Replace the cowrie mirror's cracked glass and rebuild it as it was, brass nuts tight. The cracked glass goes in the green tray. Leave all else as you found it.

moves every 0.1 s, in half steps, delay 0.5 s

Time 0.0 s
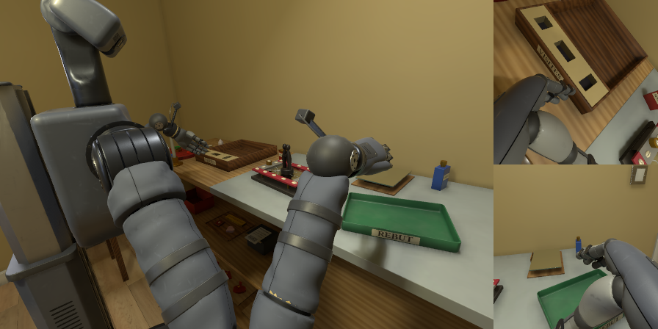C518 R558546380512566574591463518096t515488623i521606624m504606625r487607622l472604602e491579296 L450558511585551489513459410096t515512623i521394624m504394625r487393622l472396602e354578486

hold
R500496500 L500494500
R500482500e500482500 L500482500e500482500
R500466500e500466500 L500466500e500466497
R500452500e501454498 L500454500e500454500
R498446499e507450498 L498446499e504450508
R500452500e504454498 L500452500e503454505
R500458500e500458500 L500458500e502458501
R500462500e499460502 L500460500e498460499
R500458500e500460500 L500458500e500458500
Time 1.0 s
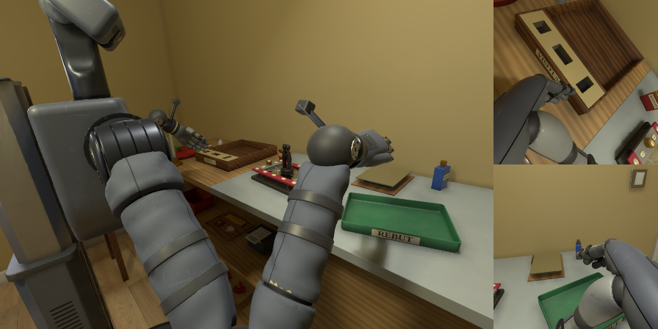C518 R558541380512566574591463518096t515488623i521606624m504606625r487607622l472604602e492575296 L450552511585551489513459410096t515512623i521394624m504394625r487393622l472396602e354575486

R500462500e499460502 L500462500e500460497
R500472500e492466501 L500472500e496466489
R500488500e492482501 L500486500e496482489
hold
hold
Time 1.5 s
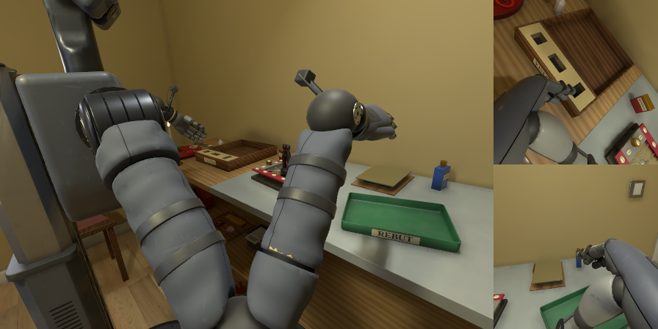C518 R558528380512566574591463518096t515488623i521606624m504606625r487607622l472604602e492563295 L450540511585551489513459410096t515512623i521394624m504394625r487393622l472396602e354562487

hold
hold
hold
B500500494
R500498500 L500500500 B500500484
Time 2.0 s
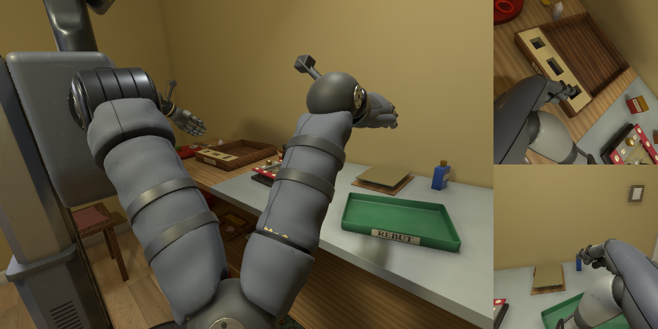C518 R558524380512566574591463518096t515488623i521606624m504606625r487607622l472604602e491556295 L450535511585551489513459410096t515512623i521394624m504394625r487393622l472396602e354556486

B500500472
R500500497 B500500461
R501500496 L503500497 B500500451
B500500443
R500500497 B500500436
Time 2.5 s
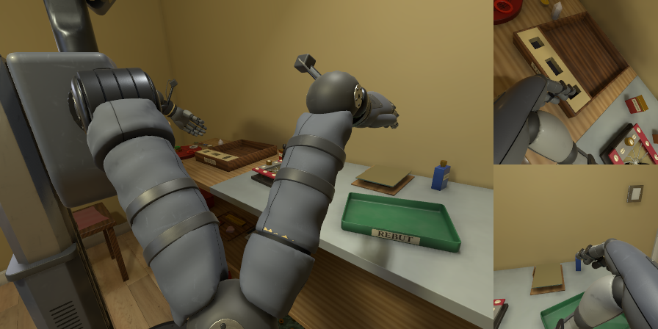C518 R558524379513566574591463517096t515488623i521606624m504606625r487607622l472604602e491556295 L451535510585551488512459410096t515512623i521394624m504394625r487393622l472396602e354556486

B500500429
L501498498 B500500424
B500500421
B500500420
B500500420
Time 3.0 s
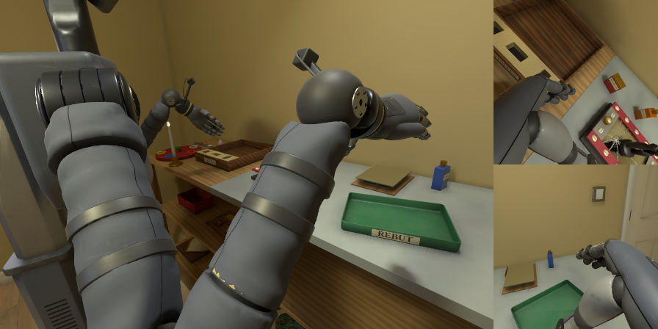C518 R556524353525566570593463502096t515488623i521606624m504606625r487607622l472604602e477556283 L473535500582551474497459409096t515512623i521394624m504394625r487393622l472396602e371556493

R498498499 B500500421
B500500425
R500500500 B500500430
B500500438
B500500445
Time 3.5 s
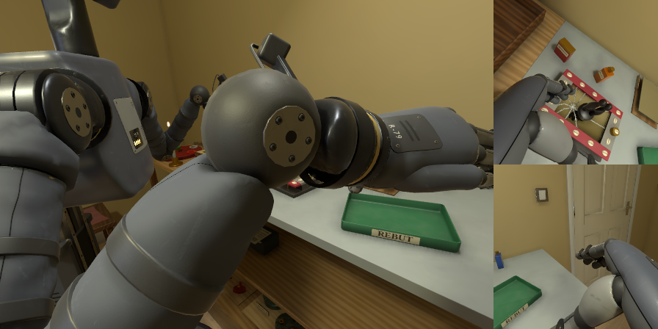C518 R542524311544566561590463475096t515488623i521606624m504606625r487607622l472604602e448556267 L505535476571551452471459414096t515512623i521394624m504394625r487393622l472396602e405556498

L500500503 B500500455
R500498503 B500500465
L499500502 B500500476
L497500503 B500500487
R503500503 B504500496
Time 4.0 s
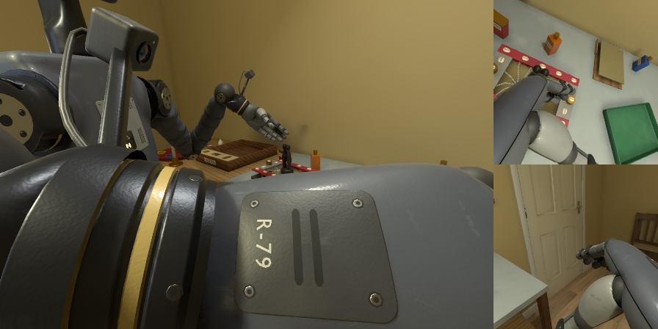C518 R520524278558566547580463453096t515488623i521606624m504606625r487607622l472604602e416556260 L526535447556551435450459424096t515512623i521394624m504394625r487393622l472396602e436556494

B517500500
B532500500
B543500500
L513506497 B544500500
B537500500
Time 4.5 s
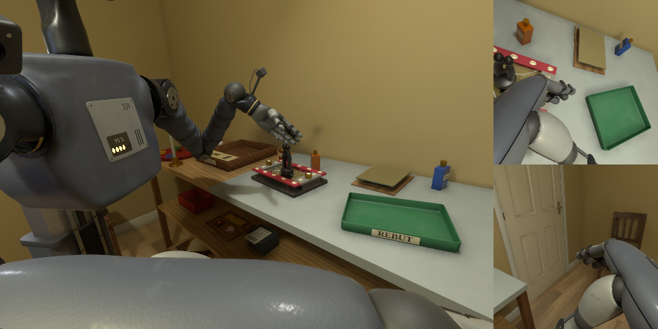C518 R510524267562566541575463445096t515488623i521606624m504606625r487607622l472604602e402556259 L532535435549551430442459429096t515512623i521394624m504394625r487393622l472396602e450556489

B521500500
B507500503
B501500511
B503500523
R504502501 L503502503 B506500535
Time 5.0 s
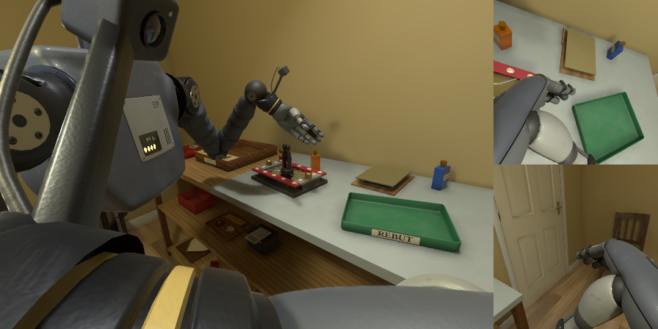C518 R530524263562567541575464445096t515488623i521606624m504606625r487607622l472604602e418556256 L552536431549552430443459429096t515512623i521394624m504394625r487393622l472396602e465556486

B509500546
R505502504 B511501555
L496498502 B512501563
B513501569
R502498501 L499500502 B514501574
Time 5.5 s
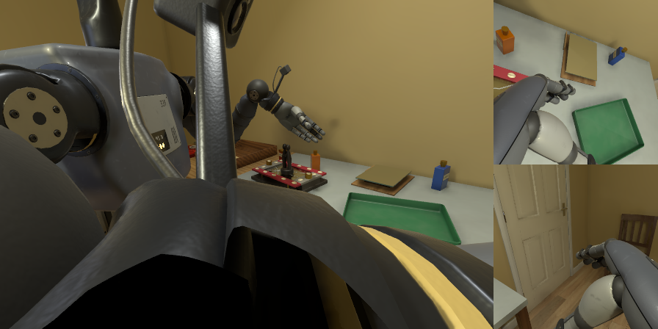C518 R534523266561566543577463448096t515488623i521606624m504606625r487607622l472604602e428556254 L552535435552551431444459428096t515512623i521394624m504394625r487393622l472396602e468556486

B515501578
R502500501 B516501580
B516501579
B515501578
B514501575
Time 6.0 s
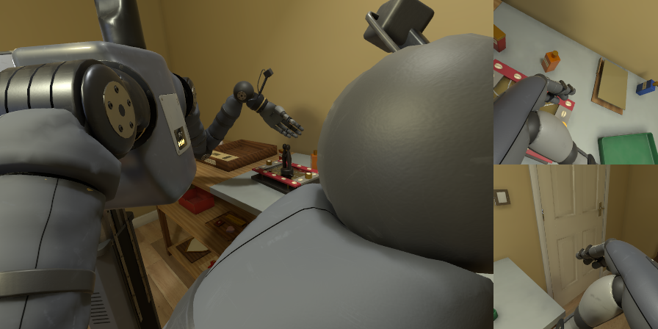C518 R564524294549566556587463467096t515488623i521606624m504606625r487607622l472604602e459556257 L541535462566551446463459417096t515512623i521394624m504394625r487393622l472396602e449556491

B513501569
B512501562
B511501554
R500500497 B509501545
L501500498 B506501534
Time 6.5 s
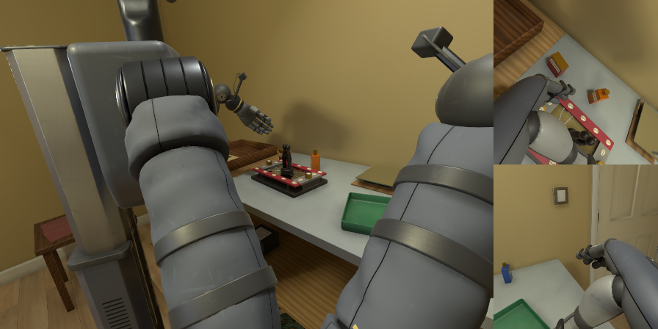C518 R590524337531567568593463494096t515488623i521606624m504606625r487607622l472604602e500556270 L519535491579551467489459410096t515512623i521394624m504394625r487393622l472396602e422556492

B504501524
R498498496 B502500512
R498500496 L501498498
R500500497
hold
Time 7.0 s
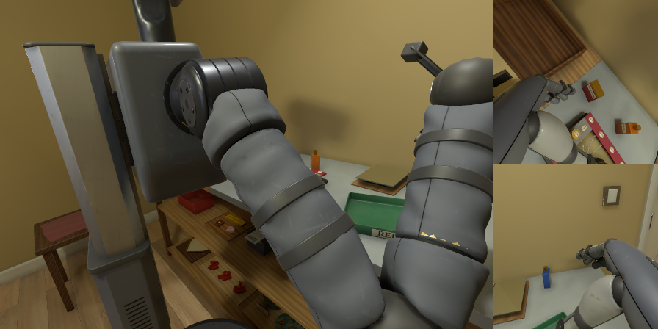C518 R600524371516567573592463513096t515488623i521606624m504606625r487607622l472604602e527556288 L498535507584551484508459409096t515512623i521394624m504394625r487393622l472396602e403556487

hold
hold
hold
Lr500503501
Li501500500m501500500r500525500l501510505
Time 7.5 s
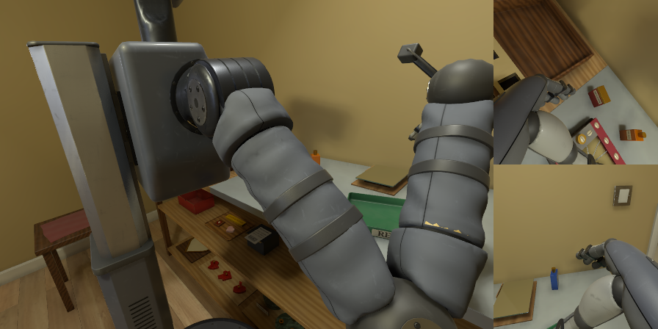C518 R600524376514566573592463516096t515488623i521606624m504606625r487607622l472604602e531556292 L495535508585551487511459409096t515512623i521394624m504394625r487393622l472396602e399556486

Li502500500m502500500r501555484l504540505
Lr502559458l507562484
Li502500500r502539446l506552457
Ll503525456
Lr501501484l500503475
Lr501500496l500500493
Ll501500498
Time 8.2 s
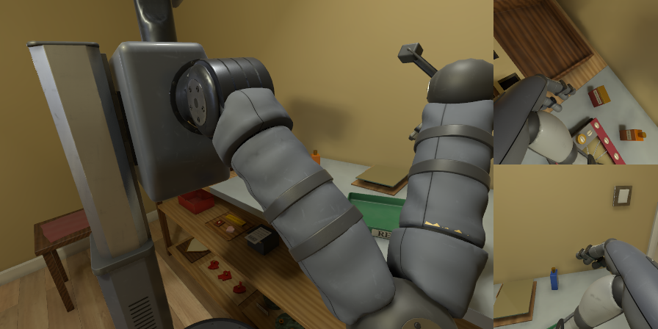C518 R600524376514566573592463516096t515488623i521606624m504606625r487607622l472604602e531556292 L495535508585551487511459409096t515512623i522395624m505394625r488421621l473410608e399556486

Rr500498500 Lr500500499l501500498
Ri501500500m501500500r500475500l501490505
Ri502500500m502500500r501445484l504460505 Ll500500498
Rr502441459l507438484
Ri502500500r502461446l506448457
Rr502487462l503475456 Ll500499499
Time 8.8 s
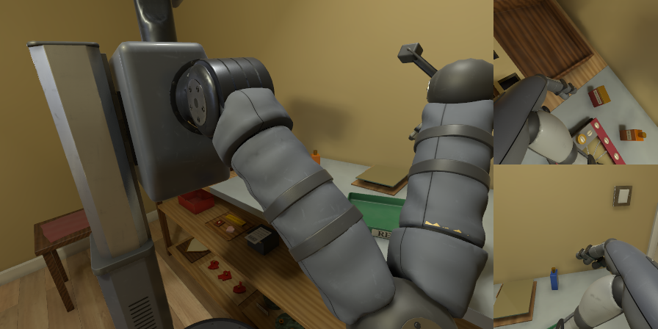C518 R600524376514566573592463516096t515488623i521606624m504606625r487607622l472604602e531556292 L495535508585551487511459409096t515512623i524395624m506394625r490460567l479462563e399556486

Rl500497475
Rr500500495l500500493
Rr500500498l501500498
R496500505502498501500l501500498
R491498514506496505500l501500498
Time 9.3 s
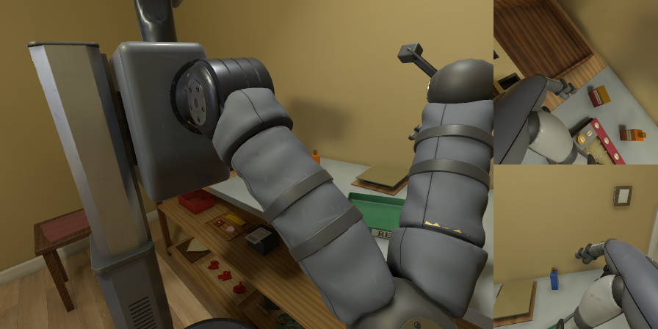C518 R600524376514566573592463516096t515488623i523605624m506606625r489542584l478542588e531556292 L495535508585551487511459409096t515512623i524395624m506394625r490460566l479462561e399556486

R484494529514492509500l500500498e505500504
R476492542521488515500e506498502
R468488554528484520500e508500506
R458484564532482527500l500501499e510502510
R447480571539478535500e511502512
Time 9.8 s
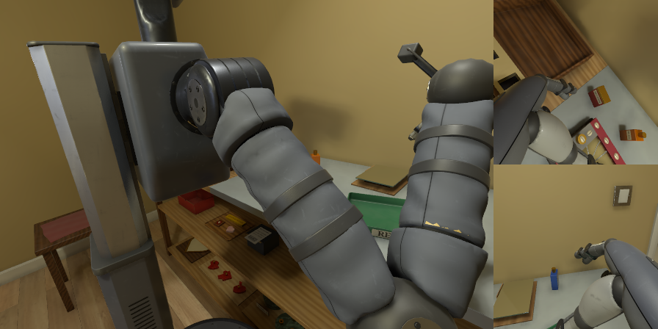C518 R600524376513566574592463516096t515488623i524605624m506606625r490540566l479538562e531556292 L495535508585551487511459409096t515512623i524395624m506394625r490460566l479461560e399556486

R438474576544474544500e513500513
R432470576545470552500e516500516
R426464574547468562500e517500517
R424460570548466573500e517500517
R427458564547464585500e519498518
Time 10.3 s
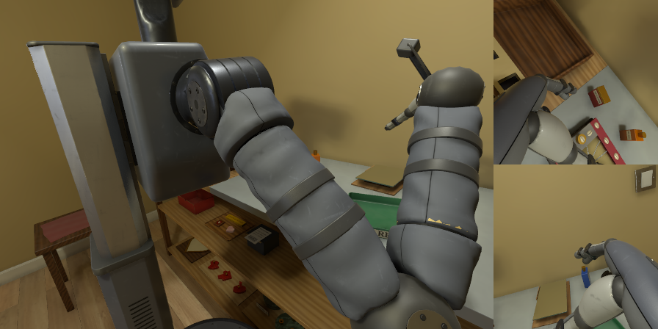C518 R592520388495550586594474521096t515488623i524605624m506606625r490540566l479539560e533556294 L495535508585551487511459409096t515512623i524395624m506394625r490460566l479461560e399556486

R432458558543462595500e519498521
R440462551539460604500e521498522
R451470547532458615500e521496522
R463482545526456622500e523496522
R476498545518458629500e523494522
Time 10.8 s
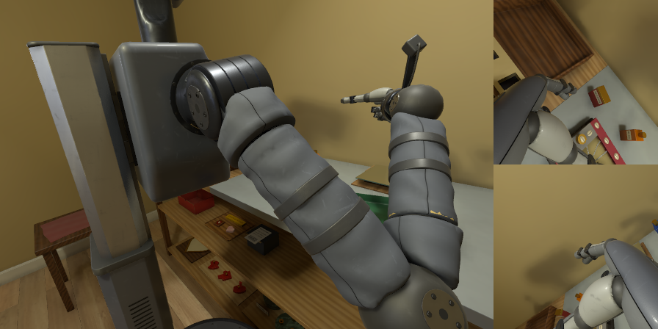C518 R574511407460505592592506539096t515488623i524605624m506606625r490540566l479539560e538556298 L495535508585551487511459409096t515512623i524395624m506394625r490460566l479461560e399556486

R492510545513460632500e525492523
R510504542511464631500e529486524
R529494534511472625500
R537490528510478620500e538470523
R539500525510480617500e539466522
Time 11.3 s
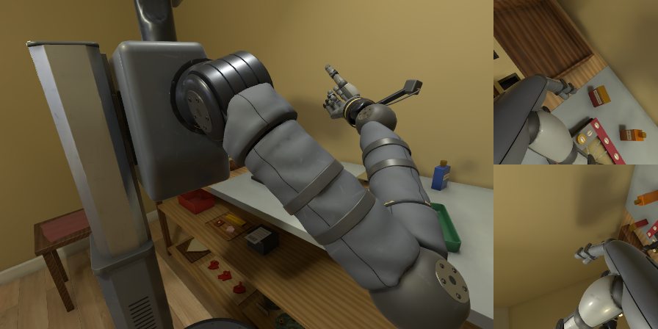C518 R558498421469428562530554578096t515488623i524605624m506606625r490540566l479539560e543555304 L495535508585551487511459409096t515512623i524395624m506394625r490460566l479461560e399556486

R537514525508482616500e538466521
R531530525506484616500e536464519
R522540523505490613500e533462520
R515550520504494609500e532462518
R509558515502500605500e530462517
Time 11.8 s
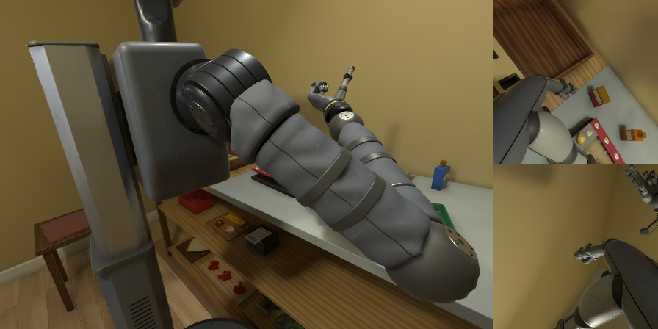C518 R565498431546429553448528581096t515488623i524605624m506606625r490540566l479539560e551551311 L495535509585551487511459409096t515512623i524395624m506394625r490460566l479461560e399556486

R504564508498506600500e527460514
R499564502498512594500e524460515
R497564495496516587500e521462512
R493560489495520579500e521460512
R493556484496524571500e518464510
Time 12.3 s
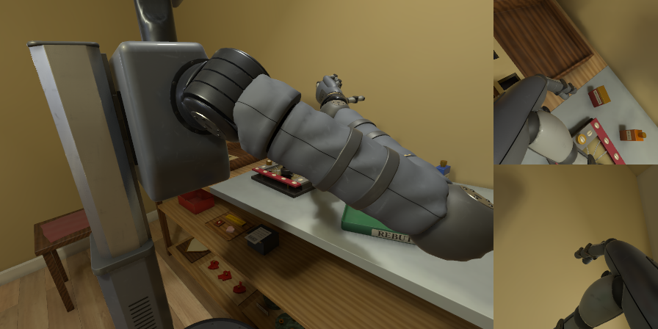C518 R574509438581498559446460574096t515488623i524605624m506606625r490540566l479539560e561542316 L495535509585551487511459409096t515512623i524395624m506394625r490460566l479461560e399556486

R492552478494526565500e515468507
R492548475493528556500e514468509
R493542474492528548500e512470507
R494536472493528541500e510474503
R496530473493526533500e507478504
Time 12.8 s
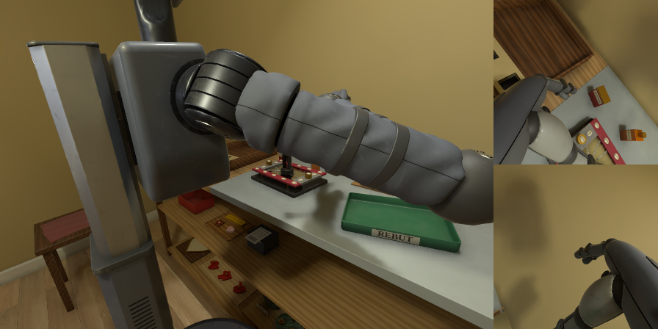C518 R573527438564557551495437577096t515488623i524605624m506606625r490540566l479539560e567532319 L495535509585551487511459409096t515512623i524395624m506394625r490460566l479461560e399556486

R496524476494522526500e506482505
R497518482495518519500e506484505
R497514485496514515500e503488505
R498508490497510510500e503492503
R498506493
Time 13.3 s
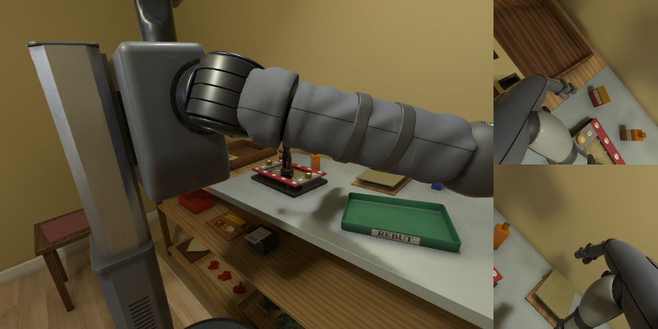C518 R570542430534588533549454574096t515488623i524605624m506606625r490540566l479539560e570524321 L495535509585551487511459409096t515512623i524395624m506394625r490460566l479461560e399556486

hold
R500500500500500500500
hold
hold
R500500500500508503500t500505501i500491501m500494500 L524496481509516502500t500495501i500509501m500506500
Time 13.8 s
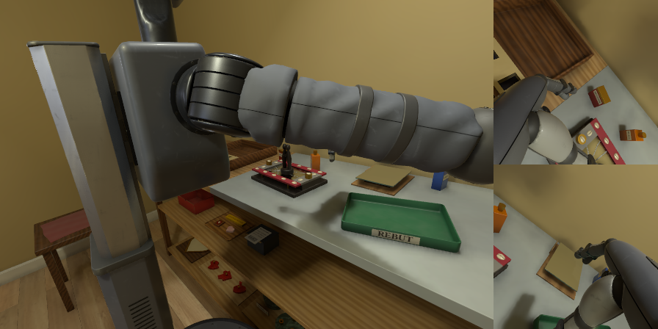C518 R569547425523594525566466567096t515488623i524605624m506606625r490540566l479539560e571520321 L495535509585551487511459409096t515512623i524395624m506394625r490460566l479461560e399556486

R500502500503516505500t500512501i500485501m500488500 L550494461519534505500t500488501i500515501m500512500
R502506501504524508500i500486500m500488500 L563492448525544508500i500514500m500512500
R502510501502530510500t500513500i500489500m500488500 L564492447528546510500t500487500i500511500m500512500
R500508500504534511500t500513500i500488500m500488500 L560492446532546511500t500487500i500512500m500512500
R500508500505534509500t500514500i500487500m500488500 L554492446535544511500t500486500i500506500m500512500
R500508500504534511500t500513500i500488500m500488500e501512540 L549494447537542512500t500494500i500505500m500505500
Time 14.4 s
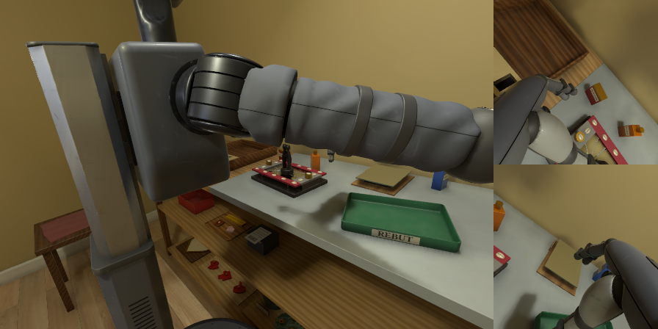C518 R568548425522595524571468563096t515491624i524600625m506603625r490540566l479539560e571520322 L498535506583553482504463407096t515509624i524400625m506397625r490460566l479461560e399555487

R500510500504536511500t500511500i500495500m500488500e500510544 L545496449538540513500t500496500i500503500m500505500
R502508501502536510500t500508500i500496500m501495500 L541498453538538513500t500495500i500504500r500500499l500500499
R499510502502536510500t500502500m501495500 L538500456541534513500t501478497i499512499m500511498r500500497l500500498
R500508500502536510500t500502500m500497500 L533504460544532516500t500494500i500503500m500503500r500500499l501500500
R500508500502536510500t501509498i499494499m500493498r500500499l500500499e495510540 L530504463544530518500t500504500i500497500m500499500r500500501
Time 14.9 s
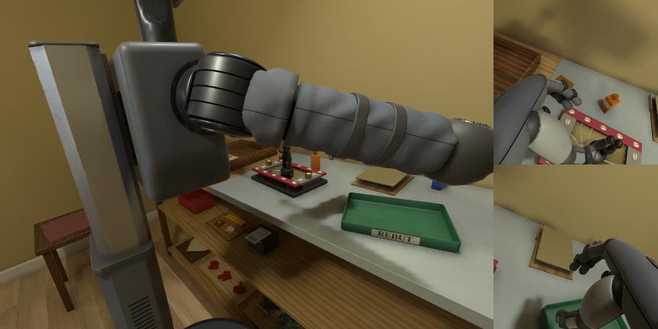C518 R568550425519596522588473539054t515511624i524578625m506583625r490540566l479539560e572525331 L514533491567568469468489406056t515489624i524418625m506417625r490460566l479461560e409547499

R499510502502536510500t500502500i500499500m500499500r500501500l501500500e512458539 L528506469544526518500l500500501
R500510503502536510500t500509498i499495499m500495499r500500499l500500499e522418536 L526510475544524518500
R503506500502536510500t499496501i500502501m500502501r500500501l500500501e518412535 L525520482546520520500
R501506498502536510500e510430532 L525532489543518517500
R500508500502536510500e505444532 L524550496527512512500
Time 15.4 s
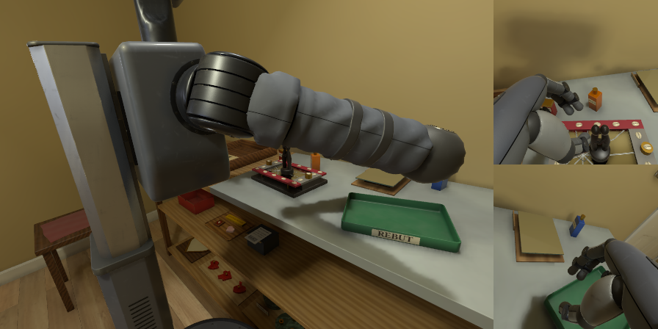C518 R569552425517597519598481507038t515520624i524573625m506573625r490540566l479539560e571529342 L523534480547586480439515423036t516476624i523426625m506424625r490460565l479461559e426542505

R500506500501534508500e501454530 L522560502512504505500
R499504502501522506500 L512544505503500503500
L503516503
hold
hold
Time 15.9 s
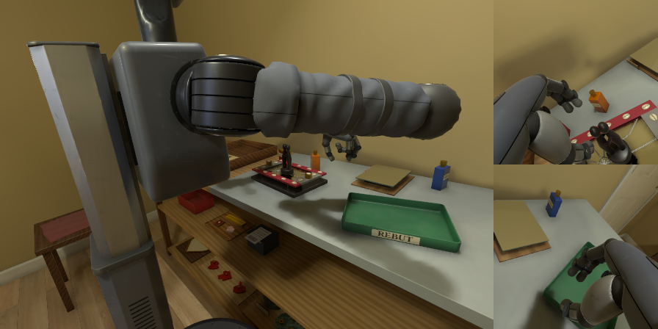C518 R569555425514598516596490474034t515523624i523571626m506571625r490540566l478539560e574513352 L530540476530595510421530446049t515485624i524421625m506421625r490460566l478461560e442539506

hold
R500502500500516503500e499480514 L506522505498498499500
R500506500502530504500e498472522 L512544507498494499500
R502506501502530504500e495476525 L514552509
R500506500501524506500e497482516 L515548507
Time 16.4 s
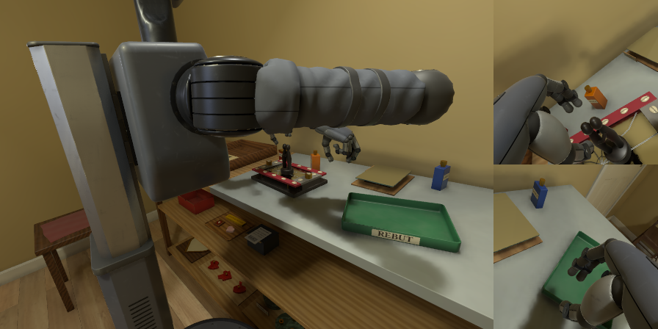C518 R569556425513598515592494461036t515521624i523572626m506572625r490540566l478539560e574508356 L532548476528595512421530447049t515485624i524421625m506421625r490460566l478461560e441542505

R500504500501518506500 L513546506
R501502498500512503500e499496504 L512540505
R500502500502506501500 L507524504
L503508500
hold
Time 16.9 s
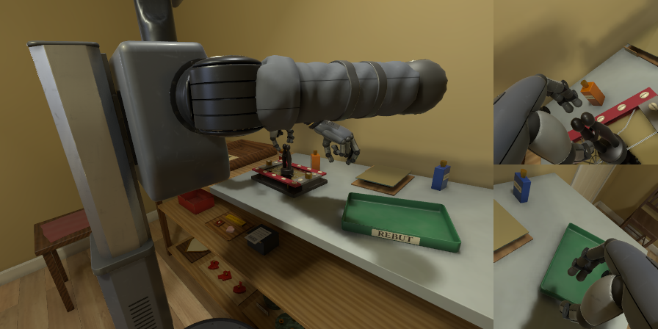C518 R569557425513598514584496445036t515521624i523572626m506572625r490540566l478539560e573504360 L534556478528595512422530445049t515485624i524421625m506421625r490460566l478461560e439545503

Lt500495500i500504500m500504500
Lt500494500i500505500
Li500505500m500505500
Lt500496500i500505500m500504500
Lt500497500i500505500m500504500
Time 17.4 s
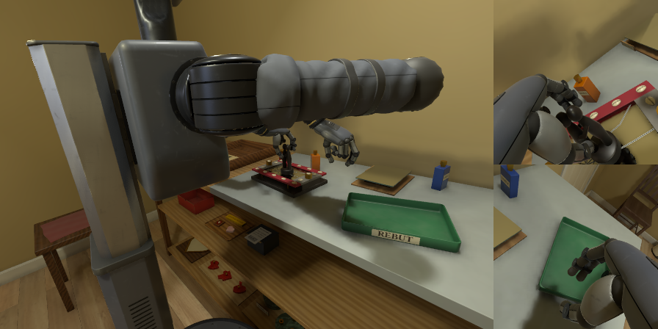C518 R569558425512598513579499439036t515521624i523572626m506572625r490540566l478539560e573503362 L536563479528595512422530445049t515485624i524421625m506421625r490460566l478461560e437548502

Lt500497500i500505500m500504500
Lt500497500i500505500m501504500
Lt500497500i500505500m501504500
Lt500497500i500505500m500504500
Lt500497500i500505500m500504500
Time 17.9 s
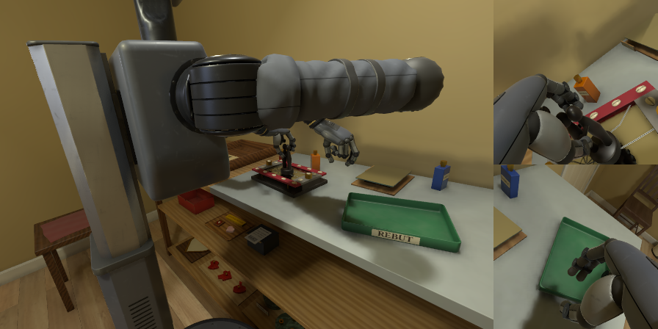C518 R569557425512598513579499439036t515521624i523572626m506572625r490540566l478539560e573503362 L536563479528595512422530445037t515479624i524427625m506427625r490460566l478461560e437548502

Lt499497500i500505500m500505500
Lt499496500i500505500m500504500
Lt500499500i500500499m500505500
Lt500501500i500499500m500505500
Lt500496499i499504499m500501499
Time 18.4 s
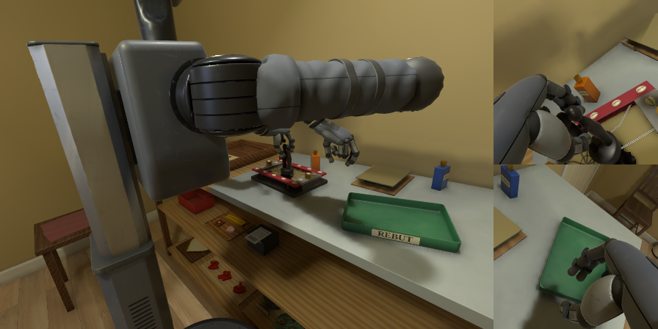C518 R569557425512598513579499439036t515521624i523572626m506572625r490540566l478539560e573503362 L536563479528595512422530445026t516475624i524435625m506433625r490460566l478461560e437548502

Lt501488498i499507499m500503498r500500498l501500498
Lt501482495i499510497m499505497r500500497
Lt502482495m499507497l501500497
L500498500t502482495i498510497m499508497r500500497
L500482500t502483495i498510497r500500497l501500498
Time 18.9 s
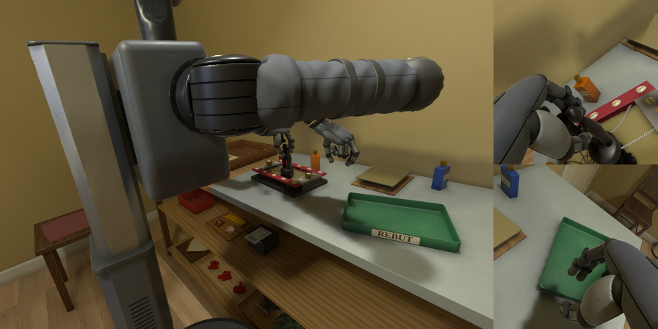C518 R569557425512598513579499439036t515521624i523572626m506572625r490540566l478539560e573503362 L536563479528595512422530445022t515474624i524437625m507438626r490460566l478461560e437548502

L500462500r500500497l500500498
L500456500r500500497l500500498
L498462499
L498476499r500499497l500499498
hold
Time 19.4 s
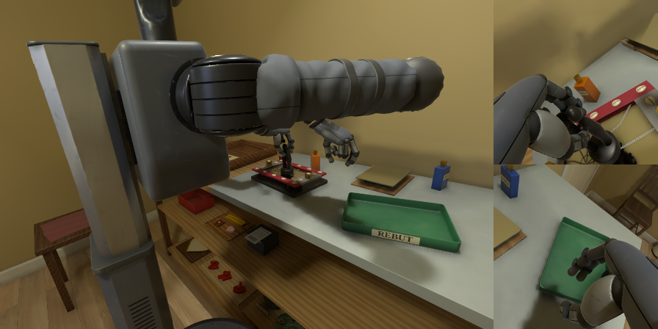C518 R569557425512598513579499439036t515521624i523572626m506572625r490540566l478539560e573503362 L536563479528595512422530445018t515471624i524439625m506438625r490460562l479461556e437548502

hold
Lr499499499l500499498
L502494501
L508464509
L518434525r500499499l500499499
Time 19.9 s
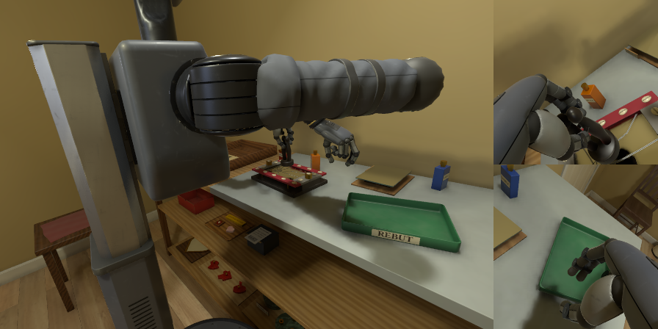C518 R569558425512598513579499439036t515521624i523572626m506572625r490540566l478539560e573503362 L536554479528595512422530445018t515472624i524439625m506438625r491460558l479460553e441545503

L533438551e525464520
L548462573e516466518
L557482588501502498500
R500498500 L560492594
L560498594
L562498592
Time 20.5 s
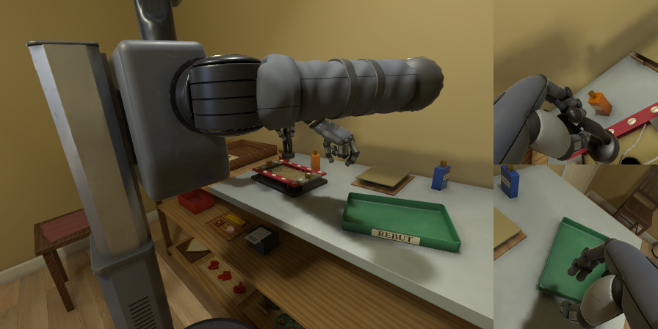C518 R569557425512598513579499439036t515521624i523572626m506572625r490540566l478539560e573503362 L539546482528595512422530445018t515472624i524439625m506438625r490458556l478458551e444542504

L562500592501502498500
L562502592
L562504592
L557514588e546478494
L543548567503502500500
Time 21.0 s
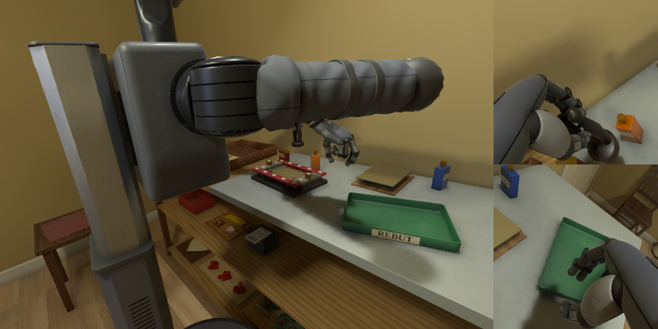C518 R569557425512598513579499439036t515521624i523572626m506572625r490540566l478539560e573503361 L554542506528595512422530446018t515472624i524439625m506438625r490458556l478458551e448536507

L528582544
L515606523
L508606512
L505586504
L502560501
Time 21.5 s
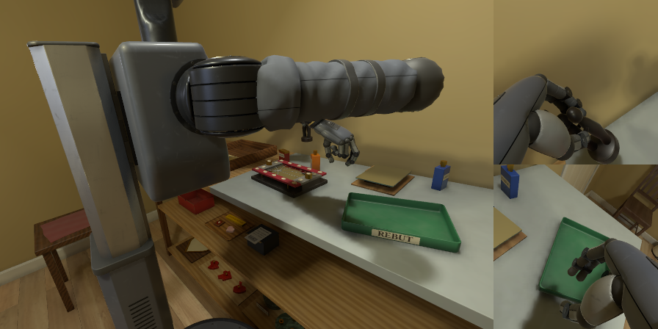C518 R569557425512598513579499439036t515521624i523572626m506572625r490540566l478539560e573503361 L570544530529595512421530447018t515472624i524439625m506438625r490458556l478458551e459531506

L500538500
L498526499t501486496i499507498m500505498r500499500
L498514499t500495499i500502499m500502499
L500504500500498500500t500501500i500499500m500499500r500501500
Lt500503500i500498500m500498500r500501500
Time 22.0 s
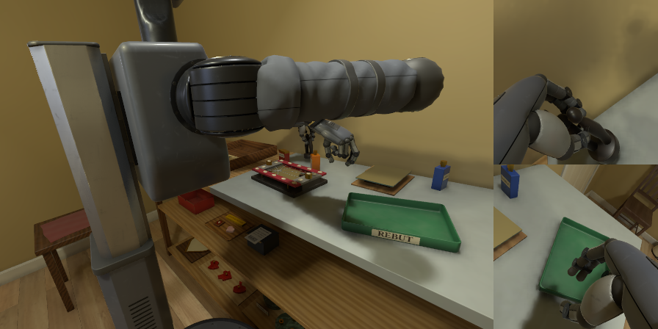C518 R569557425512598513579499439036t515521624i523572626m506572625r490540566l478539560e573503361 L574568535529595512421531448018t515472624i524439625m506439625r490458556l478458551e462538501

Lt500504500i500497500m500497500
L500502500t500504500i500496500m500496500
L498500499500502500500t500511500i500487500m500488500r500500503l500502504
Lt500510500i500486500m500487500r500501503l500501503
L500498500r500501507l501502506
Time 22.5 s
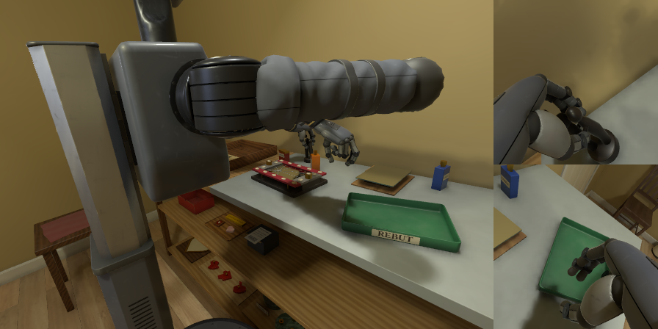C518 R569557425512598514579499439036t515521624i523572626m506572625r490540566l478539560e573503361 L574573535529595512421531447021t515473624i524437626m506437625r490458556l478458551e462541500

Lm500495500l500500503
Lt501501500l500500503
L498494499r500500502l500500502
R496500505499500502500e498490509 L488464495r500500502
R495502509e496482515 L478432492500502500500t500495500i500505500m500504500r500500502l501501502e475476524
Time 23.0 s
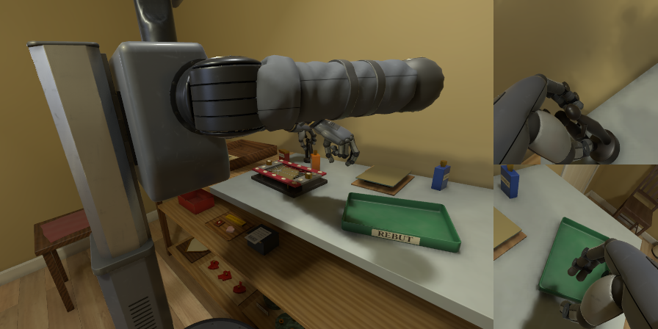C518 R569557425512598513579499439036t515521624i523572626m506572625r490540566l478539560e573503361 L574573535529595512421531448045t514484624i524423626m506424625r490459559l478459554e461541500

R493502512e496484517 L470424486503516503500m500505500l501501502
R491502514499500502500e495486519 L466438482508532506500t500495500i500506500m500505500e478478521
R490504515497500503500e492486522 L467464480511546512500t500499500i500502500m500501500e460470527
R492504516e492486522 L470488480513554513500t500493499i499504499m500503499r500500499l500500499
R492504519497500500500e491484524 L469496485514558511500t500498500i500502500m500501500r500501500l500500499
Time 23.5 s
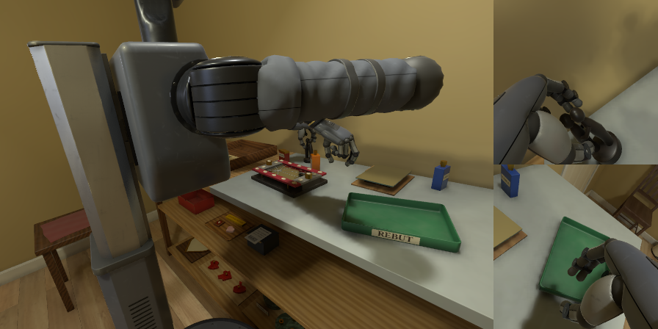C518 R568558426511599513579499439036t515521624i523572626m506572625r490540566l478539560e573502362 L572568534529595512421531448050t515485624i524421626m506421625r490460565l478460558e461540501

R489504522496500502500e489488530 L470498480511558512500t500492499i500505499m500504499r500500499l500500499
R488504521e487490531 L468500482511558512500t500499500i500501500m500501500r500500501l500500501
R488504521497500503500e488488527 L470500483510558510500t500502500i500498500
R488506521497500503500e486488530 L471502481510558510500m500499501
R489506522497500503500e487486525 L471498481510558510500
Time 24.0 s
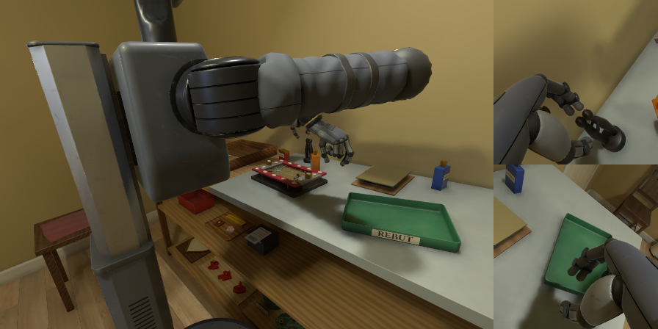C518 R566559429510599512579499439036t515521624i523572626m506572625r490540566l478539560e571498367 L565558530526596511407528477038t515480624i524427625m506426625r490460566l479461560e451532508

R489504522497500503500e486488527 L471498481510560510500
R489504522e486492527 L470500480510560510500
R488506521497500503500e486500527 L472500480510560510500
R488506521e486504527 L471500481510558510500
R489506522497500503500 L471500481508558509500
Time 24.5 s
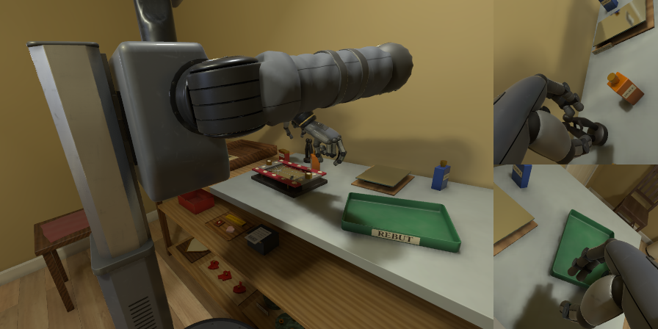C518 R563560435508599508579499439036t515521624i523572626m506572625r490540566l478539560e568495375 L556557524521597509408517536035t515478624i524428625m506428625r490460566l479461560e449528510

R489504522497500503500 L471500481508558509500
R487504523 L470500480507560511500
R488506521499500502500 L470500480505560509500
R489506522497500503500 L471500481505558509500
R489504522497500503500 L471500481505558509500
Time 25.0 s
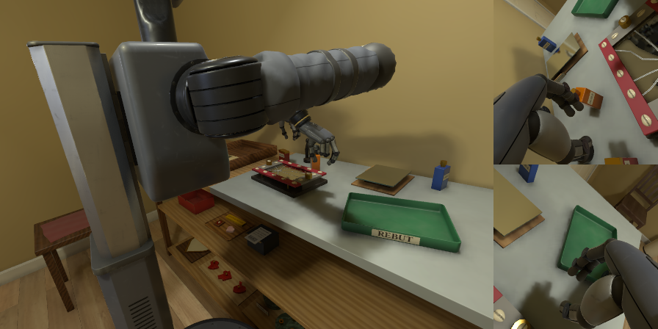C518 R560562441506600506579499439036t515521624i523572626m506572625r490540566l478539560e564494382 L547557519517598507439505579036t515479624i524428625m506428625r490460566l479461560e455524510

R488506524 L471500481505558509500
R488508521496500502500e485518521 L470500480504560508500e522480495
R489510520e486524520 L470500480504560508500e514468501
R490512518499500502500e486524517 L471498481502558507500e512460505
R492514516499500502500e489524514 L471500481502558507500e507460504
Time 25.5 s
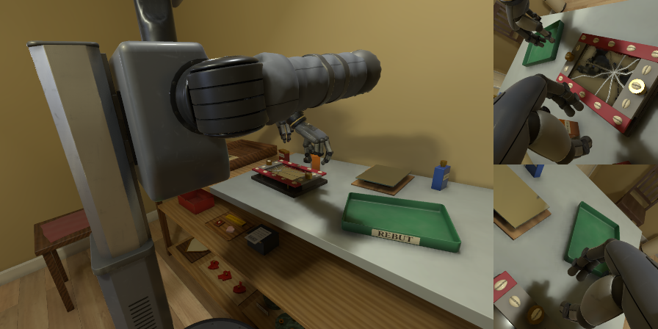C518 R557563447503600504579500439036t515521624i523572626m506572625r490540566l478539560e561496388 L539557514512599505490497599036t515479624i524428625m506428625r490460566l479461560e463520508

R493516515499500502500e489526514 L471502481502558507500e506460502
R494520511e490528510 L470506480501560508500e509460502
R496518507e493526505 L470512480499560507500e506458502
R497518503e496524502 L472528480499558507500e506466499
R499516502500500500500e497522500 L474546481499556504500e507474498
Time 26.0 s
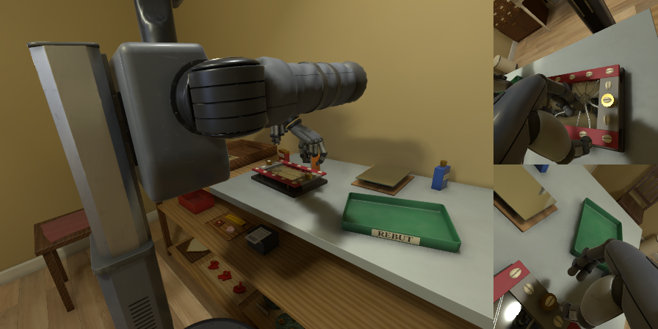C518 R554566453501600501579500439036t515521624i523572626m506572625r490540566l478539560e556500393 L531557509507600503543494590036t515479624i524428625m506428625r490460566l479461560e468514507

R499514502 L479560485499544504500e508488496
R499510502 L485564490499528504500e511506493
R500506500 L493542496499514502500e505514497
hold
L498502499
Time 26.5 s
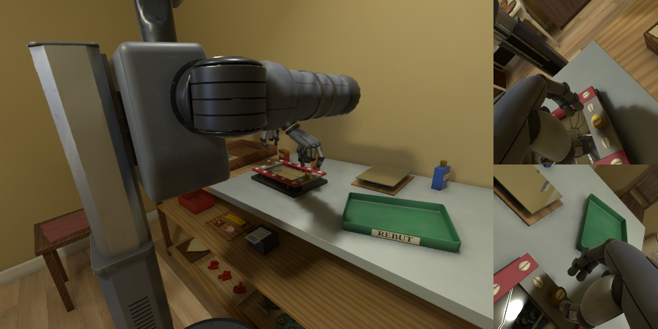C518 R553571455501600500579500439036t515521624i523572626m506572625r490540566l478539560e554507396 L523562504502600501584498554036t515479624i524428625m506428625r490460566l479461560e469504508

hold
hold
R500500500
R499508502 L500508500502498501500
R499524502499498502500 L499524502
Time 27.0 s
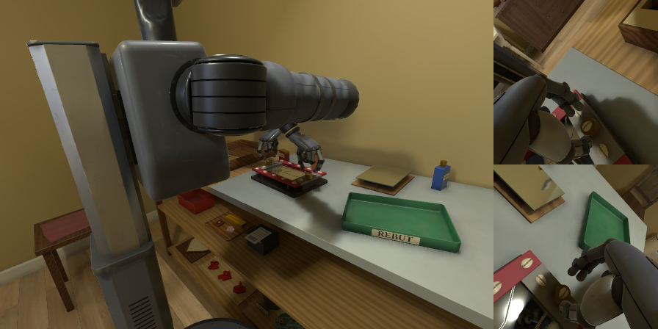C518 R553573455501600500579500439036t515521624i523572626m506572625r490540566l478539560e554509396 L520573502501600500593500537036t515479624i524428625m506428625r490460566l479461560e471504507

R500532500 L499534502
R500532500e496526499 L500532500
R500524500t500506500i500493500m500495500e497524497 L500522500t500495500i500504500m500505500
L500508500500498500500
Ri500493499m500495500 Li500505500m500505500
Rt501500500i500493499m500495500 L501500498500500500500t500497500i500505500m500505500
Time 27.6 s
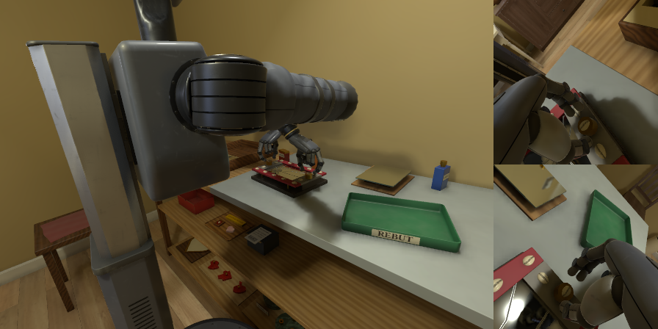C518 R553576455500600500580500439036t515521624i523572626m506572625r490540566l478539560e553510396 L520576502500600500592500538036t515479624i524428625m506428625r490460566l479461560e471505507

Rt500499500i500494500m500495500 Lt500497500i500505500m500505500
Rm500495500 Li500505500m500505500
Ri500501500m500495500 Lt500497500i500499500m500500499
Rm500495500 Lt500499500
Rt500506499i500495499m500498499r500500499l500500499 L500500500t500493499i499505499m500505498r500500499l500500499
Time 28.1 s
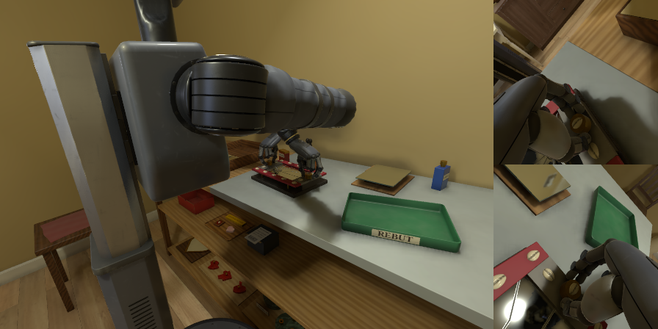C518 R553580455500600500580500439025t515526625i523564625m506567625r490540566l478539560e553514396 L520579503500600500592500539027t515474624i524432625m506433625r490460566l479461560e472508506

R500500500500476500500t501513497i499491498m499495497r500500497l500500497e510510488 L500500500500476500500t501485496i499511497m500510497r500500497l501500497
R499500502502434501500t501516496i499490497m499494496l501500497e532510461 L500500500500434500500t502479493i498513497m500513496
R500500500502402501500t501517496i498490497m500492497r500500497e548500441 L500500500500402500500r500500497
R498500499500390500500m500493497r500500497l501501497 L500498500500390500500t503479492i498512496m499513495r500500497l501500497e439506527
R498500499500390500500r500500497 L500500500500388500500t503479493i498512496m499512495
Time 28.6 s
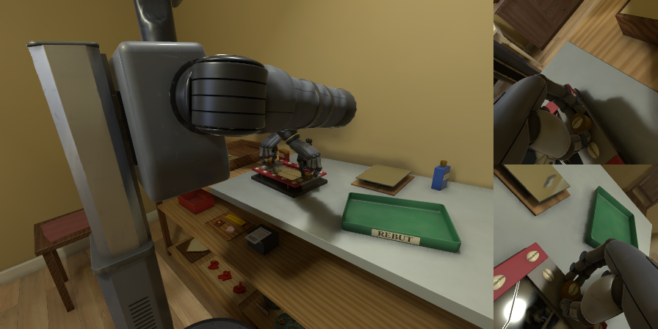C518 R553579455500600500580500439023t515524625i524563626m507561626r490540566l478539560e553514396 L520580503500600500592500539023t515472624i524434625m506434625r490460566l479461560e472508506

R498500499500390500500t500518495i498489496m500492497r500500497 L500500500500390497500r500500497e412500531
R500500497500390500500t501520494i498487495m500491496r500500497l500500498 L500498500500390497500r500500497l500500498
R500500497502390501500t501522493i498486495m500490496l500500498 L500498500501390498500
R500500497500392503500i497486495m499490495r500501497l500500498e531472425 L500500500500392500500r500499497l500499498e405486515
R499502494499394502500l500501498 L500500500500396500500
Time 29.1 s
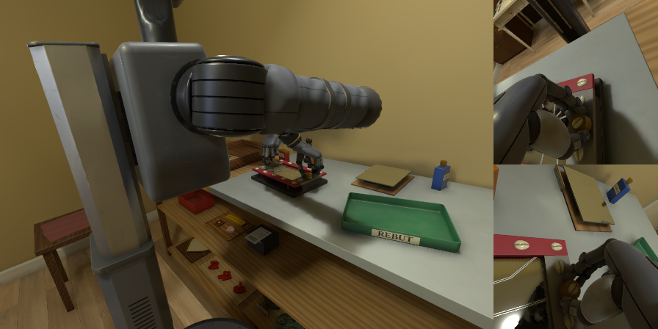C518 R553579456500600500600500507019t516527624i524561626m506561625r490540562l479540556e561514385 L520580503499600501544500590018t515470624i524436625m506437625r490460562l479461556e464510510

R499502494500406500500m499489495e512458466 L500498500500406497500
R501502496502426501500 L500498500500424497500m500510496r499499499l500499499e449474502
R503500497500442503500t501520494i497484494r499501499l500501499 L501498498501440498500
R504500495499448502500 L501500498500446500500
R504502495499448502500 L501500498500446500500r500499499l500499499
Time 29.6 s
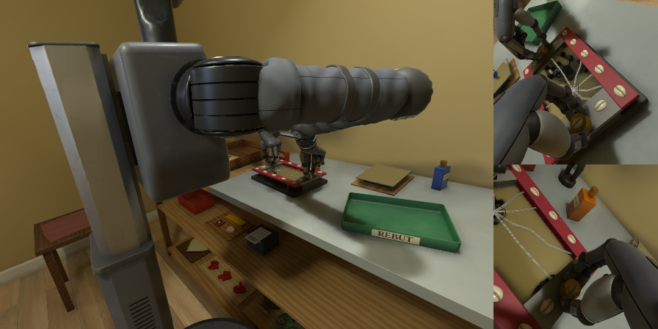C518 R552579456500600499548501588018t516528624i525561626m506561625r490541558l479540553e572507365 L520580503499600500448499585018t516470624i524437625m506438625r491460558l479460553e439508516

R504502498499448502500r500502499e502538494 L501500498500446500500
R505500497499448502500e503570484 L500500497500448500500e496478502
R505500497500448500500e497580495 L500500497500448500500
R505502497499446502500e489580504 L501500496500444500500
R504500495499438502500e482576519 L500500497500436500500
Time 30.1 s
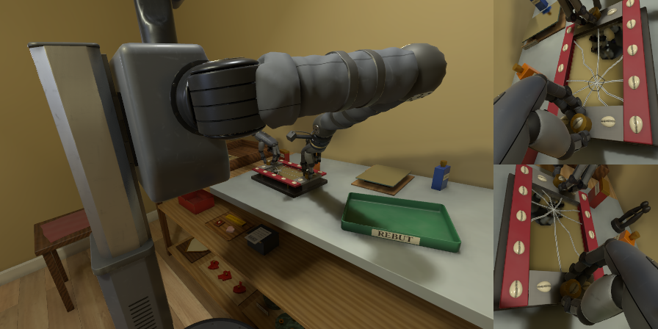C518 R552579456500600500486500599018t515529624i524561626m506562625r490542556l478542551e573497361 L520580503499600500407499538018t516471624i524437625m507438625r490459557l479459552e426502517

R505500497499432502500 L501500498500430500500
R505502497499426502500 L501500498500424500500
R505502497499412502500 L501500498500410500500e551518501
R505502497497398500500 L503500500500396500500
R505502497498390499500 L504500498500390503500
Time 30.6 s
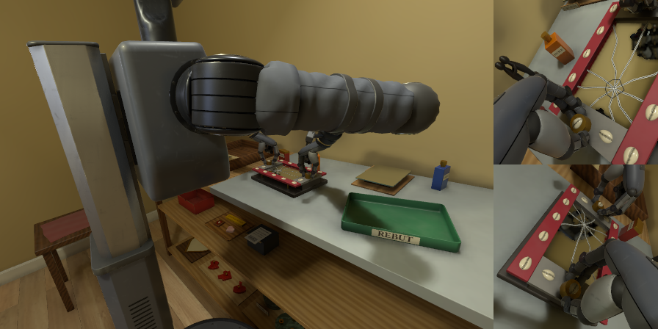C518 R552579456500600500441500580018t515528624i524561626m506562625r490543556l478542551e572513360 L520580503500600500401500489018t515470624i524437625m507437625r490458556l478458551e424499517

R505502497500390500500 L503500500500388503500e603524489
R506502499497390500500 L503500500502388501500
R506500499497398500500t501515495i498488496m500492497 L503500500502394501500t503483495i499508498m499508497r500499500e593520478
R503500500497434500500t500505499i499496499m500497499 L503500500500432503500t501494498i500503499m500503499
R503500500498474499500t500499500i500501500m500501500 L503500500500472503500t500501500i500499500m500499500r500501500
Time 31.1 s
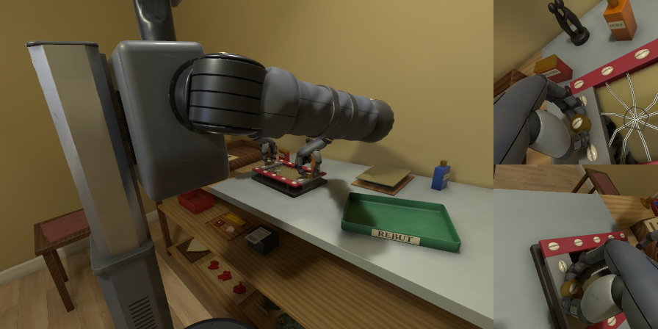C518 R552579456500600501401500513018t515528624i524561626m506562625r490543556l478542551e564520377 L520580503501600500439500421019t515471624i524437625m507437625r490458556l478458551e433504517

Rt500498500i500502500m500502500 Lt500502500i500497500m501498500r500501500
Rt500497500i500503500m500503500 Lt501503500i500496500m500497500
Rt500496500i500504500m500503500 Lt501503500i500496500m500496500
Ri499508499m500506499r500498504l501498503 Lt501503500i500496500m500495500r500500503l500502504
Rt500499500i500506499m500506499l500499503 Lr500501503l500501503
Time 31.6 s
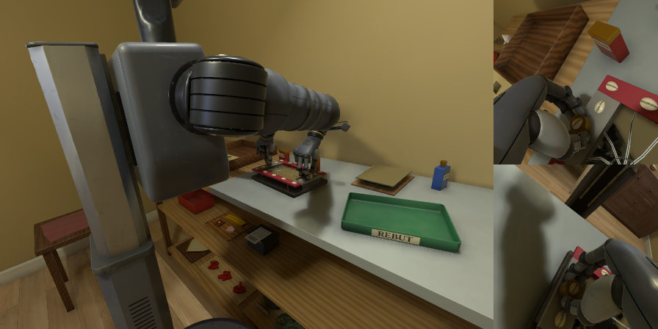C518 R552579455499600501422500438020t515527624i524562626m506562626r490543556l478542551e546517402 L520579503501600500514500401020t514472624i524437625m506437625r490457556l478458551e455509513

Ri500503499m500504499r500498507l501498505 Li499498500m500498500r500501507l501502506
Rm500501500r500500504l500499503 L498500499l500501503
Rm500499500r500500502 L498500499
Rr500500502l500500502 L498500499r500500502l500500502
Lr500500502
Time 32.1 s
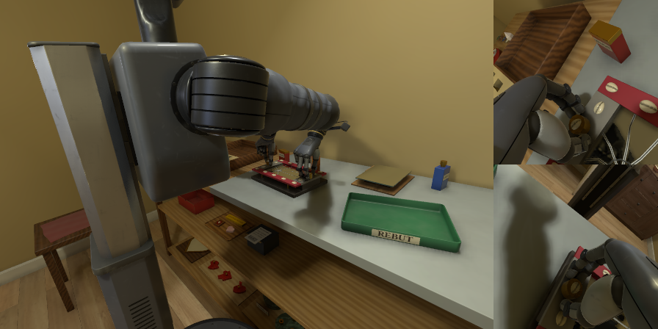C518 R553580455500600500422500438031t514523624i524569626m506569625r490542558l478541552e545517402 L521580503500600501515500401030t514476624i524431625m507431626r490458558l478459553e456510513

Rr500500502
Rr500500502l500500502 Lr500500502l500500502
R498500499500524500500 L500500500500524500500
R498500499500566500500e557508446 L500500500500568500500
R501500498500598500500r500499501l501499501 L498498499500598500500l501500500
R500498497500610500500 L500496497500610500500
R498498499502612501500e575516383 L500496497500612500500e400476514
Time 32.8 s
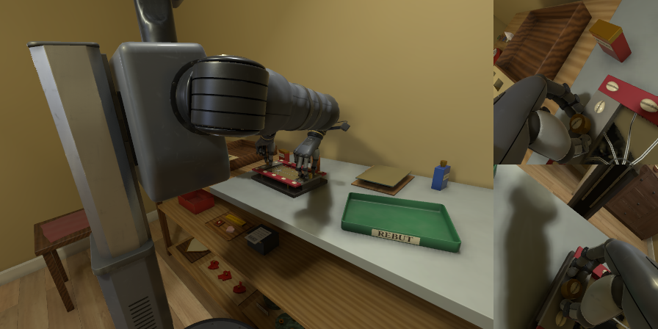C518 R552579455500600500422500438032t514524624i524570625m506570625r490541564l478540558e545517402 L520580502500600500515500401032t515476624i523430625m507430626r490459565l478461558e456510513

R498498499502612501500 L498498499500612500500
R498500499500604503500 L498498499498604499500
R498500499502590501500 L500498500498588499500e450474501
R498500499502578501500 L500500500498578499500
R498498499502570501500 L502498501498570499500
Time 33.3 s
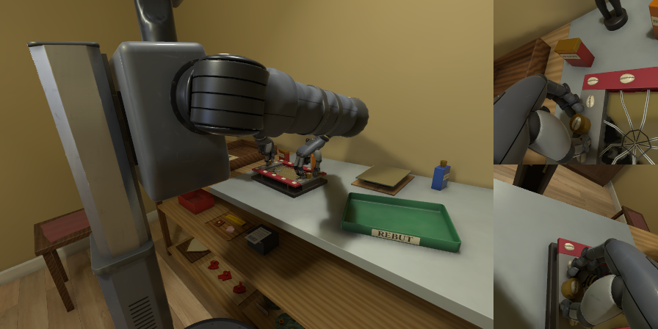C518 R552580455501600500400501494032t514524624i524570625m506570625r490540566l479539560e559520386 L520580502499600500455500411032t515476624i523430625m507430626r490459566l479461559e441506516

R500500500502560501500e515476466 L500498503498560499500e500474500
R499500502500554500500 L500498503500554497500
R500500500500552500500 L500500503501550498500
R498500499500554500500e506490484 L499502502500552500500e504524501
R498500499500558500500e502500491 L500500500500560500500e504544501
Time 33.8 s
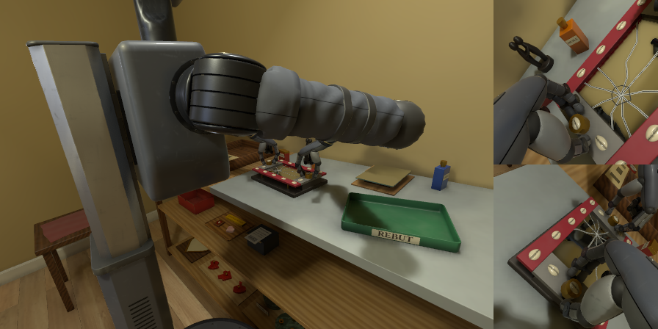C518 R552579455500600499432501573032t514524624i524570625m506570625r490540566l479539560e570520362 L520580502498600500403499478032t515476624i523430625m507430626r490459566l479461559e425500517

R497502500499564502500 L498500499500566500500
R499500502500568500500 L501498498500568500500
R500500500500580500500 L501500498500580500500
R502498501500594500500 L501500498500594500500
R500500503500604500500e478534555 L501500498500602500500e586516493
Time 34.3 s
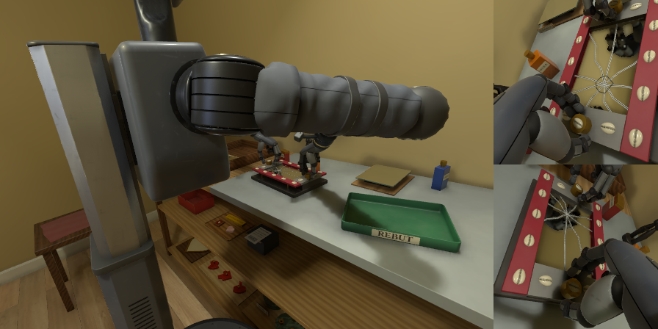C518 R552579455500600500477500597032t514524624i524570625m506570625r490540566l479539560e573515356 L520579503499600501404499528032t515476624i523430625m507430626r490459566l479461559e426498517

R500500503501608498500 L500500500500608500500
R500500500498610499500 L499500502500610500500e606506481
R500500500498612499500 L500500500502612501500
R500500500498612499500e445528589 L500500500502612501500
R498502499497612500500t501501500e448502589 L500502500502612501500t500499500i500501500m500503499e585496469
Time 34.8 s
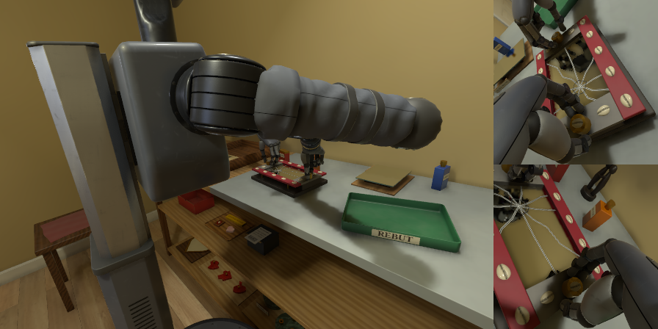C518 R552579455499600499544501590032t514524624i524570625m506570625r490540566l479539560e571520358 L520579502500600501444499583032t515476624i523430625m507430626r490459566l479461559e435507517

R498500499497612500500t501505500i500496500m500496500e452476587 L499500502503610503500t500496500i500505500m500506499
R498498499497610500500e457454581 L499498502504610501500
R498498499497578500500t500504500i500496500m500496500e470458556 L499500502502578501500t500496500i500505500m500504500
Rt500504500i500496500m500496500 Lt500501500i500505500m500504500
R500500500500474500500t500504500i500501500m500496500 L500500500503474500500i500505500m500504500
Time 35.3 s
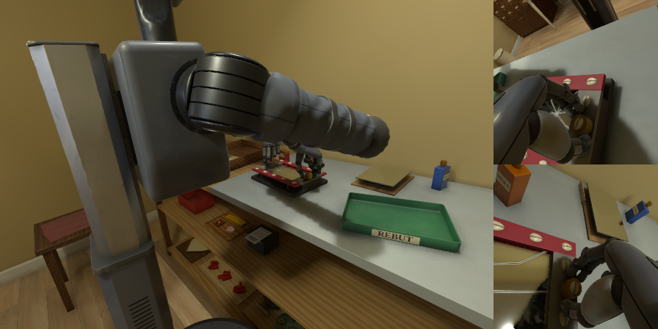C518 R552579456499600501599500511032t514524624i524570625m506570625r490540566l479539560e561529379 L520579502501600499540500592032t515476624i523430625m507430626r490459566l479461559e460509511

R500500500500424500500t500499500m500496500e541474459 L500500500503426500500t500498500i500501500m499500500
R500500500500396500500t500503499i499497500m500499500 L500500500500398500500t501490498i499503498m499502498r500500498l500500499
R500500500500390500500t500510497i499494499m500497498r500500497l500500498 L502500501500390500500t502484496i499506497m499505497r500500497l500500497e436508528
R500500500502390501500t501515496i499492499m500495498l501500497e553460429 L500500500500390500500t502484495i499508497m500507497
R498498499502390501500t501512497i499495499m500496498r500500497 L499498502501390498500t503484496r500500497l501500497
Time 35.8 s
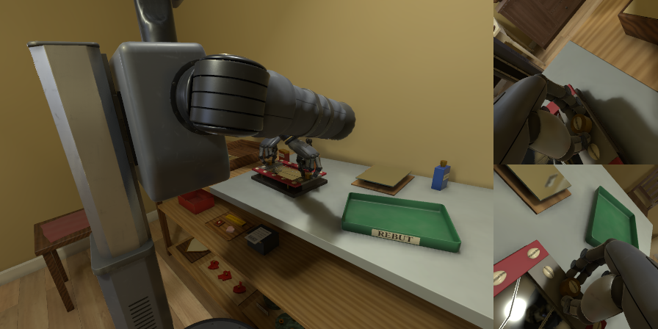C518 R552579455500600500580500440023t515528624i524566625m506565625r490540566l479539560e552522394 L520579502500600499592501540023t515474624i523436626m507436625r490459566l479461559e472506506

R498498499500390500500r500500497l501501497 L497498500501390498500r500500497l501499498e397494527
R499500502500390500500i499494498m500495498r500500497 L498498499500388497500l501499498
R499500502502392501500t501512497r500500497l500500498e526470431 L498500499498392499500i498508498r500500497l500500498e402484515
R497500500500396503500t501513496r500500497l500500498 L498500499498396499500l500500498
R497500500500410503500i499494498l500500498 L498498499500410497500t504485496r499500497l500500498
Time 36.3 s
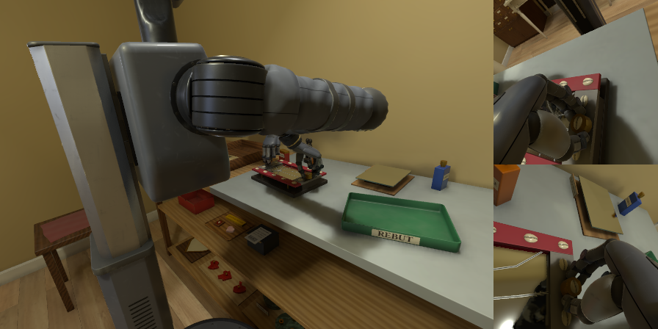C518 R552580455500600500599500512020t515529624i524565625m506564625r490540565l479539559e564513380 L520580502499600500539500592020t514472624i524437625m506437624r490460564l479461557e459509512

R497498500502428501500t502515496i499492498m500493498r500501497l500501498e503466490 L498498499501428498500e452472502
R497498500502440501500t502515495m500493497l500501498 L498500499501442498500r500499498l500499498
R497500500502446501500 L498500499501446498500
R496500502502446501500r499501499l500501499 L498498499500446500500
R496498502500446500500e501542493 L500500497500446500500r499499499l500499499
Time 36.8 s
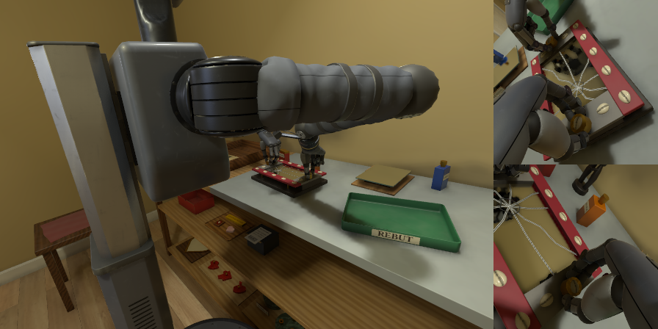C518 R552580455500600499544501590020t515530624i524565625m505564625r490540560l479539555e573505362 L520580503499600500444499583019t513471624i524437625m506438624r491460560l479460554e434506517

R496498502500444500500e498570493 L498500496498446499500e490496497
R497498500500444500500i499494498m501494498r500502499l500501499e493582499 L498500496498444499500
R494498501502440501500e487580510 L500500497499440502500r500498499
R496498499502432501500e480566530 L500500497499434502500
R496498499499428502500 L500500497500428500500
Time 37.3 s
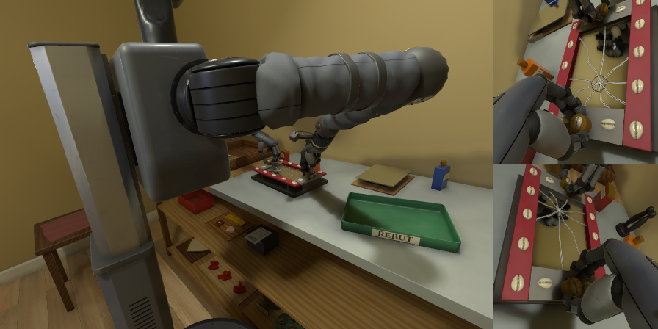C518 R552580455500600500479500598019t514530624i524564625m505564624r490541557l479541552e573500361 L520579503499600501405499530019t514471624i523437625m506438624r491459557l479459551e425500517

R496500499497420500500 L500500497501420498500
R494500498500404500500 L500500497502404501500
R494500498500392500500 L500500497502392501500t506485496e584524499
R496500499497388500500 L501500498502388501500
R494498498497388500500 L501500498500388500500e601520487
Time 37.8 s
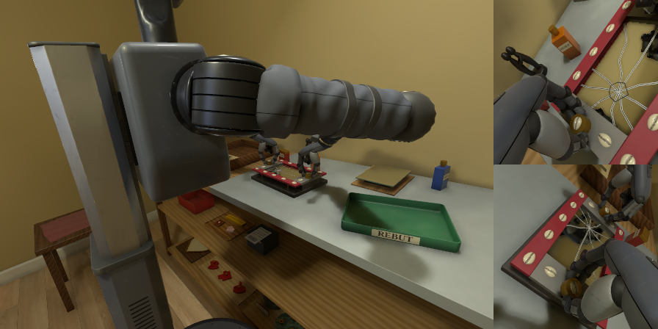C518 R552579456500600500432500573019t515530624i524564625m506563624r490543556l478542551e571518362 L520579503499600500403499478019t513471624i523437625m506437624r490457556l478458551e424501517

R494498498497388500500 L501500498500388500500
R495498496497408500500t501509498i499497499m500497499 L500500497500408503500t503491498i499504499m500503499
R495498496497450500500t500501500i500499500m500499500 L500500497500450503500t500499500i500501500m500501500
R495498496497482497500t499499500i500501500m500502500 L500500497500484503500t500501500i500499500m500499500
R498500496497496497500t499498500i500503500m500504500 Lt500503500i500497500m500497500
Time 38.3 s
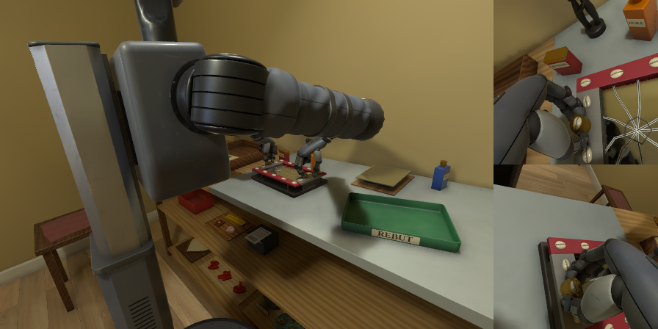C518 R552580456500600501400500495019t515529624i524564625m506563624r490543556l478542551e560519386 L520579503500600500455500411019t513471624i523437625m506437624r490457556l478458550e439507516

Rt499498499i500504500m500505500 Lt500504500i500496500m500496500
Ri500503500 Li500497500
L500500500i500498500m500498500
Lt501501500i500498500m500498500r500501502l500501501
Lt502500500i500498500r500502506l501502505
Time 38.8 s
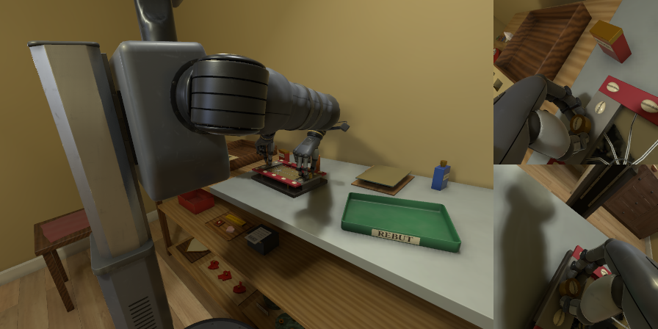C518 R552579456499600501422500438022t516527625i524565625m506563624r490543556l478542551e545517402 L520579503501600500515500401021t513473624i524436625m506436625r490457556l478458550e454512513

L500498500r500502504l500502504
Lr500502506l501501506
Lm500499501r500501505l500501504
L500500500r500501505l501501504
Lr500500502l500500502
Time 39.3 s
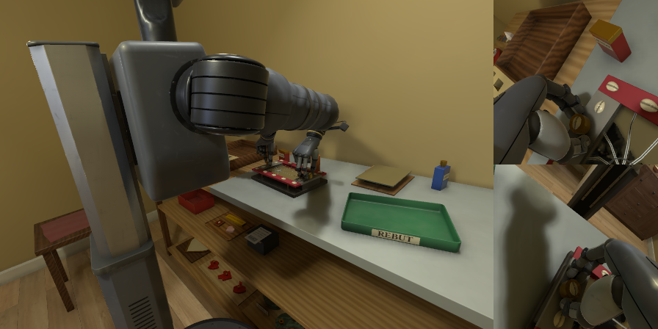C518 R552579456500600500422500437029t515525624i524568625m506568625r490543556l478542551e545517403 L520579502500600500515500401030t513476624i524432625m506432625r490457556l478458551e455512513

R500498500500504500500 L500500500500504500500r500500501
R500498500500540500500e537500468 L500500500500540500500e471484507
R500500500500582500500 L500500500500582500500
R501498496500606500500 L498500499500606500500
R500498497502612501500i500501500m500501500r500498503l500498504e584516382 L500498497500612500500e402474515
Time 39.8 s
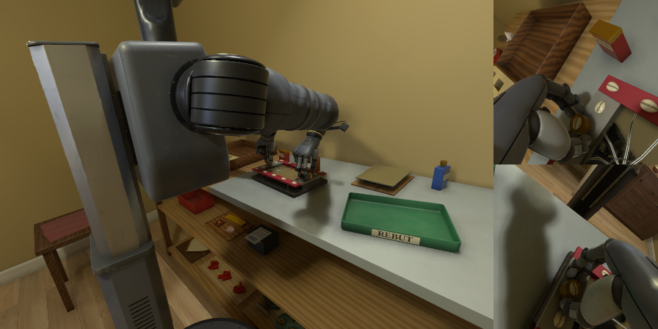C518 R552580455500600500422500438029t515524624i524568625m506568625r490543556l478542551e545517403 L520579502500600500515500401031t514476624i524430625m506430625r490460565l479461558e455512513

R500498497502614501500r500497504l500499503 L498498499500612500500
R500498500502612501500t500499501m500501501r500498506l501497504 L498498499498610499500
R500498500502598501500l501499504e542502405 L498500499498598499500e433478497
R498498499502584501500l501499504 L499498502498584499500e463468501
R500498500502576501500i500501500r500500502l500500503e524472442 L499500502498574499500
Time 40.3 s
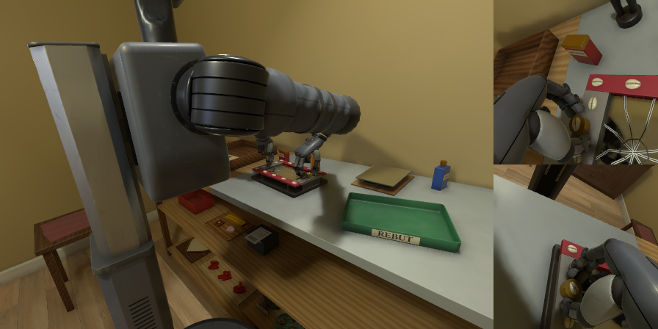C518 R552580456501600499402501481029t515525624i524568625m506568625r490543556l478542551e556519390 L521580503499600500467500406031t514476624i524430625m506430626r490460566l478461559e444508516

R500500500502566501500r500500502 L502500501498566499500
R500500500500558500500r500500502l500500502 L502498501500558497500
R498500499500556500500r500500502e511464480 L500498503501554498500
R498498499500554500500r500500502e508472484 L500500503500554500500e505512504
R498500499500558500500e503498487 L500500500500558500500
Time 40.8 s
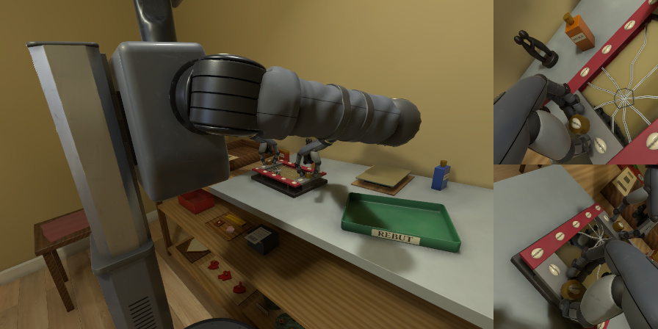C518 R552579455500600499426501567031t515524624i524569625m506569625r490540562l479539557e570519364 L520580502498600500405499470031t514476624i524430625m506430626r490460566l478461559e425501517

R500502500500562500500 L498500499500562500500
R500500500502564501500 L498500499500564500500
R502498501500572500500 L501500498500572500500
R500500503500586500500 L501500498500586500500
R500500503500598500500e483534546 L501500498500598500500e579520492
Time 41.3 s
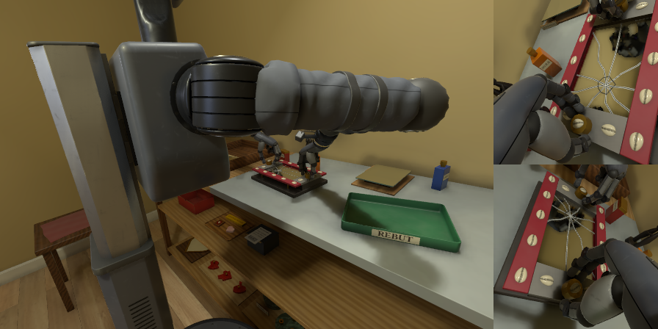C518 R552579455500600499472501596031t515523625i524570625m506569625r490540565l478539560e573511357 L520579503499600501403499524031t514476624i524430625m506430626r490460566l478461559e425499517

R502500501500606500500 L500500500500606500500
R502498501498610499500e466530579 L500500500500610500500e602510483
R500500500498612499500 L500502500500612503500
R500500500498612499500e448530589 L500500500502612501500e600500473
R498502499498612499500e446518588 L500500500502610501500
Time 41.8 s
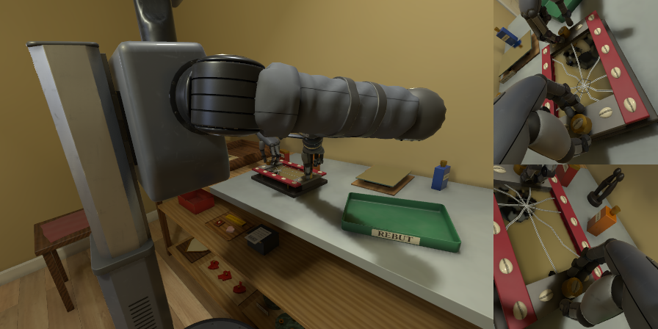C518 R551579455500600499535501594031t515523625i524570625m506569625r490540566l478539560e572517358 L520579502500600501437499577031t514476624i524430625m506430626r490460566l478461559e434505517

R497500497497612500500t500506500i500497501m500495500e450484589 L499498502502610501500t501495500i500505500m500506500
R498500499497612500500e450476583 L499500502502612501500
R500498500497598500500t500506500i500496500m500494500e455476567 L499500502503598500500i500505500m500506500
R497500500497556500500t500501500i500493500m500494500 L502500501504556501500t500501500i500505500m500506500
R498498499498504499500t500499500m500499500 L502500501504506501500i500501500m500503500
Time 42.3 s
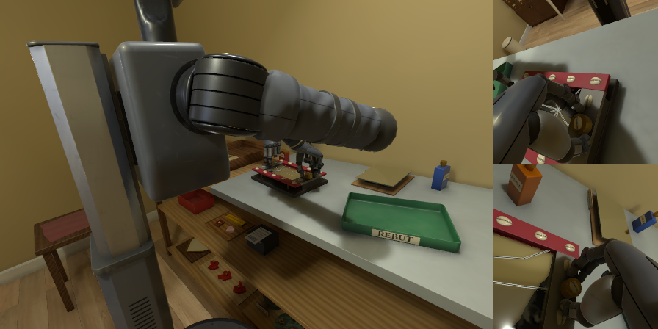C518 R552579456499600501598501521031t515523625i524570625m506569625r490540566l478539560e563525377 L520580502500600499531500595031t514476624i524430625m506430626r490460566l478461559e459508512

R498498499500446500500t500503499i500499500m500498499e529480474 L499500502502448501500t500494499i500503499m500503498
R499500502502406501500t501511497i499497498m500496497r500500499l501500499 L500500503501408498500t501487497i499506498m500505497r500500497l501500498
R499500502500392500500t501516496i498493497m500492497r500500497l501500497e556462438 L500500503501390498500t501482495i499509497m500508496e442506527
R499500502500390500500t501513497i499493498m500493498 L499500502500388500500r500500497l501500497
R500500500500390500500t501511497m500493498r500500497l501500497 L499500502500390500500i498510497m500509496r500500497
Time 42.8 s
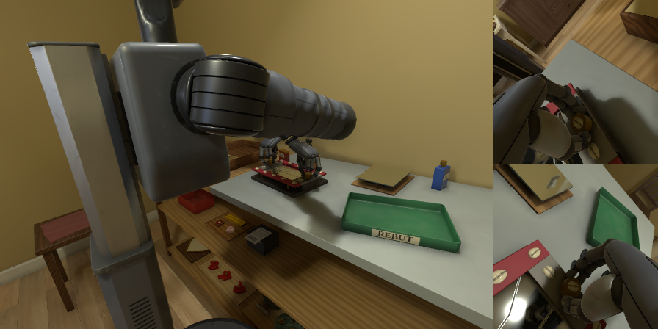C518 R552579456500600500580500440022t515528625i524566626m506564626r490540566l478539560e552522394 L520579502500600499591500541023t516473624i524435626m506436626r490460566l478461559e472506506

R500498500502390501500i499494498r500500497l501500497 L500498500500390500500t503484496i498509498l501500498e402496528
R497500500500390503500 L500498500501390498500m499509497r500500497l500500498
R497500500502392501500t501512497r500500497l500500498 L499500502500390497500r500500497l500500498e397486519
R497500500502394501500r500500497l500500498 L497500500500394497500t503484495i498508497m499508497l500500498
R494500501502400501500t501514496i499493498m500492497l500500498 L498498499500402497500t502487497i499506498m500505498r500499497l500499498
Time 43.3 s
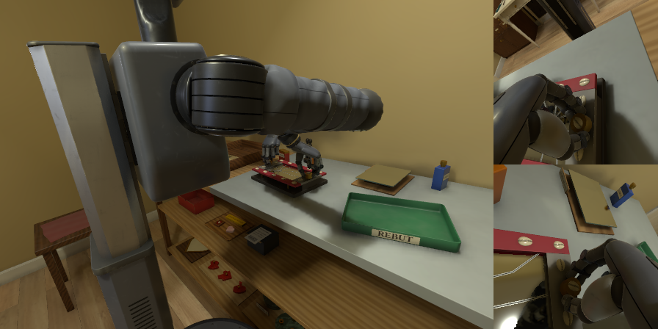C518 R552579455500600500599500512020t515530624i524565625m506564626r490540564l479539557e563514382 L520579502499600500539500592019t514471624i524437625m506437625r490460563l479461557e461508511

R494500501502416501500t501515495i499492498m499491496r500501498l500501498 L500500500500418497500t503486496i499507498m500506498l500499498e443472503
R494500501500434503500t502516495m499490496 L498500499500434500500t503487496i499506498m500505498
R496500499500442503500r500501498 L498500499500442500500t503488497r499499499l500499499
R497500500500444500500i499492498r499501499l500501499 L498500499500444500500l500499499
R496500502500446500500 L500500497500444500500t503486496m500506498r500498499
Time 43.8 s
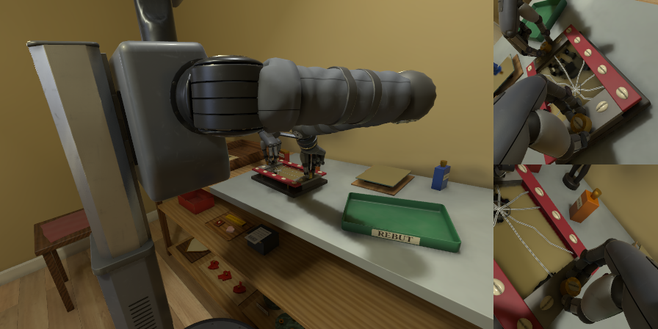C518 R552579455500600499544501590020t515530624i524565625m506564626r490540559l479539554e573507362 L520579503499600501444499583019t515471624i524437626m506438625r490460559l479461554e436506517

R496500502499446502500e497556500 L500500497500446500500t502488497m500505498l500499499
R494500501500446503500r500502499l500501499e494576498 L500500497500446500500t503486496m500506498e490502500
R496500499500444503500e488578508 L500500497500444500500t503483495i499508498m500507497
R496500499499436502500e480572525 L500500497500438500500t504482495
R496500499499430502500 L500500497500430500500m500508497
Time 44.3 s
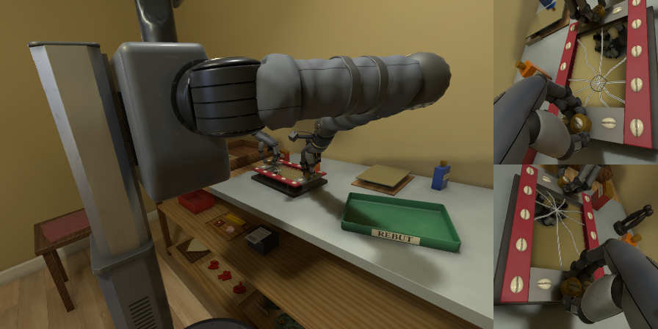C518 R552579455501600500482500598019t515530624i524565625m505563625r490541557l479540552e574501359 L520579503499600501406499534019t515472624i524437625m506438625r490459557l478459551e426499517

R496500499499424502500 L500500497500424500500t505483495
R494500498500410500500 L501500498500410500500
R494500498500396500500 L501500498500396500500e575520500
R496500499497390500500 L503500497502390501500
R497500497497388500500t501518495i499494498m501493497 L503500497502388501500
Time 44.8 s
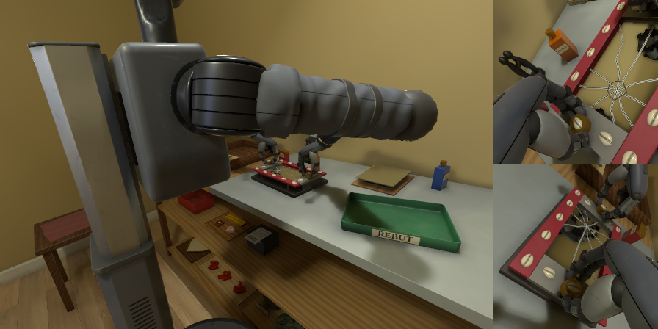C518 R552579456500600500436500577019t515529624i524564625m505562625r490543556l478542550e571518361 L520579503499600500401499483019t514471624i524437625m506438625r490457556l478458551e424500517

R497500497497388500500e414474613 L501500498502388501500e603524479
R497500497497396500500t500514496i499496499m500495498 L503500500502396501500t504487496i498506498m500506497
R497498497497432500500t500505499i500499500m499498499 L504500498500432503500t501496499i499502499m500502499
Rt500499500i500501500m499500500 L501500498500472503500t500501500i500499500m500499500
Rt500498500i500502500m500502500 Lt501502500i501498500m500498500
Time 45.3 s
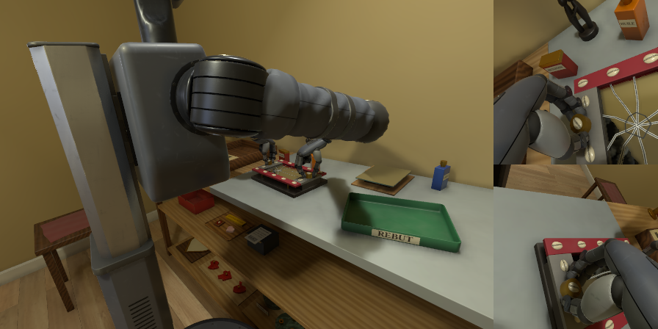C518 R552579456500600501400500503019t515529624i524563625m505562625r490543556l478542550e561520383 L520579503500600499447500415019t514471624i524437625m506438625r490457556l478458551e438505517

Rt500497500i500503500m500504500 L501500498t501503500i501497500m500497500
R498500499498500499500t500497500i500505500m500505500 L501500498t501504500i500496500m500496500
Ri500503500 Lt501503500i500495500m500494500r500500503l500502504
Lt501501500i499496500r500501504l500501503
R500500497500512500500i500501500m500502500r500500503l500499501 L500500500500512500500m500498500r500502507l501502506
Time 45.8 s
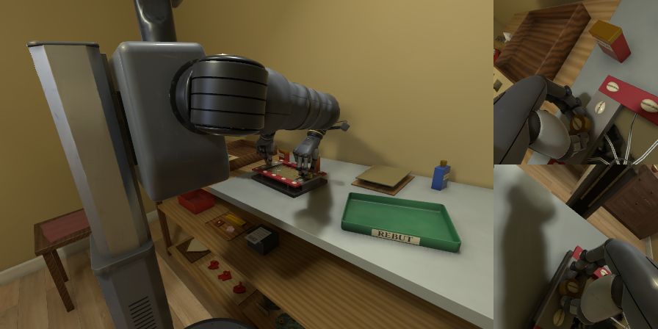C518 R552579456499600501422500438021t516527625i524564625m505562625r490543556l478542550e545516402 L520579503501600500515500401021t513473624i524437625m506437625r490457556l478458551e455510513

R501500498500552500500m501502500r500499504l501498505 L500500500500554500500r499501504l500500503e461482512
R501500498500592500500r500496505l500498504 L500498500500592500500r499499503l500500503
R501500498500610500500r500498506l501499506e585518394 L498496499500608500500r500500502l500500502
R500500497500612500500r500500504l500499504 L497498497500610500500r500500502
R498498499500612500500r500501503l501500504 L497500497500612500500e403474508
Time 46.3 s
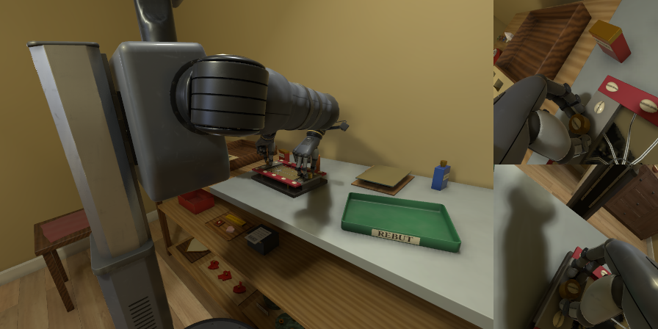C518 R552579456500600500422500438030t515524625i524569625m505568625r490543556l478542550e545516402 L520579502500600500515500401031t515476624i524431625m506430625r490458558l478459553e455510513

R500498500502608501500t500501500r500500502l500500502 L497500500500608500500r500501501l501500501
R500500500503594503500e538498410 L499498502498594499500r500501501
R500500500502580501500r500499501l500500501 L500500500498580499500
R500498500502572501500e522472448 L500498500498572499500r500500501l500501501e488470495
R500500500502564501500r500500501 L500498503498562499500r500500501
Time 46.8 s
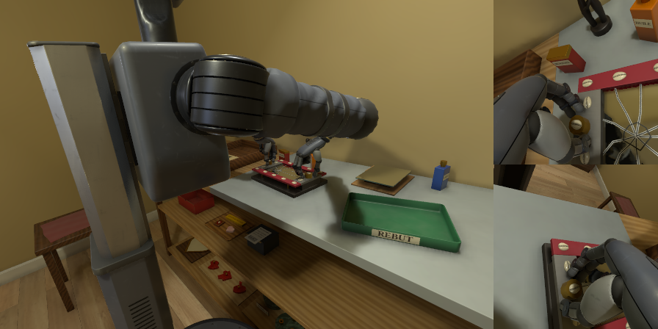C518 R552579456501600500400501498031t515523625i524570625m506569625r490540563l478539556e562520382 L521579502499600500452500412031t515476624i524430625m506430625r490458564l478460558e437506517

R500500497500556500500 L500498503500556500500
R498502499500554500500 L499500502500552500500
R500500500500554500500e508456494 L502500501501552498500e504516498
R500500500500556500500e504470501 L500502500500556500500e502540501
R500498500500560500500e502484501 L497500500500562500500
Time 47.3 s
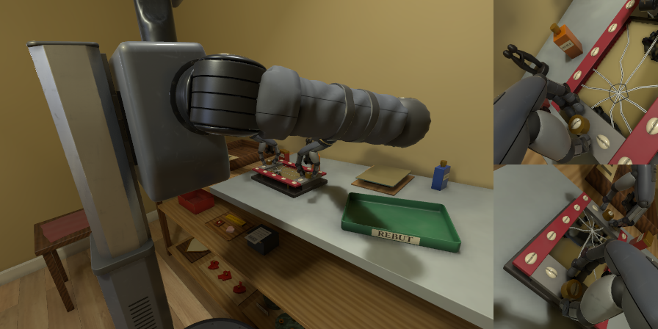C518 R552579456500600499434501575031t515524625i524570625m506569625r490540565l478539559e571518361 L520579502499600500402499480031t515476624i524430625m506430625r490460565l479460559e425499517

R498500499499564502500 L500498500500564500500
R500500500500572500500 L501498498500572500500
R502500501500586500500e491530524 L501500498500588500500
R502500501500600500500 L501502498500600500500
R500498503500608500500e475532565 L500502500500606500500e594516489
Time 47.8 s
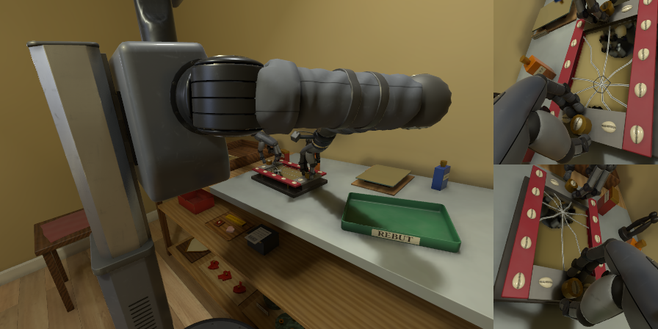C518 R552579455500600500485500599031t515524625i524570625m506570625r490540566l478539560e574510357 L520579503499600501407499536031t515476624i524430625m506430625r490460566l478461560e426500517

R499500502501610498500 L500500500499608502500
R500500500498610499500e457530587 L500500500500610500500e603504476
R500500500498612499500 L500500500502612501500
R500500500497612500500e444526586 L500500500503612503500
R497504497497612500500t500506500i500496500m500495500e446498585 L500500500502612501500t500496500i500504500m500505500e577492470
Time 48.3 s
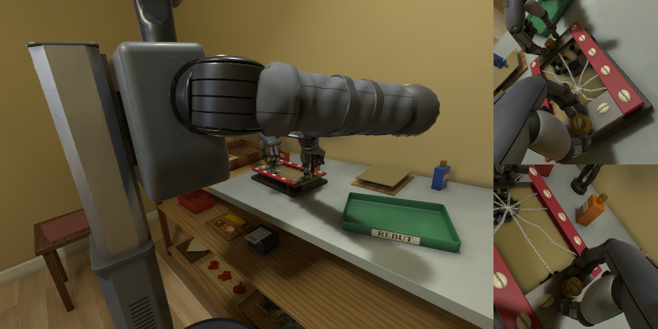C518 R552579455499600499554501584031t515524625i524570625m506570625r490540566l478539560e572515362 L520579502500600501454499589031t515476624i524430625m506430625r490460566l478461560e438507516

R498500499497612500500e447484580 L499500502502612501500
R498496499498594499500t500506500i500495500m500495500e454490563 L500498503503594500500t500496500i500504500m500505500
R498498499497550500500t500500499i500495500m500495500 L499500502504552501500t500496500i500504500m500505500
R498500499500498500500t500502499i500499500m500499500 L499500502503498500500t500501500i500504500m500505500
R498500499500442500500t501509498i499497499m500497499r500500499l501500499 L500500500502442501500t500499500i500501500m500501499
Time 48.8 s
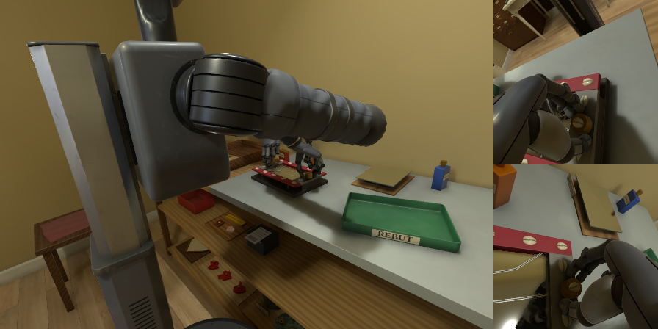C518 R552579456499600501600501499031t515524625i524570625m506570625r490540566l478539560e561523382 L520579502500600499551500586031t515476624i524430625m506430625r490460566l478461560e463509510

R499500502500406500500t501516496i499495498m500495497r500500497l501500497e549470450 L500500500500406500500t501492498i499502499m500503498r500500498l501500499e464510519
R500500500500392500500t501518495i498492498m500493497 L500500503500392500500t501485496i499506498m500506497r500500497l501500497
R500500500502390501500t501515496i499492498r500500497e556462429 L499500502500390500500t502484495i499508497m500508496
R500500500502390501500t501514496i499493498r500500497l500500498 L500500500500388500500t503484496i499509498m500509497r500500497l501500497
R500500500500390500500i499493498l501500498 L499498502501388498500r500500497l501500497e401492530
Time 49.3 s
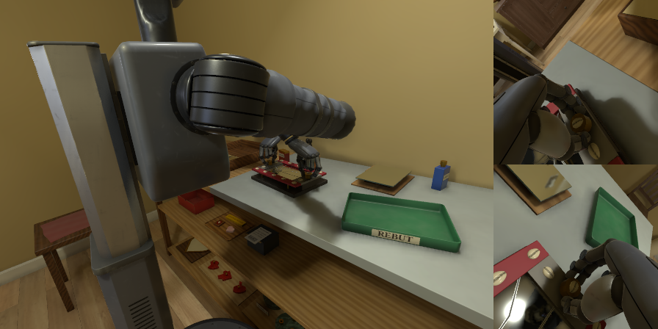C518 R552579455500600500582500443022t515528624i524565626m506564626r490540566l478539560e552521394 L520579502500600500590500543022t515473624i524435626m506436626r490460566l478461560e471507506

R499500502500390500500t501513496i499494498m500494498r500500497l501500498 L497498500501390498500
R497500500500392500500t501511497i499495499m500495498r500500497l500501498 L497500500500392497500r500500497l500500498
R497500500500394503500l500500498 L498500499500394497500t504484495l500500498e406486511
R497500500500400503500r500501497l500500498 L498500499500402497500
R496500502502418501500t502512497i499494498l500501498 L498500499500420497500r500499498l500499498e446472502
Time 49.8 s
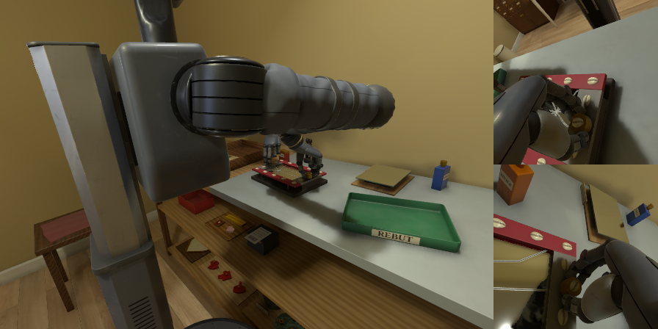C518 R552579455500600500594500534019t515530624i524565625m506564625r490540562l479539557e566513377 L521579502499600500518500598019t514471624i524436625m506438625r490460563l479461557e456509513

R494500501502436501500t502514496i499493498m500493497 L498500499501434498500
R496500499502442501500t502515495i499492497m500492497r499501499l500501499 L500500497500442500500
R497500500502444501500t503516495i499492498l500501499 L498498496500444500500r500499498l500499499
R496500502500444500500r499501499e499534502 L498498496500446500500
R496500502500444500500r500501499e497564497 L498500496500446500500e488494498
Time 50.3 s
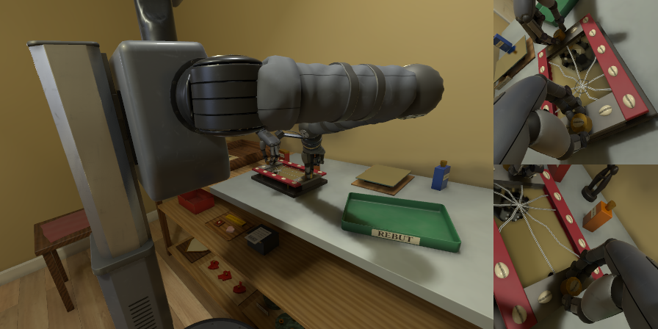C518 R552579455500600499525501597020t515530624i524565625m506564625r491540558l479540553e573505360 L521579503499600500429499570019t514471624i524436625m506438625r490460559l479461553e432506517

R494500501499444502500e492578504 L499500494500446500500r499498499l500499500
R494500501499442502500e485578511 L499500494500442500500
R493500499500434503500e480568528 L499500494500436500500
R494500498502428501500 L501500496501430498500t506483495
R494500498500420500500 L501500496501422498500
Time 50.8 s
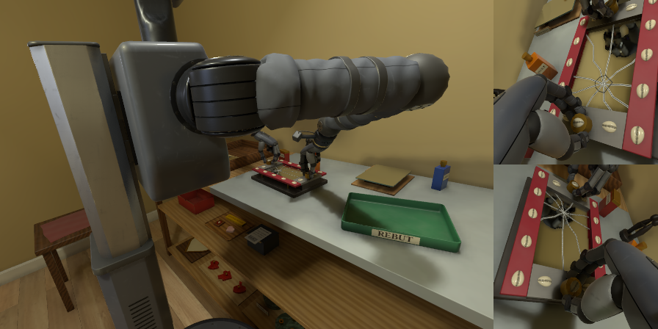C518 R552579455501600500472500596019t515530624i524564625m506564625r490542556l478542551e573503359 L520579503499600500403499522019t514471624i524437625m506438625r490459556l478459551e425499517

R494502498497406500500 L501500496500408500500
R494502498497394500500 L503500497502396501500e580518501
R494500498497390500500 L503500497502390501500
R495500496497388500500 L503500497502388501500
R495502496497388500500 L503500497502388501500e603522481
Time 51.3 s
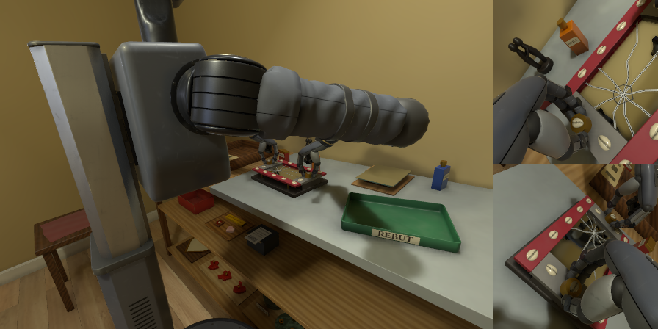C518 R552579456500600501425500566019t516530624i524564625m506563625r490542556l478542551e570520364 L520579503499600500406499467019t513471624i524437625m506438625r490457556l478458551e424502517

R497500497497400500500t501512497i499496499m500496499 L504500498502402501500t504489497i499504498m500504498
R497500497497440500500t500503500i500499500m500499500 L504498498502442501500t501497500i500501500m500501500
Rt499499500i500501500m500501500 Lt500501500i500499500m500499500
Rt499498500i500502500m500503500 L504500498t501502500i500498500m500498500
Rt499498500i500504500m500504500 Lt501503500i500496500m500497500
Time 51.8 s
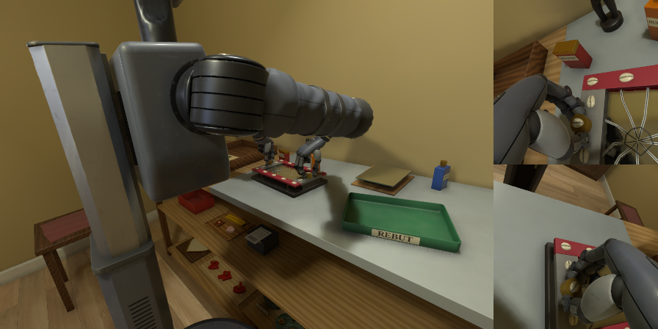C518 R552579456500600501402500479019t516529624i524564625m506563625r490542556l478542551e556519390 L520579503500600499470499405019t514471624i524437625m506438625r490457556l478458551e443508516

Rt500497499i500504500m500505500 Lt501504500i500495500m500494500r500501501l500500501
Lt501503500r500502504l501502503
Lt501501500r500501503l501503504
R498498499500512500500t499499500i500501500m500501500r500500503l501498502 L498500499502516501500t501500500r500501506l501502506
R498498499500544500500t499500500m500501500r500499504l501498505e540502463 L500500500500554500500
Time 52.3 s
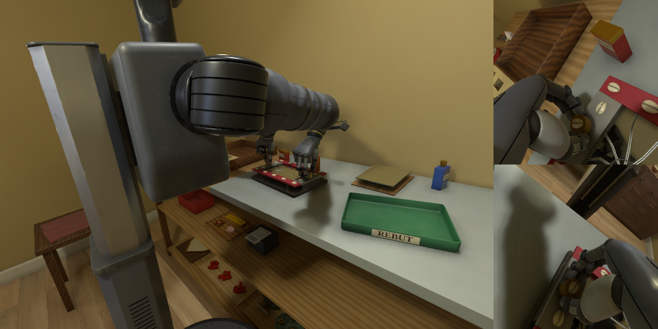C518 R552579456499600501422500438023t516526625i524565625m506564625r490542556l478542551e545517402 L520579503501600500515500401023t513473624i524435625m506436625r490457556l478458551e455511513

R501500498500570500500r500498508l500499504 L500498500499586502500
R503498497500582500500l500499503 L498498499500600500500r500500502l500500502e412474518
R500498497500586500500 L498498499500604500500r500500502
R500498500500586500500r500500502l500500502e558512411 L498498499500604500500
R500498500502582501500r500500502l500500502 L498498499498600499500
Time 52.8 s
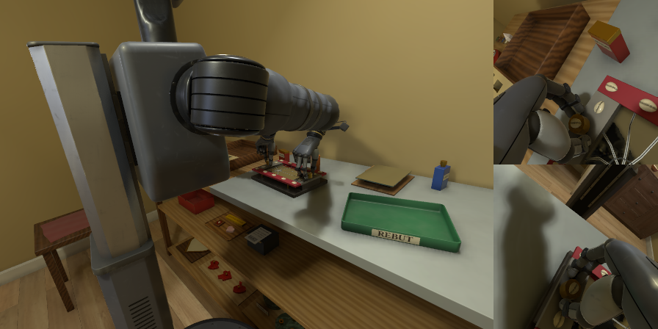C518 R552579456500600500420500440030t516523624i524569625m506569625r490542556l478541551e546517402 L521579502500600501511501401031t514477624i524431625m506430625r490459560l479461555e454511513

R500500500502578501500 L498500499498594499500r500501501e435476501
R501500498502572501500l501500502 L499500502498588499500
R501500498502560501500 L502498501498574499500
R500500500500550500500e518492456 L500498503498560499500e494474501
R499500502500546500500 L500498503500554497500
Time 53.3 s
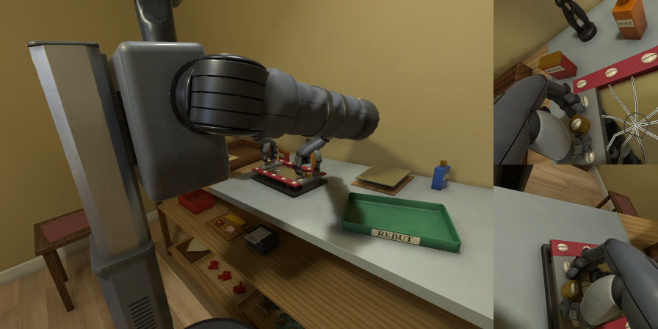C518 R552579456500600500400500507031t515523624i524569625m506569625r490540564l478539556e562520382 L520579502499600500431499428031t514477624i524431625m506430625r490459565l478461559e433505517

R500498500500544500500 L500498503501554498500
R500500497500544500500 L500500500500554500500
R501500498500544500500 L501500498500554500500e506524502
R500500500502544501500 L500500500500554500500e504542498
R500500500500548500500 L499500502500560500500e511552499
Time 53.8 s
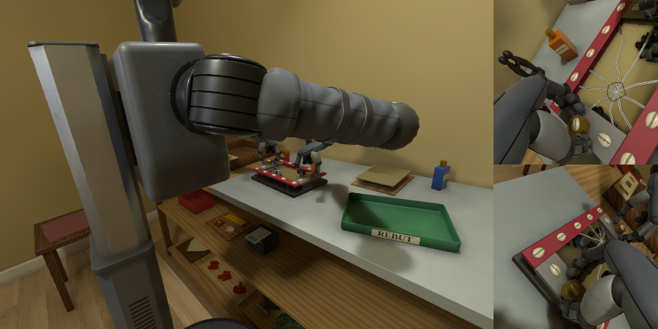C518 R552579455500600500422500563031t515523624i524569625m506569625r490540566l479539559e569521365 L520579502499600500400499493031t514477624i524431625m506430625r490460566l478461559e424500517

R497500500500556500500e506480487 L500500500500572500500
R498500499500566500500e500518482 L498502499500582500500
R498502499499576502500e493544486 L501500498500592500500
R503500500500582500500 L501498498500598500500
R503498503500584500500 L501500498500602500500
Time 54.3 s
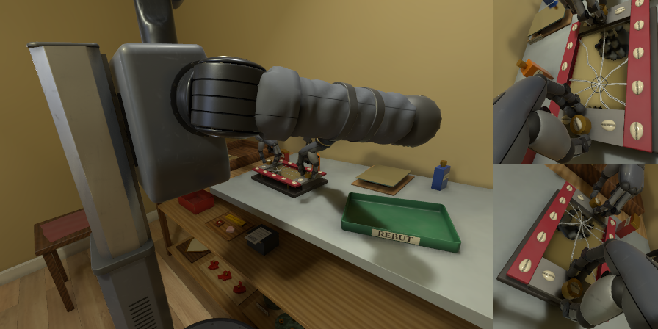C518 R552579455500600500453500589031t515523624i524569625m506569625r490540566l479539559e572518358 L520579502499600501409499540031t514477624i524431625m506430625r490460566l478461559e426502517

R502498501500586500500t500502500i500497500m500498500 L500500500500604500500t501497500i500503500m500504500
R499500502500586500500t500504500i500495500m500496500 L499500502502604501500t501495500i500505500m500505500
R500500500500580497500 L500500500502598501500m500505500
R500500500498552499500t500503500i500495500m500496500 L500500500502564501500t500496500i500505500m500506500e558494483
R500500500498516499500t500503500i499500500m500501500 L500500500502520501500t500501500i500505500m500505500
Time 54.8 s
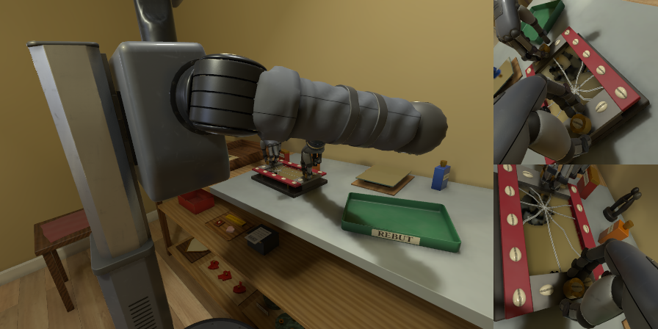C518 R551579455500600499513501599031t515523624i524569625m506569625r490540566l479539559e572522355 L520579502500600500462500593031t514477624i524431625m506430625r490460566l478461559e440510516

R498500499498472499500t500503500i500501500m500501500e511486483 L499500502503466503500i499500500m500506500
R498500499500438500500t500499500i500499500m500499500 L499500502502424501500t500494499i499503499m500503499
R501500498500420500500t500504499i500494499m500495499r500500499 L499500502501402498500t501486497i499505498m500504497r500500497l501499498
R501500498500416500500t501511497i499491498m499492498r500500497l500500497e520466460 L497500503501396498500t502481495i499509497m499507496e404492522
R498500499500416500500t501516496i499490497m499491497 L499500502500398500500m499508496r500500497l501499497
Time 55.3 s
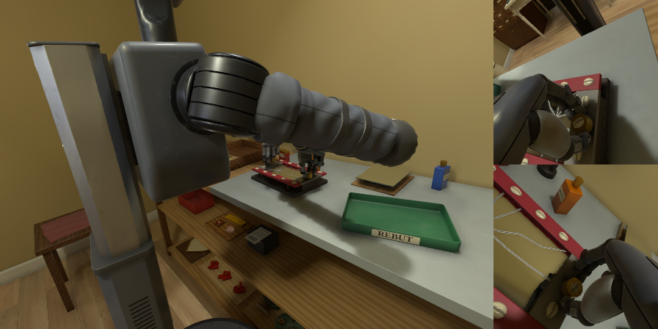C518 R552579456499600500573500568024t515527624i524565626m507567625r490540566l479539559e567529364 L521579502500600499543501590023t515473624i524435626m506436626r490460566l478461559e461512511

R498500499500418503500m500493497r500500497 L500498500500400500500i498510497m499509496r500500497
R498498499502422501500i498491497m500492497r500500497l501501498e508464499 L500498500501402498500l500500498
R500498500502426501500r500500497l501501498 L498498499500408497500t502488497i499507498m500507498r500500497l500500498
R500498500502432501500t502515495r500500497l501501498 L498498499500416497500m500506498l500500498e448468501
R497498500502440501500r500500497l500500498 L498500499500428500500t502488497r500499497l500499498
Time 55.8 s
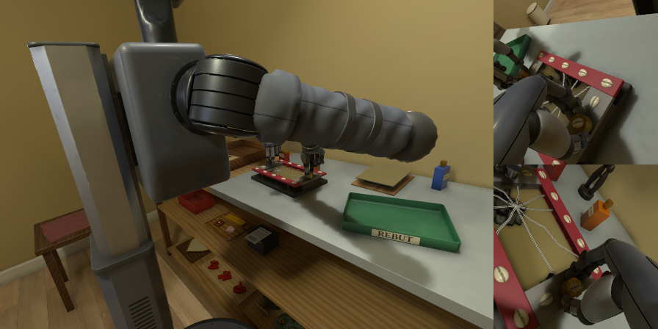C518 R552579455500600499537500593021t516529624i524564626m506565625r490540566l479539559e571524356 L520579502500600500492500600020t514472624i524437625m506438625r490460564l479461558e445511515

R497498500502446501500 L498500499500438500500t503487496m500507497r500499497l500499498
R498498499500450500500t501516495m500493498r500501497l500500498 L498500499500440500500t503485496i498508498m500508497l500499498
R497498500500450500500 L500498497498440499500t503483495i498509498r500499498l500499498e494482501
R497498500500452500500 L500498497498440499500
R497498500500452500500r499501499l500501499 L500500497500442500500t504483495r500499499
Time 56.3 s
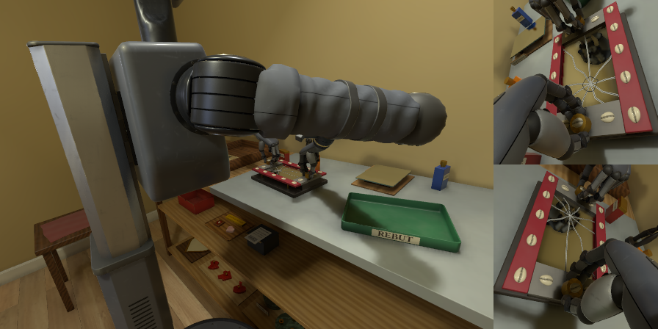C518 R552579455500600499463501593019t516530624i523563625m506564625r490540560l479541554e572518356 L520579503499600500414499551019t514471624i524437625m506438625r490460560l479460554e426507517

R497498500501446498500 L500500497502434501500r500498499
R497500500500438500500 L500500497502424501500
R497500500500430500500t500516495m500494497r500502499e470490571 L500500497500414500500
R497498500500422500500 L501500498500406500500
R497500500500418500500e453478588 L501500498500398500500
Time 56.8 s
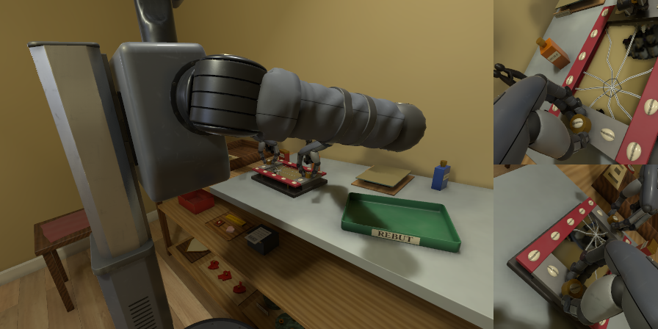C518 R552579455499600500425500566019t516529624i523562625m506563625r490541557l479541552e569522364 L520579503500600500400500498019t513472624i524438625m506438625r490459556l478458551e422502516

R497500500500416500500 L501500498502396501500e593522494
R497498500500416497500t499517495i500493498m500496498 L501500498502396501500t506483495
R497498500500416497500 L501500498500396503500e595522482
R497500500498426499500 L501500498500408503500
R497498500498456499500 L501500498500446503500
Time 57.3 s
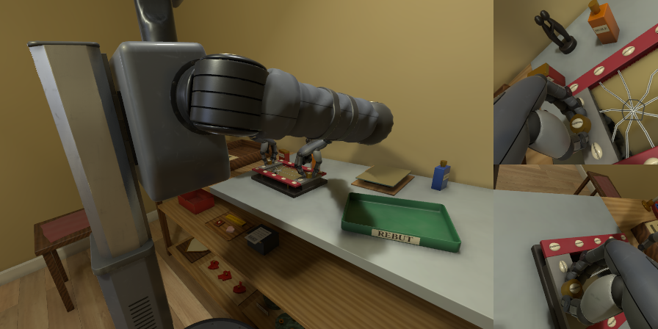C518 R552579455499600500401499513019t516528624i523562625m506563625r490543556l478542551e563521380 L520579503500600500425500433019t513471624i524438626m506438626r490457556l478458551e430507517

R497498500498484499500
hold
hold
R497496500 L501496498
R497490500 L501490498
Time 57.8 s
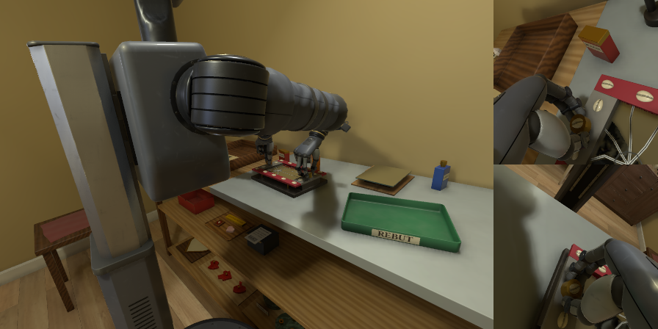C518 R552579455499600501417500444019t515528624i524561625m506563624r490543556l478542551e547517401 L520579503500600500507500400019t514472624i524438626m506438625r490457556l478458551e452513513

R497488500 L501486498
R498486499 L501486498
R501488498 L501486498
R503490500t503516495i498493498m500493498 L500488500t500488497i499508497m500504498
R501494498
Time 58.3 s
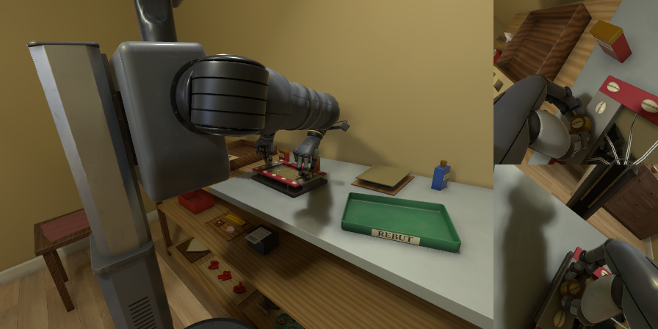C518 R552579455499600500422499438019t515528624i524561625m506563624r490543556l478542551e545516402 L520579503500600500515500401019t515471624i524437626m506438626r490457556l478458551e454514513

R501496498 L498498499t499487496
Lt500485496m500505498
Lt501483495i498509497m500506497
Rt504515495i498492497 Li498510497m500507497
Lt501483495
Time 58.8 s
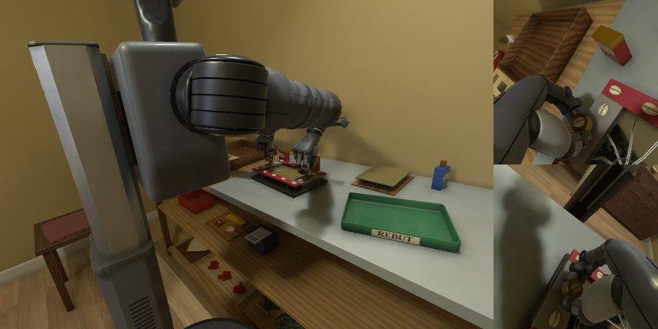C518 R552576456499600500422499438019t513530624i524562625m506564625r490543556l478542551e546515402 L521576502500600500515500401019t517472624i524437626m506439625r490457556l478458551e454513513

R500500500
hold
hold
R504496493500510500500 L496496505500520500500
R506492487500520500500 L492492509500540500500
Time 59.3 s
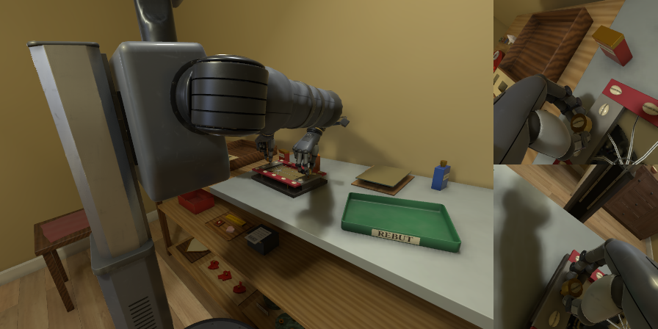C518 R552576455500600500422500438019t514530623i524563625m506564625r490543556l478542551e547515402 L520576502500600500515500401019t516472624i524437625m506439625r490457556l478458551e454513513

R508490481500528500500 L490490512501552498500e443474515
R508492478500532500500e546498450 L490492512501558498500
R509496476500534500500t501515496i498490498e546498444 L490494512500560500500
R509498476500534500500 L490496512500560500500
R509498476502534501500 L491498514500558500500
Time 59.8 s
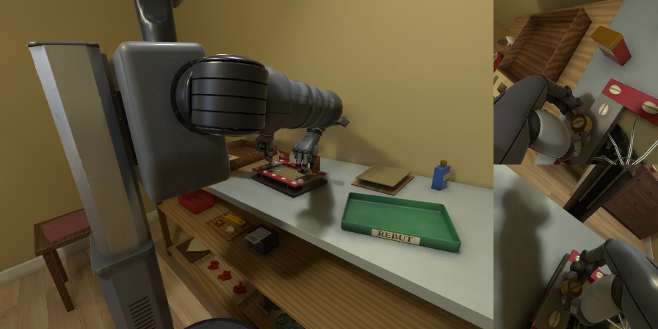C518 R552575455500600500420500440019t516530623i524563625m506564625r490543556l478542551e548515401 L520576503499600500509500400019t515472624i524437625m506439625r490457556l478458551e452512513

R509500476502534501500 L489500514500558500500
R509500476500534500500 L489498514500560500500
R509500476499534502500 L490498512498560499500
R508498478499534502500 L490498512498560499500
R508498478500534500500e523502447 L490498515500560500500
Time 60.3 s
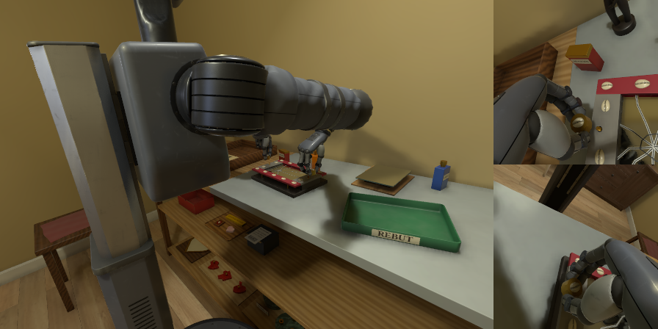C518 R554574450500600500406500465019t515530624i523563626m506564625r490543556l478542551e559515387 L518574506500600500458500409019t515471624i524437625m506439625r490457556l478458551e435507517

R509500476500534500500e521500443 L490498515500560500500
R510502475500534500500e520498441 L490500512500560500500m500506498
R509504476502534501500 L490502512500560500500
R508504478502534501500 L491502514500560500500
R509508476500534500500 L490502515500560500500
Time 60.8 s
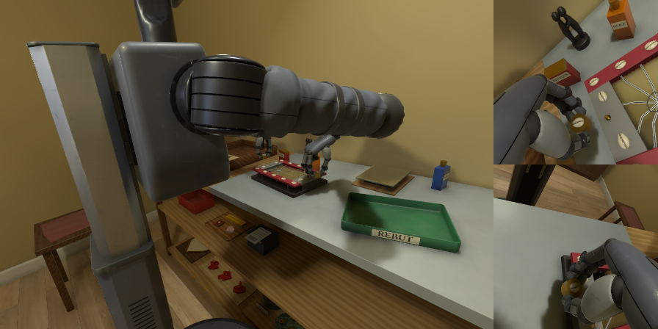C518 R557574444499600499400499496019t515530624i523563626m506564625r490543556l478542551e567517373 L515574510499600500417499444019t515472624i524437625m506439625r490457556l478458551e419505516

R511514478500534500500 L490502515501560498500
R509526479500532500500 L490506512501560498500e517504504
R507536479500530500500 L491508511500560500500e525508505
R507546482500524500500 L491512511500562500500e532510505
R505548488500516500500t500515495i499490496m501494498 L490518512500562500500
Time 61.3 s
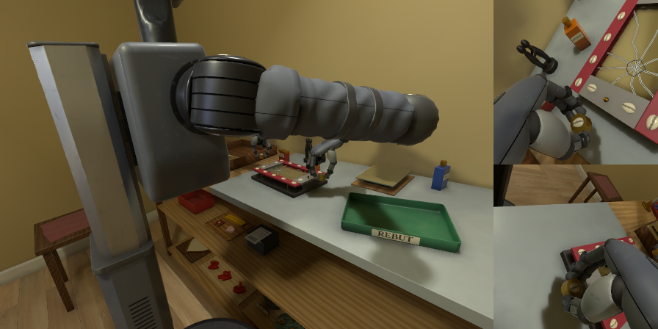C518 R559575437499600500404499528019t515530624i523563626m506564625r490543556l478542551e572518358 L512574513499600500400499495019t515471624i524437625m506438625r490457556l478458551e412503515

R502540494500508500500 L491534514500560500500
R501528496500506500500 L490552512499556502500
R501518498 L492556509500544500500
R501516498 L495548506500528500500
R498512499t503516496i498492498 L496536502500514500500
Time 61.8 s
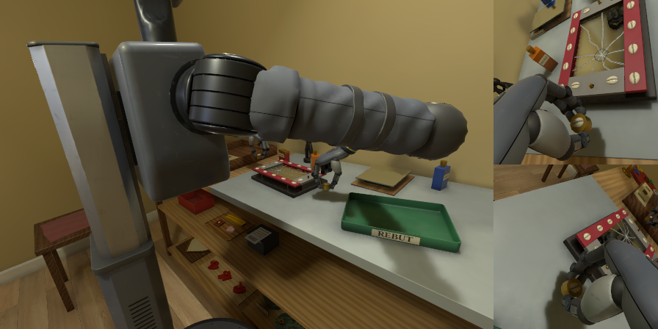C518 R561583432499600500415500553019t515530624i523563626m506564625r490543556l478542551e573521346 L510576517499600501412499548019t515471624i524437625m506438625r490457556l478458551e417505515

R498510499t503512497i498494498m500495498 L497526500t501487497i498507498m500505499
R500506500t501504499i499498499m500498499 L500514500t500495499i499503499m500502499
Rt499499500i500500499m500501500 Lt500501500i500499500m500499500
Rt499498500i500502500m500502500 Lt500502500i500498500m500498500
Rt499497500i500503500m500504500 Lt500503500i500497500m500496500
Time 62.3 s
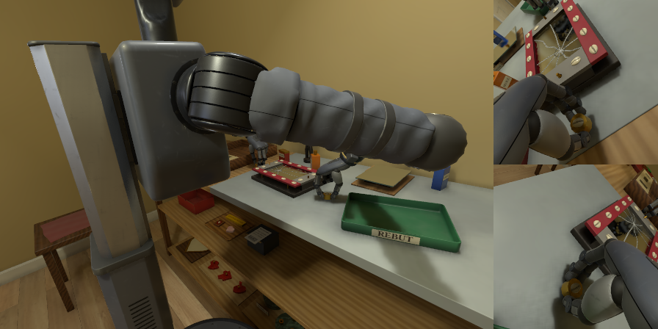C518 R562590431499600500418500558019t513530624i524562625m507564625r490543556l478542551e572525344 L508588520500600500441500581019t515471624i524437625m506438625r490457556l478458551e428512516

Rt500496500i500504500m500504500 Lt500504500i500496500m500495500
R500494500t501492500i500509500m500508500r500498504l500499501 L500494500t500508500i500491500m500489500r500502504l501502502
R500468500t501494500i500508500r500499504l501498505 L500466500t500506500l500501503e495480503
R500438500t501496500r500498507l500499504e512464492 L500438500r500502507l501502506e486468504
R498428499l500499503 L498428499r500500504l500501504
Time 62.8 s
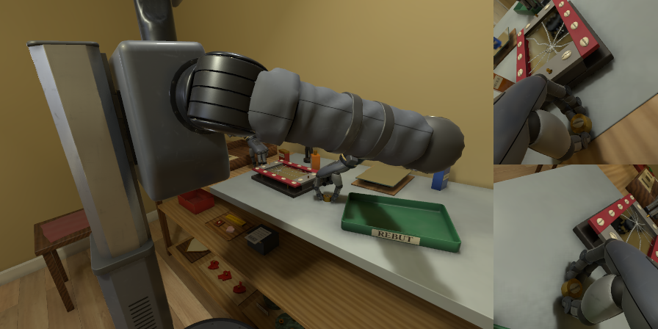C518 R562592431499600500418500558022t513527624i524564625m507566625r490543556l478542551e572526345 L508592520500600500443500582022t515473624i524435626m506437626r490457556l478458551e430513516

R498438499r500500503l500500502 L498438499500502500500r500500503
R500464500r500500502 L500464500r500500502l500500502
R500486500r500500502l500500502 L501488498
Rr500500502 Lr500500502
Rr500500502l500500502 Lr500500502l500500501
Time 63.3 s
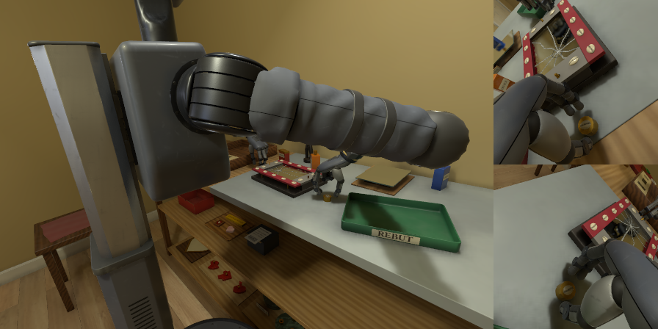C518 R562585431500600500418500558039t514520624i524573625m507574625r490541560l479540555e573522344 L508585520500600500442500582040t515481624i524426626m506426626r490459560l478460554e428510516

hold
Rl501500501 Lt500503501i499495501m500505497
Lt500512502i497485502m499518487l501500501
Rl501499501 Lt500523500i495475500m499530467
Lt501526498i494475497m500524458r500501500
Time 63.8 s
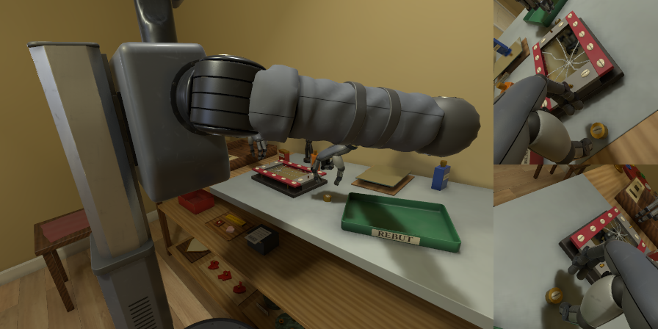C518 R562577431499600500418500558040t514519624i524574625m507575625r490541565l478540558e574518343 L508577520500600500443500582041t515481624i524426626m506425626r490459564l478460558e426507517

R500500500 Lt501519497i494484496m501512465
Lm501502481
Lt500504499m501500492
Lm500500497
hold
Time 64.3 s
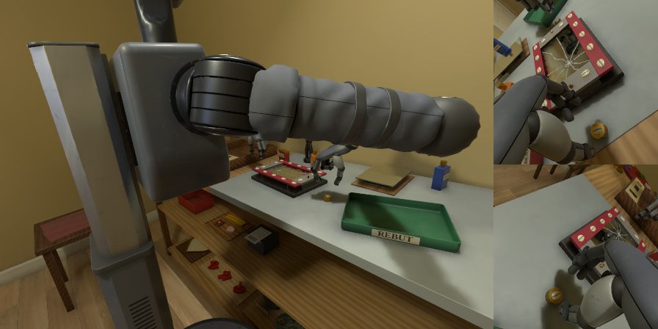C518 R562577431499600500418500558040t514519624i524574625m507575625r490541566l479539559e574518343 L508577520500600500443500582050t514493626i521410628m505445611r490459566l479461559e426507517

Ri500501500
Rt501495501i499507501m499493497
Rt500485502i496518502m498482485
Rt500475501i493526500m499471466
Rt500474498i494524497m500476459
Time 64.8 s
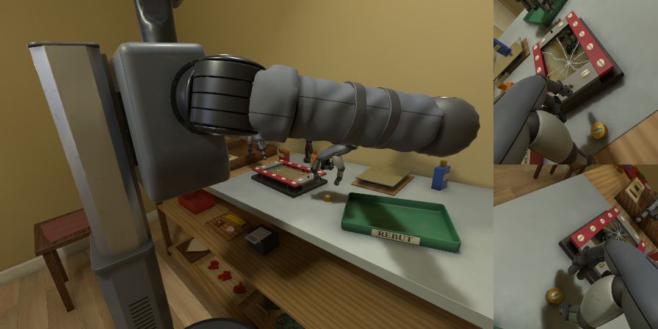C518 R562577431499600500418500558040t514519624i524574625m507575625r490541566l479539560e574518343 L508577520500600500443500582072t515512623i515394624m506456574r490460566l479461560e426507517

Ri495514497m501488467
Rm501498486
Rm501499494
Rm500500497
hold
R500498503501502498500t500504501i499489502m500501498 L501498498t500495502i500511502
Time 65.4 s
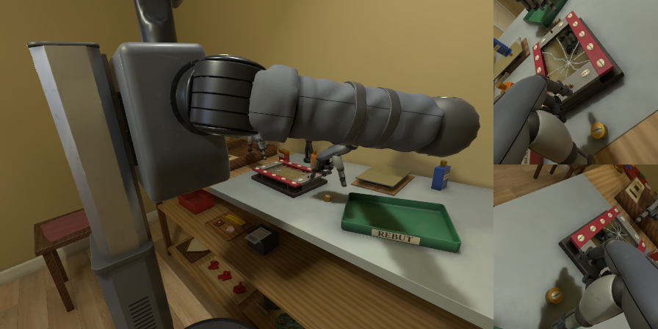C518 R562577431499600500418500558065t515493625i517603625m505544586r490541566l479539560e574518343 L508577520500600500443500582072t515512623i515394624m506456574r490460566l479461560e426507517

R498494512503506497500t500511501i499482498 L504494493503500497500t500488501i500518498
R494490523505508494500t500514501i499484496 L507490482505500494500t500488501i500516496
R490490534508512491500t500512498i500487488 L510490472508500491500t500488501i500513488
R488494540509514489500t500510493i500495493 L511494468507500488500t500493499i500505492
R489498545509516489500t500511486i500496493 L514498465507500488500t500497497i500504492
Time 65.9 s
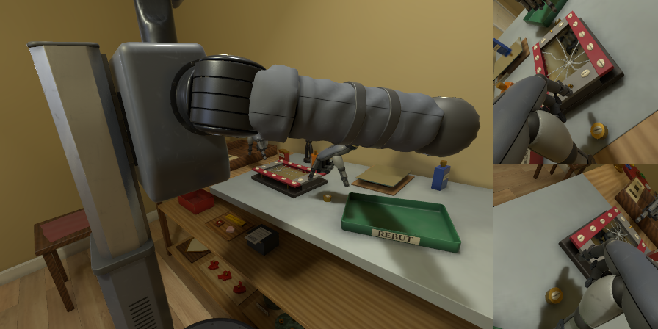C518 R562577431499600500418500558071t515488623i516605624m506543575r490541566l479539560e574518343 L508577520500600500443500582072t515512623i515395624m506456574r490460566l479461560e426507517

R490500546509518489500t501509491i501500500e501488521 L515500463507500488500t500495493i500502494
R490502546510518488500t500505501i501493496m500500499r500500498l500501499 L517500460509500486500t500491486
R490500546510518488500t500500499i501498496m500500501r500499500l500501500 L516502461509500486500t500491492i500502500
R486502545512516489500t500500497i500501500m500500501 L516502461509502486500t500494501i501506499m500500498r500500499l500500499
R489502545513516490500t500505495i500499502m500500499r500500499l500500499 L515506463509502486500t500500499i500501500m500501500r499500500l500501500
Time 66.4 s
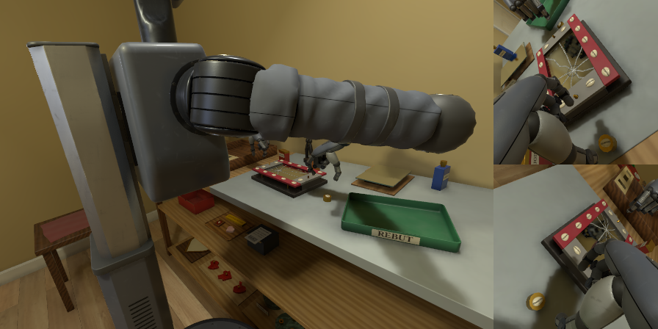C518 R560575439507600505425502566041t515507620i515582615m506544574r490541566l479539560e574517345 L511575514507600505443500582045t515496625i515418615m506456574r490460566l479461560e423506516

R490508541513514490500t500500495i500501498m500500499r500501500l500499500 L513512469508500491500t500500497m500500501e497496500
R492514535510512490500t499501501i500497498 L510516475506500492500t500497496i500502500m500500499r500499499l500500499
R492518525508510494500t500504501i501494497m500500497r500500498l500500498 L508516481504500493500t500500496i500498500m500499500r500500501l500499500
R496520515505506497500t500499500i499500500m500500501r500499500l501500500 L503516487502500494500t499499499i500501499r500499500
R496512507t501498497i500503499r500500501l500500501 Lt500496499i501504498m500500498r500500498l500500498
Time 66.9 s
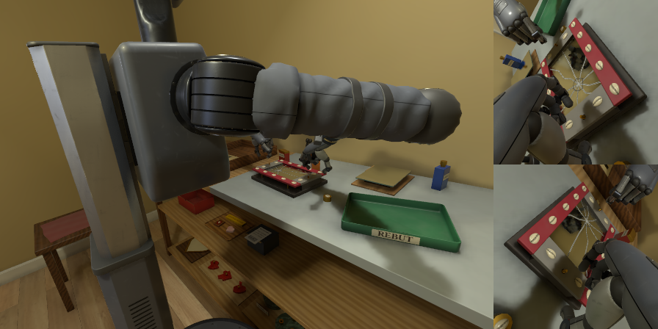C518 R558575452518598512436502577033t516514613i515580612m506544575r490540566l479540559e574515351 L516575504519597513444500583032t516486617i516423610m506456573r490460565l479461559e420507516

Rm500500502 Lt500501497i500498500m500500501r500500501l500501500
Rt500498498 L500500500t500502497r500500501
hold
hold
L501502498
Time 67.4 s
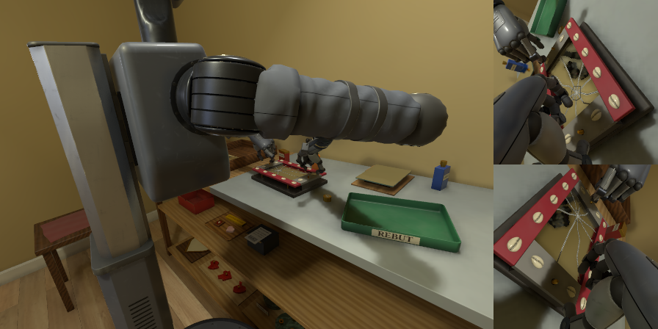C518 R556579459525595517444500583028t515517611i516576610m506544573r490540565l479539558e573517356 L518579499526595518444500583031t515485611i516422609m506456574r490460566l479460559e420507516

R503510500500502500500 L500512500
R503522500 L500522500500502500500
R502524501 L500524500
R502520501 L500520500
R500518500 L500516500
R498516499 L498516499
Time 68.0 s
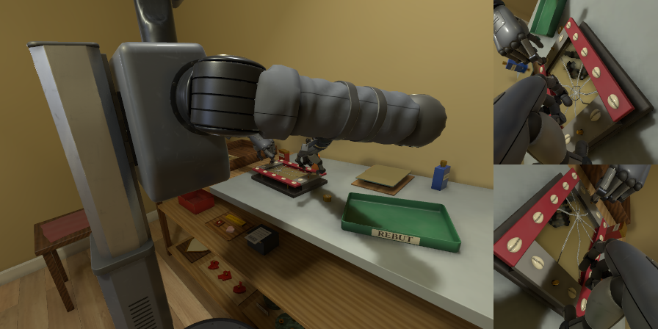C518 R556579460525595517443500583033t516514609i516580610m506544574r490541566l478539560e572518356 L518579499526595518444500583033t515486609i516420610m506456574r490460566l478461559e420507516

R500510500
R501504498 L500504500
hold
Rt501504498i501496499 Lt501496498i501504499
Rt501505498i501495499 Lt501495498i501505499
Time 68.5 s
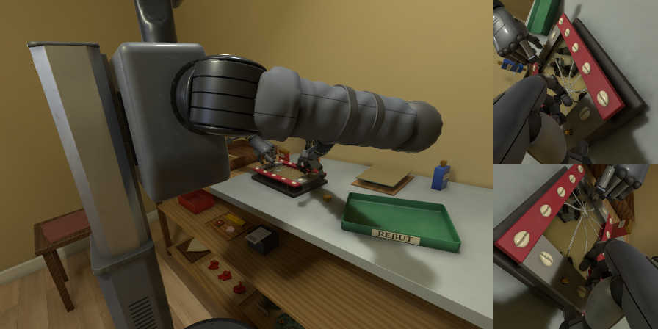C518 R556585460525595517444500583033t516514609i516580610m506544574r490541566l478539560e572521356 L518585499526595517444500583033t515486609i516420610m506456574r490460566l478461559e421509516

Lt501495498i501505499
Rt500505499i500497499 Lt501495499i501504499
Rt500505500i500500499 Lt501496500i500501500
Lt500499500
Rt500502499i501495499r500500499l501500499 Lt500494499i501508498m500500498r500500499l501499499
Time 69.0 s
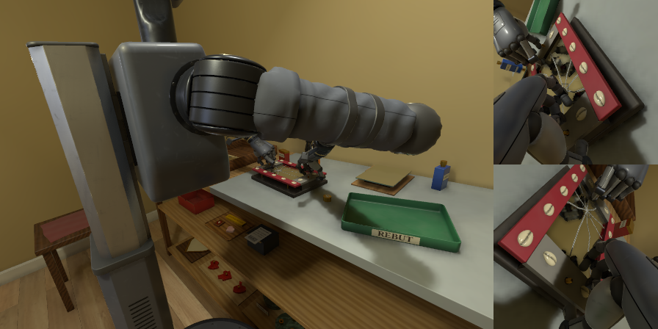C518 R556586460525595518444499583030t516516608i516578609m506544574r490541566l478539560e571522356 L518586499526595517444500583031t516484608i516422608m506456574r490460566l478461559e421510516

Rt501510497i502486496m500500497r500500497l501501498 Lt501486496i503516494m500500497r500500497l501499498
Rt502517494i504479492l501500497 Lt502479493i504522490m500500497l501499497
Rt502520493i504479491m500500497r500500497 Li504521491m500500497r500500497
Rt502521493i504478491m500500497r500500497l500500497 Lt502479493m500500497r500500497l500500498
R500504500500500500500m500500497e500494503 L500504500i503522490m500500497r500500497l500500498
Rm500500497r500500497l501501498 L500506500m500500497r500500497l500500498
R500506500m500500497r500500497l501501498 Lm500500497r500500497l500499498
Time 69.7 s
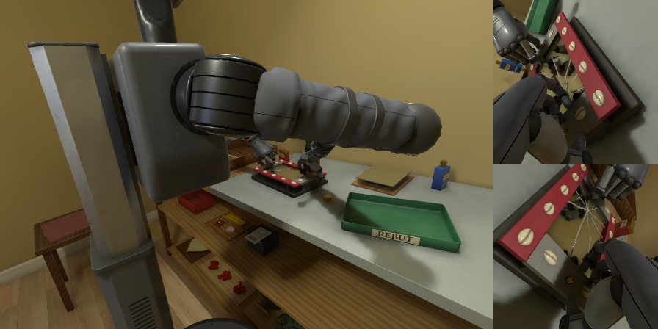C518 R556586460525595517444500583024t516521606i516575607m506544573r490541564l479539558e571522356 L518586499526595517444500583024t517479606i517425607m506456572r490460564l479461558e421510516

hold
Rm500500497r500501497l500500498 Lm500500497r500499497l500499498
hold
Rm500500497r499501498l500501498 L502504501t502479492m500500497l500499498
R500500500 L502498501
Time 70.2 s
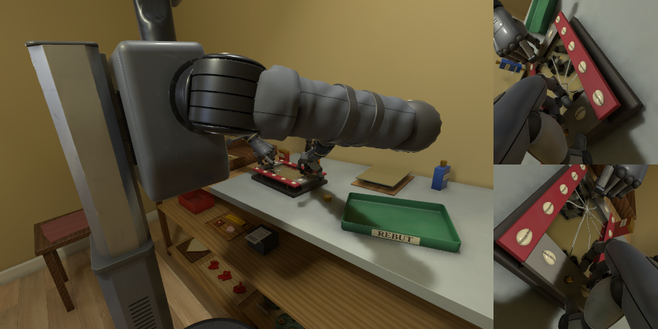C518 R557586460526595517445500583023t517521607i518575608m506544568r490540561l479540555e572520357 L518586499526595518444500583024t516479607i516425607m506456568r490460560l479460555e421510516

R500492500 L502490501m500499499r500499499
R500484500m500501499r500501499l499501499 L502484501500500500500
R498478499 L500478500
R497478497 L498476499
R498480499 L500478500r499499500
R500488500 L500486500
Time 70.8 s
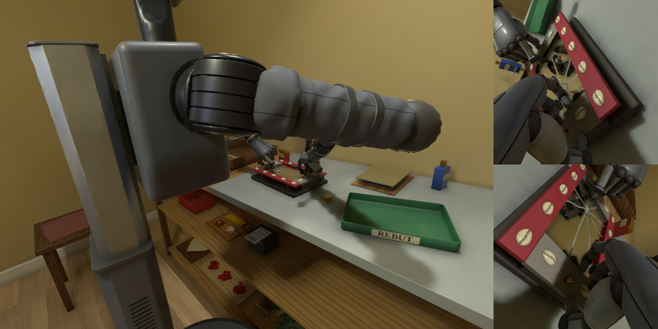C518 R557586460526595517445500583023t517521607i518575608m506544563r490541557l479541551e572520357 L518586499525595517444500583024t516479607i516425608m506456563r490459557l478458551e421510516

R500494500 L500494500
hold
hold
R476492507 L478490505498498499500
R453484513500498500500 L453484510
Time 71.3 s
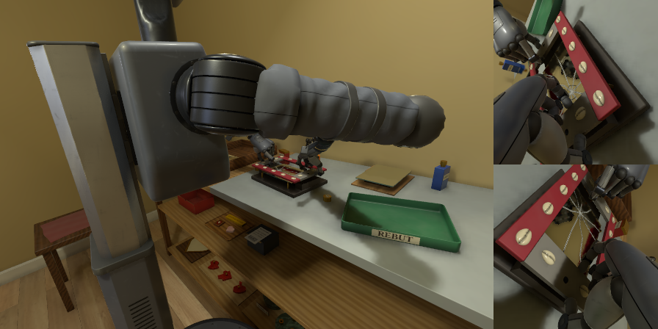C518 R557581460526595517445500583024t518521607i518575608m506545563r490542556l478542551e572518356 L518581499525595518444499583024t516479607i516425608m506455563r490458556l478458551e420508516

R431486521500496500500 L428486516498498499500
R420494525500496500500 L415494518498496499500
R416500527500496500500 L411498520
R417500525500494500500e483504549 L413500521499496502500
R417500525 L414500520499496502500
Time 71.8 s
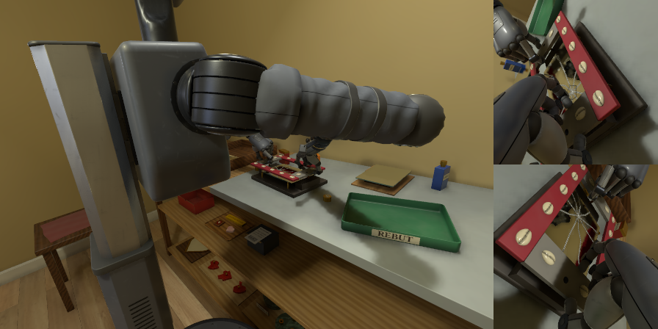C518 R554580461525595517445500583024t518521607i518575608m506545563r490542556l478542551e572518357 L515580500525595518444499583024t516479607i516425608m506455563r490457556l478458551e418508516

R417500525500496500500 L414498520500496500500
R414500525502496501500 L411498520498496499500
R416498527503496500500 L411498520498496499500
R417500525501496498500 L412500518500496500500e439488455
R417500525500496500500e463506558 L414500520500496500500e442490455
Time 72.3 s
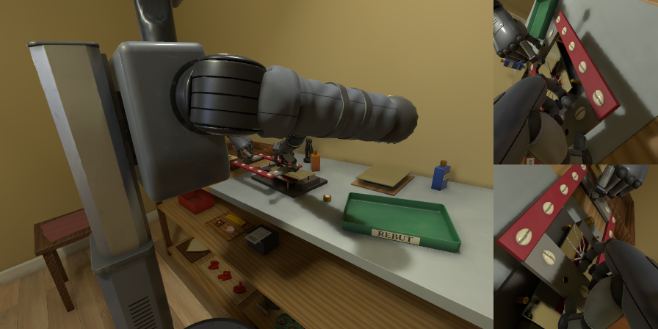C518 R533578467525595517441500581024t518521607i518575608m506545563r490542556l478542551e569519368 L492578505524595518441499581024t516479607i516425608m506455563r490457556l478458551e398504510

R417498525500496500500e460506555 L414500520499496502500e448490452
R416498527500494500500e454520550 L413498521
R416500527e444548542 L411500520497496500500
R417500525502496501500e438558537 L414500520498496499500
R421510523502496501500e440546536 L417510519500496500500
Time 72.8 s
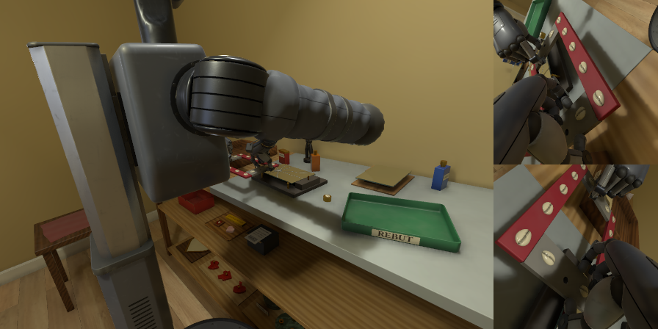C518 R511579474525595519439500579024t518521607i518574608m506545563r490542556l478542551e561523381 L469578511524595520439499579024t516479607i516425608m506455563r490457556l478458551e380499499

R428522521500496500500e444532534 L424522517
R449546515e449548515 L446546512500498500500
R472566508e458560494 L471564507500498500500
R490562502e469556485 L489560504
R497546500503498500500e476546482 L497544500
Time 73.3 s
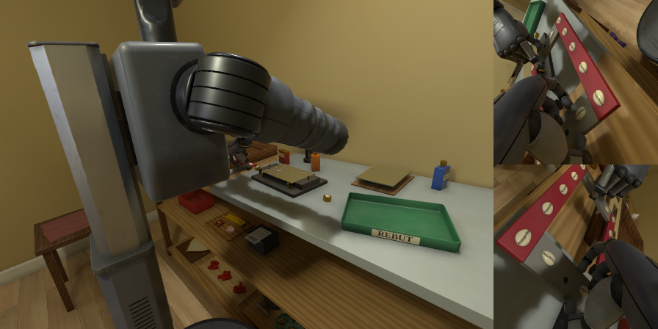C518 R488579482523595519436500577024t518521607i518574608m506545563r490542556l478542551e548531394 L446579517524595520436500577024t516479607i516425608m506455563r490457556l478458551e367497486

R498532499e483532486 L498530499
R498524499500500500500t501516494i501484494r500501500 L498522499t501484494i503517494
Rt500506498i500494498r500501500 L498512499t500494498i501506498
R500504500t500499500i500501500r500499500 L500504500t500501500i500499500
Rt500498500i500502500r500499500 L500500500500498500500t500502500i500498500
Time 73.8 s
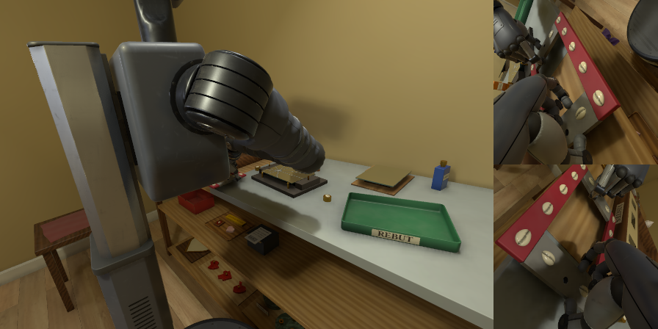C518 R479592485523595519435500576024t518521607i518574608m506545563r490542556l478542551e535543397 L435592519523595520435500576024t517479607i516425608m506455563r490457556l478458551e366498485

Rt500497500i501503500 Lt498504500i499497500
Rt499496501i500504502 L500498500500500500500t498504501i499496502
R501498498t499493504i499507506m500499505r500498503l501498503 Lt499507504i499494506m500501505r500501502l501502502
R500490500t498495504i497508507m500499506r500499506l500499503 L500488500t500505504i499496504m500500506r500502506l501503503
R502478501i497507506m500500506r500499505l501498506 L500476500m500500506r500501504l500501504
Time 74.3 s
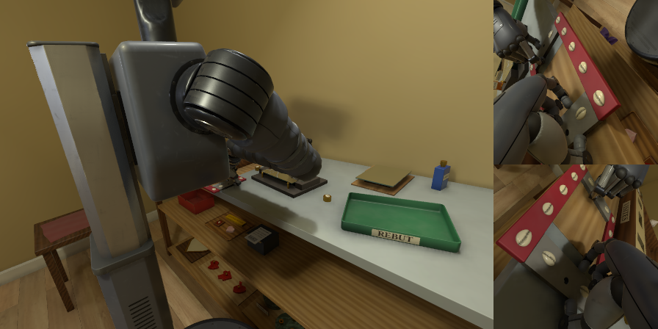C518 R478596485523595520435500576025t517520607i518575608m506545563r490542556l478542551e533548395 L435596519523595520435500576025t517480607i516424608m506455563r490457556l478458551e368500487

R502464501i497505503m500500506l500499503 L500464500m500500506r500501503l500501503
R500450500i500498499m500500505r500500502l501498503 L500452500m500501505r500500502
R498448499i500496497m500500504r500500502l501499503 L501448498i500501500m500501504l501500502
R498454499i501496497r500500502 L500454497r500500502l501500502
R500472500m500500501r500500502 L501472498r500500502
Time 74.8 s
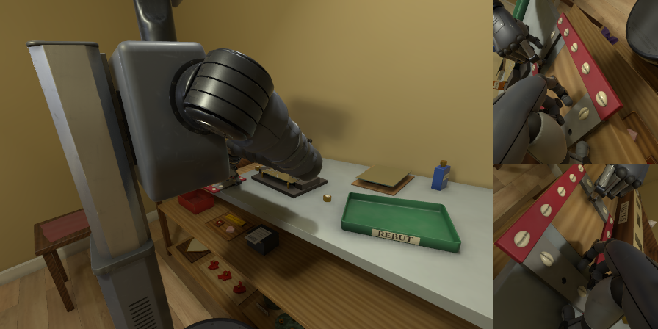C518 R478594485523595520435500576036t516513611i516583614m506544568r490540560l478541553e533547395 L435594519523595521435500576036t515488611i515418613m506455568r490459560l479461553e367499486

Rr500500502l500500501 Lr500500502l500500502
Rr500500502 L500500500r500500502
Ll500500502
hold
Rt501498502i500503504m500500504r500500501 Lr500501501
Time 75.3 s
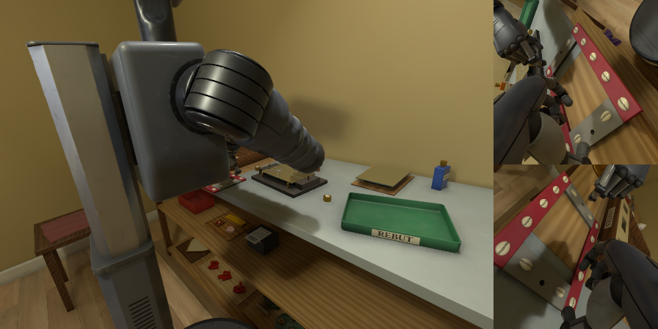C518 R478583485523595520435500576035t515513611i515581612m506544574r490540564l479539558e535543397 L435582519523595521434500576035t515488611i515419612m506456574r490459563l479461557e364496482

Rt503491509i501511511m499502521r500498512l501499504
Rt502484512i503519512m498522542r498507538l501501527
Rt500481509i505517508m498555545r496544554l497525547
Rt498485503i505509502m499554529r495565542l492560539
Rt500492501i503505500m500537510r498558517l492562516
Rt499496499m500518500r502525500l497538498
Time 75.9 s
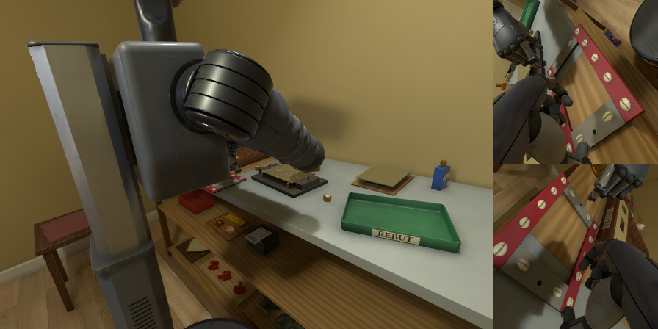C518 R478582485523595520435500576037t515511612i515583615m506543576r490540566l479538559e535542398 L435582519523595520435500576035t515488611i515419612m506456574r490460566l478461560e364496481

Rt499498500r502510498l500513495
Rl500505497
Rl500504498 Lt501499500i500499500
Lt516491503i501491501m500500508r500500502
Lt541472500i502472504m498487535r500498521l501502506
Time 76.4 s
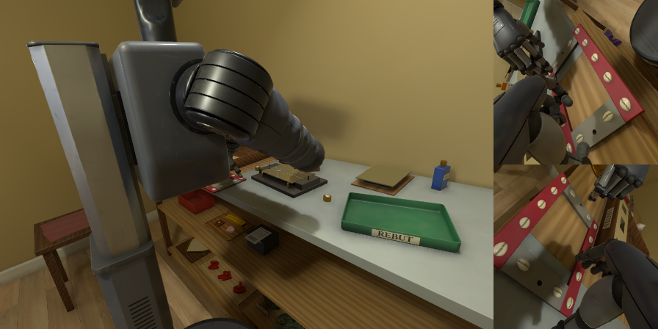C518 R478582485523595520435500576096t516489623i521603625m504600626r486601623l472595607e535542398 L435582519523595520435500576035t515488611i515419612m506456574r490460566l478461560e364496481

Lt552451487i507451493m497441550r496468550l496489533
Lt539436471i510451484m498398523r493416542l486452543
Lt508435462m500409496r492399509l478422522
Lt488454472i506486489r497431486l484431497
Lt488478485l491464485
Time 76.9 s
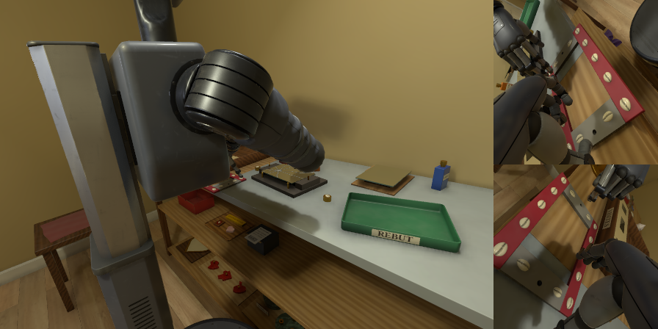C518 R478582485523595520435500576096t515488623i521605624m504606625r488606622l472603603e535542398 L435582519523595520435500576034t524484613i515413613m506457579r490460568l478461560e364496481

Lt492496501i502503504m501509506r501500499l499490492
Lt494508512i502511510m501554519r502532516l501509506
Lt486515518i502523518m501598494r505583506l510549513
Lt477519516i502526518m501591453r507596463l518578488
Lt476515509i501520512m499552440r505564439l517566458
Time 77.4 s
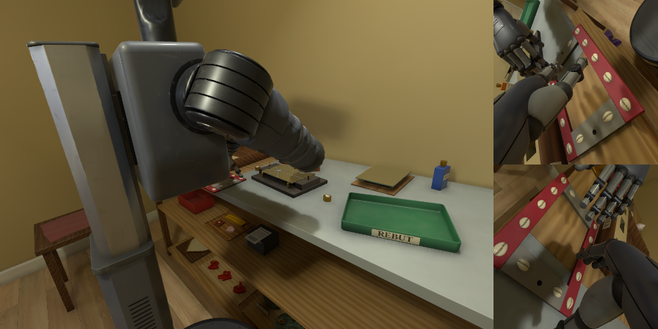C518 R478582485523595520435500576096t515488623i521605624m504606625r488606622l472604602e535542398 L435582519523595520435500576031t565401575i526358598m504353608r482362605l459386594e364496481

Lt485506501l512529454
Lt494503499i499505502l505504475
Lt500503501m500499495
Lt500503501l500500498
R501490498t500509502i500492502m500495500r500495500l500496502 L504494498l500500498
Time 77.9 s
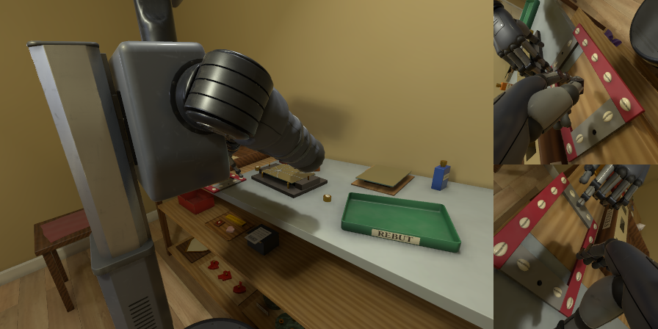C518 R478582485523595520435500576096t515488623i521605624m504606625r488606622l472604602e535542398 L435582519523595520435500576000t543415594i529382618m505457589r489457593l469450595e364496481

R506458499502504501500e512478507 L518476491499500502500t500501500
R514428501502510504500t500507501i500493501m500495500l500496502e531446513 L535460482497498500500l501500498
R531412500501520511500m500495500r500496500l500499501e544428510 L555464470497494500500
R547418500500534516500t500504501m500499500r500496500e551420501 L570480462497492500500t499500500
R561448501501546521500t501517501i500493501m500495500e547444487 L578492458496494502500l500499499
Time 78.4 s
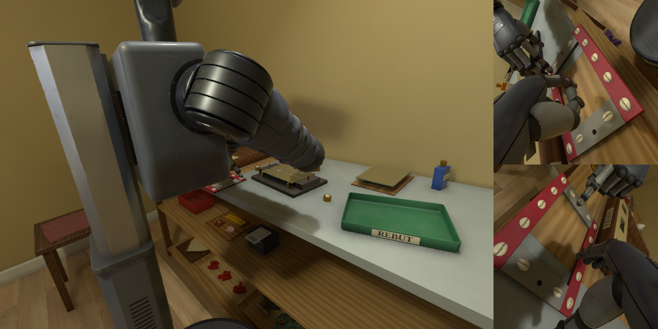C518 R478582485523595520435500576096t515488623i521605624m504606625r488606622l472604603e535542398 L435582519523595520435500576000t533422594i528390621m505459564r490462559l478463557e364496481

R571478502501552524500t500499500i500501500m500498500e542464477 L578498458494494501500
R576494503499554523500t500495499e534482474 L578500458496492499500
R576498503498556522500e528482479 L578498458497492500500
R574500501495556522500e521492481 L577498457497492500500
R574500501493556521500e516496484 L577500457496492499500
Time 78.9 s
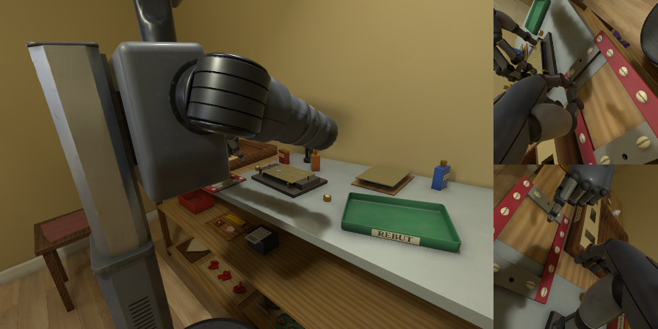C518 R486564485519597517451494587085t515498625i521597626m504599625r488598622l473598606e544529399 L448575512522596519432501573000t533422594i528390621m505459564r490462559l478463555e364495482

R574500501492556519500e516480490 L578500458494494501500
R576500503493556518500e512480495 L577498460496494502500
R576500503490556518500e510470500 L577498460497492500500
R574500501489556517500e506466505 L577500457496492499500
R574498501486556514500 L578500458494492501500
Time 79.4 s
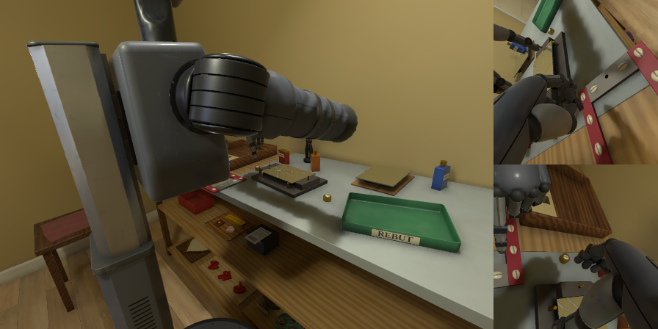C518 R505562485504600509501491600086t515497625i521598626m504597625r488598622l473598606e553523393 L469575501519597517427503568000t532422594i528390621m505459564r490462559l478462554e373496493

R573504503483556514500 L577500460496492502500
R573522503483556514500 L577502460497492500500
R568540502483552512500 L573508462497492500500
R548558501488536508500 L558520467497494500500
R526562500493520502500 L539528478497496500500
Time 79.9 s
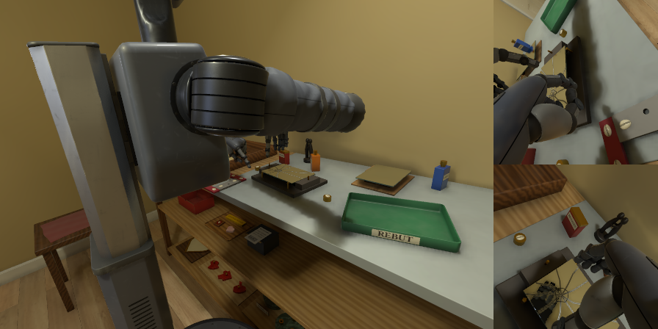C518 R525563485490599501552504586086t515496625i521598626m504597625r488598622l473598606e556517392 L489575490518597514423505563000t532422594i528390621m505459564r490462559l478462554e388502504

R511540499497508500500 L517520488e525504508
R503512500 Le509498502
hold
L498500499
R498502499 L500504500
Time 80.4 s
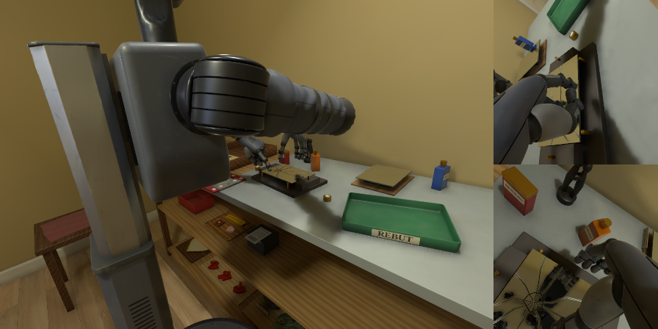C518 R540572486478597495581522555086t515496625i521598626m504597625r488598622l473598606e552519395 L507578480515598513419505558000t532422594i528390621m505459564r490462559l478462554e407509513

R497518500 L500518503500498500500
R496532499 L502530504
R496534499 L502534504
R496528499501500498500e497508500 L503530503
R494518498 L506518502
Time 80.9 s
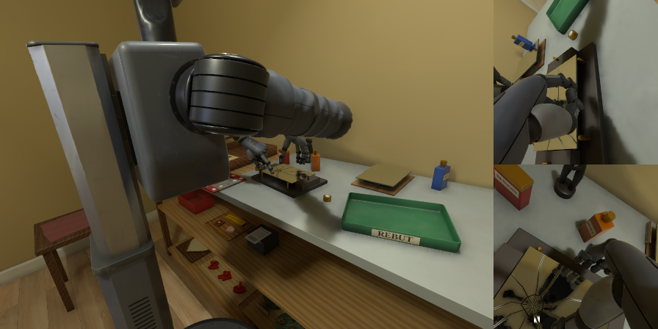C518 R541575486478597494582522553086t515496625i521598626m504597625r488598622l473598606e551521396 L509580479516598512418506558000t532422594i528390621m505459564r490462559l478462554e411510514

R491508495 L506508505
R492504494 L508502506
R492502494 L509500505
hold
R497500497i500499500 L503498503501498498500i500499500
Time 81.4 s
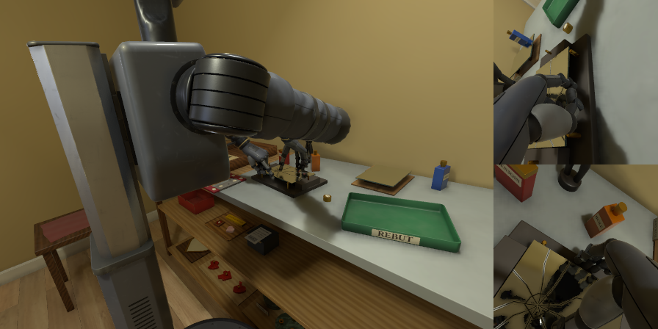C518 R540583485479598495582521553086t515496625i521598626m504597625r488598622l473598606e550524396 L509587480515598512418506557000t532422594i528390621m505459564r490462559l478462554e413513514

Ri500498500
Ri500497500 L502500501i498499500
Li498499499
Rr500498500 Li497499499
R497498497 L502498501
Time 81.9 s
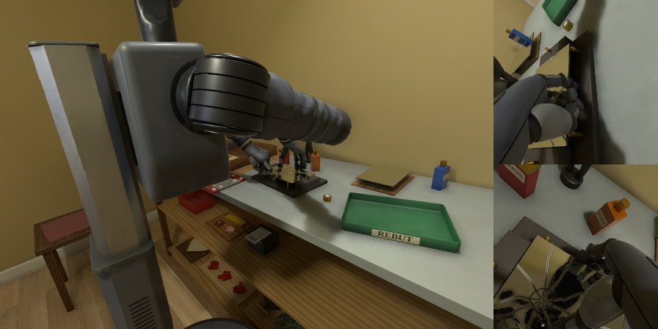C518 R539583485479598495582521553087t515496625i521599625m504598625r488599622l473598606e550525395 L511588481515598512418506557000t532422594i530391622m505459564r490462559l478462554e414514514

R497494497i500497501r499497500 L502494501
R498490499m500498500 L502490501i497499500
R497484500i500496501 L502482501i496499500
R496476499r500497500 L502476501
R497472497 L502470501i496497500
R497472497 L502470501i496497499
R498482499i501496501 L503480503i496497499
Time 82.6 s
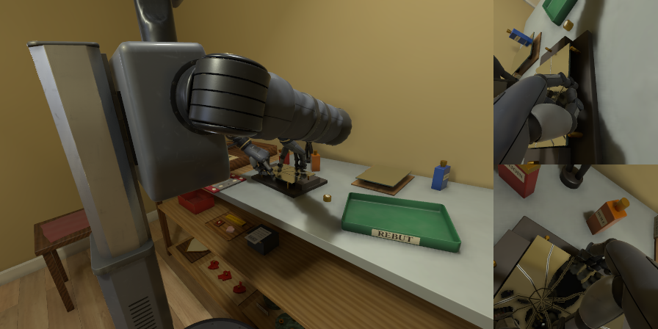C518 R539583484479598495582521553087t515496625i521599625m504598625r488599621l473598606e550525395 L511588481516598513418506557000t532422594i530391621m505459564r490462559l478462554e414514514

Li496496498
Rr501497501 Li496497499
Ri500495501
Li496498499
Rm499498500
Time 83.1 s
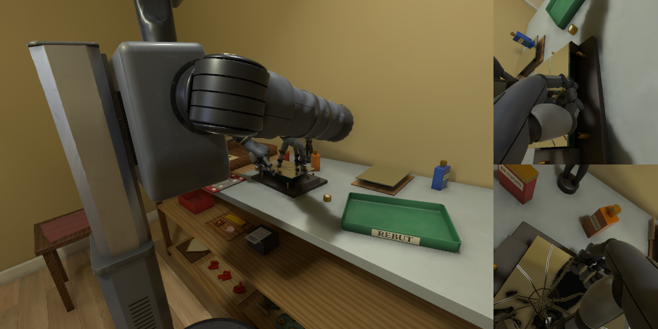C518 R539578484479598495582521553087t515496625i521598625m504597625r487598621l473598606e551522395 L511582481516598513418505557000t532422594i529391622m505459564r490462559l478462554e413512514

R497490497 L503488500
R498470496 L504466498
R499444492i499495500m500499500e514468496 L507442495
R503424487500498500500e522440495 L510424490500496500500
R510424475499496502500e530440483 L519424477500494500500
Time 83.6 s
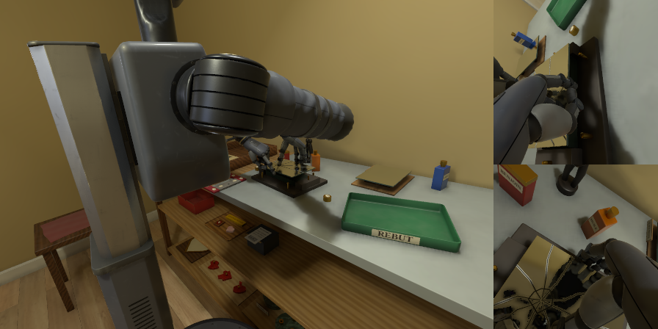C518 R539577484479598495582521553086t515496625i522598625m504597625r488598622l473598606e551522395 L511582481516598513418505557000t532422594i529390622m505459564r490462559l478462554e413512514

R525446453499492502500r499497500e541460459 L535444451500490500500
R539472436499490502500 L547470430500486500500e575506513
R548490426499488502500i500495501 L556486419498486499500e597514508
R548496423499488502500r500497501 L557494415498486499500i497497499
R545498423500488500500m501499500e540518417 L556496416501484498500
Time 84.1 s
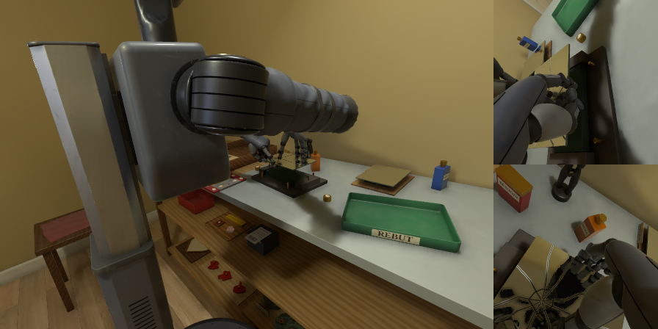C518 R540567483479598495582520554086t515496625i521597625m504597625r488598622l473598606e554515394 L512572480515598513418505557000t532422594i529390621m505459564r490462559l478462554e412509514

R544498425500488500500e535516417 L555496418501484498500
R545500423499488502500i500495502e530508416 L556496416500484497500
R546500422499488502500e526502415 L556498416500484497500
R546500422499488502500r500496500e521500414 L556498416501486498500i496498500
R546500422498488499500m500499500e517498413 L556496416500486500500
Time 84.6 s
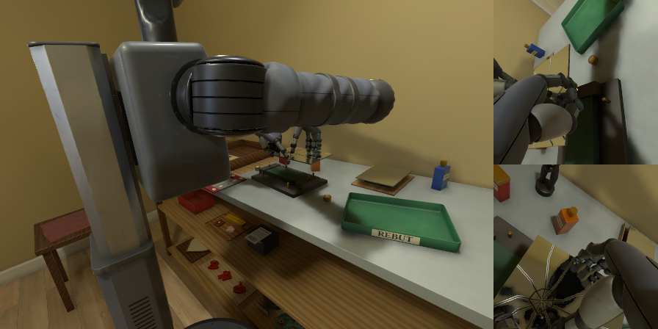C518 R550560467479598493577521560086t515496625i521597625m504597625r487598621l473598606e566510378 L523564462514598514414505550000t532422594i529390621m505459564r490462559l478462554e432511516

R546498422498488499500e512496416 L557496418498484499500
R548498423499488502500e507498413 L557496418500484497500i495497499
R546498422499488502500i499495500e503496412 L557498418500484497500
R546500422500488500500 L556498419501484498500
R546500422500488500500r501497501 L556498419501484498500
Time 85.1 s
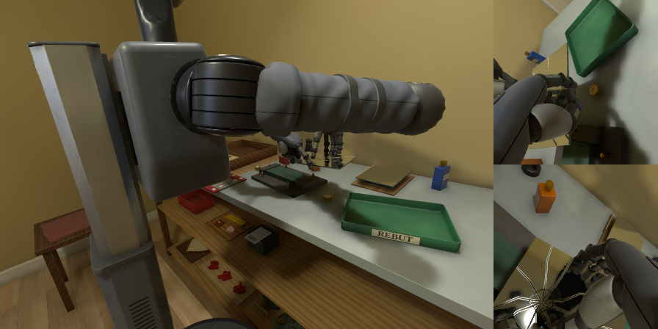C518 R563560448480598491570521568086t515496625i521598626m504597625r487598622l473598606e573513356 L536564439512598516409505540000t532422594i530389621m505459564r490462559l478462554e462519509

R546500422499488502500i500494501 L557498418500484497500
R546500422497488500500m499500500 L559498419500484497500i495497498e565498408
R546500422498488499500 L558496421500484497500
R548500420500488500500 L558496421500484497500
R544510428500490500500r500496500 L554510428498484499500i495500499
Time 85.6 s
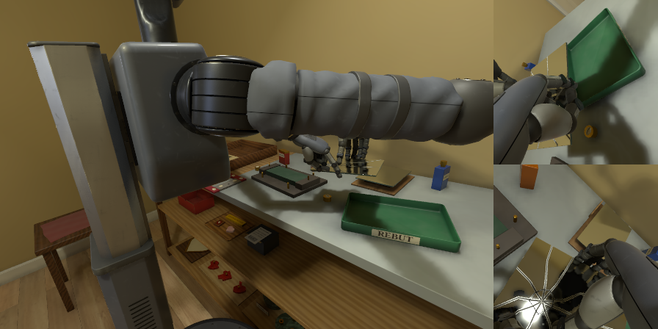C518 R576559428482598489562520576086t515496625i521598625m504597625r487598621l473598606e575512334 L550564417510598517405505530000t532422594i529389622m505459564r490462559l478462554e488523490

R534538443497492500500m500499500 L543538445500488497500
R522566461497494500500e487512471 L528564466501490498500
R512582476 L517578486
R509580486m501500500 L511580496e483556476
R503570490500500500500 L507570501i495498500e478560482
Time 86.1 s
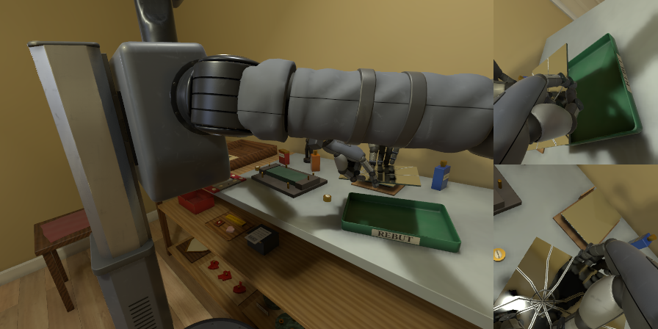C518 R589560409483598487553521582086t515496625i521597625m504598625r488598622l473598606e571511315 L565564394509598518402505520000t532422594i529388621m505459564r490462559l478462554e505524465

R501556493 L505556504e479554485
R499546494 L503544505e480542489
R498538496 L502536507i496499500
R498528496 L502526507
R498520496 L502518507
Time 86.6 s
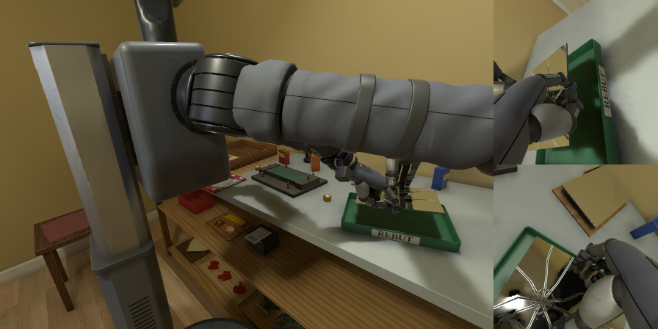C518 R595575400483597485550521584086t515496625i521597625m504597625r488598621l473598606e568515310 L571580384507598519401505515000t532422594i529391621m505459564r490462559l478462554e506532451

Rr499497501 Li496498499
Lt501501501i496497499
Lt501501502
Lt501502503i497497499
L502508510t501502503
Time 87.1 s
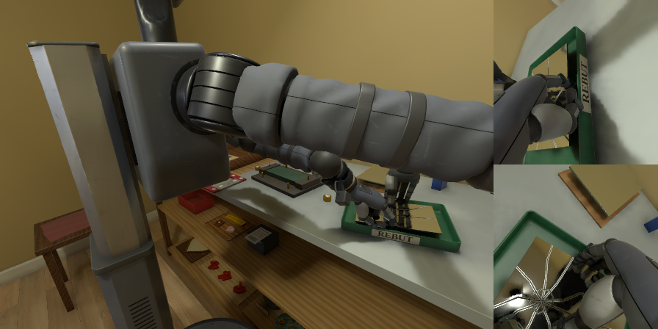C518 R595587399483598486549521584086t515496625i521597625m504597625r488598621l473598606e568519310 L572591383508598518401505515000t532422594i528391622m505459564r490462559l478462554e502541448

R501500498m499500500r501497500
R503500500 L502508507t501503503
R503500503 L502508504
R503500503 L499508502t501503504
R505500504 L499508502t501503504i497498499
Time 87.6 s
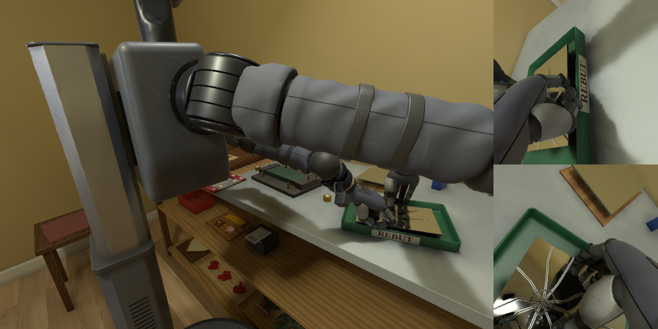C518 R595588399483598486549521584086t515496625i521597625m504597625r487598622l473598606e568520310 L572592383509598518401506515000t532421593i528390622m505459564r490462559l478462554e502542448

R505500504i500497501m501500500 L497508500t501504504i498498499
R502494504i500498500r500499500 L497502500
R502484501i500499500 L499490502t500504505i500499500
R502472501i500499500r500501500 L499476502500498500500
R500464500i500503500r500502500 L500466500t500501502i502501500
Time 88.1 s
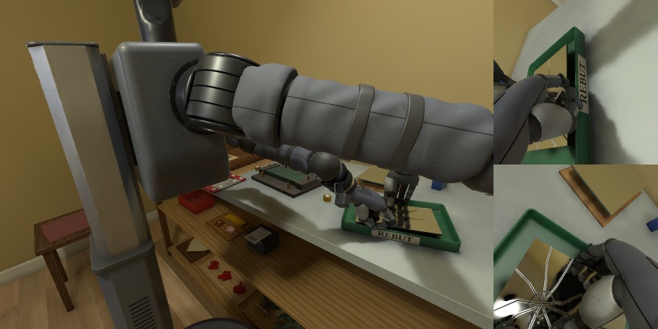C518 R595588400483598485549521584085t515496625i521595626m503597625r488596622l473598606e568520311 L571592383508598518401506515000t533421593i527390621m505459564r490462559l478462554e502542448

R499458502i500504499 L500458500t500498498
R500454500 L500454500i502501500
R500460500r500501500 L500460500t499498497
R500478500i500501500 L498478499
hold
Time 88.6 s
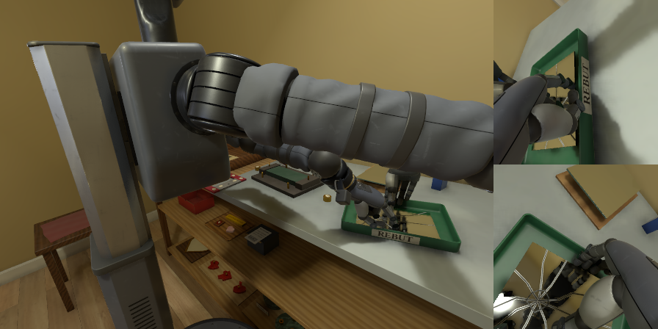C518 R596584400483598485550521584084t515496625i521593626m504597625r488596622l473598606e568519311 L571589383508598518401506513000t533424597i527388621m505459564r490462559l478462554e502541448

hold
R500500500
Rt511506501i501505499m500502500
Rt541530497i502517494m500514499r499507499l499502499
Rt557558482i504535482m500532494r498522494l496506497
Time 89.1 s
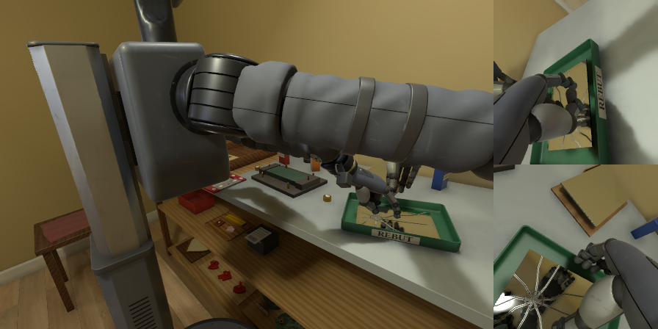C518 R596575400483598485550521584086t515496625i521597625m504597625r488598622l473598606e569516310 L571580383508598518401506513000t532422594i529390621m505459564r490462559l478462554e504538449

Rt544579462i504535478m500542487r497531489l492514491
Rt503580453i503524482m500540479r496531484l490518486
Rt484554466r497526481l492517484
Rt487523484i501506494m500507494r498510492l495510490
Rt493506497i501501499m500495504r499503497l498506494
Rt495495508i502491508m500458522r500484511l500498502
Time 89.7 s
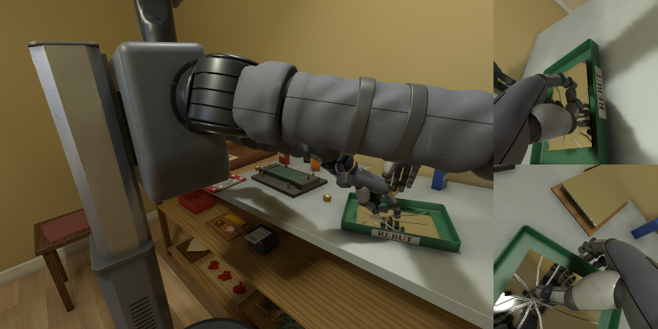C518 R596575400483598485550521584072t566535617i524623615m504620623r486612619l470602604e569516310 L571580383508598518401506513000t532422594i529390621m505459564r490462559l478462554e504538449

Rt489488514i503482515m501408506r504432516l504465518
Rt481482516i502478516m501400460r507401482l514425504
Rt479485509i501478513m501434442r507418449l516422469
Rt483490504r504463445l508452452
Rt492495500r501495471l505488466
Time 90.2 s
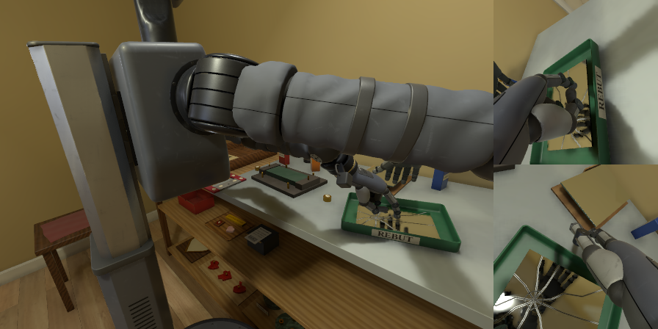C518 R596575400483598485550521584028t560600577i526640600m504646609r483639603l460622587e569516310 L571580383508598518401506513000t532422594i529390621m505459564r490462559l478462554e504538449

Rm500500493l503502486
Rt500497501m500501495r500501495l501501495 L500498503
R511494496t500498501r500501496 L499478520
R528488492503504500500 L497452544e502474545
R544482487504508501500 L496452574e499456577
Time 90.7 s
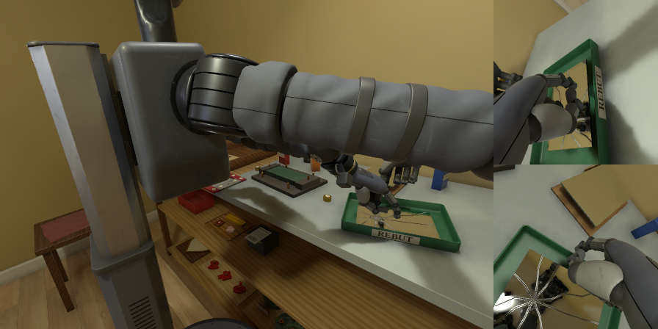C518 R596575400483598485550521584000t534581594i529611621m506539570r490536566l476536563e569516310 L571580383508598518401506513000t532422594i529390621m505459564r490462559l478462554e504538449

R554478485504510501500 L494466596497500500500e488456594
R559476481506510499500 L493478606
R561476483506510499500 L495482607497500500500
R559478481506512499500 L495484607497500500500
R561476483506512499500e505488507 L493484606497500500500
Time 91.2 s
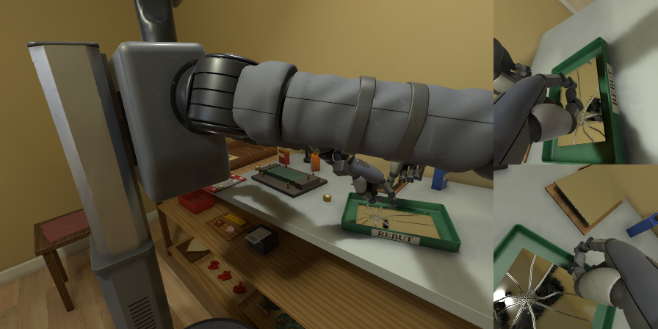C518 R599574399483598487551520584000t533578594i529610621m506540564r490537559l478537555e569516310 L571574389509598518401506513000t532422594i529390621m505459564r490462559l478462554e504536453

R562482491504512501500 L492484607497500500500
R562488507506514502500 L494484609
R551502526507516501500 L496484608497500500500
R536514545507516501500 L498484607
R520524555507514501500 L506490606497498500500
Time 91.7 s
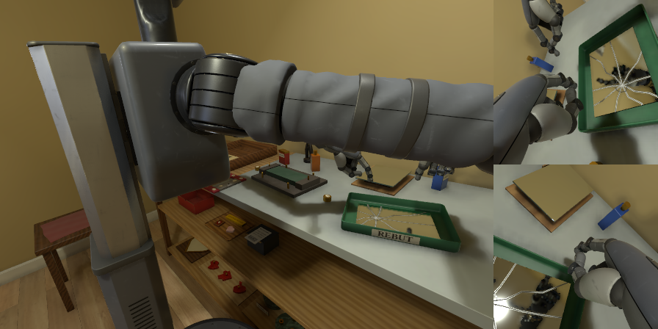C518 R615568394482598494559516579000t533578594i529610621m506540564r490537559l478537555e569514310 L569568417509598516401507513000t532422594i529390621m505459564r490462559l478462554e496530477

R507528558504510501500 L517498605497498500500
R500530560504508501500 L536508597496500499500
R500530560504510501500 L554518589496500499500
R500530560504510501500 L567528579494500501500
R500530560504508501500 L574534571
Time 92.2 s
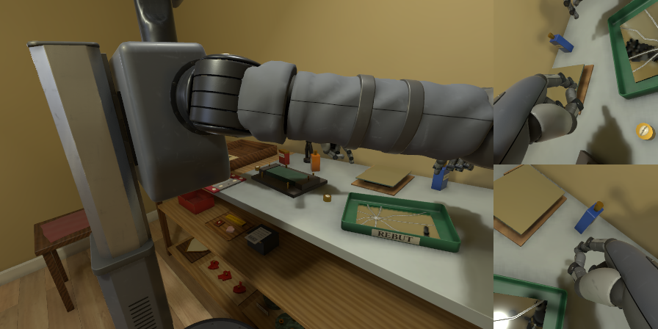C518 R628568401479598502569513571000t533578594i529610621m506540564r490537559l478537555e572514318 L568564445509599514401507513000t532422594i529390621m505459564r490462559l478462554e481526495

R501530558504508501500e501510552 L574542564496500499500
R501530555504510501500 L571548558
R501522550504508501500 L556558546497500497500
R498518540502506501500 L537564530e535514461
R499510523 L519548515e519506477
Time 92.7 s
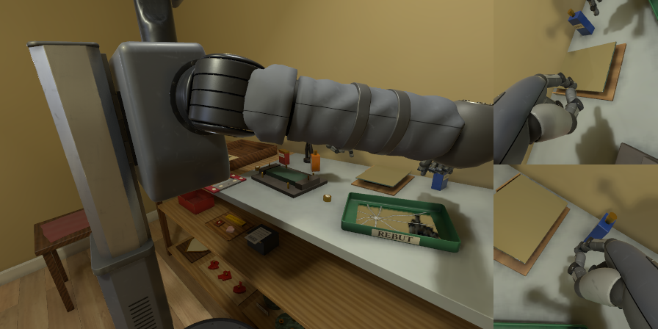C518 R629576417478597508575512566000t533578594i529610621m506540564r490537559l478537555e573519332 L581569469508599509401507513000t532422594i529390621m505459564r490462559l478462554e478525498

hold
hold
hold
R497518500503500500500 L500520500500498500500
R497536503503502500500 L500538500
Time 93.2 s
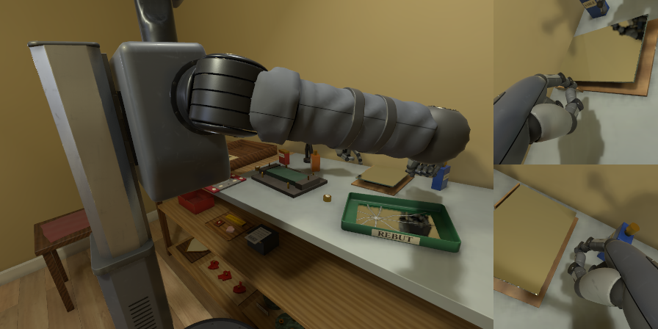C518 R629582430477597512579511561000t533578594i529610621m506540564r490537559l478537555e573522345 L596583482508599506401508512000t532422594i529390621m505459564r490462559l478462554e488528488

R497540503 L498544499
R497532503 L501534498
R496524505 L500526497
R495516506 L502518494
R494510508 L506510492
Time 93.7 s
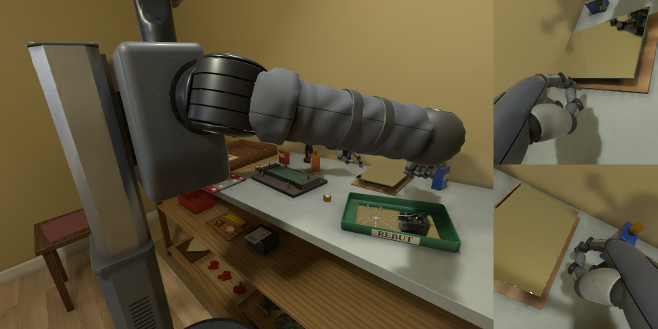C518 R629585430478597513579510561000t533578594i529610621m506540564r490537559l478537555e573523346 L596586482509599506401508512000t532422594i529390621m505459564r490462559l478462554e489529486

R492504509 L508502491
R494500508499500502500 L499500492502500501500
R495498506499502504500 L491498492
R494496508499502504500 L486498491502502501500
R494496508497502503500 L484498492502502501500i502499500
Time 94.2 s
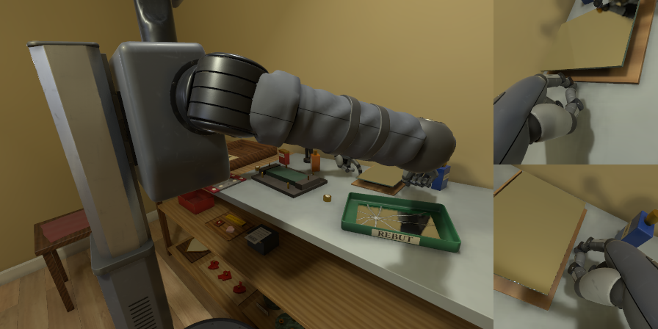C518 R628592431478597513579510560000t533578594i529610621m506540564r490537559l478537555e571527348 L596594481509599506401508512000t532422594i529390621m505459564r490462559l478462554e490533483

R494498508497502503500i502499501 L485500493502502501500
R495498506497500503500i503499501 L489500494502502501500
hold
Li502498499
Ri503500500 L498500499
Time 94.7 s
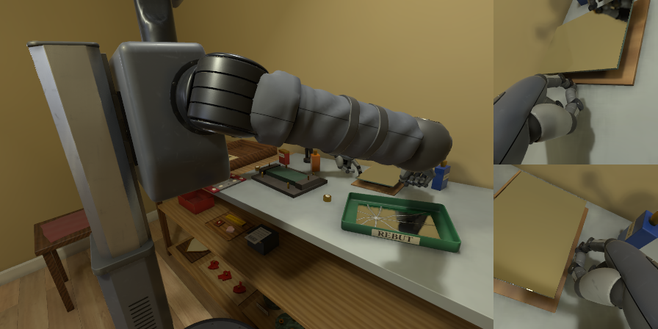C518 R627592433476596513580512559000t533578594i527610621m506540564r490537559l478537555e571527350 L595594479508599508401507512000t532422594i528391621m505459564r490462559l478462554e490533483

Li503497499
Ri503500500
R496500502i504500500 Li503497499
R495500503499500502500i504500499 L498500496502502501500
R494498508i504501499 L494500492i503497498
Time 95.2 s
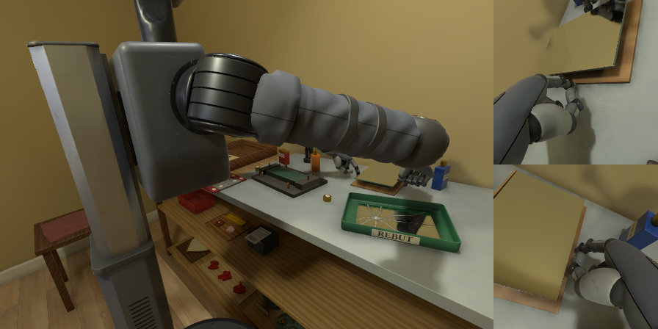C518 R626591434475596512581514557000t533578594i528610622m506540564r490537559l478537555e571526351 L593594478508599508401507512000t532422594i528392622m505459564r490462559l478462554e488533485

R492498509497500503500i503500500 L490498490502502501500i503496498
R491496511496500505500i503498500 L486500489502504501500i503496498
R489494514496502505500 L480498483503504503500e487494515
R486494517495504506500 L474498481505504504500i503495498
R483494520492504506500i503497501 L471498479503504505500
R482494522492504506500i503497501 L469498477503506505500
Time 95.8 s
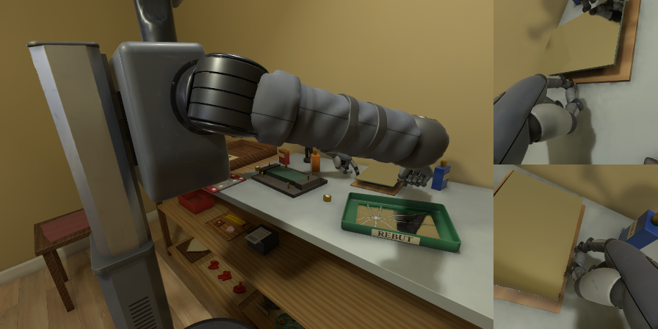C518 R626591434474596511581515557000t533578594i529611621m506540564r490537559l478537555e571526352 L593594478507599509401506513000t532422594i528391622m505459564r490462559l478462554e487533486

R482494522492504506500 L471498476503506505500
R481494523491504505500 L473498476503506505500i503495498
R479496522489504507500i503496502 L473498476503506505500i503495498
R478498523489504507500 L473498476503504505500
R477498525489504504500 L475498477502504504500
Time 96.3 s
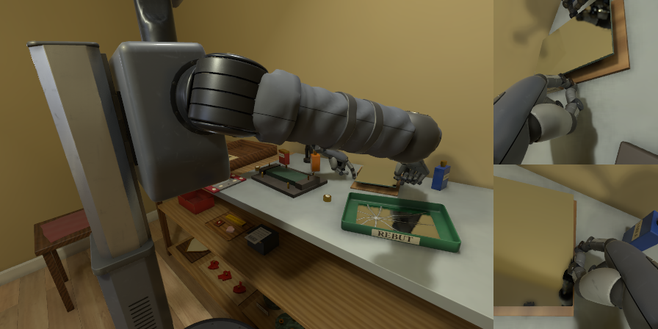C518 R624590437470595508583521552000t533578594i529611620m506540564r490537559l478537555e571525357 L586593475505599512401503515000t532422594i528391622m505459564r490462559l478462554e483533490

R474498525489506504500 L478498477501504506500
R475500524489506504500 L479498478501506506500i502495497
R474500522490504502500i502496501 L481496479502506504500
R476500519490504502500i501496501 L484498482502504504500i501495498
R479500516490502502500e490488528 L489498485502502504500i500496499
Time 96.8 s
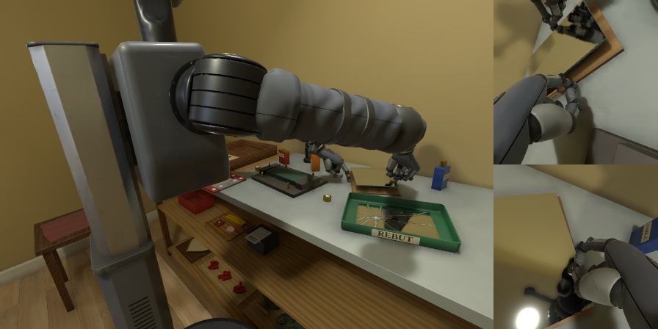C518 R619588442466594502584529545000t533578594i529610621m506540564r490537559l478537555e569522365 L579592469502599515402499519000t532422594i530390622m505459564r490462559l478462554e479533493

R485502511493502502500 L493498489e503492503
R488504508i501495502 L495500493i500496498
R491504505i501495502 L498500496i500496498
R492502504497498503500 L500498497499502502500i499496499
Li499497499
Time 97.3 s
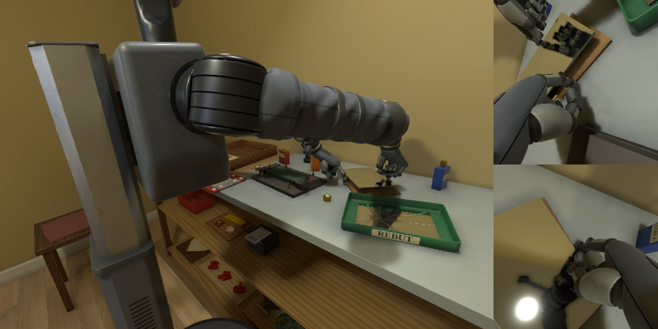C518 R614587447466594496587533537000t533578594i530611621m506540564r490537559l478537555e567521373 L573592464499599517403495523000t532422594i531390621m505459564r490462559l478462554e477533495

R495504503i501494502 L502500501500500500500
L502500501
R494504501i501494502
hold
hold
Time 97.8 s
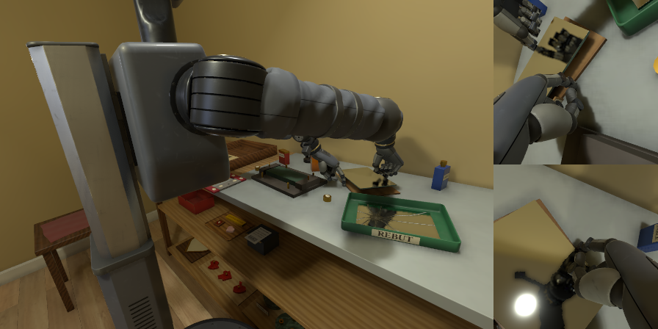C518 R612587449465594494587534534000t533578594i529611621m506540564r490537559l478537555e566519375 L571592462497599517403493524000t532422594i530389621m505459564r490462559l478462554e478532495

R490504500i500494502 L496500499
R484504497 L490500497i499497499
R481504495i500493502 L487500497
R484504494 L487498497
R495500496 L486496499
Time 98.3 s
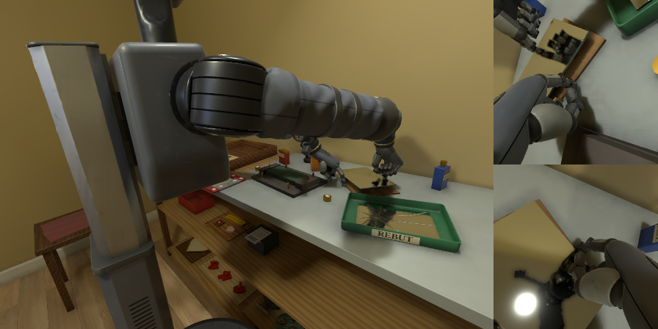C518 R612587449465594494587535534000t533578594i529611621m506540564r490537559l478537555e565519376 L571592462497599517403493524000t532422594i529390621m505459564r490462559l478462554e478532495

R507494498 L483490499
R510478500 L486476501
R507458501i500497501 L492460501i500501500
R506446499i500504499 L496448499i500503501
R503448497i500505499 L497448497
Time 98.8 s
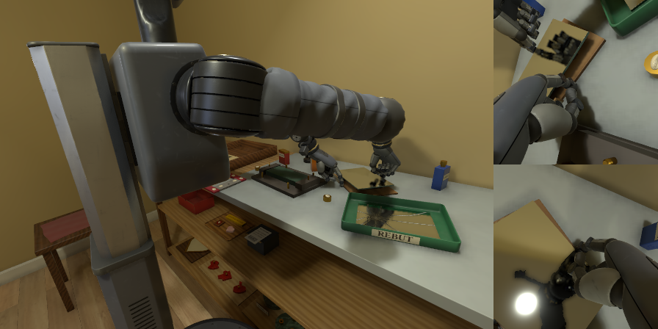C518 R610587449465594494587535534000t533578594i529610621m506540564r490537559l478537555e567519373 L569592461497599517403493524000t532422594i529390621m505459564r490462559l478462554e476532496

R501466498i500505498 L498468499
L500488500
hold
L500500500
hold
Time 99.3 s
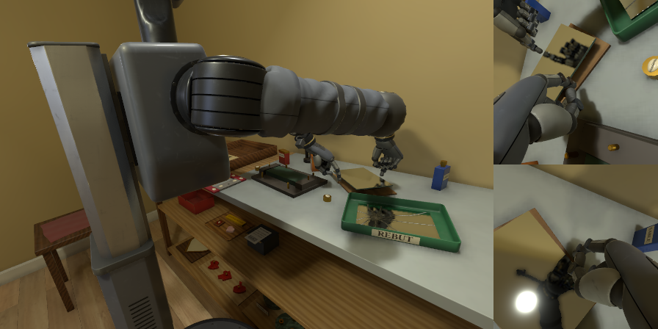C518 R611580449464593493587536535000t533578594i529605623m506540564r490537559l478537555e567516373 L566584461498599517403494524000t532422594i528389621m505459564r490462559l478462554e474529499

Rt499493508i498500501m500499504r500500501
Rt497472524i496499502m500501523r500496511l501498504
Rt491443531i494497502m499526552r499507542l501498528
Rt487428522i494496502m498559554r497542561l498522550
Rt486438508m499557536r499570548l493562544
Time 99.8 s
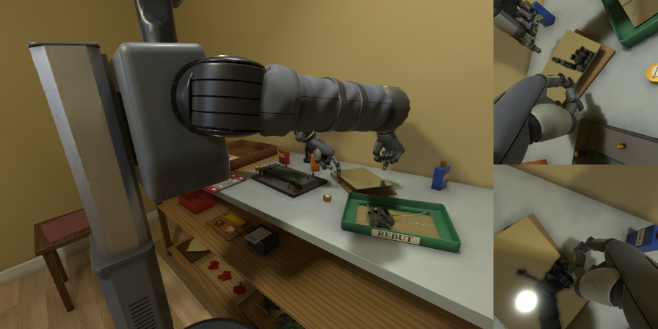C518 R611575449464593493587536535000t533578594i529609621m506540564r490537559l478537555e568514373 L566579461497599517403493524000t532422594i528390621m505459564r490462559l478462554e474527500

Rt490460497m500538510r499563521l493564521
Rt494481496m500519500r498534501l497546497
Rr499512498l500515495
Rl500506497
R499500502t500507501i499494502m500496500r500498499l500499500 L500496500
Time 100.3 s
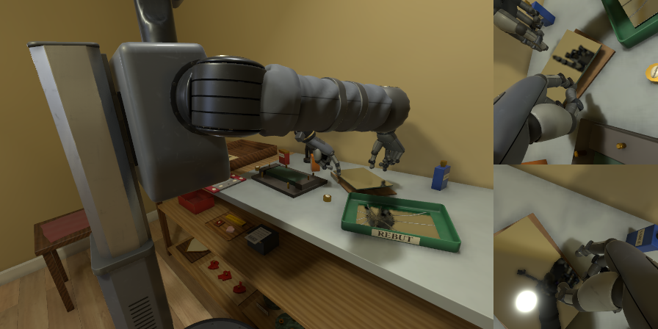C518 R611575449464593493587536535042t526528626i523607623m505561616r489543601l479535584e568514373 L566580461497599517403493524000t532422594i528390621m505459564r490462559l478462554e474527500

R498500506500504497500t500504501i499491502m500495500r500495500l500496502 L503466503500506500500
R498502512499510494500t500507501m500495500 L506432505498514499500
R496502517501514493500t500502500i500499500m500501500r500494500 L514422514495530496500
R496504520502516491500t500509501i500498500m500499500 L521434522494546495500
R495504525502518491500t500501500i501500500m500497500r500499500 L527458527492556494500
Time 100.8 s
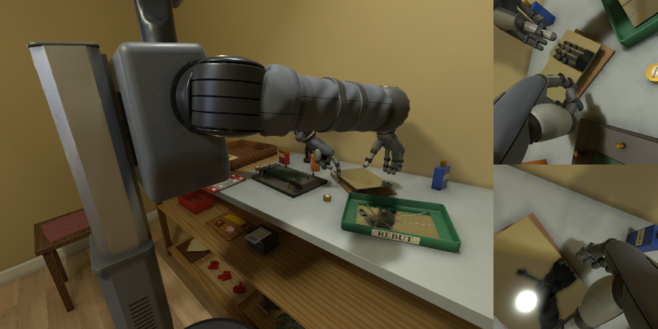C518 R611575448464593493587536535096t515488623i522606624m504605625r488607622l472602604e568514373 L566580461497599517403493524000t532422594i528390621m505459564r490462559l478462554e474527500

R494506526502518491500t500508501i500496501m500497500r500499500 L530482527494558492500
R495506525502520491500t500497500i500501500m500497500 L530502527495560491500
R497506523502520491500m500499500 L527516527498560490500
R495504522504516493500t500496499 L525544523500554490500
R496502517502514494500e489496517 L520574519500544490500
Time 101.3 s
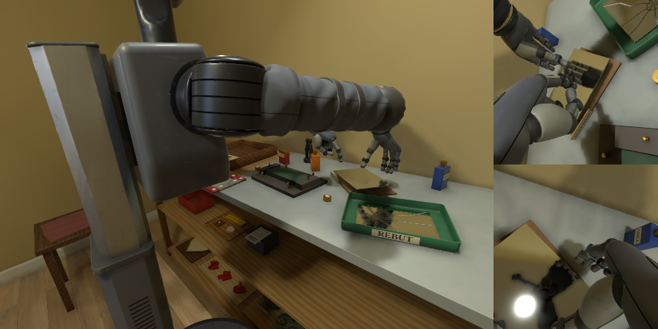C518 R611576452468595497591531526088t515496624i521598626m504601625r488599622l473596606e567514375 L569565463503599514410496544000t532422594i528390621m505459564r490462559l478462554e474521502

R497502513501512496500e490492518 L513586513501530493500
R498502512501508496500 L506576508502516494500
R498500506501504498500 L502548504
R499500502 L502516501503502500500
L500500500
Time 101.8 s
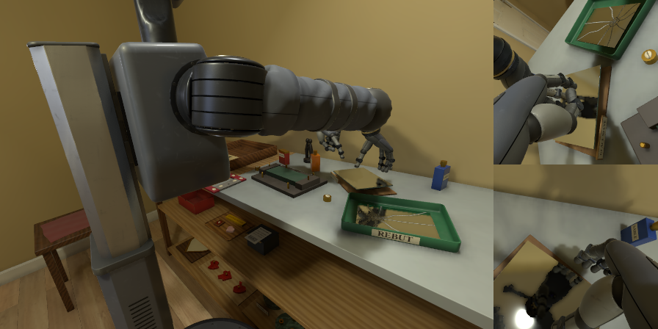C518 R610578459476597503597524511086t515497625i521597626m504598625r488598622l473596606e564515381 L577567470516599505444504583000t532422594i528390621m505459564r490462559l478462554e480524497

hold
L498502499
R498514499 L500514500
R496530499 L502528501
R496536499 L502534501
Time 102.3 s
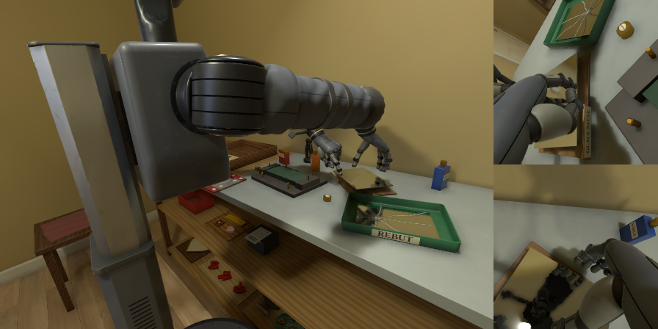C518 R610578461479597506598521505086t515497624i521598626m504598625r488598622l473596606e562514384 L579583472520598503457506590000t532422594i528390621m505459564r490462559l478462554e484530491

R497530500 L504530501
R493520499 L504520501
R490510500 L507510501
R490504500 L510504500
R490500500 L511500499
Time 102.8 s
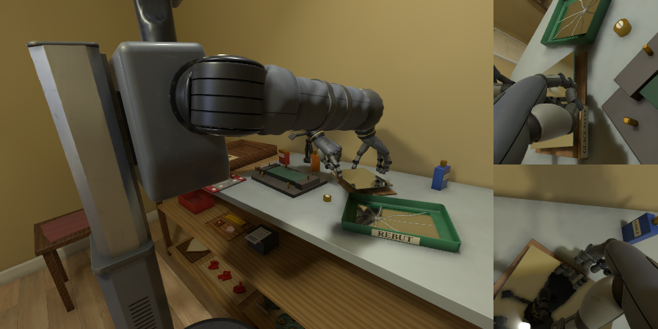C518 R609581461478597506598521505086t515497624i521598626m504598625r488598622l473596606e562515384 L579585472520598504457505590000t532422594i528390621m505459564r490462559l478462554e484532490

R493500499
R496500499i500499500
Ri500498500 L502498501i499499500
hold
Ri500497500m500499500
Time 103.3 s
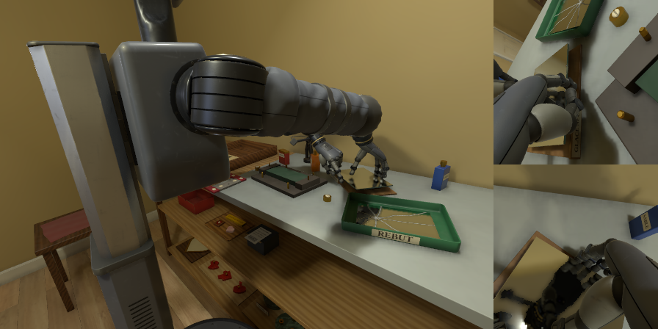C518 R608586461478597506598521505086t515497624i521598626m504598625r488598622l473596606e561518384 L581590472520598504457505590000t532422594i528390621m505459564r490462559l478462554e487533487

hold
Rr499498500
R497496500 L500496500i498499499
R497490500i500497500r500498500 L500492500i497499499
R497482500i500497501m499499500 L500484500
R497478500i500497501m500499500r500497501 L501476498e498486512
R497472500 L503472500498498499500i497499500e498484512
R499470502i500496501 L503470500
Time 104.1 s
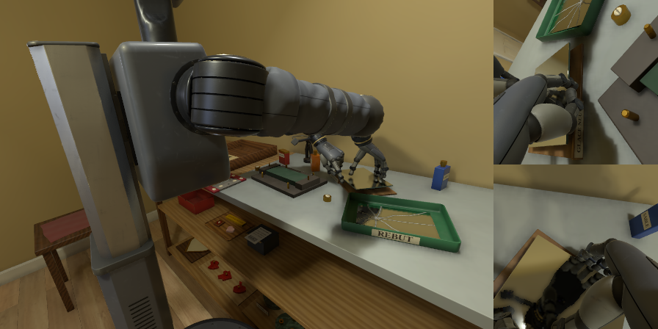C518 R607586461478597506598521505087t515497624i521598625m504598625r488599621l473596606e562518383 L581590472520598504458505591000t532422594i530391622m505459564r490462559l478462554e488533486

R496480502 L500478500
R496492502 Li497497499
hold
Li497496499
hold
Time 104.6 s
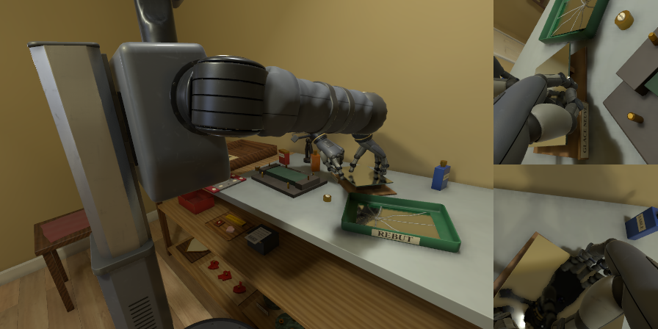C518 R607582461479597506598521505087t515497624i521598625m504598625r487598622l473596606e563516382 L581586472520598504458505591000t532422594i529391621m505459564r490462559l478462554e487531488

R494494501i500496500 L503492500
R493474502r501497500 L499472502
R489450504502498501500i500496501 L494448501500496500500
R485426506 L489424501500494500500
R475416508500496500500e509456492 L480414502500492500500i496498499
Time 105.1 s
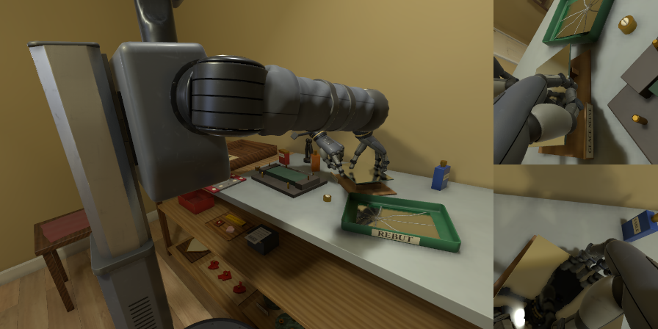C518 R607580461478597506598521505086t515497624i521598625m504597625r487598622l473596606e563515382 L581584472520598503458506591000t532422594i529391621m505459564r490462559l478462554e487530489

R449434518500488500500e508460494 L452432507498488499500
R423464527500482500500r500497500 L421462510498482499500e411494567
R405486533499480502500 L405486512497478500500
R403492536499480502500 L403492514497476500500
R401498532500478500500i500495500 L403498511499476502500
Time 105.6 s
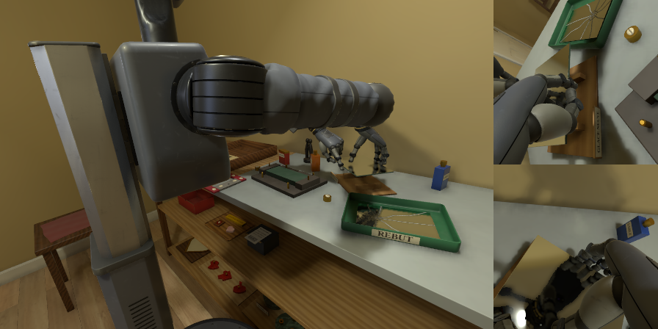C518 R606571461478597506597522506086t515497624i521598625m504597625r488598622l473596606e565511380 L580575473520598504457505590000t532422594i529390622m505459564r490462559l478462554e484527492

R402498531500478500500 L403498511500476500500
R401498532499478502500 L404498509500478500500
R400500534499478502500 L405498512498478499500
R400500534502478501500i500496501r499497501e481500529 L405496512497476500500
R401498532502478501500e479496532 L406496513499476502500
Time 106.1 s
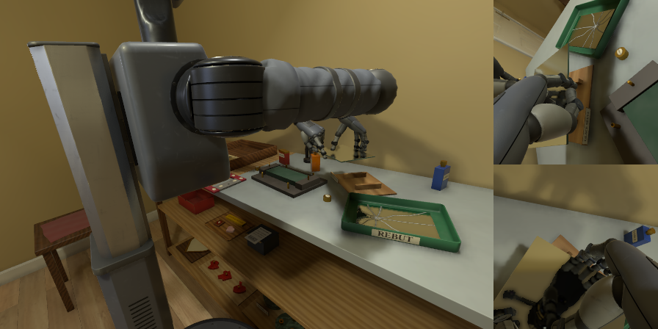C518 R590561467478597503596521518086t515497624i521598625m504597625r488598621l473596606e565506381 L563566475519598506446506584000t532422594i529390621m505459564r490462559l478462554e463525507

R402498531500478500500e474496538 L409498510500476500500
R403504529500480500500r500497501 L410502509500478500500
R417526525500482500500i500496501 L423524509500480500500i497498499
R435548519499486502500 L441548509499484502500
R459564513499492502500 L465564505499490502500
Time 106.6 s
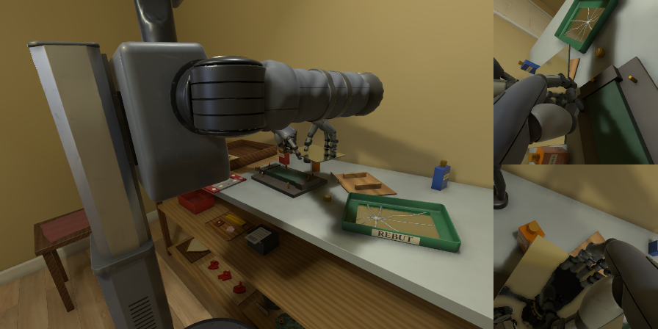C518 R563562476478597498590521538086t515497624i521597625m504597625r488598621l473596606e561506387 L535566478518598510430506571000t532422594i529390621m505459564r490462559l478462554e435522514

R478568508502496501500i500496501 L483564504498494499500
R489558501m500501500 L495556503
R493540499500498500500e491538498 L497540503500496500500e503506500
R496520499r501497500 L500520500
R496508499 L502504501
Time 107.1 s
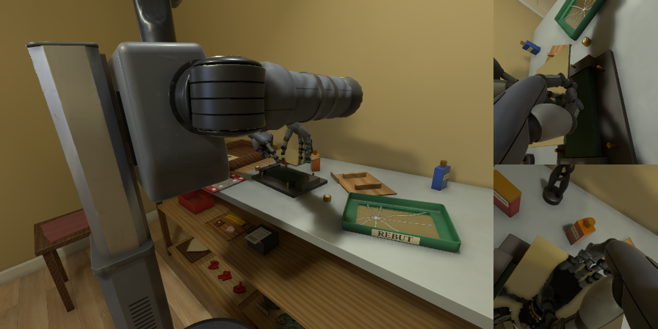C518 R542567483478597494583521552086t515497624i521597625m504597625r487598622l473596606e555509395 L513571480516598513419505558000t532422594i529390621m505459564r490462559l478462554e412517513

Rm500499500
Rr500497500
L500500503
R496506499500504500500 L499504507500500500500
R494512501500506500500r500497500 L500510510500502500500
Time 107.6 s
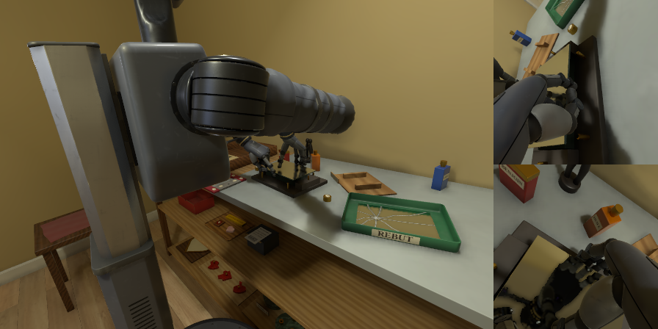C518 R539579484478597494581522554086t515497624i521597626m504598625r487598622l473596606e552518396 L511584481515598513418505557000t532422594i529390621m505459564r490462559l478462554e411519512

R494516501i499497501 L501512508i498498500
R494514501 L502512504
R496512499 L502512501
R496510499 L502510501i497498499
Ri500496500 L502506501i497497499
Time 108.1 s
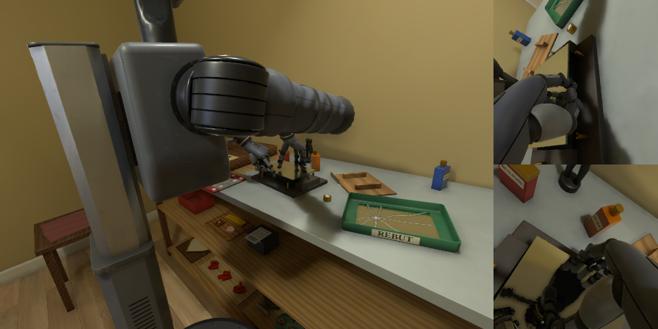C518 R539580484478597494582521553086t515497624i521597626m504597625r488598622l473596606e552519396 L511584481515598513418505557000t532422594i529390621m505459564r490462559l478462554e411519512

R497502500
R499500502i500496500 L497500500500500500500
R500500503 L496500499i497497499
R503500503 L495498496
R505500504r499498501 L494498495
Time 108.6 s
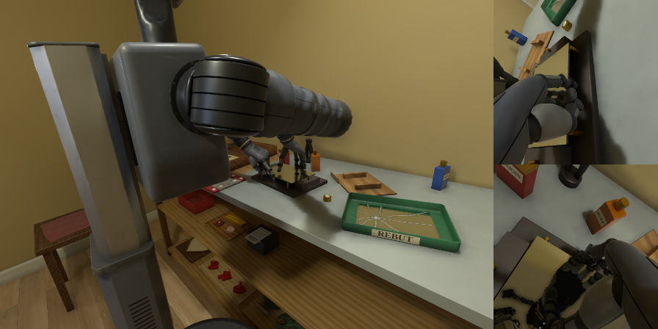C518 R539584485478597495583521552086t515497624i521598626m504597625r488598621l473596606e551521396 L511588482515598513419505558000t532422594i529390622m505459564r490462559l478462554e411520512

R506500505i500499500r499499500 L494500495i499500499
R506496505i500502500r500502500 L494498495i501501500
R504486501i500503500 L495486496i502503501
R503472500 L498472499i502503501
R501458498r500501500 L500460500i501503501
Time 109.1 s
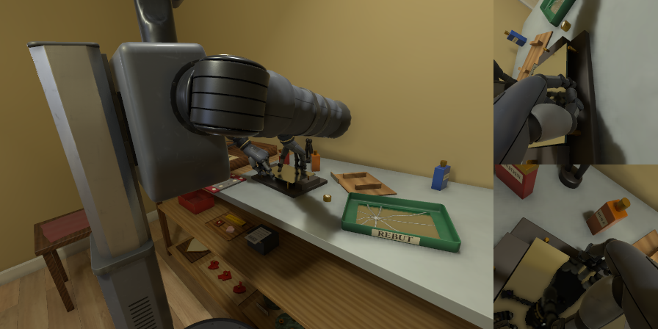C518 R539584485478597495583521552085t515497624i521595626m504597625r488596621l473596606e550521397 L510588482515598513419505558000t532422594i527386621m505459564r490462559l478462554e411520512

R500454500 L500456500
R500470500 L498470499
L500488500
hold
R500500500
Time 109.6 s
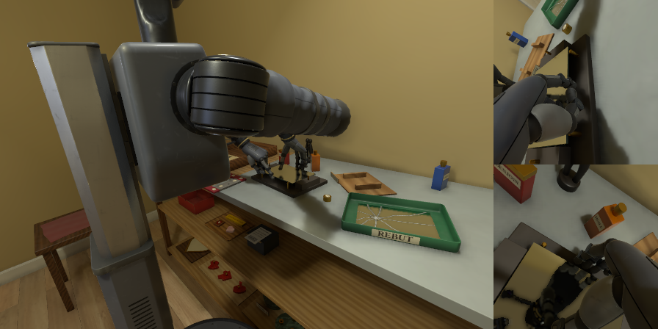C518 R540581486478597495583521552086t515497624i521597626m504597625r488597622l473596606e550520397 L509585481515598513419505558000t532422594i528389621m505459564r490462559l478462554e409519512

hold
hold
Lt500502502
Lt499515516i496501501m500500502
Lt494545531i491503502m501499505r500499501l500500501
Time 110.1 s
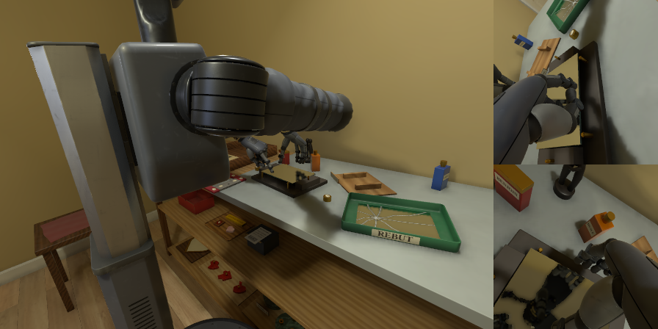C518 R540575486478597495583521552086t515497624i521597626m504597625r487597622l473596606e551517397 L509579481515598513419505558000t532422594i529390621m505459564r490462559l478462554e408517512

Lt488572528i489504502m501499508r500498505l501500502
Lt485573513i491504501r500499504l501499504
Lt488551500i495502501m500498505
Lt493525496m500498503r500500502l500499503
hold
hold
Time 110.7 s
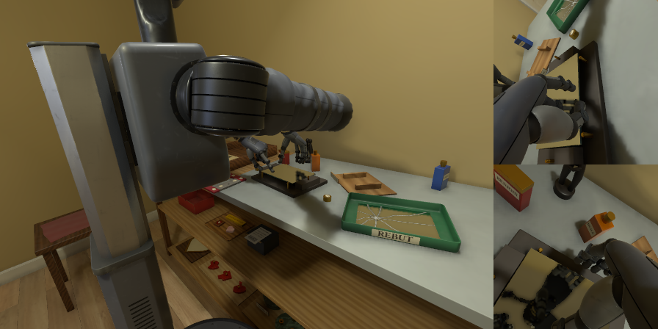C518 R540575486478597495583521552086t515497624i521597626m504597625r487597622l473596606e551517397 L509579481515598513419505558008t530448618i522391623m506459567r490462560l478462555e408517512

Lr500499501
Rt500499500i500501500m500499500
Rt500497500i499503500m500483496r500492500l500499500 Lr500499501
Rt500494500i496506499m500457480r500468492l502478504
Rt500493499i495507498m501452462r502445465l506451491
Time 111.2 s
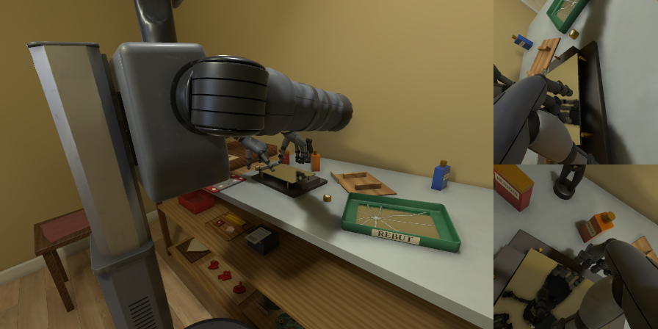C518 R540575486478597495583521552086t515497624i521597626m504597625r487597622l473596606e551517397 L509579481515598513419505558072t515512623i515394624m506457574r490461565l478461559e408517512

Rt500495499m502467458r503454448l506445464
Rt500497499r502478455l504466453
Rm501497489r501497477l501491465
Rm501499494l500502487
Rr500500498l500501496
Rl501500498
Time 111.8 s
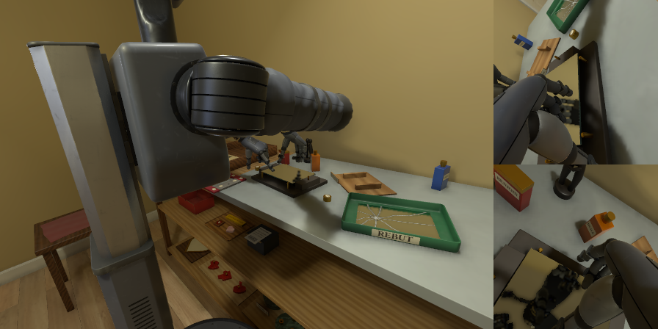C518 R540575486478597495583521552072t515490624i517604624m505550597r488551601l477558606e551517397 L509579481515598513419505558072t515512623i515394624m506457574r490460566l478461559e408517512

R491500498503494500500t500513502i499486502l500501497 L488492505501500498500t500492502i500514502
R476500498508482496500t500517500i499482497 L466476516501502498500t500488501i500517499
R457498498512468492500t500515499i500484496e513496487 L444472527501506498500t500489501i500515497
R441498496515456489500t500510493i500488486 L427484536504508498500t500490499i500512487
R433498497515450489500t500510487i500496492e510514485 L417496541504508498500t500491493i500505492
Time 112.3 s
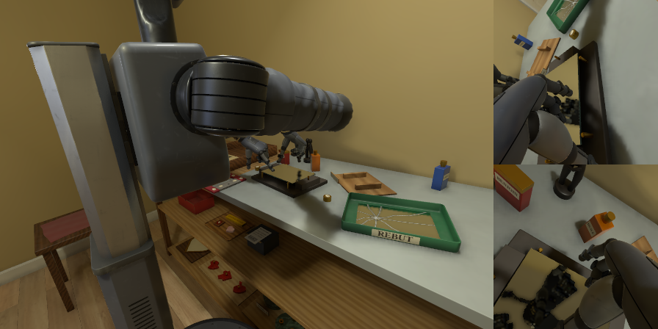C518 R540575486478597495583521552072t515488623i516605624m506544576r490540567l478538563e551517397 L509579481515598513419505558072t515512623i515394624m506457574r490460566l478461559e408517512

R429500496513448487500t500508487i500497493e506528484 L416500542504508498500t500488486i500504492
R431500495514448486500t500504492i500498496e502526488 L418502544504508498500t501489489i500501500
R431500495513448485500t500502500i501495497m500500499l501500499e496532492 L418502544504508501500t500490500i500510496m500500499r500500499l501500499
R430500497511446483500t500506500i501491496m500500497r500500498l501500498e494524498 L418500544504508501500t500501500i500502496m500500501r500500501l501500500
R430500497510446485500t500500498i500500499m499500500r500499500l501500500e491528498 L417500541504508498500t499500497i499500500r500500501
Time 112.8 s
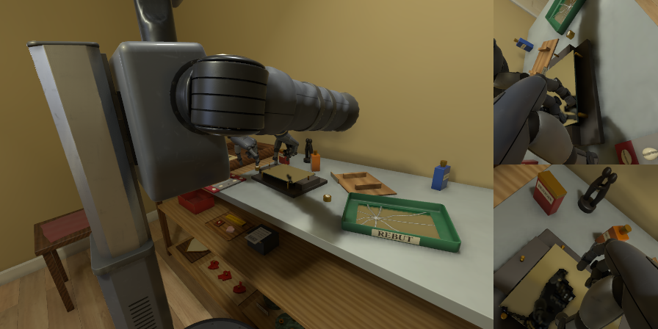C518 R531575486485599499567511573041t515507620i515582616m507543575r490540566l478539560e554516394 L496575487517597514421505562046t515498624i515417617m506457574r490460566l478461559e397508509

R430500497508448484500m500500501r500500501e489524501 L416500542504508498500t500493494i501503502m500500498r500499498l500500499
R430500497507448482500i499505501r500500501l500500501e488512508 L417500541504508498500t500500496i500499499m500499500r500499500l500500501
R430500497505446481500e483514512 L417502541506508499500t500496502i501506496m500500498r500500499l500500499
R431500495504448480500e480512515 L418502544504508501500t500506500i500496497m500500502r500500501l500500501
R430500497502448478500e475516518 L418502544504508501500t500499499i500501500m500500501
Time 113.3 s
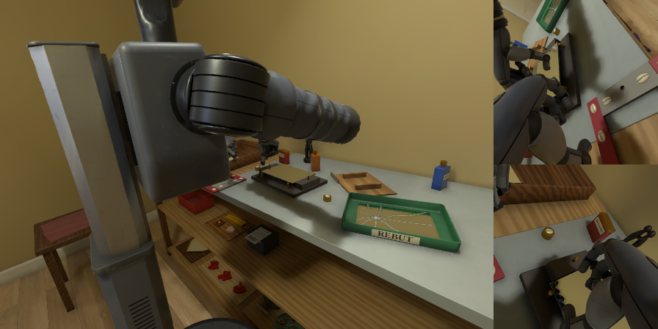C518 R513575485499600506525495597028t515516611i516575609m507544573r490540565l479539559e554523392 L474575499520597516426504567030t516485615i516423611m506457574r490460566l479461559e381493499

R430504497501448477500e474508522 L419504542504508498500t500503496i499495500r500500501
R433516497499450479500e467518522 L425520537504508498500t500502498
R437538498499452479500e459536515 L438546532504508501500
R449558496498462483500e454558506 L458564523i500499500
R470566499498476490500e457568493 L477562512
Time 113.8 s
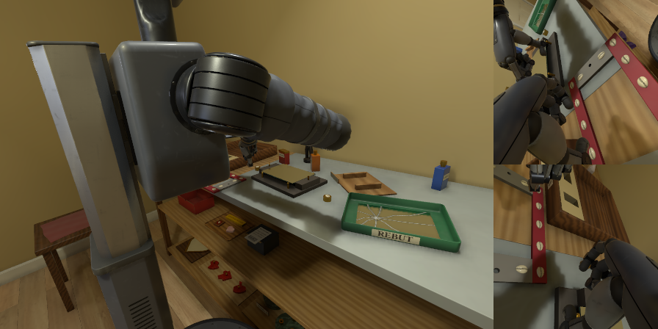C518 R494575485512598513475490596033t515514609i515580610m507544574r490540566l479539560e550528394 L452575510522596519431502572029t515484612i516424610m506457574r490460565l479461559e371486489

R487554500498488496500e469556487 L491544505
R497526497e484528492 L497520500
hold
hold
R500500500 L501500498
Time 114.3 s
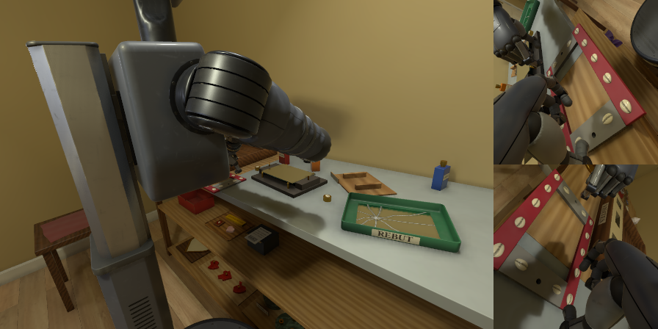C518 R479584484523595520438499578033t515514609i515580610m507544574r490540566l479539560e540536399 L436585519524595520435501576033t516486609i515420610m506456574r490460566l478461560e368488486

hold
hold
L501500498
hold
L503500500
hold
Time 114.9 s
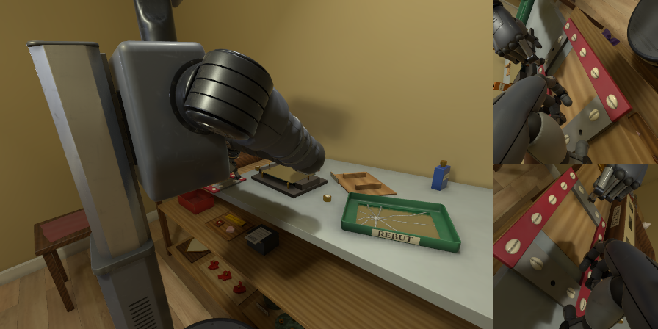C518 R478589484523595520435500576033t515514609i515580610m507544574r490540566l479539560e535543397 L435589519524595520435500576033t516486609i515420610m506456574r490460566l478461560e370490488

hold
R502512501 L497510500
R503524500501498498500 L497520500
R502526501 L499522502
R502520501e489520494 L502518501
R500518500e485526490 L500516500
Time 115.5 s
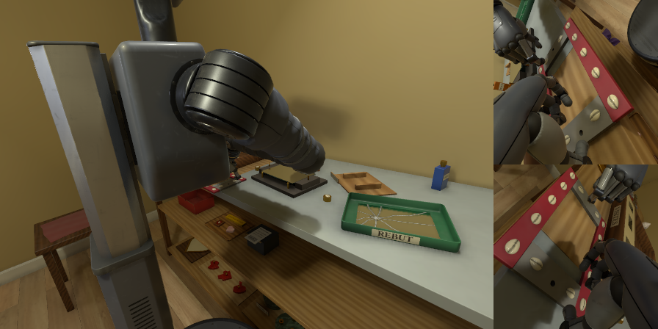C518 R478589484523595520435500576033t515514609i515580610m507544574r490540566l479539560e535543397 L435590519524595520435500576033t516486609i515420610m506456574r490460566l478461560e370490489

R501518498e488524490 L500516500
Re491512495
R500504500
L500502500
Rt501504498i501496498 Lt501496497i501504498
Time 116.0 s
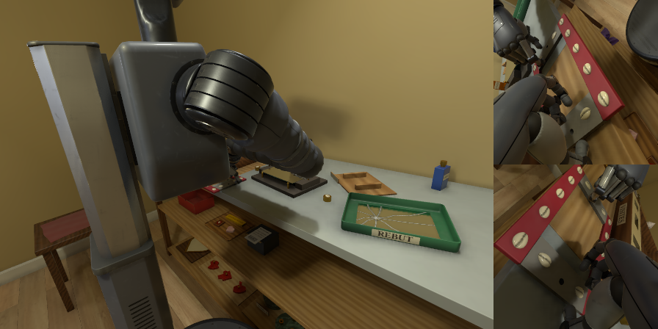C518 R478594485523595521435500576033t515514609i515580610m507544574r490540566l479539560e534546396 L435594519524595520435500576033t516486609i515420610m506456574r490460566l478461560e371492490

Rt501505498i501495498 L500502500500502500500t501495497i501505498
Rt501505498
Rt501505499i501495500 Lt500495500i500501500
Rt500504500i500499500 Lt500496500
Rt500502499i501497499
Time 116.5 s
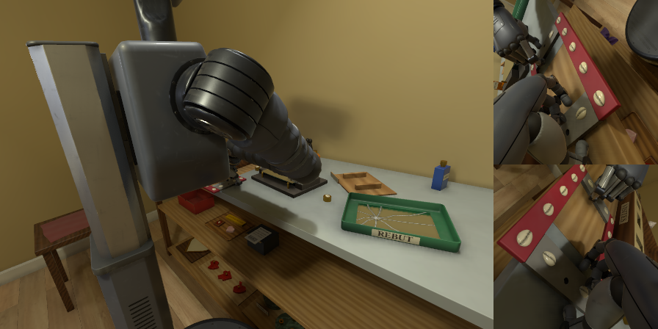C518 R478596485523595521435499576033t515514608i515580609m507544574r490540566l479539560e532549394 L435596519524595520435500576033t515486609i515420609m506456574r490460566l478461560e372493491

Rt501510497i502489496m500500497r500500498l500501498 Lt500495498i501509497m500500499r500500499l501500499
Rt501518494i503481492r500500497l501500497 Lt501487496i503517494m500500497r500500497l501500497
Rt501521493i503479491m500500497r500500497l501500497 Lt502480493i504522490
R501502498t502521493m500500497r500500497l501500497 L500502500m500500497r500500497l501500497
R501504498m500500497r500500497 L500504500t502479493i504521491m500500497r500500497l501500497
Rt501517495i503482493m500500497r500500497l500500498 Lm500500497
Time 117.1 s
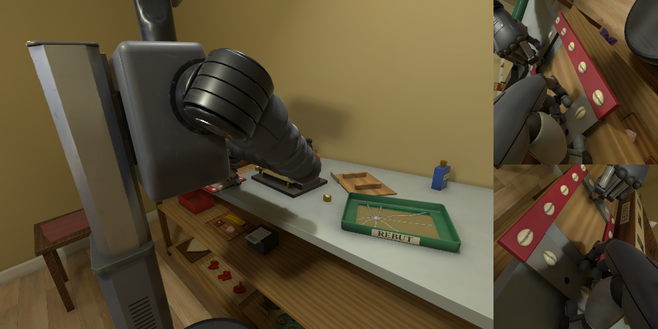C518 R478596485523595521435500576025t516520606i517575607m507544574r490540566l479539560e532549394 L435596519524595520435500576025t516479607i516423608m506456574r490460566l478461560e372493492

Rm500500497r500500497l500500498 Lm500500497r500500497l500500498
Rt502519494i504480492m500500497l500501498 L500506500m500500497r500500497l500500498
Rt502521493i504478491m500500497r500501497l500501498
Rm500500497l500501498 L500504500m500500497r500499498l500499498
R500498500l500501498 L500498500
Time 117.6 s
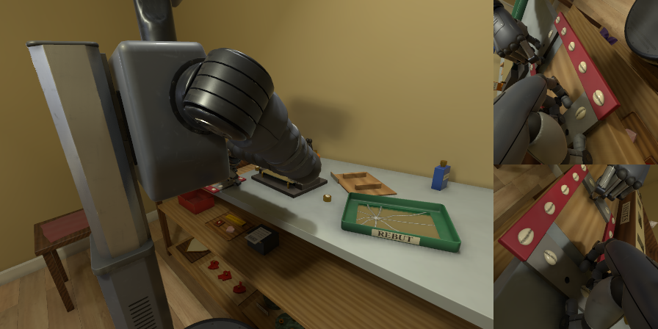C518 R478596484524595521435500576023t516521606i516575607m507544569r490540561l479539555e532549394 L435596519524595520435500576023t517479606i517425607m506456570r490460562l479461555e372493492

R500490500m500501498r500501499 L500492500
R502484501500500500500t501519493i503480491l500501499 L500484500t501479492m500499498r499499499l500499499
R500480500t501515495i502484494m500501498r500501499l500501499 L498478499
R501478498t500510497i501489496m500501498r499501498l500501499 L498478499
R501478498t501511496i502488495 L500480500i503522490r500499499l500499499
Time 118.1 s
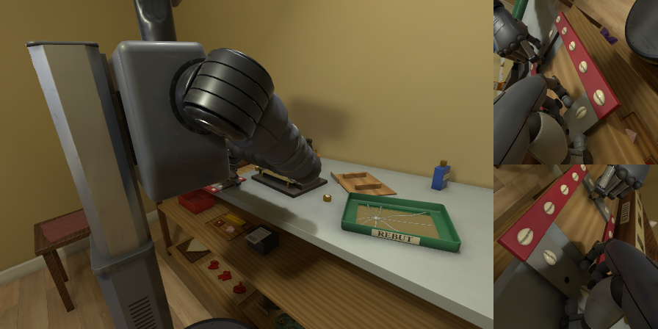C518 R478596484524595521435500576024t517521607i517575607m507544565r490541557l478541552e532549394 L435596519524595520435500576023t517479607i517425608m506456565r490460558l479460552e372493492

Ri502488496r499501499 L500488500
R500496500t501509497i502490496m500500501r500501500
Rt501510497i502489496
hold
R501496498t500509498i501490497 L501494498
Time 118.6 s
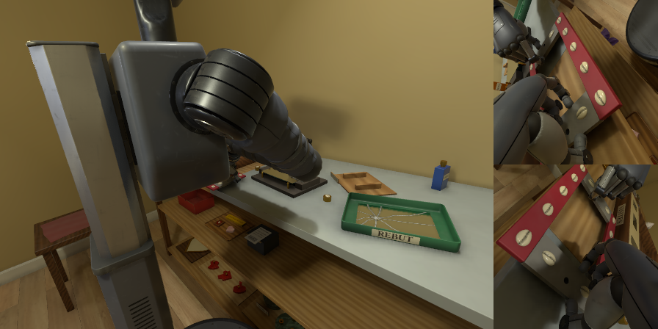C518 R478592484524595520435500576024t516521607i516574608m507545562r490542556l478542551e533548395 L435592519524595520435500576024t517479607i517425608m506455563r490459557l478459551e371491490

R507478498 L504476498
R511456496 L511456496
R526444490500502500500 L528444492
R544446484e548462493 L544444487500502500500
R563466480500502500500e562456481 L565464484
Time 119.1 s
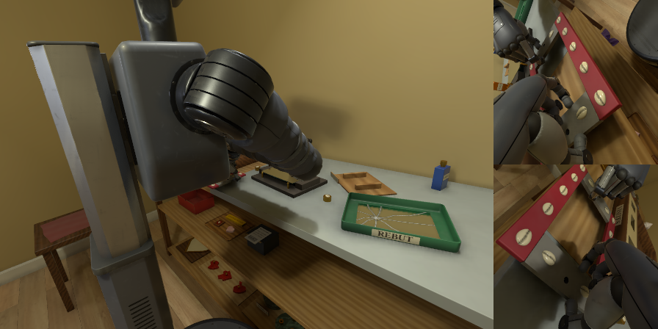C518 R478591484524595520435500576025t517520606i517574607m507545562r490543555l478542550e533547395 L435591519524595520435500576024t517479607i517425608m506455563r490458556l478458551e370491489

R576486477500502500500t501511497i502489496e561468467 L579488482500504500500
R583498475499504502500t501513496i502487495 L586498480
R583500475499504502500t501515495i502485494 L586500480498504499500
R581500474500504500500t501514496i502485495 L585500479498504499500
R581500474t501515495 L585500479
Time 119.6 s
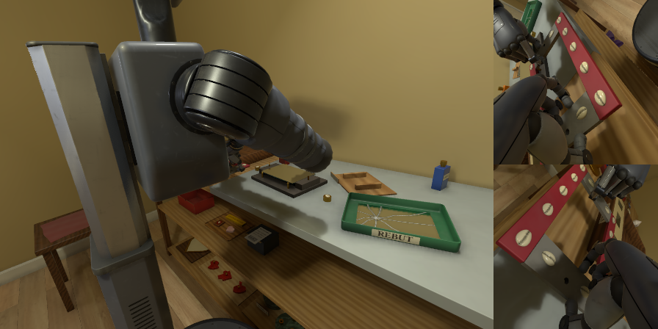C518 R485579482524595521435500576025t516520607i516574608m507545562r490543555l478542550e539542395 L442579517524595520436500577024t517479607i517425608m506455563r490458556l478458551e369487487

R583500475500504500500t501513496i502487495 L586498477501504498500
R583500475t501515495i502484494 L586498477
R581500474500504500500t502517494i503482493 L586500477500504500500
R580498475500504500500t502519493i504480492 L585500479498504499500
R580500475500504500500t502517494i503482493e521498452 L586498480498504499500
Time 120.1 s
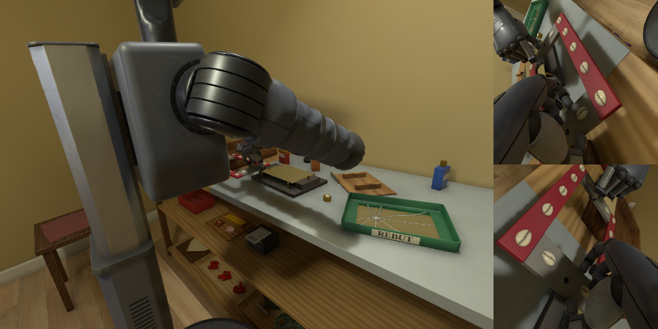C518 R506578476524595519438500578025t516521607i516574608m507545562r490543555l478542550e553537383 L465578512524595519438500579024t517479607i517425608m506455563r490458556l478458551e377492496

R582500476500504500500t502519493i503481491 L586498480500504500500
R581500474t501515495i502484494 L586500477500504500500
R583498475500504500500t500510497i501489496m500500499r500501499 L586498477500504497500
R580498475500504500500t501512496i502487495r500501500 L585498479500504497500e573530521
R574500476500504500500t501515495i502485494 L579498480e576522518
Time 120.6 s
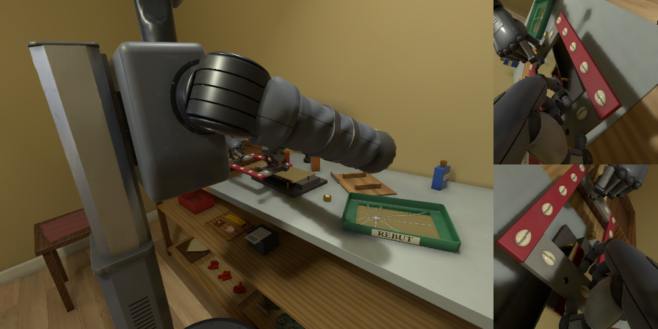C518 R528578469525595519440500580024t517521607i517574608m507545562r490543555l478542550e562535370 L487578506525595518441500580024t517479607i517425608m506455563r490458556l478458551e390502506

R559508481t502517494i503483493m500500501 L561504483500504500500
R539512488500502500500t501515495i502485494 L540510489
R518508494t502517494i503483493 L518508494
Rt501519493i503481492 L504502498
Rt502521492i504479491
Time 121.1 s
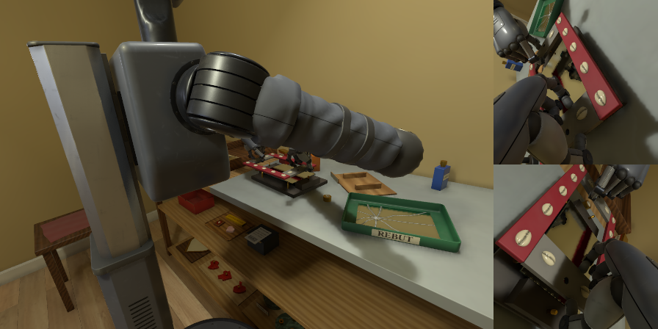C518 R549578462526595518443500582025t516520607i516574608m507545562r490544555l478542550e567533359 L510578501525595518443500582024t517479607i517425608m506455563r490458556l478458551e408512513

hold
hold
Rt501517494i502483493m500500499
Rt500512496i501487495r500500499
Rt500509497i501490497
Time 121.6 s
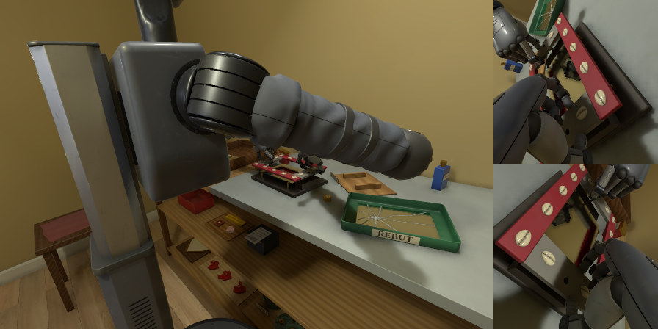C518 R557580460526595518444500583024t516521607i516574608m507545563r490544555l478542550e568532354 L518580499525595517444500583024t517479607i517425608m506455563r490458556l478458551e418515514

Rt501512496i502488496
Rt501511496i502489496 L498498499
Rt501509497i501490497
Rr500500501
R500504500m500500501 L500504500
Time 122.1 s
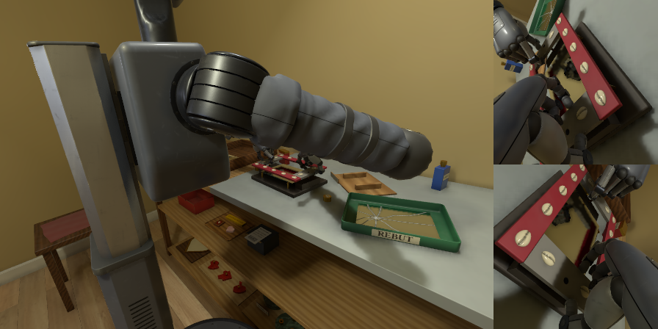C518 R557580460526595517444500583025t516520607i516574608m507545562r490544555l478542550e568532355 L518580499525595517444500583024t517479607i517425608m506455563r490458556l478458551e418515514

R500510500t501512497i502488496 L500510503
R499514502500502500500t501514496i502486495 L500514503498502499500
R500516500t501516495i502484494 L499514502
R500516500t501512496i502488496m500500499r499500499 L498514499
R500516500 L498514499
R500512500t501514496i502486495 L500512500
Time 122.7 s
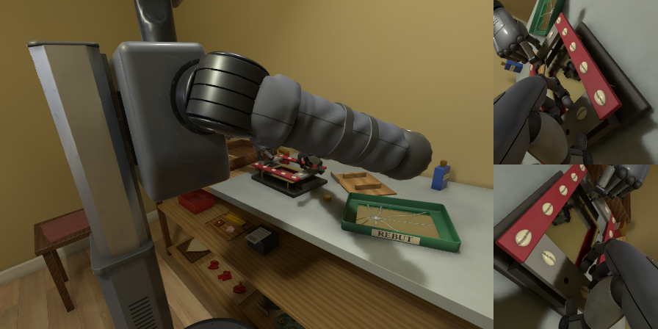C518 R557581460526595518444500583025t517520607i516574608m507545562r490543556l478542550e568532355 L518580499526595517444500583024t517479607i517425608m506455563r490458556l478458551e418515514

Rt501516495i502484494
Rt501512496i502488496
Ri502488496
Rt501514496i502486495m500500501
R500502500t500509497i501490497 L498500499
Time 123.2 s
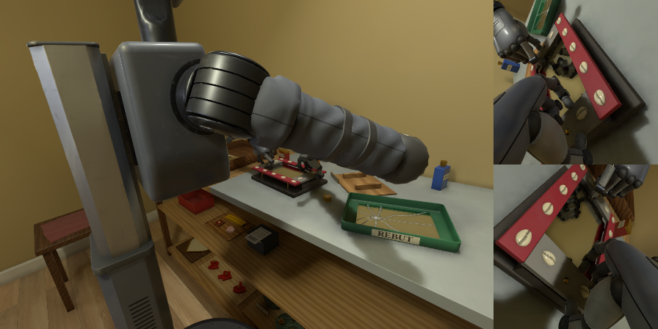C518 R556585460526595517444500583025t517520607i517574608m507545562r489543555l478542550e567535355 L517585500526595517445500583024t517479607i517425608m506455563r490458556l478458551e418517514

R500506500t500511497i501489497 L498506499
R500508500t501506499i501494499 L500508500500500500500t501489496i501512496
Rt501500500i501500500m500500499 Lt499500500i500501500
Rt500499500i500501500 L500502500500500500500t500502500i500499500
R501502498t499497500i499503500 L500502500t499503500i500497500
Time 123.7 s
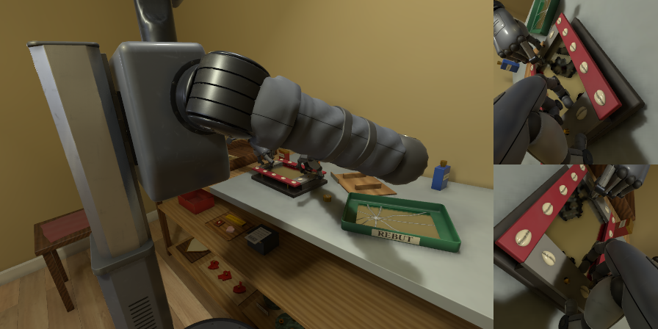C518 R556585460526595517444500583025t517520607i517574608m507545562r489543555l478542550e567535355 L518585500526595517445500583024t517479607i517425608m506455563r490458556l478458551e418517514

Rt498496501i499504501 Lt499503500i500496500
Rt499493504i499507506m500499503r500499502l500499501 Lt499508505i499493506m500501503r500501502l500501501
R500494500i499507507m500498507r500498506l501498505 L500494500t499506504i498493506m500501507r500503503l501503503
R500486500t500497503i499507507m500498508r500499504l501498504 L500484500i498493506m500502507r500501506l500501504
R502474501i499506504m500499507r500499507l501498506 L502474501i499495503m500500506r500501504l500501503
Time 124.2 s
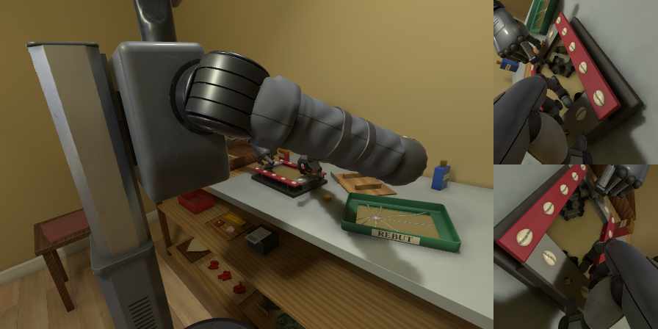C518 R556586461526595518444500583026t517519607i517575607m507545562r489543555l478542550e567535355 L518586500526595517444500583026t517480607i517424608m506455563r490458556l478458551e418518514

R500458503i500502501m500500506l500500503 L502456501i500501499m500500505r500500503l501500506
R500448500i500497497r500499504l500500503 L498448499i500503497r500500502
R498448499r500499503 L498448499i500504497r500500502
R498462499l501500502 L501462498m500500501r500500502
R500480500 L503482500r500500502
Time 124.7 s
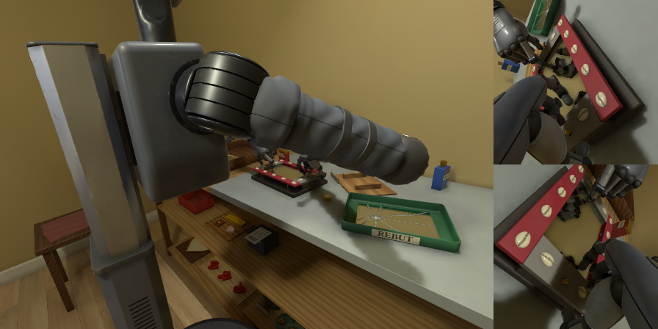C518 R556584460526595517444500583037t515512611i515584615m507543569r490542560l478540554e567535355 L517584499526595517444500583037t515488611i515415614m506457570r490460561l478460554e418517514

Lr500500502
Rl500499501 L500500500
R500500500
Lt500500501i500499502m500500501
Lt501504506i501493508m499499511
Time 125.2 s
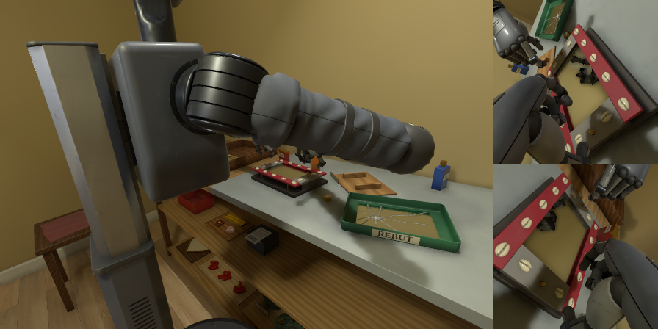C518 R556573460526595518444500583035t515512611i515582612m507543574r490540566l478540559e569530355 L518572499526595517444500583035t515488611i515419612m506457574r490460564l479461559e416514514

Lt502512511i503484512m498486534
Lt501519511i505480510m499463547
Lt499519506i507485504m501442537
Lt501513501i506493500m502457517
Lt499506500m502470503
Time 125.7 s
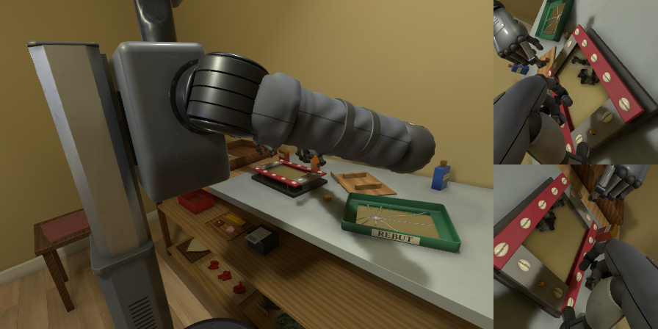C518 R556572460526595517444500583035t515512611i515582612m507543574r490540566l478539560e569530355 L518572499526595517444500583036t515488611i515418613m506457575r490460566l479461559e416513515

Li502498500
hold
Lm500498499
Rt500499501i500501502m500500502
Rt501494508i502508509m499502516
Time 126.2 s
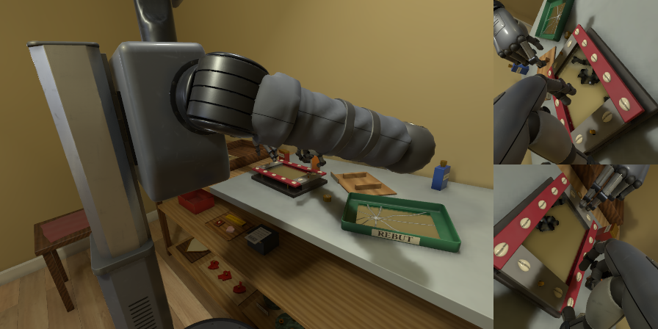C518 R556572460526595517444500583035t515512611i515582612m507543574r490540566l478539560e569530355 L518572499526595517444500583096t516511623i523395624m506403626r490460566l479461559e416513515

Rt501486512i505517512m498514537
Rt500480510i505520509m499546547
Rt502483504i506514503m501559534
Rt500489500i505506500m502546514
Rt499495500m501524501
hold
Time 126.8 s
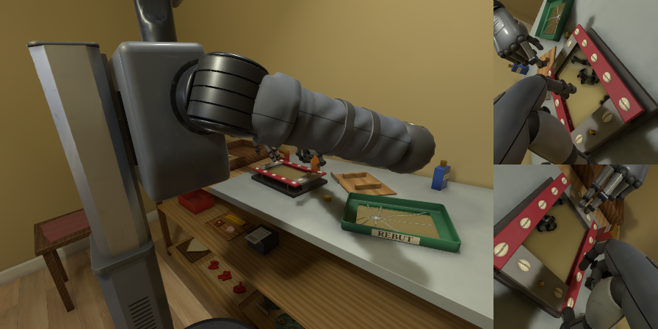C518 R556572460526595517444500583038t515511613i515584616m506543578r490540566l478539560e569530355 L518572499526595517444500583096t515512623i524394624m507393625r490460566l479461559e416513514

hold
hold
R503500490497496503500t500506502i500497501m500498500 L496500507496488499500t500494501i500503501m500503500
R505500478495492503500t500516502i500489501m500490500 L494500513490474500500t500484501i500511501m500512500
R507500469493490505500t500516501i500488501m500489500 L490500518486462501500t500484501i500511501m500513500
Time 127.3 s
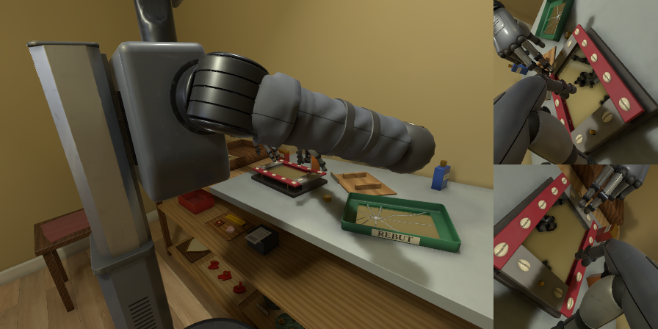C518 R556572460526595517444500583096t516488623i523605625m506603626r490540566l478539560e569530355 L518572499526595517444500583096t515512623i524394624m507393625r490460566l479461559e416513514

R505500465491488508500i500489500m500489500 L491500521483454502500t500487500i500512500m500512500
R508500462490488510500t500507499i500490499m500489499 L488500524483450502500t500487500i500511500m500512500
R510500459490486510500t500512500i500489500m500488500 L488500524486450501500t500485500i500512500m500512500
R510500456490486510500t500515500i500489500m500488500e507490479 L491500524486450501500t500491500i500512500m500512500
R510502456490486510500i500488500m500488500e507490479 L492500522486450501500t500495500i500511500m500512500e483486496
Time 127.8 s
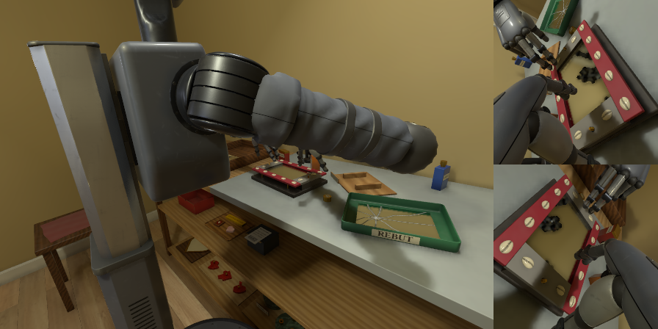C518 R557573458524596516442501582093t515494625i523601626m506603626r490540566l478539560e569529354 L517572501525596516437503578093t515506624i524398625m507397625r490460566l479461559e414513514

R509502458490484510500t500503500i500495500m500490500 L491500524486450504500t500498500i500505500m500505500
R509504458491484511500t500502500i500495500m500495500 L488500524486450504500i500505500m500505500
R509508458491486511500i500498500m500499500 L488504524489448504500t500497500
R509516461491488511500t501515497i500491499m500494498r500500498l501501498 L489506522489448504500t500497500i500503500
R508524465492488509500t500505499i500497499m500497499r501500500l501500500 L491508524491448505500t501484497i499509498m499508498r500499498l500500498
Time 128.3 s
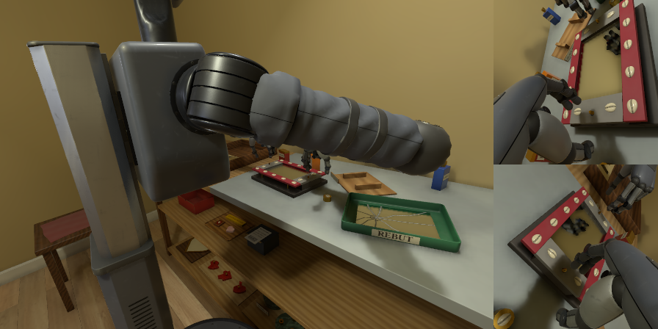C518 R559573448515598510433503574054t515514625i523582626m506584625r490540566l478539560e571528348 L514573507517598511410511542051t515483624i524418625m507418625r490460566l479461559e408511513

R504532473494490508500t500498500i500501500m500499500 L490514525489448507500t500495499i500504499m500503499r500499500l500501500
R505534481496494505500r500500501 L491522524491448508500t500503500i500499500m500499500r500500501
R503532487497496503500i500502501 L491530524492450506500l500500501
R502528491 L492540519495456506500m500497501
R501522496499498502500 L493546515496466505500
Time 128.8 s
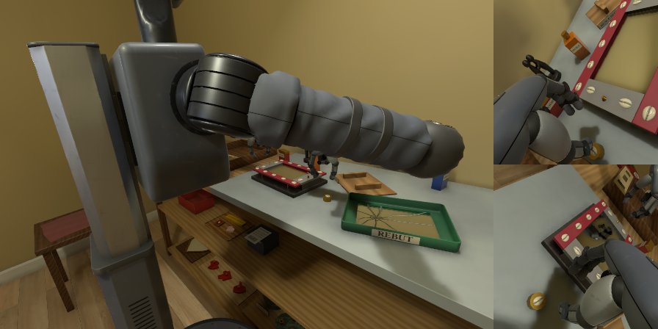C518 R561575436505600504423501564037t515522624i523573625m506574625r490540566l478539559e571528344 L511573513509599506401510496039t515480624i524426626m507426625r490460566l479461559e405509512

L496532507497482503500
R500504500
hold
R498500499
L501500498
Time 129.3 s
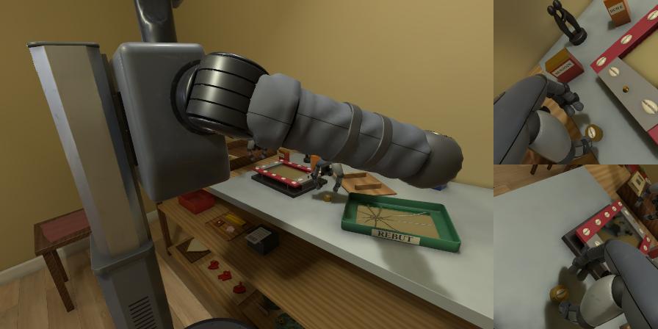C518 R562582431500600500420500560038t515521624i524574626m506573625r490540566l479539560e570531342 L508579519502600501411503455036t515479624i524428625m506427625r490460566l479461559e407512512

hold
hold
L500502500
hold
hold
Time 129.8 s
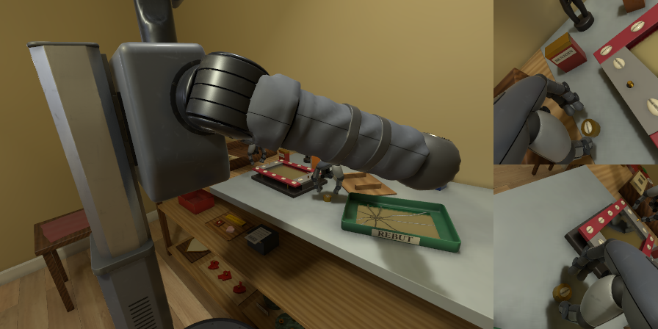C518 R562585431500600500419500559038t515520624i523573626m506573625r490540566l479539560e570532343 L507584520500600500417500445038t515480624i524427625m506426625r490460566l479461559e409514513

hold
R502512501 L500510497500498500500
R502522504498500499500 L501520496
R502524504 L500524497
R500520503 L498520499
R500518500 L500518500
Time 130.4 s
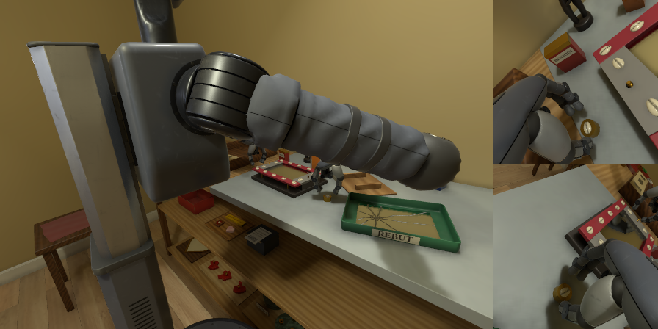C518 R562585431500600500419500559038t515520624i523573626m506573625r490540566l479539560e570532342 L508585520500600500416500445038t515480624i524427625m506426625r490460566l479461559e409514513

R498516499 L500516500
R500510500
R500504500
L500500500
Rt500504500i500495499m500497500 Lt500497500i500503500m500504500
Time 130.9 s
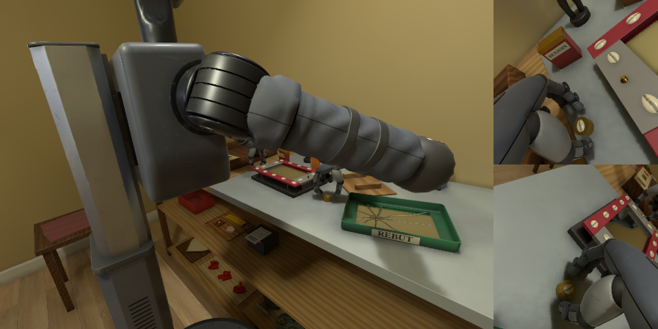C518 R562589432500600499419500559038t515520624i523573626m506573625r490540566l479539560e569534344 L508589520500600500417500444038t515480624i524427625m506426625r490460566l479461559e410516513

Rt500505500i500494499m500496500 Lt500496500i500504500
Ri500494500m500496500 Li500504500m500505500
Rt500504500i500496500m500496500 Lt500496500i500504500m500505500
Rt500503500i500496500m500496500 Li500504500m500505500
Rt500503500i500495500m500496500 Lt499497500i500504500m500505500
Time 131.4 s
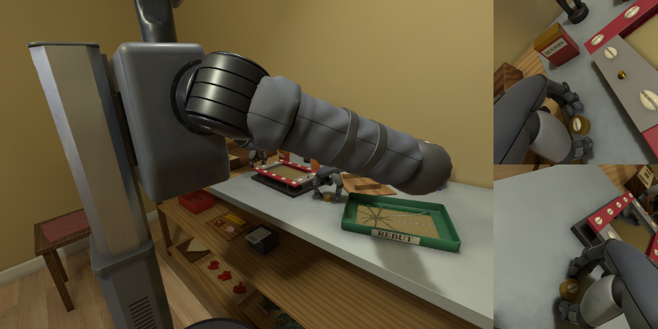C518 R562591432500600499419500559038t515520624i523573626m506573625r490540566l479539560e568535344 L508591520500600500417500444038t515480624i524427625m506426625r490460566l479461559e410517513

Rt500504500m500496500 Lt499497500i500504500m500505500
Rt500499500i500501500m500496500 Lt500497500i500504500m500505500
Rm500496501 Lt500501500i500504500m500499500
Rt500499500m500496501 Li500504500
Rt500508498i500496499m500499499r500500499l500500499 Lt500501500i500505500
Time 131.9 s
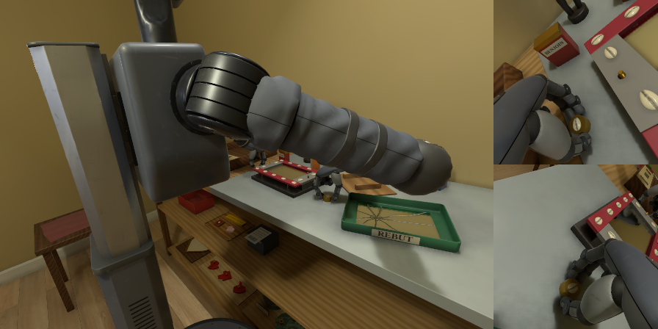C518 R562591432500600499419501559024t515526624i524565625m506566625r490540566l479539560e568535344 L508591520500600500417500444025t516474624i524434625m506434625r490460566l479461559e410517513

Rt500513498i499493499m500498498r500500497l500500497 Lt500494499i500501499m500504499r500500499
Rt500511498i500495499m500499498 Lt501488498i499502499m500507498r500500497l500500498
Ri499495499m500497498r500500497l501500497 Lt501489498i499501499m500506498l501500497
R500498500t501509498i499494499m500495498r500500497l501501497 L500498500i499503499r500500497
R500490500t501511497i499493498 L500488500t501490497i499505498m500505498r500500497l501499497
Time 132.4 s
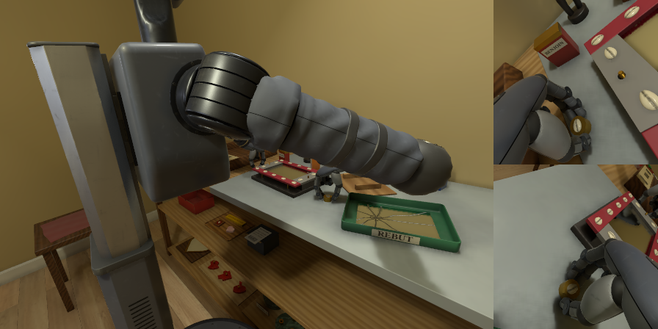C518 R562591432500600499419500559024t515525624i524566625m506561626r490540566l479539560e568535344 L508591520500600500417500444023t515475624i524439626m506435626r490460566l479461559e411517513

R500478500m500495498r500500497l500500498e507484498 L500478500t501489497m500506498r500500497
R500470500r500501497l500500498 L498470499r500500497l500500498
R498470499l500500498 L498470499r500500497l500500498
R498480499t502512497m500495498r500501498l500501498 L500480500t501487497i499506498m499507497l500500498
Rt502514496i498493498m500494498r500501498 Lt501485496i499507498m499508497r500499497l500499498
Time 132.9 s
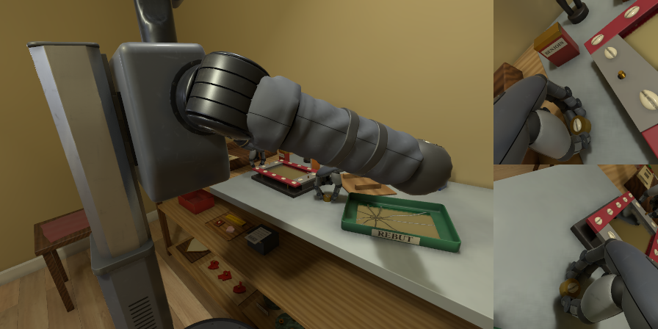C518 R562591432500600499419501559020t515528624i524564626m506563625r490540562l479539555e568535344 L508591520500600500417500444020t515473624i523439625m506437625r490460563l479461557e410517513

Rt502516495i498492497m500493497l500501499 Lt501484496l500499498
Ri498491497r500501499l500501499 L500500500m500508497
Rr499501499 Li499508498r499499499l500499499
Rl500501499
L498498499
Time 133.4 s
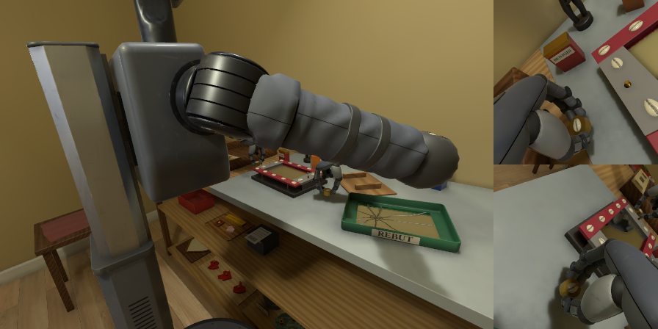C518 R562585432500600499419501559020t515529624i524563625m506562625r490541558l479540552e570532343 L508585520500600500417500444020t515472624i523439625m506437625r490460559l479460553e409515513

Lr500498499
hold
L500498500
hold
hold
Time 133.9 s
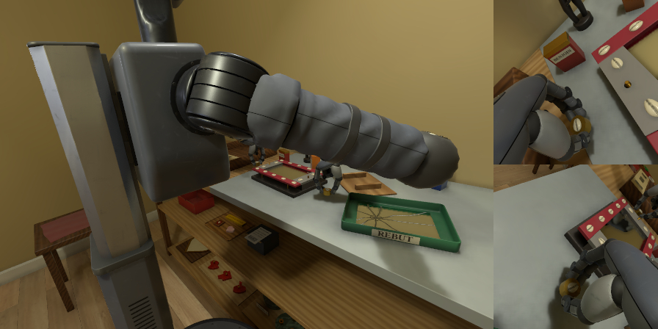C518 R562585432500600499419501559019t516529624i523564625m506562625r490542556l478542551e570532343 L508585520500600500417500444019t515472624i524439625m506437625r490459556l478458551e409515513

R498468509500484500500 L504472493500488500500e507488504
R492442519500468500500 L509448486500474500500e516488506
R489442530500456500500 L515448481501462498500
R485464534500448500500 L518466476500454500500
R485480537500444500500 L523478475500452500500
R484492536500444500500 L523488475500450500500
R485496534500444500500 L520494475499450502500
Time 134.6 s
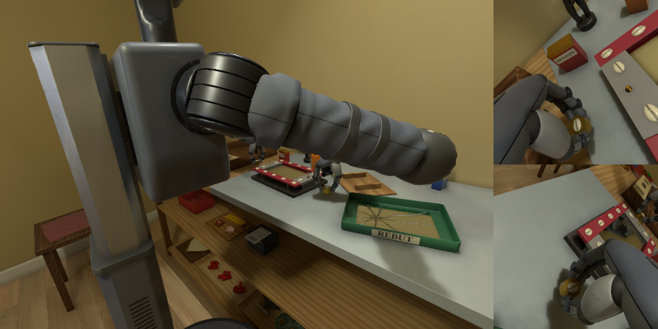C518 R562581433500600500415500553019t516529624i523564625m506562625r490542556l478542551e570531345 L508581519500600500420500439019t515472624i524439625m506437625r490457556l478458551e409514513

R485498534500444500500 L519498474499450502500
R484498536500444500500 L519500474502450501500
R484502536500444500500 L519502474502452501500
R485502537500444500500e450468589 L519502474500452500500e574522486
R485502534500446500500e444462586 L519502474500452500500e571518486
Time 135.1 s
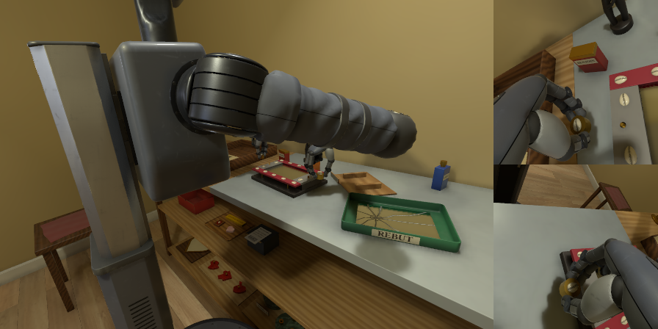C518 R558574442500600500400500507019t516529624i523564625m506562625r490542556l478542551e568525366 L513574513501600500453500412019t515472624i524439625m506437625r490457556l478458551e421517515

R489504530501454498500e444472571 L515506479500460500500e558516486
R491510521501464498500 L511512483499472502500e540510489
R495508512501480498500 L505510491499486502500e522500495
L503502497e508498499
R500500500
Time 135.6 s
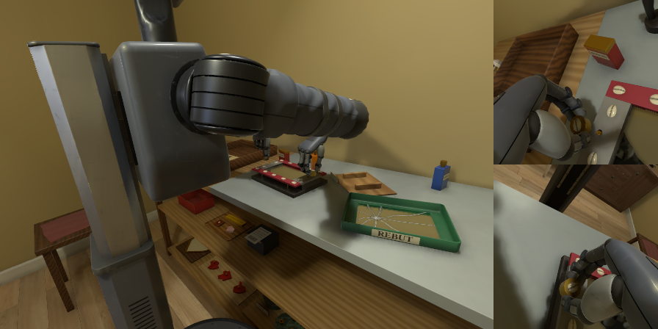C518 R554574452499600500410499457019t516529624i523564625m506562625r490542556l478542551e557520389 L518574506501600500496500400019t515472624i524439625m506437625r490457556l478458551e441525513

hold
R498500499 L500500500
R494506501498502499500 L499506502
R490512502 L500512503
R493514502 L500512500501500498500
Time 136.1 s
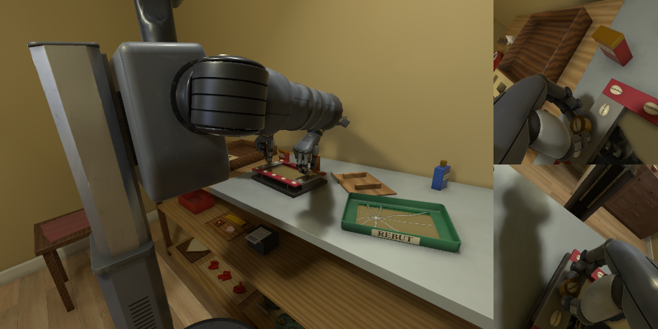C518 R552576456500600501421500438019t516529624i523564625m506562625r490542556l478542551e547516401 L520576503500600500514500401019t515472624i524439625m506437625r490457556l478458551e450527510

R497512500 L500510500
R500510500 L500510500
L500510500
R502508501499500502500
hold
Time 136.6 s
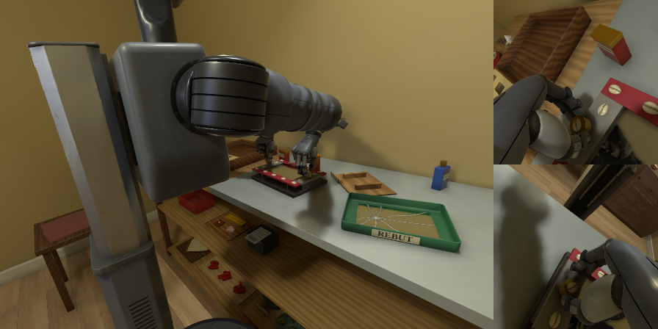C518 R551578456501600500421500439019t516529624i523564625m506562625r490542556l478542551e546517401 L520577503500600500514500401019t515472624i524439625m506437625r490457556l478458551e450527510

hold
R503508500 L502510501
R504508501 L503510503
R503508503
R500508503t500515496r500501499 L499508502
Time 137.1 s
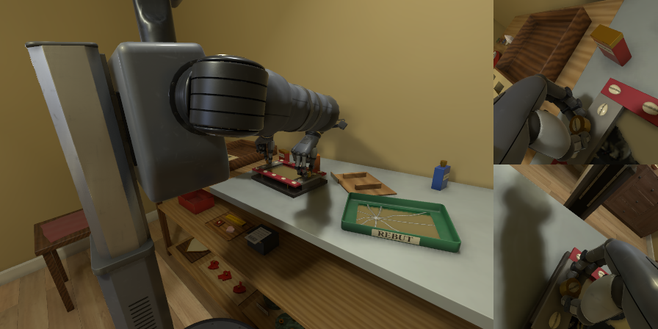C518 R551578456500600500421500439019t516529624i523563625m506562624r490542556l478542551e545517402 L520578503501600501514500401019t515472624i524439625m506437625r490457556l478458551e450527510

R499508502
L497508500
R498506499 L497508497
R500506497
R501506496 L500508497t503484495
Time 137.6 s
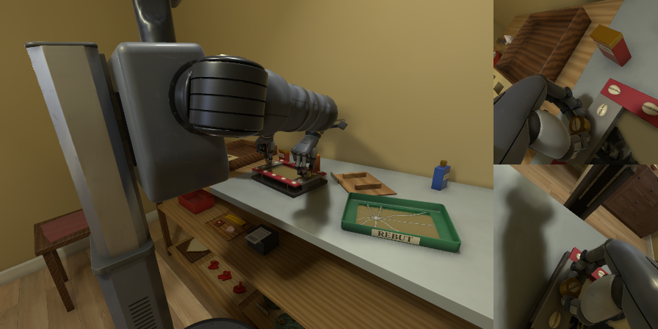C518 R551578456500600500421500439019t516529624i523564625m506562625r490542556l478542551e545517403 L520578503501600501514500401019t515472624i524439625m506437625r490457556l478458551e450528510

R503506497 L501508496
R504506498 L503508497
R504506501 L504508498
R504506501 L503502503t501485496
R503506503 L502500504
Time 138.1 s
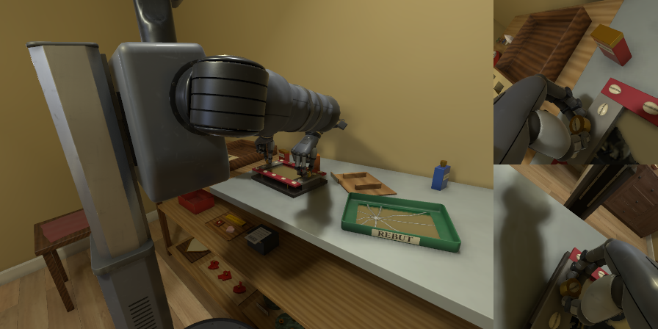C518 R551578456500600500421500439019t515529624i523563625m506562624r490543556l478542551e546518402 L520578503501600501514500401019t515472624i524439625m506437625r490457556l478458551e449528510

R502506501t503515496i499491498
R500506500 L499500502
hold
hold
R504506501
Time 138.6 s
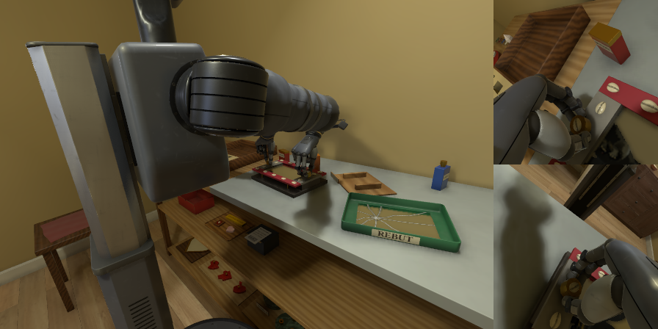C518 R551578456500600500421500439019t514529624i523563625m506562625r490543556l478542551e545518402 L520579503501600501514500401019t516472624i524439625m506438625r490457556l478458551e450528510

R506506502
R502506504 Lt500483495
R497508503
R496506502
R494506498
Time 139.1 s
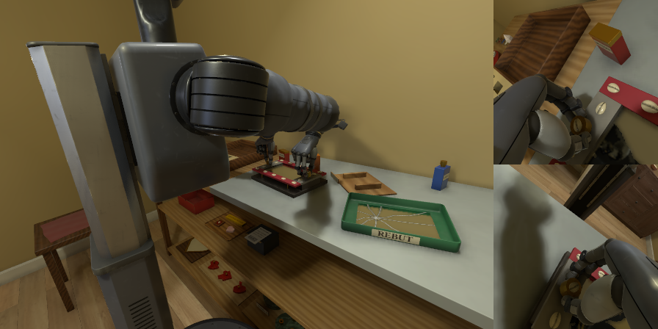C518 R551578456500600500421500439019t515529624i524563625m506562625r490543556l478542551e545518402 L520579503501600501514500401019t516473624i524440625m506438625r490457556l478458551e450528510

R495506493
R498506493
R501506493
R505506494
R507506498
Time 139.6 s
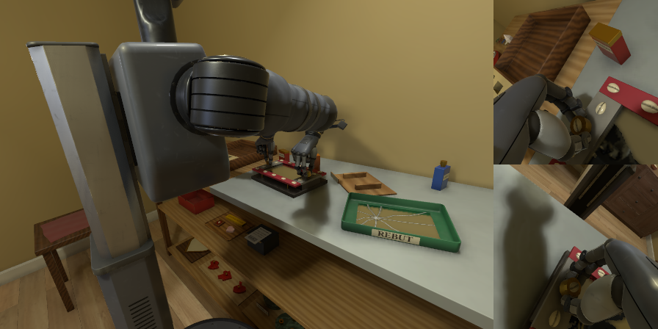C518 R551578456500600500421500439019t516529624i524563626m506562624r490543556l478542551e544517403 L520579503500600501514500401019t516473624i524440625m506438625r490457556l478458551e450528510

R507506501
R506506502
R505506504
R500506503
R498506499
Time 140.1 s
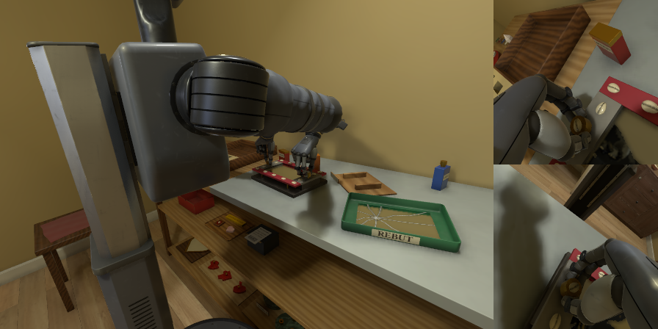C518 R551578455500600500421500439019t515529624i524563625m506562624r490543556l478542551e547518401 L520579503501600500514500401019t516473624i524440625m506439625r490457556l478458551e450528510

R498506499 Lt499483495
R498506499
hold
hold
R500498500
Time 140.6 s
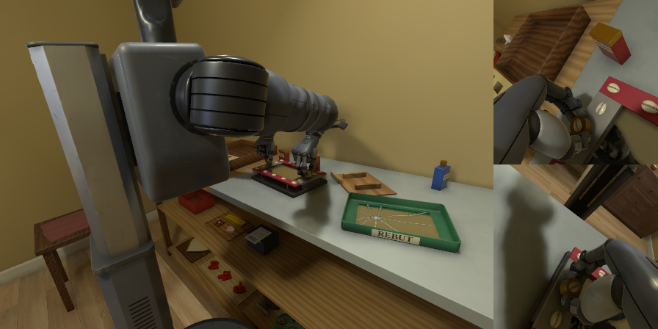C518 R551578456500600500421500439019t515529624i524563626m506562624r490543556l478542551e545518403 L520579503501600501514500401019t516473624i524440625m506438625r490457556l478458551e450528510

R500490500
R501492498
R504496498
R504502498
R501506498
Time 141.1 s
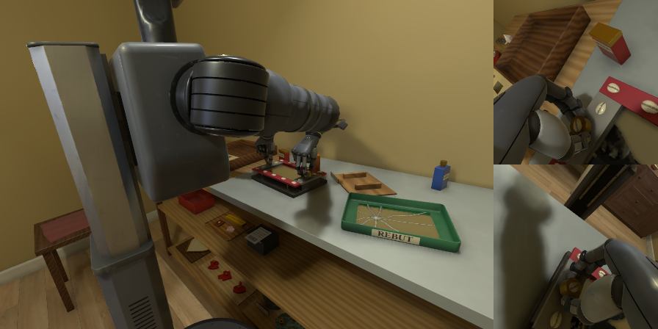C518 R551578456500600500421500439019t515529624i524563626m506562624r490543556l478542551e545518402 L520579503501600501514500401019t516473624i524440625m506438625r490457556l478458551e450528510

R500510500
R500510500
Ri498490496m499494498
hold
hold
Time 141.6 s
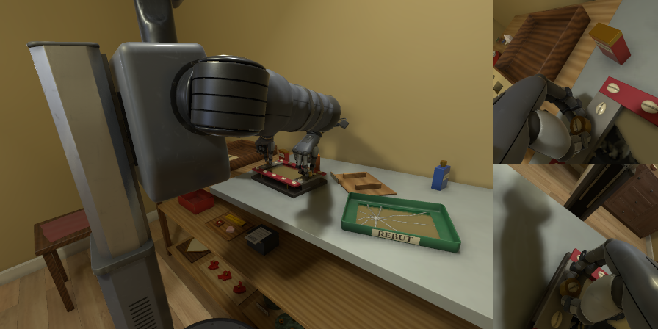C518 R552577456500600500421500439019t516529624i524563626m506562624r490543556l478542551e546517402 L520579503500600500514500401019t515473624i524440625m506438625r490457556l478458551e450528510

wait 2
R500500500500544500500i499491497m501496498e536502462 L500500500500546500500
R500500500501590498500 L500500500500590500500
R500498500501610498500e586520395 L500500500502610501500
R500498500502612501500 L499500502502612501500
R498500499502612501500e565524383 L497500500500612500500
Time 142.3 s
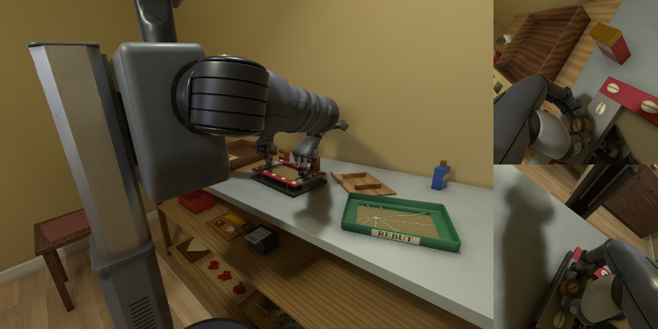C518 R552579456500600500421500439019t515528624i524563625m505561624r490543556l478542551e545518402 L520579503500600500514500401019t515473624i524440625m506438625r490457556l478458551e450528510

R498498499502610501500 L496500502498610499500
R498498499502600501500e539504402 L496500502498600499500e441454506
R498498499502590501500t505516495m499494498 L496500502500588500500e472444506
R498498499502582501500 L497500503500580500500e492444506
R498498499503572500500 L497500503498572499500
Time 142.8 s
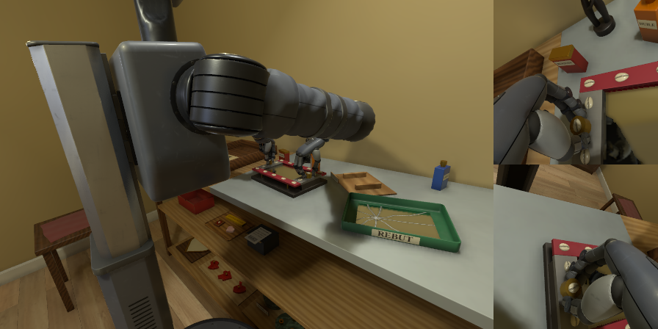C518 R552579456501600499400501506019t514529624i524562625m506562624r490543556l478542551e561522383 L521579503499600501445500417019t515473624i524440625m506439625r490457556l478458551e433521514

R497498500501566498500 L498500506498566499500
R497498500500564500500e511466483 L498500506500564500500
R497498500500566500500 L498500506500566500500
R497500500500570500500 L499500507500568500500t498485496i498509497
R497500500500572500500 L501500506500572500500
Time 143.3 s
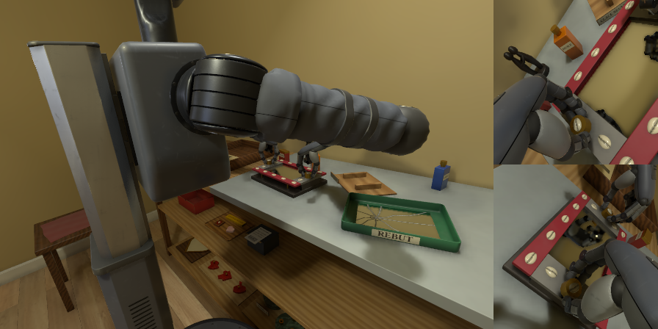C518 R552579456500600499441501581019t514529624i524563625m505563624r490543556l478542551e570522360 L521579503499600501401499489019t516472624i524439625m506438625r490457556l478458551e421508516

R496498502500582500500 L501500506500582500500e554516500
R496498502500594497500t504514496i498489497 L501500506500594500500
R496498502500604497500 L501500506500604500500e590512494
R497498503501610498500 L501500506500610500500
R497498503501612498500 L502500504500612500500
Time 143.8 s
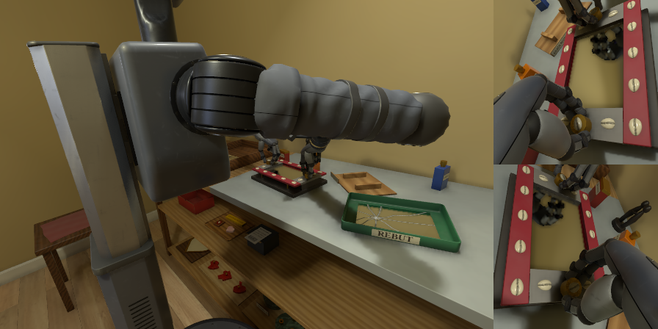C518 R552579455500600499498501600019t515530624i524563625m505563625r490543556l478542551e573517355 L520579503499600500412499548019t516471624i524438626m506438625r490457556l478458551e425508516

R497498503498612499500e449530590 L502500504502612501500e604500477
R497498503498612499500e445520592 L502500504502612501500
R497498503498612499500e449494590 L503500503502612501500
R497498503498612499500e453464591 L503500503502612501500
R497498503498610499500t503514496e459442585 L503500503502612501500t498487496
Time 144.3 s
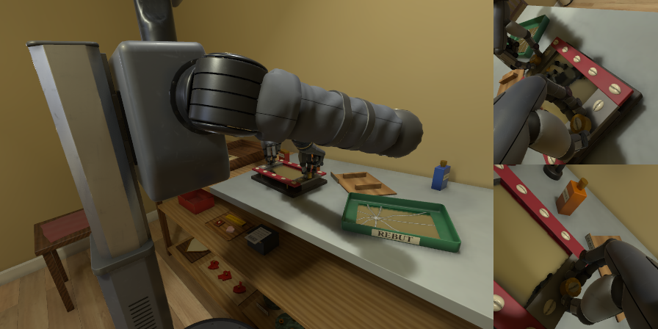C518 R552579455500600500575501567019t516529624i524563625m505563625r490543556l478542551e568526365 L520579503500600500480500598019t516471624i524438626m506437625r490457556l478458551e444512515

R499498502498584499500t501507498i499495498m500498499e469450560 L503500503502584501500t499494499i499505499m500504499
R499498502498542499500t500499500i500501500m500501500 L503500500502540501500t501500500i500499500m500500501
Rt500498500i500502500m500502500 L503500500t501501500i500498500m500499500
Rt500497500i500503500m500503500 L503500500500502500500t501503500i500497500m500497500
Rt500496500i500503500m500503500 Lt500504500i500496500m500497499
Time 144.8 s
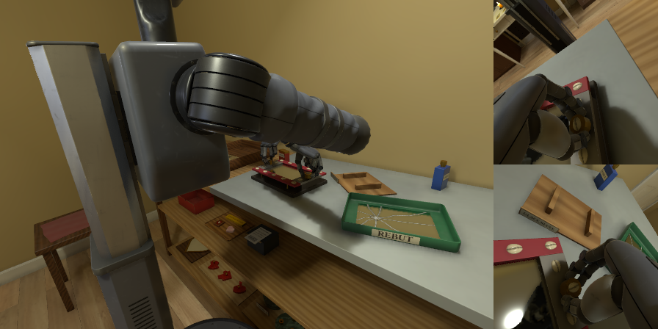C518 R552579455499600500596501472019t516529624i524563625m505562624r490543556l478542551e555527388 L520579503501600500572500569019t515471624i524438625m506437625r490457556l478458551e466511508

Ri500503500m500503500 Li500494500m500496499r500502502l500501502
Ri500503500m500503500r500499502l500499501 Lt500502500m500496500r500501504l501502503
R500500500500496500500i499502500m501502500r500498506l501498505 L500500500500498500500m500498500r500503504l501502505
R500498500500464500500m501502500r500499504l500499504 L500500500500464500500r500501506l500501503
R501498498500422500500r500498504l501498504e543472460 L498500499500420500500r500501503e471510513
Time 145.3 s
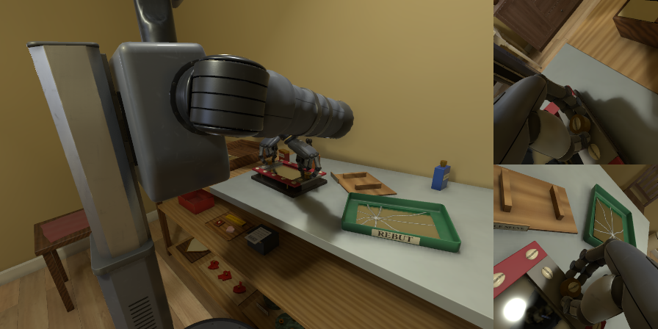C518 R551579456500600499578500438023t515527624i525565625m505565625r490543556l478542551e551521395 L520579503500600500593500537023t515473624i524436626m506434626r490457556l478458551e471510506

R501498498500396500500r500499505l501499504 L498500499500396500500r500500502l500500502
R500498500500390500500l501499504e556460435 L500500500501390498500r500500502
R498500499500390500500r500501503 L500500500500390497500
R498500499499390502500r500500502l500500502e549464421 L500498500498390499500r500500502l501500502e406496529
R498500499500390503500r500500501 L498498499498388499500r500500502
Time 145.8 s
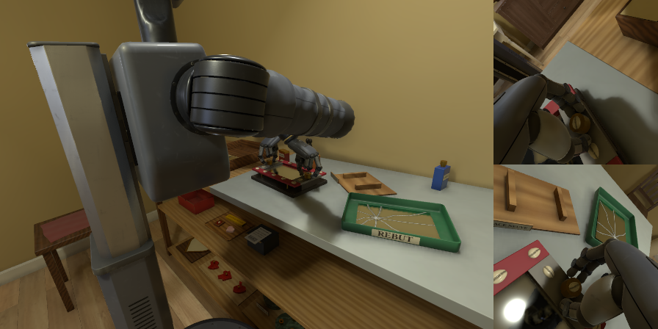C518 R551579456500600499584500446030t515524624i524569625m506569625r490541560l478540554e553520394 L521579503500600500589500546031t515476624i524430626m506430625r490460561l479461555e470510507

R500498500500390503500e538468420 L500498500500388497500
R501498498502394501500 L498498499500392497500l500500501
R501498498502398501500e519464446 L498498499500398497500i500501500e408482508
R500500500502412501500e510452472 L498498499500412497500e452486505
R503498503502432501500 L501498498500432497500e455476502
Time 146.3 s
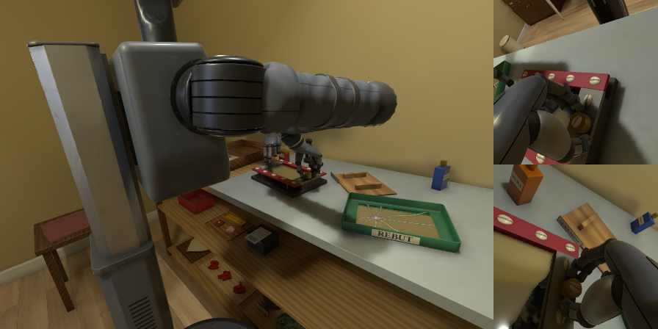C518 R552579456501600499591500541031t515524624i524569625m506570625r490540565l479539559e566511377 L520579503500600501511499599032t515476624i524430626m506430625r490460564l478461558e453513513

R503500503500446503500 L500500500500444497500
R503500503499450502500 L499500502498448499500
R502498501500450500500 L498500499500448500500
R502498501501448498500 L500500497500448500500
R501500498502448501500e504568485 L500498497498448499500
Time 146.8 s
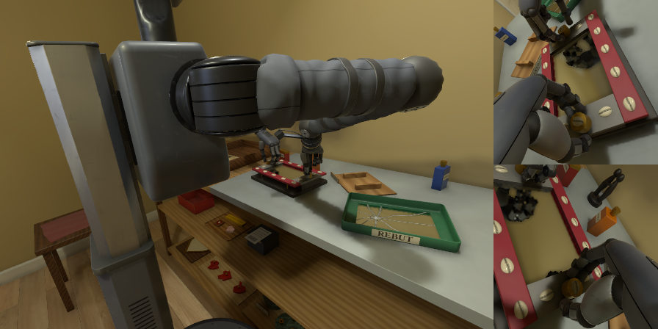C518 R551579455501600499521501598031t515524624i524569625m506570625r490540566l479539560e573501362 L520579503499600501426499567031t515476624i524430626m506430625r490460566l479461559e429509516

R501500498502446501500e500586487 L500500497500448500500
R501502498500444500500e492586501 L501500498500446500500e491522498
R500500500500434500500e482576522 L501500498500434500500e495544496
R498502499500422500500 L499502502500422500500e502556494
R499500502500412500500 L500498503501412498500e522552495
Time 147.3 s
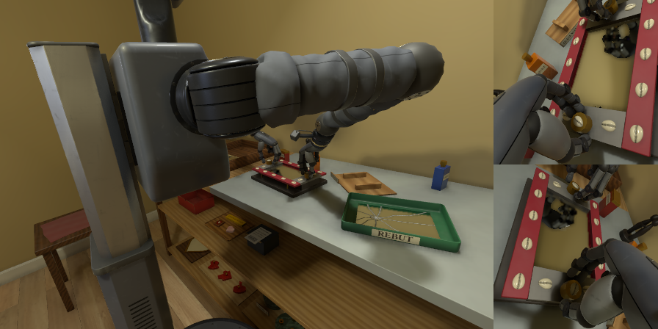C518 R551579456501600499473501596031t515524624i524569625m506570625r490540566l479539560e573498362 L520579503500600501403499524031t515476624i524431626m506430625r490460566l479461559e423505516

R502500501500402500500 L500500503501402498500
R500500500500392500500 L503500503501392498500
R500500500498388499500 L503500500500388500500
R500500500500388497500t500504500i500495500m500496500 L500500500500388500500t500495500i500506500m500505500e602532486
R500500500500388497500 L500500500500390500500
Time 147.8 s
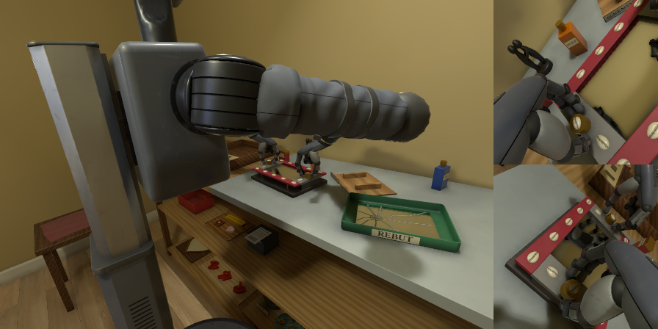C518 R552579455500600500425500566031t515524624i524569625m506570625r490540566l479539560e570518365 L520579503499600500405499468031t515476624i524431626m506430625r490460566l479461559e421512515

R500498500498410499500t500504500i500495500 L501498498500410503500t500499500i500506500m500505500
R500496500497454497500t500499500i500495500m500496500 L500500497500452503500t501501500i500506500m500505500
R503498500498508496500i500495500m500496501 L500500500500508503500i500506500m500505500e499490504
R504500498500560497500i500499500e554500446 L500500500500562503500m500505500
R503500497500596497500m500495500 L500500497500596503500t500495499i499503499m500501499
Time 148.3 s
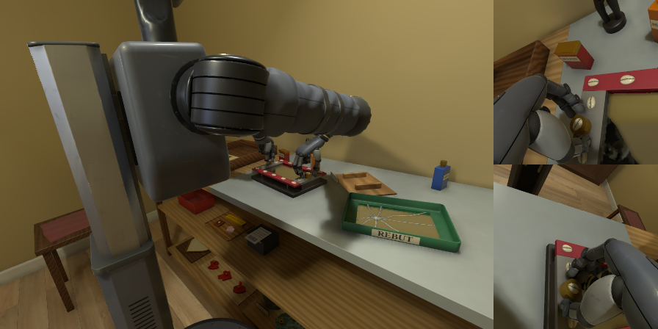C518 R551579456499600500403500476030t515524624i524568625m506569625r490540566l479539560e556518391 L520579503501600500472500404029t515476624i524432626m506431625r490460566l479461559e439523513

R501500498500610497500i499500499m500494499 L500500497500610500500t500488497i499504498m500502498r500500498l500500499
R502500501501612498500t500506499i499495499m500496498e574516382 L500500497500612500500t501483496i498508497m500505497r500500497l501500497
R503498500503612500500t501513497i499492498m500494497r500500497l501500498 L498498499500612500500t501483496i498510497m500507497
R504498498503608500500t501518496i499490498m500492496e551496394 L498498499500608500500i498511496m500508497r500500497l501499497e429456504
R501498498502596501500t502516496i499491497r500500497l501500497 L498498499500596500500i498512496r500500497l501500498e455450504
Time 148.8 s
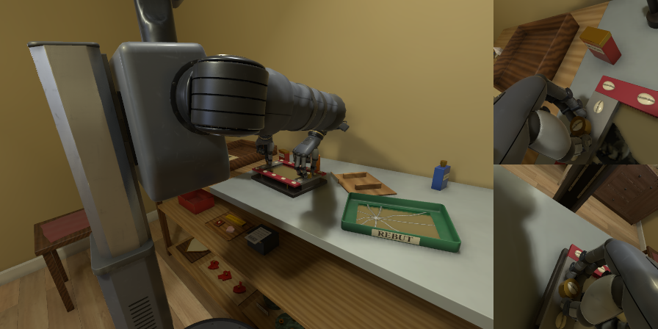C518 R551579456500600500410500456023t515525624i524563626m506563626r490540566l479539560e550517398 L520579504500600500493500400022t515477625i524440626m506439626r490460566l479461559e445524512

R501498498502586501500i498491497m499491496r500500497l501500497e529466433 L497498500498586499500l500500498e481444505
R501498498501578498500 L497498500498576499500r500500497l500500498
R500498497501568498500t503515496i498491497r500500497l500500498 L499498502498566499500e505466504
R500498497501562498500r500500497l500500498 L497498503500560500500r500499497l500499498
R500498497501560498500e507442495 L497498503500560500500
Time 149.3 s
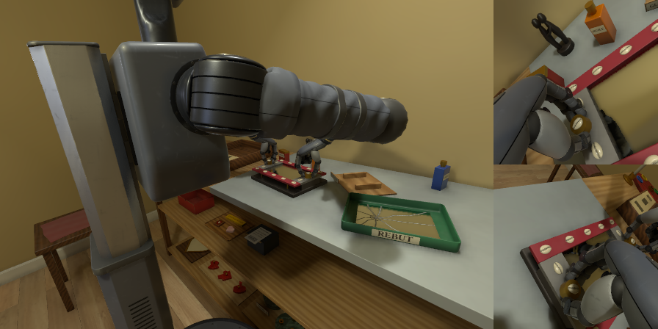C518 R551579456501600499414501551019t514527624i524562626m506562626r490540564l479539558e568519369 L520579503499600501412500452019t516473624i524439626m506439625r490460563l479460556e423515515

R500498497501560498500r500501497l500501498 L497498503500560500500
R497498497500560500500 L497498503500560500500r499499498l500499498
R497500497500560500500 L497498503500560500500
R497500497501566498500t503514496i498490497r500501499l500501499 L499498504500566500500
R497498497501582498500 L499498504500582500500r500498499
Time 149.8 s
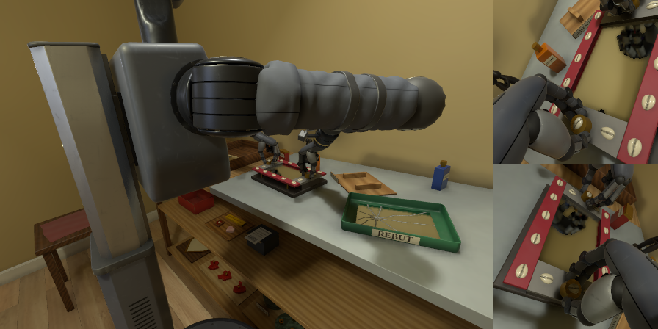C518 R552579456500600499466501594019t514528624i524562625m506562626r490540560l479539554e573510359 L521579503500600501401500517019t516472624i524439626m507439625r490460559l479460553e422505516

R498498499501596498500e486530543 L499498504500596500500e579516495
R497498500501604498500i498489496r499501499l500501499 L499498504500604500500
R497498500500608497500e468528577 L499498504502608501500e605506485
R497498500498612499500 L499498504502610501500
R497498500498612499500e452528587 L501498506502612501500
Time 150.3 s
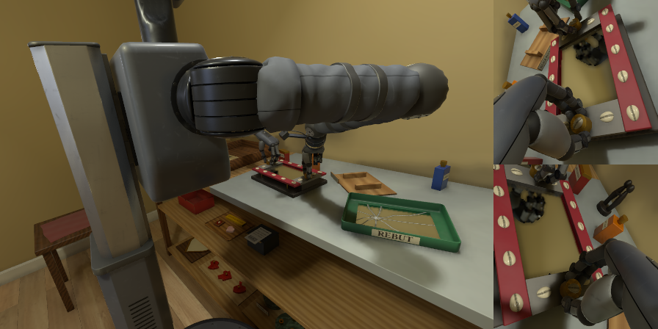C518 R552579456500600499521501598019t515528624i524562626m506562626r490541557l479540552e573506360 L521579503500600501426500567019t516472624i524438626m507438625r490458556l478458551e429509517

R497498500500610497500 L501498506500612503500e591494468
R496498502500610497500e444518578 L502498504502612501500
R496498502498612499500e442510574 L502498504502612501500
R496498502498602499500t501510498i499493498m500494498r500501500 L502498504502602501500t500490497i498509497m499507497
R497496503500562497500t500503499i500498499m500498499r500501500 L502498504502562501500t500497499i500503499m500502499
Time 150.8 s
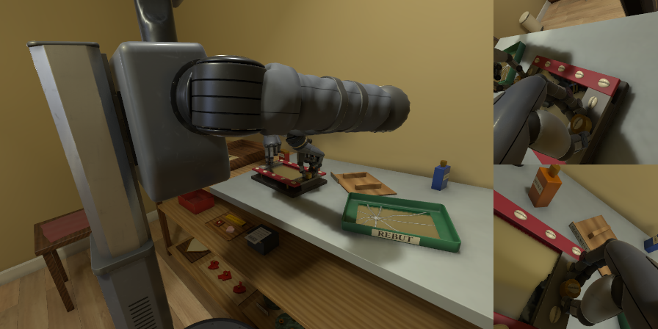C518 R552579456499600500591501541019t515528624i524562625m506561625r490542556l478542551e567515375 L520579503501600501510499600019t516472624i524438626m507438625r490457556l478458551e452512514

Rt500499500i500501500m500501500r500499500 Lt500501500i500499500m500499500
R499498502500504500500t500498500i500502500m500502500r500499500 L502498501500504500500t501502500i500497500m501498500
Rt501496500i499503500m500503499 L502498501t501503500i500496500m500497500
Rt501495500i500505500m500504499 Lt501504500i500495500m500495500
Rt500497500i500506499m500506499r500498503l500499501 Lt500503500i499493499m500494499r500501502l500501501
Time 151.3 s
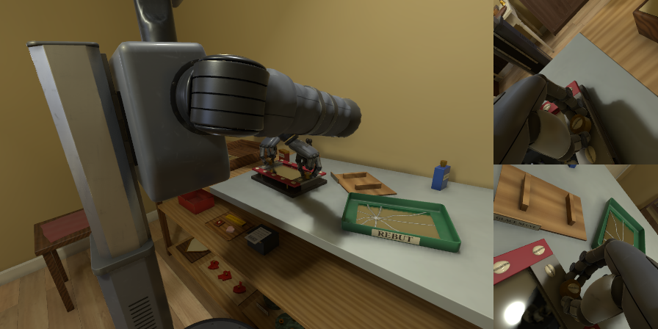C518 R552579455500600500584500446019t515528624i524562625m506561625r490542556l478542551e553520394 L520579503500600500589500546019t515472624i524438626m506438625r490457556l478458551e470510507

Rt499500500i500504500r500499506l501498505 Lt500501500i499496499r500502506l501502505
R500500500501486498500t500501500r500499505l500499504e508488496 L501498498500488500500m500499500r500502505l500502504
R500500500501446498500r500500503l501498504 L500498500500446500500r500501507
R500500500500408500500r500500502l501498503 L500500500500408500500r500501505l500501505e466508516
R500500500499392502500r500500502l501499503 L497500500500392500500r500501504
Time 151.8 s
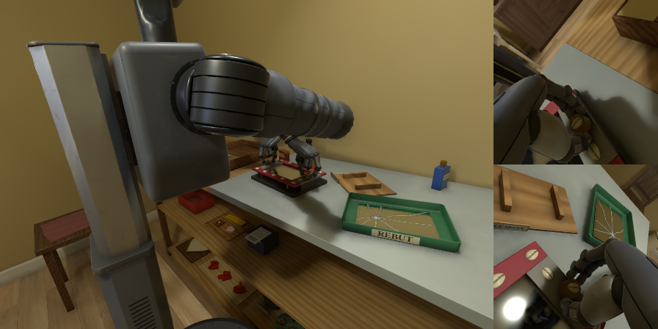C518 R551579456500600499578500438027t515524624i524566626m506566625r490542556l478542551e551521395 L520579503500600500593500537027t515475624i525434626m506433626r490457556l478458551e471510506

R500500497499390502500r500500502e555458434 L498498499500390500500r500500502
R500500497500390500500r500500502 L498498499498388499500r500500501
R498498499500390500500r500500502l500500501 L500498500500388497500e406498529
R498500499500390503500r500500502l500500501 L500498500500390497500
R500498500500392503500e535470420 L498498499500390497500
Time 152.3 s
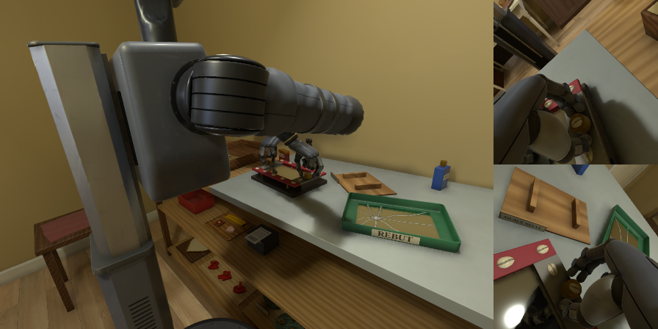C518 R552579456500600500595500469032t515523624i524570626m506570625r490540562l479539556e557518390 L520579503500600501574500567032t515476624i524430625m506430625r490459564l478461556e468511508

R501500498502396501500 L498500499500394497500
R500498500502402501500e516460456 L500498500500400497500e415482505
R502500501502420501500e507450482 L500498500497420497500e453486503
R503498503502440501500 L500498500500440497500e460474501
R503500503500450503500 L498502499501448498500
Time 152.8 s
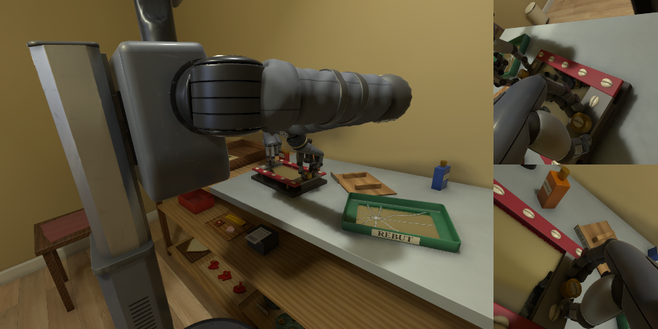C518 R551579456500600499576501565032t515523624i524570626m506570625r490540565l479539559e569508371 L521579503499600501482499598032t515476624i524430625m506430625r490460566l478461559e446511515

R504498501500450500500 L498500499500450500500
R503498500500450500500e501516496 L498500499498450499500
R502498501500448500500e504558485 L500498497498448499500e487484500
R500500500500448500500e503584484 L500498497500448500500
R500500500500446500500e495582493 L501498498500448500500e490508500
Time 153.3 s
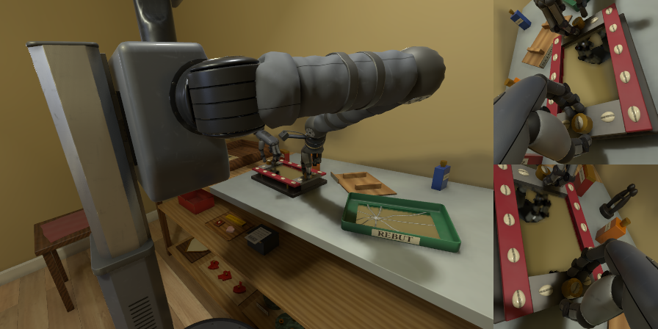C518 R551579455501600499506501600032t515523624i524570626m506570625r490540566l479539559e573498362 L520579503500600501417499556032t515476624i524430625m506430625r490460566l478461559e427507517

R500504497500442500500e488580508 L500504497500442500500e487538497
R500500500500432500500e480574525 L500502500500432500500e495548496
R500500500500424500500 L500498503500424500500e507552495
R500500500500412500500 L502498504500412500500
R500500500500400500500 L502500501501400498500
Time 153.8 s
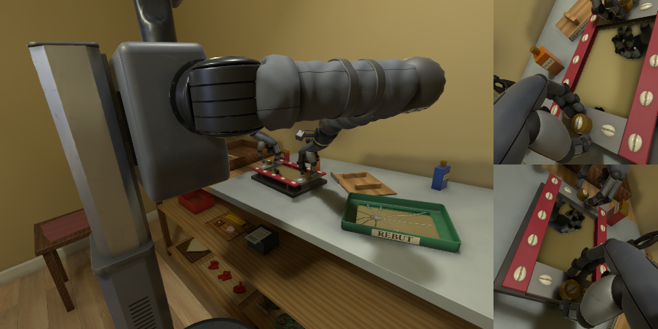C518 R552579456501600499461501592032t515523624i524570626m506570625r490540566l479539559e573505360 L520579503500600501401500512032t515476624i524430625m506430625r490460566l478461559e422503516

R499502502500392500500 L503500500501392498500
R499500502500388500500i500499500e433478619 L503500500500388500500m500501500
R500500500498388499500t500504501i500494500m501496501 L502500501500388500500t500496500i500505500m500505500e602530486
R501498498498390499500 L498500499502390501500
R501498498498418499500t500504500i500494500m500495500 L498500499500418503500t500496500i500505500m500505500
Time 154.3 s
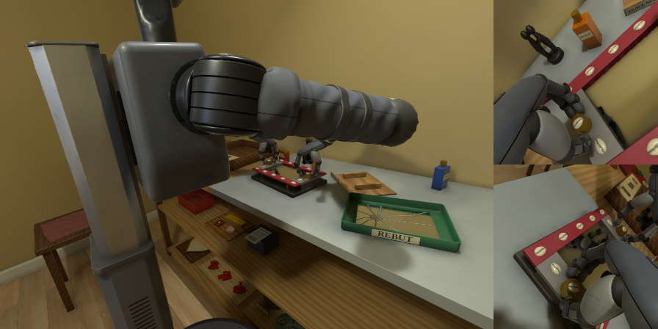C518 R552579456500600500418501557032t515523624i524570626m506570625r490540566l479539559e568520369 L520579503499600500409499458032t515476624i524430625m506430625r490460566l478461559e423514515

R503496500498462496500t500506500i500494500m500494500 L500500497500462503500t500501500i500505500m500505500
R503498500498518496500t499501500i500494500m500494500 L500500500500520503500t500502500i500505500m500505500
R501500498500570497500i500499500m500495500e562504440 L500500500502572501500i500505500m500501500e445470520
R501500498501602498500t500507498i499496498m500498498 L501500498500600500500i500503500m500499500
R503500500501612498500t502514496i498493497m500496497r500500498l500501498 L501498496499610502500t501493499i499502499m500503499r500500499
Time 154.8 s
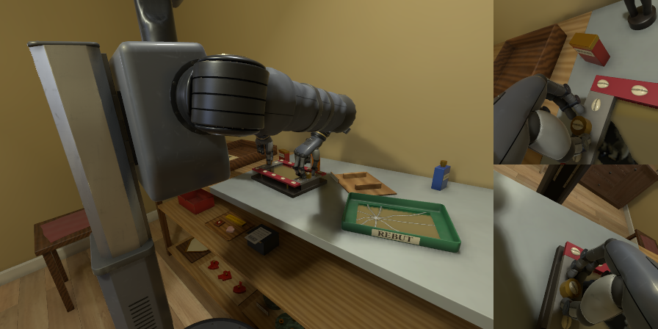C518 R551579456499600500411499454026t515526625i524566626m507568626r490540566l479539559e550517398 L520579503501600500496500400026t515475624i524433625m506434625r490460566l478461559e446524512

R503500500500612500500t503520494i498490497m499493496r500500497l501501497e571512385 L500500497499612502500t501486497i499505498m500507497r500500497l501499498
R500498500500612500500 L498500499500612500500t501482495i498508497m499509496l501499497
R500498500501606498500t503517495r500500497l501501498 L498498499498604499500r500500497e432456504
R500496500503594500500r500500497l500500498e536484416 L498498499498594499500t500484496i499509497m499509497r500500497l501500498e461448504
R500496500503584500500l500500498e528462438 L498498499498584499500t500485496i499510497r500500497l501500498e485446503
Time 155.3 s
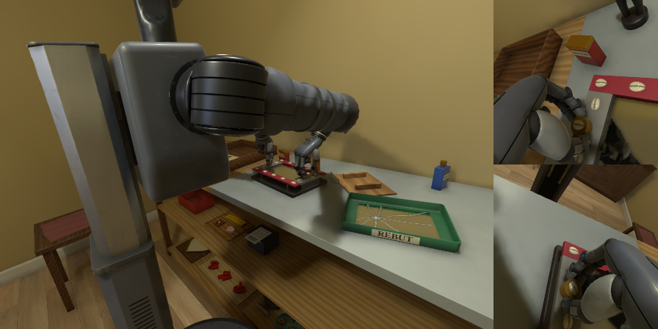C518 R551579456500600500402500478021t514527625i524563626m506563626r490540566l479539559e556518391 L520579504500600501470501405024t515476624i524438626m506437626r490460566l478461559e440521514

R500498500503574500500r500500497l500500498 L497498500498574499500r500500497l500500498e497458503
R500498500503566500500 L499498502498564499500r500500497l500500498
R500498500500560500500i498489496r500501497l500501498 L499498502500560500500
R500498500500560500500e505446504 L499498502500560500500t499486496r500499498l500499498
R498498499500560500500 L500498503500560500500e522502502
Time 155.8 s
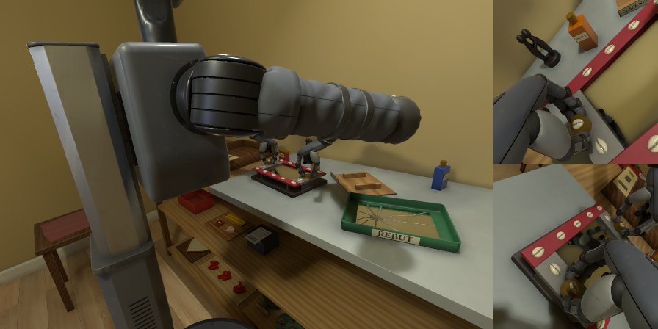C518 R552579456501600499426501568019t515529624i524563626m506563625r490540562l479540555e570518365 L520579503499600501405499470019t516472624i524438625m506439625r490460562l479460556e422510516

R498498499500560500500r500501498l500501498 L500498503500560500500
R500498500500560500500 L499498502500560500500r499499498l500499498
R498498499500570500500 L499498502499568502500
R500498500500586500500r500502499 L500498503499584502500
R500498500500598500500e483534546 L500498503499598502500t498486496r500498499e582514495
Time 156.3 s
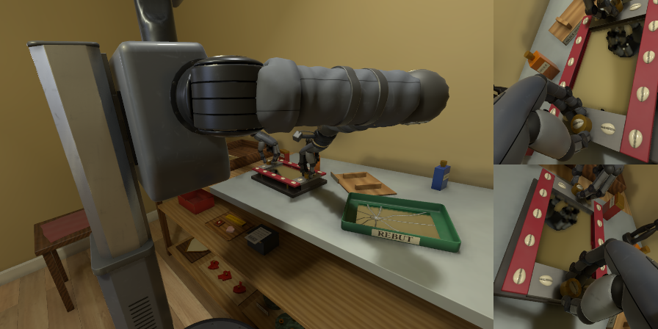C518 R552579456501600499478501598019t515529624i524563626m506563625r490541558l478541552e574506359 L520579503499600501405499530019t516472624i524438626m505439626r490460558l479460553e423505516

R500498500500606500500 L500498503500606500500
R499498502501610498500e466528579 L500498503500610500500e602506483
R499498502500612497500 L500498503499612502500
R499498502498612499500e451530584 L500498503500612503500e599498470
R500498500500612500500 L500498503502610501500
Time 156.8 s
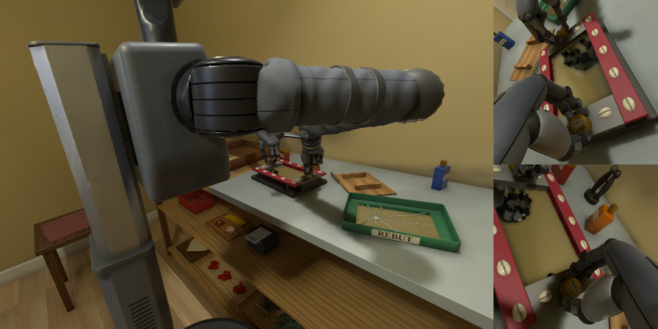C518 R552579456500600499539501592019t515529624i524563626m506563625r490542556l478542551e573509361 L520579503500600501440499580019t516472624i524438626m505439626r490458556l478459551e433509516

R500498500500612500500e445514576 L500498503502610501500e574488470
R500498500497610500500 L502498501502612501500
R500496500497594500500t502510497i499494498m500496498e450508557 L503498503502596501500t500492498i499506498m500506497
R498496499500552500500t500502500i500499500m500499500 L502498501502554501500t500498500i500501500m500501500
R498498499501516498500t500499500i500501500m500501500 L502498501502518501500t500501500i500498500m500499500
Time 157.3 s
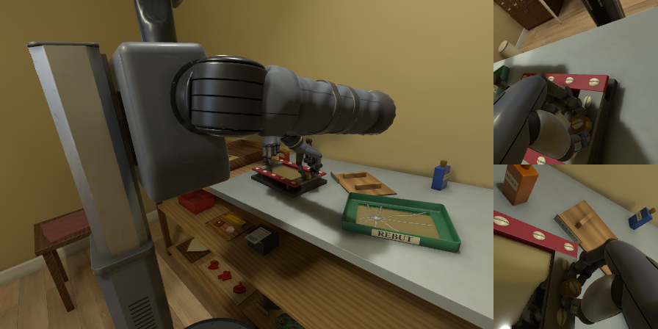C518 R552579456500600500598500517019t515529624i524562625m506563625r490543556l478542550e563517380 L520579503501600500534500594018t515471624i524438626m505438626r490457556l478459551e458511512

R500498500500502500500t500498500i500502500m500503500 Lt500502500i500497500m500498500
Rt500497500i500503500m500504500 Lt500503500i500496500m500497500
Rt500496500i500506500m500505500r500499501l500499501 Lt500505500i500494500m500493500r500501501l500501501
Ri499505500r500499502l501497503 Lt501503500m501493499r500501502l501502503
Rt500499500r500499505l500499504 Lt501501500i499497500m501496499r500502506l501502505
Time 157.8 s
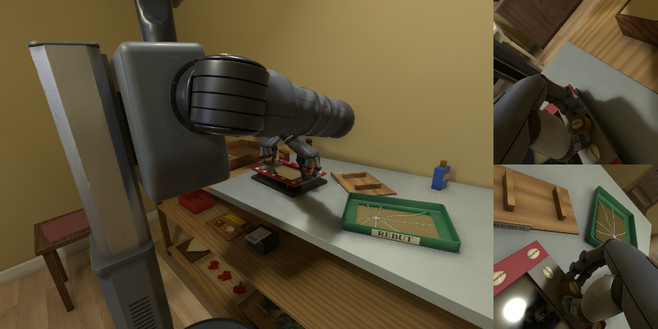C518 R552579456500600500579500439020t515528624i524563626m506563625r490543556l478542550e551521395 L520579503501600500592499538020t514472624i524438626m505438626r490457556l478459551e471509507

Rr500499504l500499503 Lr500501504
R498500499500480500500m501501500r500499506l500500506 L501498498500480500500m500501500r500503504
R500500500500438500500r500499505 L501500498500438500500r500501505l500499503e482504509
R500500500500404500500r500499505e551466451 L498500499500404500500l500500504
R500500500500390500500r499500502 L499498502498390499500l500500503
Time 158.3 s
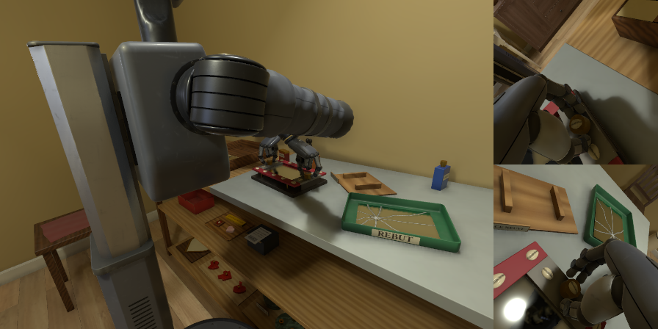C518 R552579456500600500578500438029t514524625i525568626m506568625r490542556l478541551e551521395 L520579503500600500593500537030t514476624i524432626m505432626r490457556l478459551e471509506

R498498499500390500500r500500501l501500501 L499498502498388499500r500500502
R498500499499390502500r500500501e551462425 L497500500498390499500r500500501
R498500499499390502500 L500498500500390497500e399496528
R501500498502390501500 L500500500501388498500
R501498498502392501500e532472423 L498498499498390499500
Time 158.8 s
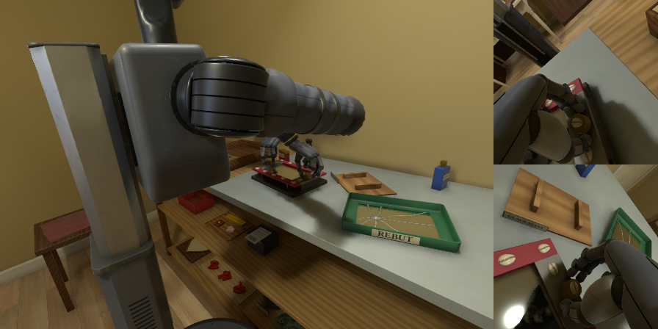C518 R552579456500600500596500473031t514524625i524570626m507570625r491540565l478539559e557517390 L521579503500600501572500570032t515477624i523430626m506430625r490460564l479460558e468510508

R501498498502396501500 L500498497500394497500
R500498500500404503500e513458462 L498498499500404497500e421480505
R502500501500424503500e506450487 L500498500500424497500e459486503
R503498503502442501500 L500498500500442497500e463476501
R503500503502450501500 L498502499500448497500
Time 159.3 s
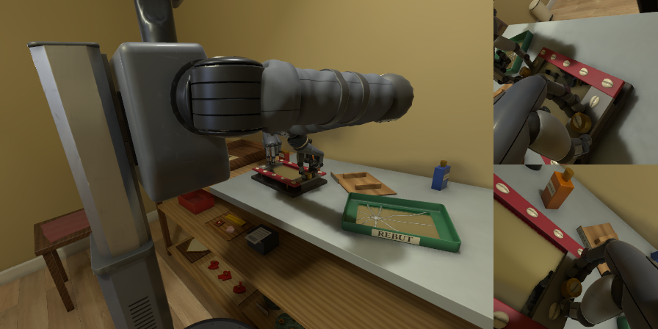C518 R551579456500600499573500568031t515524625i524570626m507570625r490540566l479539560e570508370 L520579504499600501478499598032t515477624i523430626m506430625r490460566l478461559e445510515

R504498501500452500500 L498500499498450499500
R502498501500452500500e501522496 L500498497500450500500
R499500502500448500500e504562485 L500500497500448500500
R501502498500446500500e501582486 L501500498500448500500e486504499
R501500498500446500500e494580495 L501500498500448500500e484524500
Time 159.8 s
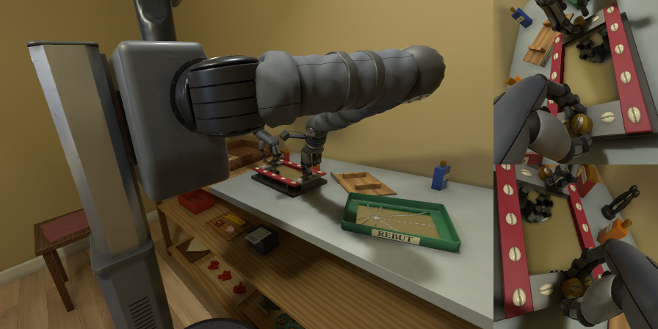C518 R551579455500600499504501600031t515524625i524570626m507570625r490540566l479539560e573498362 L520579503500600501416499554032t515476624i523430626m506430625r490460566l478461559e427506517

R500500500500440500500e487582510 L500502500500440500500e488538495
R499498502500430500500e479572529 L502498501500430500500e498544496
R500502500500422500500 L500498503500422500500e509554495
R501502498500410500500 L502500501501410498500
R500500500500398500500 L502500501501396498500
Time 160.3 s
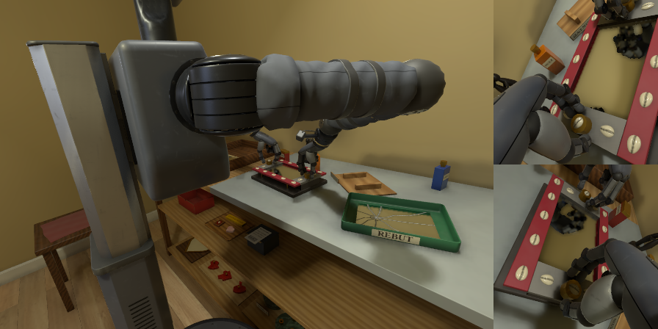C518 R551579456501600499459501591031t514524625i524570626m507570625r490540566l479539560e573506360 L520579503500600501401500510032t515476624i523430626m506430625r490460566l478461559e422503516

R500500500500390500500 L502500501501390498500
R500500500498388499500t500504500i500496500m500498500e432472617 L502500501500390500500t500499500i500504500m500502500
R500500500498388499500t500506500i500494500m500495500 L500500500500388500500t500496500i500506500m500505500
R502498501500392497500t500506500i500494500 L500500497500392500500i500506499e597534476
R500498500498426499500t500500499i500493500m500495500 L500502497500426503500t500496500i500506499m500505500
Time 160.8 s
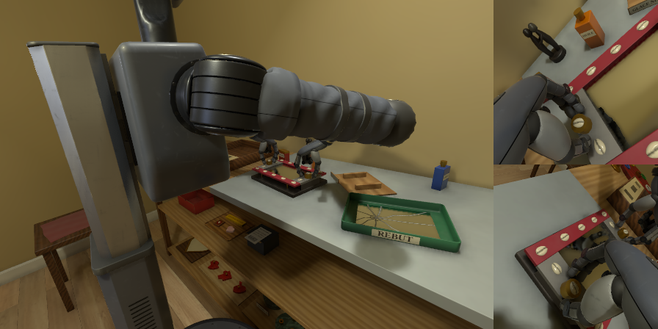C518 R552579456500600500412500547031t515524625i524570626m507570625r490540566l479539560e567521370 L520579503499600500415500447032t515476624i523430626m506430625r490460566l478461559e424515515

R500496500497472497500t500499499i500494499m500495500 L501500498500472503500t500501500i500506500m500505500
R501500498498530496500i500498499m500495500 L500500500500532503500i500499500m500505500
R503500500501578496500t500501500m500495500e571506429 L498500499500580503500t500497500i500500499m500501500
R504500498501604498500t500501500i500498500m500499500 L500500497500604500500t501490498i499503498m500502498r500500498l501500499
R504498498500612500500t501506499i499495499m499497498r500500499l500500499 L500498497500610500500t501484496i499507498m500505497r500500497l501500497e402458518
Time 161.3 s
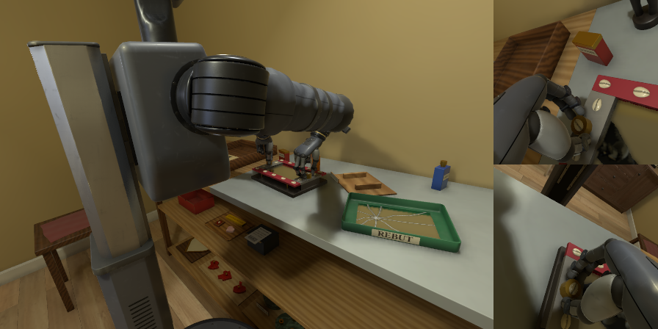C518 R551580456499600500413499451024t515527625i524565626m507566625r490540566l479539560e549517399 L520579503502600500499500400025t515474624i523435626m506434625r490460566l478461559e446525512

R503498500500614500500t501513497i499492498m499493497r500500497l500500497 L500498500500612500500t501484495i499508498m500508496
R503500500501612498500t502518495i498490497m499490495e560502383 L500498500500610500500i499509498r500500497
R503498500501604498500r500500497 L498498499498602499500t500485496m500508497r500500497l500500498e439462502
R501498498503592500500i498490497m500490496r500500497l501500498 L498498499498590499500i498509497l501500498e466452503
R501498498503584500500l501501498e525462441 L500498500498582499500i498510497r500500497l501499498e489446507
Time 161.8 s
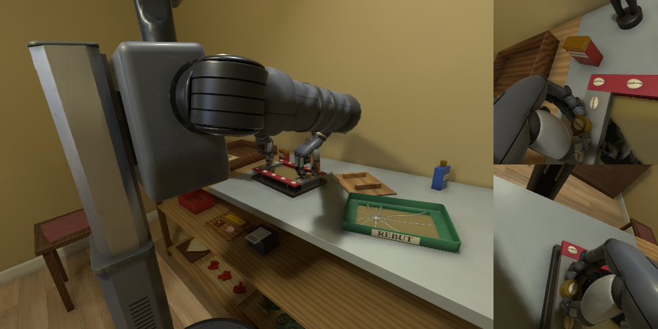C518 R551579456500600500402500482023t515525624i524563626m507562626r490540566l479539560e557518390 L520579503500600500466500406021t515473624i524437625m506437625r490460566l479461559e438522514

R501498498503574500500r500500497l501501498 L500498500498572499500l500499498
R503498497501566498500r500500497l500500498 L499498502500564500500r500499497l500500498e510474503
R501498498500562500500e509448489 L499498502500560500500l500500498
R501498498500560500500t501516496r499501497l500500498 L499498502500558500500
R500498497501560498500 L499498502499558502500r499499498l500499499
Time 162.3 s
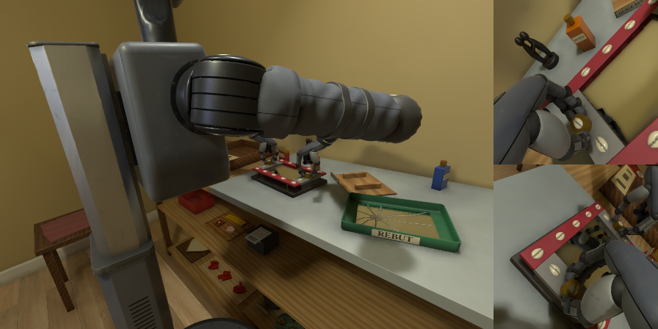C518 R551579456501600499428501569019t515527624i524561626m506562625r490540562l479539556e570518364 L520579503499600501404500473019t515471624i524437625m506437625r490460561l479461555e421511516

R500498497501560498500 L499498502499560502500
R500500497500560500500r500501499l500501499 L500498500500560500500
R500500497500572500500e495522512 L500498500500572500500r500498499l500499499
R500498497500588497500 L499498502499588502500
R500498497500600497500i498489496r500501499l500501499e482530550 L499498502499600502500e588512494
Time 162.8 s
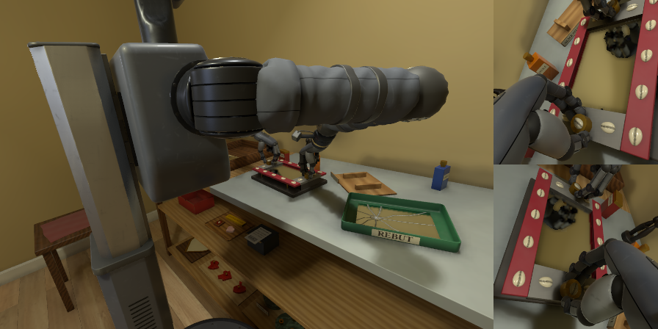C518 R552579456500600499480501598020t515528624i524561626m507562626r490540559l479540553e573506359 L520579503500600501405500532019t515471624i524437625m506437625r490460558l479460552e423505516

R498498499501608498500 L499498502500606503500
R498498499501610498500e465530577 L499498502502610501500
R498498499498612499500 L499498502502610501500
R497498497498612499500e450530583 L499498502500610503500e598496472
R497498497498610499500 L499498502500612503500
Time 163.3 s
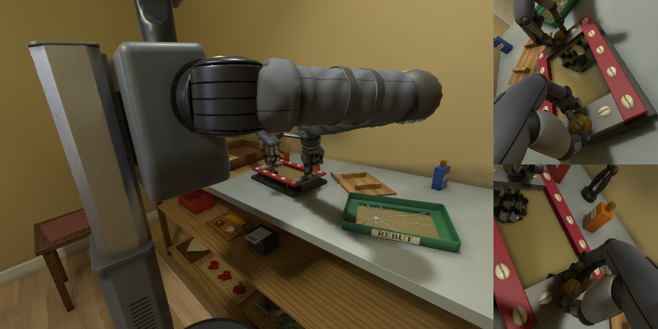C518 R552579456500600499543501590019t515528624i524562626m507563626r490542557l478541552e572509362 L520579503501600501443500582019t516471624i524437625m506437625r490458556l478458551e434510516

R496498499498610499500e444510578 L502498501503612503500
R496498499498610499500 L500498500503610503500
R497498500500586497500t501508498i499495499m500495498e454508553 L499496502502586501500t500493498i499505498m500504498
R497498500498544499500t500499500i500499500m500499500 L500496503502546501500t500499500i500500501m500500501
Rt500498500i500501500m500501500 L502498501502514501500t500501500i500498500m500499500
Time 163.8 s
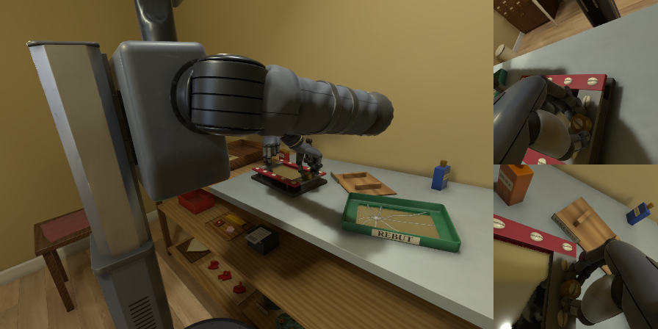C518 R552579456499600500599501513019t515527624i524561626m507562626r490542556l478542551e563518381 L520579503501600500537500593019t515471624i524437625m506437625r490457556l478458551e459511512

Rt500497500i500502500m500502500 Lt500503500i500497500m500498500
Rt500497500i500503499m500503499 Lt500504500i500497499m500497499
Rt500496500i499507499m500507499r500499502l500499501 Lt500504500i500497500m500497500
Rt500499500i499507499r500497503l501498505 Lt500501500m500497500
Ri499505500m499503500r500499506l500499503
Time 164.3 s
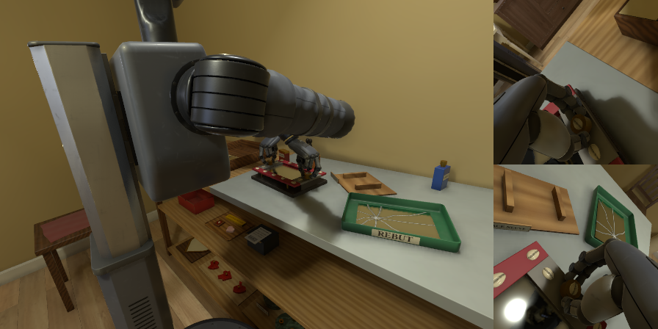C518 R552579456500600500579499438021t515527624i525562626m507563626r490542556l478542551e551521395 L520579503501600500593499537020t514472624i524437625m506436625r490457556l478458551e470510507

R500500500500472500500i500501500r500499504l501499505 L498498499500474500500i500498500m500498500r500502504l500502504e495498503
R500500500500430500500r500500503l500499504 L498500499500434500500t501500500r500501504l500501503
R500498500500400500500i500499500r500500502 L500500500500406500500r500502507l501502506
R500498500500392500500r500500502l500499502e558464436 L500502500500398500500e445510522
R500500500502390501500r500500502 L500500500498396499500r500500504l500500503
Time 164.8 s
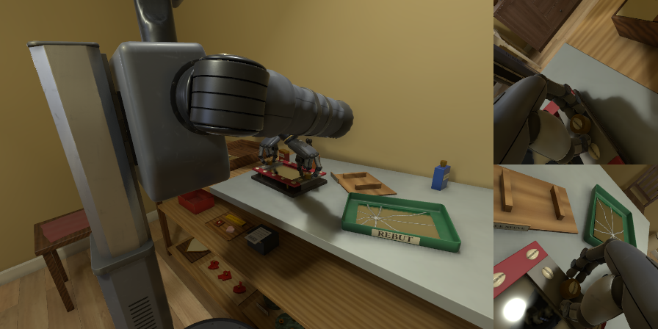C518 R552579456500600499578499438032t514522624i524569625m507570625r490541558l478541553e551521396 L520579503500600500593500537029t514476624i524432626m506432626r490457556l478458551e471510506

R498500499500390503500r500500502l501500501e552462424 L498498499498398499500r500500502l500500502e417500528
R498498499499392502500r500500502 L498498499500398497500r500500502l500500502
R500498500500392500500e538468422 L500498500501398498500
R500500500502394501500 L500498500498400499500
R500500500502396501500e523468441 L500498500500404497500r500500501e410486512
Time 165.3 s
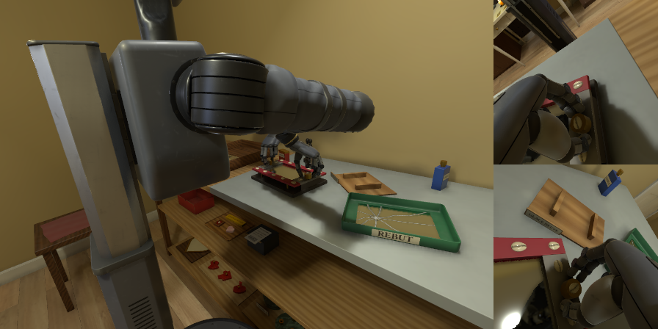C518 R552579456501600499600499497032t514523624i524570625m506570626r490540563l478539558e560515386 L520579503500600501556499583030t515475624i524430626m506430626r490460563l479461557e464511509

R502498501502408501500e512456466 L498500499500414497500
R503498503502430501500 L498498499500432497500
R503498503500444503500e499460502 L498500499500446497500e470492501
R502500501499448502500 L500500500498452499500
R503498503500450500500 L500498500498454499500
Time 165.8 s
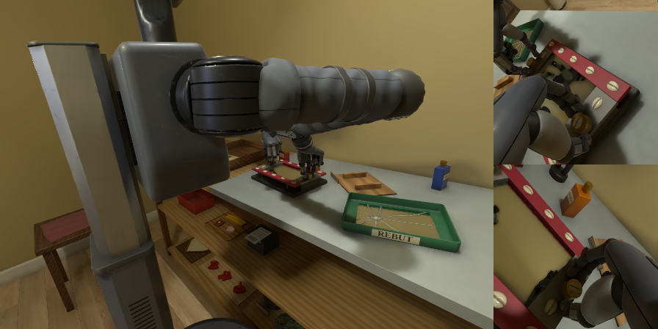C518 R551579456501600499557501582032t514523624i524570625m506570626r490540566l479539559e571507366 L521579503499600501467499594030t515475624i524430626m506430626r490460565l478461559e441511516

R503500500500450500500 L498500499500454500500e479476501
R500498500502450501500e505560488 L500500497500452500500
R501500498502450501500e503580484 L501498498500452500500
R501500498500448500500t501503500i500498500m500497500e495582496 L500500497500452500500t500499501i500503500m500503500
R500500500500442500500t501505500i500496500m500495500e487578510 L498500499500448500500t500496501i500506500m500506500e486506499
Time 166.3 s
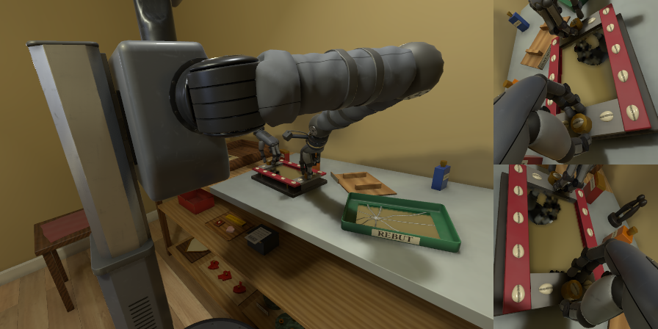C518 R551579456500600499494501600032t514523624i524570625m506570626r490540566l479539559e573496363 L521579503500600500418500558030t515475624i524430626m506430626r490460566l478461559e427507517

R497502500500436500500i500496500m500495500 L498500499500442500500t500496500e485532496
R497500500500434500500t500501500i500496500m500494500 L499500502500438500500t500494500i500506500m500506500e491544495
R499498502500448500500t500499500i500496500m500495500 L500500503500450500500t500494500i500506500m500501500
Ri500496501m500494500 L500500503t500497499i499502499m500503498
R502500501501508498500i500496500m500499499 L502500501500508500500t501490497i498504498m500506497r500500498l501500499
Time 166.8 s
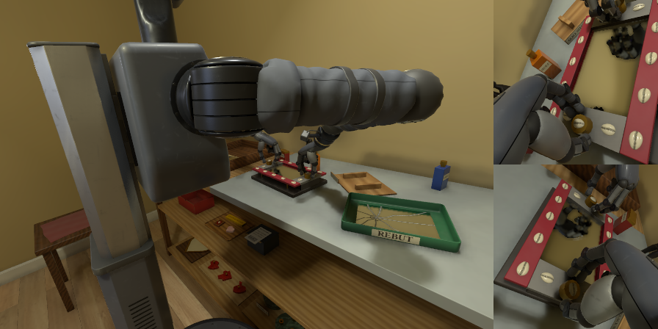C518 R551579456500600500455500589032t514523624i524570625m506570626r490540566l479539559e573510361 L520579503500600501403500522030t515476624i524430626m506430626r490460566l478461559e423502516

R501502498501540498500i500495500 L500500500500538500500t502484494i498507497m500508496r500500497l501500497e500474503
R501500498500560500500 L499500502500556500500t502482494i499508497m500509497e505464504
R501500498500566500500t500508499i499496499m500495499 L500498503500562500500i499509497r500500497
R503500500500566497500t501515497i498494498m500492498r500500498l500500498 L502498501500562500500t499485495r500500497l500500498
R503500500498568499500t501519495i498491497m500490497r500500497 L502498501501562498500m499508497l500500498
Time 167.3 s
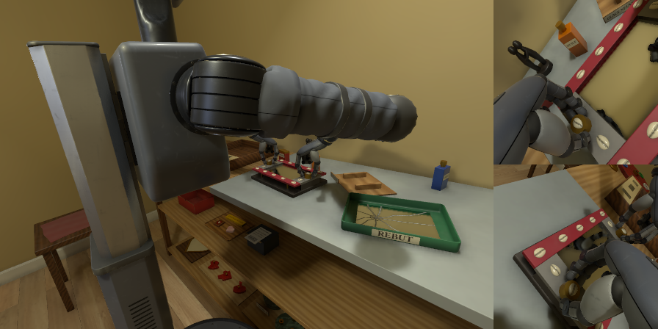C518 R551579456500600500417500556023t516524625i524563625m506562626r490540566l479539559e569518368 L520579503500600500403500476021t515472625i525437626m506435626r490460566l478461559e421509516

R500500500500568500500m500490496l501500497e507476485 L502498501501562498500r500500497l500499498e527504502
R498500499502566501500t501516495i498491496r500500497 L500498500500562500500
R498500499502566501500r500500497l501501498 L502498501500562500500r500499497l500499498
R500500500500566500500t503516496i498492497l500500498 L500498500500564500500
R498500499498576499500r500500497l500500498 L500498500500572500500
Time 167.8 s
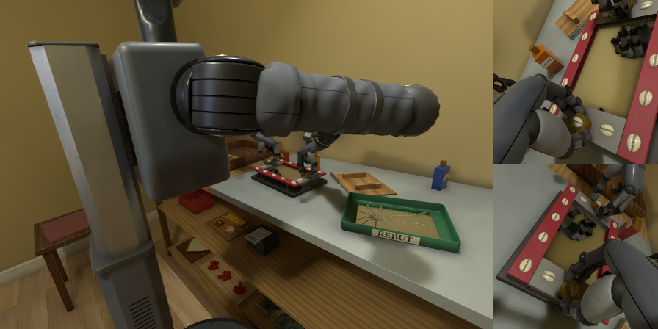C518 R551579456501600499453501588020t515526625i524561626m506561625r490540565l479539559e573513360 L520579503499600500402499521019t517470624i524436625m507436625r490460562l479461556e423504516

R498500499500592500500 L500498500502586501500t498484495r500499498l500499498e571510496
R498500499500604500500m499489495r500501497l500501498 L500498500502596501500
R498500499500610500500 L500498500502600501500
R497500500498612499500e460530583 L500498500500602500500t497484495r499499499e598504482
R497500500498610499500t503516495r499501499l500501498 L500498500502604501500
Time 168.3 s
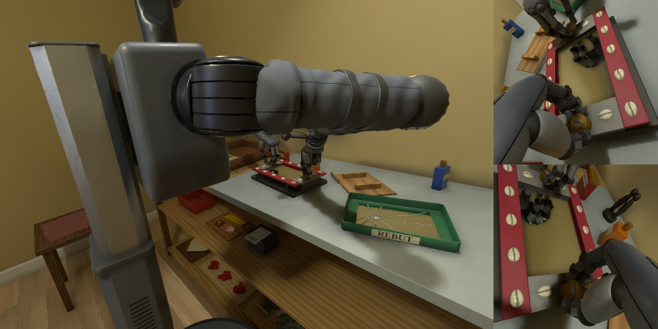C518 R551579456500600500512500599019t514527624i524560625m507561626r491540561l479540555e573511358 L520579503500600500429500571019t517470624i524436625m506437625r490459558l479459553e430508517

R496498499498610499500 L500498500503604503500
R496500499499612502500e444512586 L500498500503604503500e578492471
R494500501499612502500r500502499e445494582 L500498500502604501500
R494498501497610500500e445486576 L500498500502604501500
R494498501497586500500t502508498i499496499m500494498r500501500e457482558 L500498500503582503500t499492498i499504499m500504499
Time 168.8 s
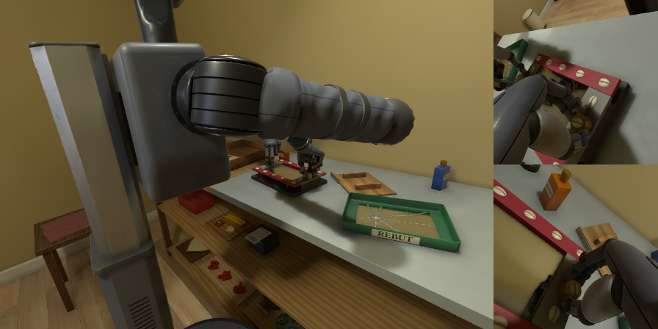C518 R552579456500600500586500551019t514527624i524560625m506561625r491541557l479540553e567520371 L520579503501600500506500600019t517470624i524437625m506437625r490458556l478458551e452510514

R493498502497544500500t501500500i500499500m500499500r500499501 L500498500503542503500t499500500i500499500m500500501
R493498502499514502500t501498500i500502500m500501500 Lt500502500i500499500m500498500
Rt501497500i500503499m500502499r500499500 Lt500503500i500498500m500497500
Rt501496500i500503499m500502499 Lt500504500i500497500m500496499
Rt501496500i500507500m500505499r500499502l500499501 Li500497500
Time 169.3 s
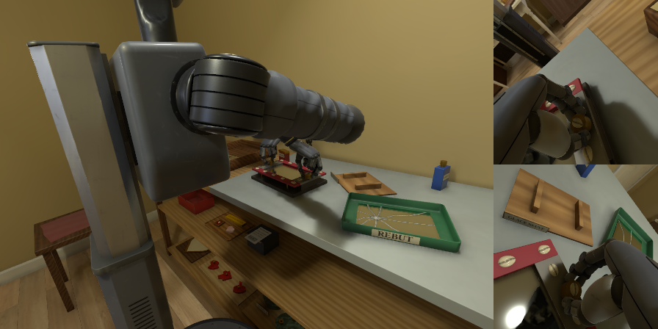C518 R552579456500600501589500454019t514527624i524560625m506562625r490543556l478541551e554523392 L520579503501600499584500554019t516470624i524437625m506437625r490458556l478458551e470509507

Rt501499500i499507500m500505499r500500504l500499503 Li500497500m500497500r500501502l500501501
Ri499506500m500505499r500499504l501497504 Lt499501500r500502506l501503503
R500500497500492500500i500502500m500501500r500499506l501499505 L500500500500494500500m501499500r500501505l501502505
R501500498500456500500 L500500500500460500500l500501503
R503498500500416500500i500499500r500500504l500500502e546472457 L498500499500422500500r500500502l500500502
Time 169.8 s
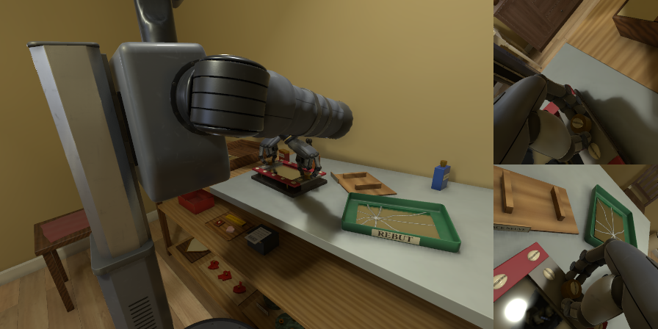C518 R552579456501600500578500438026t514524624i524564625m506566626r490541557l478541551e551521396 L520579503500600500593500537025t516474624i524434625m506433625r490458556l478458551e472508506

R500498500500394500500i500499500l500500502 L498500499500402497500r500500502l500500502
R498498499500390500500e556458435 L500500500500398497500e442504527
R498500499499390502500r500500501l500500502 L499500502498398499500r500500502l501500502
R500500497499390502500e549464421 L500498500498398499500r500500502l501500502
R500500497500390500500 L500500500500398500500r500500502
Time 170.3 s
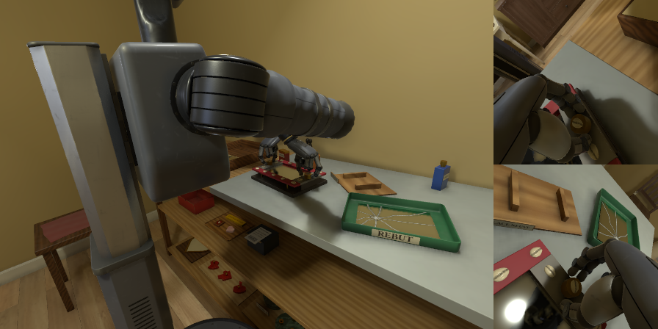C518 R551579456500600500586500448033t515523624i524571625m506571625r490540564l479539557e553520394 L520579503500600501588500548030t515476624i524431625m506431625r490459561l478461555e471509507

R500498500502392501500t500503500i500496500m500496500e536468421 L500498500500400500500t500496500i500504500m500504500r500501502l500500502
R500498500500396503500t500504500 L498498499500402497500i499505500m500505500e406488516
R501498498500400503500i500495500m500496500 L498498499500408497500t500496500i499505500m500505500
R502498501502434501500t500503500i500495500m500496500 L498500499500438497500t500496500i500505500m500505500
R503498503502478501500t500503500i500495500m501500500 L500500500500478497500t500501500i500501500m500501500
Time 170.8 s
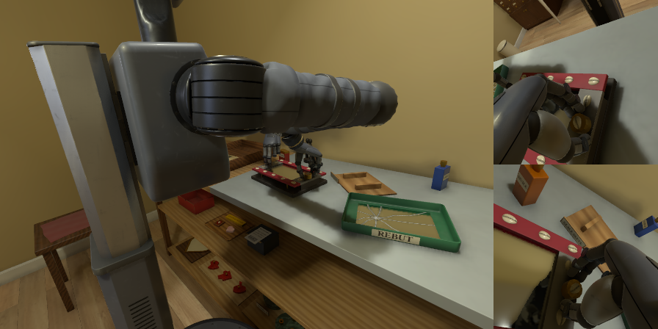C518 R551579456500600499590500544032t515523624i524570625m506570625r490540566l479539559e567511377 L520579503500600501515499599030t515476624i524431625m506431625r490459564l479461558e455510513

R503502503500530500500t500503500i500495500m500501500 L500500500500528500500t501493498i499503499m500503498r500500499l501500499
R502502501500576500500t500501500i500499500m500499500e489528532 L500502503500570500500t502484495i499507497m499507496r500500497l501500497
R502502501500602500500t501509498i499496499m500494499r500500498l500500499 L502502501500594500500t502478493i498512496m499511495e589508490
R504500501501610498500t502516495i498492497m500490497r500500497l501500497 L500500500500600500500r500500497l501500497
R502498501501610498500t503522493i498489496m499489496e462528580 L498500499502602501500t499481494m500509497r500500497l501500497
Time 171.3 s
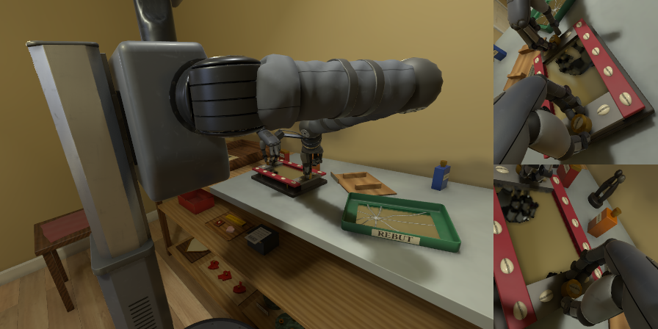C518 R551579456501600499527501596024t515527624i524565625m506566625r490540566l478539559e573503362 L520579503499600500442499581023t515473624i524435626m507435625r490460566l478461560e434508517

R501498498500610500500r500500497l501501497 L498500499502602501500t498481494
R501498498498610499500t504522493i498490497m499488495r500500497l501501498 L498500499502602501500t497481493r500500497l500500498e580494472
R500498497498610499500l500500498 L497500500502600501500t495481493i499512496r500499497l500500498
R498498496498610499500t506522493r500500497l500500498e444536565 L496500502502600501500
R499498494498610499500t507519494i498492497 L496500502502600501500t494483494i499512496m501506497l500500498
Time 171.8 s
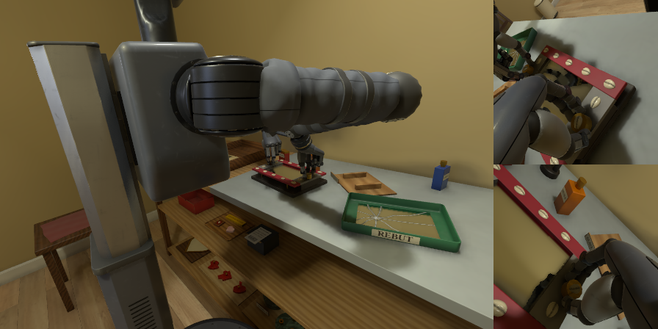C518 R551579456500600500577501564020t514529624i524561625m507565625r490540564l479539558e569509371 L521579503501600500494500600018t518469624i524436625m505437624r490460563l479461557e449510515

R498498496498580499500t504509498i499496499m500495498r500500499 L496500502502574501500t496493498i499506499m501503499l500499500e529484487
R498500499498536499500t503500500i500500499m500501500r500500502l500500501 L495498506502534501500t503500500i499501500m500498500r500501501l500500501
R498500499t504499500i500502500m500503500r500500502 Lt503502500i499500500m500496501
Rt504498500i500503500m500504500 Lt502503500i499499500m500495501
R500500500500500500500t502497500i499503500m500505500 Lt501503500i500497500m500496500
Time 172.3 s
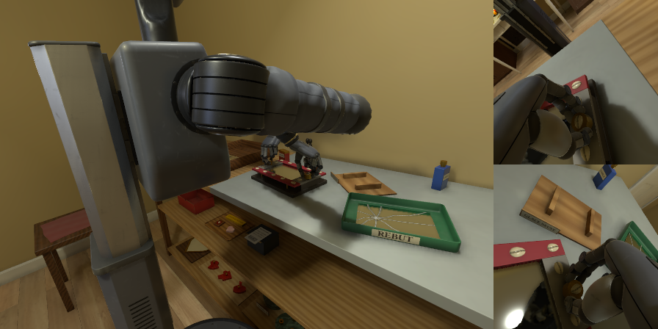C518 R552579457500600500595501469018t510530624i524560625m506565625r491540560l479539554e556518390 L521579503501600500576499565018t521469624i524434625m505438624r490460559l479461553e468510508

Rt502496500i499507500m500503500r500500502l500500502
Rt502498500i499508500l500500503
Rt502499500i500505500l500499504 L500500497t499501500m500498500r500500502l501500502
Rt502498500i500504500m500502500r500500502 Lt497504500i500497499m501495500l501501502
Rl500500502 Lt496504501m501495501l500500502
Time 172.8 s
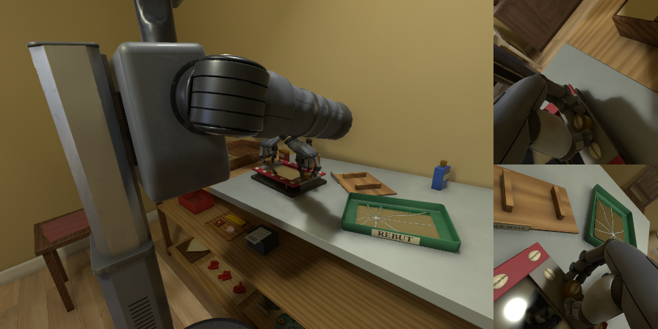C518 R551579456500600500578499438023t511527624i524563625m506567625r491540561l479540555e551522396 L520579503500600500593500537023t520472624i523433626m505436625r490461559l478461554e472508506

R500492500r499500502e503484503 L500494500i500498500r500500502l500500502
R501472498e510464500 L500472500t498502500r500500502l500500502
R504452498500494500500i500499500m500499500r500501502e515452497 L503450500500498500500t499506500i500495500m500494500r500500502
R514446493501482498500e526454485 L504432501500492500500t499508500i500493500m500493500r500500502l500500502
R526452490504466498500e537452471 L509428505501480498500r500500502
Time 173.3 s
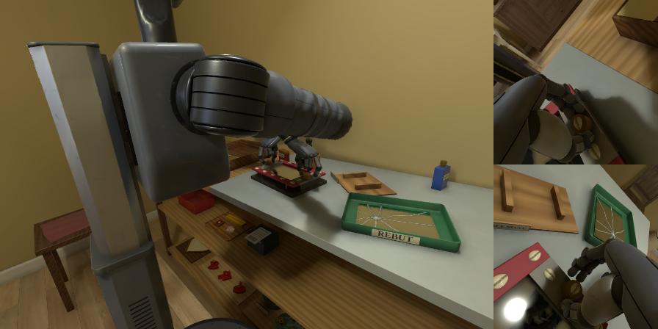C518 R551579456500600500578500438032t514524624i523571625m506571625r491540563l479539559e551522396 L520579503500600500593500537029t519475624i523430626m505431624r490461561l479461555e471507506

R537468486505452497500e547444453 L518432510503464497500
R544486484505444497500e548452441 L527444514503450497500r500499501l500500501
R547496484504442495500e545466436 L530464517501442496500r500499501
R547500484505440494500e543484429 L530482517501440493500
R545500486505440494500e541490422 L529494519501440493500
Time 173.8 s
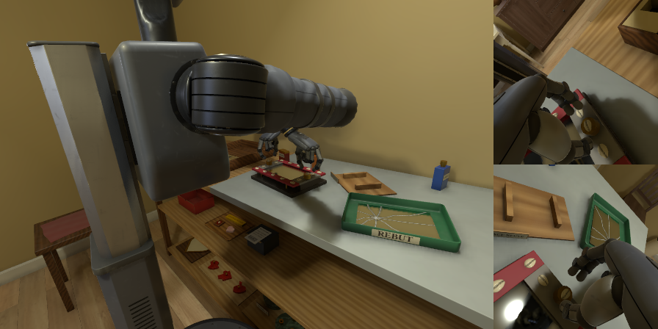C518 R553571456501600500582499442035t515522624i523571625m506571625r490540566l478539560e554513395 L521570504501600500592499539044t515482625i523424625m506424625r490461564l479461558e471503507

R544500484504440493500 L529498519501440493500
R547500484505440491500 L530500517501440493500
R547500484505442491500 L530500517499442492500
R545500483503442490500 L530500517499442492500
R544500484503442490500 L529500519499442492500
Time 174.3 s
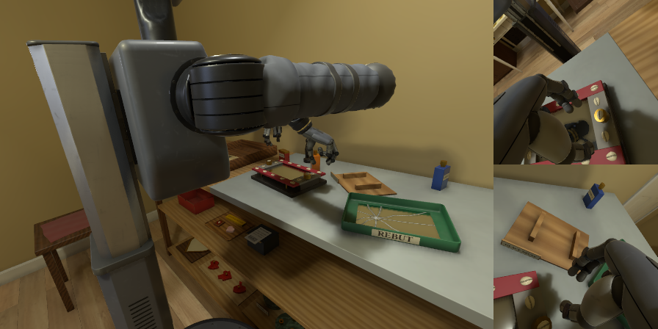C518 R564567452504600506599497489034t515522624i523571625m506571625r490541566l478539560e566503379 L528558507504600503566495575050t515486625i523421625m506421625r490460566l478461559e470499507

R545500486503440490500e511484424 L529500519498440490500
R547500484503440487500 L529498519498440490500
R547498484503442487500 L527500517498442490500e463500514
R545500486503442487500 L529500516496442489500e463500514
R545502486501442486500 L530498517496442489500e464502512
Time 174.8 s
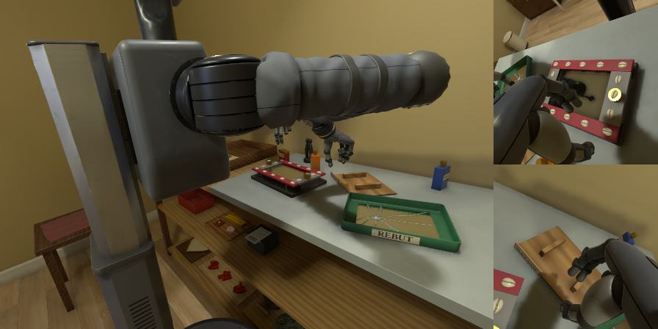C518 R576567448507599512590489542034t515522624i523571625m506571625r490541566l478539560e574501357 L536557512507600506516493598050t515486625i523421625m506421625r490460566l478461559e467501509

R543508486501442486500e495448496 L529500519496442489500e465500510
R541518487500444487500 L527500517496446489500e468496510
R540528489501450486500 L526500516495448488500
R535542492500460487500 L527500517495446488500
R523560491499470492500e500518544 L527500517495444488500
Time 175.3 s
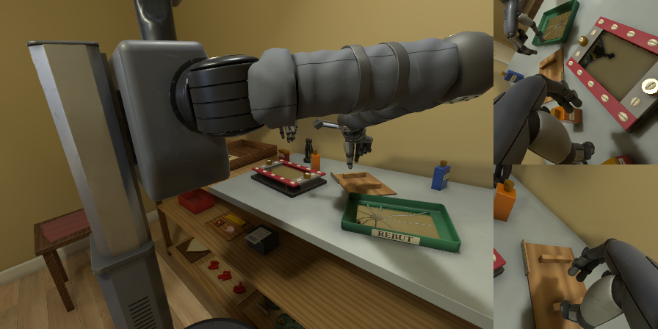C518 R589567445510598518553480582034t515522624i523571625m506571625r490541566l478539560e576497340 L544557517512599509462496592050t515486625i523421625m506421625r490460566l478461559e458502512

R512546495499482494500 L530498517495442488500
L531498515493442486500
L530498514493444486500
R497498500 L526500516492446488500e509460495
L524500515492448488500
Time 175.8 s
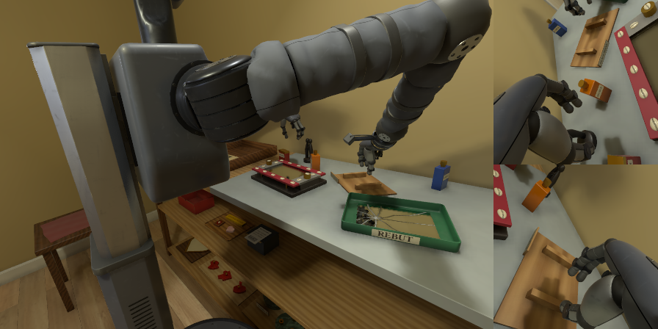C518 R600574442513596523508476597034t515522624i523571625m506571625r490541566l478539560e573482349 L552557522516598511421506561050t515486625i523421625m506421625r490460566l478461559e451502515

L525500513492452488500e519472492
L525500510492454488500e515508497
L528500513490450487500e514534499
L526500519490448487500
L522498518492456488500
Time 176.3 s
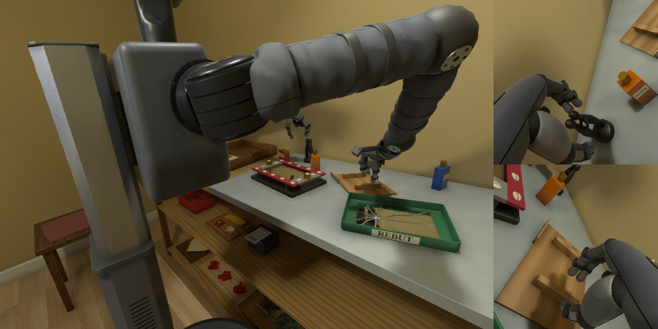C518 R601579441513596524499476597034t515522624i523571625m506571625r490541566l478539560e574487351 L559557526520597515403518514050t515486625i523421625m506421625r490460566l478461559e450496515

L517498511495468491500
L512498507495476493500
L509500505497480495500
L506500502
hold
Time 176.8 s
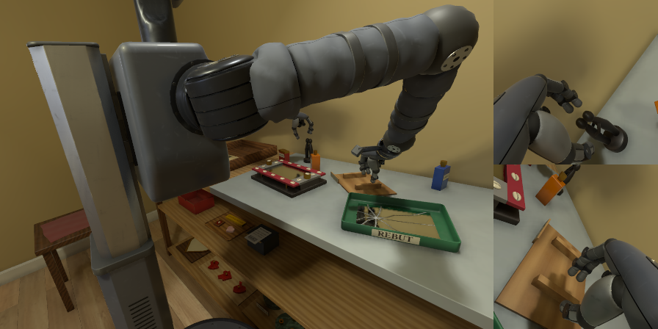C518 R601579441513596524499476597034t515522624i523571625m506571625r490541566l478539560e574487351 L566558530523596516409527469050t515486625i523421625m506421625r490460566l478461559e455497513

hold
R500502500 L499504502
R502514504 L505522507502502501500
R504526508500498500500e504530508 L510544510502504501500
R504532511 L514552511
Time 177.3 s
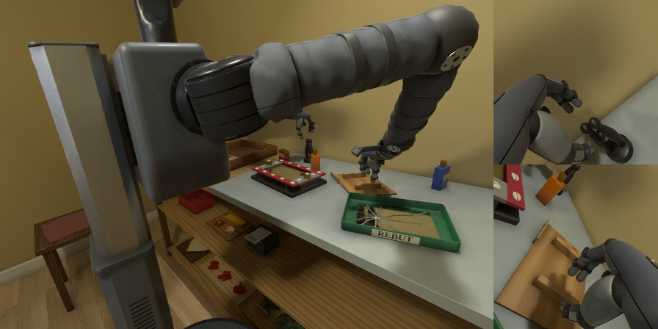C518 R601579441513596524500476597034t515522624i523571625m506571625r490541566l478539560e574487351 L570557532525595518420531449050t515486625i523421625m506421625r490460566l478461559e459501512

R505530509 L514550511500502500500
R502528507 L511544509
R502524504 L508540506e520520491
R500514503e501518498 L506524505
R502506501e501510496 L503510503
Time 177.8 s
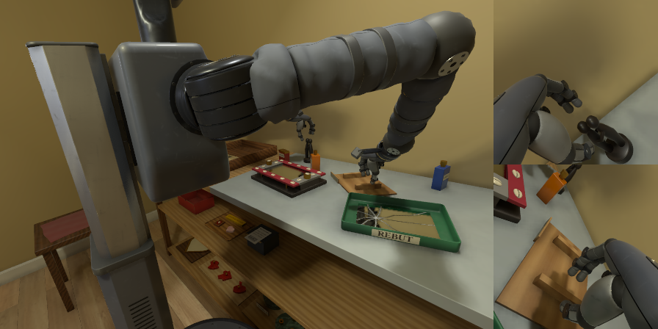C518 R601582442513596524499476597034t515522624i523571625m506571625r490541566l478539560e574490352 L571562533525595518419531451050t515486625i523421625m506421625r490460566l478461559e460503512

Rt500500501
Rt500503501i500497500m500496500 Lt500495500i500504500m500504500
Rt500504500i500496500m500495500 Li500505500m500505500
Rt500505500i500496500m500495500 Lt500495500i500505500m500505500
Rt500505500i500496500m500495500 Lt500495500i500505500m501505500
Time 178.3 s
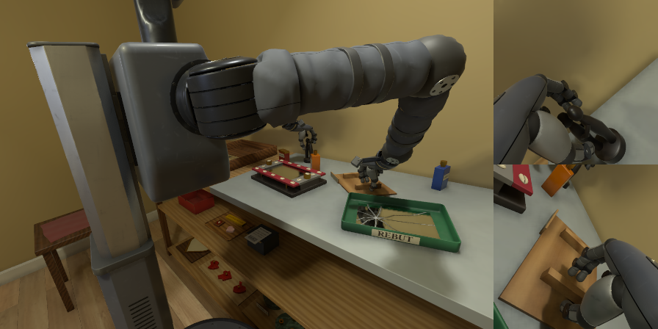C518 R602589444513596524499476597034t515522624i523571625m506571625r490541566l478539560e574496354 L573573536525595518418531451050t515486625i523421625m506421625r490460566l478461559e465509509

Rt500504500i500496500m500495500 Lt500495500i500505500m501505500
Rt500504500i500496500m500495500 Lt500495500i500505500m500505500
Rt500504500i500496500m500495500 Lt500495500i500505500m500505500
Rt500504500i500496500m500495500 Lt500495500i500505500m500505500
Rt500504500i500496500m500494500 Lt500495500i500505500m500505500
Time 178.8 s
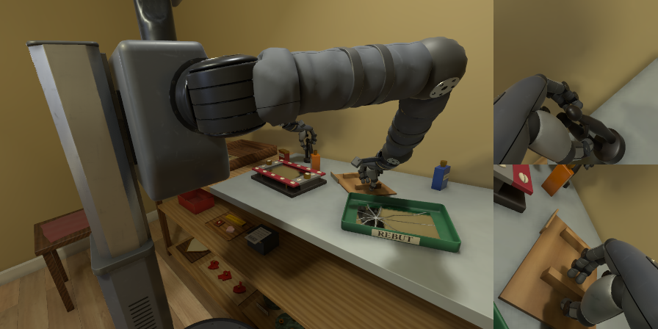C518 R603589444513596524499476597027t515526624i523568625m506567625r490541566l478539560e575497354 L574573536525595518418531451041t515482625i523425625m506426625r490460566l478461559e465509509

Rt500505500i500495500m500500499 Lt500494500i500505500m500505500
Rt500500499i500495500m500501499 Lt500494500i500505500m500505500
Ri500495500 Lt500498499i500501499m500501499
Rt500505499i500499499m500496499r500500499 Lt500492498i500503499m500504498r500500499l501499499
Rt501513497i499497498m500493498r500500497l501500498 Lt501485495i499506498m499506497r500500497l501499498
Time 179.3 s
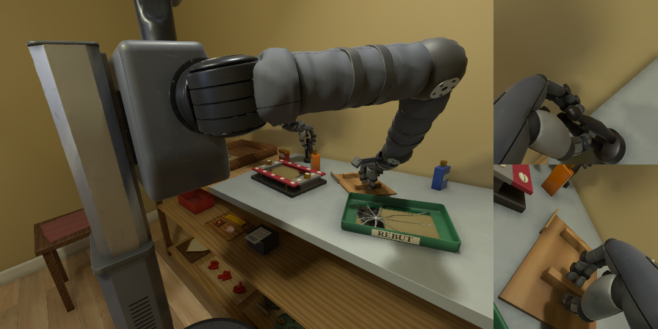C518 R603589444513596524499476597014t515532624i523562625m506560626r490541566l478539560e575497354 L574573536525595518418531451027t515475625i523433625m506433625r490460566l478461559e465509509

Rt502519494i499494497m499491497 Lt501481494i499508498m499508497l501499497
Rt502518494i499492497r499500497l501500497 Lt501483494i499509497r500500497
Rm499491496r499500497 L498496499t501483495m500510496r500500497l500500498
Ri498492497l500500498 L498480499l500500498
Rr500500497l500500498 L500462500r500500497l500500498
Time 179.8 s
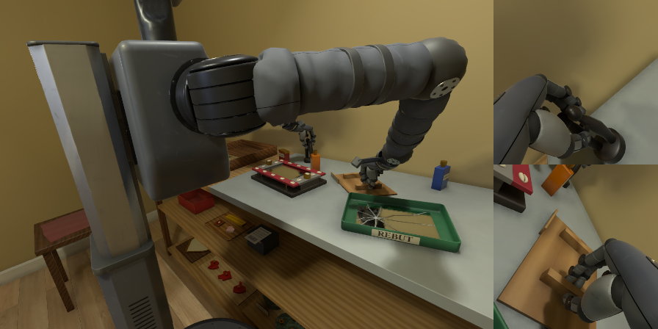C518 R603589444513596524499476597011t515532624i524557626m506559625r490541566l478539560e575497354 L574573536525595518418531451021t515472625i524436625m507436626r490460566l478461559e465509509

Rl500501498 L501454498
L500462497t502482494m499508497r499500497l500499498
Rr500501497l500501498 L500476500
hold
Lr500499498l500499498
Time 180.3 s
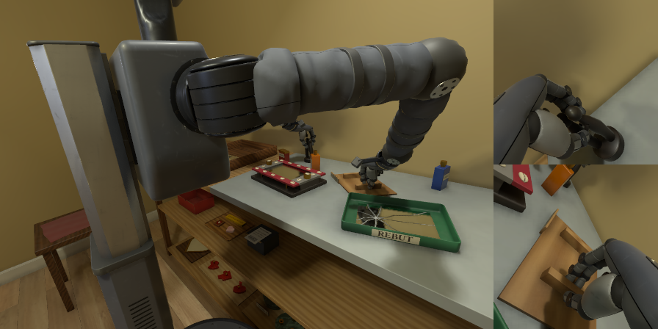C518 R603589444513596524499476597008t515535624i524557625m506558625r490541562l479539556e575497354 L574573536525595518418531451018t515470624i524437625m506437625r491460561l479460556e465508509

Rr500501498l500501498
L498492499
R500498500502504501500 L498462496r500498499
R502498501502508501500 L494426492
R504498501500514500500 L487404481e478444508
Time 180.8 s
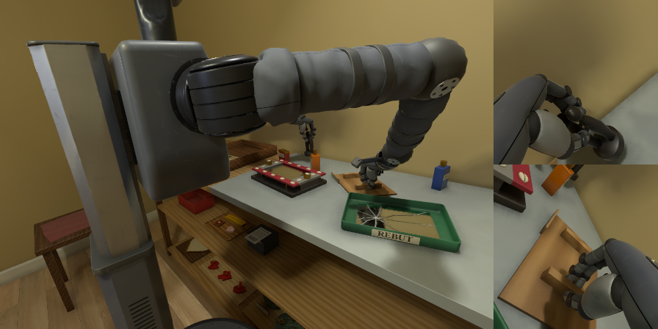C518 R603589444513596524499476597008t515535624i523558625m506558625r490541559l478541553e575497354 L574564536525595518418531451018t515470624i524438625m506438625r490460558l478459553e464504510

R506498502500518500500 L478404467
R507498504500522500500 L462432445500498500500
R511498506500526500500m499490495r500501499 L447466423
R511500506500530500500 L439492411499498502500
R509498508500530500500 L437496407499496502500e461494509
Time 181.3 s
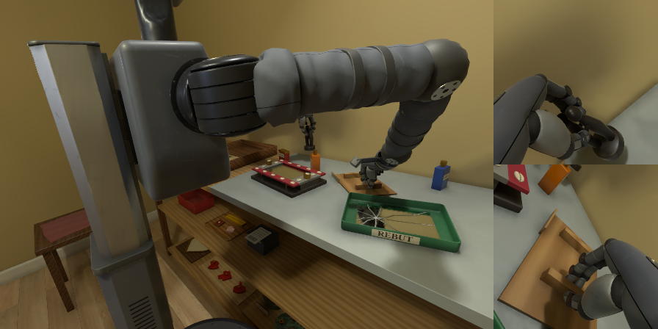C518 R603589444513596524503475597008t515535624i523557625m506558625r490542556l478542551e575497353 L573554535525595518418531451018t515470624i524438625m506438625r490457556l478458551e462501511

R512498507501530498500 L437500404e472492506
R514500509501530498500 L437502404500498500500e479496503
R514500509500530500500 L437504407499498502500e486496501
R511498512500530500500 L437504407499496502500
R513498513501530498500 L437512409
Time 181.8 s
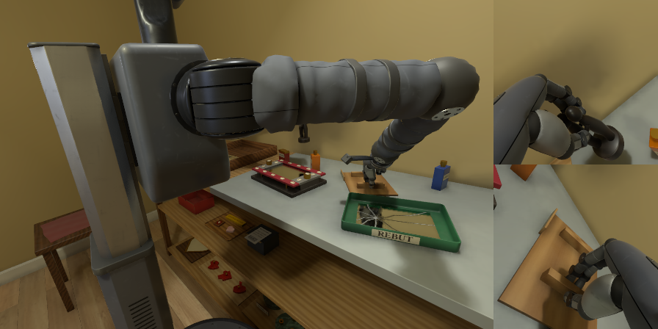C518 R605589445518596520522476595008t514535624i523557625m506558625r490543556l478542551e575504348 L562542519525595518419531451018t515470624i524438625m506438625r490457556l478458551e451493514

R513500513501530498500 L443524415
R513500513500530500500 L460556436499498502500e521522499
R514498514500528500500 L475584461e525538498
R514500514500526500500 L488582480e520542498
R513500513498524499500 L494560492e514532499
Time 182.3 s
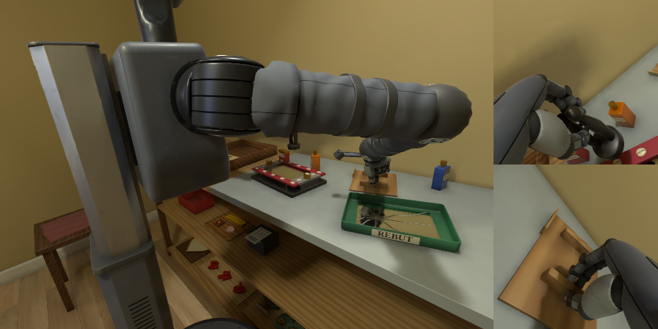C518 R609589447523596514547476585008t515535624i523557625m505557625r490543556l478542551e574514348 L546542494525595519420531448018t515470624i524438625m506438625r490457556l478458551e445492515

R509498508500518497500 L497538495
R506498505501512498500 L498526496t502486497i499506499m500506498
R503500503500508500500 L498514499t501495499i500502499m500502499
R503500503500506500500 Lt500501500i500499500m500499500
L499502502500498500500t500503500i500498500m500498500
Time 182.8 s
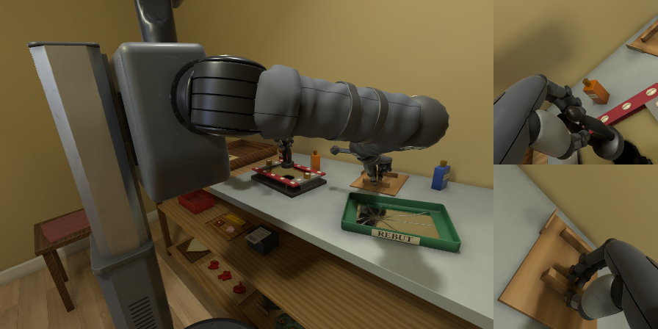C518 R613589451526596507570476568007t514535624i523557625m505558625r490543556l478542551e573519355 L536559480524595519421531447018t515470624i524438625m506438625r490457556l478458551e450499515

R502498501 Lt500504500i500497500m500497500
L500500500500500500500t500504500i500496500m500496500
Lt500511500i500488500m500488500r500500503l501502502
Lt500511500i500487500m500488500r500501504l501502505
Lr500502507l500501504
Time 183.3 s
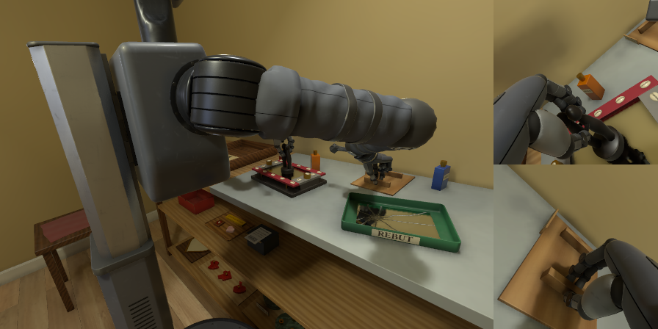C518 R615589452527596505576476561008t515535624i523557625m505557625r490543556l478542551e571520359 L535563480524595519421531447021t515471625i524436625m506436625r490457556l478458551e451502515

Li500496500m500496500r500501504l500501503
Lr500500504l500500502
Rt502512496i499494498m500492496 L498494499m500499500r500500502
Rt500504499i500498500m500497499 L491464492r500500502l500500502
Rt500499500i500501500m500501500 L479434491r500500502
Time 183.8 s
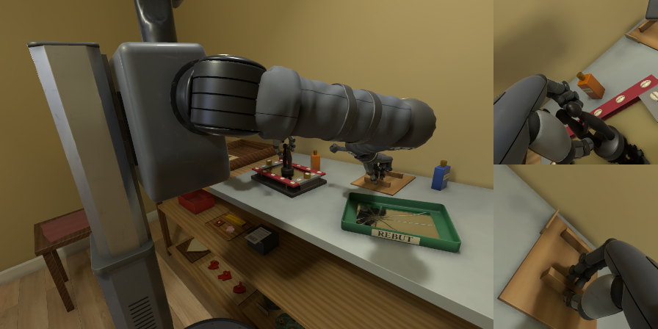C518 R615589452527596505576476561008t515535624i523557625m505557625r490543556l478542551e571520360 L535563480524595519421531446045t515483625i524423625m506423625r490458559l479460554e451503515

Rt500498500i500502500m500502500 L457426506502502501500r500500502l500500502e450456508
Rt500497500i500503500m500503500 L437436529503500503500r500501501
Rt500496500i500504500m500504500 L424460551503500505500r500501501l501500501
R497496500t500490500i500511500m500511500r500499504l501498502 L418484568503500505500
R493476499l501497503 L416496576503498505500e358506490
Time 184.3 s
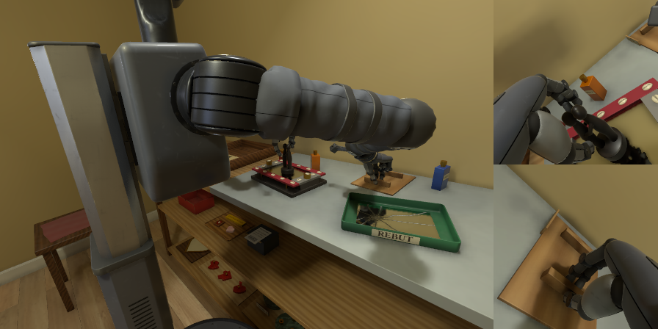C518 R615589452527596505576476561009t515534624i524558625m506558625r490543556l478542551e571520360 L534558479524595519421531446050t515485625i524421625m506421625r490459564l478461558e450501515

R487454497r500498507l500499504 L416496576503498505500
R482442493i500503500m501503500r500499504l500499503 L418494575505500504500
R480444486 L418498575503500505500
R479438475503496500500r500500502l500500502 L418496575503498505500
R476438460506494499500r500499503l501500502e514466439 L416496576506498505500
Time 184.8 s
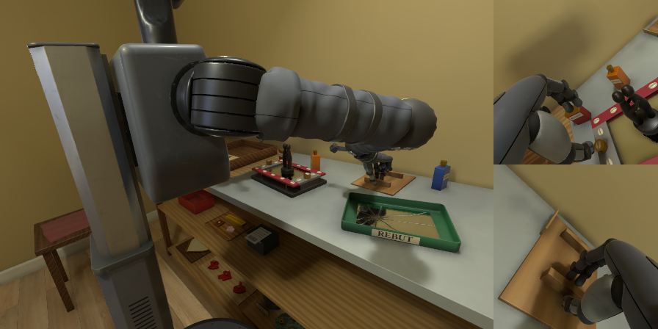C518 R614588452527596505576476561025t514526624i524566625m506566625r490542557l478540552e571520359 L516547491521595522420530447050t515486625i524421625m506421625r490460566l479461559e426495517

R473438442506490499500r500500502e512464419 L418494575506498505500
R469438428506488499500r500500502l500500502e506464404 L419494573503498505500e418528433
R467440424508488499500l500500502e500468399 L422494573503500505500e436526437
R467440424508488499500 L426498568503500505500
R469442425507488498500 L444498552505498504500
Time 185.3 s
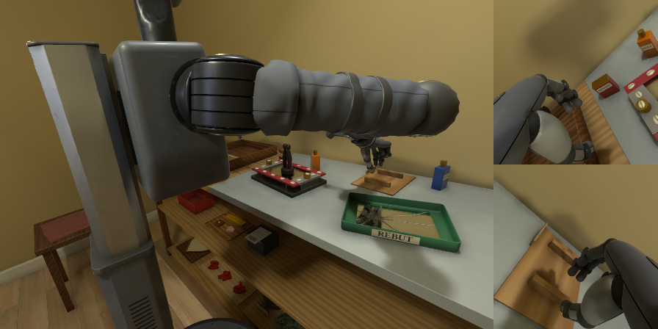C518 R610575449527596506575475562034t514522624i524571625m507571625r490541563l478539556e574513353 L496546509517595525420528447050t515486625i524421625m506421625r490460566l479461559e390501506

R470444429507488498500 L464498535
R477454443506490499500 L482498516502500501500
R483468460503492500500
R491484480
L502502501
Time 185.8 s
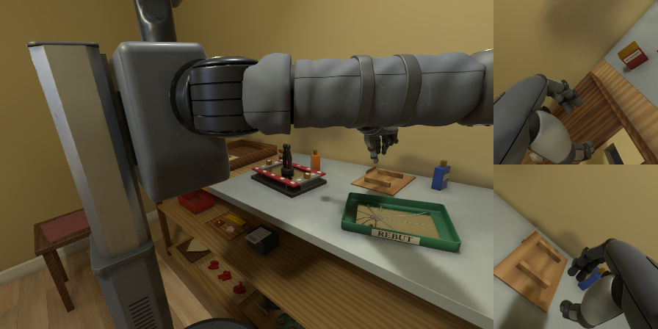C518 R601556430528595516567469567034t514522624i524571625m507571625r490540566l479539559e575504328 L473545530512595528419526448050t515486625i524421625m506421625r490460566l479461559e369507489

hold
hold
hold
hold
hold
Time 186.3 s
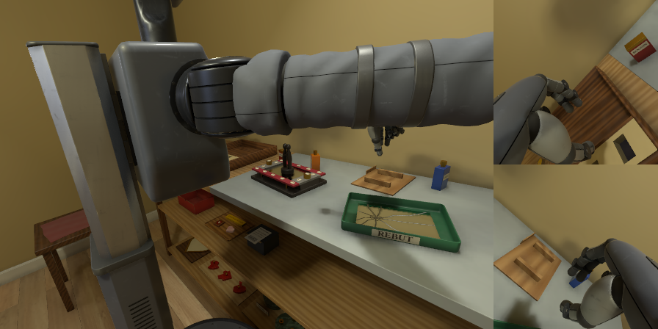C518 R596547418528594521562465570034t514522624i524571625m507571625r490540566l479539559e570500310 L470545533512595530419526448050t515486625i524421625m506421625r490460566l479461559e367507485

hold
hold
hold
hold
hold
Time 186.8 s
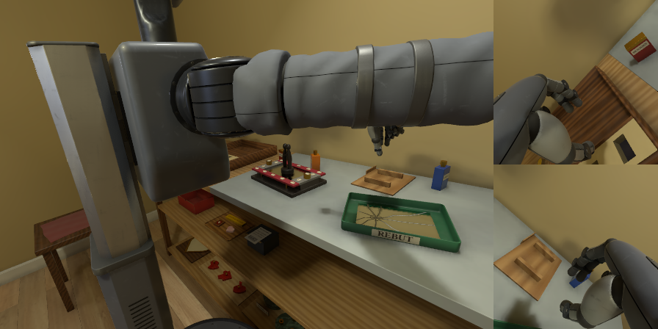C518 R596547418528594521562466570034t514522624i524571625m507571625r490540566l479539559e570500310 L470545533511595530419526448050t515486625i524421625m506421625r490460566l479461559e367507485

hold
hold
hold
hold
hold
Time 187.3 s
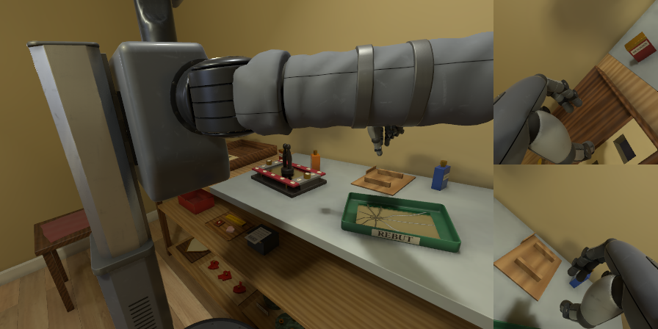C518 R596547419528594521562466570034t514522624i524571625m507571625r490540566l479539559e570500310 L470545533511595530419526448050t515486625i524421625m506421625r490460566l479461559e367507485

done
